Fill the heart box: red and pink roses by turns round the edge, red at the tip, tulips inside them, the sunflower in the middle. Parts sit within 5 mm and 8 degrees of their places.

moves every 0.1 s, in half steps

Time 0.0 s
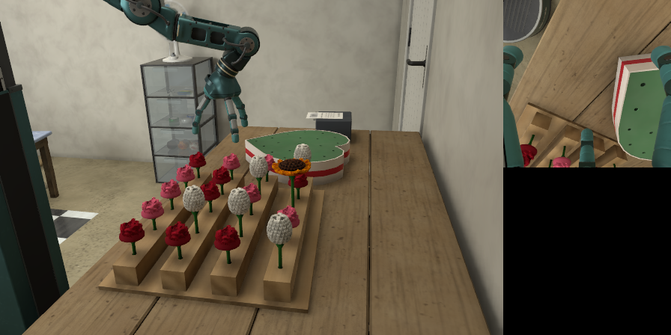C521 R478581531500600500599500485148t500416653i573542653m427542653e434498525

hold
R506498498501500497500t500506500i495497500m505497500
R518496496502498493500t500512500i490494500m510494500
R527494492503498486500i490494500m510494500
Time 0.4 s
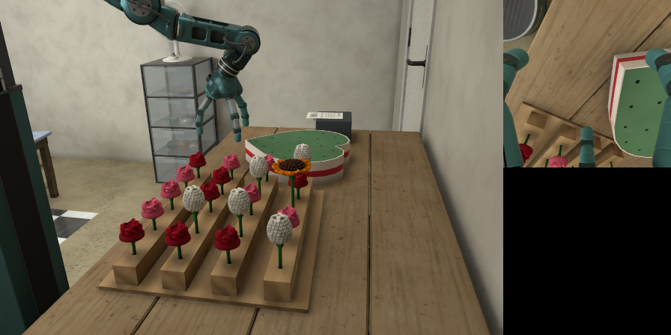C521 R481580531504600501599496486135t500424653i566538653m434538653e434498525

R536488489504496482500t500509500i491495500m509495500
R544480482505492477500t500506500i491495500m509495500
R558468473506490470500t500505500i491495500m509495500
R566458464506486464500t500505500i491495500m509495500
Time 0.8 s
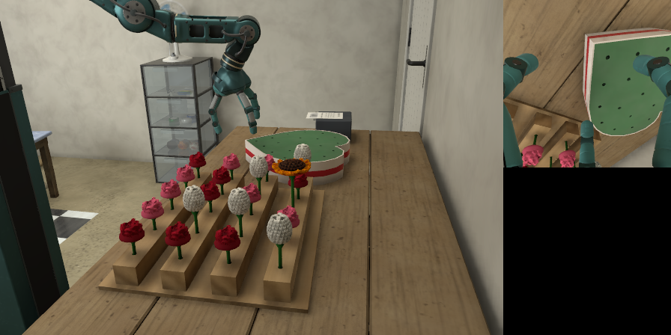C521 R492574526523597506597477491113t500433653i555532653m445532653e431502522

R568446454504482458500t500507500i491495500m509495500
R563438445502480457500t500508500i490495500m509495500
R552432439500478458500t500508500i490494500m510494500
R540428433494476460500t500508500i490494500m510494500
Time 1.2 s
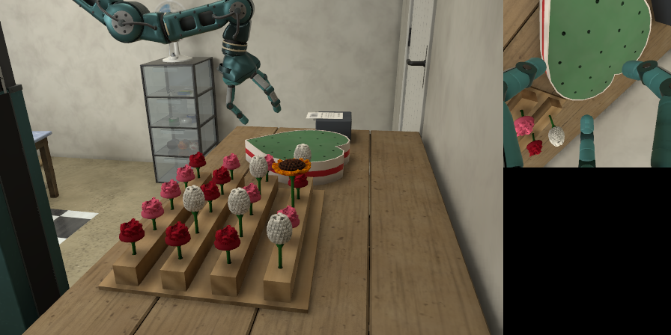C521 R506560514551585513585448506091t500442653i544526653m455526653e427507516

R527428427490476461500t500508500i490494500m510494500
R514430421487476464500t500508500i490494500m510494500
R502432416482474468500t500508500i490494500m510494500
R488438415478472474500t500511500i495497500m505497500
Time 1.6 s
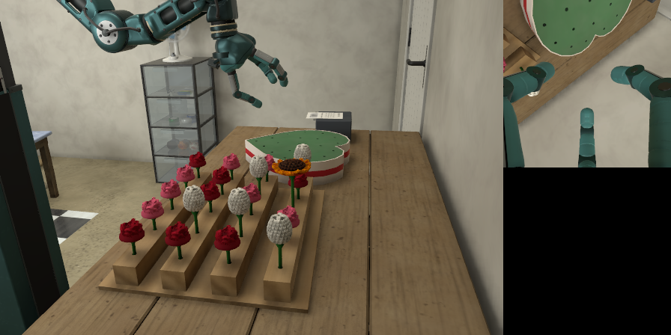C521 R508544496568571516566430529067t500451653i533519653m467519653e421512508

R476448411474472480500t500512500i495497500m505497500
R467458408471472485500t500512500
R456468407469474492500t500503499i493496498m507496498
R448476408470474498500t500510497i485491495m515491495
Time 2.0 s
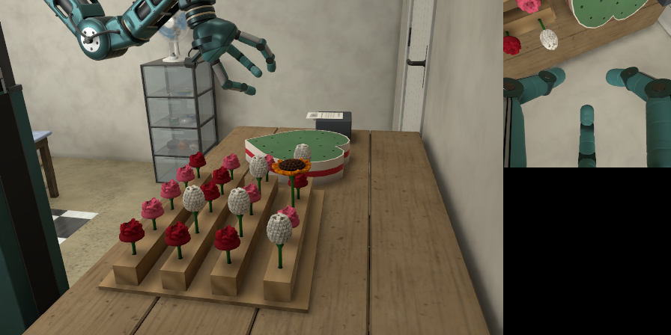C521 R500535476571568516551434556051t500463652i528516652m472516652e415515501

R442486410472474504500t500503499i498499499m502499499
R437494412471476508500t500502500i505503501m496503501
R433500416472478512500
R431502421474480518500t500499501
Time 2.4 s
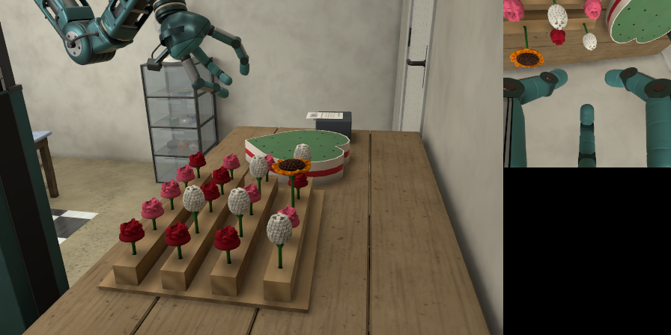C521 R485534456563576513543452577050t500466652i529517652m472516652e410516493

R426506425477482519500
R423508428480482520500
R419510429481482524500
R418508432482484526500
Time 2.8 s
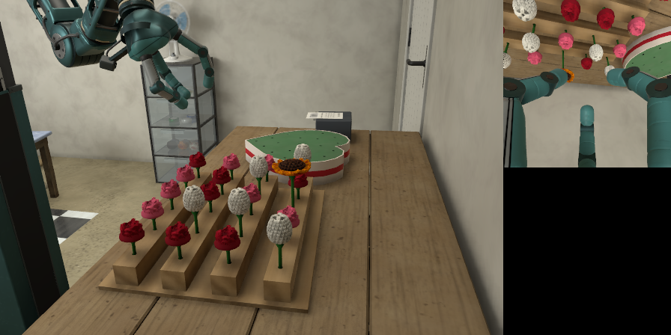C521 R468536440548587508538471588052t500466652i530517652m471517652e405517488

R417508434484484527500
R414508439487484528500
R412508445489486527500
R408506446489486527500
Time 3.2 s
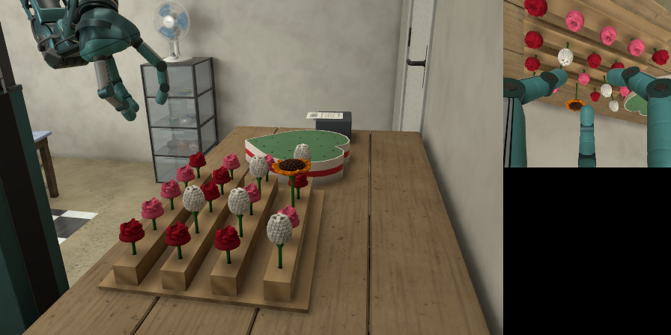C521 R448538427528596504531487594052t500466652i530517652m471517652e400516483

R407504448491486529500
R412502455493488528500
R421500463494490525500
R432498471495492523500
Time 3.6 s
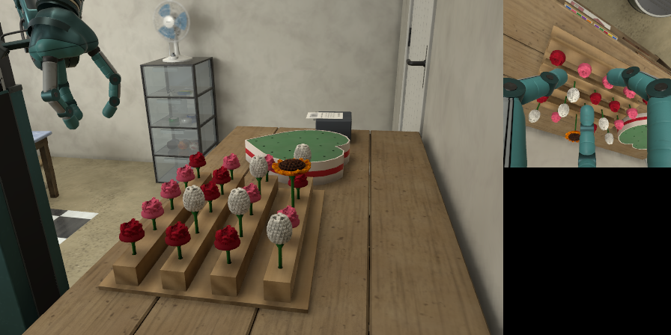C521 R428538417509600501524497597052t500466652i530517652m471517652e396517479

R448498478498494518500
R465498485498496511500
R478500491498496507500
R488500496499498504500
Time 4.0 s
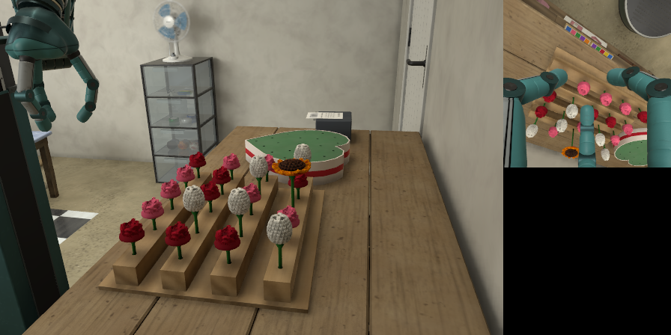C521 R421538414501600500521500598052t500466652i530517652m471517652e393517477

hold
hold
hold
B505500498
B517500493
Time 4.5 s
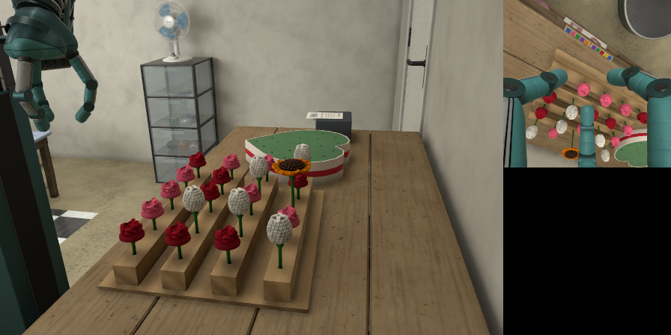C521 R421538414500600500521500598052t500466652i530517652m471517652e394517477

B532500487
B545499482
B552499478
B554499479
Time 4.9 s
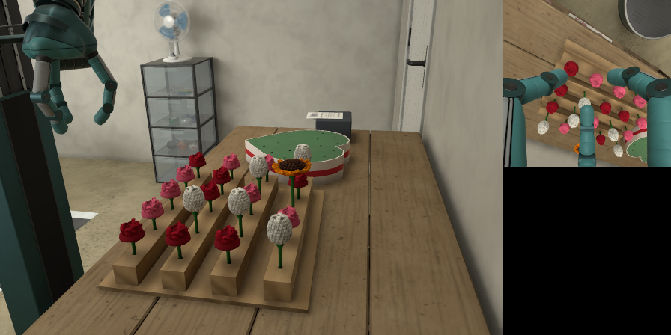C521 R433538407500600500526500596052t500466652i530517652m471517652e409517472

B550499481
B540499484
B526500489
B511500496
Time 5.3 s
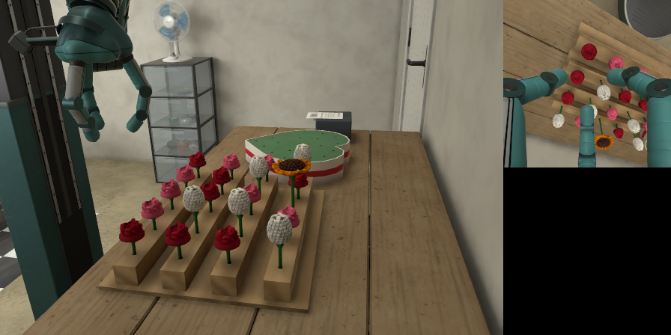C521 R446539399500600500531500595052t500466652i530517652m471517652e424517465

hold
hold
hold
hold
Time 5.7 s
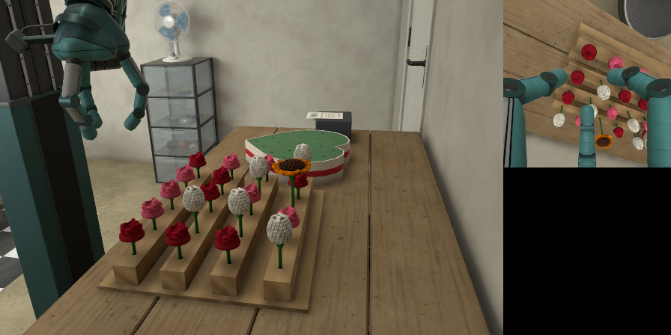C521 R444538400500600500531500595052t500466652i530517652m471517652e424517465

hold
hold
hold
hold
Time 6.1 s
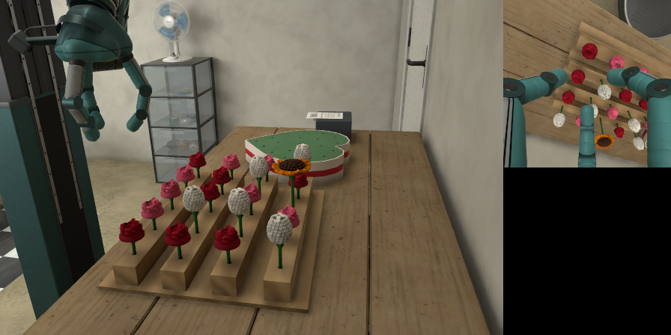C521 R445538400500600500531500595052t500466652i530517652m471517652e424517465

R498500501
R500510500e500510500
R502526499e500526500
R502542499e498540501
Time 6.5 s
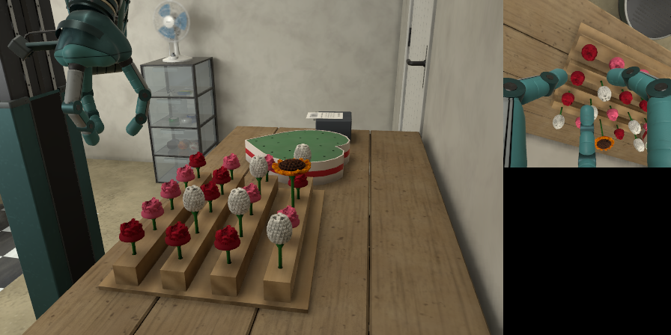C521 R445541400500600500531500595052t500466652i530517652m471517652e424519465

R500550500e499544503
R498548501e499544503
R498542501e500542500
R500532500e501540497
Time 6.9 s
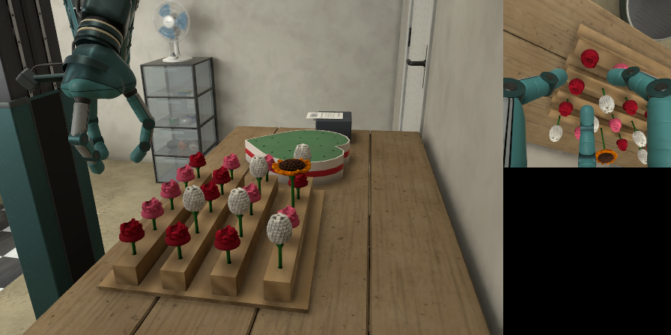C521 R445552400500600500531500595052t500466652i530517652m471517652e424529466

R502516499e502526495
hold
R500500500
hold
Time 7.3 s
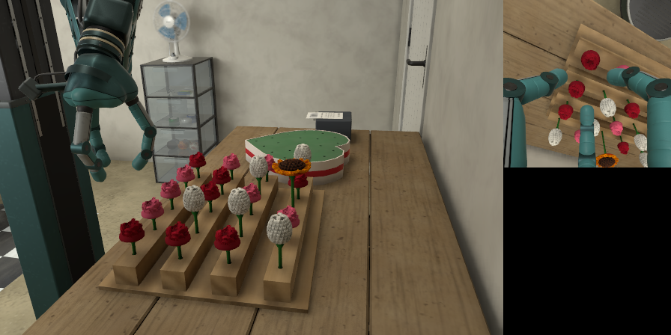C521 R445554399500600500531500595052t500466652i530517652m471517652e425532465

hold
R507518510500498500500
R512538516500496500500
R511554513
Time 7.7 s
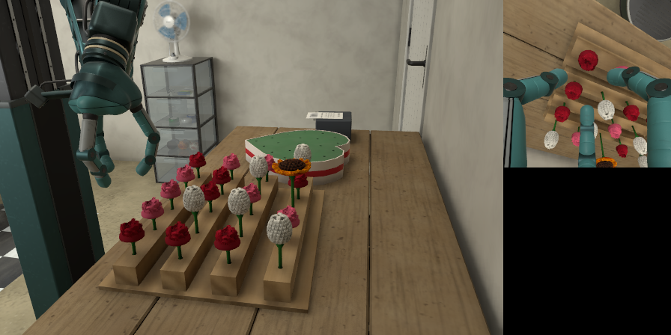C521 R446558401500600500530500595052t500466652i530517652m471517652e424534468

R504566505
R500576500
R497580499
R498570501
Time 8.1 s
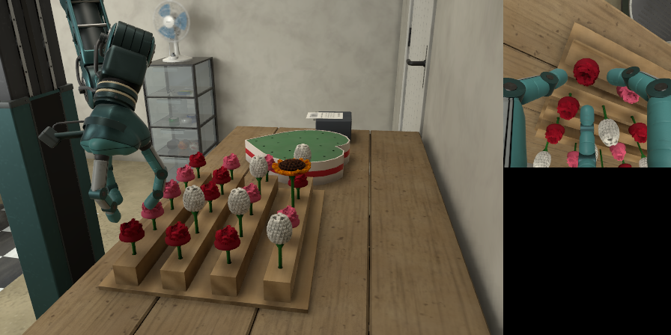C521 R446574402500600500529500596052t500466652i530517652m471517652e421538473

R500556500t500503500i498499500m502499500
R500538500t500505500i496498500m504498500
R500522500t500505500
Rt500505500i496498500m504498500
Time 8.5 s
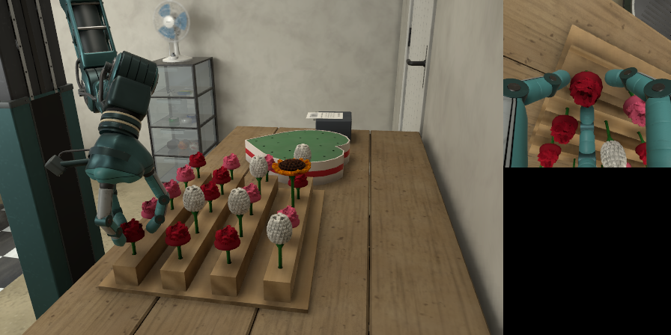C521 R446583402500600500529500596045t500470652i527516652m473515652e420539475

R500502500t500505500i496498500m504498500
Ri496498500m504498500
Rt500502499i497498499m503498499
R500498500t500507497i491495496m509495496
R500486500t500512495i485492493m515491493
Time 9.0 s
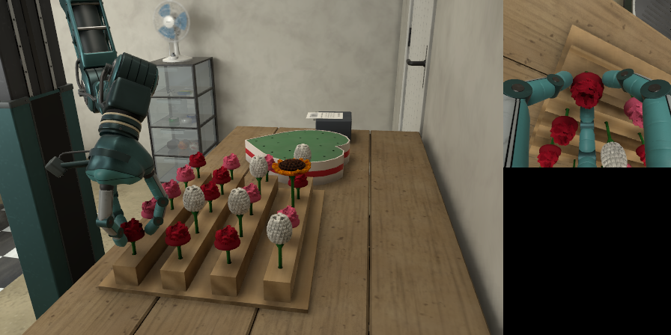C521 R446583402500600500529500596040t500472652i525514652m475514652e420539475

R500470500t500513495i485491493m516491493
R500452500
R501436502
R504426509500498500500
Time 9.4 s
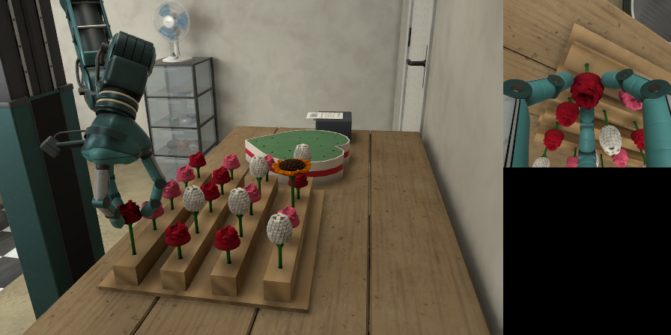C521 R446573402500600500529500596038t500473652i524514652m476514652e421538473

R510424517500496500500
R521430534500492500500
R530440554501486502500
R541450571501482502500
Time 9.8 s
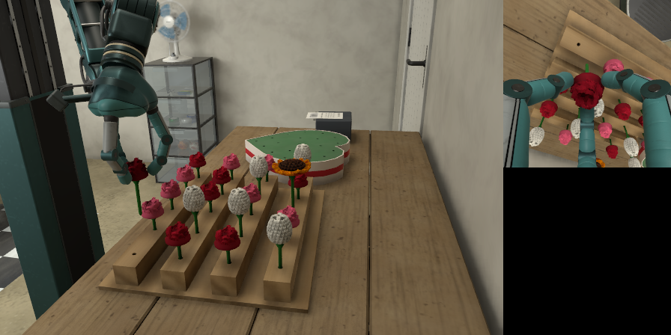C521 R451558409500600499523501597038t500473652i524514652m476514652e425537473

R549460583502480499500
R552476590502476499500
R554490594501474502500
R555498596501472502500
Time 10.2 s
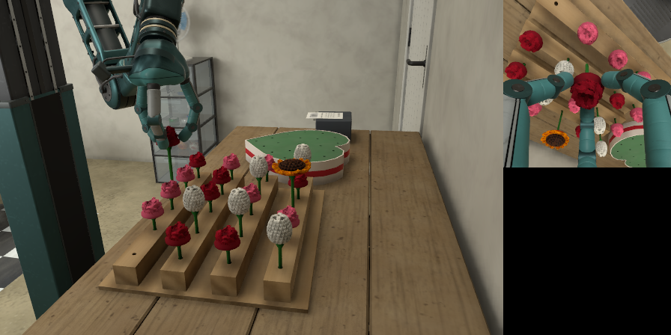C521 R462552428500600499506501600038t500473652i524514652m476514652e430539481

R555500596502470499500
R552500595502470499500
R554502594502470499500
R555504596502468499500
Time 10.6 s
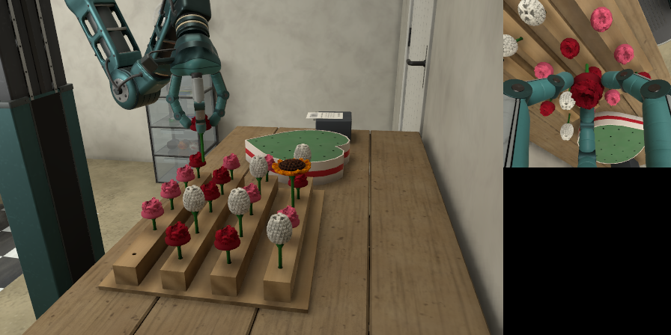C521 R474552450500600499483501598038t500473652i524514652m476514652e432542492

R555504596502468499500
R554504594503468501500
R554508594503468501500
R554508594502468499500
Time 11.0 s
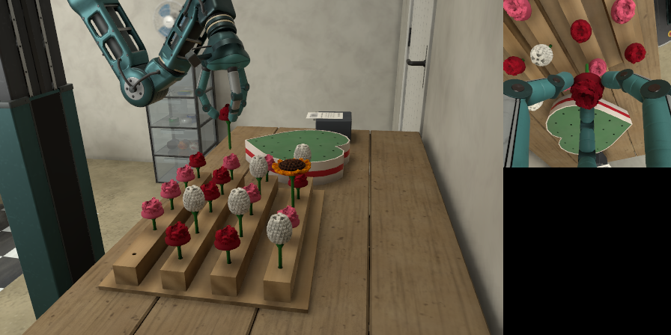C521 R486553471499600500459500591038t500473652i524514652m476514652e435542501

R554508594502468499500
R554508594500468500500
R554510594499470498500
R552510590501472497500
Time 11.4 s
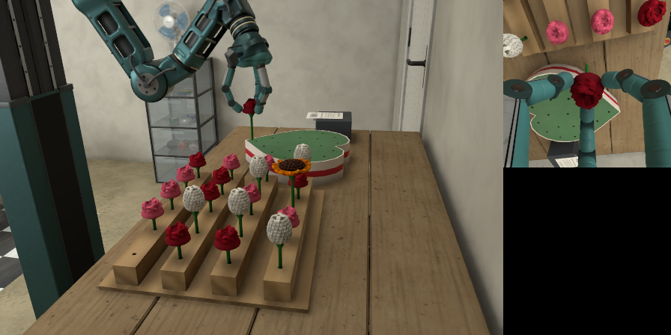C521 R498555491500600499438501579038t500473652i524514652m476514652e439541510

R547512584502476499500
R540516569502480499500
R531518556502484499500
R521516539502490499500
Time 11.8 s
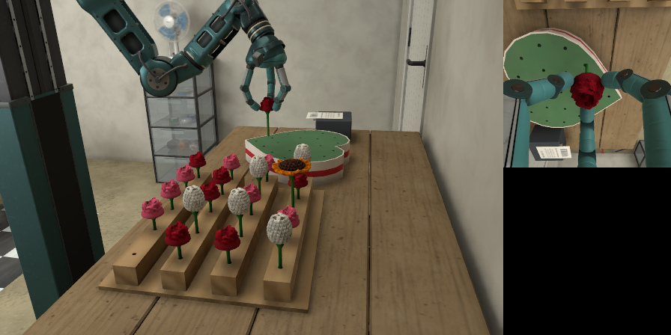C521 R507558507500600499427500568038t500473652i524514652m476514652e442540516

R513512523502494499500
R507506510
hold
hold
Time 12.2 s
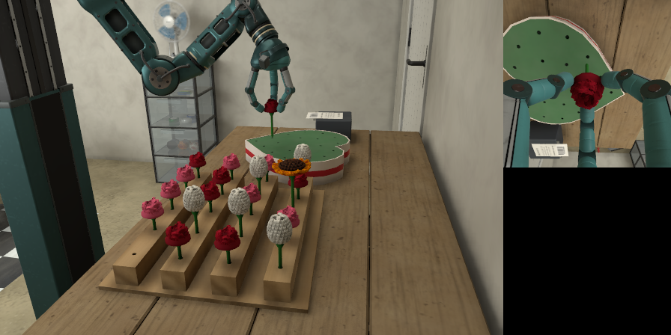C521 R509560511500600500425500566038t500473652i524514652m476514652e442539517

hold
hold
R498508501
R497520504
R497536504
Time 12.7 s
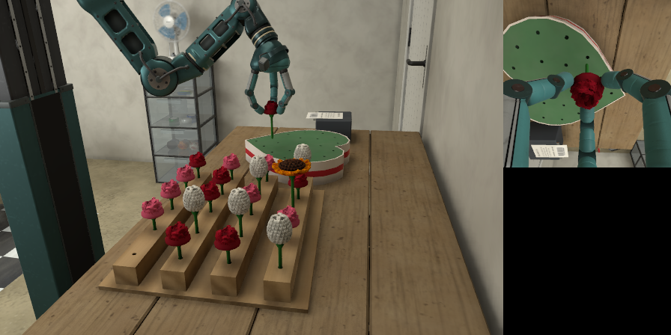C521 R509562511500600500425500566038t500473652i524514652m476514652e441540517

R498544501
R500538500
R499526498
R499522498
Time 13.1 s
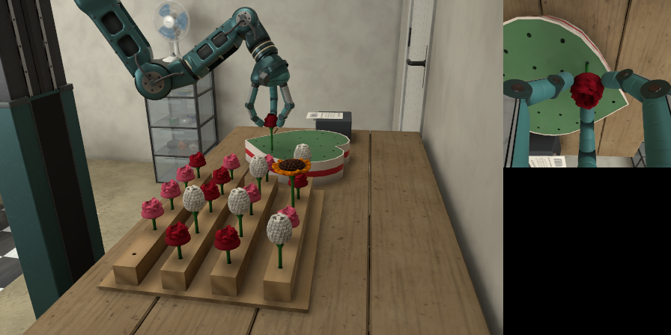C521 R509570511500600500425500566038t500473652i524514652m476514652e437542516

R500526500
R500534500
R500540500t500509497i489493496m511492495
R500540500t500503499i496498499m504497499
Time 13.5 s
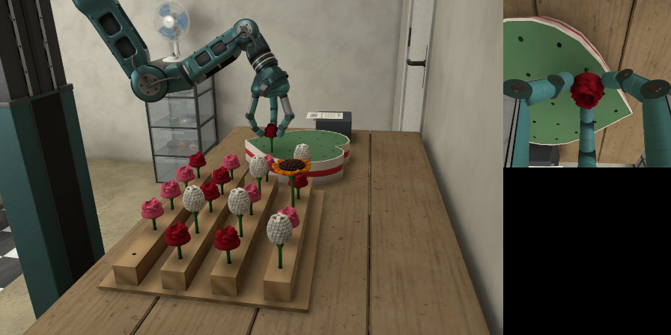C521 R509577511500600500425500566038t500473652i524514652m476514652e435543516

R500532500t500499500i501500500m499500500
R500518500t500499500i501501500m499501500
Rt500498500i501501500m498501500
hold
hold
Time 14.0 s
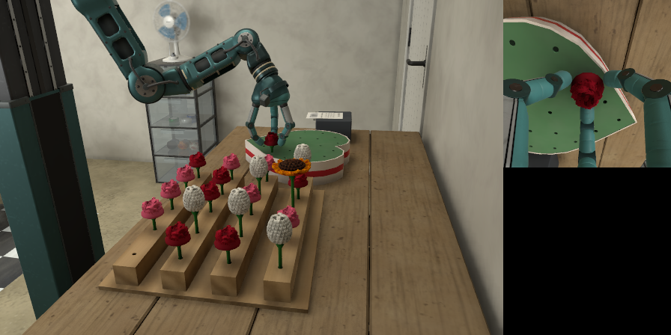C521 R509582511500600500425500566043t500471652i526515652m474515652e433544516

R498486496
R496470491
R492458479500504500500t500499500
R487456464500510500500i501500500
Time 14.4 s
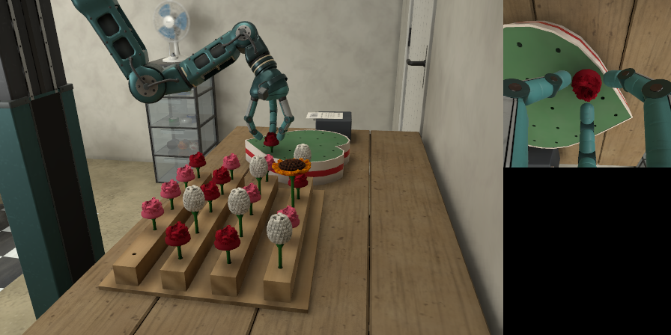C521 R508576509500600500426500567043t500470652i526515652m474515652e434544515

R479464442500516500500t500499500
R471476421500522500500t500497500i503502500m497501500
R465484408499526498500t500496500i504502500m497502500
R463490400497530499500m497502500
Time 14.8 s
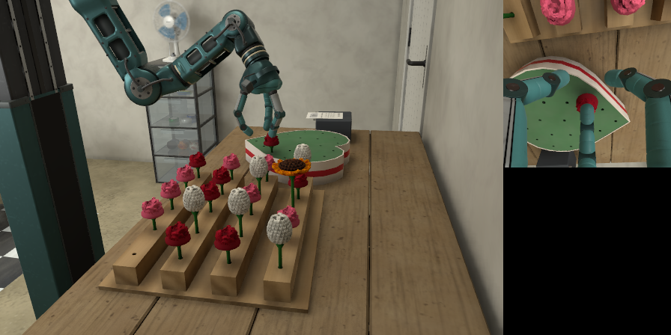C521 R502570493501600500437501578048t500467652i528516652m472516652e432544510

R461492397497530499500
R462492398496530497500
R462492398496530495500
R462490398496530495500
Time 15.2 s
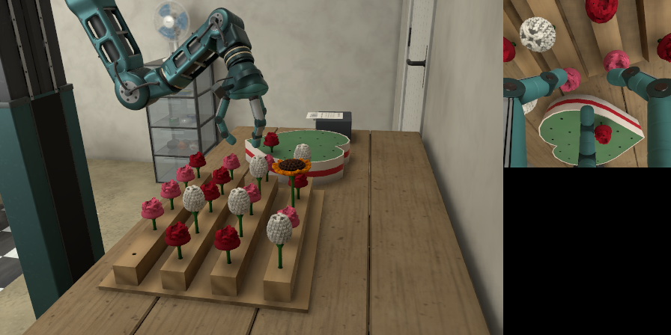C521 R494568470504600498457503590052t500465652i530517652m470517652e430545503

R462490398496530495500
R462490398496530495500
R462492398494528496500
R461492397494528496500
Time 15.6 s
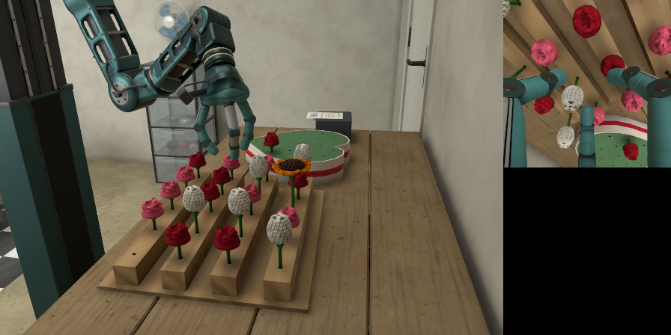C521 R485566447506600494478507597052t500465652i530517652m470517652e429544496

R461490397495526498500
R462492398495526498500
R464492397495524498500
R462492398496524497500
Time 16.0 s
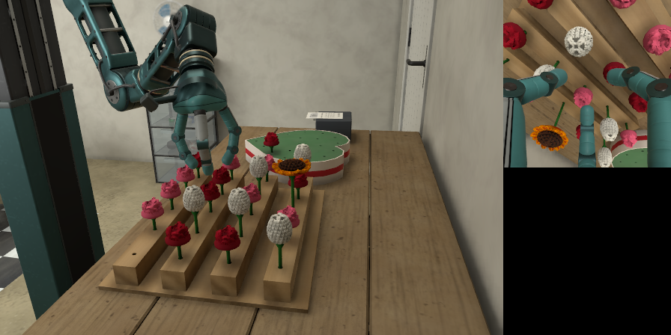C521 R476564424506599490498510599052t500465652i530517652m470517652e429541486

R464494402496522497500
R466500410496520500500
R472508423498516501500
R478514440498512501500
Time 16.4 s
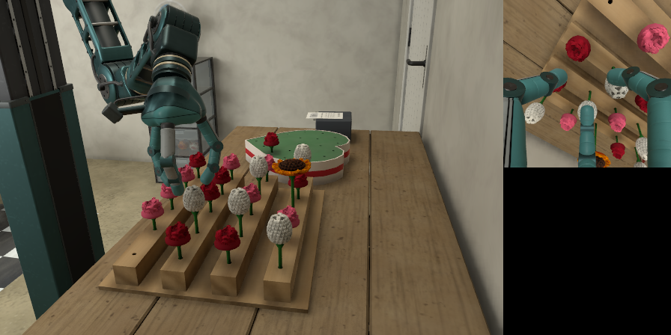C521 R469565404506599488513511599052t500465652i530517652m470517652e430536475

R485516459497508499500
R490512474
R497506488498502501500
hold
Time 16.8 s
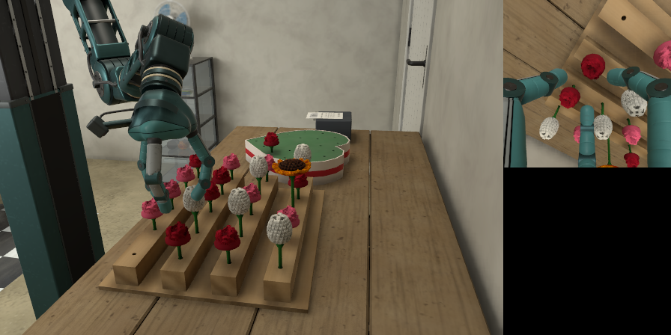C521 R466567397505599487517512598052t500465652i530517652m470517652e429535472

R501500502500500500500
hold
hold
R500512500
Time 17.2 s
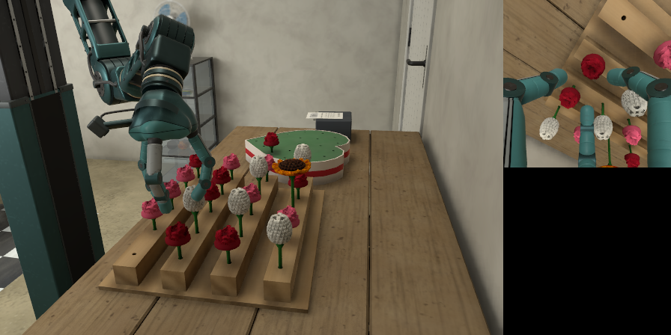C521 R466568398505599487517512598052t500465652i530517652m470517652e429535472

R498528501
R498544501
R500550500
R500550500
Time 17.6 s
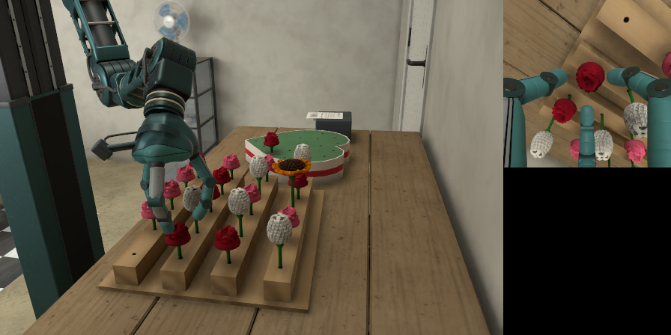C521 R466577398505599487517512598052t500465652i530517652m470517652e428536474

R500542500t500503500i498499500m502499500
R500528500t500505500i496498500m504498500
R500516500
R500508500t500505500i496498500m504498500
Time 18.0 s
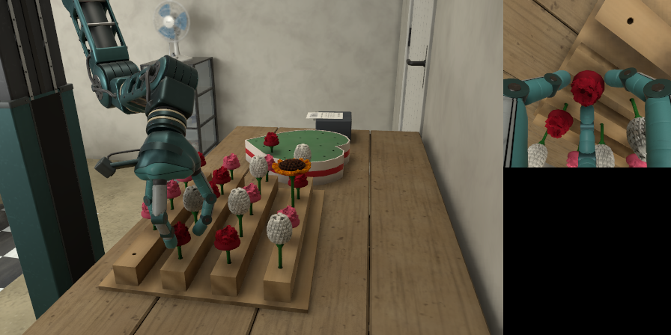C521 R466583398505599487517512598044t500470652i527516652m473515652e427537475

Rt500505500i496498500m504498500
Rm504498500
Rt500502499i497498499m503498499
R500498500t500507497i490495496m509495496
R500488500t500512495i484491493m515491493
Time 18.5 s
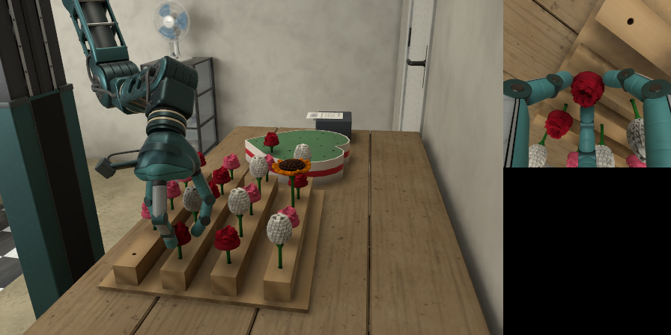C521 R466583398505599487517512598040t500472652i525515652m476514652e427537475

R500472500t500513495i484491493m516491493
R500452500
R501438502
R504430505
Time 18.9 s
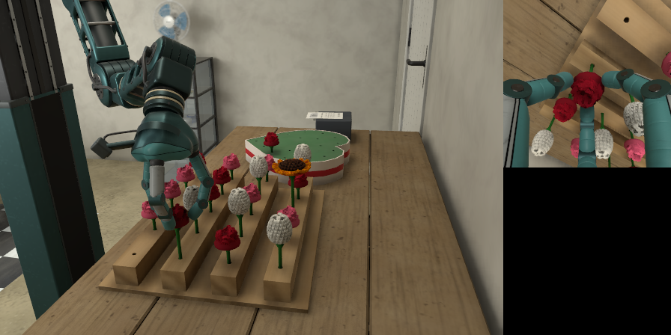C521 R466573398505599487517512598038t500473652i524514652m477514652e428536474

R509430514500498500500
R518442529500494500500
R530458543500488500500
R542468560501484502500
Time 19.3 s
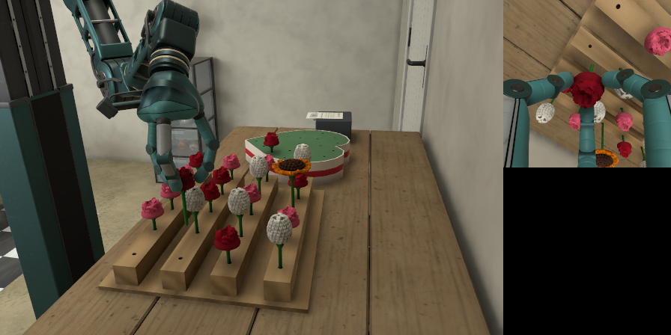C521 R470561403506599486512513598038t500473652i524514652m477514652e431535474

R552470575501480502500
R558472583502478499500
R559472585502476499500
R559472585500474500500
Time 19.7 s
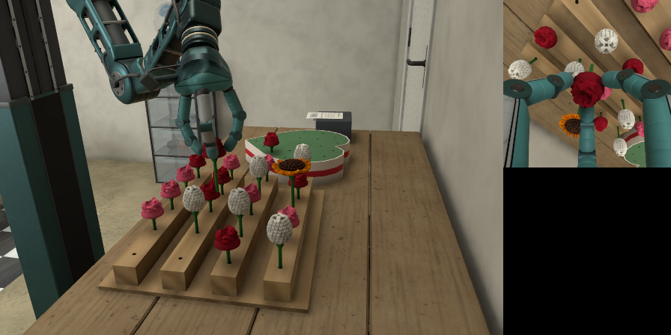C521 R483554421508599488496512599038t500473652i524514652m477514652e436536481

R557472586500474500500
R557472586503474501500
R559472585503474501500
R560476584502474499500
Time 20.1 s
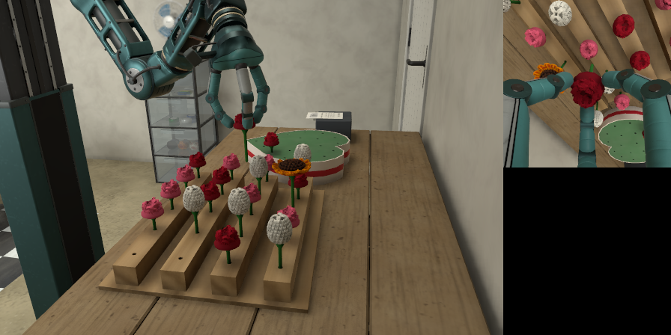C521 R495548440509599490476512596038t500473652i524514652m477514652e442535488

R560482587500472500500
R560494587500472500500
R560504587502472499500
R560512587502472499500
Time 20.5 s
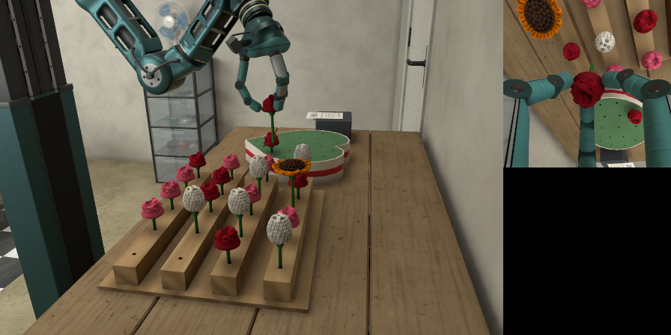C521 R509546459511599492456512589038t500473652i524514652m477514652e447534496

R560516589502472499500
R560518587500474500500
R559518585499474498500
R559520585501476497500
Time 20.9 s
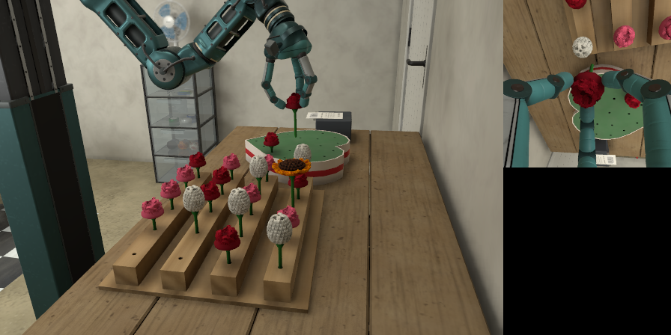C521 R522550478513599494439512578038t500473652i524514652m477514652e451533504

R560522587502476499500
R560524587502476499500
R560524587502478499500
R559522585500480500500
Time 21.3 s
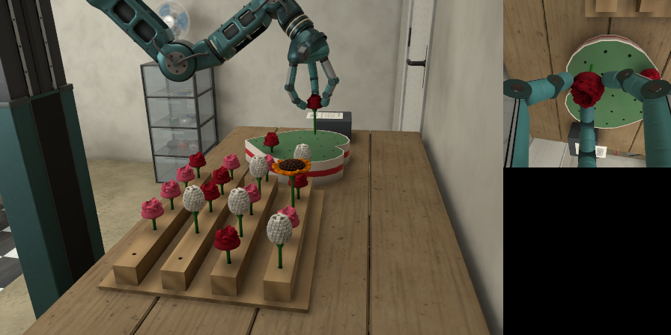C521 R536555498513599497426512566038t500473652i524514652m477514652e456530512

R559522585499480498500
R555522582501482497500
R552522575502484499500
R543522561500488500500
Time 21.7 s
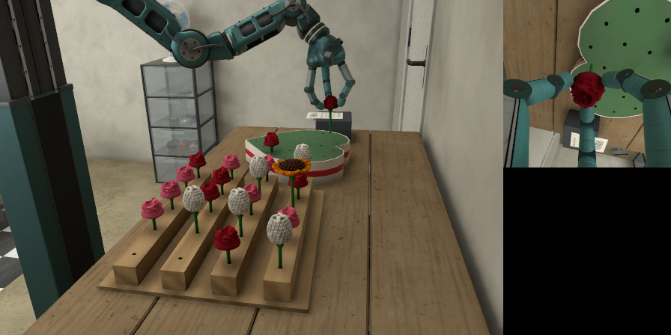C521 R548560516513599499418512555038t500473652i524514652m477514652e463523519

R534522548499492498500
R523518533501494497500
R514512520501496497500
R507506510
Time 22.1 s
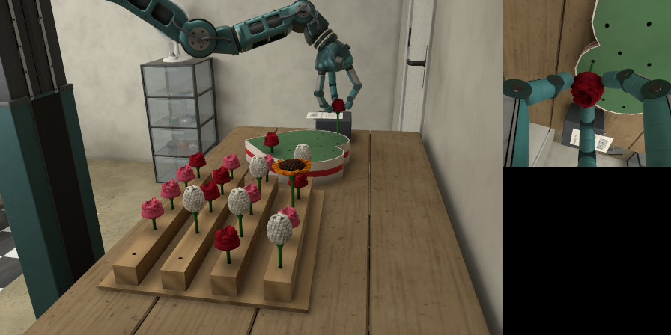C521 R554565524514599499415512551038t500473652i524514652m477514652e466518523

hold
Ri485490493
Ri485490493
Ri485490493
R500510500501500502500i485490493
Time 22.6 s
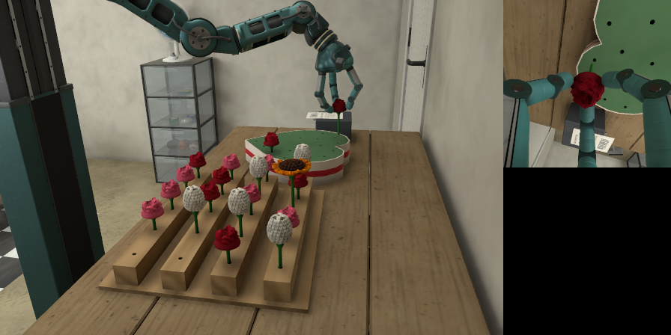C521 R554565524514599500415513551038t500473652i524514652m477514652e466518523

R497520499i486490493
R499524498i486490493
R500526500i486490493
R500524500i486490494m514492494
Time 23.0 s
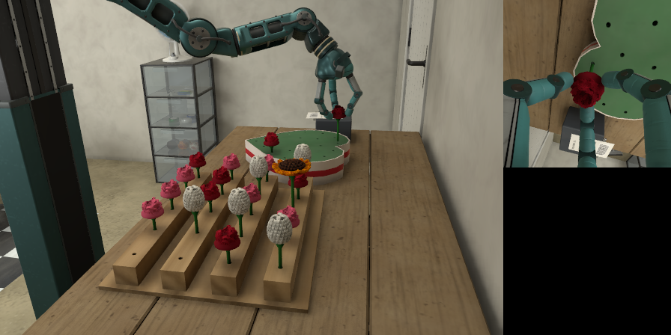C521 R554570524514599500415512551038t500473652i524514652m477514652e466518523

R500526500i486490494
R500534500i486490494
R500540500t500509497i489492496m511494496
R500538500t500503499i496497499m504498499
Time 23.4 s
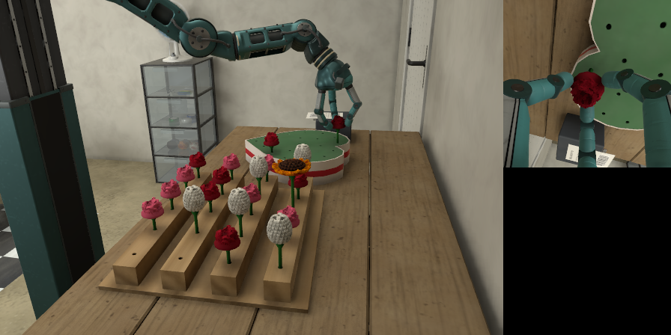C521 R554577524513599500415512551038t500473652i524514652m476514652e466518523

R500530500t500499500i501500500m499500500
R500518500t500499500m499501500
Rt500498500i501501500m499501500
hold
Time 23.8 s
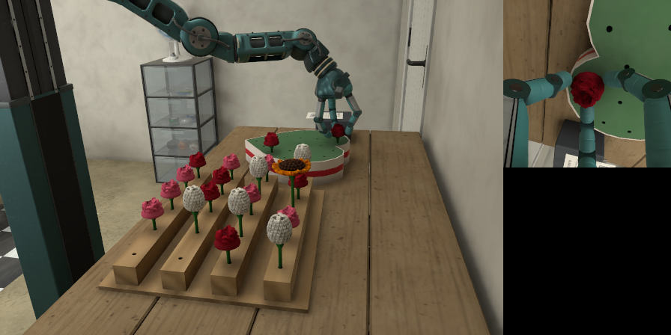C521 R554581524514599500415512551043t500470652i526515652m474515652e466518523

hold
R496486497
R494472492
R482466480500504500500m499500500
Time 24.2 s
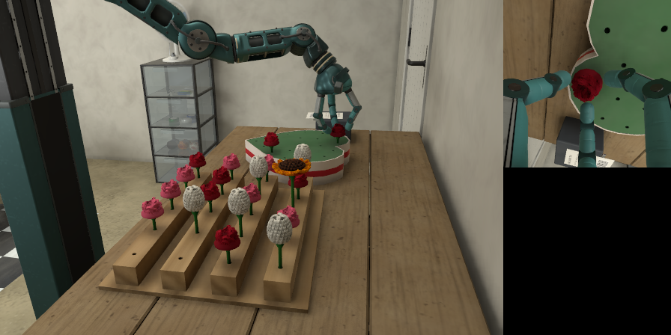C521 R553577523514599500415512552043t500470652i526515652m474515652e465519522

R467466467501506502500t500499500m499501500
R452470450501510502500
R441474437500514504500t500497500i502501500m497502500
R432478428501518506500t500496500i503502500m497502500
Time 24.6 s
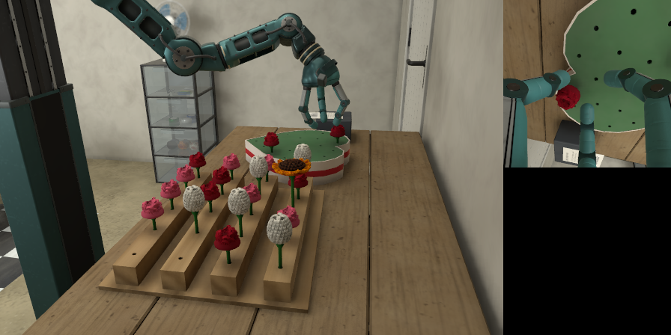C521 R542571511512599499420510559046t500468652i527516652m473516652e457528518

R428480424502520508500t500497500
R428482424501522511500
R428482424501524511500
R427480422501526511500
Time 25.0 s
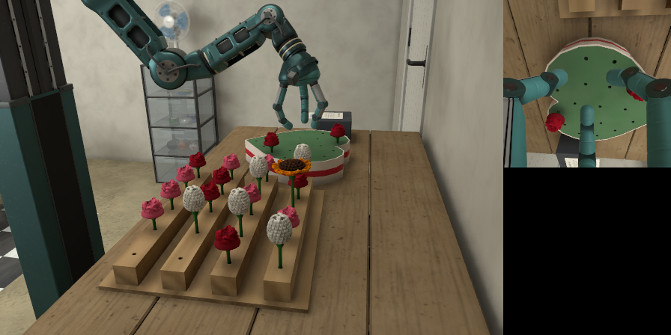C521 R525567495506600499431505572051t500466652i529517652m471517652e449535511

R427482422503526510500
R431490426502524508500
R436498431501524506500
R445508442500520504500
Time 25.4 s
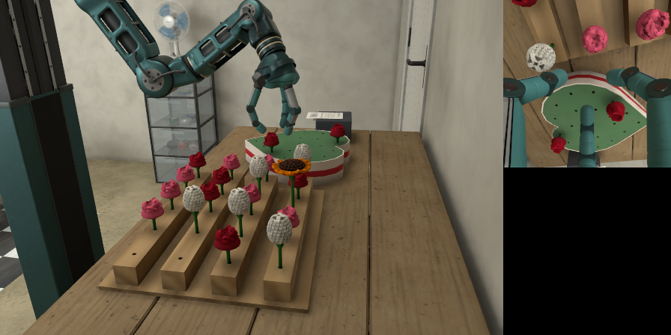C521 R510565479501600500445501584051t500466652i529517652m471517652e443538505

R458514454499514503500
R469514468499510503500
R482512480501508502500
R491506491500504500500
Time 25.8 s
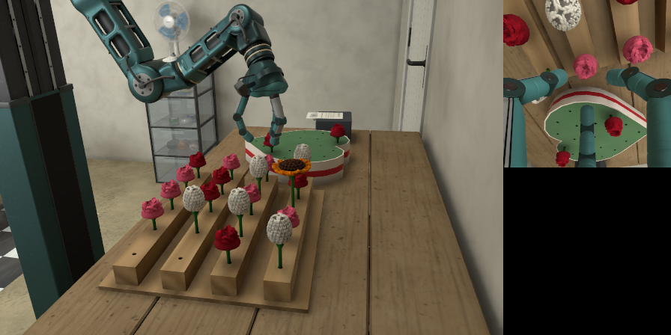C521 R504568473500600501451499587051t500466652i529517652m471517652e439541503

hold
hold
hold
R502522499
R502544499
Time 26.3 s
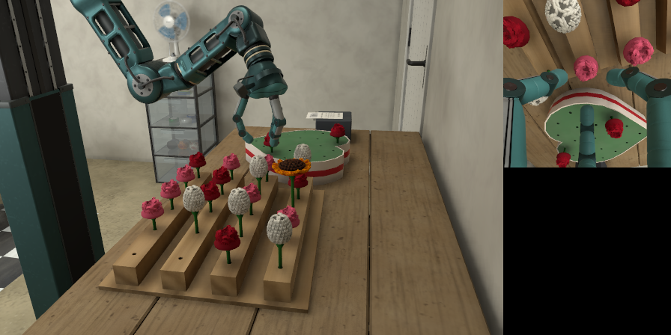C521 R504570473500600500451500587051t500466652i529517652m471517652e438541503

R500558500
R500558500t500502500i498499500m502499500
R500546500t500504500i496498500m504498500
R500528500t500504500
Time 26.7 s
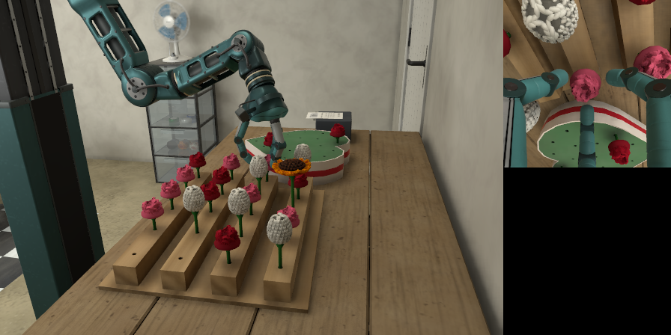C521 R504581473500600500451500587048t500468652i528516652m472516652e434543504

R500512500t500504500i496498500m504498500
Rt500504500i496498500m504498500
Rt500504500i496498500m504498500
Rt500504499i495497498m506497498
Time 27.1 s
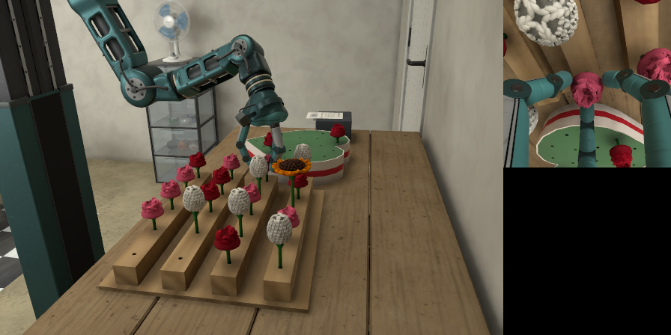C521 R504583473500600500451500587040t500472653i524514653m475514653e434543504

R500498500t500508497i489494495m512493495
R500488500t500512495i484491492m517490492
R500472500m516491492
R501452502
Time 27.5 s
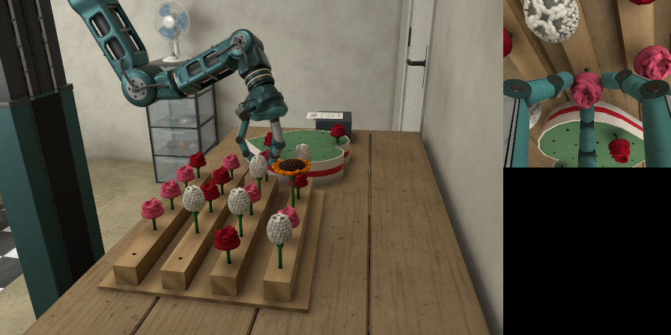C521 R504579473500600500451500587037t500473652i523513652m477513652e434543504

R501440502i486492494m515491493
R504434505500498500500
R510436511501496502500
R520452524501492502500
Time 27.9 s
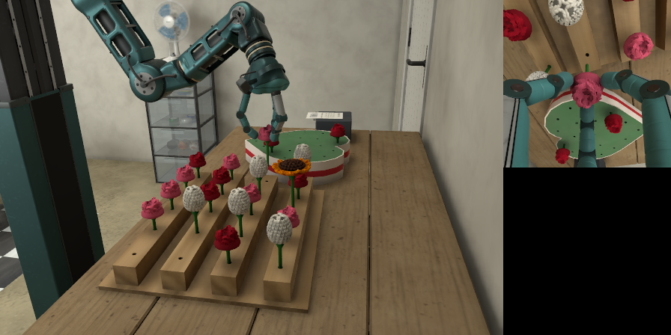C521 R506565475500600500449500586037t500473652i523513652m477513652e440540503

R532468538500488500500
R543480557500484500500
R554488570500480500500
R561494577500478500500
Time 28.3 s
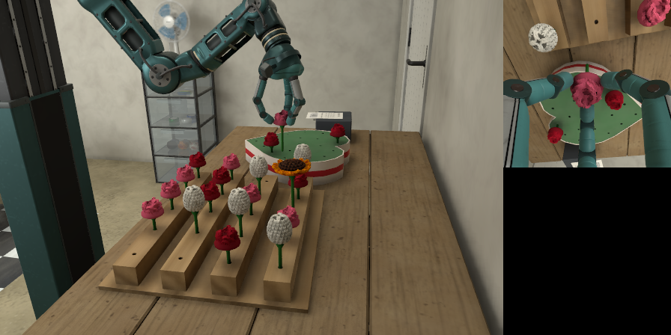C521 R516561488500600500438500579037t500473652i523513652m477513652e447536507

R566498582500478500500
R569498582500480500500
R566498582502480499500
R562502579502482499500
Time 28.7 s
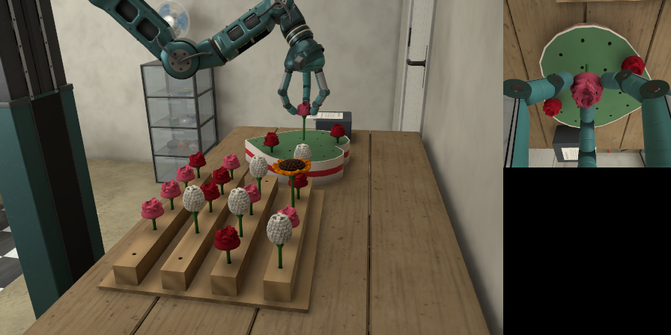C521 R531561506499600500427499568037t500473652i523513652m477513652e456529514

R558506574501484497500
R549510561499488498500
R538514546500490500500
R526514532
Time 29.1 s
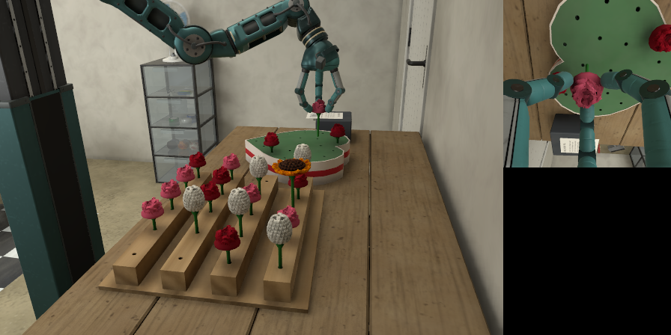C521 R541564518499600500421499561037t500473652i523513652m477513652e463522520

R517512521501496497500
R506506508
hold
hold
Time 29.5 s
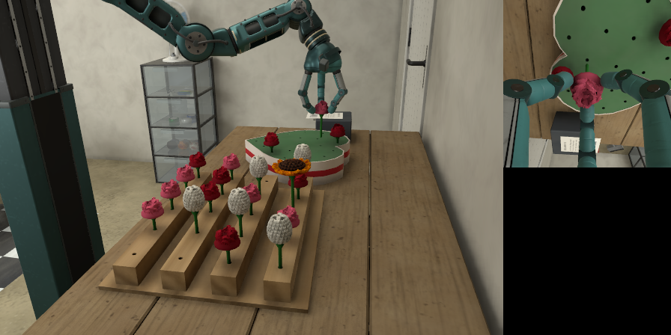C521 R542565520500600500420500560037t500473652i523513652m477513652e464521522

R500500500
R500502500
R500510500
R500520500
R500524500
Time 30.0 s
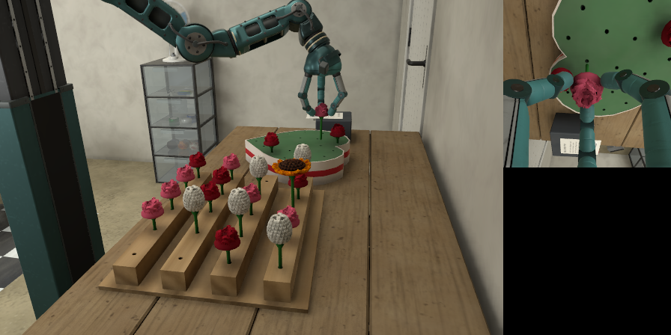C521 R542567520500600500420500560037t500473652i523513652m477513652e464521522

R500526500
R500526500
R500526500
R500534500
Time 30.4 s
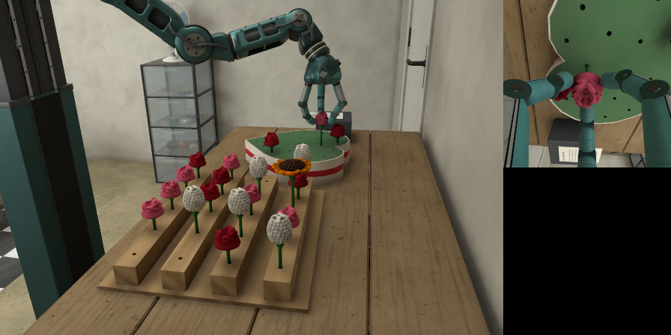C521 R542573520500600500420500560037t500473652i523513652m477513652e463522521

R500540500t500509497i490494496m511493496
R500538500t500503499i496498499m504498499
R500530500t500499500i501500500m499500500
R500518500t500499500
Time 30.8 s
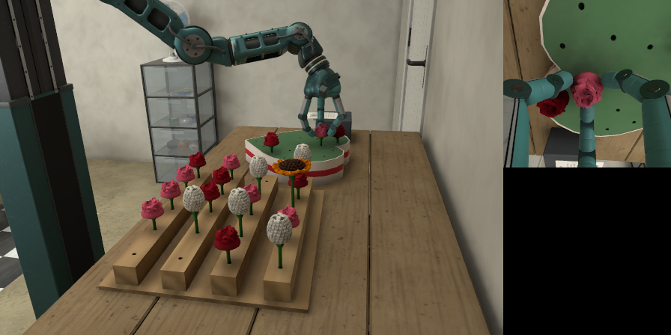C521 R542581520500600500420500560039t500472652i524514652m476514652e463522521

Rt500498500i501501500m499501500
hold
hold
R498488496
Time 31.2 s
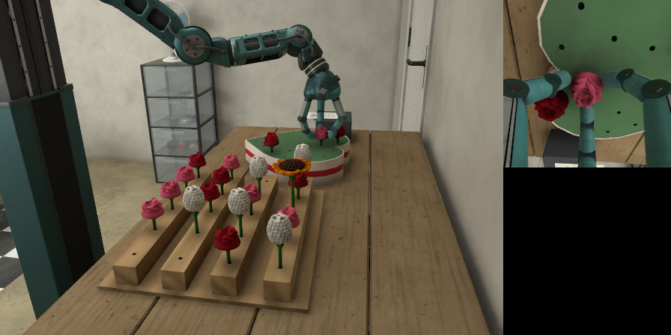C521 R542582520500600500420500560042t500470652i525514652m475515652e463522521

R497474490500502500500
R494464478500504500500
R488458466500506500500
R482460444502508499500m502499499
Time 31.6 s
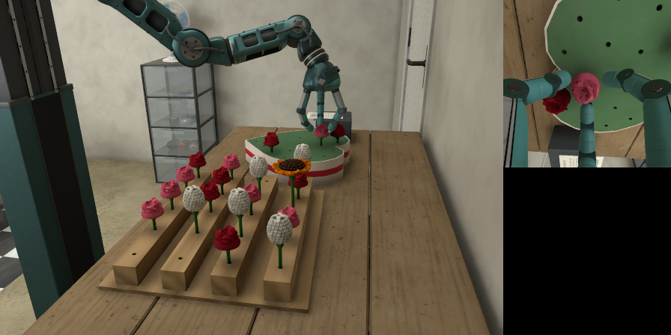C521 R541574516501600500422501562043t500470652i525514652m473515653e462524519

R476466427504508498500t500498500i503501500m499501499
R474470413505504496500t500496500i505503500m496502500
R471472407507502492500t500496500
R467474405508498489500
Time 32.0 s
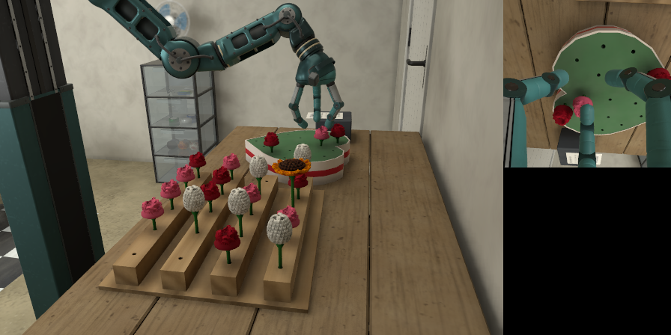C521 R535567498505600504424501565050t500467652i529517652m471517652e456529510

R468474406508496489500
R470474406507496488500t500499500
R470474406507496488500
R468476406507496488500
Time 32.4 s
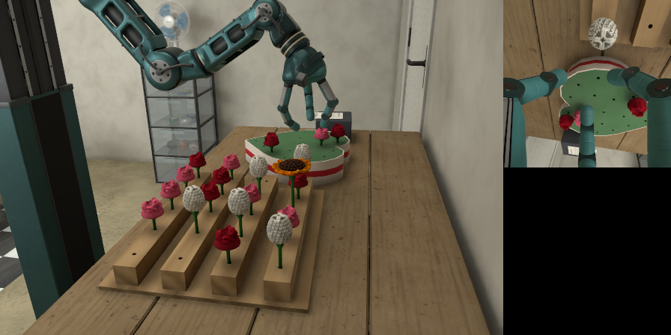C521 R528561477514598510423505563052t500465652i530517652m470517652e449534498

R470478406506498488500
R470486410502502490500
R474496417501506493500
R479508433503508496500
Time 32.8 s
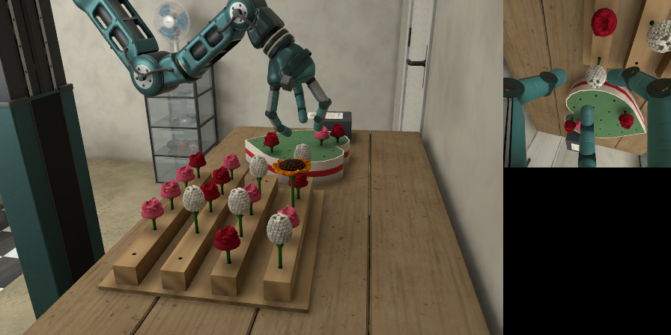C521 R522558457522597513424509564053t500465652i530517652m470517652e444534489

R484516448502510499500
R489514463500508500500
R491512478498506501500
R497506490
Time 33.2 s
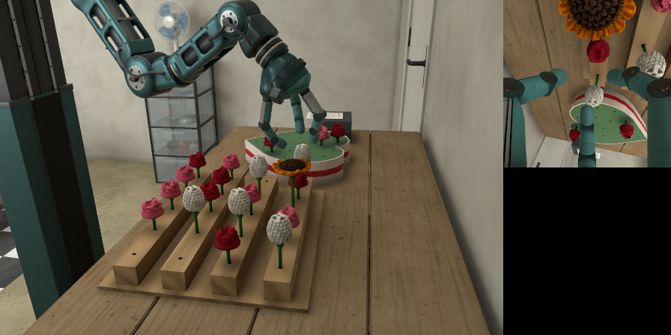C521 R519561449523597512428508568053t500465652i530517652m470517652e442534485

R499502498
hold
hold
R500518500
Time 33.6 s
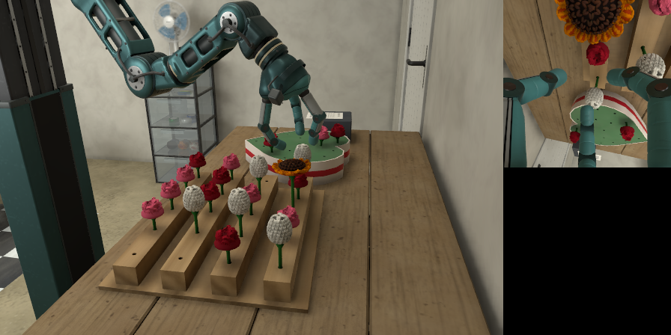C521 R519562448523597512428509569053t500465652i530517652m470517652e442534486

R500538500
R500558500
R500570500
R498570501
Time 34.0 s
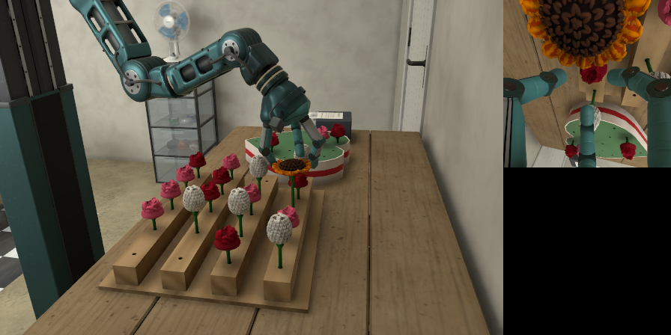C521 R519575448522597512428508569053t500465652i530517652m470517652e440537487

R500558500t500502500i498499500m502499500
R499540498t500508500i497498500m504497500
R500524500t500504500
R500510500t500504500i497498500m504497500
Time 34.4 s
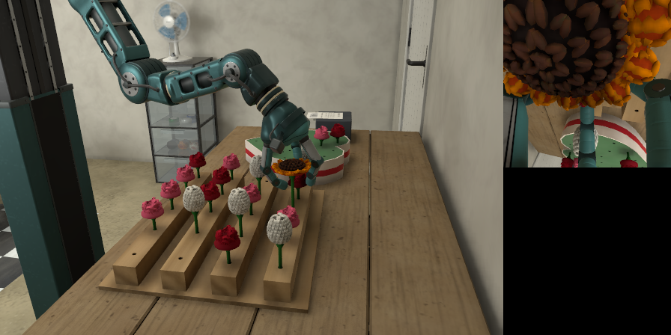C521 R519583448523597512428508569044t500470652i527516652m474515652e438538488

Rt500504500i497498500m504497500
Ri497498500
R500500500t500501500i499500500m501499500
R500498500t500504498i493496498m507496497
R500488500t500509496i487493495m514492494
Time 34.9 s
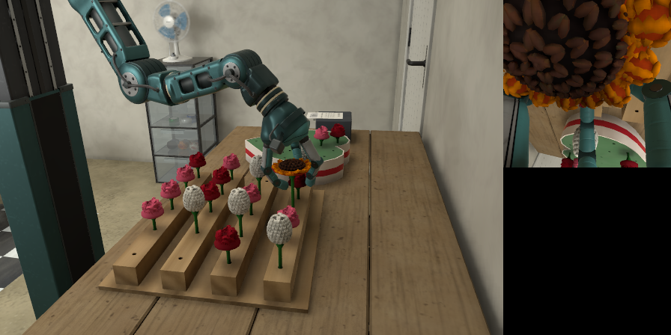C521 R519583448523597512428509569041t500472652i526515652m476514653e438538488

R500474500t500513495i483490493m517490492
R500456500i484491493
R501442502
R503434505500498500500
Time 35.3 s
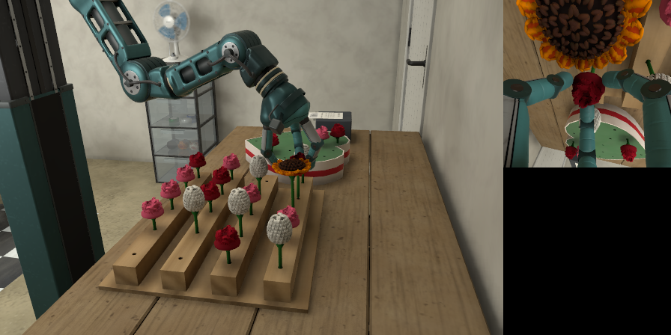C521 R519572448523597511428509569039t500472652i525514652m477513652e439537487

R508436512
R520448524500494500500
R532460538500492500500
R541470558501494502500
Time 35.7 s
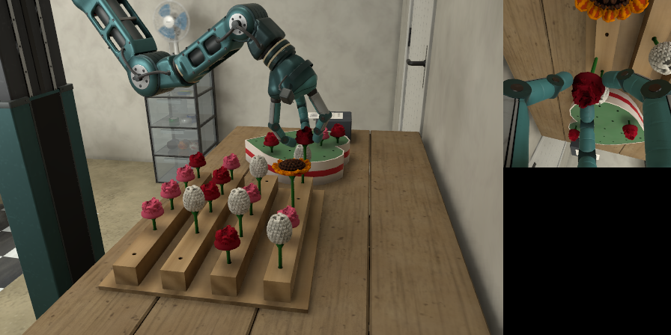C521 R524561455523597512425509566039t500472652i525514652m477513652e444534488

R547474570501496502500
R552476579500500500500
R551476587502506499500
R547478588502508499500
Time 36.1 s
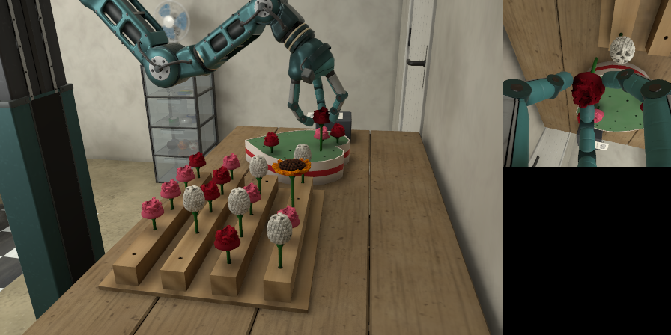C521 R536556473523597513426508567039t500472652i525514652m477513652e452531494

R544484592500508500500
R538500593500508500500
R535516592500506500500
R531526587
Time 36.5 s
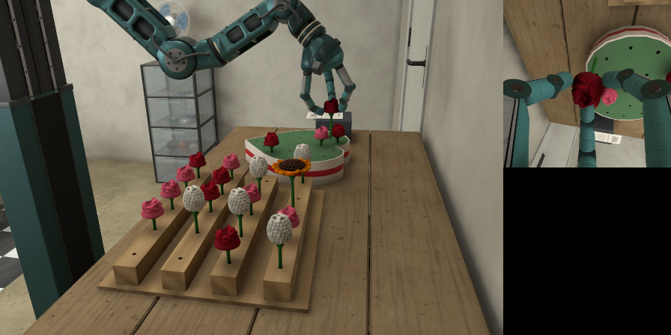C521 R544557493523597511430508571039t500472652i525514652m477513652e457528504

R525530579499498498500
R518530565499494498500
R512526552500492500500
R508518536502494499500
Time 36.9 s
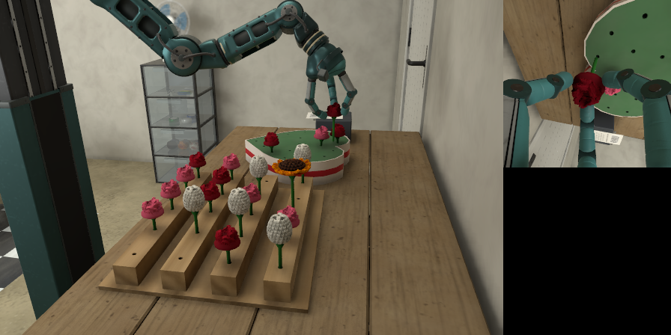C521 R548563506523597512427509568039t500472652i525514652m477513652e458528512

R506514522502496499500
R501508511
hold
hold
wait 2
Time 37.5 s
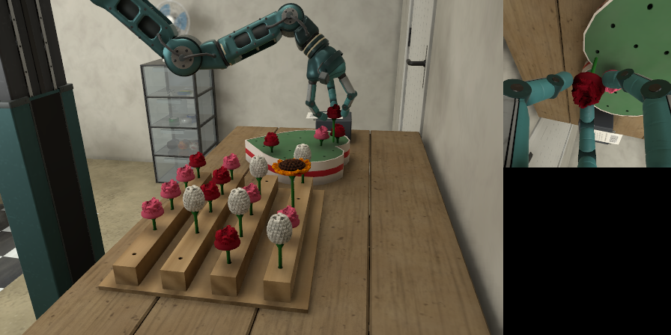C521 R548565509523597513426509567039t500472652i525514652m477513652e458528513

R502510499
R503520501
R500526500499500498500
R500524500
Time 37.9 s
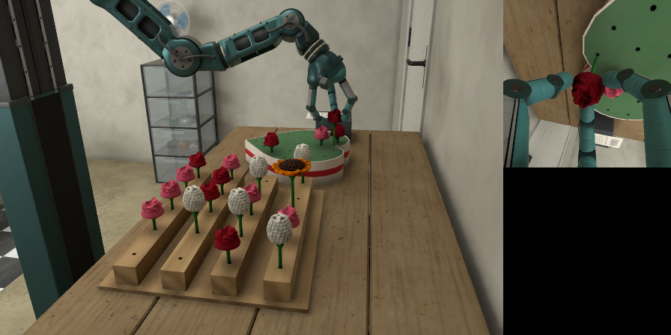C521 R549568508523596512426509567039t500472652i525514652m477513652e457528513

R500526500
R500526500
R500534500
R500540500t500509496i489493495m511493495
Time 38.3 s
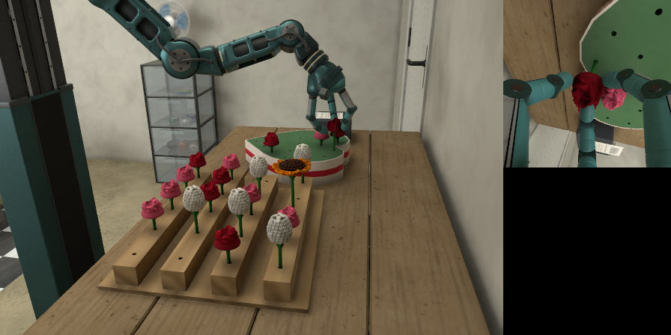C521 R549575509524596512426510567039t500472652i525514652m477513652e456529513

R500540500t500503499i496498499m504497499
R500532500t500499500i501500500m499500500
R498518501500500500500t500499500m499501500
Rt500498500i501501500m499501500
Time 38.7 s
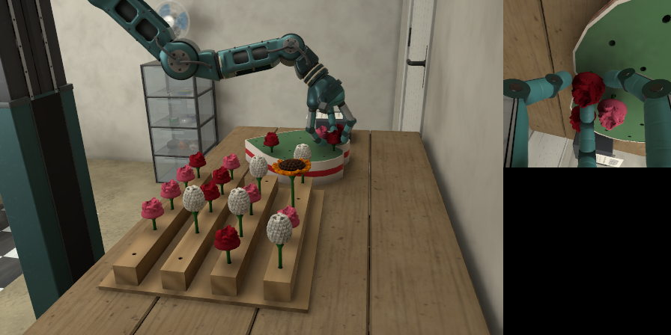C521 R548582509523596512426509567042t500471652i526515652m475514652e456530513

hold
Rm499500500
R501496497
R500486496
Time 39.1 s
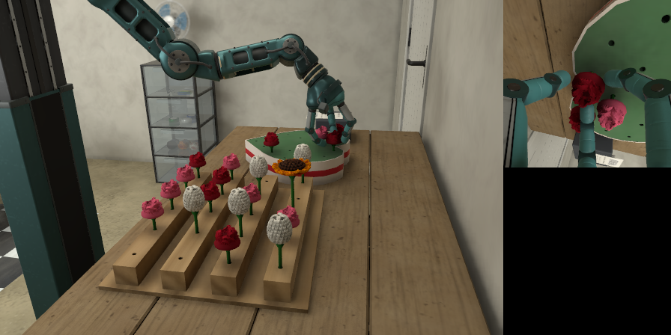C521 R548581509523596512426509567044t500469652i527515652m474515652e456530513

R498472492500502500500m499501500
R492462479500504500500t500499500
R484460463500508500500i501500500
R476466441498514501500m499501500
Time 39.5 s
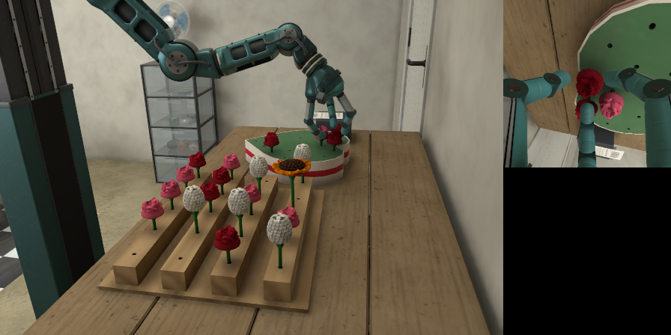C521 R547574504524596512428510569045t500469652i527515652m473515653e455530511

R471472421498520501500t500497500i503502500m497502500
R465474408498524501500t500496500
R462474403496530502500t500497500
R463474400495534503500
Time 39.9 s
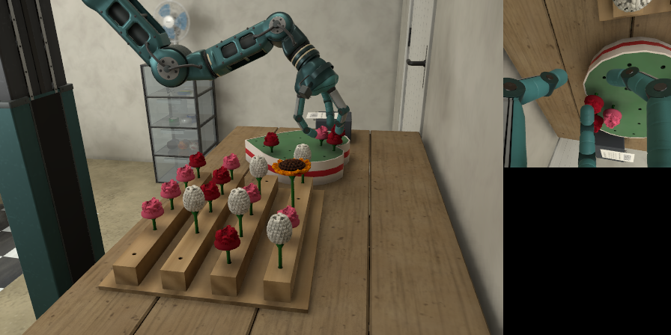C521 R539568484525597505442511581052t500465652i529517652m471517653e452533505

R464474402493536503500
R465478404493536503500
R466482406491536504500
R466484406491538504500
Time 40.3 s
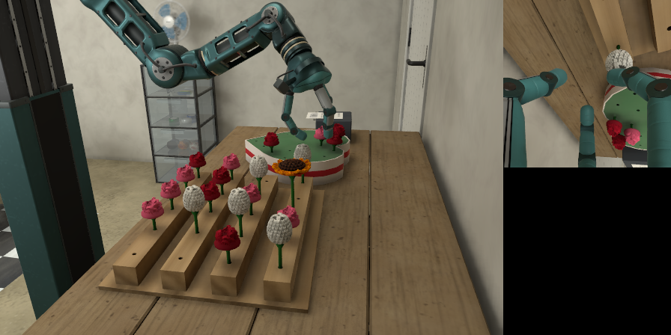C521 R531563463523597494466514593052t500465652i530517652m470517653e452532499

R466486406493538503500
R463486405493538503500
R464486402491536504500
R464486402493536503500
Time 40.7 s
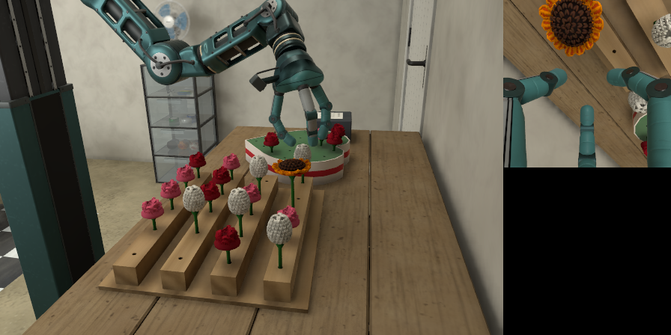C521 R523560441517597483493519598052t500465652i530517652m470517653e454528491

R463486400495534503500
R464490402495530504500
R467498407497526504500
R472508423498520501500
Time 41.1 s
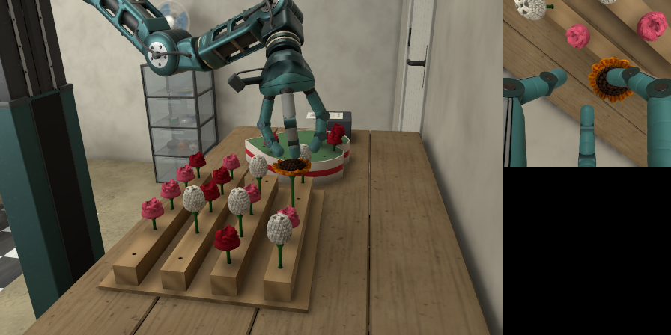C521 R515558419510597477516521596052t500465652i530517652m470517653e456522481

R478514440498514501500
R485514459498508501500
R490510474497504499500
R495506489
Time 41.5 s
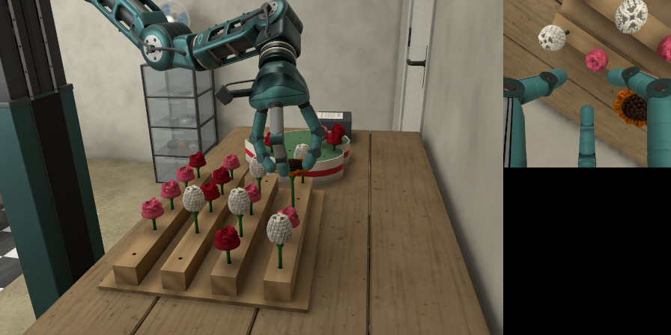C521 R511561409508597475523522595052t500465652i530517652m470517653e456519476

hold
hold
R500518500
R500540500
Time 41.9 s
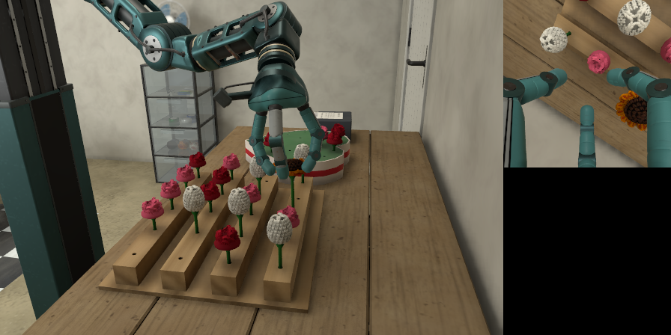C521 R511563409508596475523523595052t500465652i530517652m470517653e455519476

R500560500
R500570500
R500568500
R500556500500502500500t500502500i498499500m503498500
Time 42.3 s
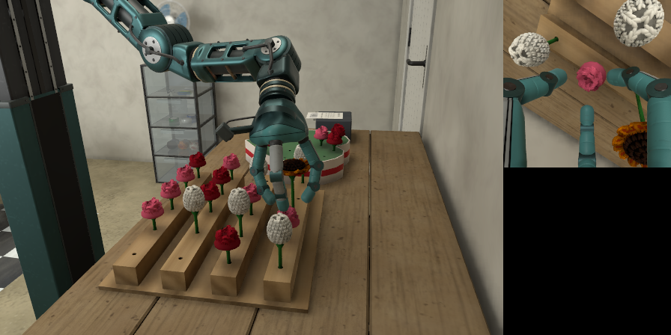C521 R510577409508597475523523595052t500465652i530517652m470517653e455519476

R500538500t500504500i496498500m505497500
R500524500t500504500
R500510500t500504500i496498500m505497500
Rt500504500i496498500m504498500
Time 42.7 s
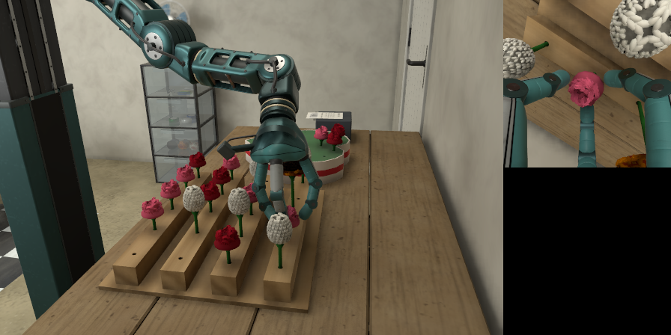C521 R510583409507597475524523594044t500469652i526515652m475515653e456518475

Rt500499500m501500500
Rt500502499m504498498
R500500500t500507498i492496497m510494496
R500488500t500513496i487492494m516491493
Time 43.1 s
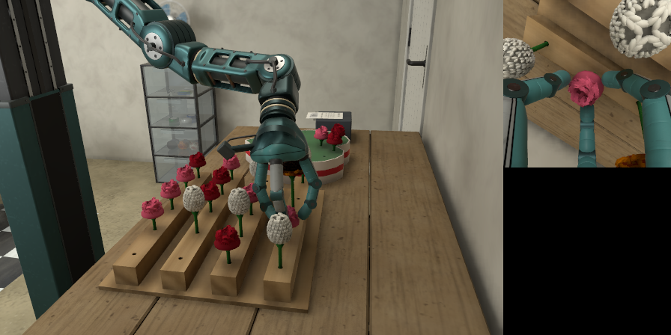C521 R510583409507597475524523594040t500470652i524514652m476514652e456518475

R500470500t500514495i485491493m517490492
R500450500
R503434501
R509422505500498500500
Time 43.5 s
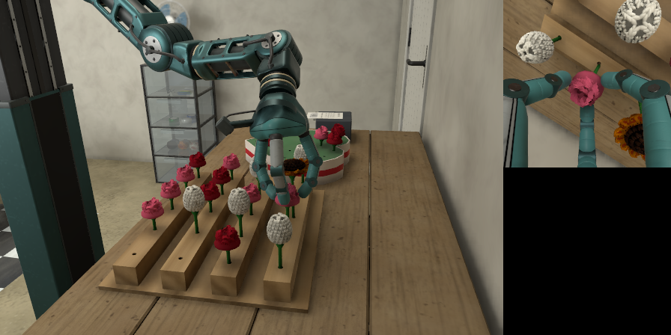C521 R511571409508596475524523594039t500470652i523513652m477513652e455519476

R518416509500496500500
R537420522501492502500
R554432534501486502500
R567450548500478500500
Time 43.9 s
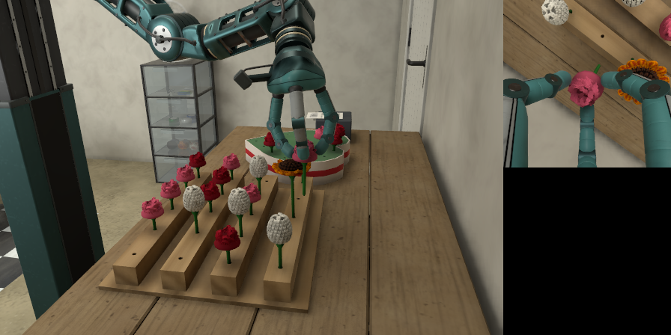C521 R520554414509597476515523596039t500470652i523513652m477513652e460515477

R575468559500472500500
R572484567500466500500
R562496570502462499500
R553502570502462499500m515490493
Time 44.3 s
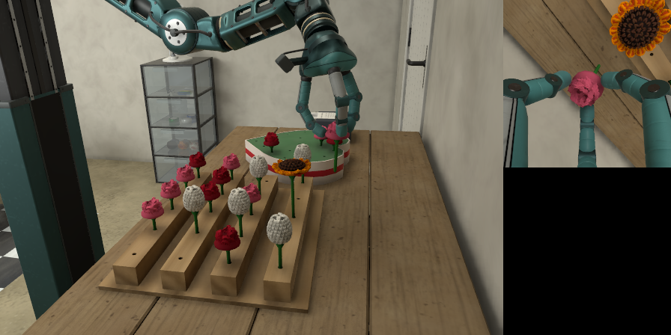C521 R535551429515597480490522597039t500470652i523513652m477513652e465512483

R546504569499462498500
R537506569499462498500
R532508571502462499500i487491494m515490493
R528506571502462499500i487491494m515490493
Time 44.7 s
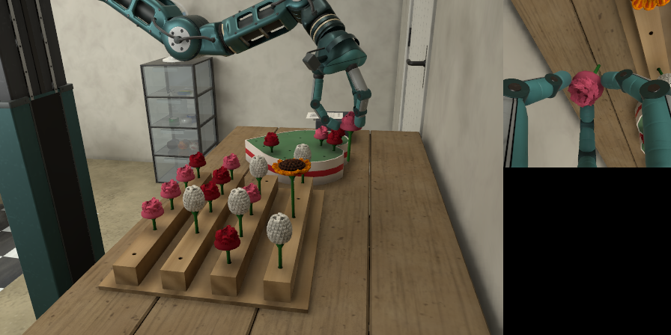C521 R544553445521597485462522590039t500470652i523513652m477513652e465516490

R523506571500462500500i487491494m515490493
R519506575500462500500i487491494m515490493
R515506577502462499500i487491494m515489493
R508506581502462499500i487491494m515489493
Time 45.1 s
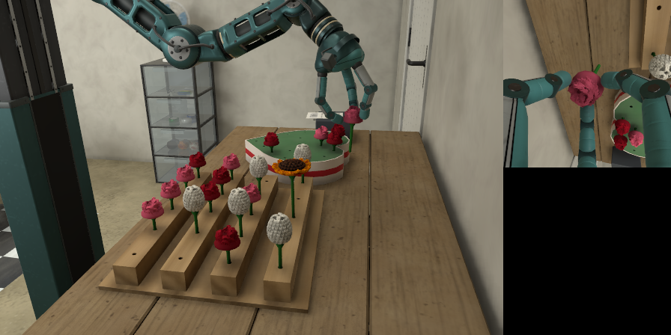C521 R548554462524597491438522575039t500470652i523513652m477513652e462521495

R502506583500464500500i487491494m515489493
R495508591500464500500i487491494m515489493
R489510596502462499500i487491494m515489493
R481518594502466499500i487491494m515489493
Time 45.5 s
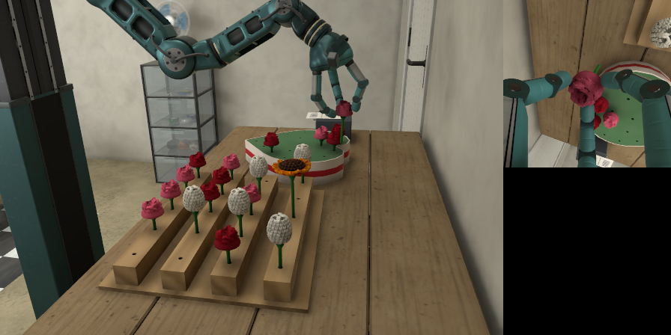C521 R547556482526596498420523555039t500470652i523513652m477513652e457528502

R475528587500474500500i487491494m515489493
R477534571501482502500i487491494m515489493
R479534554501488502500i487491494m514489493
R483526535500492500500i487491494m514489493
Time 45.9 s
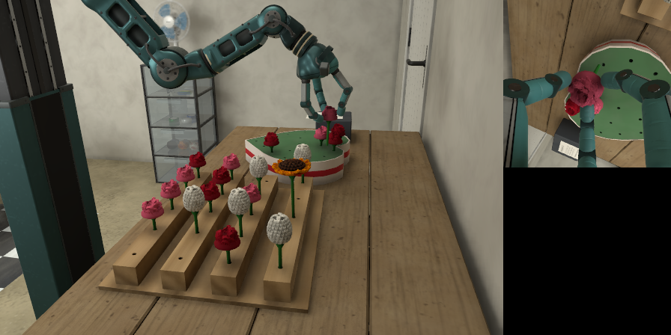C521 R542563497526597501413522544039t500470652i523513652m477513652e451534508

R490516520502496499500i487491494m514489493
R494508512i487491494m514489493
Ri487491494m514489493
Ri487491494m514489493
Ri487491494m514489493
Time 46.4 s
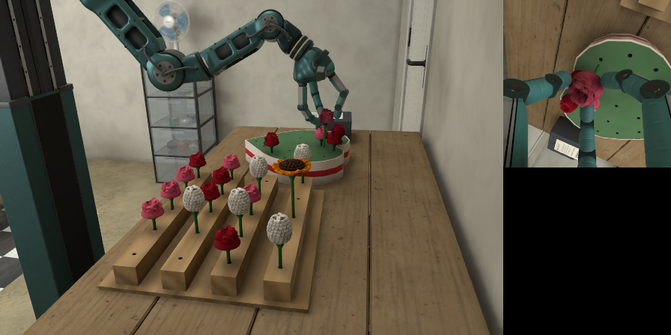C521 R541565499526597502413522543039t500470652i523513652m477513652e448536509

R501502497i487491494m514489493
R501510497499500498500i487491494m514488493
R499520498i487490494m514488493
R500524500499500498500i487490494m514488493
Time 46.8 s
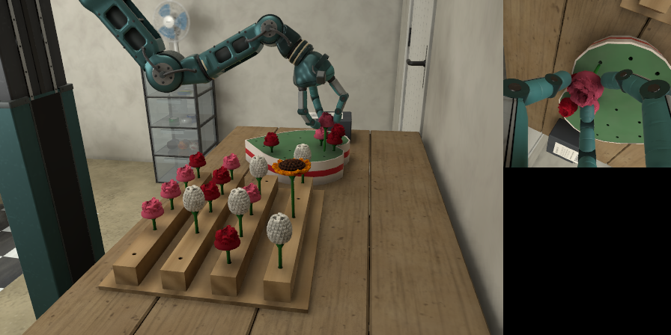C521 R541568499527596502413523543039t500470652i523513652m477513652e447536509

R500524500i487490494m514488493
R500526500i487490494m514488493
R500526500i487490494m514488493
R500534500i487490494m514488493
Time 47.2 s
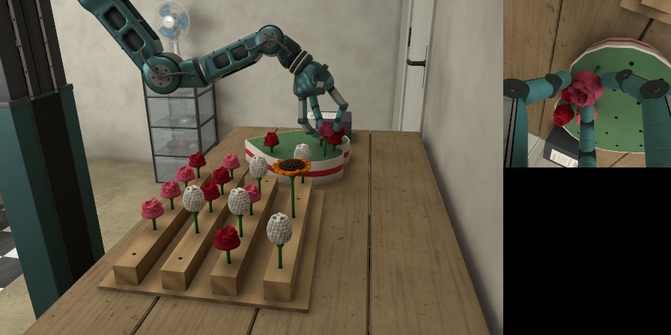C521 R541573499527596502413524543039t500470652i523513652m477513652e446537509

R500540500t500510497i490493496m510491496
R500540500t500503499i497497499m504497499
R500532500t500499500i501500500m499500500
R500518500t500499500i501501500
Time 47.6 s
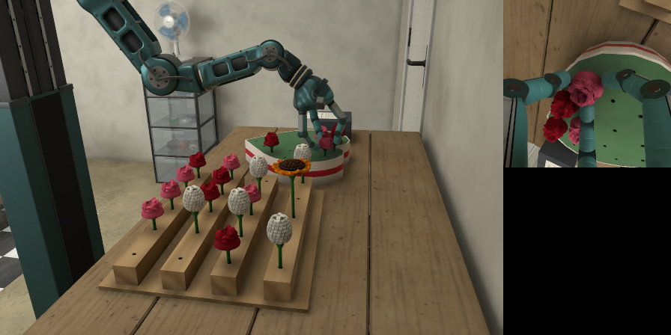C521 R541581499527596502413523543042t500469652i524514652m476514653e445538510

Rt500498500i502501500m499501500
hold
hold
hold
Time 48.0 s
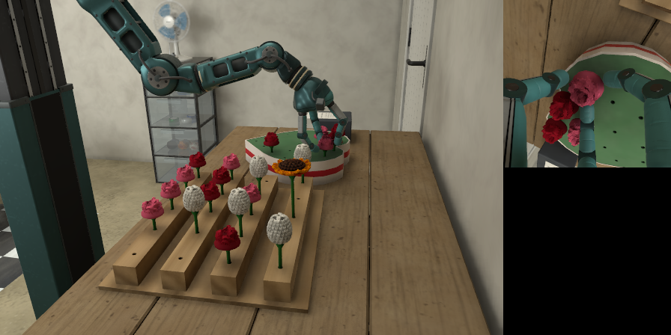C521 R541581499527596502413524543044t500467652i526515652m475515652e444538510

R498486496t500501500
R496470491
R490460478500504500500m499501500
R480458463500508500500i501501500m498501500
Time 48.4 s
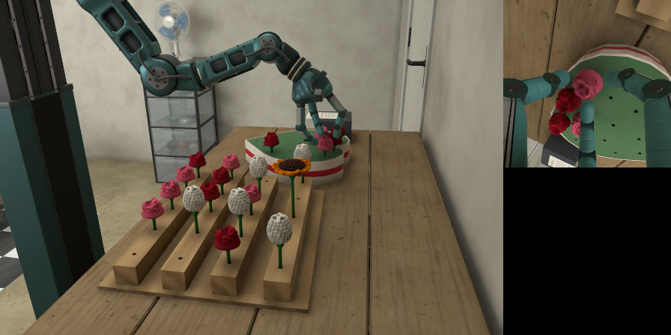C521 R539575496527596501414524545044t500468652i526515652m474515653e444538509

R470460441501514502500m498501500
R461462423499520503500t500498500i503502500m497502500
R455466411500526504500t500497500m497502500
R453470407501530506500
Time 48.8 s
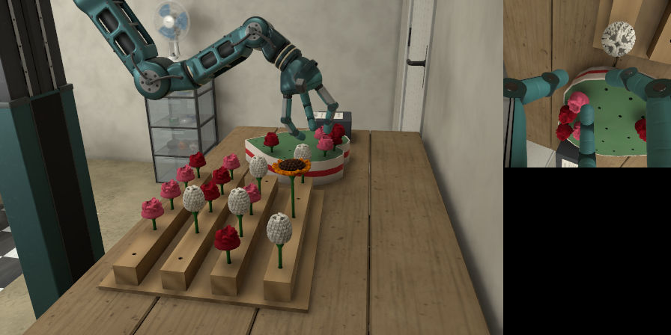C521 R530567478525597497422522559050t500466652i529516652m471517653e442539504

R454476404502532508500
R453482403503534510500
R451488404504536509500
R452490405503536510500
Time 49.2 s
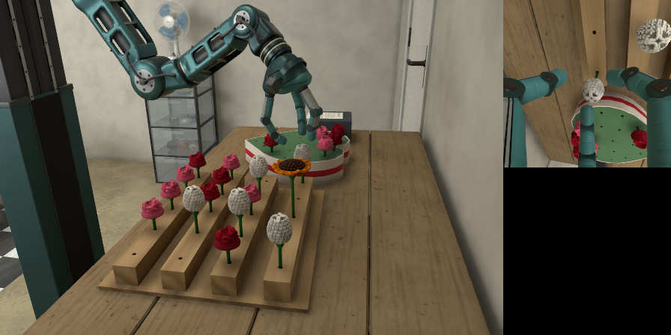C521 R519563457518598494439516578051t500465652i529517652m470517653e442538497

R455490406503536512500
R456490408505536511500
R456492408505536511500
R455494406505536511500
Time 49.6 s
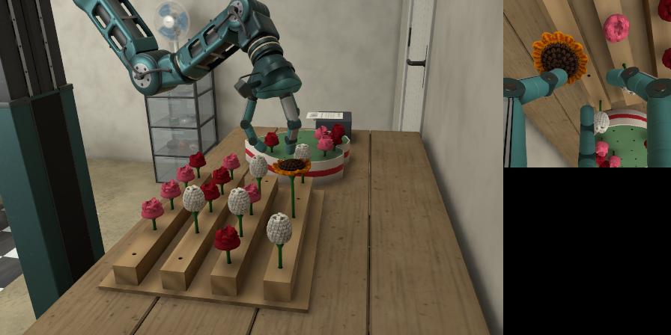C521 R509561437508600495462508592051t500465652i529517652m470517653e445533487

R452496405506538508500
R451500404505536506500
R451504402503534507500
R452508401503530507500
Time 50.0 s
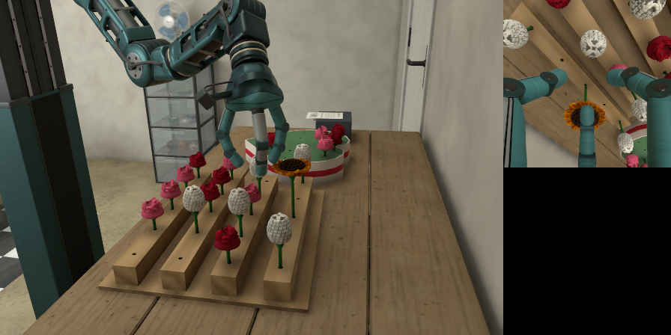C521 R498562415502600498487502599051t500465652i529517652m470517653e446527475

R455514406504528505500
R456516413504524503500
R463518427501518502500
R470520443498512501500
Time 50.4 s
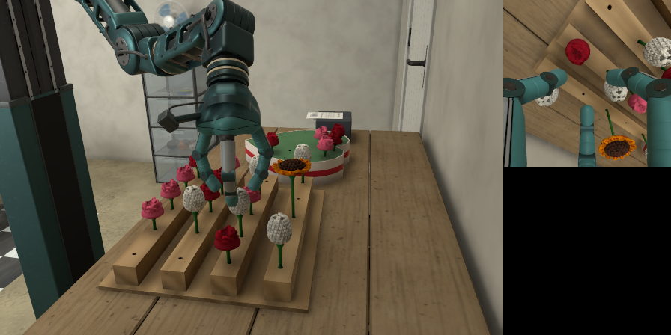C521 R489566397500600501504499600051t500465652i529517652m470517653e445518463

R479516461497508499500
R489510477497506499500
R495506489
hold
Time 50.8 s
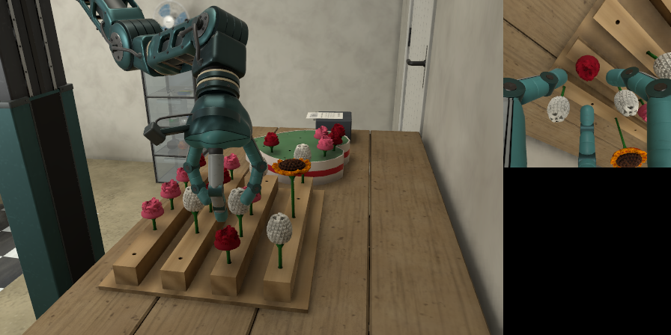C521 R486568393500600500507500600051t500465652i529517652m470517653e445516460

hold
hold
R500520500
R500544500
R501558502
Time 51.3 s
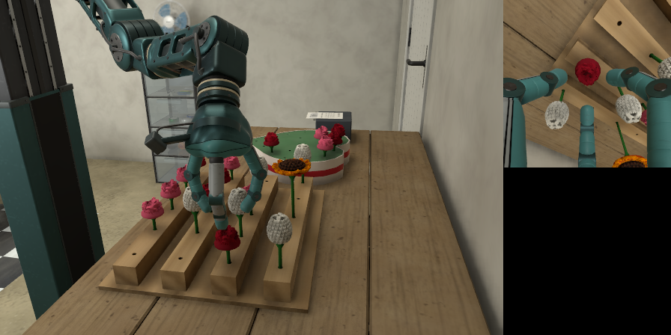C521 R486573393500600500507500600051t500465652i529517652m470517653e444516460

R501558502t500502500i499499501m503498500
R500544500t500505500i497498501m505497500
R500526500
R500512500t500505500i495497500m505497500
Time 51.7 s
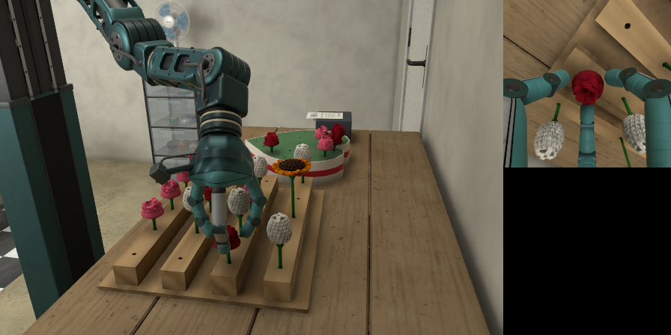C521 R486582393500600500507500600044t500469652i527516653m474515653e445516460

Rt500505500i495497500
Rt500502500i496498499m504498499
Rt500507498i490494496m510494496
R500498500t500511495i484491492m516491492
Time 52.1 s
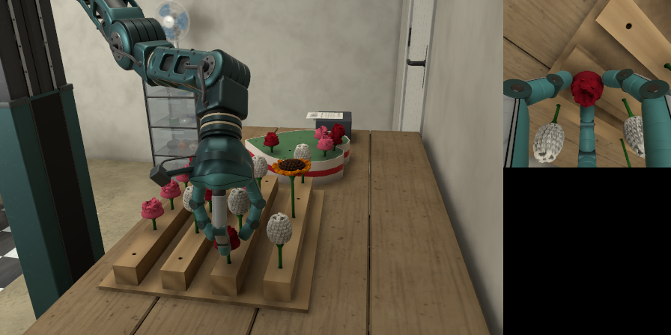C521 R486583393500600500507500600039t500472653i525514653m476514653e445516460

R500488500m515491493
R500472500
R500454500t500511496m515491493
R501438502i485491493
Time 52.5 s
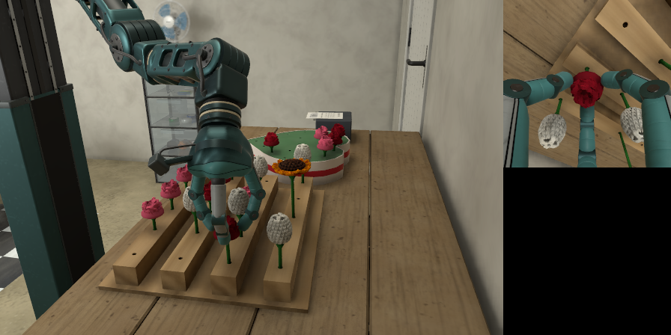C521 R486577393500600500507500600037t500472652i524514652m477513652e444517460

R503424507500498500500
R507416519501496502500
R515414535501494502500
R522416550502492499500
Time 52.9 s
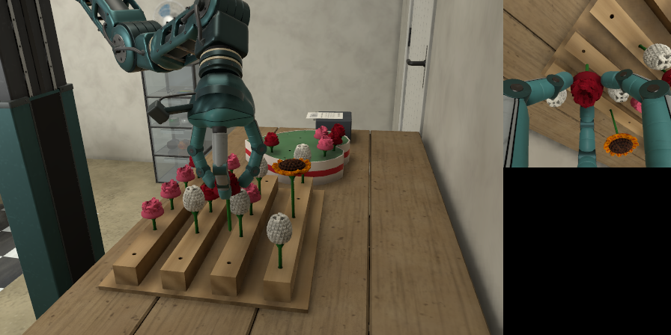C521 R488559397500600499505501600037t500472652i524514652m477513652e446517462

R524424559502488499500
R526434563501486502500
R528456568501486502500
R531476574501486502500
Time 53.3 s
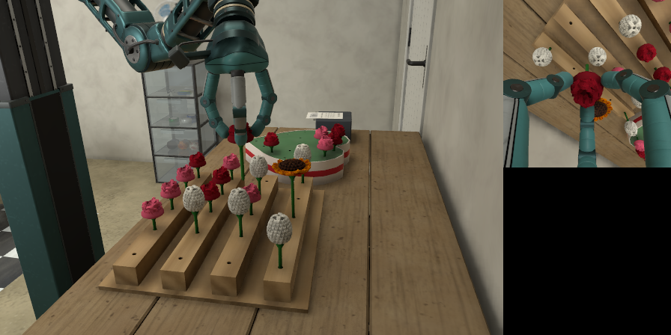C521 R494545411500600499495501600037t500472652i524514652m477513652e450518467

R534494584503484501500
R538506593502480499500
R540510596500478500500
R541510598500478500500
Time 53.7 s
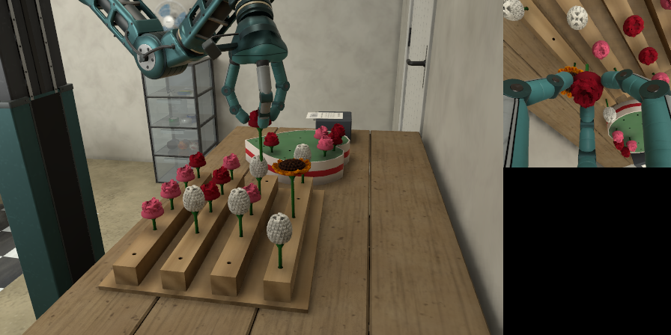C521 R502545430500600500480500598037t500473652i524514652m477513652e452524478

R541510598500478500500
R541510598502476499500
R540510596503476501500
R540510596501476502500
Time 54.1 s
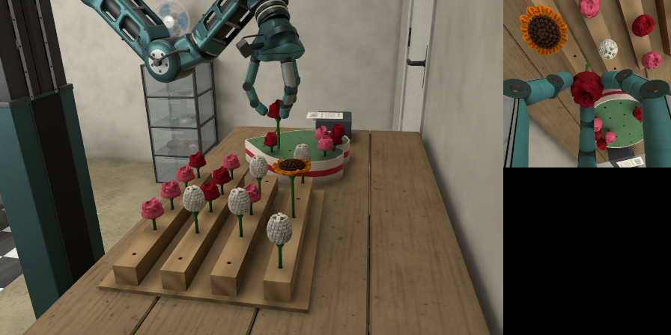C521 R511547452500600500463500593037t500473652i524514652m477513652e454527489

R540512596500476500500
R540516596502476499500
R538526593502478499500
R536538589500478500500
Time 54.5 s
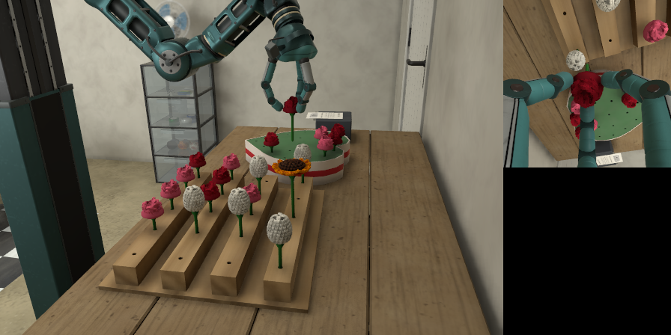C521 R520551473500600500447500585037t500473652i524514652m477513652e456528500

R534546584500480500500
R531546574502482499500
R525540561502486499500
R519532549501488497500
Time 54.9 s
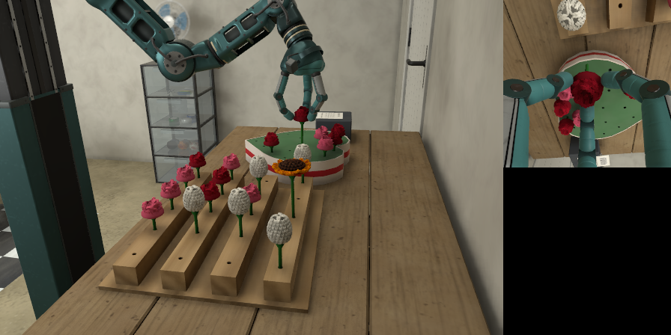C521 R527561489499600500436500577037t500473652i524514652m477513652e456530508

R515522535501492497500
R509514522500494500500
R505506511
hold
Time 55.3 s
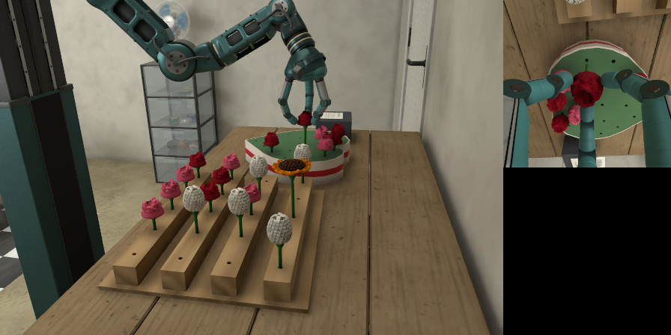C521 R529565495500600500432500574037t500473652i524514652m477513652e455530510

hold
hold
R499510498t500512495i485491493m515490493
R499520498i485491493m515490493
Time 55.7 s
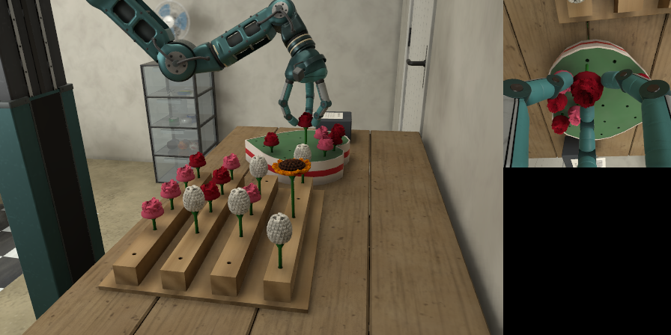C521 R529566495500600500432500574037t500473652i524514652m477513652e455530510

R500524500i485491493m515490493
R500524500i485491493m515490493
R500526500i485491493m515490493
R500526500i485491493m515490493
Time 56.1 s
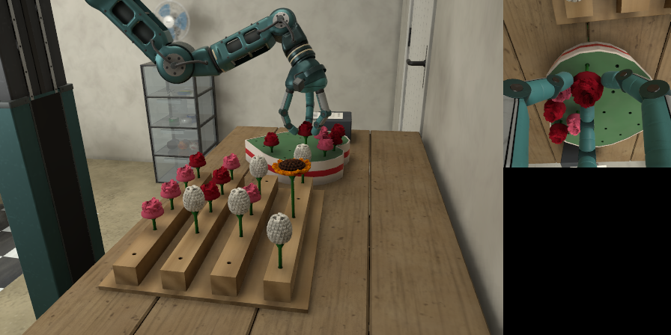C521 R529572495500600500432500574037t500473652i524514652m477513652e454531510

R500534500i485491493m515490493
R500540500t500509497i489493495m511492495
R500538500t500503499i496498499m504497499
R500532500t500499500i501500500m499500500
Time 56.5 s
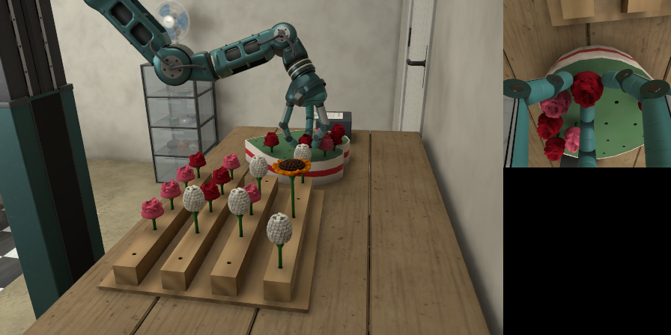C521 R529580495500600500432500574039t500472652i524514652m477514652e452533510

R498518501t500499500m499501500
Rt500498500i501501500m499501500
hold
hold
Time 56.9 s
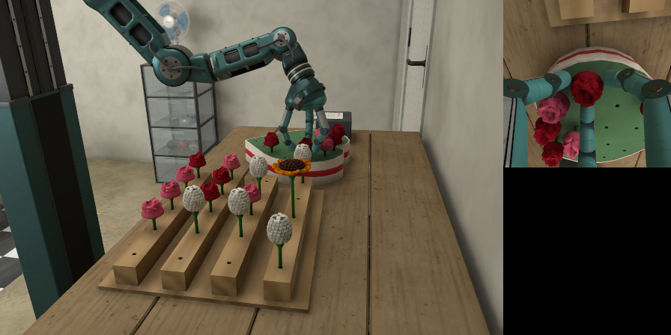C521 R529581495500600500432500574042t500470652i526515653m475514652e452533510

R497486495
R495472489500502500500t500501500
R489462477500506500500i501500500m498501500
R482454462500510500500
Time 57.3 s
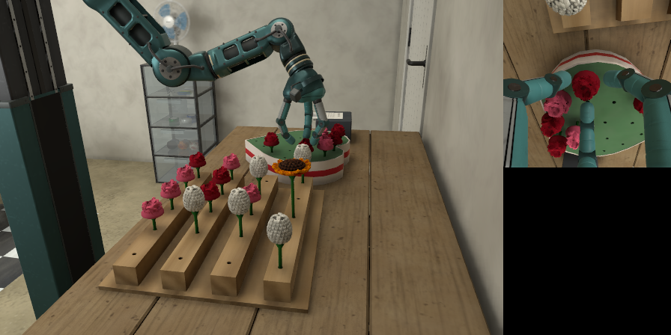C521 R527575491500600500435500576043t500471652i526515653m474515652e452533509

R470452441500514500500t500499500
R460456426500518500500t500497501i502501500m497501500
R454464413500522500500t500495501i503502500m497502500
R450470409501524502500
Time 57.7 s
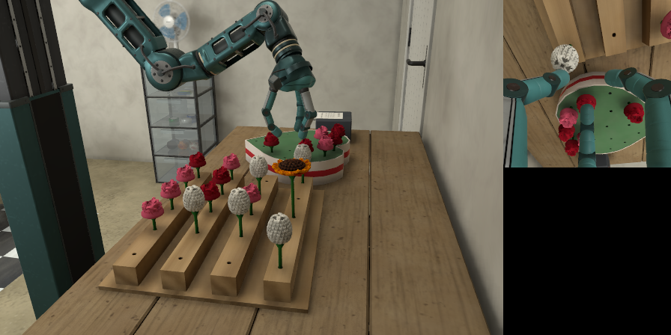C521 R518566475501600500447500585049t500467653i528516653m472516653e449534503

R450476409501524502500
R451478408498524501500
R450480406498524501500
R450482406501524502500
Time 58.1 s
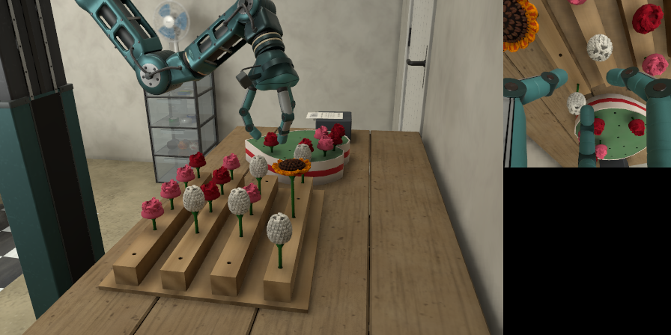C521 R507561454500600500463500593051t500466653i529517653m471517653e447534494

R452488410501524502500
R456496417498522501500
R463506431498518501500
R471514445500516500500
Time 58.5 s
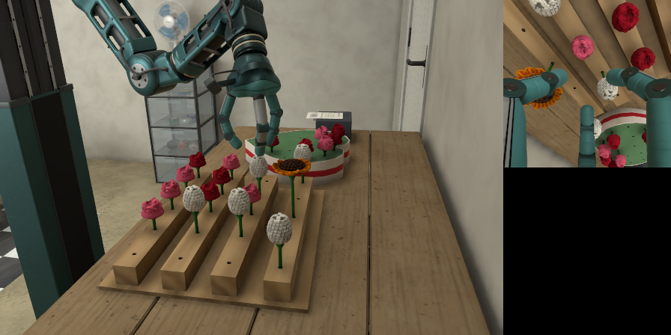C521 R497561437500600501478499598051t500466653i529517653m471517653e444533486

R480514463500510500500
R489512477498506501500
R495506489
R498502496
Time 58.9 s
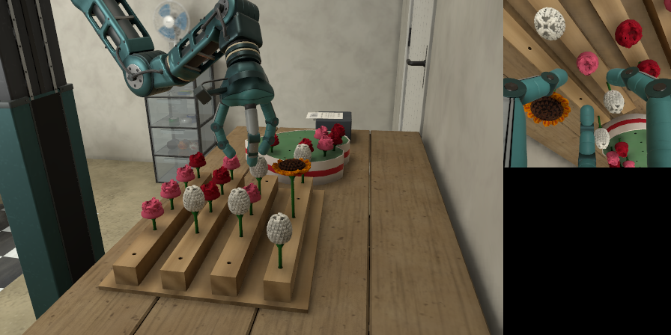C521 R495563433500600500482500598051t500466653i529517653m471517653e443533483

hold
hold
R500516500
R500536500
R501554502
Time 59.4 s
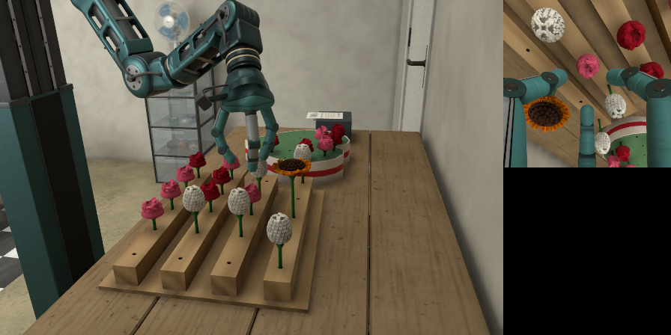C521 R495567432500600500482500598051t500466653i529517653m471517653e442534484

R501564502
R500562500
R500552500t500504500i497498500m503499500
R498538501t500506500i495497500m504497500
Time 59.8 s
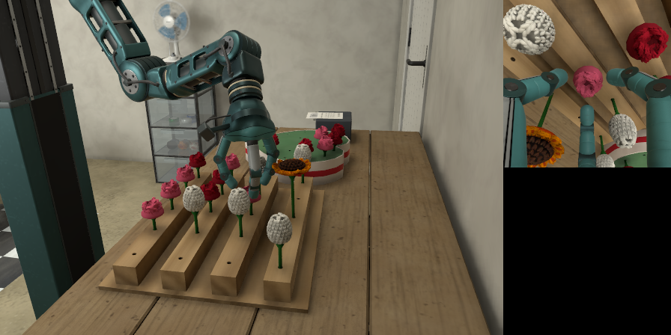C521 R495580433499600500482500598051t500466653i529517653m471517653e439536486

R500522500
R500510500t500506500i495497500m504497500
Rt500502499i498499499m501499499
Rt500506498i493496497m507496497
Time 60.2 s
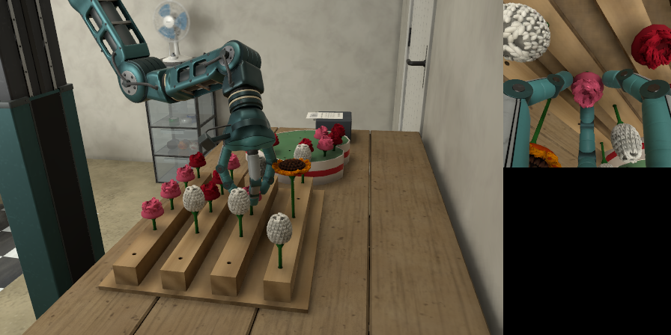C521 R495583433500600500482500598041t500472653i525514653m474515652e438537486

Rt500510495i487492494m513492494
R500498500t500513495i484491493m517490493
R500488500i484491493
R500474500
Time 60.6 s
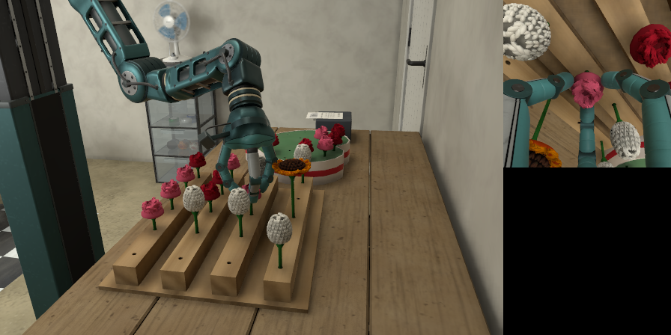C521 R495581433500600500482500598037t500473652i523514652m476514652e438537486

R500456500
R500442500
R504430505500498500500
R509422514500496500500
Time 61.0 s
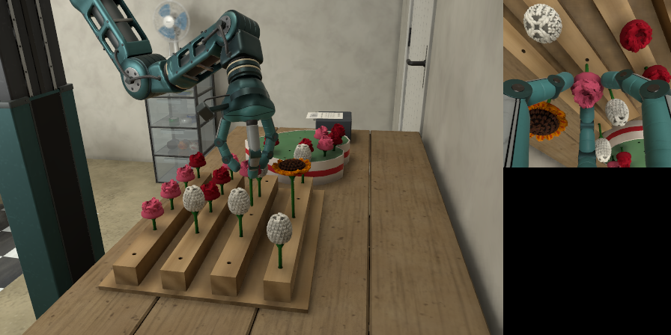C521 R496568433500600500481500598037t500474652i523514652m476514652e441535485

R518422529500494500500
R527426542500490500500
R530432554501488502500
R533440560501488502500
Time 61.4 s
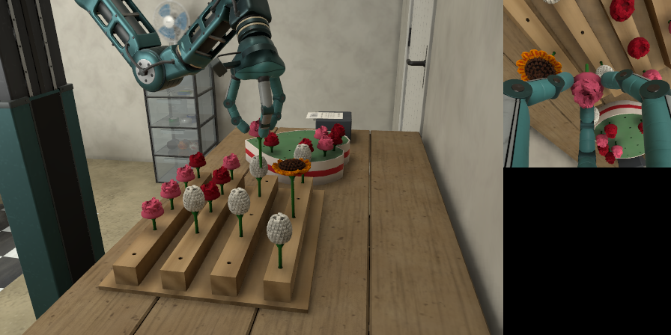C521 R502552443500600499474501597037t500474652i523514652m476514652e447531486

R532458562502490499500
R530480563502492499500
R531502569500494500500
R531518578500494500500
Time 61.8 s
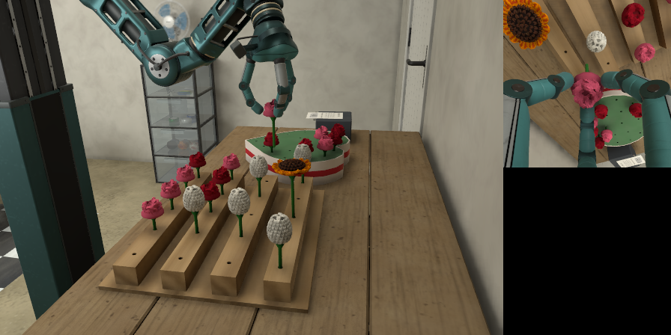C521 R509549458500600500468501595037t500474652i523514652m476514652e452529492

R529530588501494502500
R528532591501494502500
R523534593502492499500
R518534593502490499500
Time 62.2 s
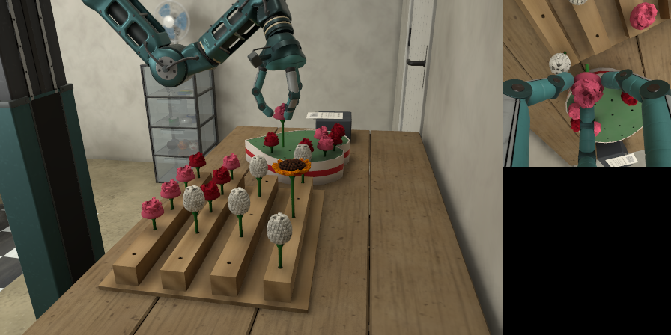C521 R514556478500600500463500593037t500474652i523514652m476514652e452532502

R514532589500490500500
R510530580500488500500
R508526567502488499500
R504522554502490499500
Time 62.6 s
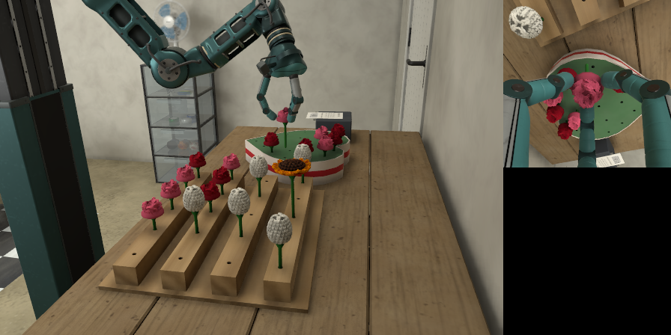C521 R517562495500600500455500589037t500474652i523514652m476514652e450534511

R500518538500492500500
R500512522500494500500
R501506511
hold
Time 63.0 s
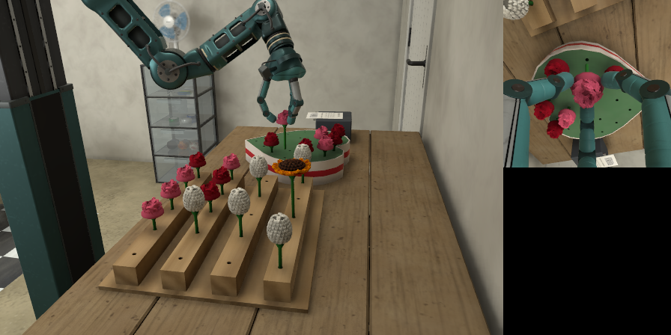C521 R517565500500600500452500588037t500474652i523514652m476514652e449535514

hold
hold
R500508500
R500518500
R500524500
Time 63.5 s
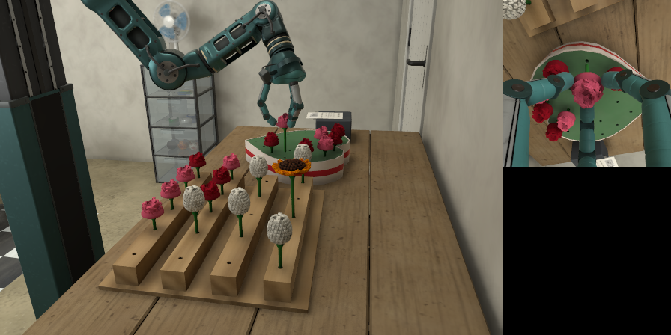C521 R517567500500600500452500588037t500474652i523514652m476514652e448536514

R499526498
R499526498
R500526500
R500534500
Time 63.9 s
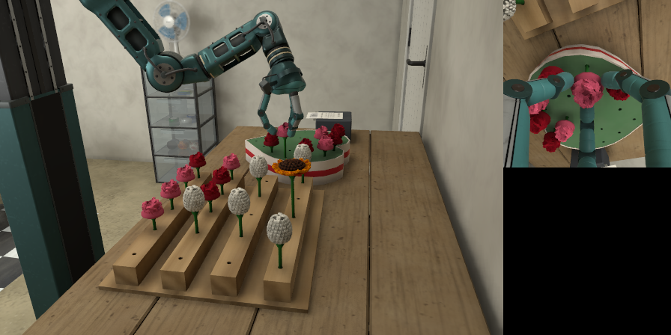C521 R517573499500600500452500588037t500474652i523514652m476514652e446537513

R500540500t500509496i488493495m512493495
R500538500t500503499i496498499m504498499
R500532500t500499500i501500500m499500500
R500518500t500499500i501501500m499501500
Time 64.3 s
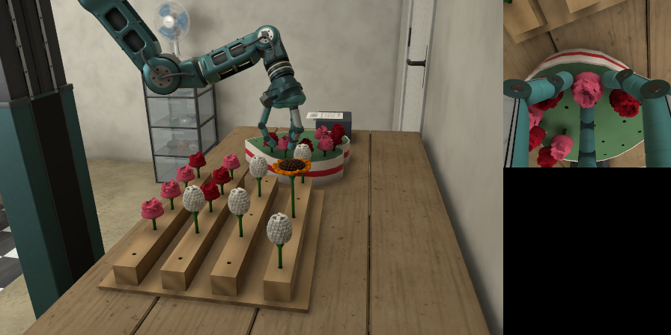C521 R517581499500600500452500588040t500472652i525514652m475515652e444538513

Rt500498500i502501500m499501500
hold
hold
R497488499
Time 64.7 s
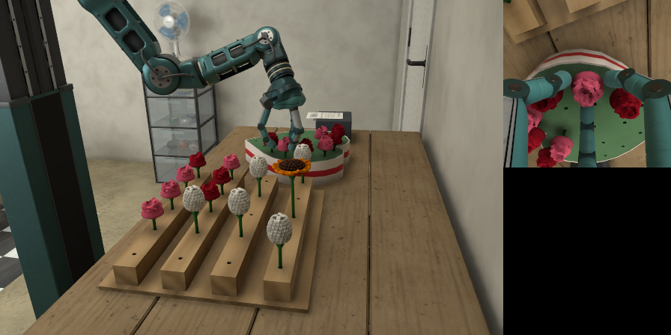C521 R517581499500600500452500588043t500471652i526515652m474515652e444538513

R493478495t500499500
R483468488500502500500i501500500m499500500
R473464482500504500500t500498500
R457468472
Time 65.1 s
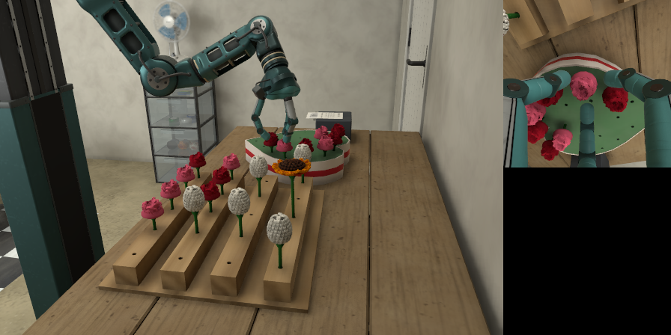C521 R512574496500600500454500589045t500469652i526515652m474515652e443539512

R443476461t500497500i503502500m497502500
R433482452500496500500t500497500
R427486449500492500500
R427488451501494502500
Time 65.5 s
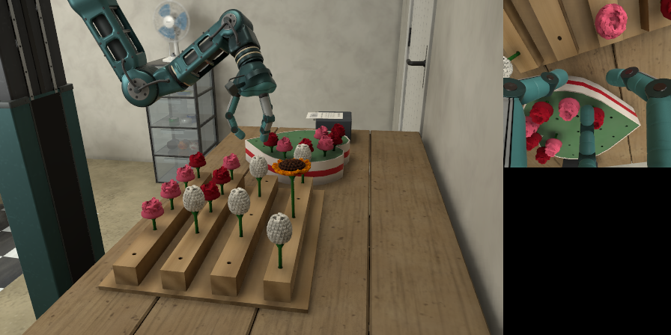C521 R497570486501600500451500587051t500466652i529517652m471517652e432544509

R434490456
R447492463498502501500
R459494471498504501500
R470496479499506503500
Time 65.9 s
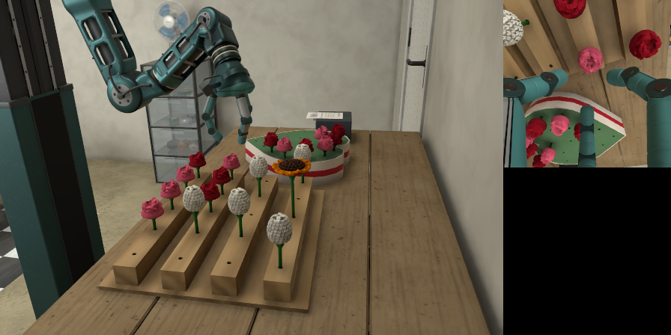C521 R486568478501600500452500588051t500466652i529517652m471517652e424547507

R480496485501506502500
hold
hold
hold
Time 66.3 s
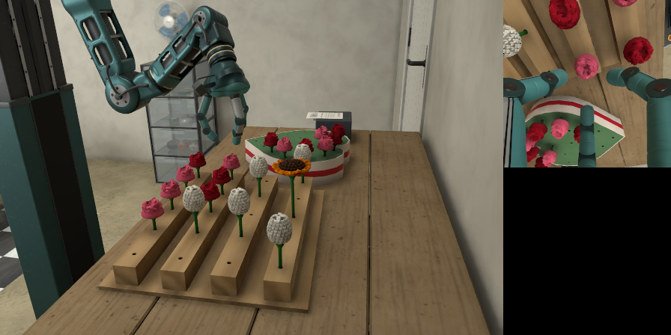C521 R484568477500600500454500589051t500466652i529517652m471517652e423547506

R500522500
R500544500
R500556500
R500558500t500502500i498499500m502499500
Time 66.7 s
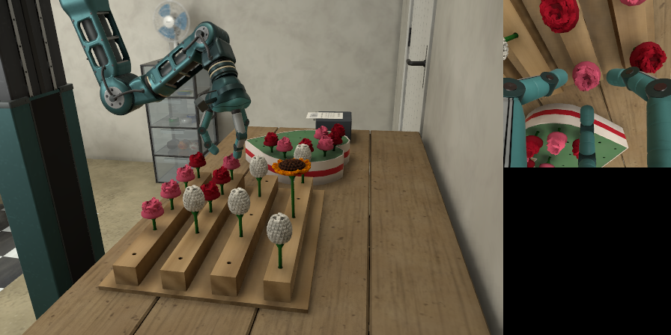C521 R484577477500600501454499589051t500466652i529517652m471517652e420548507

R500546500t500504500i496498500m504498500
R500528500
R500512500t500504500i496498500m504498500
R500504500t500504500i496498500m504498500
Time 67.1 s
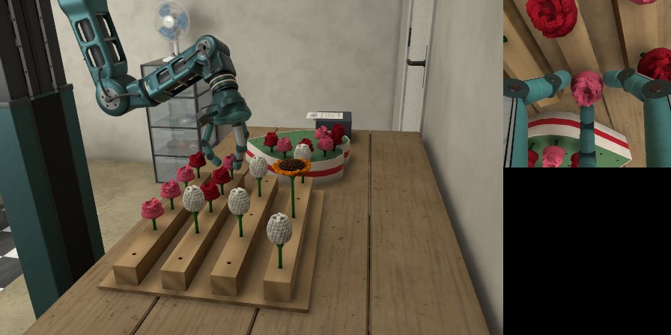C521 R484583477500600500454499589042t500470652i525515652m475515652e417549508

Rt500504500i496498500m504498500
Rt500502499i497498499m503498499
R500498500t500506497i491495496m509495496
R500486500t500511496i485491493m515491493
R500470500t500512496i484491493m515491493
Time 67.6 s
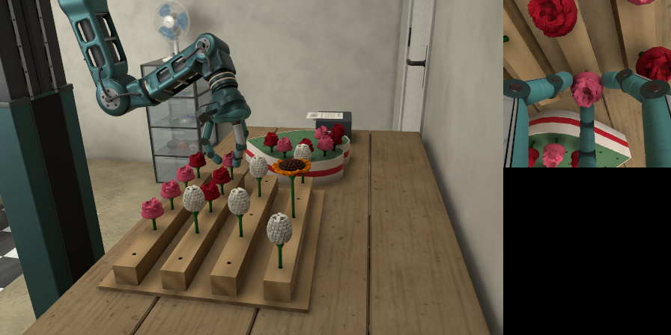C521 R484581477500600500454500589038t500472652i524514652m477513652e417549508

R500450500
R501434502
R504426509500496500500
R511424519500492500500
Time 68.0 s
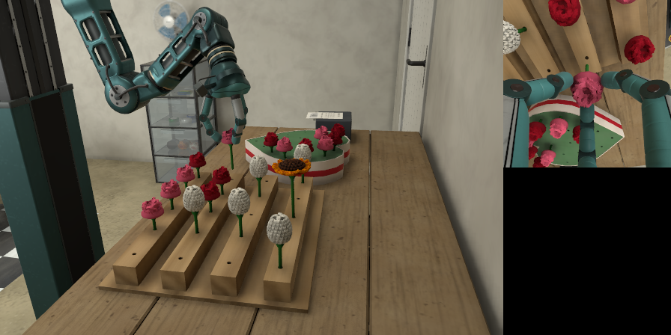C521 R485566478501600500452500588037t500473652i523513652m477513652e423547507

R524430540500486500500
R533440560500480500500
R536454571501478502500
R539468577501476502500
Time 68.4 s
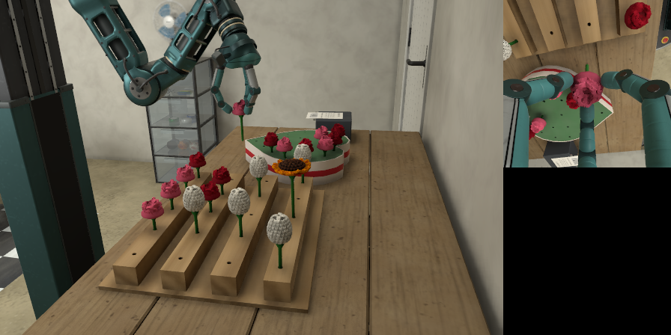C521 R492554492500600500440500580037t500473652i523513652m477513652e434544509

R540494583500472500500
R539516590500472500500
R535530592502472499500
R531534587502474499500
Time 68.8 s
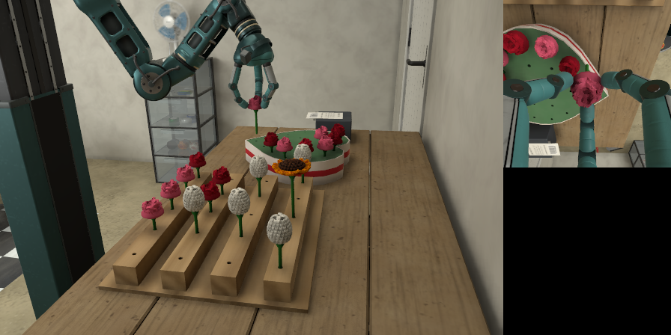C521 R500558511500600500424500565037t500473652i523513652m477513652e437542516

R524534573502480499500
R519530558502484499500
R512524539502490499500
R508516525500494500500
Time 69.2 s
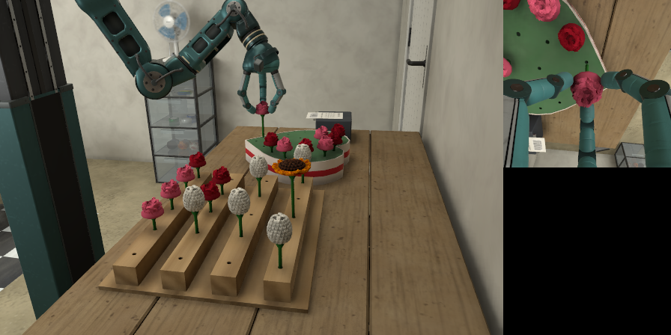C521 R504564523500600500418500557037t500473652i523513652m477513652e436542520

R503506512
R499502503502498499500
R500500500
hold
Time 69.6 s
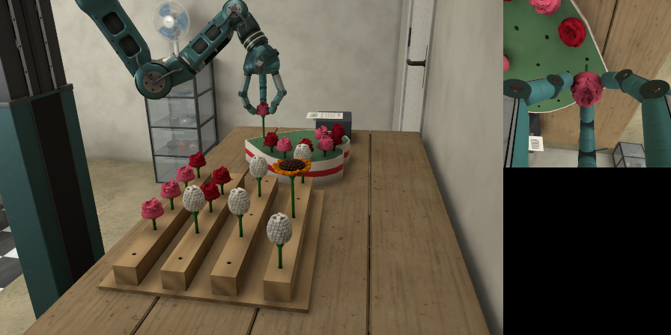C521 R504564524500600501417500555037t500473652i523513652m477513652e436542521

hold
hold
R499510498497500499500
R499520498
R497526499
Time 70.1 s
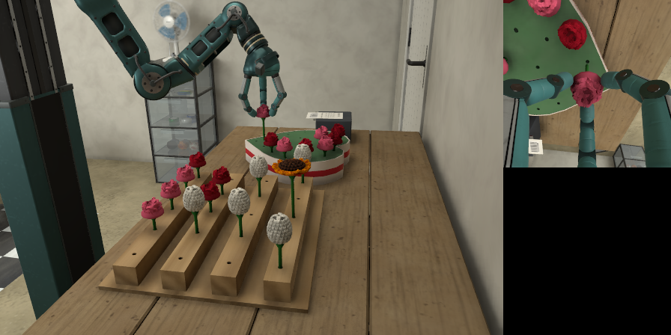C521 R504567523500600499417500555037t500473652i523513652m477513652e434543521

R500526500
R500526500
R500526500
R500534500
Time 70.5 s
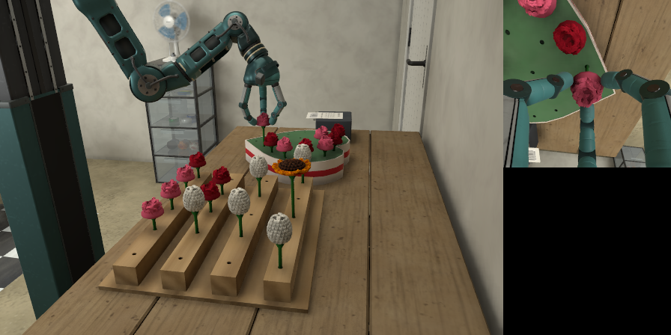C521 R504573523500600499417500555037t500473652i523513652m477513652e432544520

R500540500t500508497i489493496m511493496
R500538500t500503499i496498499m504498499
R500532500t500499500i501500500m499500500
R500518500t500499500m499501500
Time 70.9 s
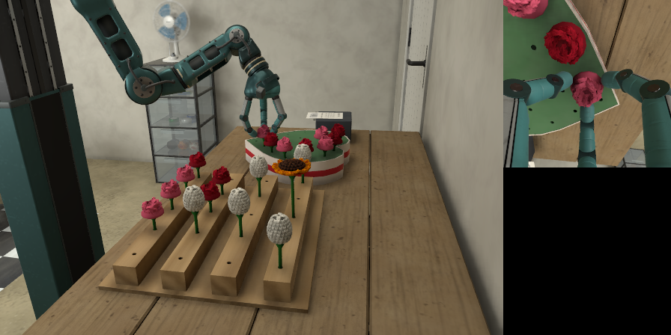C521 R504581524500600499417500555039t500472652i524514652m476514652e429545519

Rt500498500i501501500m499501500
hold
hold
R497486499
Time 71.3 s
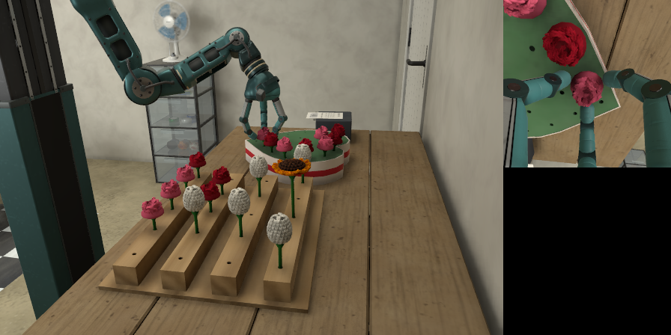C521 R504581524500600499417501555042t500470652i525515652m475514652e429545519

R495474494500502500500t500501500
R490464485500504500500
R481460474500508500500
R468466456500512500500m501499499
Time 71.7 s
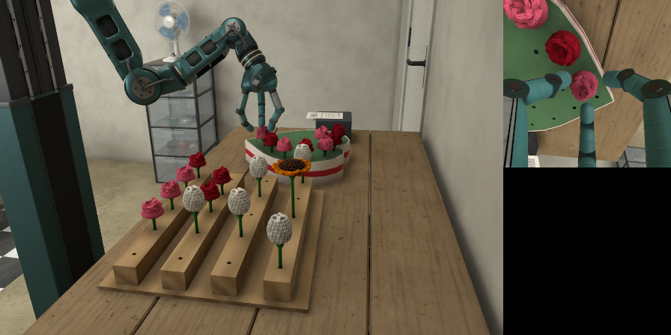C521 R502574520501600499419501558042t500471652i525515652m474515652e429545519

R455478439499516498500t500497500i503501500m498501500
R447486426498522496500t500495500i504502500m496502500
R443492419498526496500
R440494418497528495500
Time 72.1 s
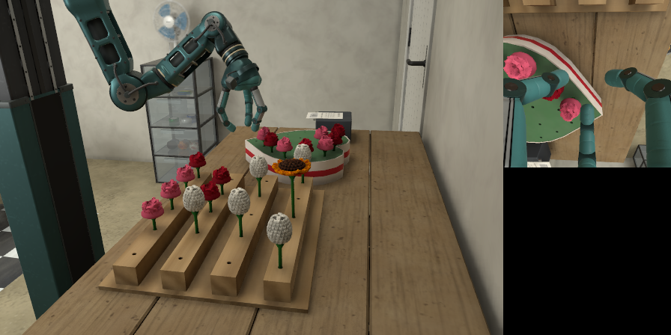C521 R491570505503600499429503570049t500467652i528516652m472516652e421548514

R440494416497530493500i502501500m498501500
R438494417497532493500
R440496418497532493500
R440496418497534493500
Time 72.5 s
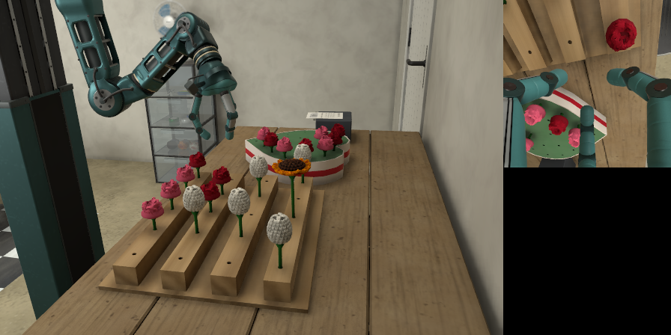C521 R477569486509600496448508585052t500466652i530517652m470517652e409550511

R441496419496534495500
R447500426496534497500
R452506432497532499500
R460512444497526499500
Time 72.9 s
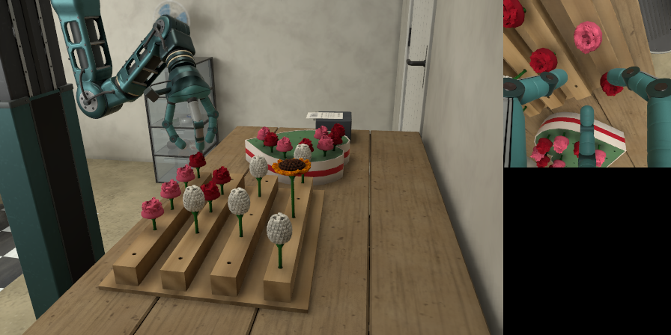C521 R465569470510599492472511595052t500466652i530517652m470517652e403551511

R468516456497520499500
R476514469498514501500
R486510480498510501500
R493506490
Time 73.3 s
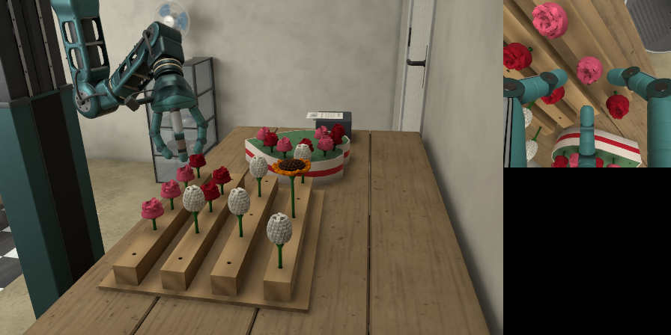C521 R460572462510599490483512598052t500466652i530517652m470517652e401551512

R498502496
hold
hold
R500514500
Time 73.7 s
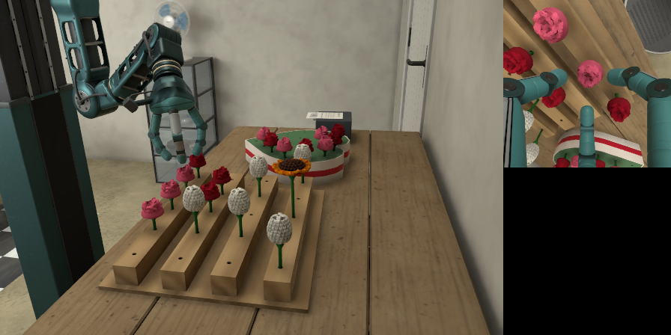C521 R459573462509599489484512598052t500466652i530517652m470517652e401551512

R502530499
R500540500
R500540500t500502500i498499500m502499500
R500532500t500504500i496498500m504498500
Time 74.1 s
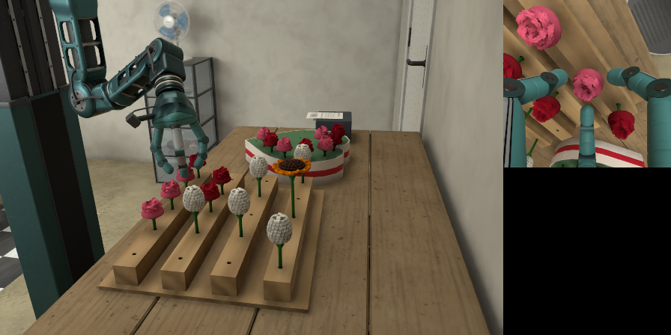C521 R459581462509599489483512598051t500467652i529517652m471517652e397551513

R500520500
R500508500t500504500i496498500m504498500
Rt500504500i496498500m504498500
R500500500i496498500m504498500
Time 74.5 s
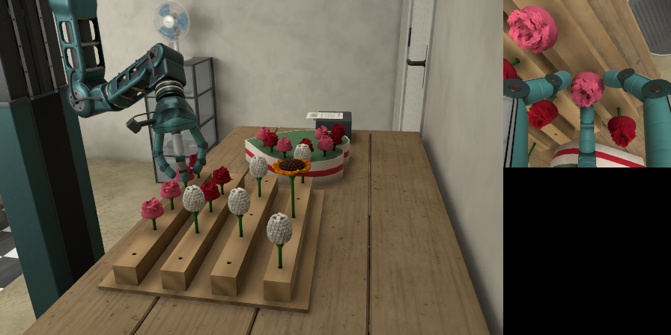C521 R459583462509599489483512598041t500471652i525515652m475515652e396551514

Rt500499500i499500500m501500500
R500498500t500504499i494496498m506496498
R500486500t500509497i488493495m512493495
R500472500t500513495i484491492m516491492
R501454502i485491493
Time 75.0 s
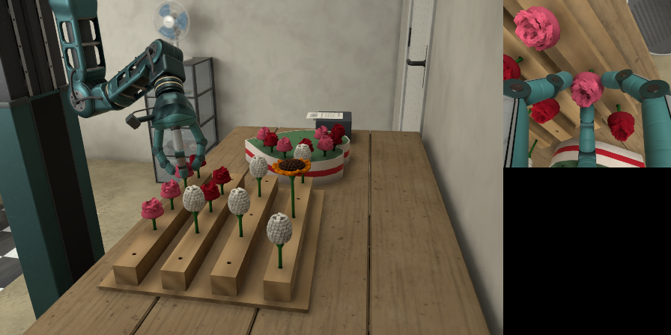C521 R459580462509599489483512598038t500472652i523513652m476514652e397551513

R501438502m515491493
R507432505501498502500
R514436511501494502500
R531450523500486500500
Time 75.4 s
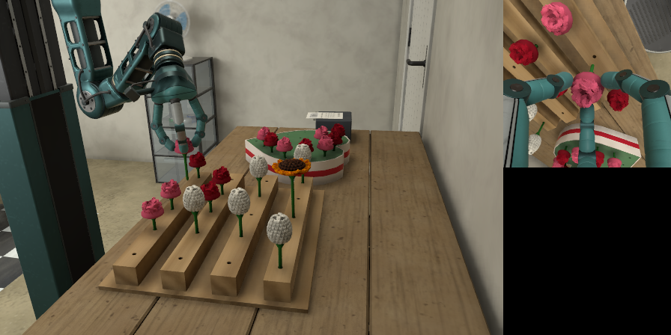C521 R461566463509599490481512598038t500473652i523513652m476514652e405551510

R546464536500480500500
R561470548500472500500
R572474558500466500500
R580476564500466500500
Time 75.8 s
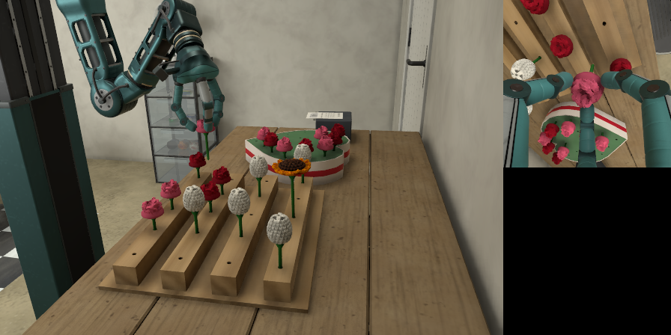C521 R474559473511599491462513592038t500473651i523513652m476514652e415549508

R582476565502466499500
R582476565502466499500
R582476565502468499500
R582484565502468499500
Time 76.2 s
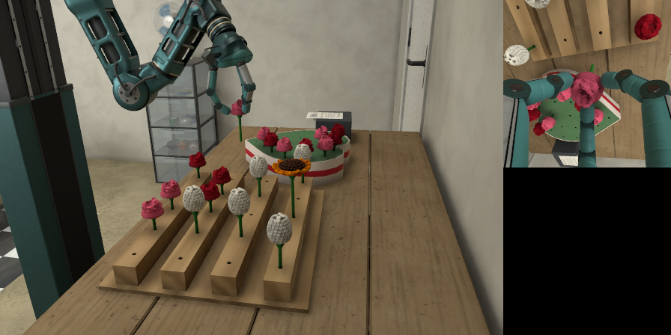C521 R492553488513599494440512579038t500473651i523513652m476514651e429546509

R585492566502470499500
R585498566500470500500
R583502567499472498500
R583504567501474497500
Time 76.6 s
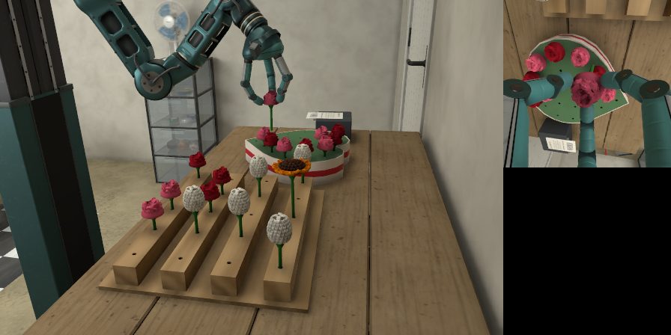C521 R511553502513599497424512564038t500473651i523513652m476514652e440541514

R585506566502476499500
R585506566502478499500
R585506566501480497500
R584510564501480497500i486491494m514491494
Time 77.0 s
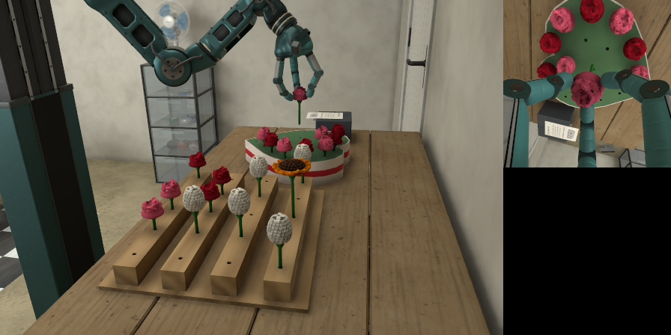C521 R530554517513599500414511550038t500473651i523513652m476514651e451533519

R582516565501482497500
R578526560501486497500
R570534553501490497500
R558534543501492497500m514490494
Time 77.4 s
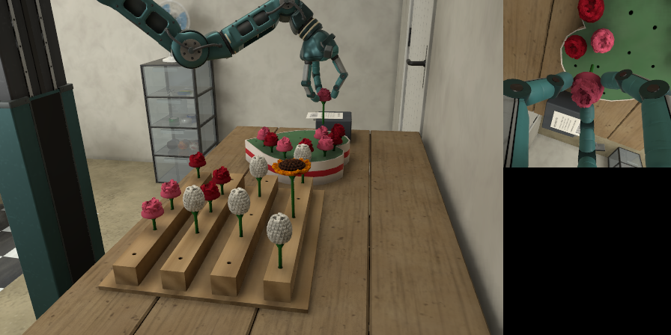C521 R547559531513599501409511539038t500473651i523513652m476514652e461524524

R545530534501494497500m514490494
R531522523m514490494
R520514515m514490494
R512506506500498500500m514490494
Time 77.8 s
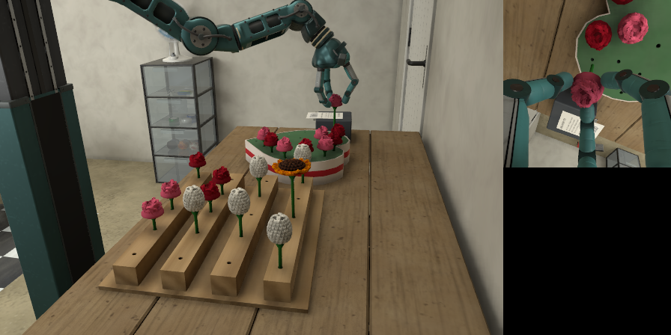C521 R554564537514599502408512537038t500473651i523513652m476514652e466517527

R503502501500498500500m514490494
Ri486491494m514490494
R499500498i486491494m514490494
Ri486491494m514490494
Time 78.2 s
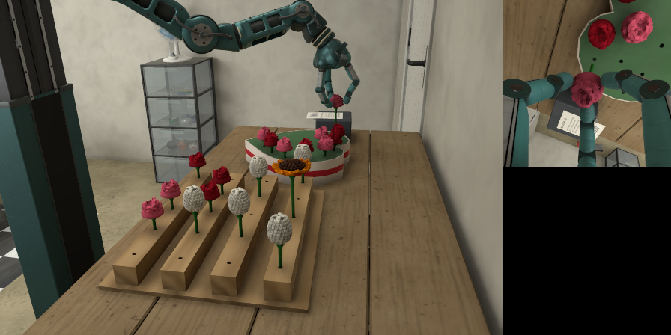C521 R555564537514599502407512536038t500473651i523513652m476514652e466517527

Ri486491494m514490494
R499506498i486491494m514490494
R499516498i486491494m514490494
R499524498i486491494m514490494
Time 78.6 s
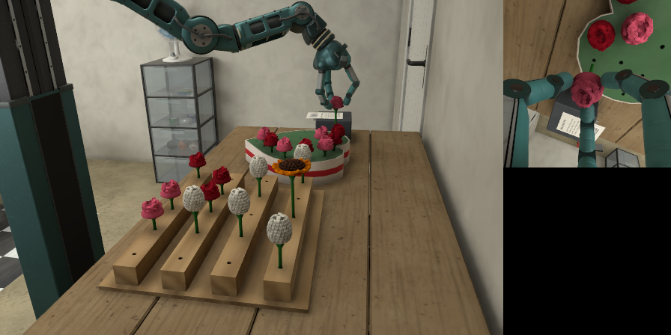C521 R555566537514599502407512536038t500473651i523513652m476514652e466517527

R499526498i486491494m514490494
R500526500i486491494m514490494
R500526500i486491494m514490494
R500530500i486491494m514490494
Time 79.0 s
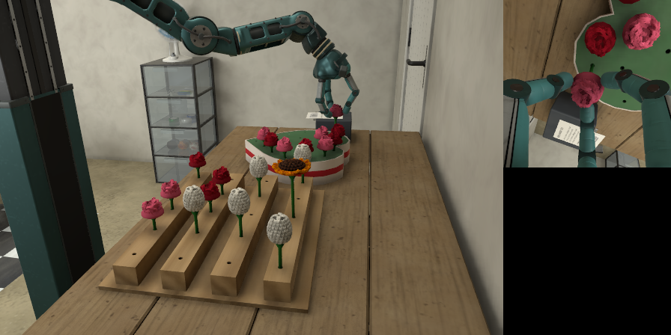C521 R555572536513599502407512536038t500473651i523513652m476514652e466517527

R500536500i486491494m514490494
R500540500t500506498i493495497m507495497
R500536500t500501500i499500500m501500500
R500524500t500499500i501500500m499500500
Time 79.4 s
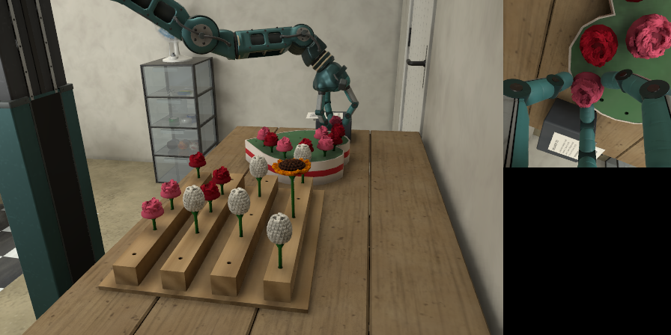C521 R555580536513599502407512536039t500472652i524514652m476514652e466517527

R500510500t500498500i501501500m499501500
Ri501501500m499501500
hold
hold
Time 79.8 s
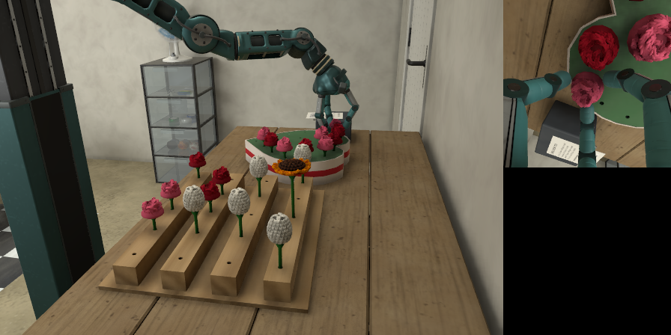C521 R555581536514599502407512536043t500470652i525515652m474515652e467516527

R496486497
R493472490500502500500i501501500m499500500
R481464478500504500500t500499500
R468460466500506500500i502501500m499501500
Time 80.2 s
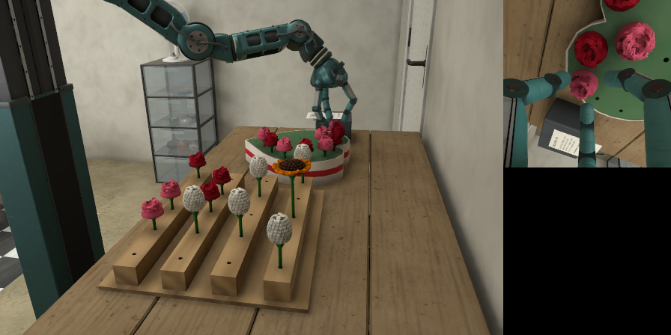C521 R552575533514599502408512538044t500470652i526515652m474515652e464520526

R451466448500510500500t500498501
R437474433500514500500t500496501i503502500m497502500
R429484426500516500500
R427488422501520502500
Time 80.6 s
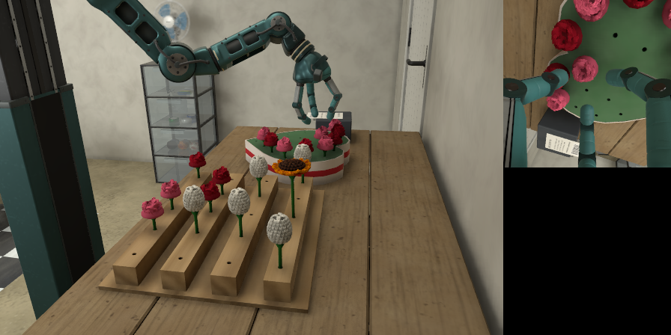C521 R537570519515599501413513548050t500466653i529517652m471517652e452532520

R426490420499522503500
R426490420499524503500
R426490420498526501500
R426490420498528501500
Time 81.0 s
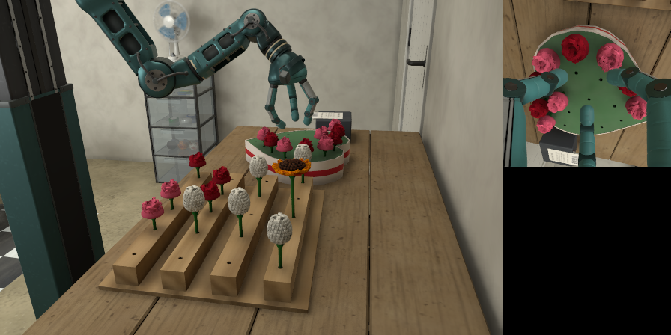C521 R521567501515599498423513563052t500466653i529517652m470517652e441540513

R427490422501530502500
R429490421501532502500
R428490419498532501500
R426490420498532501500
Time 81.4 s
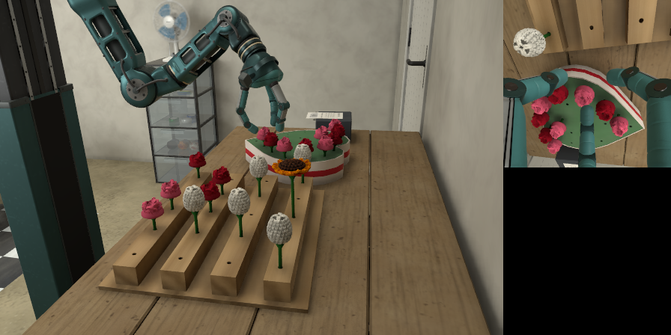C521 R505565484514599495440512579052t500466653i530517652m470517652e432545509

R427490422499532503500
R427490422499532503500
R430496425498532501500
R435502429500530500500
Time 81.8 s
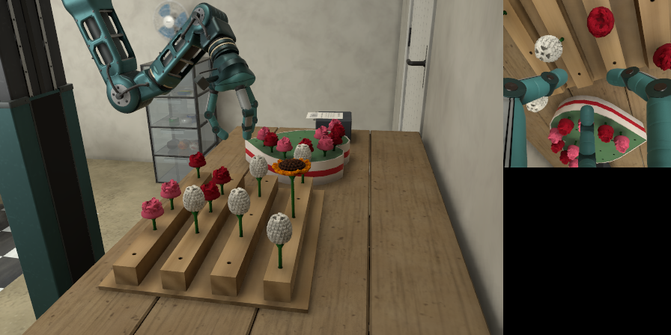C521 R489564467512599492461512591052t500466653i530517652m470517652e425547505

R445510442501524502500
R459514456499518503500
R472514469498514501500
R482512480498508501500
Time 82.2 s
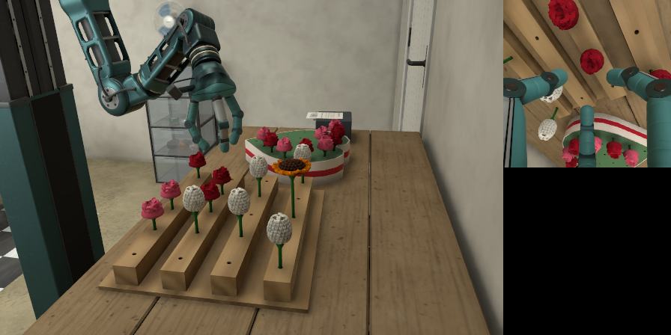C521 R480566458510599491473512596052t500466653i530517652m470517652e420548503

R491506491498504501500
R498502496
hold
R500500500
R500502500
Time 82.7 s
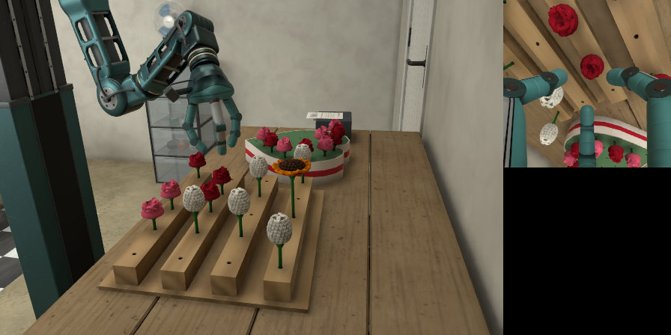C521 R479567457510599490474512596052t500466653i530517652m470517652e419548503

R500514500
R501528502
R501542502
R500552500
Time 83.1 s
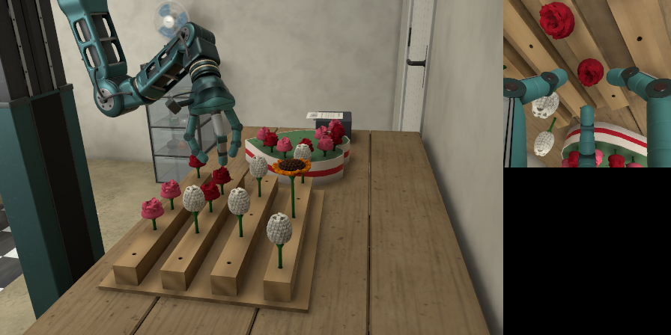C521 R480574457510599490474512596052t500466653i530517652m470517652e417549504

R500550500
R500542500t500503500i498499500m502499500
R500530500t500506500i496498500m504498500
R500518500
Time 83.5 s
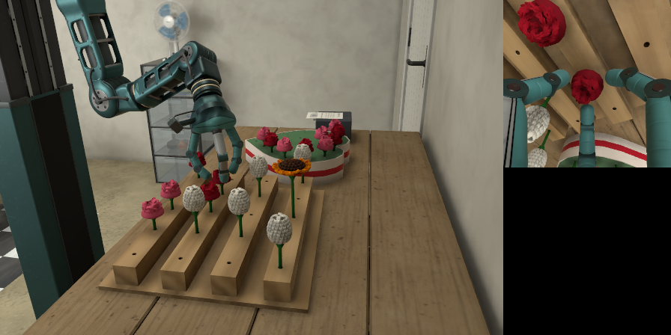C521 R480582457510599490474512596046t500470653i527516652m472516652e413550506

R500508500t500506500i496498500m504498500
Ri496498500m504498500
Rt500501500i499499500m501499500
Rt500506497i493496497m507496497
R500498500t500511495i487492494m513492494
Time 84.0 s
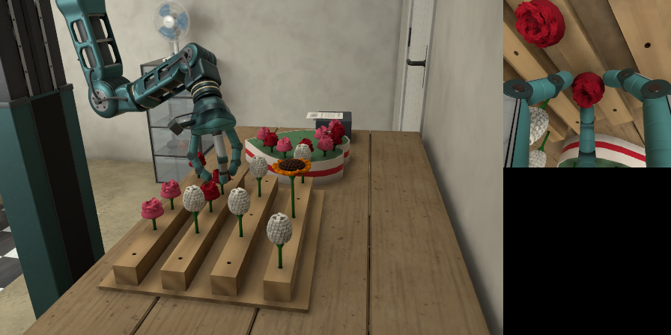C521 R479583457510599490474512596041t500472653i525515653m474515653e413550506

R500488500t500513495i484491493m516491493
R500474500i484491493m516491493
R500456500
R503442501
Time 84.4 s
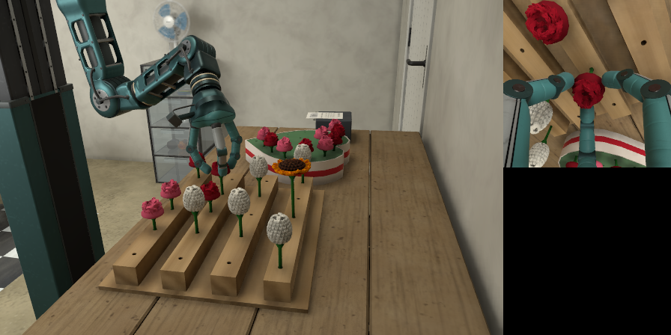C521 R479577457510599490474512596038t500474652i524514652m475514652e414549505

R504432505500498500500
R507432510500496500500
R517444521500492500500
R528458535501486502500
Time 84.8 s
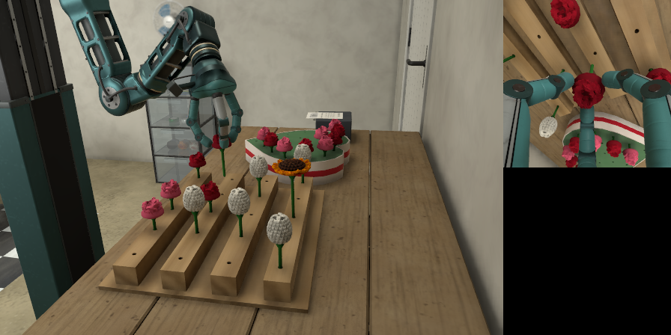C521 R481563460511599490471513595038t500474652i524514652m475514652e421548503

R541466553501480502500
R550470567500474500500
R556472575502470499500
R558474579502470499500
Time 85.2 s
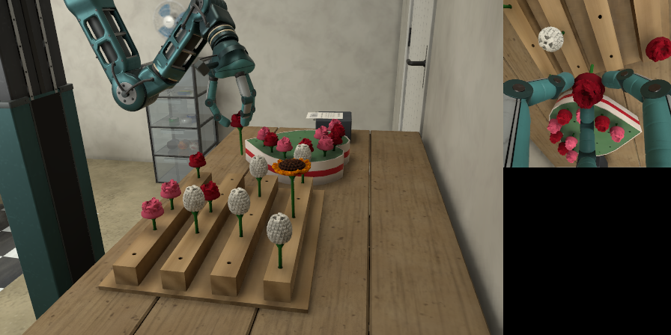C521 R492556474512599492454512588038t500474652i524514652m475514652e429545505

R558474579500468500500
R560476578500468500500
R561482581502468499500
R562490583502468499500
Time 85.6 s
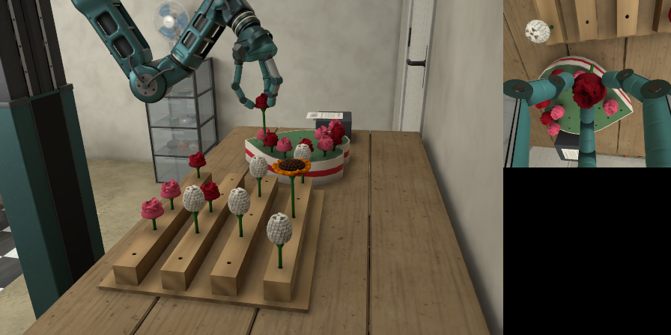C521 R505552491513599495434512574038t500474652i524514652m475514652e438542510

R561498581502470499500
R561506581502472499500
R561512580500472500500
R561518580500472500500
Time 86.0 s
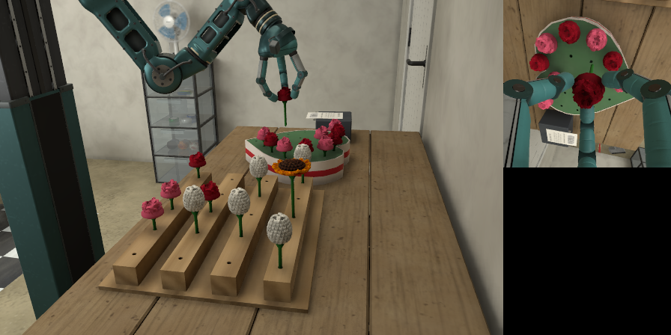C521 R519553510513599498419512557038t500474652i524514652m475514652e445538516

R561520580501474497500
R559520581501478497500
R559520581502480499500
R561520580502480499500
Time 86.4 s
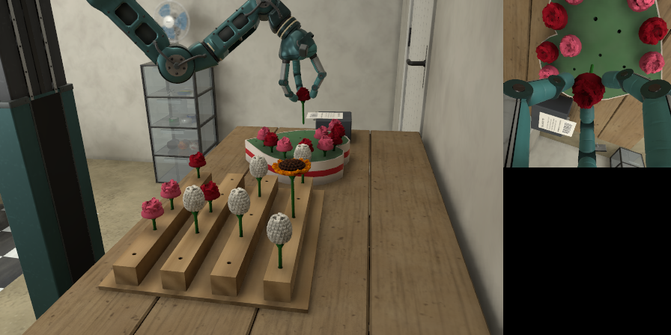C521 R532557527513599501410511542038t500474652i524514652m475514652e452532523

R559520576501482497500
R553522568501486497500
R542522555501490497500
R533520542501492497500
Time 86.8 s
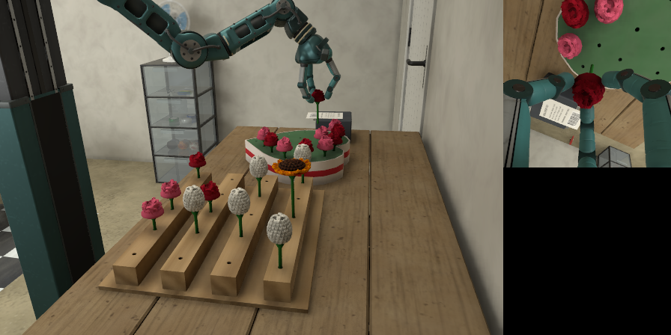C521 R544562543513599503406512532038t500474652i524514652m475514652e459525529

R523516529
R515510517502498499500
R508506507
hold
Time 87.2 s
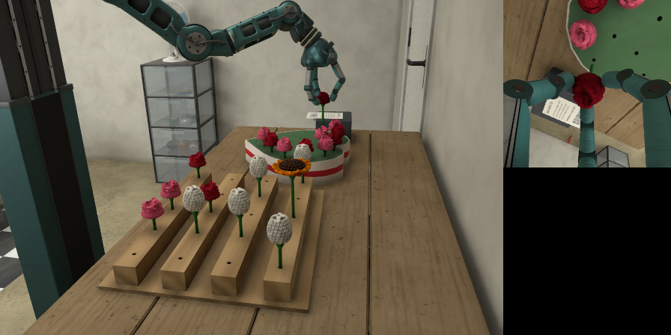C521 R548565547513599503405512529038t500474652i524514652m475514652e461522531

R500500500
hold
R500502500
R499510498
R499520498
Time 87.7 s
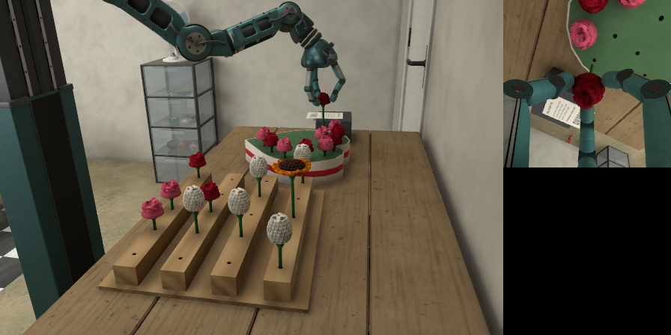C521 R548565547514599504405512529038t500474652i524514652m475514652e461522531

R500524500
R500524500
R500524500
R500526500
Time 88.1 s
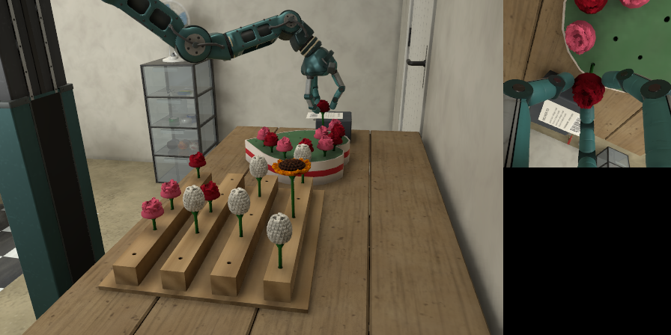C521 R548571547513599504405512529038t500474652i524514652m475514652e460523531

R500534500
R500542500t500509497i488494495m512494495
R500540500t500503499i496498499m504498499
R500530500t500499500i501500500m499500500
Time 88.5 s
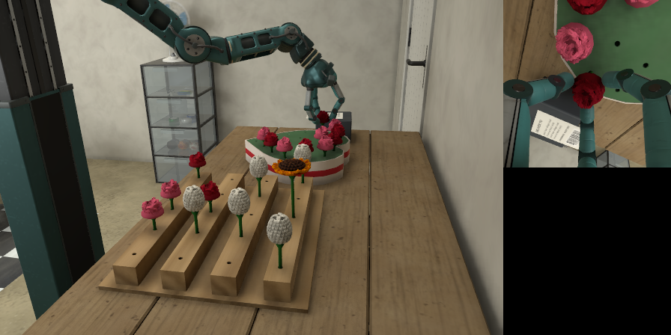C521 R548579547513599504405512529039t500474652i525514652m475514652e460523531

R500516500t500499500i501501500m499501500
Rt500498500i502501500m499501500
hold
hold
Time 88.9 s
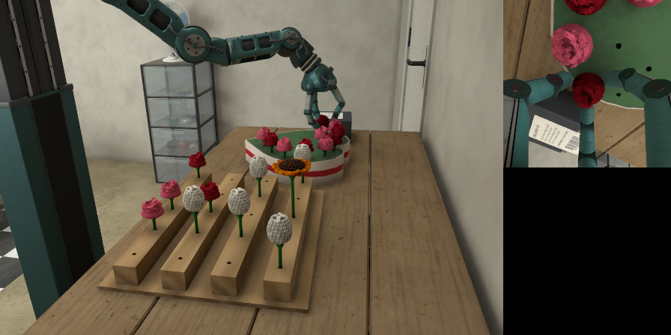C521 R548581547514599504405512529044t500471652i527515652m473515652e460523531

R496488495498500501500
R491474491t500498500
R482468480500502500500
R470468466500506500500t500498500
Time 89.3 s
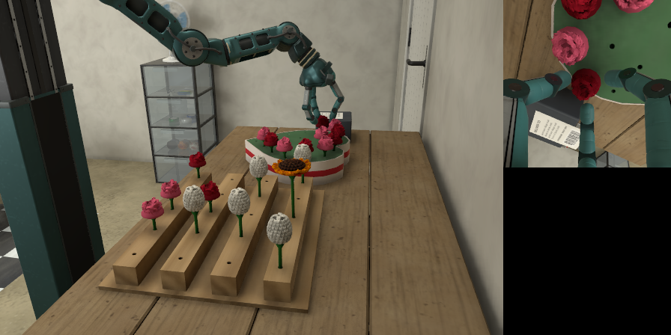C521 R546577545514599503405512530045t500470652i527516652m473515652e458525530

R456474450500508500500m499500500
R445484436500512500500t500497500i502501500m497502500
R436490427500514500500t500497500i503502500
R433490421500516500500t500497500
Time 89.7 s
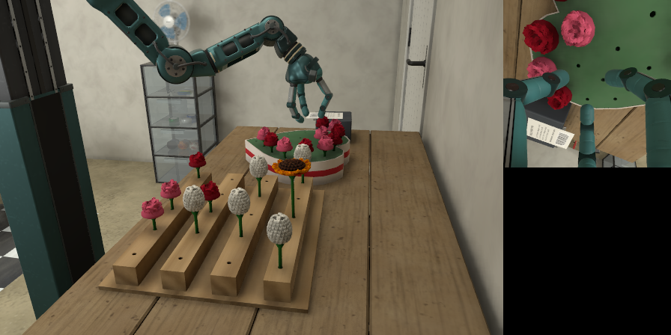C521 R534572532515599502408513538049t500467652i528516652m471516652e448535523

R431490420499520503500
R431492420499522503500
R432492419501522502500
R432492419500524500500
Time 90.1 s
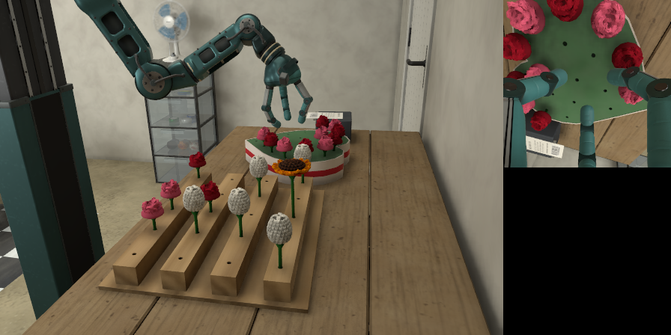C521 R519570514514599500415512552052t500466652i530517652m470517652e436543517

R431490420498526501500
R431490420499528503500
R432492419499530503500
R432492419498532501500
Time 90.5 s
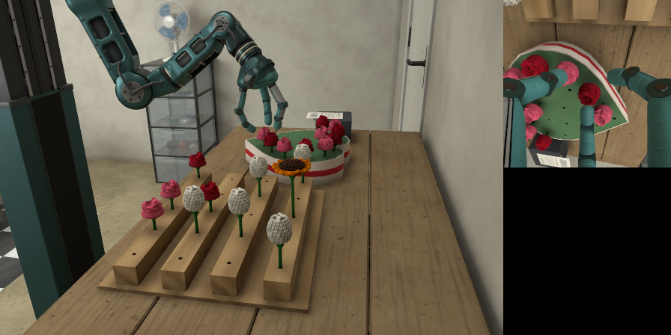C521 R503568497514599497428512568052t500466652i530517652m470517652e426547512

R431492422498532501500
R431492420499534503500
R431490420501534502500
R433490421500534500500
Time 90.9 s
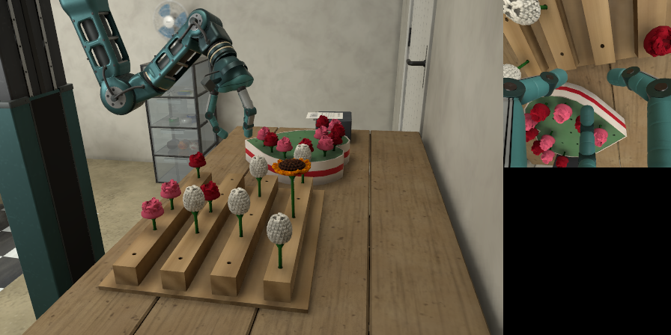C521 R488566479513599494448512584052t500466652i530517652m470517652e418549508

R433492421498536501500
R434492423498538501500
R432490424498536501500
R432492424499536503500
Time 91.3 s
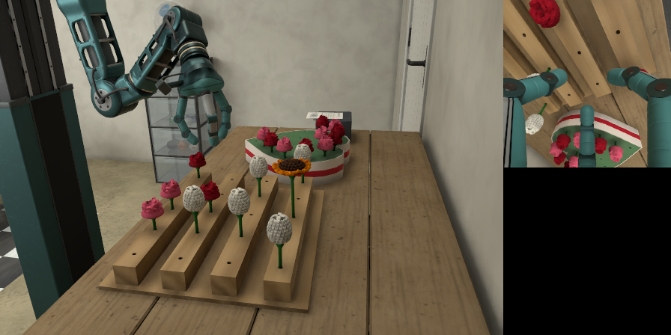C521 R473564462511599491473512596052t500466652i530517652m470517652e414549506

R435496425499534503500
R442502430498532501500
R452510441498526501500
R460516455498520501500
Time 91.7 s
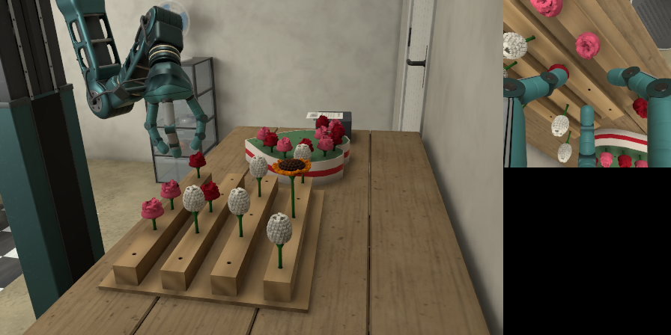C521 R459565447508599489496512599052t500465652i530517652m470517652e412549503

R474514468498514501500
R484512481500508500500
R494506492500504500500
hold
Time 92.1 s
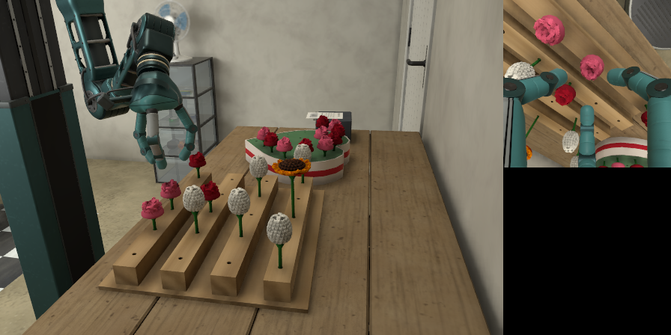C521 R455567442507599488504512599052t500465652i530517652m470517652e411549502

R500500500
hold
R500502500
R500512500
R500526500
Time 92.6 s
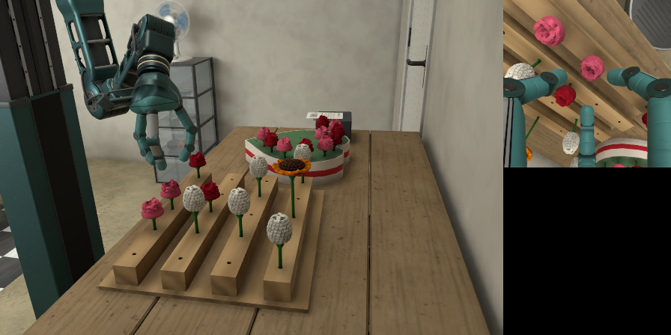C521 R455568442507599488504512599052t500465652i530517652m470517652e411550503

R500542500
R500552500
R500550500
R501542502t500503500i498499500m502499500
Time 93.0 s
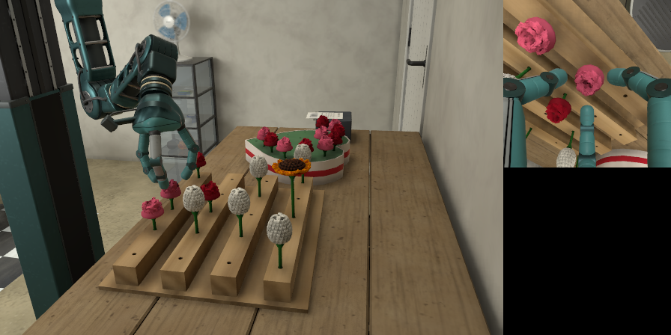C521 R455578442507599488504512599052t500465652i530517652m470517652e407550506

R500530500t500505500i496498500m504498500
R500518500
R500508500t500505500i496498500m504498500
Rt500505500i496498500m504498500
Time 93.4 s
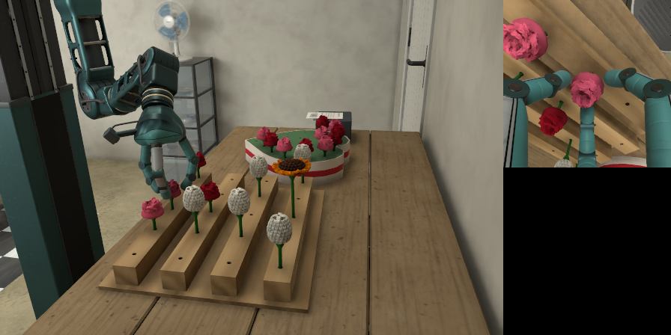C521 R455583442507599488504512599043t500471652i527515652m474515652e405550507

Ri496498500m504498500
Rt500502499i498499499m503498499
R500498500t500506497i492495496m509495496
R500486500t500511495i486492493m515491493
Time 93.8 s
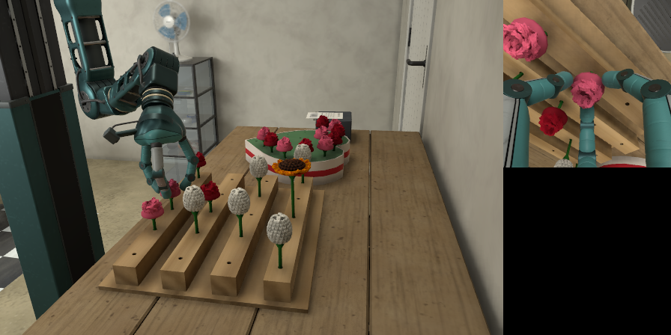C521 R455583442507599488504512599039t500473652i524514652m476514652e405551507

R500470500t500513495i485491493m516491492
R500452500
R501438502m515491493
R505432506500496500500
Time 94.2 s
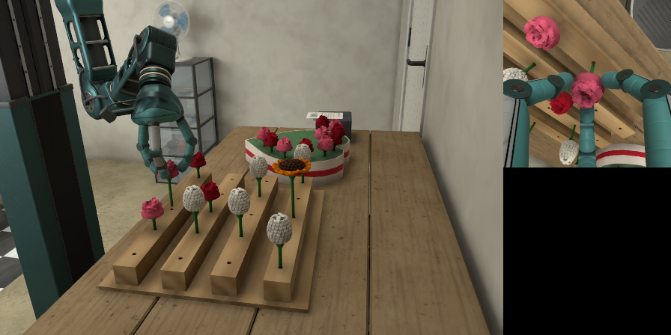C521 R455571442507599488503512599037t500474652i524514651m476514652e408550504

R510436515501494502500
R521450530501488502500
R533466546500482500500
R546476564500478500500
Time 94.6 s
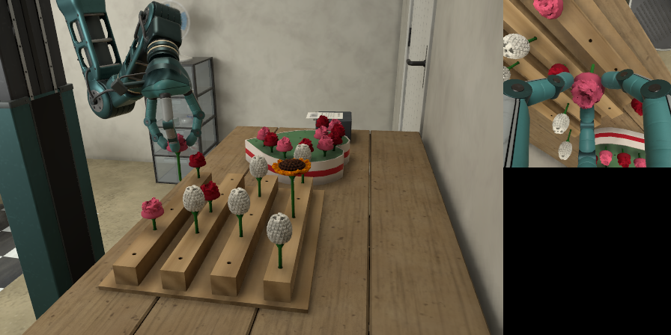C521 R461561450508599488493512599037t500474652i524514651m476514652e413549502

R558480579500474500500
R561482586500474500500
R562482588502476499500
R564482587502478499500
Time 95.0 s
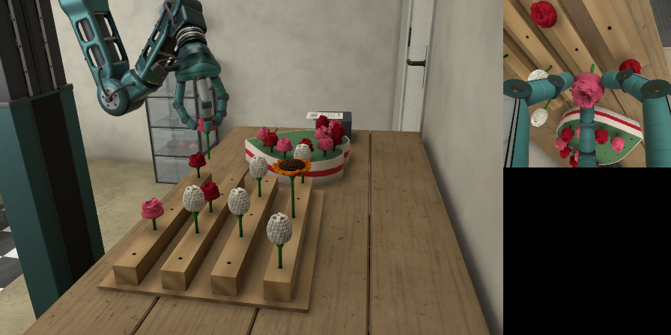C521 R475557469510599490474513596037t500474652i524514651m476514652e418548506

R564484587502482499500
R562482588502486499500
R565482589502486499500
R565486589501488502500
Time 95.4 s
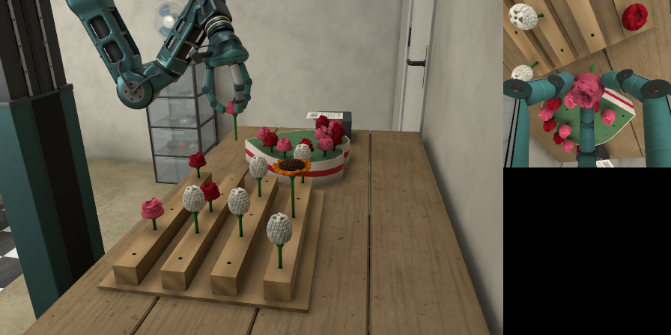C521 R489553488511599491463513592037t500474652i524514651m476514652e428546510

R563488590501492502500
R564492587502494499500
R564496587502496499500
R563502590502496499500
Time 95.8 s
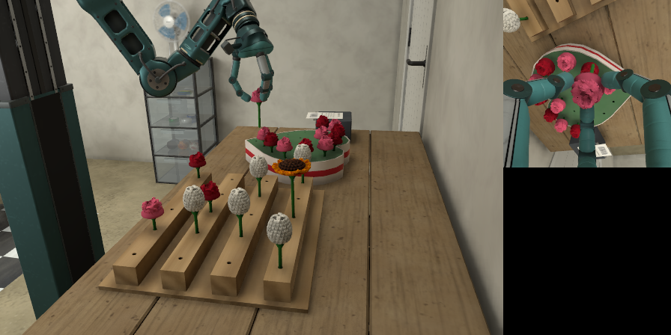C521 R503552508511599491460512591037t500474652i524514651m476514652e440541519

R563506590501496497500
R562514588501496497500
R563520585502496499500
R564522587502496499500
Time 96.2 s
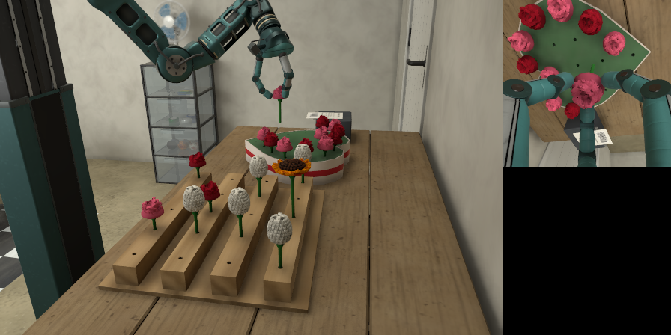C521 R517555527511599492457512589037t500474652i524514651m476514652e448534528

R563522585500494500500
R560524582500492500500
R555524578501492497500
R547524566501492497500
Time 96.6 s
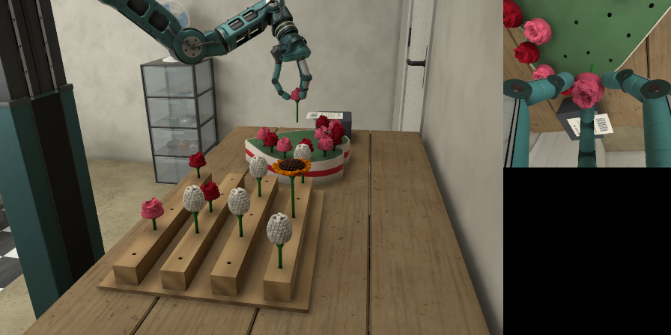C521 R530561545511599492452513587037t500474652i524514651m476514652e456524538

R538524551502492499500
R527518534502494499500
R517512521502496499500
R507506510
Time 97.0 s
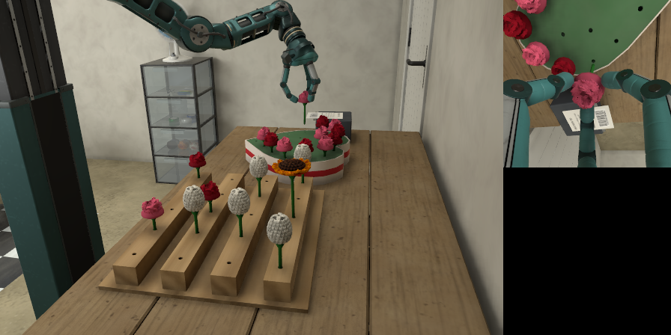C521 R535564552511599493449512585037t500474652i524514651m476514652e461517542

hold
hold
hold
R504512498
R504522498
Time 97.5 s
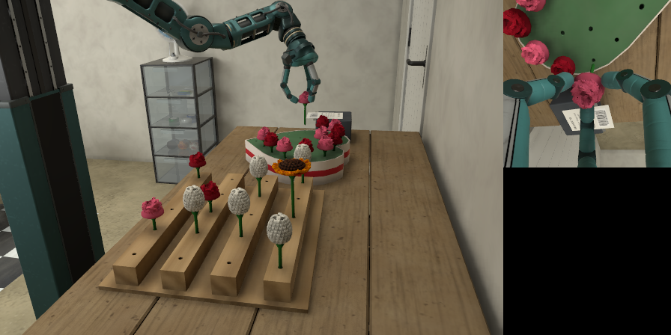C521 R536565552512599493449512585037t500474652i524514651m476514652e461517542

R502524499
R502524499
R499526498
R499526498
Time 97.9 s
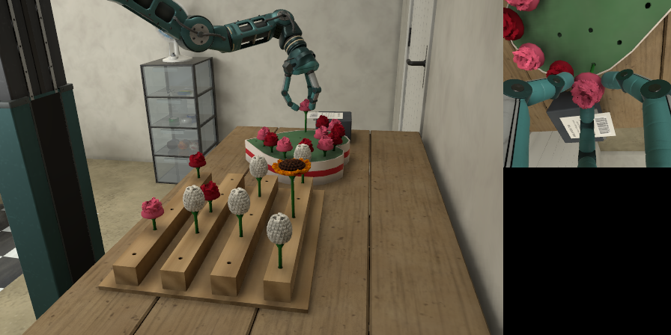C521 R536571552512599493449512585037t500474652i524514651m476514652e461517542

R500534500
R500540500t500509497i489494496m511493495
R500538500t500503499i496498499m504498499
R500530500t500499500i501500500m499500500
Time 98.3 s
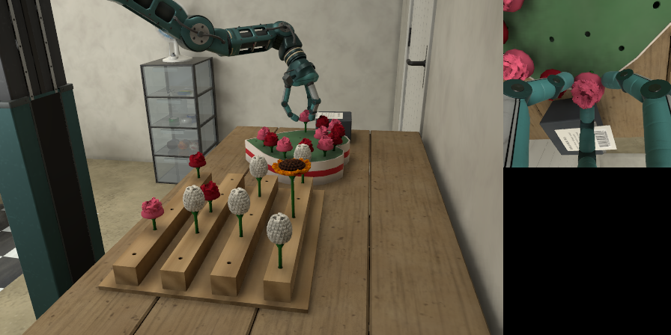C521 R536579552512599493449512585038t500473652i524514651m476514652e461517542

R500516500t500499500i501501500
R500506500t500498500i502501500m499501500
R500500500
hold
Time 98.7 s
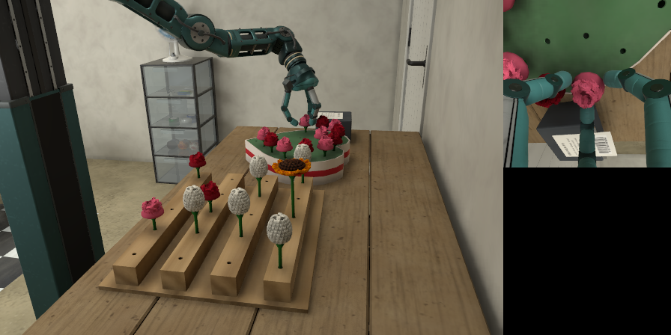C521 R536581552512599493449512585043t500471652i526515652m474515652e461516542

Ri499500500
Rt500499500i500500501m499500500
R499492498t500498500i501500500m499501500
R497478495
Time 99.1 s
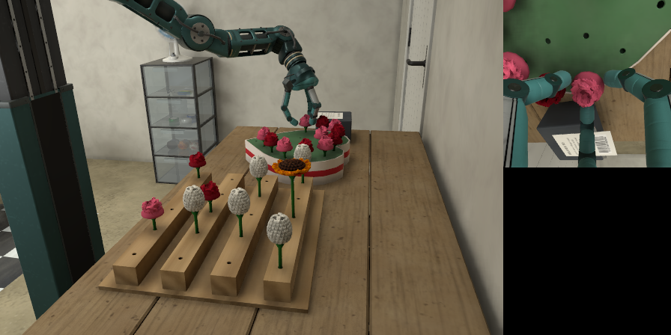C521 R536581552512599493449512585044t500470652i526515652m474515652e461517542

R491466486499502498500i501501500
R484460472500506500500
R476464454500508500500
R466474434500508500500t500498500i501501500m498501500
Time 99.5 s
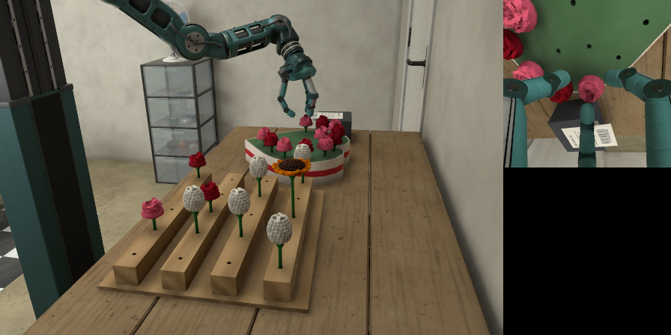C521 R533573546512599493452512587046t500469652i527516652m473516652e457523538

R458484418501508502500t500497500i503501500m497502500
R453488407501508502500
R451492404500506504500
R451494404500504504500
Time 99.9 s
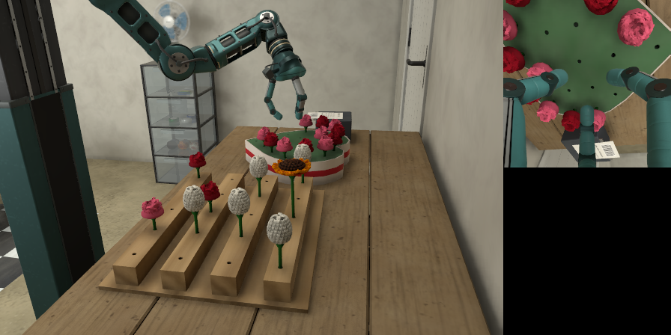C521 R522570527511599493457511589051t500466652i529517652m470517652e448534528

R452492405500504504500
R450492406500502504500
R451492404501500506500
R451494404503500505500
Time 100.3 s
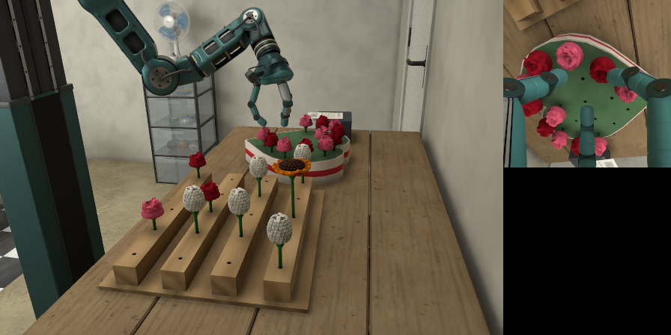C521 R511568506507600494457509590052t500466652i530517652m470517652e440540517

R451494404503500505500
R450492404503500505500
R452492405503502505500
R452492405502504504500
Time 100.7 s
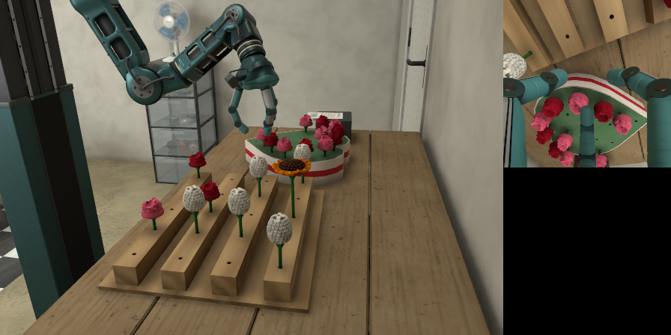C521 R500567485504600497458504591052t500466652i530517652m470517652e434543509

R451492404502506504500
R450494404502506504500
R452492405502510504500
R452492405502514504500
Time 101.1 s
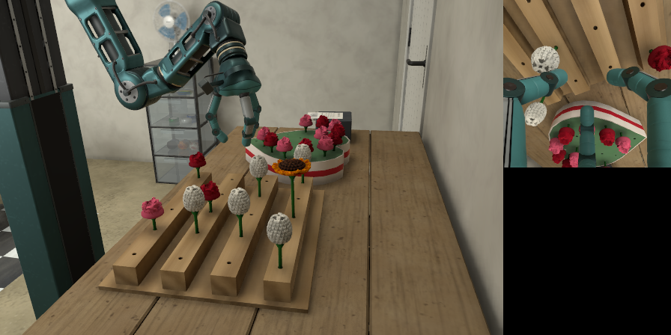C521 R489565463501600499463501593052t500466652i530517652m470517652e431544500

R453496407501516502500
R455500411501518502500
R461506423500518500500
R466514439500516500500
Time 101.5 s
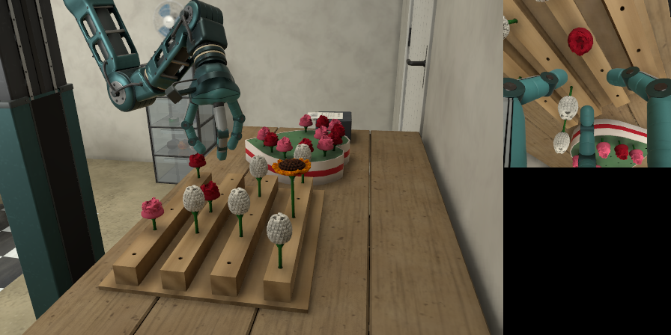C521 R479565444500600500475500597052t500466652i530517652m470517652e429543492

R477516456500512500500
R486512471498510501500
R492508484
hold
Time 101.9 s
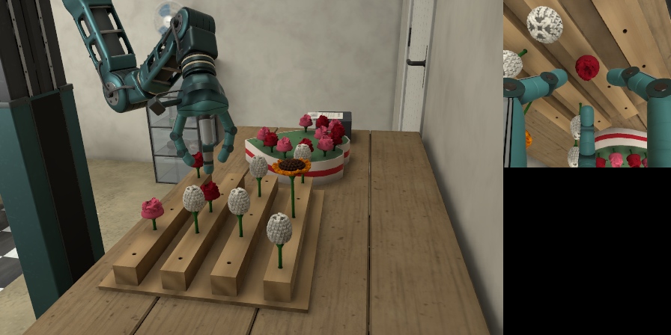C521 R475568437500600500482500598052t500466652i530517652m470517652e428543490

hold
R501504502
R501520502
R501540502
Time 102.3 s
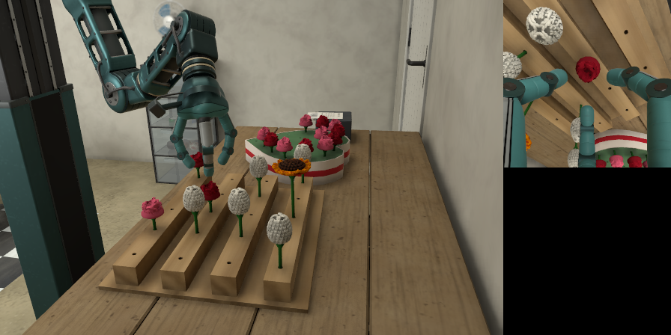C521 R475570437500600500482500598052t500466652i530517652m470517652e427543491

R500556500
R500560500t500502500i498499500m502499500
R498546501t500504500i496498500m504498500
R498528501
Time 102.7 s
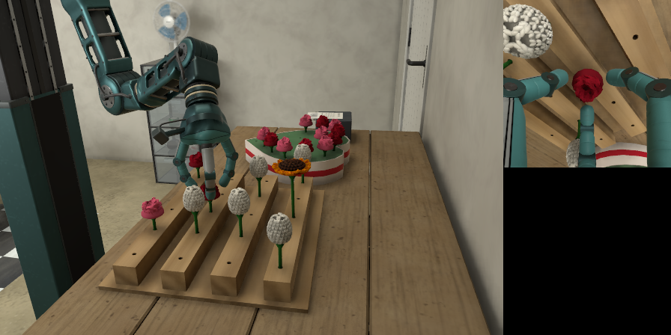C521 R475581437500600500482500598049t500468652i528516652m471516652e423545493

R500512500t500504500i496498500m504498500
Rt500504500i496498500m504498500
Ri496498500
Rt500499500i499500500m501500500
R500498500t500504498i493496497m507496497
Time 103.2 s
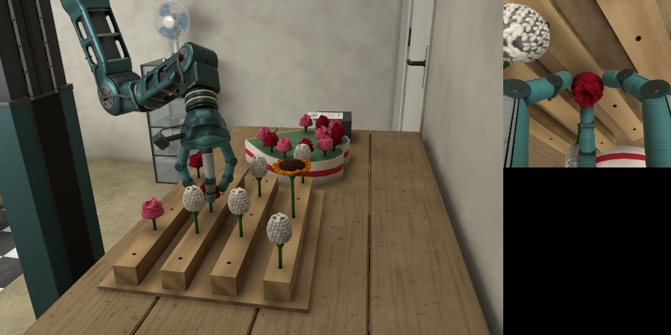C521 R475583437500600500482500598041t500472652i525514653m475515652e423545494

R500486500t500509496i487493494m513493494
R500470500t500513496i484491493m516491493
R500452500t500511496
R501438502
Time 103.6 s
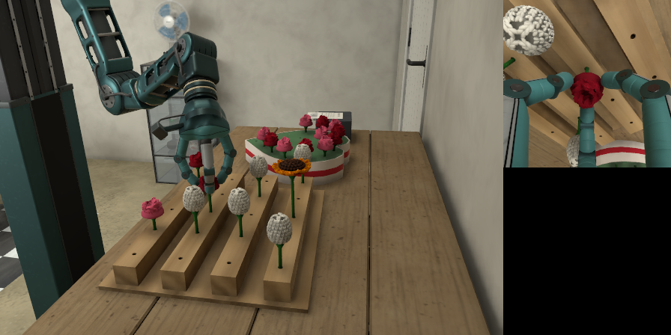C521 R475577437500600500482500598038t500473651i523514652m476514651e424545492

R503432507500498500500
R508436516500496500500
R514450533501492502500
R522466550501486502500
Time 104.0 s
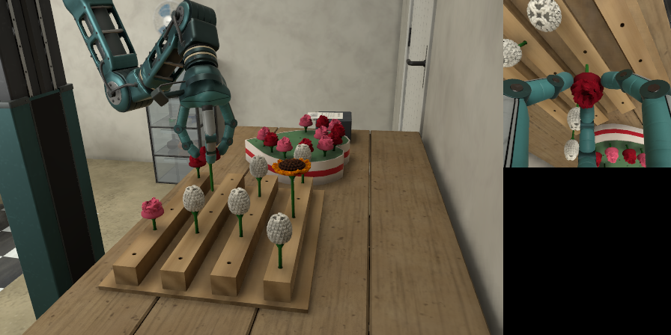C521 R477563441500600500479500598038t500473651i523513652m476514651e429543491

R531476569500480500500
R536480585502476499500
R539482595502474499500
R541482598500472500500
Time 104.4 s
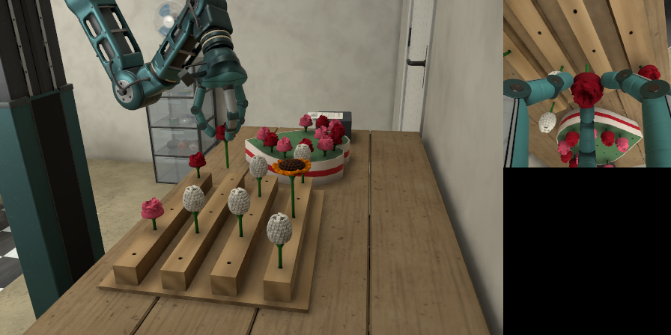C521 R485559459500600500462500593038t500473651i523513652m476514651e432543497

R541482598500472500500
R542480597502472499500
R542482597503472501500
R542482597501472502500
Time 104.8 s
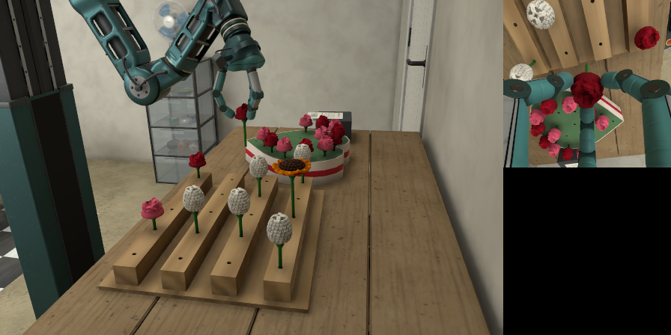C521 R494554480500600500443500582038t500473651i523513652m476514651e437542505

R541486598500474500500
R541490600502474499500
R541494600502474499500
R543496599502476499500
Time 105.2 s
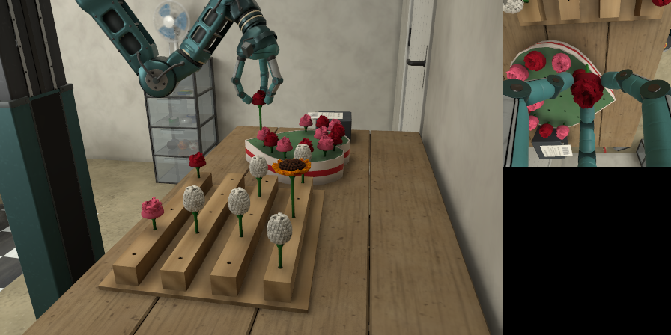C521 R503552502500600499428500569038t500473651i523513652m476514651e442539514

R542506597502476499500
R540516596502478499500
R540524596502478499500
R541528595502478499500
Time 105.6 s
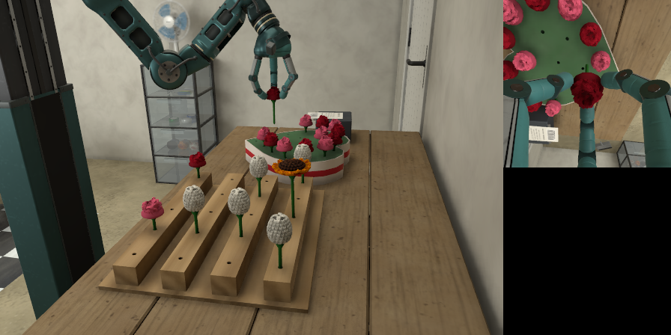C521 R512555524500600500417500555038t500473651i523513652m476514651e446536523

R540528592502480499500
R535528583502484499500
R529528570501486497500
R522524556499490498500
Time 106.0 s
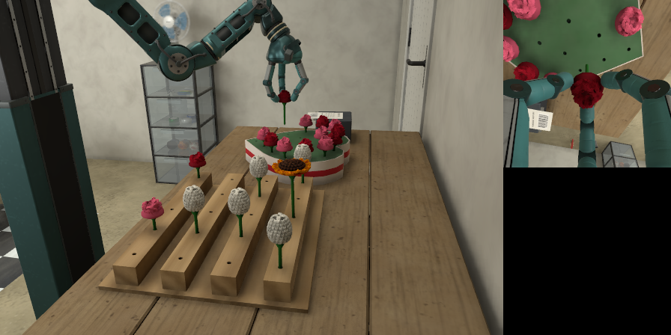C521 R520562542500600500410500544038t500473651i523513652m476514651e449533530

R516518537500492500500
R510512522
R505506511502498499500
hold
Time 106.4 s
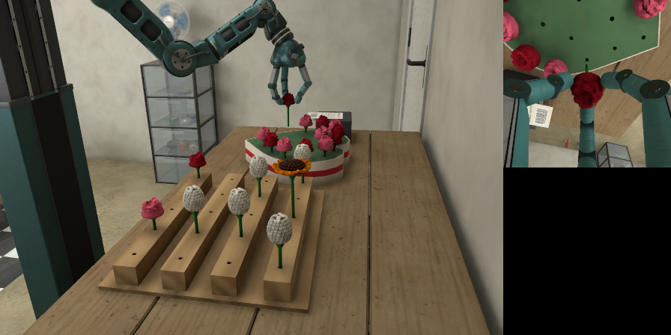C521 R523564549500600500408500540038t500473651i523513652m476514651e450531533

hold
hold
hold
R500510500
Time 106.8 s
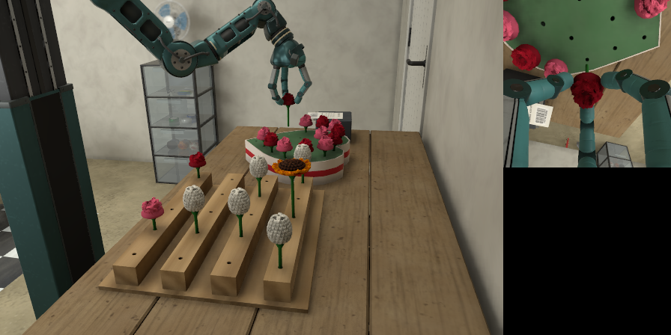C521 R523565548500600500408500540038t500473651i523513652m476514651e450531533

R499522498
R499526498
R500524500
R500526500
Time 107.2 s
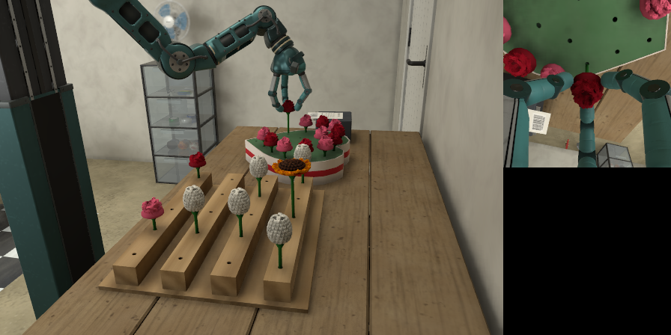C521 R523570548500600500408500540038t500473651i523513652m476514651e449532532

R500528500
R500534500
R500540500t500508497i489494496m511494496
R500538500t500503499i496498499m504498499
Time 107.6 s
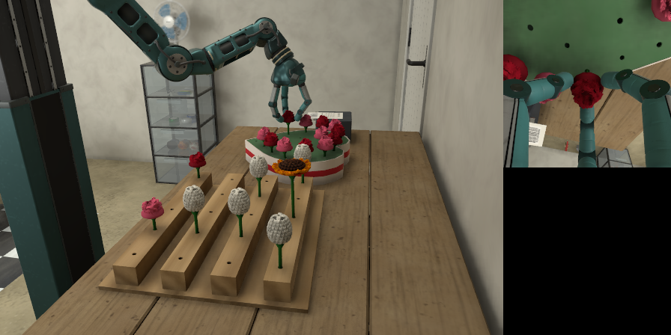C521 R523578548499600500408500540038t500473651i524514652m476514652e447534531

R500530500t500499500i501500500m499500500
R499518498t500499500
Rt500498500i501501500m499501500
hold
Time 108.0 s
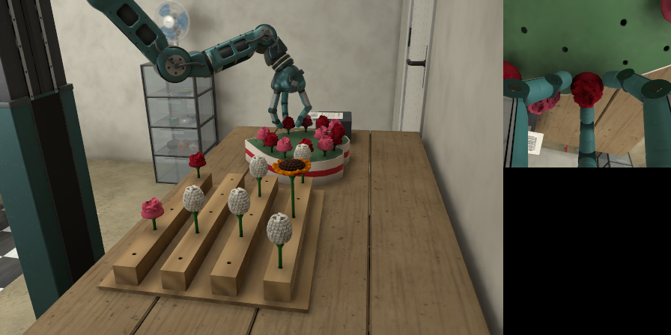C521 R523582548500600500408500540042t500471652i525515652m474515652e446534531

hold
R499486498
R495472494499502498500
R488462479499504498500t500499500i501501500m499500500
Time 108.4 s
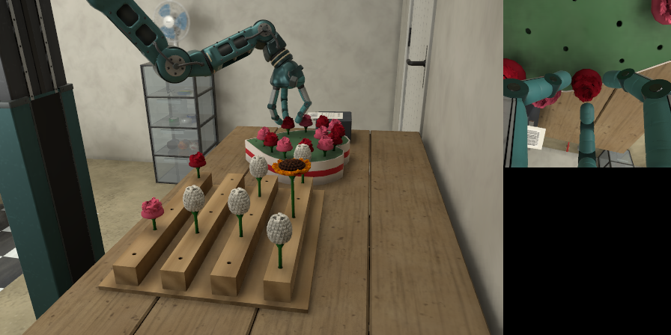C521 R522578547501600500409501541043t500470652i525515652m474515652e446535531

R478460464500506500500i502501500m499501500
R469468444501510502500t500498500
R460480426501514502500t500496501i503502501m497502501
R453488412500518500500
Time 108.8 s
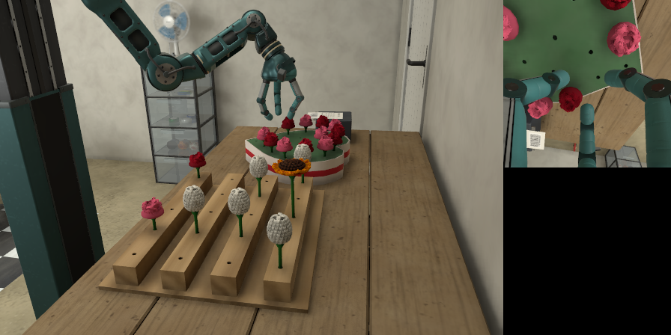C521 R515571533501600500413500549048t500467652i528516652m472516652e442539526

R448492405498522501500i502501500
R445494404498524501500
R446494406500524500500
R448494405501526502500
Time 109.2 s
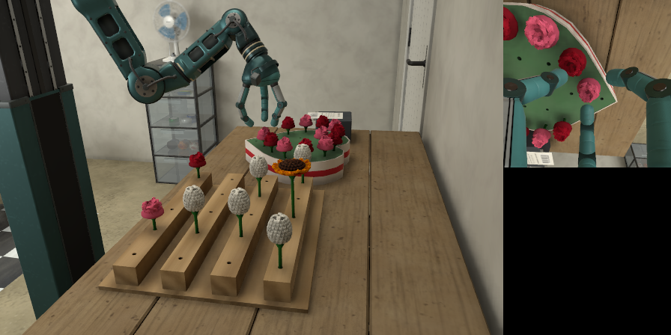C521 R502570512501600501423500564051t500466653i529517652m471517653e432544517

R448492405499528503500
R447492403498530501500
R447494403498530501500i501500500
R448494405499532503500
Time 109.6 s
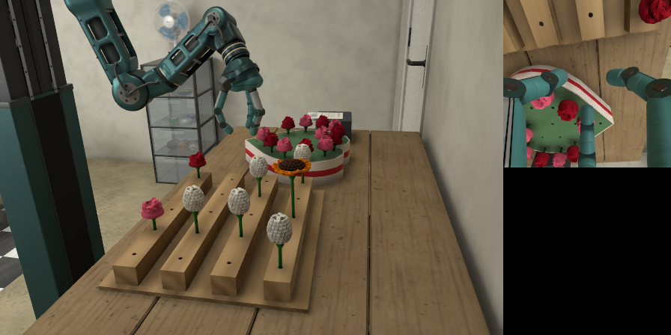C521 R490568491501600501440500580051t500466653i529517652m471517653e425547511

R446494406499534503500
R446494406498534501500
R447494403498534501500
R447492403498534501500
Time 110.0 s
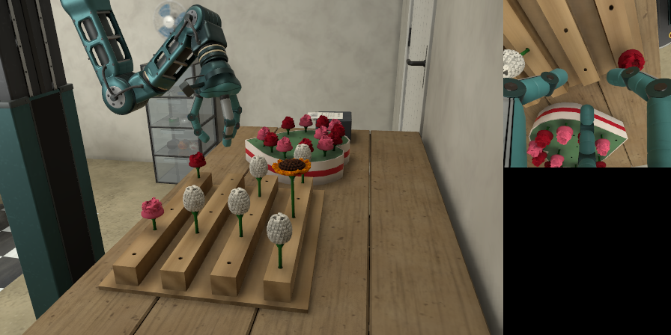C521 R478567470500600501463500593051t500466653i530517652m471517653e422548505

R448492405498534501500
R448492405498534501500
R448494405498534501500
R447494403500534500500
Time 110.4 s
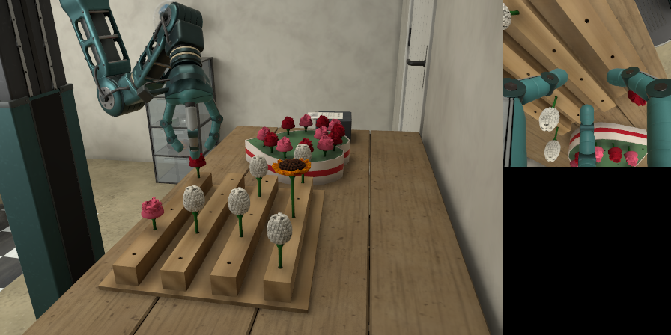C521 R466565449500600501488499599051t500466653i530517652m471517653e421547498

R447494403500532500500
R449496407498530501500
R452500414498528501500
R461510428498522501500
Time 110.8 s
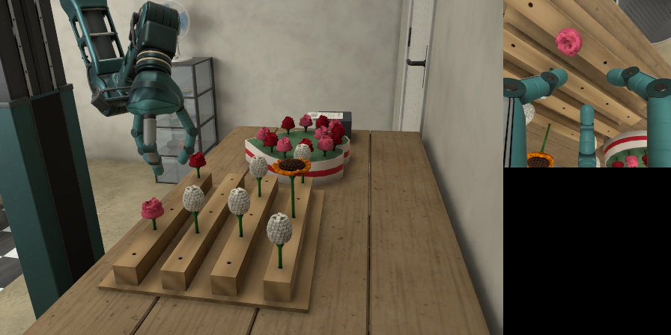C521 R455565429501600501511499599051t500466653i530517652m471517653e421545489

R469516444498516501500
R479514461498510501500
R487510477498506501500
R493506490498504501500
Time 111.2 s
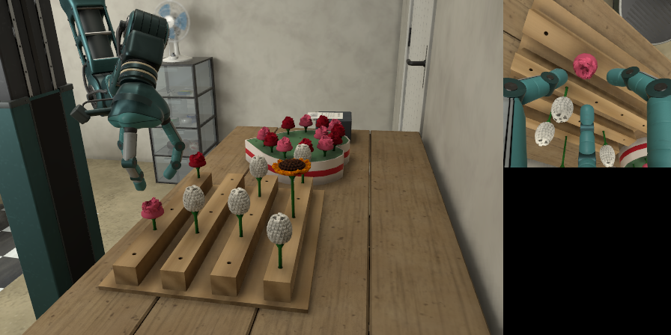C521 R451568422500600500518499598051t500466653i530517652m471517653e420544485

hold
hold
hold
R503522501
R502544499
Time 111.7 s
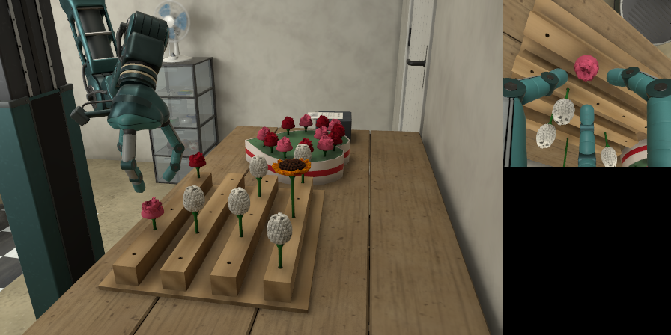C521 R451570422500600500518500598051t500466653i530517652m471517653e420544485

R500556500
R500558500t500503500i498499500m503498500
R501546502t500505500i496498500m505497500
R500528500t500505500
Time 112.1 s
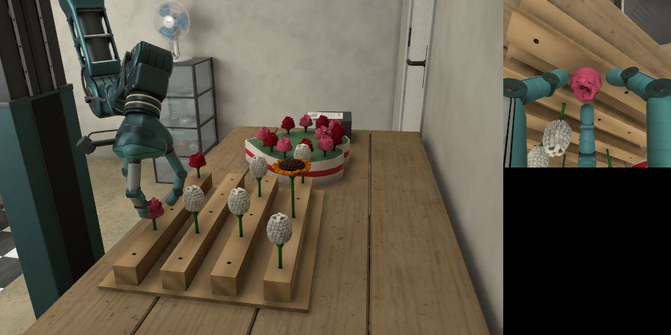C521 R451581422500600500518500598047t500468653i528516652m473516653e417546489

R500512500t500505500i496498500m505497500
Rt500504500i496498500
Rt500502499i498499499m503498498
Rt500507498i491495497m510494496
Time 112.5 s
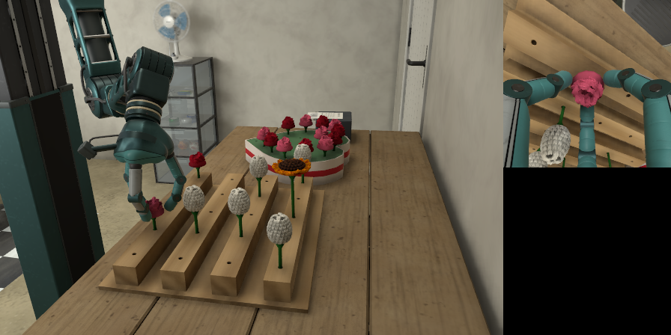C521 R451583422500600500518500598041t500472653i526515653m476514653e417546489

Rt500511496i486492494m515491493
R500488500t500513495i484491493m517490492
R500470500i484491493
R500450500
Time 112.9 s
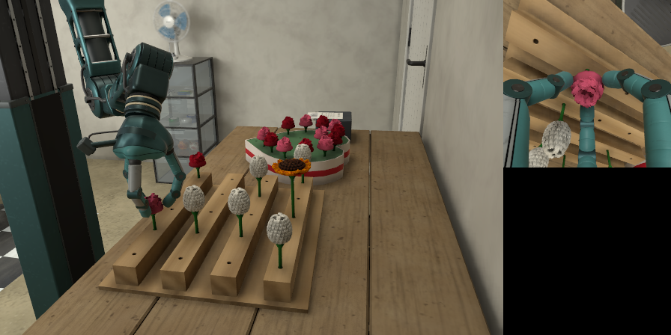C521 R451580422500600500518500598038t500473652i525514652m477513652e417546489

R501438502
R503432507500498500500
R508436516501496502500
R516454532501490502500
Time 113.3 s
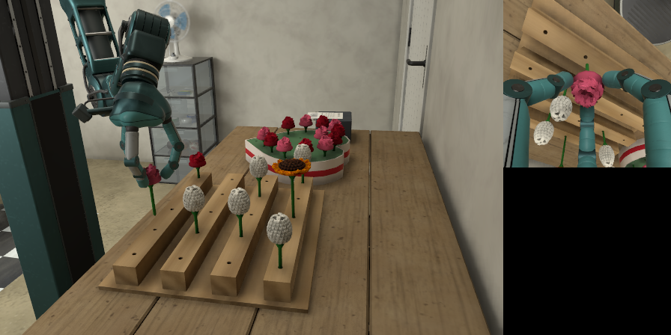C521 R452566423500600500517500599038t500473652i525514652m477513652e421544485

R524470550502486499500
R534480570502480499500
R542486587500476500500
R546488596500472500500
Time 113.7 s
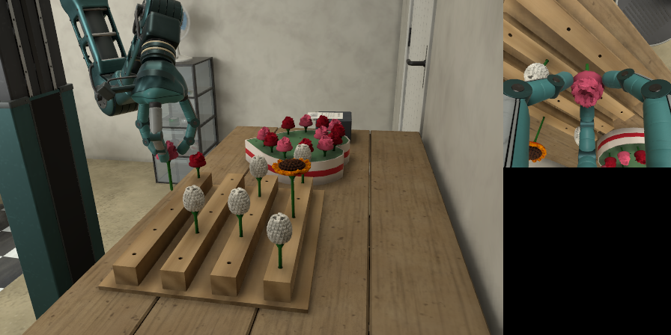C521 R459561438500600500502500600038t500473652i525514652m477513652e422545491

R549488596500468500500
R549488596503466501500
R547488597503466501500
R549486596502466499500
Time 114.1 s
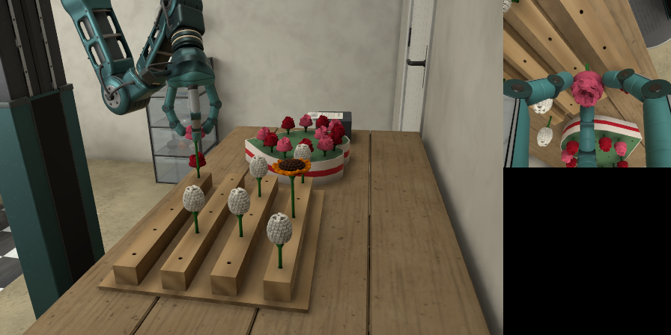C521 R470558459500600499477501597038t500473652i525514652m477513652e424546499

R549486596502466499500
R549486596502464499500
R549488596502464499500
R549488596502464499500
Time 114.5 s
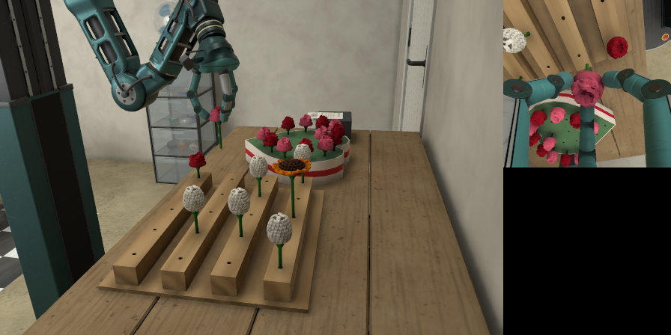C521 R480555481500600499452501588038t500473652i525514652m477513652e428546506

R549490598502464499500
R547492597502466499500
R547496597502468499500
R549498598502468499500
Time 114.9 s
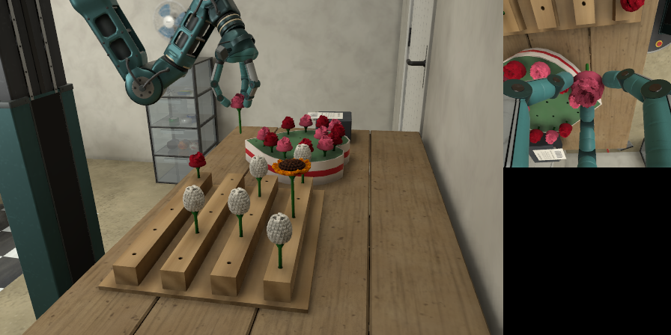C521 R491553502500600499431500572038t500473652i525514652m477513652e434544514

R549498598502470499500
R547502597502472499500
R548510595502474499500
R544524587500478500500
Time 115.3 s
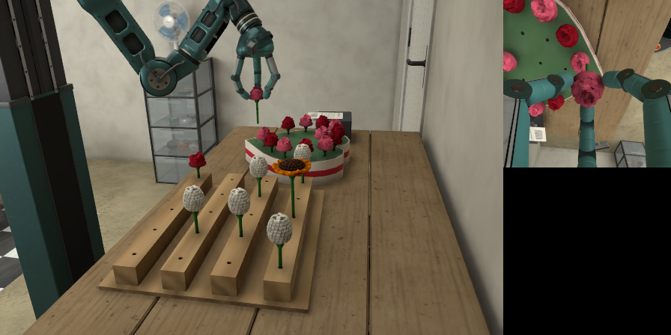C521 R502554524500600500417500555038t500473652i525514652m477513652e439540522

R537536577500480500500
R530540563502484499500
R526536550502490499500
R517526532502494499500
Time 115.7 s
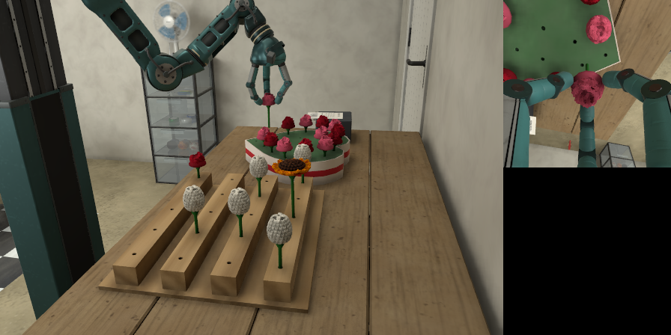C521 R509562539499600499411499545038t500473652i525514652m477513652e441539528

R510518520501494497500
R504510509m516492493
hold
hold
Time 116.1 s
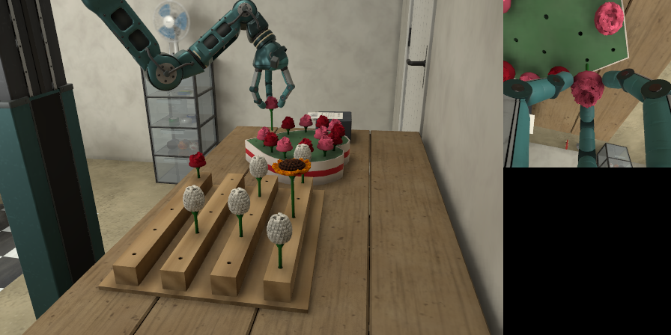C521 R511565542500600500409500542038t500473652i525514652m477513652e441539528

R500498500
hold
hold
R500498500
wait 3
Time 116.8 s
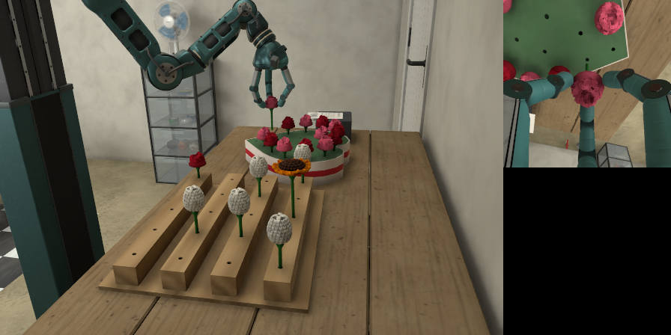C521 R511564542500600500409500543038t500473652i525514652m477513652e441539528

R500510500
R500522500502500499500
R500526500
R500526500
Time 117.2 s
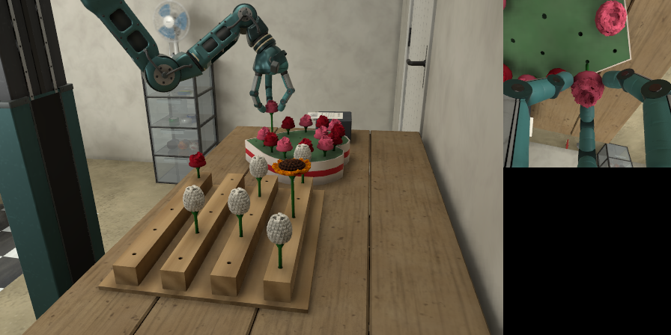C521 R511568542501600501409500542038t500473652i525514652m477513652e439540528

R500526500
R500526500
R500534500
R500540500t500509496i488493495m512494495
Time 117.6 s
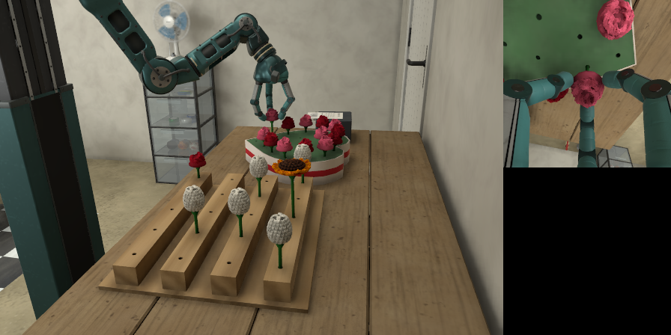C521 R511575542501600501409500542038t500473652i525514652m477513652e437541527

R500538500t500503499i496497499m504498499
R499532498t500499500i501500500m499500500
R499518498t500499500i501501500m499501500
R500504500500500500500t500498500i502501500m499501500
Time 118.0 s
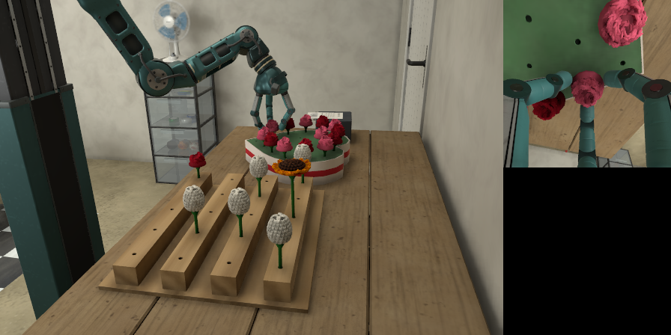C521 R511581542501600501409500542042t500471652i526515652m476514653e435542526

R500500500
hold
Rm499501500
Rt500499500i499500500m498501500
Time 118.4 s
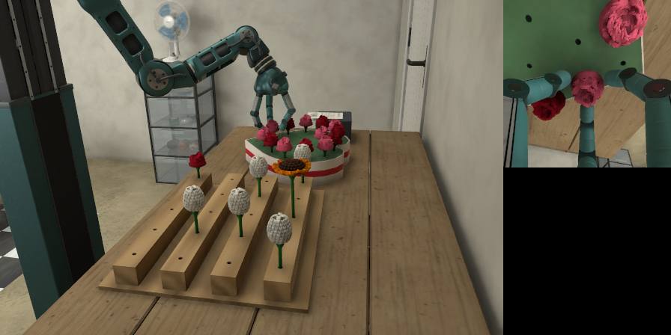C521 R511581542500600501409500543044t500470652i527516652m475514653e435542526

hold
R500496500
R498486496
R494476492500502500500
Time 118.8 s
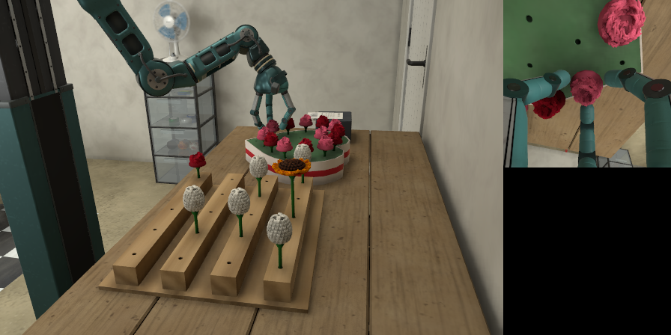C521 R511580541500600501409500543045t500469652i527515652m473515653e435542526

R485468483500504500500
R476466469500506500500
R463470451500508500500
R452480437501512502500t500497500i503502500m497502500
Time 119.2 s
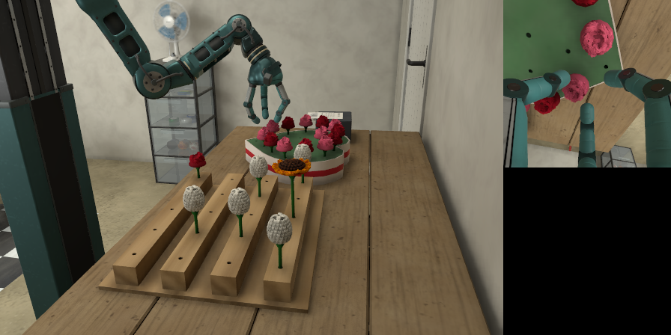C521 R505573535501600501411501546045t500469652i527515652m473515653e432544523

R445486427499512503500
R441490424498512501500
R439492420498512501500
R439494420498514501500
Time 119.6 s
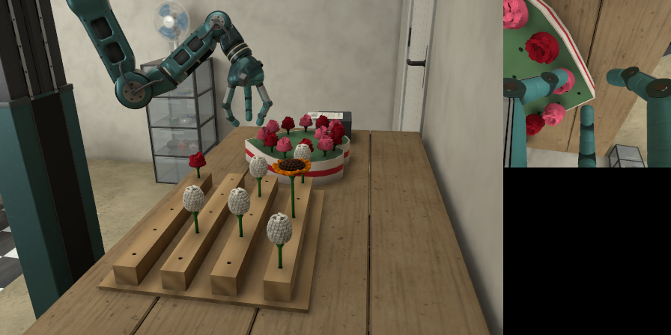C521 R493571518501600501416500555051t500466652i530517652m471517653e422548517

R439494420500516500500
R439494420499518503500
R439494420499520503500
R440494422498522501500
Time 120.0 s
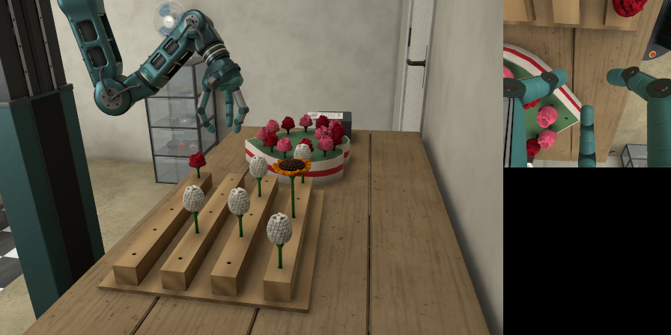C521 R479569500500600501425500566052t500466652i530517652m470517653e412550512

R443500428498524501500
R449506436498524501500
R459512447498522501500
R468516457498518501500
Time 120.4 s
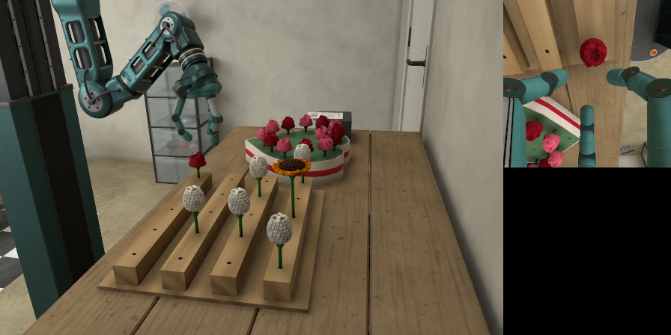C521 R468570486501600500437500578052t500466652i530517652m470517653e404551511

R480514472498514501500
R488510484500510500500
R496506491
hold
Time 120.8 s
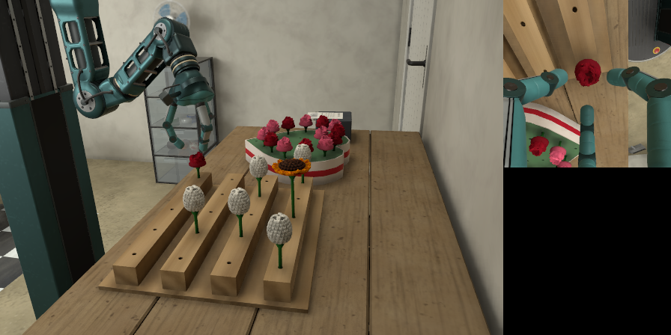C521 R464573482501600500444500583052t500466652i530517652m470517653e401551512

R500500500
hold
R500502500
R500516500
R500530500
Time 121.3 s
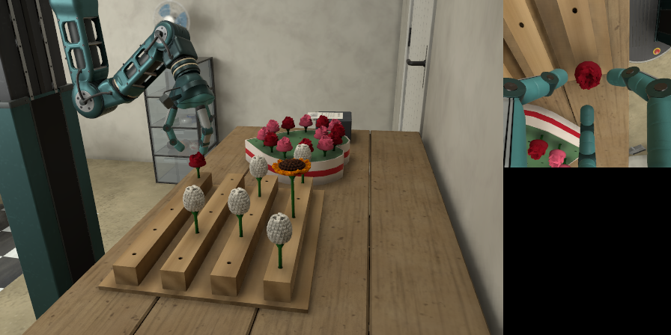C521 R464575481500600500443500582052t500466652i530517652m470517653e400551512

R500538500
R500540500t500503500i497499500m503498500
R500532500t500505500i496498500m505497500
R500518500
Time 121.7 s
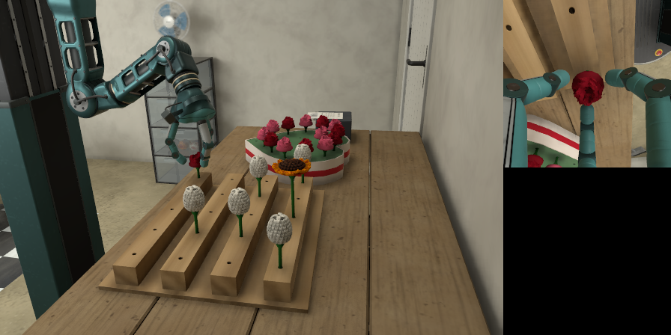C521 R464582482500600500443500582045t500469652i527516652m473515653e396551513

R500506500t500505500i496498500m505497500
Rt500504500i496498500
Ri496498500
Rt500503499i496497499m505497498
Rt500508497i490494496m512493495
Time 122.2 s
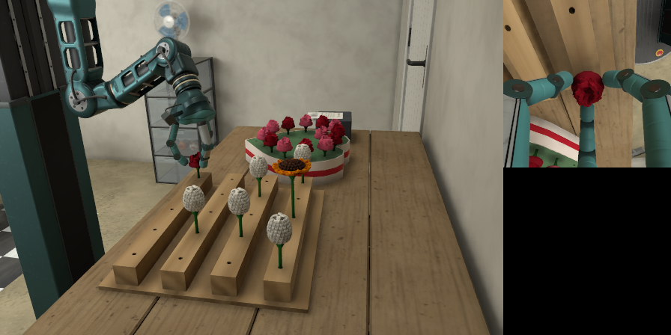C521 R464583482501600500443500582040t500472653i525514653m476514653e396551513

Rt500512495i485491493m516491492
R500502500i486492493m514492493
Rt500510496i487492494m514492494
Rt500511496i486492494m515492494
Rt500512495i485491493m515491493
hold
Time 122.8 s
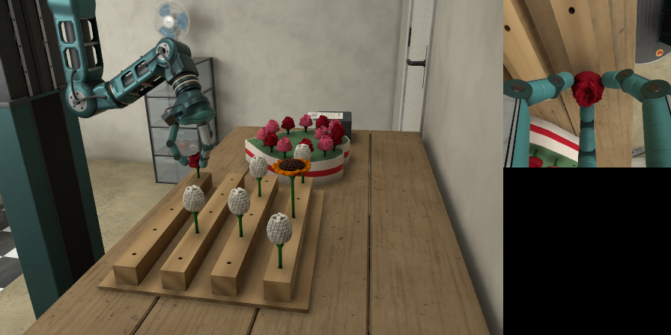C521 R464583482501600500443500582037t500473652i524514652m477513652e396551513

hold
R500492500
R500480500
R500462500
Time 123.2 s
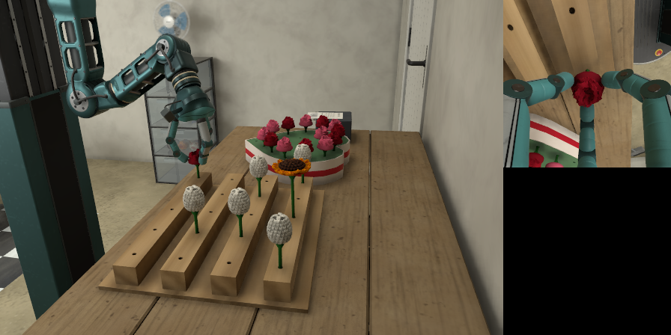C521 R464580482501600500443500582037t500474652i524514652m477513652e396551513

R500446500
R504440503501498502500
R510440506501496502500
R524446517498492501500
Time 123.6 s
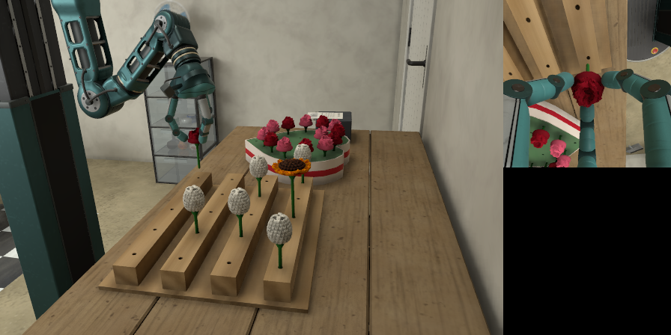C521 R466567483500600500441500581037t500474652i524514652m477513652e404551511

R540454527498486501500
R550456540501480502500
R557454550503478501500
R556460555500478500500
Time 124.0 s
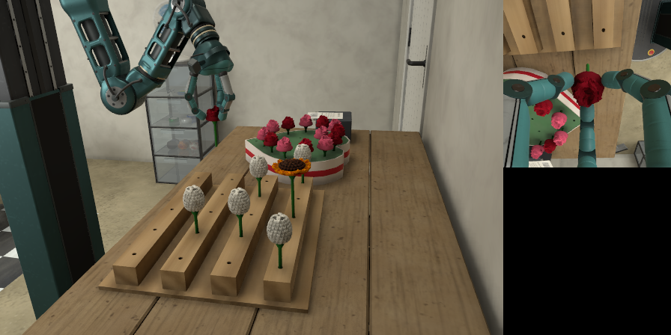C521 R477557492500600500430500572037t500474652i524514652m477513652e419549510

R551474555500480500500
R551490564502480499500
R552500575502478499500
R550508585500478500500
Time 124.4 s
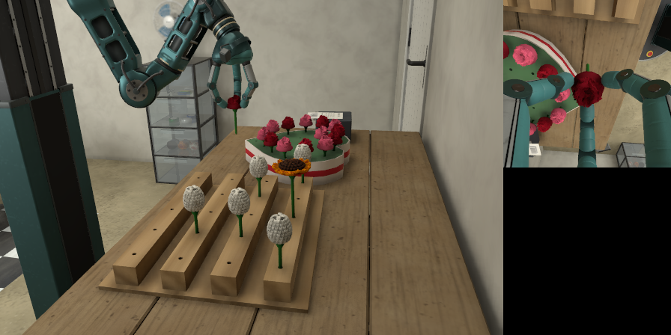C521 R488555507500600500419500559037t500474652i524514652m477513652e429546514

R548514590502478499500
R542518591502476499500
R534522588501478497500
R523526575501482497500
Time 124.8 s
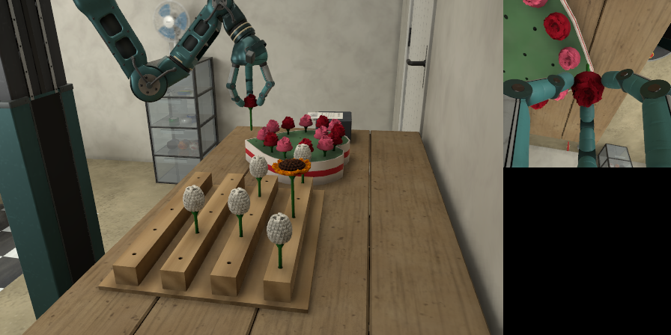C521 R497560527500600499411500545037t500474652i524514652m477513652e432544521

R515528559502484499500
R511524541502488499500
R507518528502492499500
R502510514
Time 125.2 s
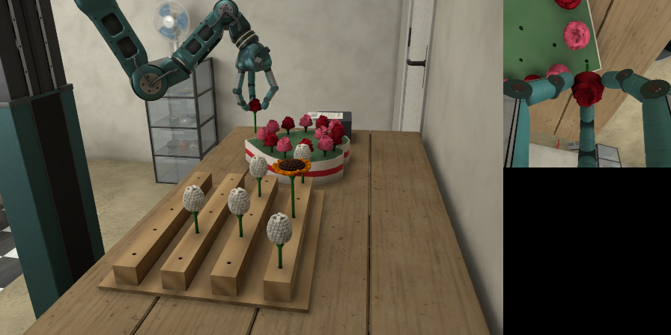C521 R499565535500600500407500537037t500474652i524514652m477513652e432544524

hold
hold
R500502500
R500510500501500497500
R500520500
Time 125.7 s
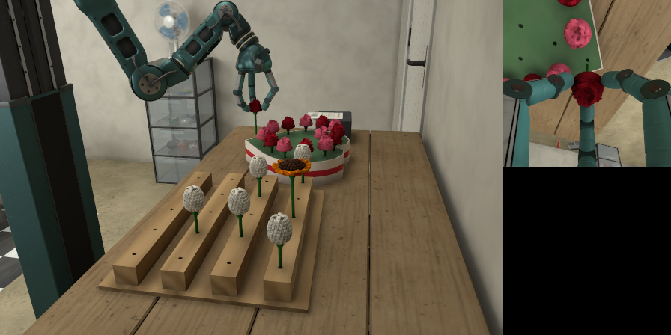C521 R499566536501600501407500538037t500474652i524514652m477513652e430544523

R500524500
R500524500
R500524500
R500528500
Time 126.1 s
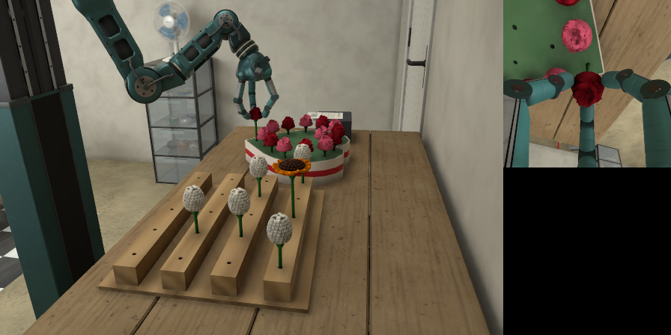C521 R499571536501600501407501537037t500474652i524514652m477513652e428545522

R500534500
R497540499t500509497i488493495m512493495
R497538499t500503499i496498499m504498499
R500532500t500499500i501500500m499500500
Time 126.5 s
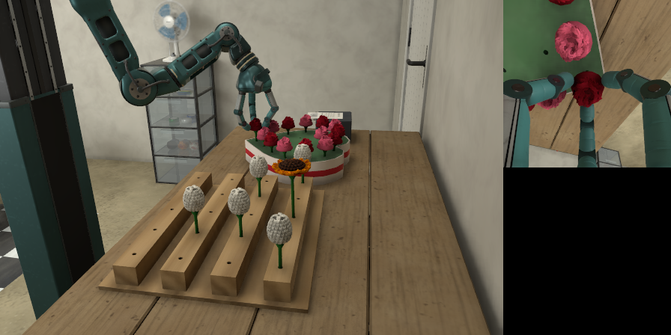C521 R499579536501600501407501537038t500473652i524514652m477513652e425547521

R500518500t500499500i501501500m499501500
R500506500t500498500i501501500m499501500
Ri501501500m499501500
hold
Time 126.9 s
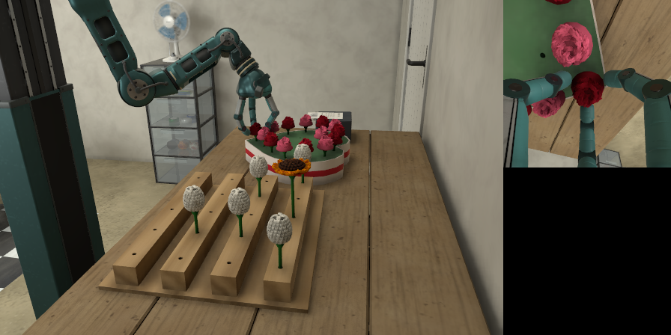C521 R499582536501600501407501537042t500471652i526515652m475514652e424547521

R500498500
R500486500t500499500m499501500
R500472496
R498460487500502500500t500499500
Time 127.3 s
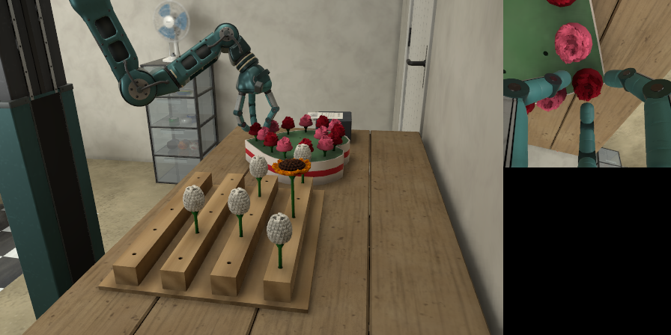C521 R499577535501600501407501538044t500470652i527515652m474515653e425547521

R494452478500506500500t500499500m499501500
R489458459500512500500
R486470438500518500500t500498500i501501500m498501500
R481482418500524500500
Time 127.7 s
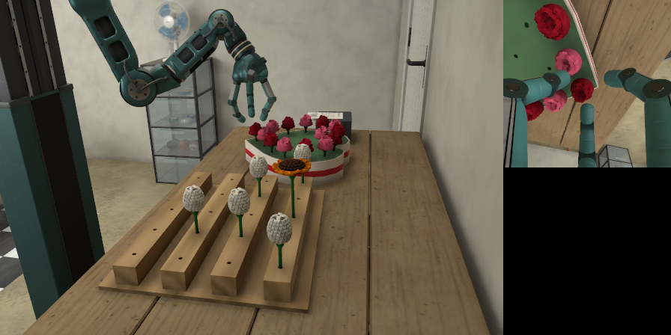C521 R496569524502600501412501547046t500468652i527516652m473516653e426546519

R479488406498528501500
R476492400498532501500
R476492399498534501500
R477492398499534503500
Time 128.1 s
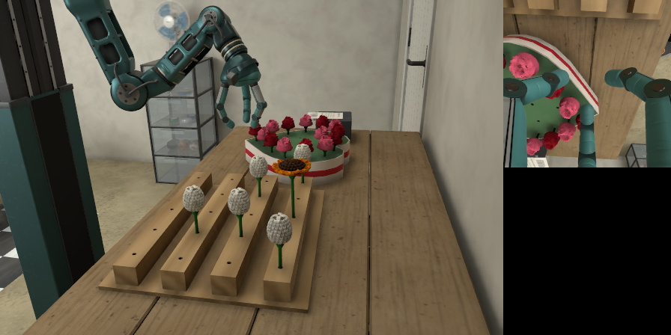C521 R491567502501600500426501567048t500468652i528516652m472516653e423548514

R477492398501534502500
R477492398500536500500
R476494399498536501500
R477494398498536501500
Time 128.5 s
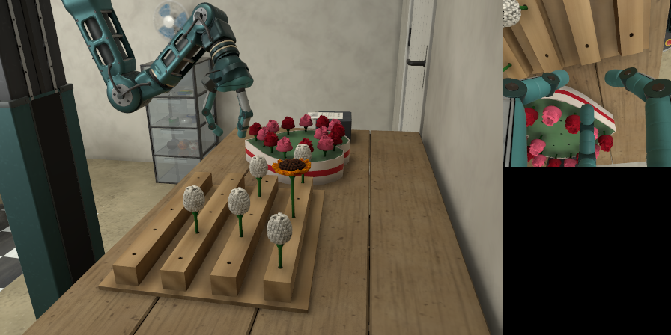C521 R486566479501600501447500585048t500468652i528516652m472516653e424547507

R477492398498536501500
R477492398498534501500
R476494399498532501500
R476492400498532501500
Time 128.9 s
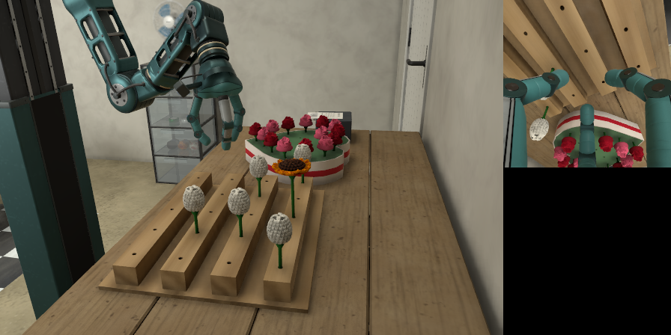C521 R480564457501600501471500596048t500468652i528516652m472516653e427545499

R476492400498532501500
R477492398498528501500
R477494398498526501500
R478498404498524501500
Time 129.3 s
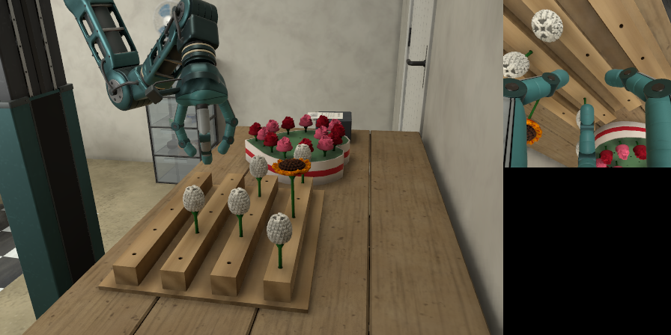C521 R475563434500600500492500600048t500468652i528516652m472516653e430541488

R480502412500522500500
R482508426500516500500
R486514443498512501500
R491516462498508501500
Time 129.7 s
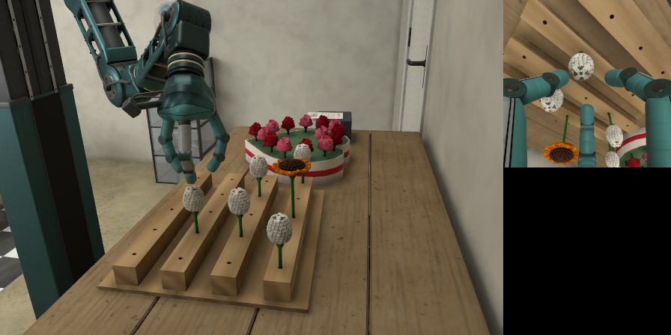C521 R471565419500600501504499600048t500467652i528516652m472516653e431538479

R495510476497504499500
R497506488
hold
hold
hold
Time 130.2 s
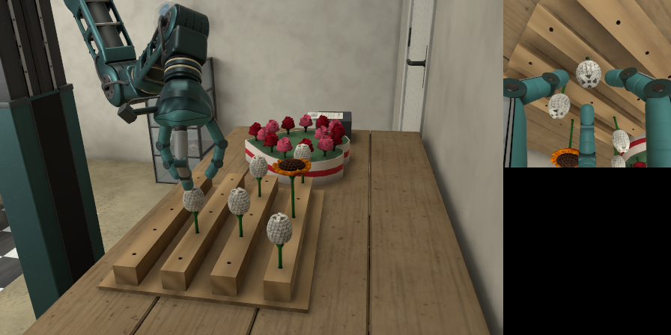C521 R471566417500600500505500600048t500467652i528516652m472516653e431537478

R501514502
R501530502
R500540500
R500540500t500502500i498499500m503498500
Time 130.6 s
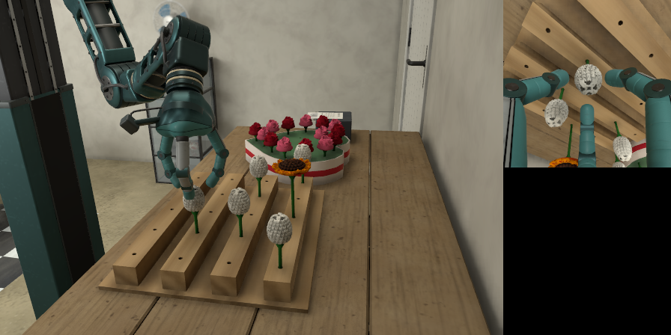C521 R471572417500600500505500600048t500467652i528516652m472516653e430538480

R500532500t500508500i493496500m508496500
R500520500t500501500i499499500m502499500
R500508500t500505499i493496498m507496498
Rt500503500i497499500m503498500
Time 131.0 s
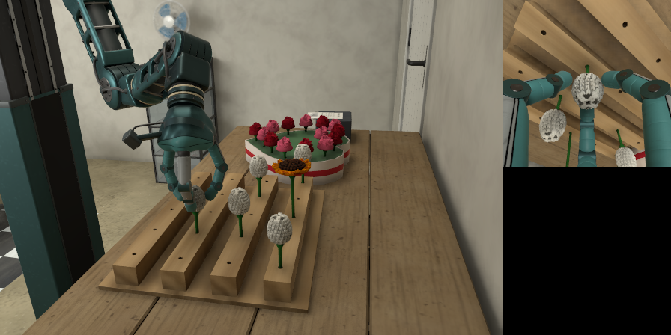C521 R471577417500600500505500600039t500471652i524514652m476514652e429539481

Ri496498500m504498500
Rt500503501i501500501m500500501
R500498500t500503499i496497498m505497498
R500486500t500507497i489494495m511494495
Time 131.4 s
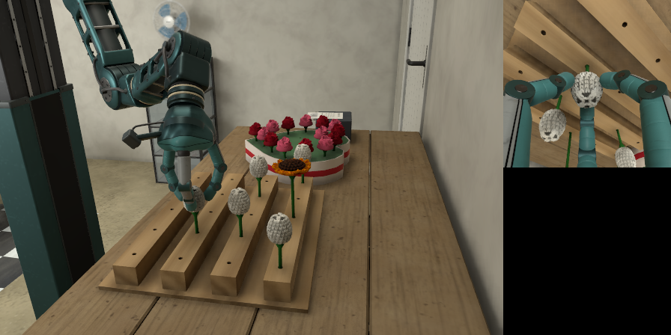C521 R471576417500600500505500600033t500475653i522512652m479512652e429539481

R502470499t500511494i484491492m517491491
R502450499t500511495
R501438502
R504434509m514492493
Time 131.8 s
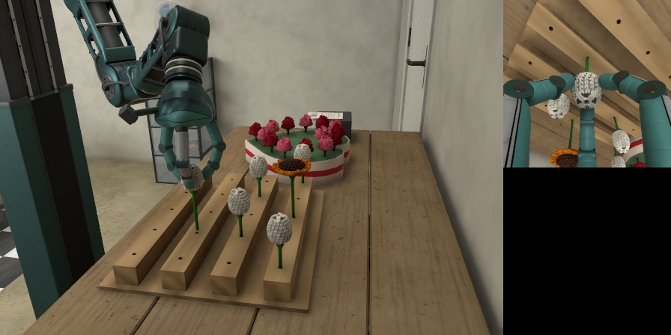C521 R471565417501600500505500600030t500476651i520512651m480511651e431537479

R508438516501496502500
R516454532501492502500
R525470552500488500500
R533482573500482500500
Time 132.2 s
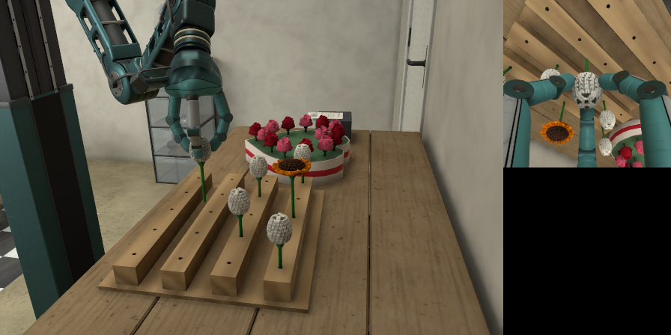C521 R475556426500600499498501600030t500476651i520512651m480511651e435536479

R542486587503478501500
R545486594503474501500
R547486597500472500500
R547488597500472500500
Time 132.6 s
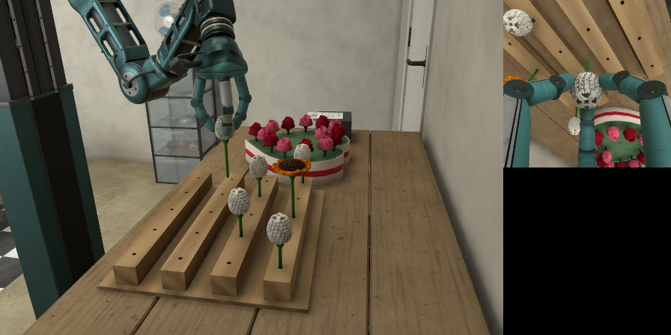C521 R486553447500600499478501597030t500476651i520512651m480511651e438538489

R547488597502472499500
R547486597502472499500
R547486597502470499500
R547486597500470500500
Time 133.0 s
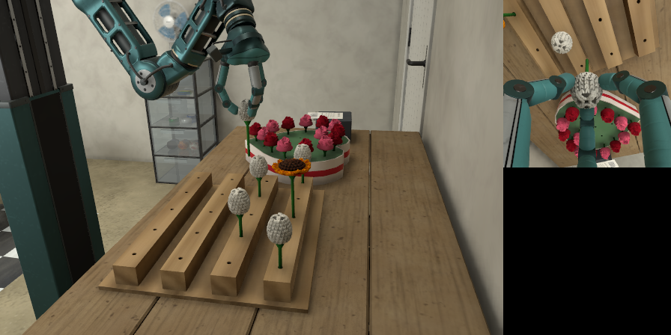C521 R496550469500600500457500590030t500476651i520512651m480511651e442538498

R547486597500472500500
R547488597502472499500
R547490597503472501500
R547494597503472501500
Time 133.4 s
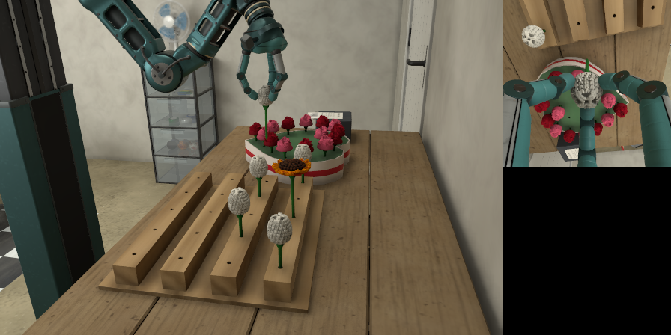C521 R507547490500600500438500579030t500476651i520512651m480511651e448536507

R549498596502472499500
R547504597502474499500
R547510597500474500500
R547516597499476498500
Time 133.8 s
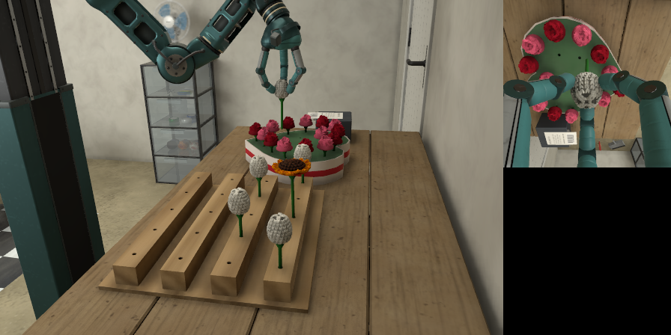C521 R517549512499600499424500564030t500476651i520512651m480511651e452533517

R547518597501478497500
R544520592502480499500
R541522585502480499500
R535522572502484499500
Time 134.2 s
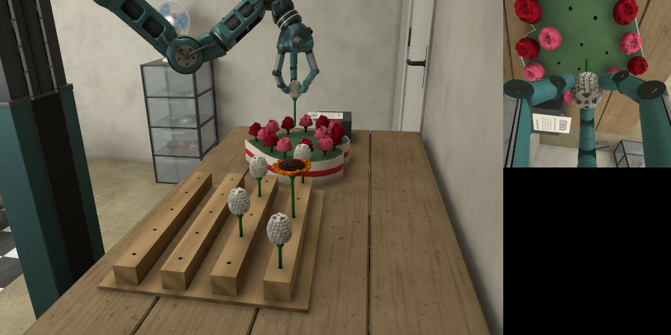C521 R527554532499600500414500552030t500476651i520512651m480511651e456528526

R527522556502490499500
R518516538501492497500
R511512523
R505506511
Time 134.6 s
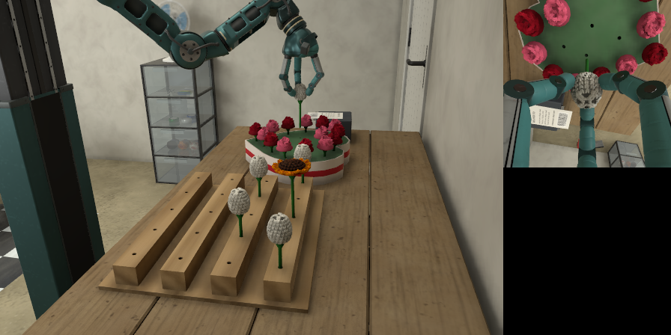C521 R530557539500600500412500548030t500476651i520512651m480511651e457526530

hold
hold
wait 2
R502506499
R502512499
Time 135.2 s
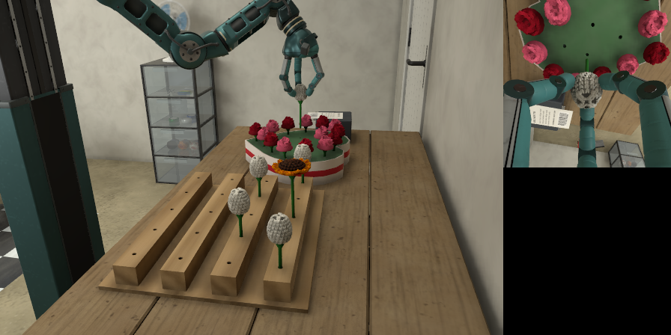C521 R531558539500600500412500548030t500476651i520512651m480511651e457526530

R500522500
R500530500
R500526500
R500518500
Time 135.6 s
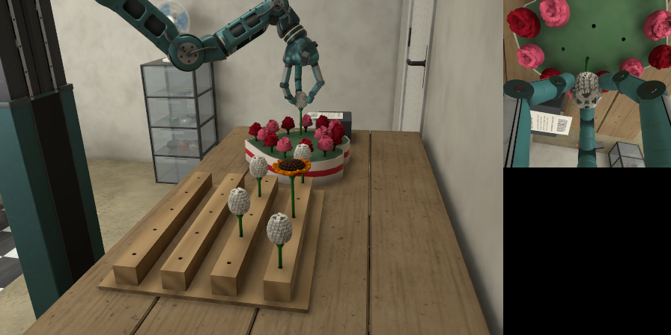C521 R531563539500600500412500548030t500476651i520512651m480511651e456527530

R500520500
R500526500
R500534500
R500540500t500508497i489494495m511495495
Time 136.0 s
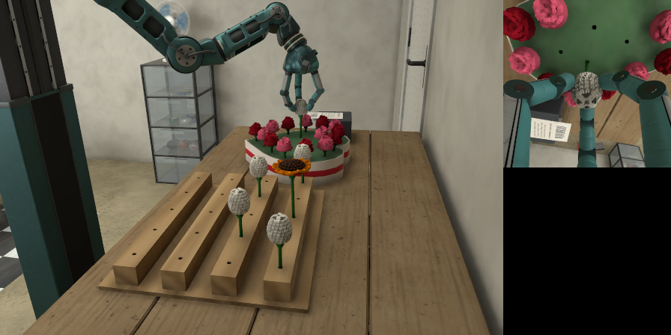C521 R531569540500600500412500548030t500476651i520512651m480511651e454529529

R499538498t500503499i496498499m504498499
R499532498t500499500i501500500m499500500
R500518500t500499500i501501500
R500504500t500498500i501501500m499501500
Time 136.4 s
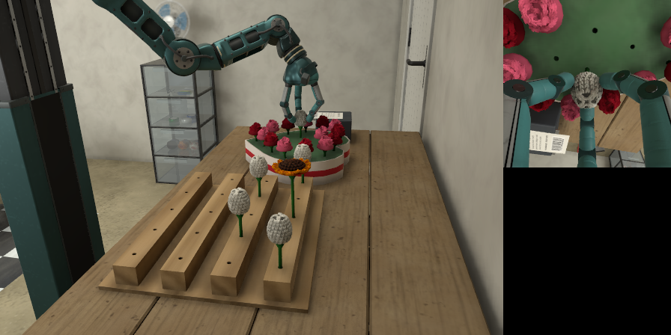C521 R531575539500600500412500548034t500474652i522513652m479512652e453530529

hold
hold
hold
R500498500t500501500
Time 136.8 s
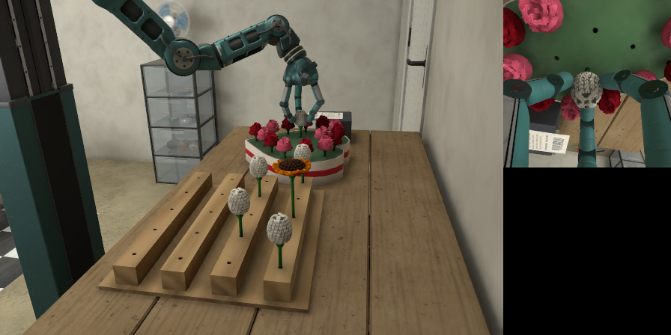C521 R531575539500600500412500548035t500473652i522513652m478513652e453530529

R499488498
R500474496
R500462487500502500500
R498456477500504500500
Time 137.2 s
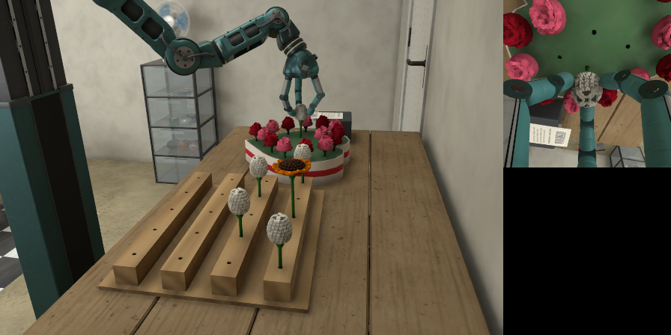C521 R531569537500600500413500549035t500474652i522513652m478513652e454530528

R496460460500508500500
R496470440501512502500t500499500i501501500m500500499
R494482419501518502500t500496500i504502500m498501498
R492492400498522501500t500495500i505503500
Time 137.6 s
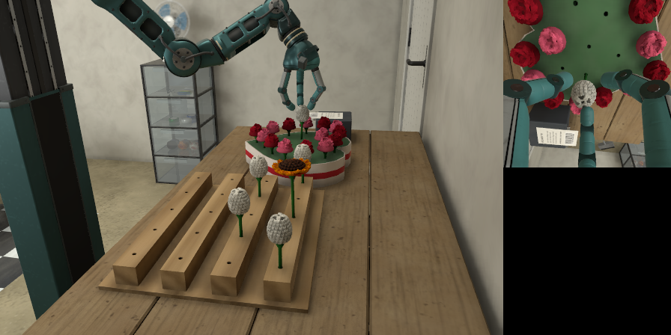C521 R530563524500600501418500558047t500472652i524514652m467519654e455530524

R490496392498522501500
R489500390498522501500t500497501i503502501m510494497
R490502387496524502500m516491497
R493498397498524501500m504498500
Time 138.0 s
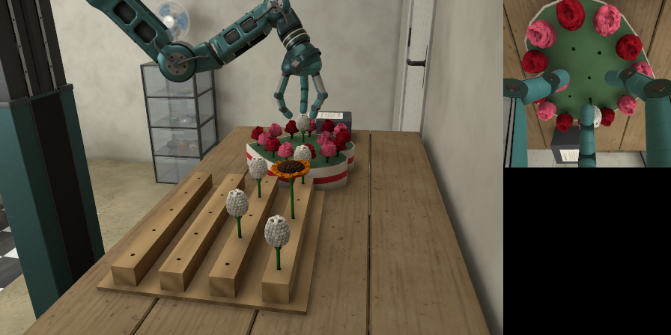C521 R527563501500600500430500571047t500468653i528516653m474515651e454531514

R493498401500522500500m500500501
R492498404500522500500
R491502407498520501500m499501501
R491506413498518501500
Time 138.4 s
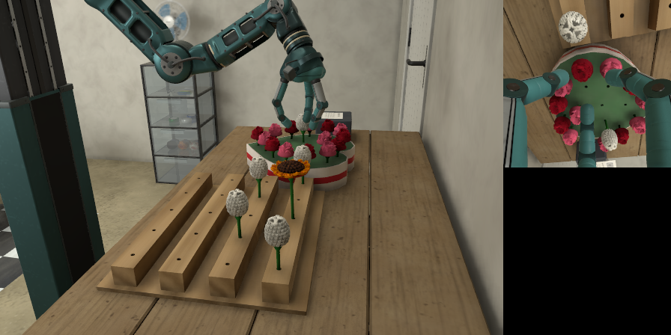C521 R525563480500600500442500581048t500467653i528516653m473516652e455530505

R495512429500516500500
R496514446500512500500
R496514464497508499500
R499510479497506499500
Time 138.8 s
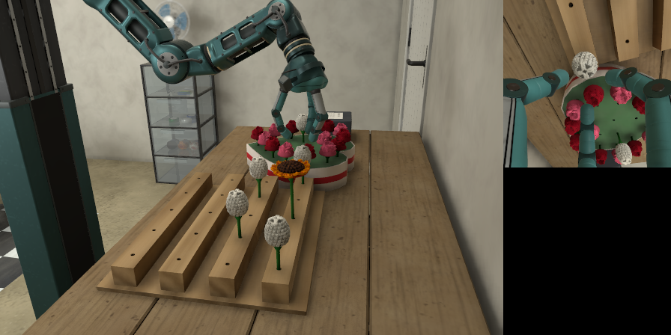C521 R524566469500600500449500586048t500467653i528516653m472516653e455529499

R499506489
R500502496500500500500
hold
hold
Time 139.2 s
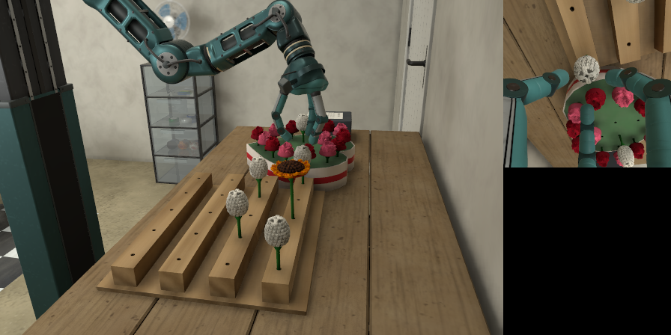C521 R524566468500600500449500586048t500467653i528516653m472516653e455529498

R499514503
R499530503
R500540500
R502540499t500504500i497498500m503498500
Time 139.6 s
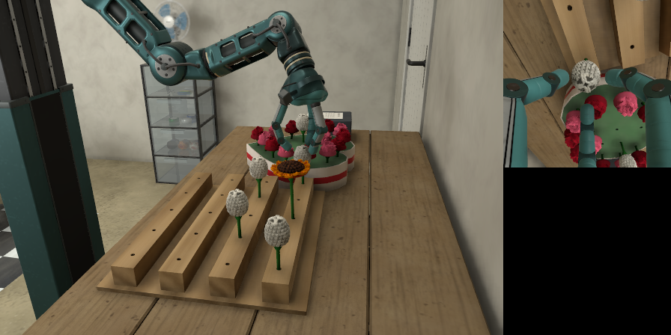C521 R524573468500600500449500586048t500468653i528516653m472516653e453530499

R500532500t500506500i495497500m505497500
R500520500t500506500
Rt500506500i495497500m505497500
Rt500501500i499500500m505497500
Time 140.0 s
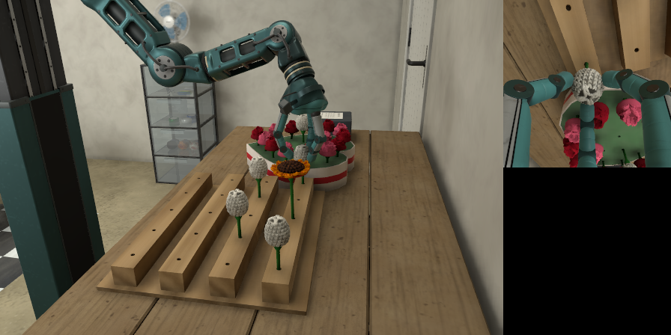C521 R524576468500600500449500586037t500474653i524514653m478513653e453531499

Rt500504498i495497498m504498498
R500502500t500508496i488493495m509495495
Rt500514494i483490491m513492492
Ri483490492m512493494
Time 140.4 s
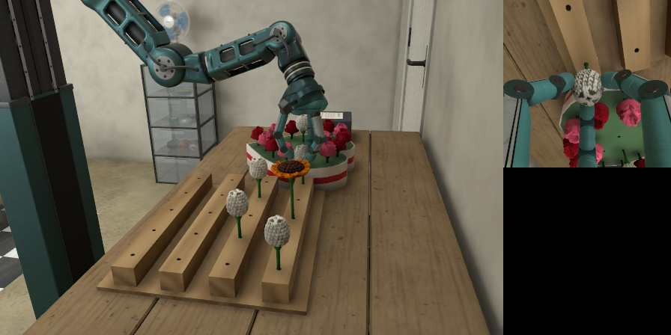C521 R524577468500600500449500586030t500475652i522513652m483510650e453531499

R500492500t500511496i486492494m508495497
R500478500t500508497i489494496m505497498
R500460500
R498444501
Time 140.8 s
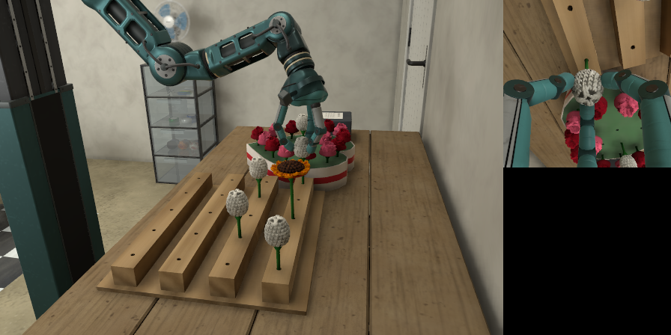C521 R524571468500600500449500586031t500475652i523513652m483510650e453531499

R500428504
R504416513500498500500
R511412528500492500500
R516414548501488502500t500509497i488493495m506496497
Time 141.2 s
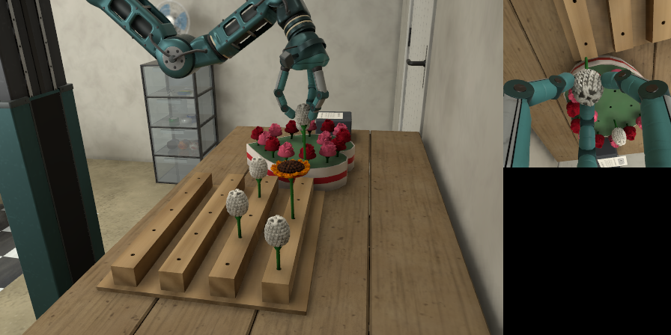C521 R526552473501600500446500584031t500475652i523513652m483510650e458526499

R521430563501486502500i489493495m505497497
R524454568500486500500i489493495
R526478576500482500500i489493495
R529496588500480500500
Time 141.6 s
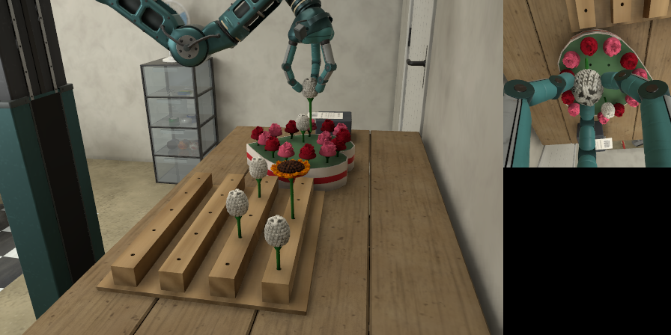C521 R531544489500600500436500577031t500475652i523513652m483510650e464521506

R532510598501480502500
R533518602500478500500
R533524597502478499500
R531532592502480499500
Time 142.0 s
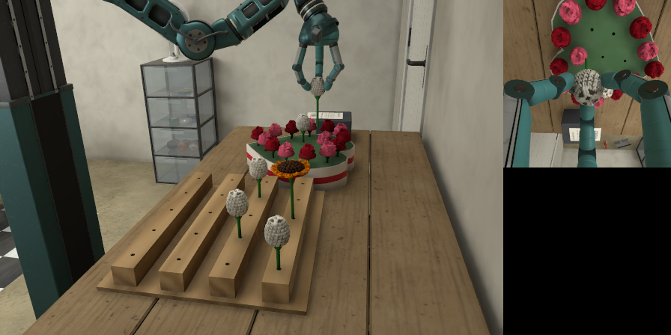C521 R539548510500600500424500565031t500475652i523513652m483510650e466519516

R526538576502484499500i488492495m506497498
R520540559500488500500t500511496i486491494m508496497
R515532541499492498500t500512495i485490493m509495496
R509524529501494497500t500511496i487491494m508496497
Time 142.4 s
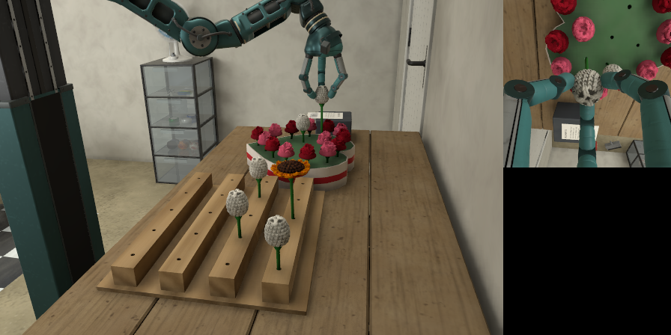C521 R543556523500600500419500559030t500475652i522513652m483510650e467518523

R503514516t500509497i488492495m506497498
R503506505t500508497i489493495m505497498
Ri489493495
Ri489493495
hold
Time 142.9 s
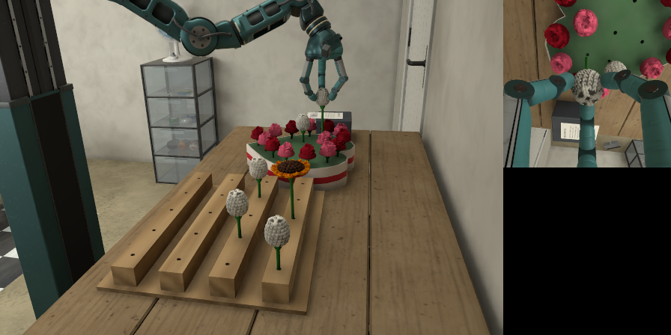C521 R544557524500600500418500558031t500475652i522513652m483510650e466518524

R499502498503500501500
R499508498507500501500
R499516498507500501500
R499526498
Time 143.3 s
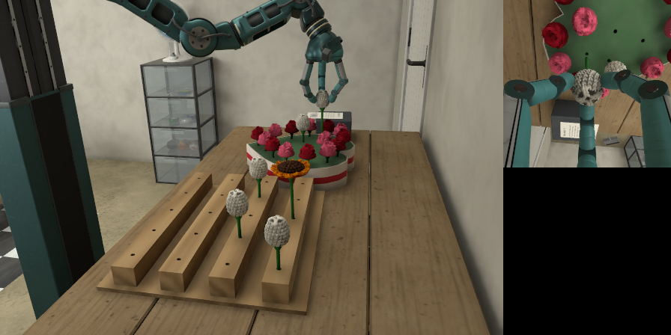C521 R543559524500600504418497558031t500475652i522513652m483510650e466518522

R500526500
R500520500
R500518500
R500522500i489492495
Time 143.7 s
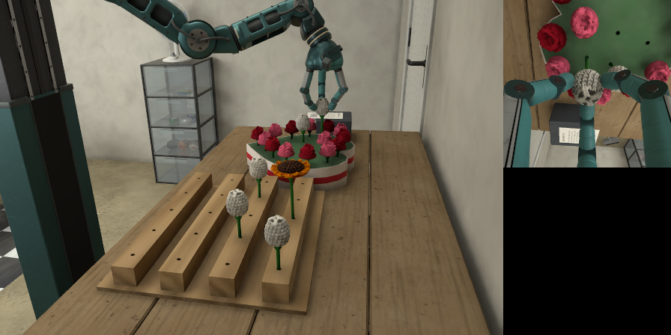C521 R543564524500600504418497558031t500475652i522513652m483510650e465519522

R500530500i490492495
R500538500i490492495
R500540500t500504499i495496498m503498499
R500536500t500499500i499500500m501500500
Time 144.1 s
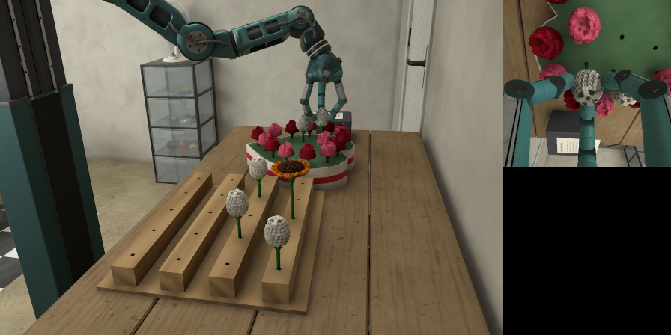C521 R543572524499600504418497558031t500475652i523513652m483510650e464520522

R500524500i501500500m499501500
Rt500499500i501501500m498501500
R499502498t500498500i502501500
Rm499501500
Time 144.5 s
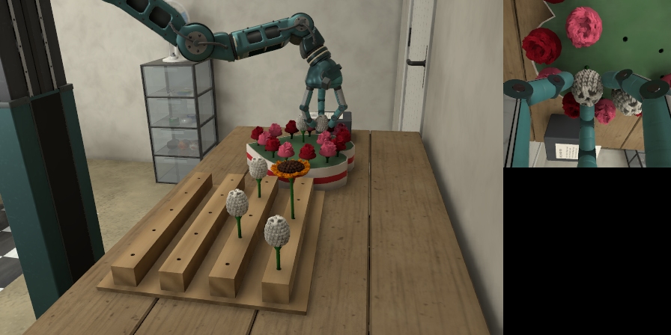C521 R543575524500600504418497558035t500473653i524514652m481511651e464521522

hold
Ri499500500
R500498500
R499484498
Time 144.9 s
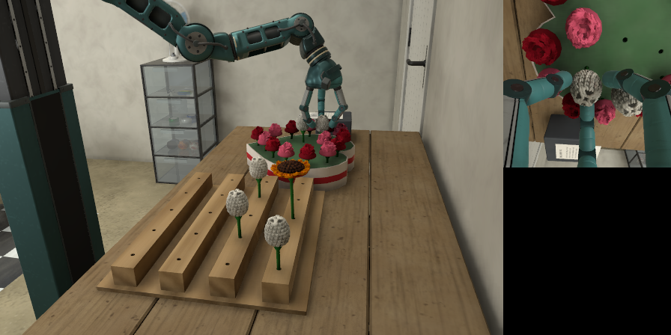C521 R543575524500600504418497558037t500472653i525514652m480512651e464521522

R497470493500502500500m497502501
R489460481500504500500m496502501
R480458467500506500500i501500500
R469466449500510500500m497502501
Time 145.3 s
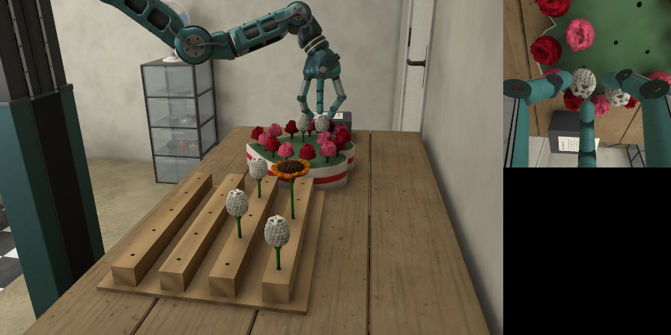C521 R541567520500600504420498560039t500472653i524514652m477513652e463523520

R457476430500514500500t500497500i503502500m496502501
R448484416499518503500t500496500i504502500m496502501
R445488409499520503500
R443490405498522501500m498501500
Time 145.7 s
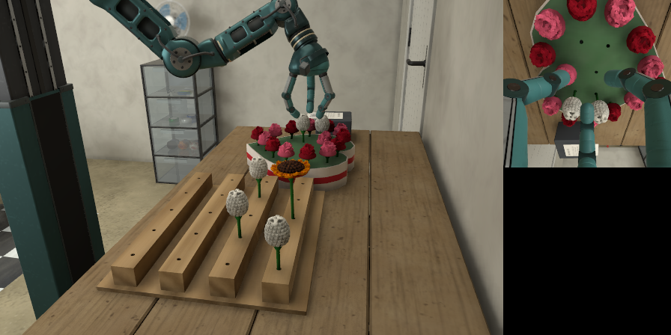C521 R530563502500600504429498570046t500468653i527516652m473515653e456529512

R443492405496522502500
R443492405496522502500
R444490407496524502500
R444490407496526502500
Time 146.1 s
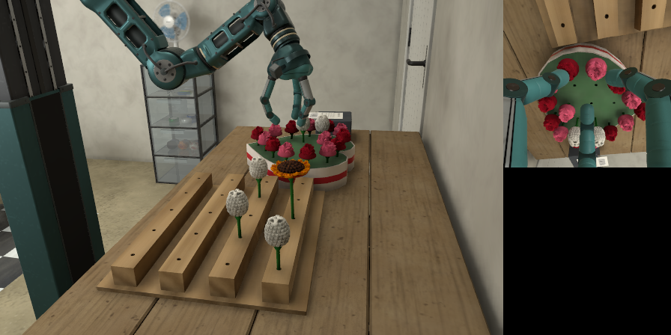C521 R518561481501600502442499581048t500468653i528516652m472516653e450534504

R444492407498526501500
R446496411498524501500
R449502418498522501500
R458510431498520501500
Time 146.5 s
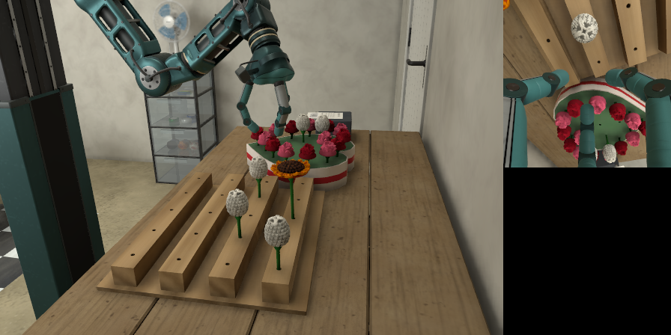C521 R505560462501600501458500591048t500468653i528516652m472516653e444536496

R468514447498516501500
R478516464499510503500
R487512477499506503500
R495506489500504500500
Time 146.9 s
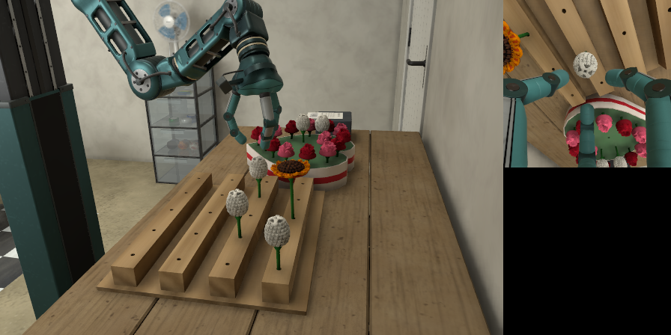C521 R500563453500600500466500594048t500468653i528516652m472516653e442537493

hold
hold
R500504500
R500520500
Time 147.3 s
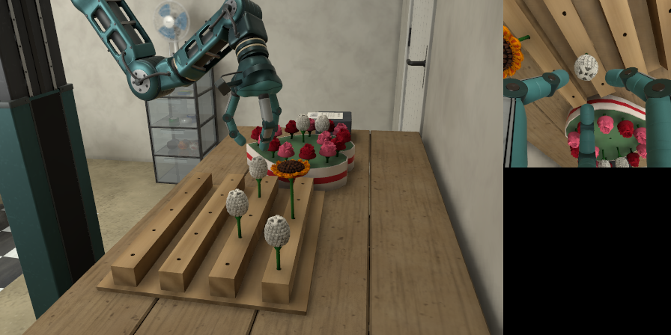C521 R500563452500600500467500594048t500468653i528516652m472516653e441537493

R500538500
R501550502
R501552502t500503500i498499500m502499500
R498542501t500509500i493496500m504497500
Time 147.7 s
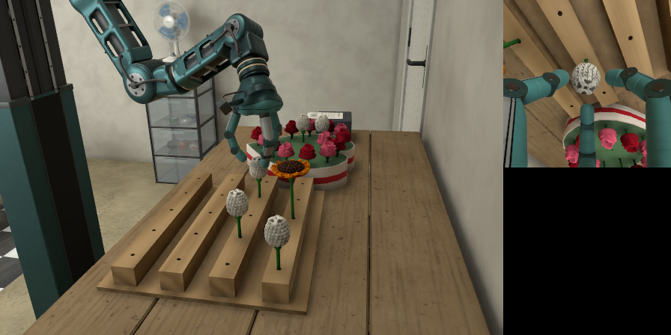C521 R500573453500600501467499594047t500468653i528516652m473516652e438540495

R500526500t500505500i491495500
R500512500t500505500i496498500m504497500
Rt500501500m504497500
Rt500501500i501501500m504497500
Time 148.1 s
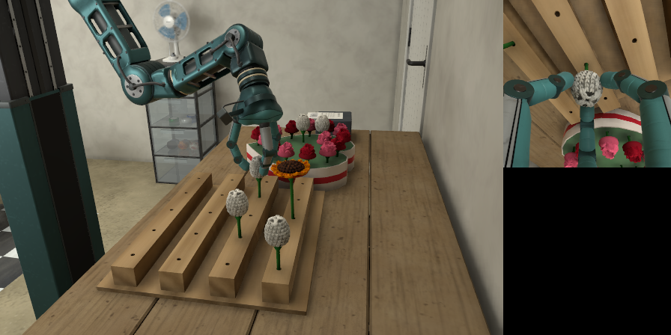C521 R500577453500600500467500594036t500474653i523513653m477513653e437540495

Rt500504498i493496497m505497498
R500500500t500509496i486492494m510494495
R500488500t500509496i486492494
R500472500i487493495
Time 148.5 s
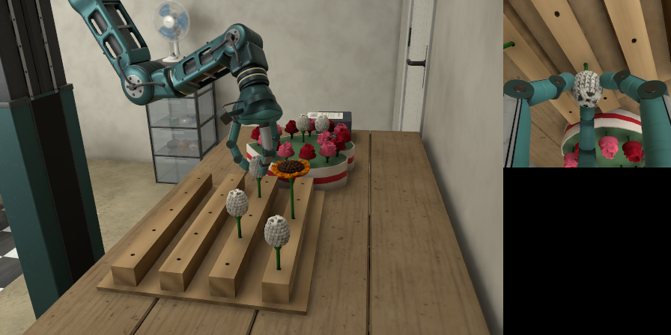C521 R500576453500600500467500594032t500475652i522512652m480511652e437540495

R500454500
R501440502
R503432505500498500500
R506434513500496500500
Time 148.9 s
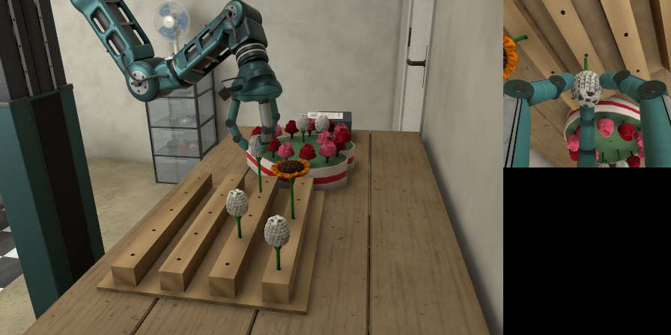C521 R500564453500600500467500594031t500475652i522512652m481511651e441538494

R512446530500492500500
R517460549501488502500
R524466568501482502500
R527472585500478500500
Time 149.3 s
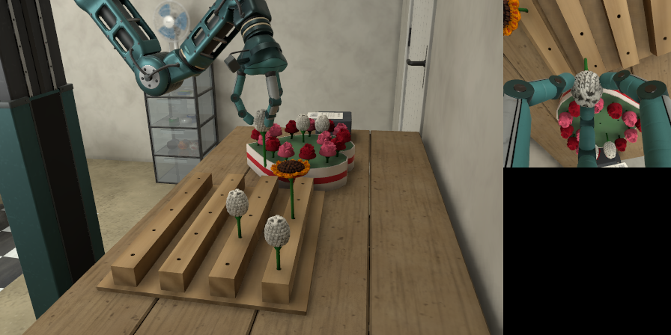C521 R504554463500600500458500591031t500475652i522512652m481511651e446535496

R529474593500476500500
R527472598500474500500
R525474599500474500500
R524482600500474500500
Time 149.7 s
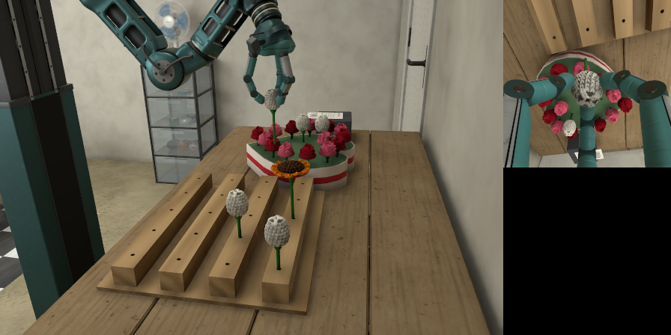C521 R510548484500600499442500581031t500475652i522512652m481511651e450534506

R520494601502474499500
R517508600503474501500
R514526593501476502500
R511536583500480500500
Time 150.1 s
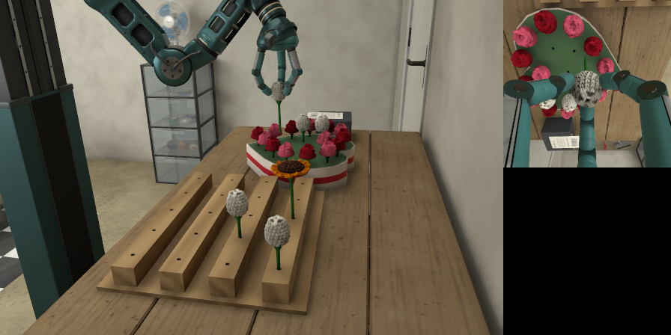C521 R514549506499600499427500568031t500475652i522512652m481511651e451534515

R508536567502484499500
R505532551502486499500
R504522536502490499500
R502514523502494499500m508497496
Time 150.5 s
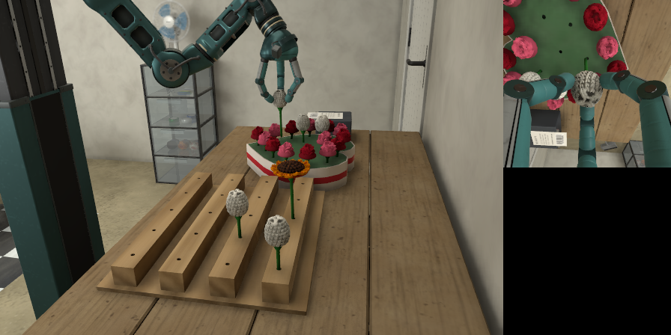C521 R515556518500600500420500560031t500475652i522512652m481511651e448536520

R501508511m508497496
Rm508497496
Ri487493495m508497497
Ri487493494m508497497
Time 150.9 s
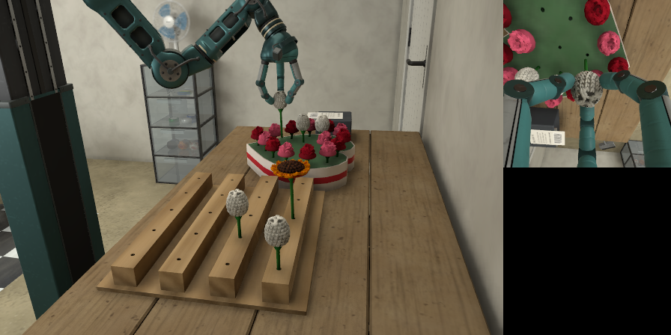C521 R515557520500600500419500559031t500475652i521512652m480511651e447536521

R500500500i487493494m508497497
R498506501499500503500i487493494m508497497
R498512501i487494494m508497497
R500520500m508497497
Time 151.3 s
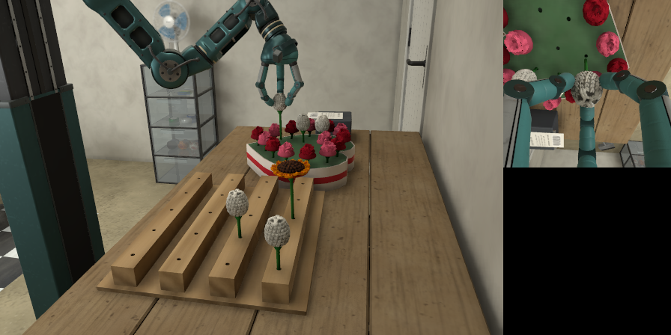C521 R515559520499600500419499559031t500475652i521512652m480511651e447536521

R500528500i487494495m508497497
R499524498i487494495m508497497
R499516498i487494495m508497497
R500518500i487494494m508497497
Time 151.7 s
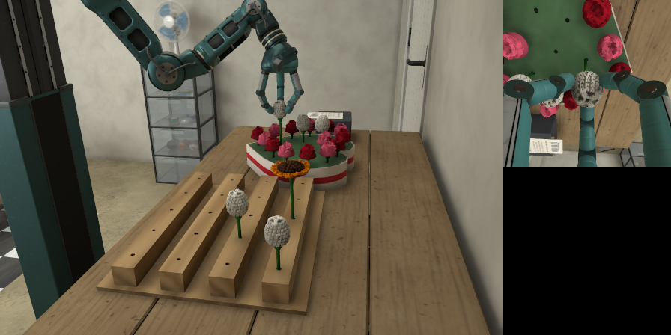C521 R515564520499600500419499559031t500475652i521512652m480511651e445538520

R500526500i487494494m508497497
R500534500i487494494m508497497
R500540500t500506498i490495496m506498498
R500538500t500502499i497498499m502499499
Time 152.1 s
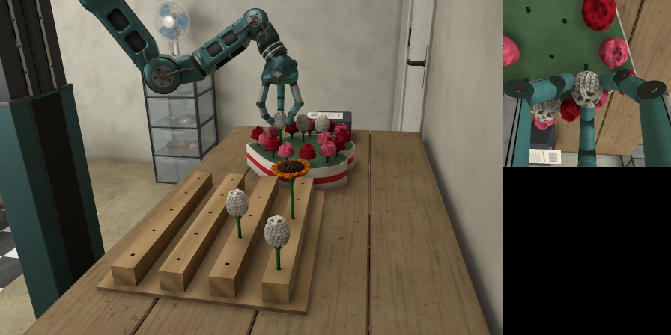C521 R515572520499600500419499559032t500475652i521512652m480511651e442539520

R500530500500500500500t500499500i501500500m499500500
R500518500t500499500i501501500m499501500
Rt500498500i501501500m498501500
hold
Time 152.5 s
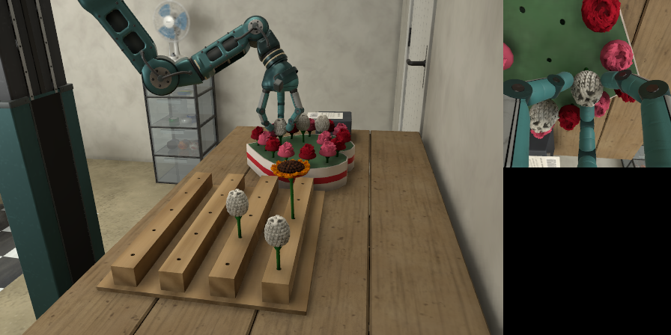C521 R515575520499600500419499559036t500473652i523513652m479512651e441540520

hold
R500500500i501501500
R500496500m498501501
R499484498
R499472494500502500500t500499500m498501501
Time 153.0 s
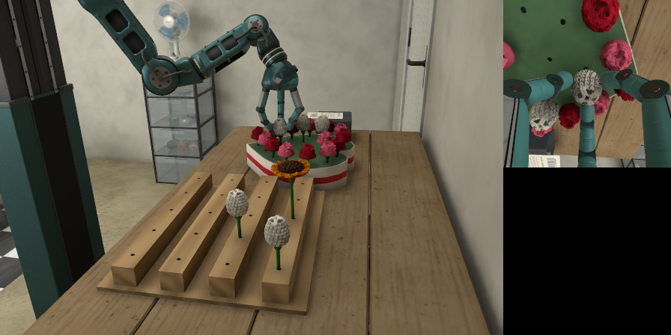C521 R515574520499600500419499559038t500472652i524514652m477513652e441540520

R497460484500504500500m498501500
R494456469500508500500
R489462450500512500500
R484474430501516502500t500496500i504502500m496502500
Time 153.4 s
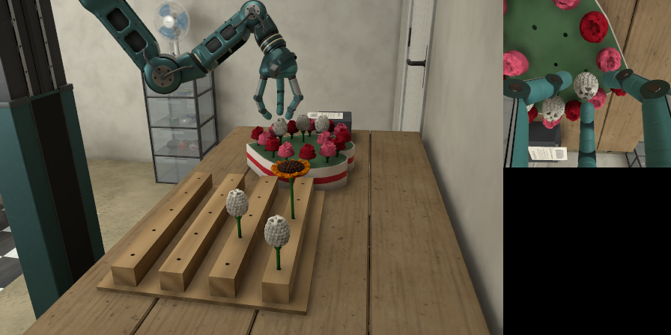C521 R514565513499600500423499564040t500471652i524514652m475514652e443539517

R481486414501522502500
R480492403500526500500
R478494399498526501500
R477494398498526501500
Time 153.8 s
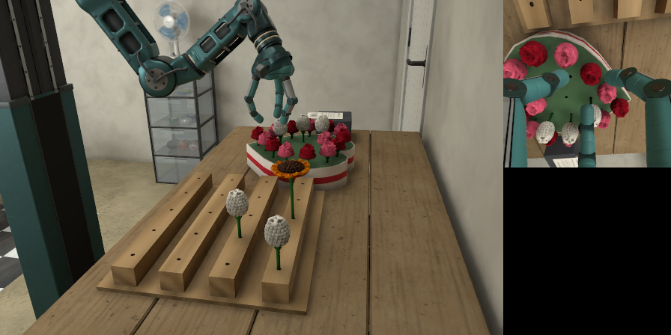C521 R509563493499600501436498577048t500467652i528516653m472516652e443539509

R478494399499526498500
R478494399499526498500
R478494399498526501500
R478494399498526501500
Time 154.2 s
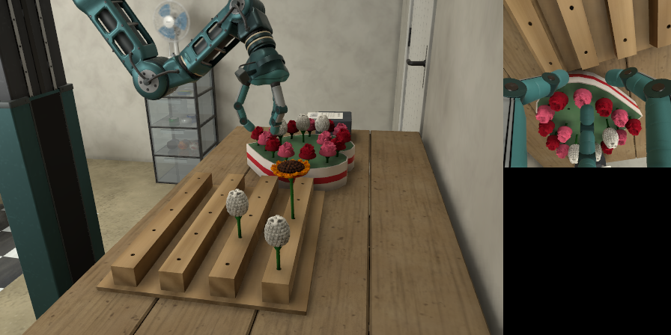C521 R504561470499600501453499588048t500467652i528516653m472516652e442538500

R478494399497526499500
R478494399497526499500
R476494399498524501500
R476496400500522500500
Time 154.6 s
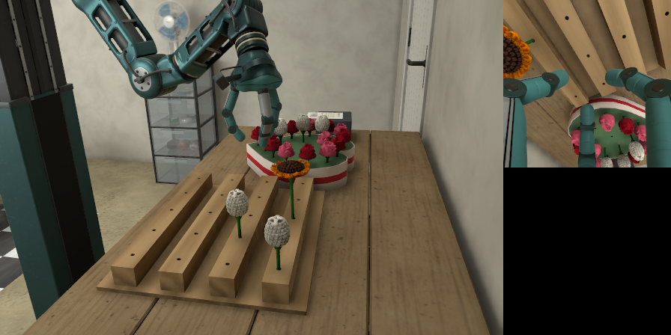C521 R499560448499600501471499596048t500467652i528516653m472516652e443535490

R478496399499522498500
R479496401497522499500
R480500408498520501500
R482504416498518501500
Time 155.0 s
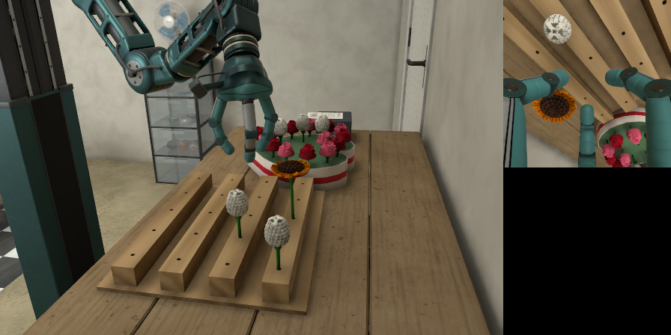C521 R494560426500600501487499599048t500467652i528516653m472516652e444530479

R485512432497514499500
R488516448499510498500
R492512464500506500500
R496508478
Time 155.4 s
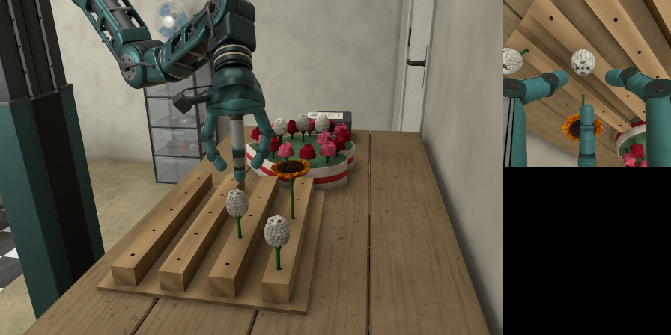C521 R491562414500600501495499600048t500467652i528516653m472516652e444527472

hold
hold
hold
hold
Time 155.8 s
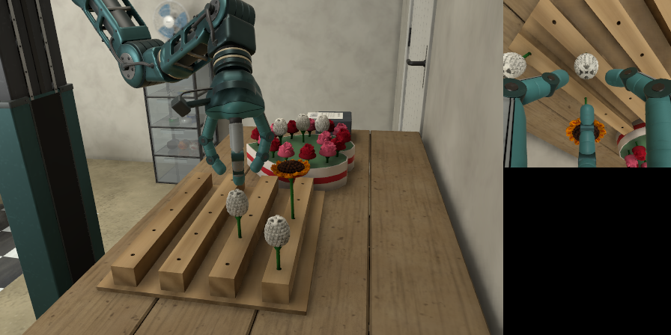C521 R491563413500600500495500600048t500467652i528516653m472516652e444526472

R500520500
R500540500
R498552501500502500500
R498554501t500502500i497499500m502499500
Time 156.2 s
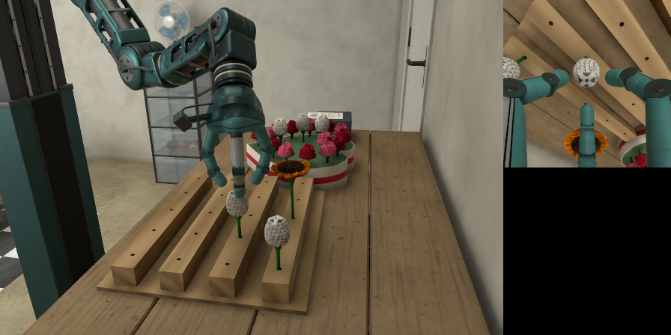C521 R491570413500600500496500600048t500467652i528516653m472516652e443528473

R500542500t500507500i493496500m507496500
R500526500t500503500i499499500m501499500
R500512500t500504499i494497498m506497498
Rt500501500i498499500m501499500
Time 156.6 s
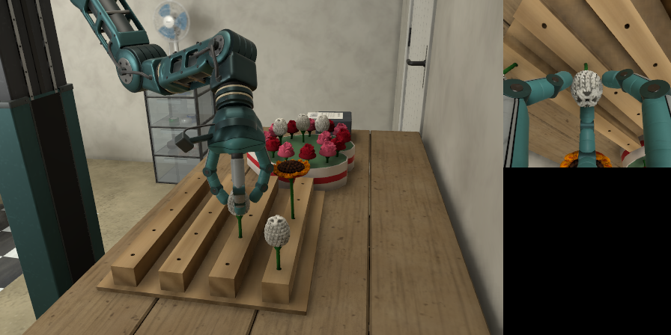C521 R491577413500600500496500600040t500472652i524514652m475514652e442529474

Rt500504500i496498500m503498500
Rt500503501m502499501
Rt500504501i497498501m503498501
Rt500501500i498499499m501500500
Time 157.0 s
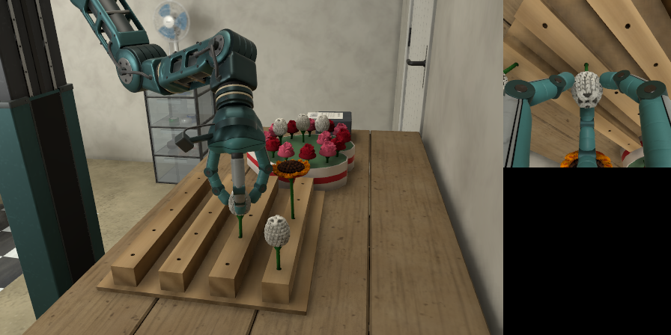C521 R491577412500600500496500600033t500475653i522513653m479512653e442529474

R500498500t500505498i492496497m506497498
R500488500t500509496i487493494m511494495
R500472500t500510495i486492493m512493494
R500452500t500508497i489494495m509495496
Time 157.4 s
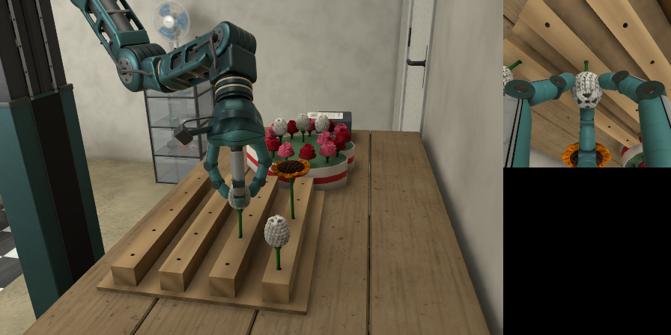C521 R491573413500600500496500600031t500476652i520512652m480512652e442529474

R501436502t500508497
R503430507500498500500
R507436514500496500500
R517452530500492500500
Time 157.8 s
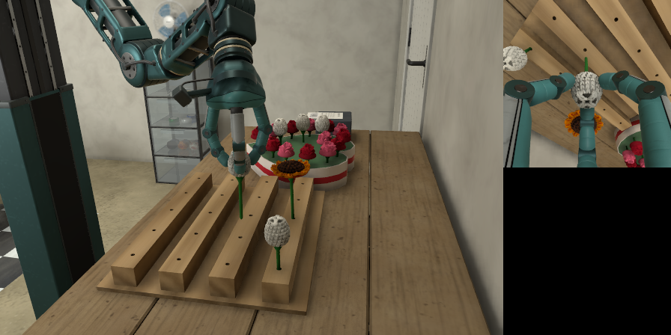C521 R492558415500600500494500600031t500476652i520512652m480512652e445526472

R527468547500488500500
R535480568501484502500
R540486583501482502500
R542488593500478500500
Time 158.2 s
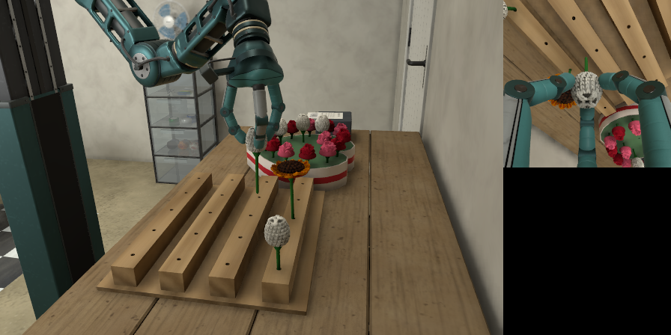C521 R500554430500600500481500598031t500476652i520512652m480512652e448527479

R542488597500476500500
R541486600502476499500
R538488602503476501500
R535488601501476502500i489493495
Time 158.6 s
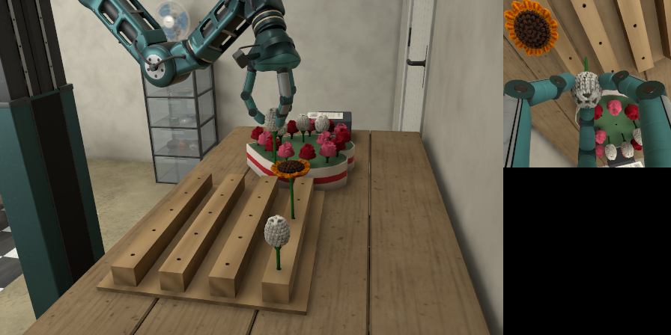C521 R509551453500600500463500593031t500476652i520512652m480512652e451529489

R533488602500476500500i490493495m508495496
R532486604502476499500
R528488604502476499500m508495496
R527488602502474499500
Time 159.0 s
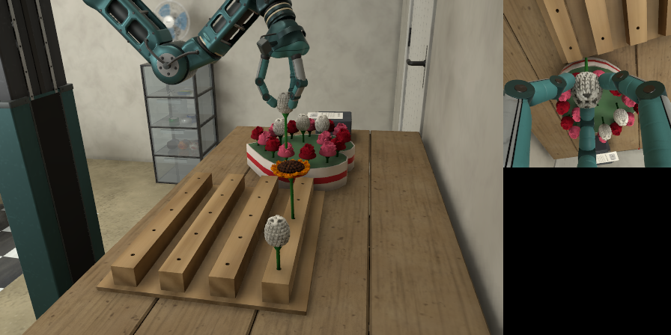C521 R516548476500600500446500584031t500476652i520512652m480512652e454530500

R523494602500474500500
R520508592500478500500
R515524582503480501500
R512534565503484501500
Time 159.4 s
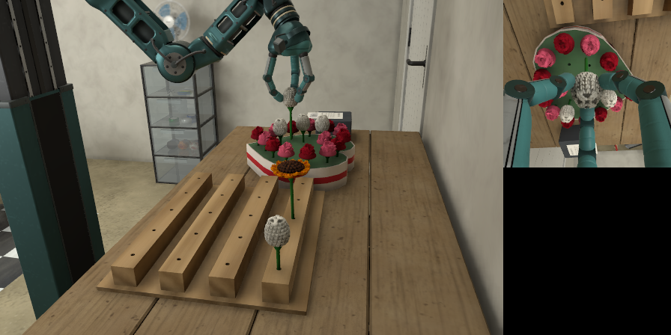C521 R520551495500600500433500574031t500476652i520512652m480512652e455531509

R508538549500488500500
R505530533500492500500
R501520521502496499500
R501512511502498499500
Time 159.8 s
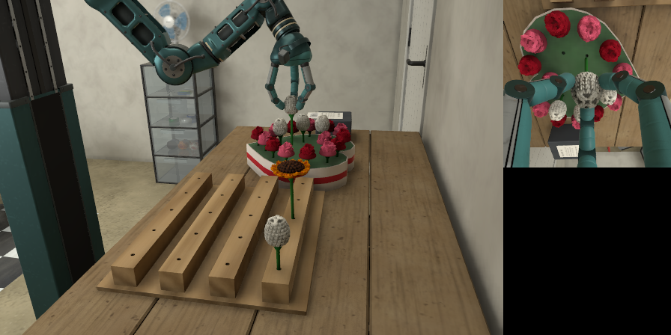C521 R521557502500600500429500571031t500476652i520512652m480512652e452533513

hold
hold
hold
R500504500503500501500
R500512500507500501500
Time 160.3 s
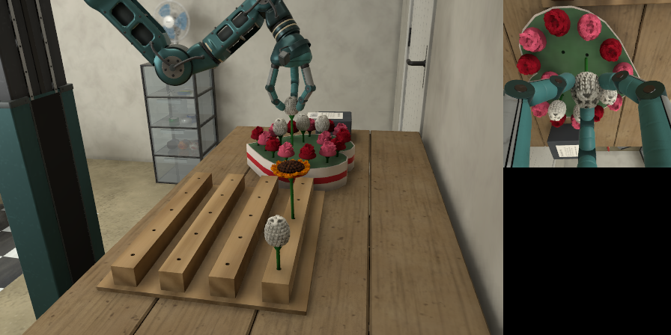C521 R521558502499600501429499570031t500476652i520512652m480512652e452533513

R500522500
R499528498
R500524500
R500518500
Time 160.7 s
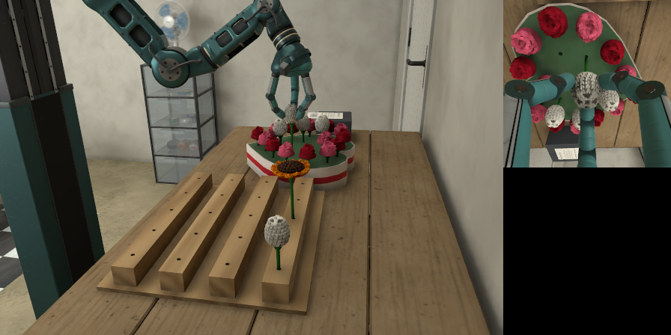C521 R521563502499600503429497570031t500476652i520512652m480512652e450534512

R500518500
R500524500
R500534500t500508496i490493495m507495497
R500542500t500506498i493495497m506496498
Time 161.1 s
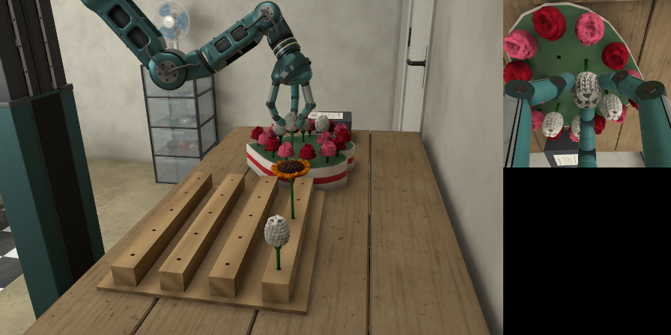C521 R521568502499600503429497570031t500476652i520512652m480512652e448536512

R500540500t500502499i497498499m502499499
R500532500t500499500i501500500m499500500
R500516500t500499500i501501500
Rt500498500i502501500m498501500
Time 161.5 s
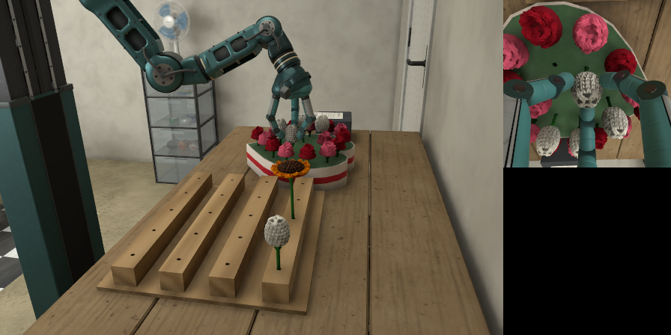C521 R521575502499600503429497570034t500474652i522513652m479512652e446537512

Rt500498500
hold
Ri502501500m499501500
R499496498m498501500
R498484496t500499500
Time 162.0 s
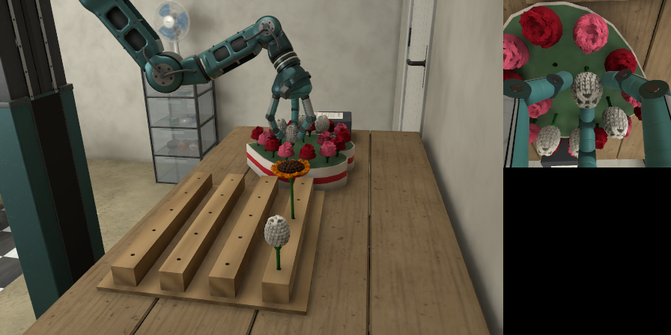C521 R521575502499600503429497570038t500472652i524514652m477513652e446537512

R498468492500502500500
R498458481500504500500
R496456464500508500500
R494464441500514500500
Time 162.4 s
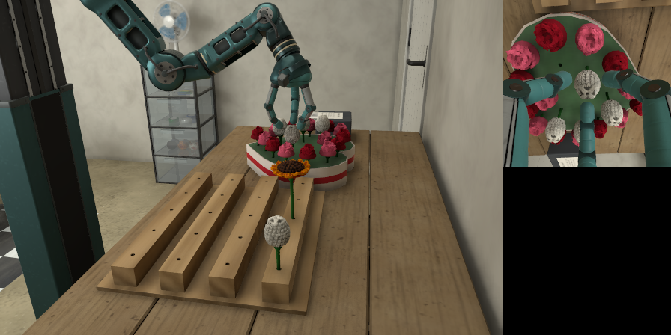C521 R521567498500600503431497573040t500471652i524514652m476514652e448536511

R489478421499518498500t500496500i504502500m496502500
R488488406498522496500
R486492398496522495500
R485494396495522494500
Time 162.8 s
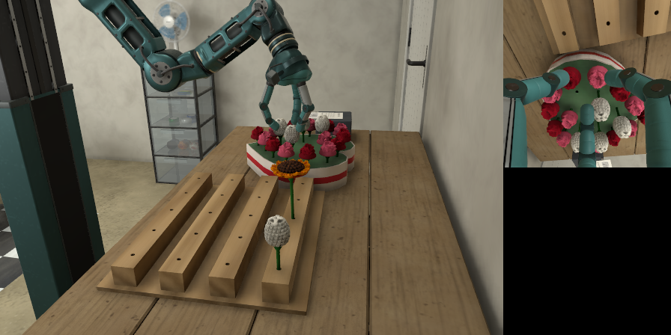C521 R518563478503600502443500582048t500468652i528516652m472516652e448535503

R486494393495522494500
R486494393494520492500
R486494393493520490500
R485496396491520491500
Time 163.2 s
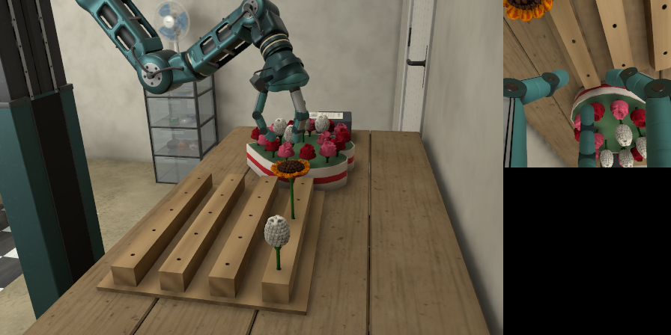C521 R515562454509600497458506590049t500467652i528516653m472516652e447534494

R485496396489518492500
R485494396489518492500
R485496396491516491500
R485498396492516493500
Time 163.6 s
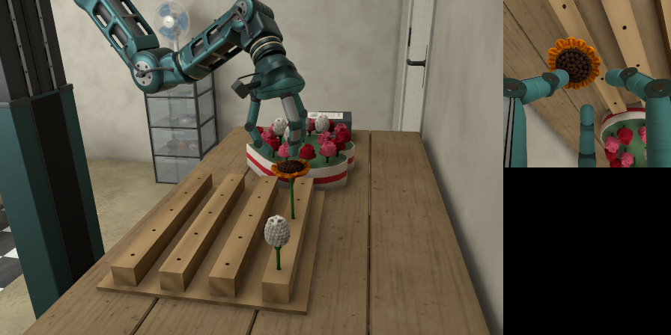C521 R512561431514598489471515594049t500467652i528516653m472516652e446532485

R485500396491516495500
R487502395491516495500
R486506398493514495500
R486508402494514496500
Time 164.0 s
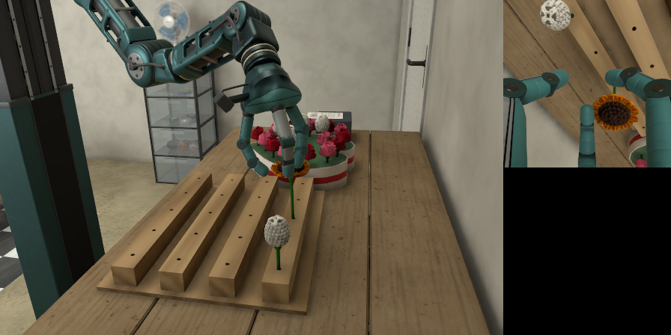C521 R509562408516597483482520596049t500467652i528516653m472516652e447526475

R489512412495512498500
R492516428497510499500
R495518447499508498500
R496514464
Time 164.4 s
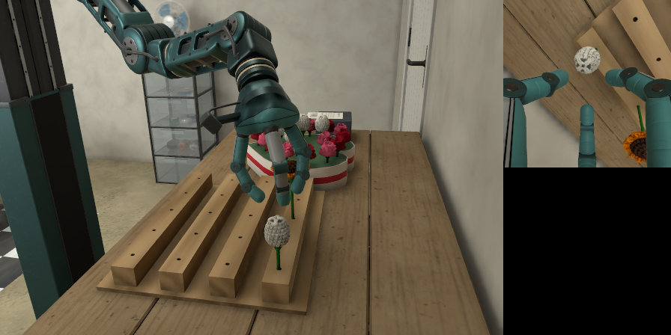C521 R506565391515597480491522597049t500467652i528516653m472516652e448518466

R497510479498502501500
R498504492498502501500
hold
hold
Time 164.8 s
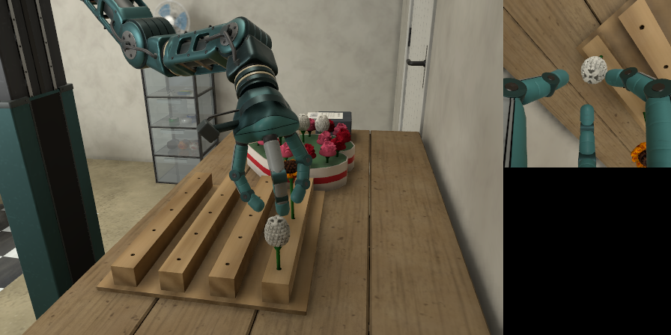C521 R506566388515597479492522597049t500467652i528516653m472516652e449516464

hold
R501516502
R500530500
R500540500
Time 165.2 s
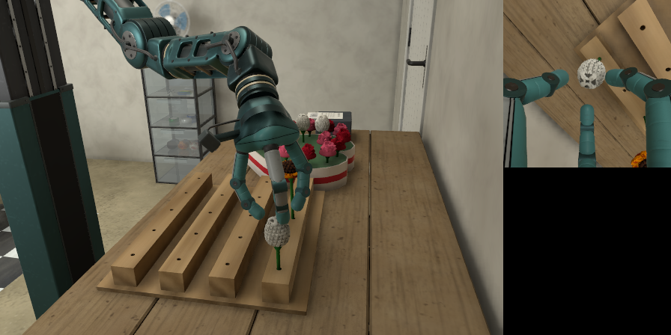C521 R506571388515597479492522597049t500467652i528516653m472516652e449516464

R500540500t500502500i497499500m501499500
R500532500t500508500i493496500m506496500
R500520500t500503500i498499499m502499500
Rt500504499i494497498m506497499
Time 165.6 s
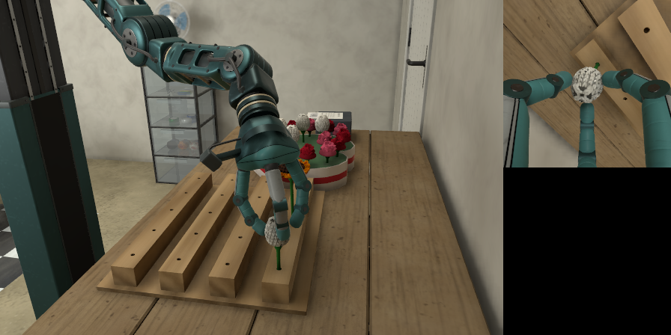C521 R506576388515597479492523597040t500471652i525514652m475514652e449515463

Rt500508497i489494495m510494496
Rt500513495i484491493m516491493
R500502500
Rt500512495i485491494m508495496
Rt500512496m507496497
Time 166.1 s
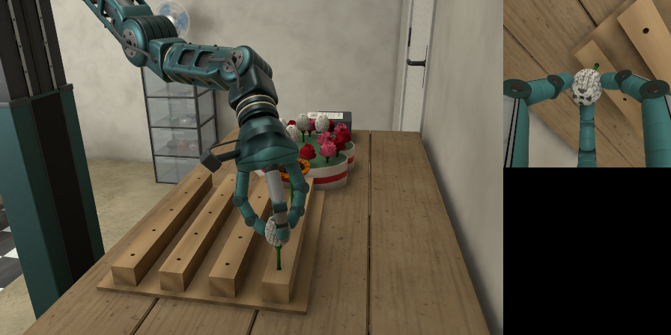C521 R506577388515597479492522597031t500474651i522513651m483510649e449515463

R500498500i486491494
R500488500i486491494
R502472499
R501454502
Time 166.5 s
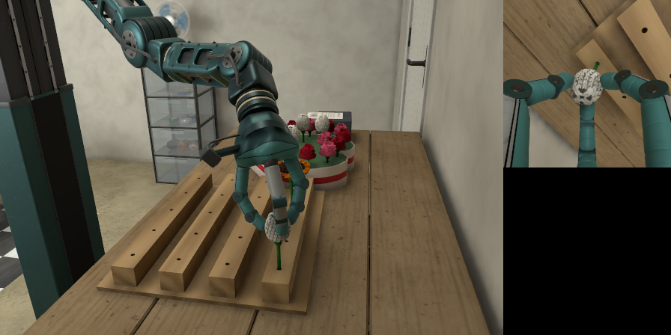C521 R506574388515597479492522597031t500474652i522513651m483510649e449515464

R501436502
R503426505
R509422514500498500500
R520434528500494500500i486490494m508495496
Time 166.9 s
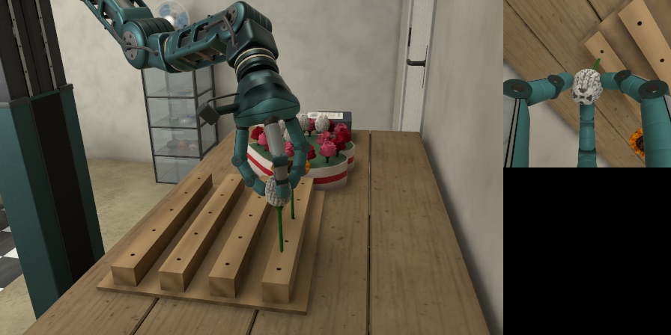C521 R507559390515597479491523597031t500474652i522513651m483510649e449516465

R531444545500490500500i486490494
R539450563500486500500i486490494
R545448576500484500500i486490493
R544450583501484502500i486490493m507495496
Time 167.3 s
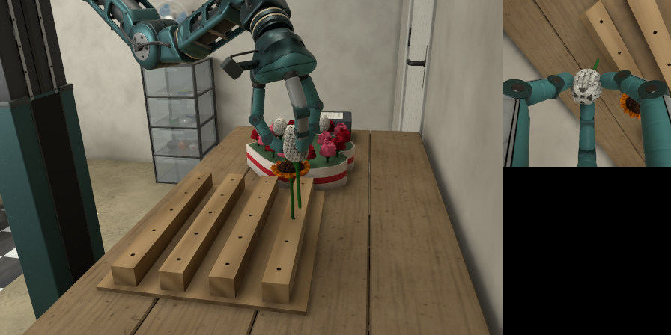C521 R515547403518596480482523596031t500474652i522513652m483510649e453517470

R543450586501484502500i487490493m507495496
R539456586502484499500i487490493m507495496
R537464586502482499500i487490493m507495496
R534482590501482502500i487490493m507495496
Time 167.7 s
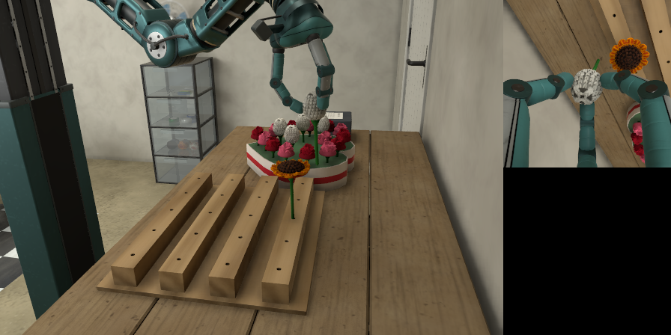C521 R524537422520596483470523593031t500474652i522513652m483510649e458518478

R532500594501482502500t500508497i492492496m502497499
R527516598502482499500i492492496m502497499
R526522601502480499500i492492496m502497499
R523524602500480500500i492492496m503497499
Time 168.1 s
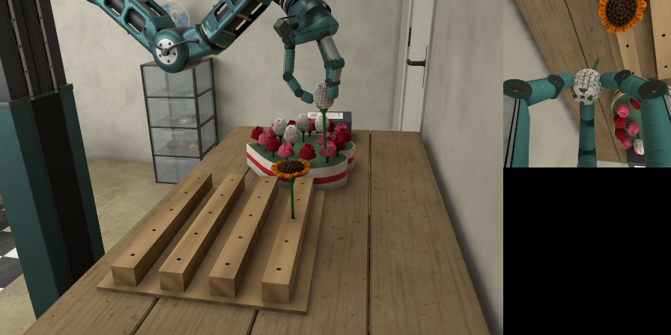C521 R531539443522597486457522587031t500474652i522513652m483510649e459522488

R518526602500480500500i492491496m503496498
R512526603500480500500i491491496m504496498
R508524605500480500500t500509497i491491496m504496498
R503524603502480499500i491491495m504496498
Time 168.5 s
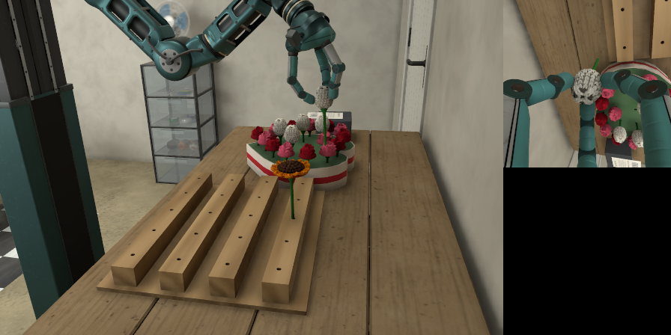C521 R534545467524596489444523579031t500474652i522513652m483510650e456528499

R500526602502480499500i490490495m505495498
R496530597501480502500i490490495m505495498
R493534588501482502500t500510496i490490494m505495497
R493536572502484499500i490490495m505495497
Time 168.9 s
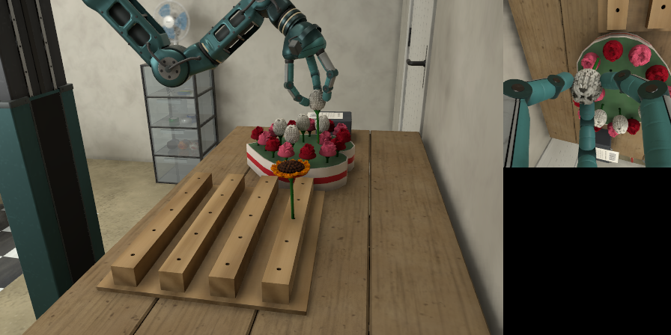C521 R533551488525597493433523570031t500474652i522513652m483510650e451534509

R493532554502488499500i490489495m505495497
R495526536500492500500i490489495m505495497
R497518521500496500500i490489494m505495497
R498510510t500508497i492491496m502497499
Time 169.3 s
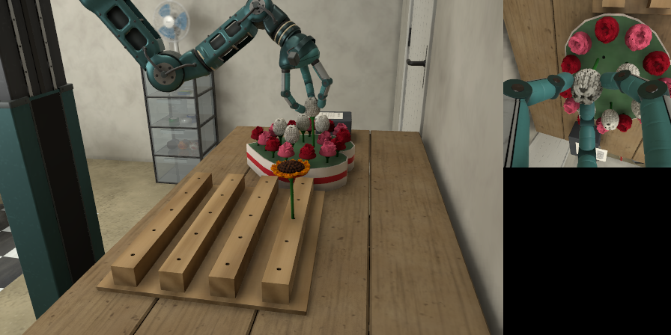C521 R532557497525597494428523566031t500474652i522513652m483510650e447537512

Ri492491496m502497499
Ri492491496m502497499
R500498500500498500500t500509497i492491496m502496498
Ri492491496m503496498
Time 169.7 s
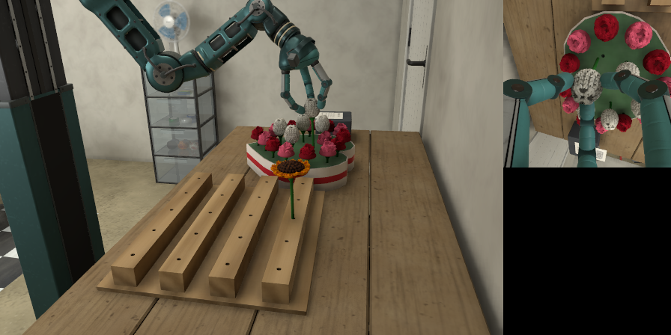C521 R532557498526597495428523565031t500474652i522513652m483510650e447537512

Ri492490496m503496498
R500502500501500502500i491490496m504496498
R502506499507500505500t500510496i491490495m504495498
R501512497511500508500i491489495m504495498
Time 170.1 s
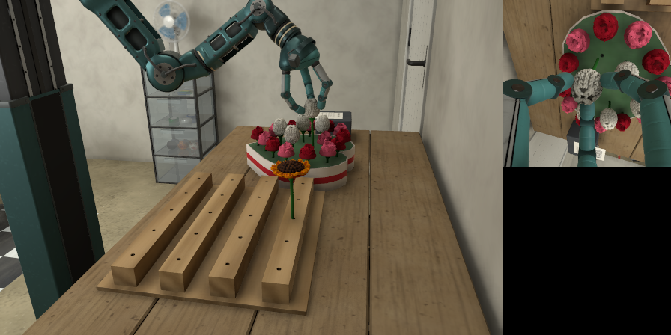C521 R532558498524597497427520566031t500474652i522513652m483510650e447536512

R501520497i490489494m504495497
R500528500i490489494m505495497
R500524500t500511496i490489494m505495497
R500516500i490489494m505495497
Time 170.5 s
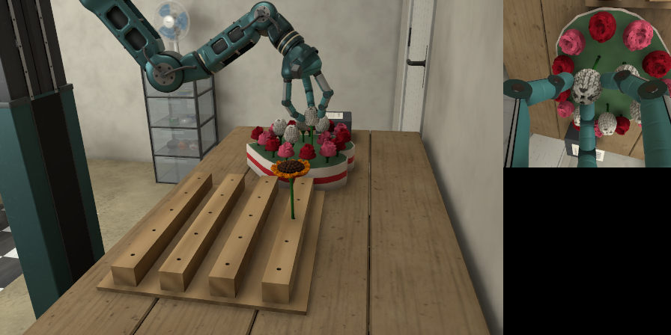C521 R532563497521598500427516566031t500474652i522513652m483510649e447537511

R500518500i490489494m505495497
R500526500i490488495m504495498
R498542501t500512495i489488494m506494497
R496558502t500509497i491491496m505495498
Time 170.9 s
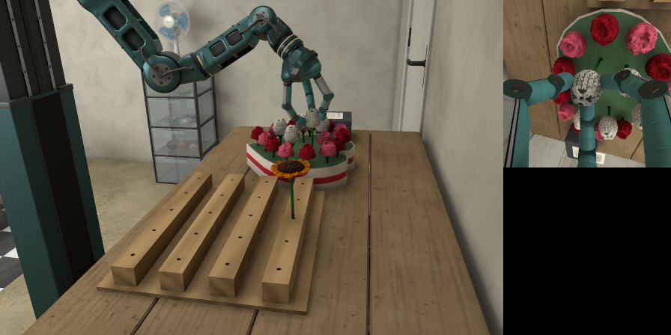C521 R533564497524597499427519566030t500474651i522513651m483510648e446537511

R497570504t500503499i497497499m502498500
R501570502501500506500t500500501i501500500m500500501
R504524500t500499500i501501500
R497502499t500499500m500500499
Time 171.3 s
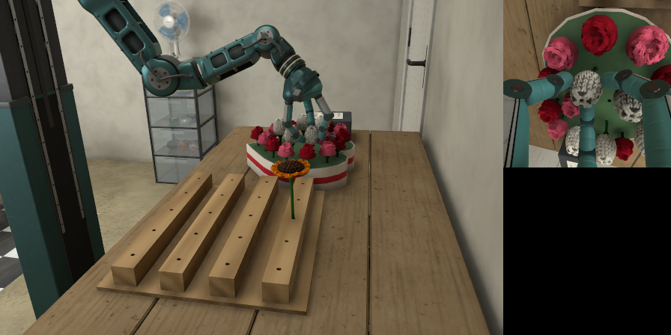C521 R533576498521598500427516566034t500472652i523513651m482511650e444539511

hold
Rm500500499
hold
Rt500500499
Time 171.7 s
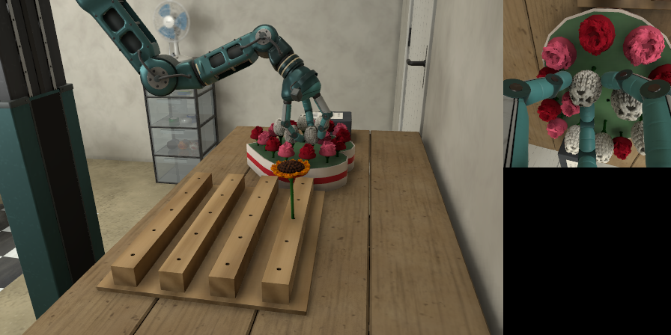C521 R532575498521598500427516566035t500471652i523514651m481511649e444539511

R500498500
R499486498
R497472495500502500500
R498462486500504500500
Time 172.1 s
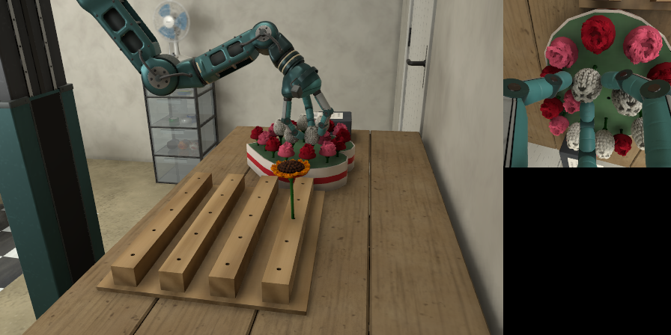C521 R532572497521598499427516567035t500471651i523514651m481511649e444538511

R494460474500506500500t500500501i501501500m498501501
R490464456501510502500i502501501m496503502
R486470438501514502500t500495501i505503501m491505503
R482474422500520504500t500490501i510506501m487508503
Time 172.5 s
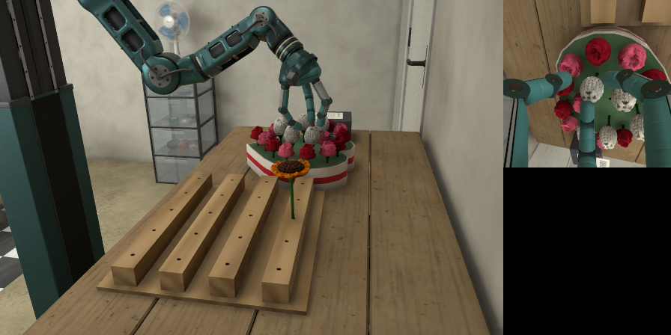C521 R530565488520598498432515572040t500471652i525515652m477513651e446537508

R479478410502524508500t500485500i514508500m484509501
R479480406503524512500t500485500i514508500m485509501
R478480404502526513500m490506500
R478478404502526513500
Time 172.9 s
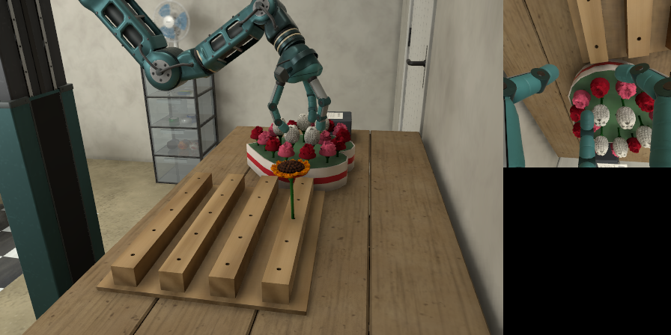C521 R525560467513599497446509584075t500454652i540523652m461523653e451533499

R478478404504526513500
R478478404504526513500
R479482406503524510500
R481490409503522507500
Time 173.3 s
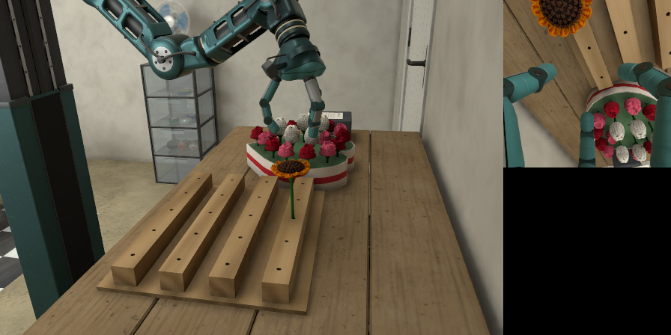C521 R520555446503600499463502593078t500452652i541524652m459524652e456525488

R481500418503520505500
R483510433500514504500
R486516449498510501500
R492512466499508498500
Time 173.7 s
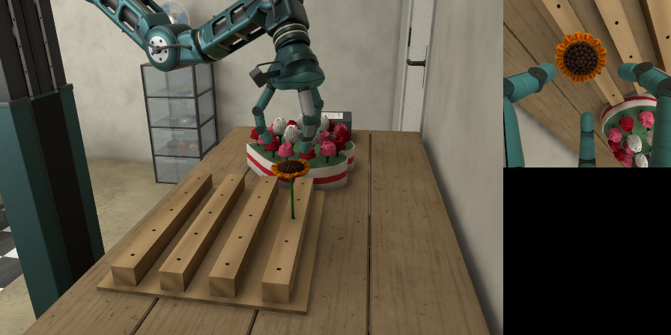C521 R516557431500600500474500596079t500452652i541524652m459524652e457520479

R495510480
R497504490500502500500
R499502498
hold
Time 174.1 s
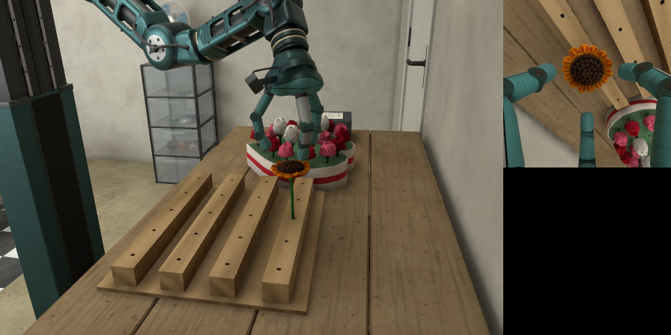C521 R515558428500600500476500597079t500452652i541524652m459524652e457519478

hold
R501514502
R500530500
R500540500
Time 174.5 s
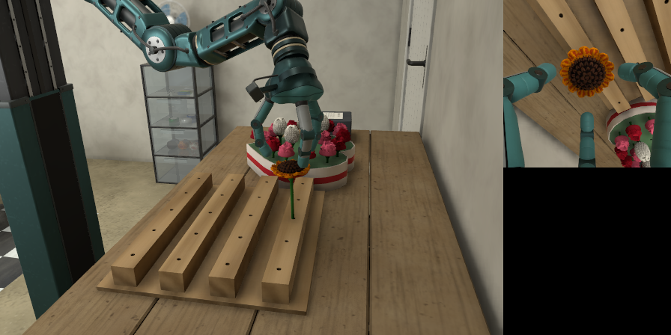C521 R515563428500600500476500597079t500452652i541524652m459524652e456520478

R500542500t500503500i498499500m502499500
R500532500t500508500i493496500m507496500
R500518500t500502500i498499500m502499500
R500508500t500505499i493496499m507496499
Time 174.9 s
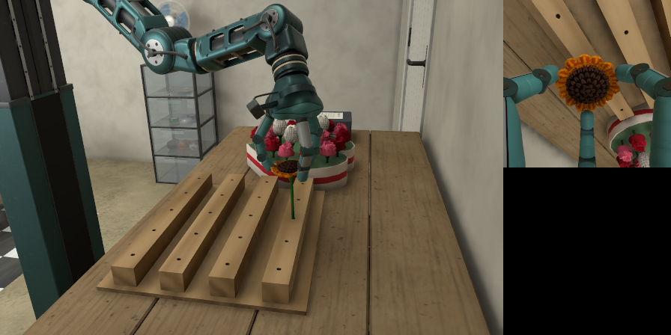C521 R515568428500600500476500597071t500456652i538522652m463522653e455521479

Rt500499500i501500500m503498500
Rm504498500
Rt500502500i498499500m501499500
Rt500506499i492495499m506497499
Rt500510498i486492497m510494497
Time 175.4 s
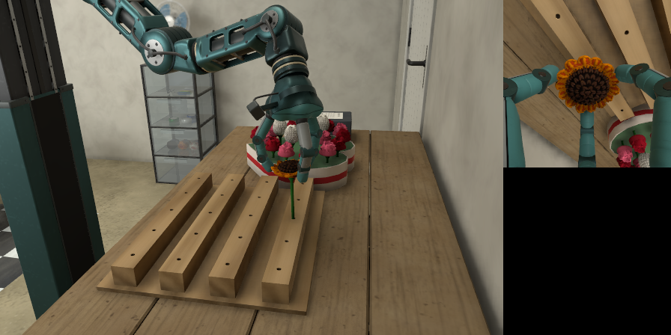C521 R515569428500600500476500597066t500457652i537522652m467519652e455521479

Rt500511498i486492497m511494497
Rt500512498i486492497
R500498500
R500486500m508495498
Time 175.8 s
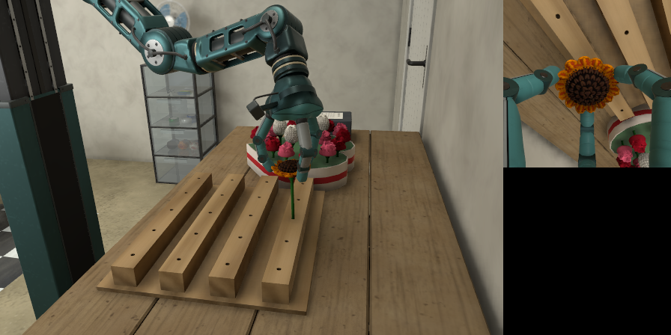C521 R515568428500600500476500597062t500459652i536521652m470517651e455521479

R500474500
R500468500
R500466500
R501464502
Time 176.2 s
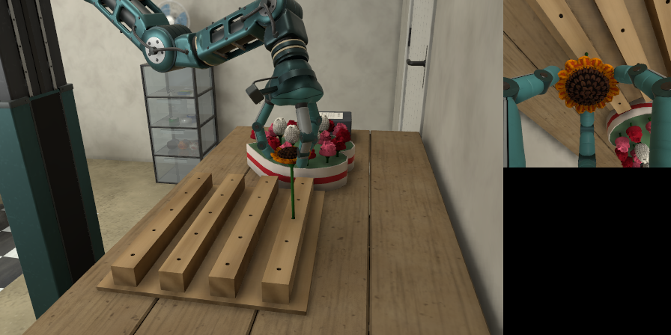C521 R515561428500600500476500597062t500459652i536521652m470517652e456520478

R502462504
R503456510500498500500
R503450521500496500500i486491496
R506456539501492502500
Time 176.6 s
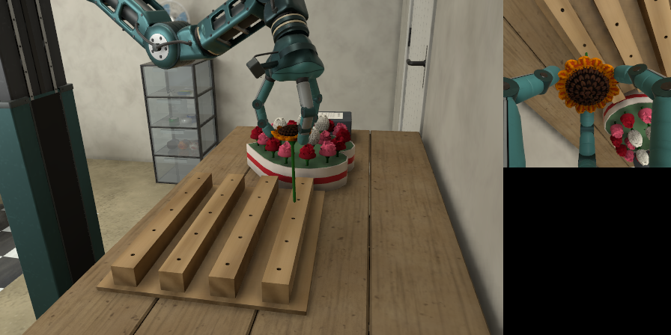C521 R516551431500600500474500597062t500459652i536521652m470517652e458518479

R508468558501488502500
R511476579500484500500
R514478593500482500500
R515478600500482500500i486491497
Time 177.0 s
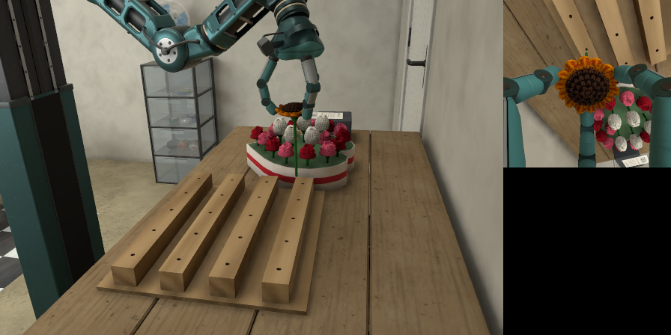C521 R519546449500600500462500593062t500459652i536521652m470517652e459521486

R515476600501480502500i486491497
R515478600501478502500i486490497
R517478600500478500500i486490496
R515478601500478500500i486490496
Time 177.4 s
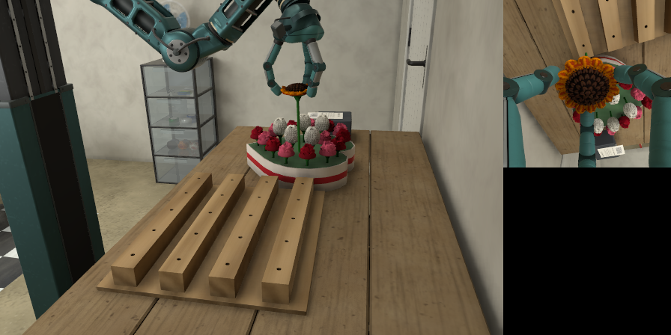C521 R522541472500600499447501585062t500459652i536521653m470517652e461523497

R515476601503478501500i487490496
R515476600503478501500i487490496
R516478599500478500500i487490496
R516486592500478500500i487490496
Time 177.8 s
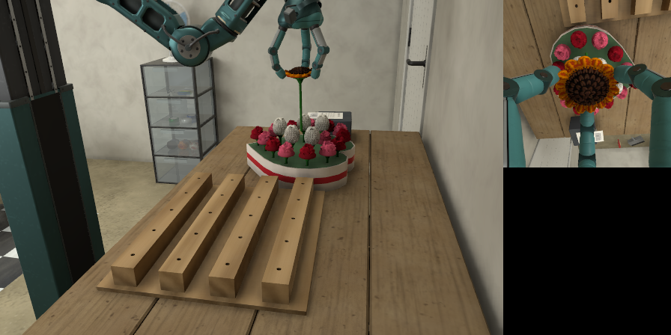C521 R526536494500600499434501575062t500459652i536521653m470517652e464522508

R511498583503480501500i487490496
R511520573503484501500i487490496
R510540562500486500500i487490496
R508546549500488500500i487490496
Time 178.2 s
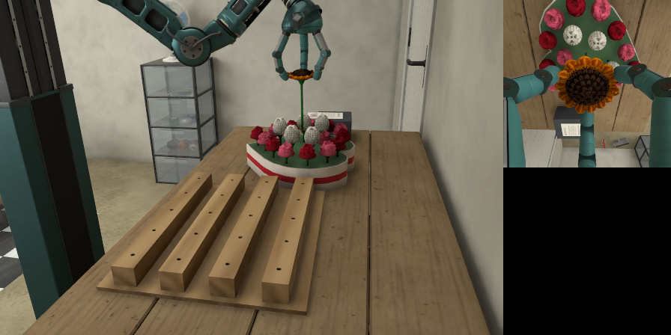C521 R528541509500600500425500566062t500459652i536521653m470517652e463523516

R506542539502492499500i487490496
R504534527502494499500i487490496
R503522516i487489496
R501510506i487489496
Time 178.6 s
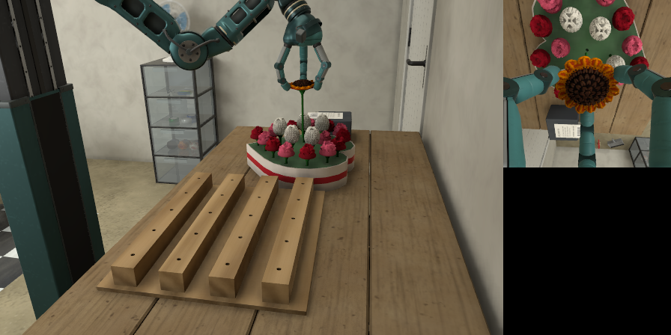C521 R529548514500600500423500563062t500459652i536521653m470517652e460525519

Ri487489496
Ri487489496
Ri487489496
R500502500i487489496
R498506501i487489496
R499514503503500501500i487489496
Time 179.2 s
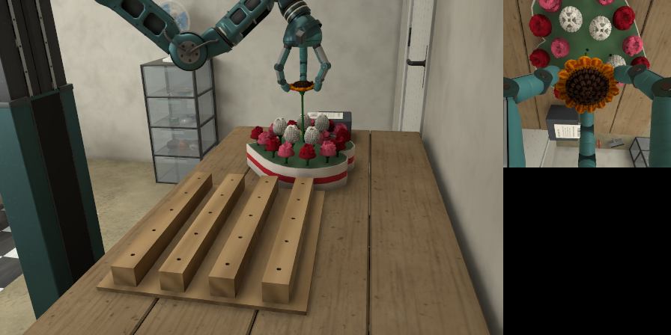C521 R529549514500600500423500563062t500459652i536521653m470517652e460526519

R499526503i487489496
R500534500i487489496m507495498
R500530500i487489496m507495498
R500522500i487489496m507495498
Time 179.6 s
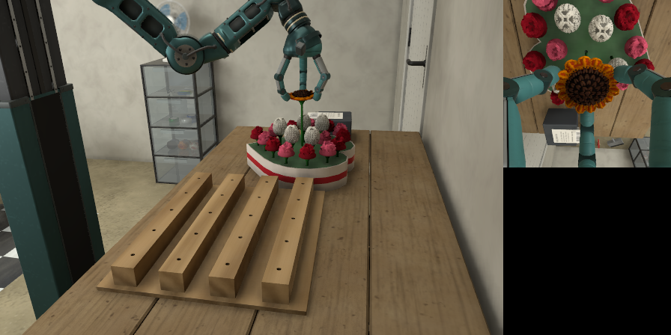C521 R529555515499600502423499563062t500459652i536521653m470517652e458528519

R500520500i487489496m507495498
R499524498i487489496m507495498
R499534498i487489496m507495498
R499540498t500508498i490491497m505496498
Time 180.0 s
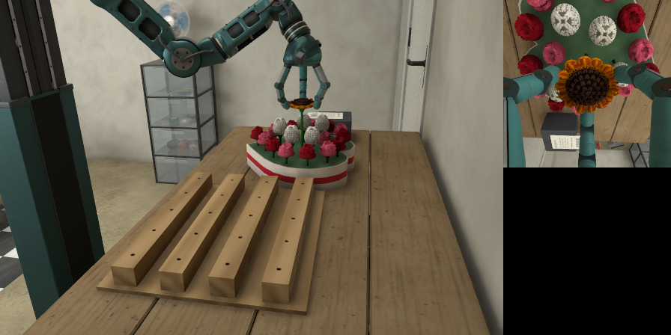C521 R529561515499600502423499563062t500459652i536521653m470517652e456530518

R502538499t500503499i497497499m502499499
R502532499t500499500i501500500m499500500
R500518500t500499500i501501500m499501500
Rt500498500i501501500m498501500
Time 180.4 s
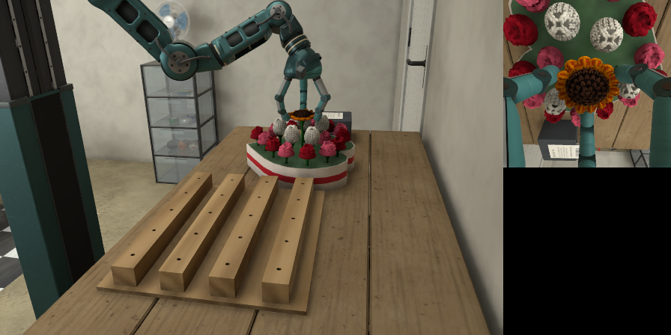C521 R529567515499600502423499563065t500457652i537522653m469518652e454531518

Rt500498500i502501500m498501500
Rt500498500i502501500m498501500
hold
R500500500t500501500i499500500m495503500
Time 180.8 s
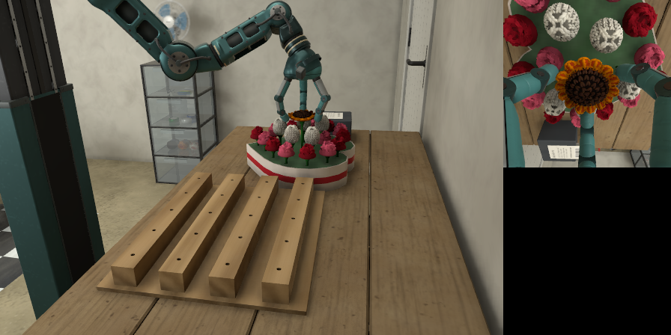C521 R529567514499600502423499563069t500455652i539523652m467519652e454531518

R500498500t500501500i499500500m495503501
R500486500
R499472498
R499458489
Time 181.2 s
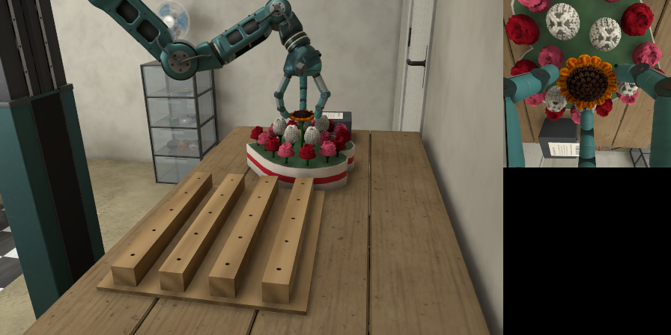C521 R529564514500600502423499563072t500456652i539522653m462522652e455531518

R499450479500504500500
R496454460499508498500
R492464442498512496500
R489470421497516495500
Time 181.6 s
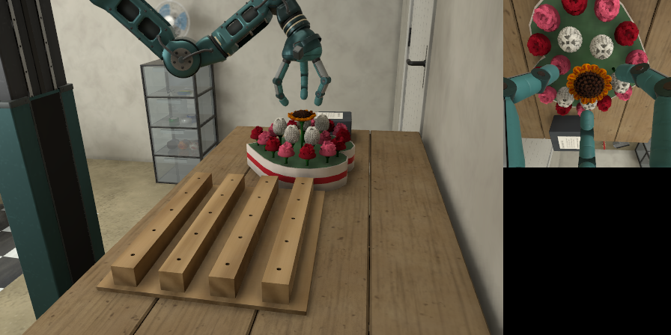C521 R528555506501600501426500568072t500456652i539522653m462522652e457529515

R484470406497518490500
R481470400495518485500
R478472399494516483500
R476472400491516482500
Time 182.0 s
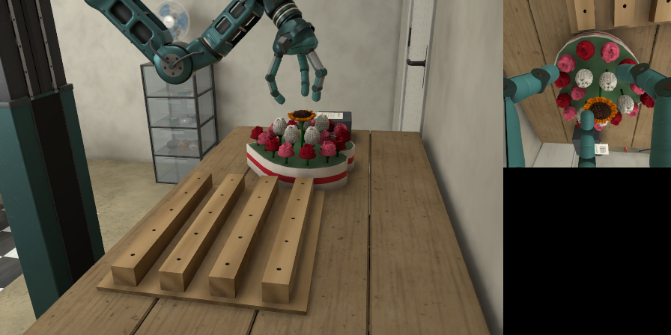C521 R524548484512599497436510577072t500456652i539522653m462522652e453531506

R475474401491518482500
R475484406491518486500
R473494411493516490500
R478504426495514494500
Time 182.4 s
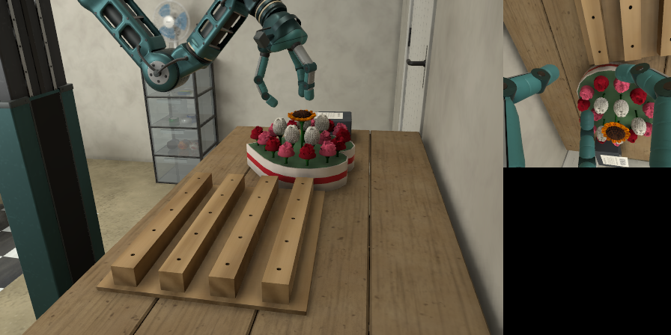C521 R519544463522597489449521583072t500456652i539522653m462522652e448534498

R481514442496514497500
R487516460497510499500
R492512475500506500500
R495508489
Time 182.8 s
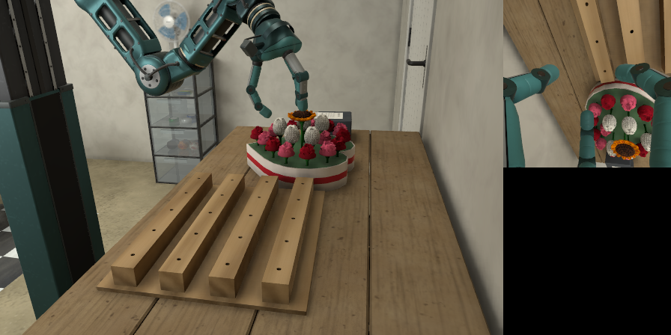C521 R516547453522597487455522587072t500456652i539522653m462522652e446535495

hold
hold
hold
hold
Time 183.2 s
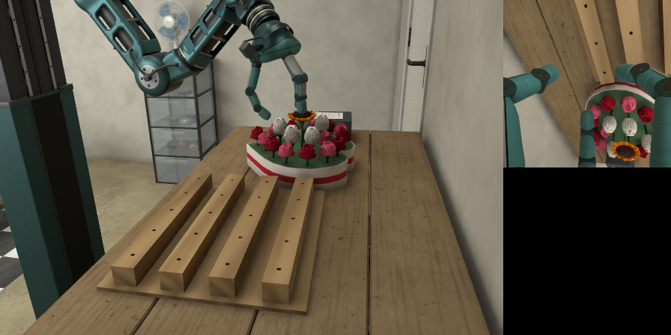C521 R515547453522597487456522587072t500456652i539522653m462522652e445535495

hold
hold
hold
hold
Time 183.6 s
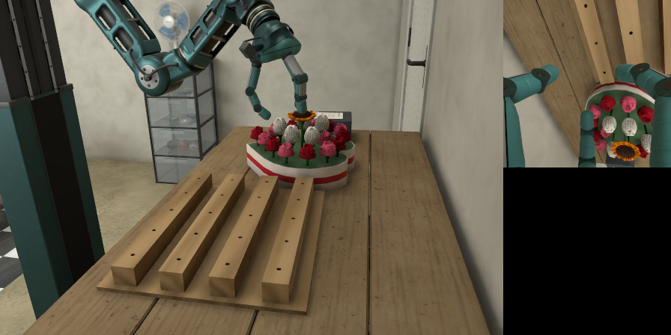C521 R515547453522597487456522587072t500456652i539522653m462522652e445535495

done
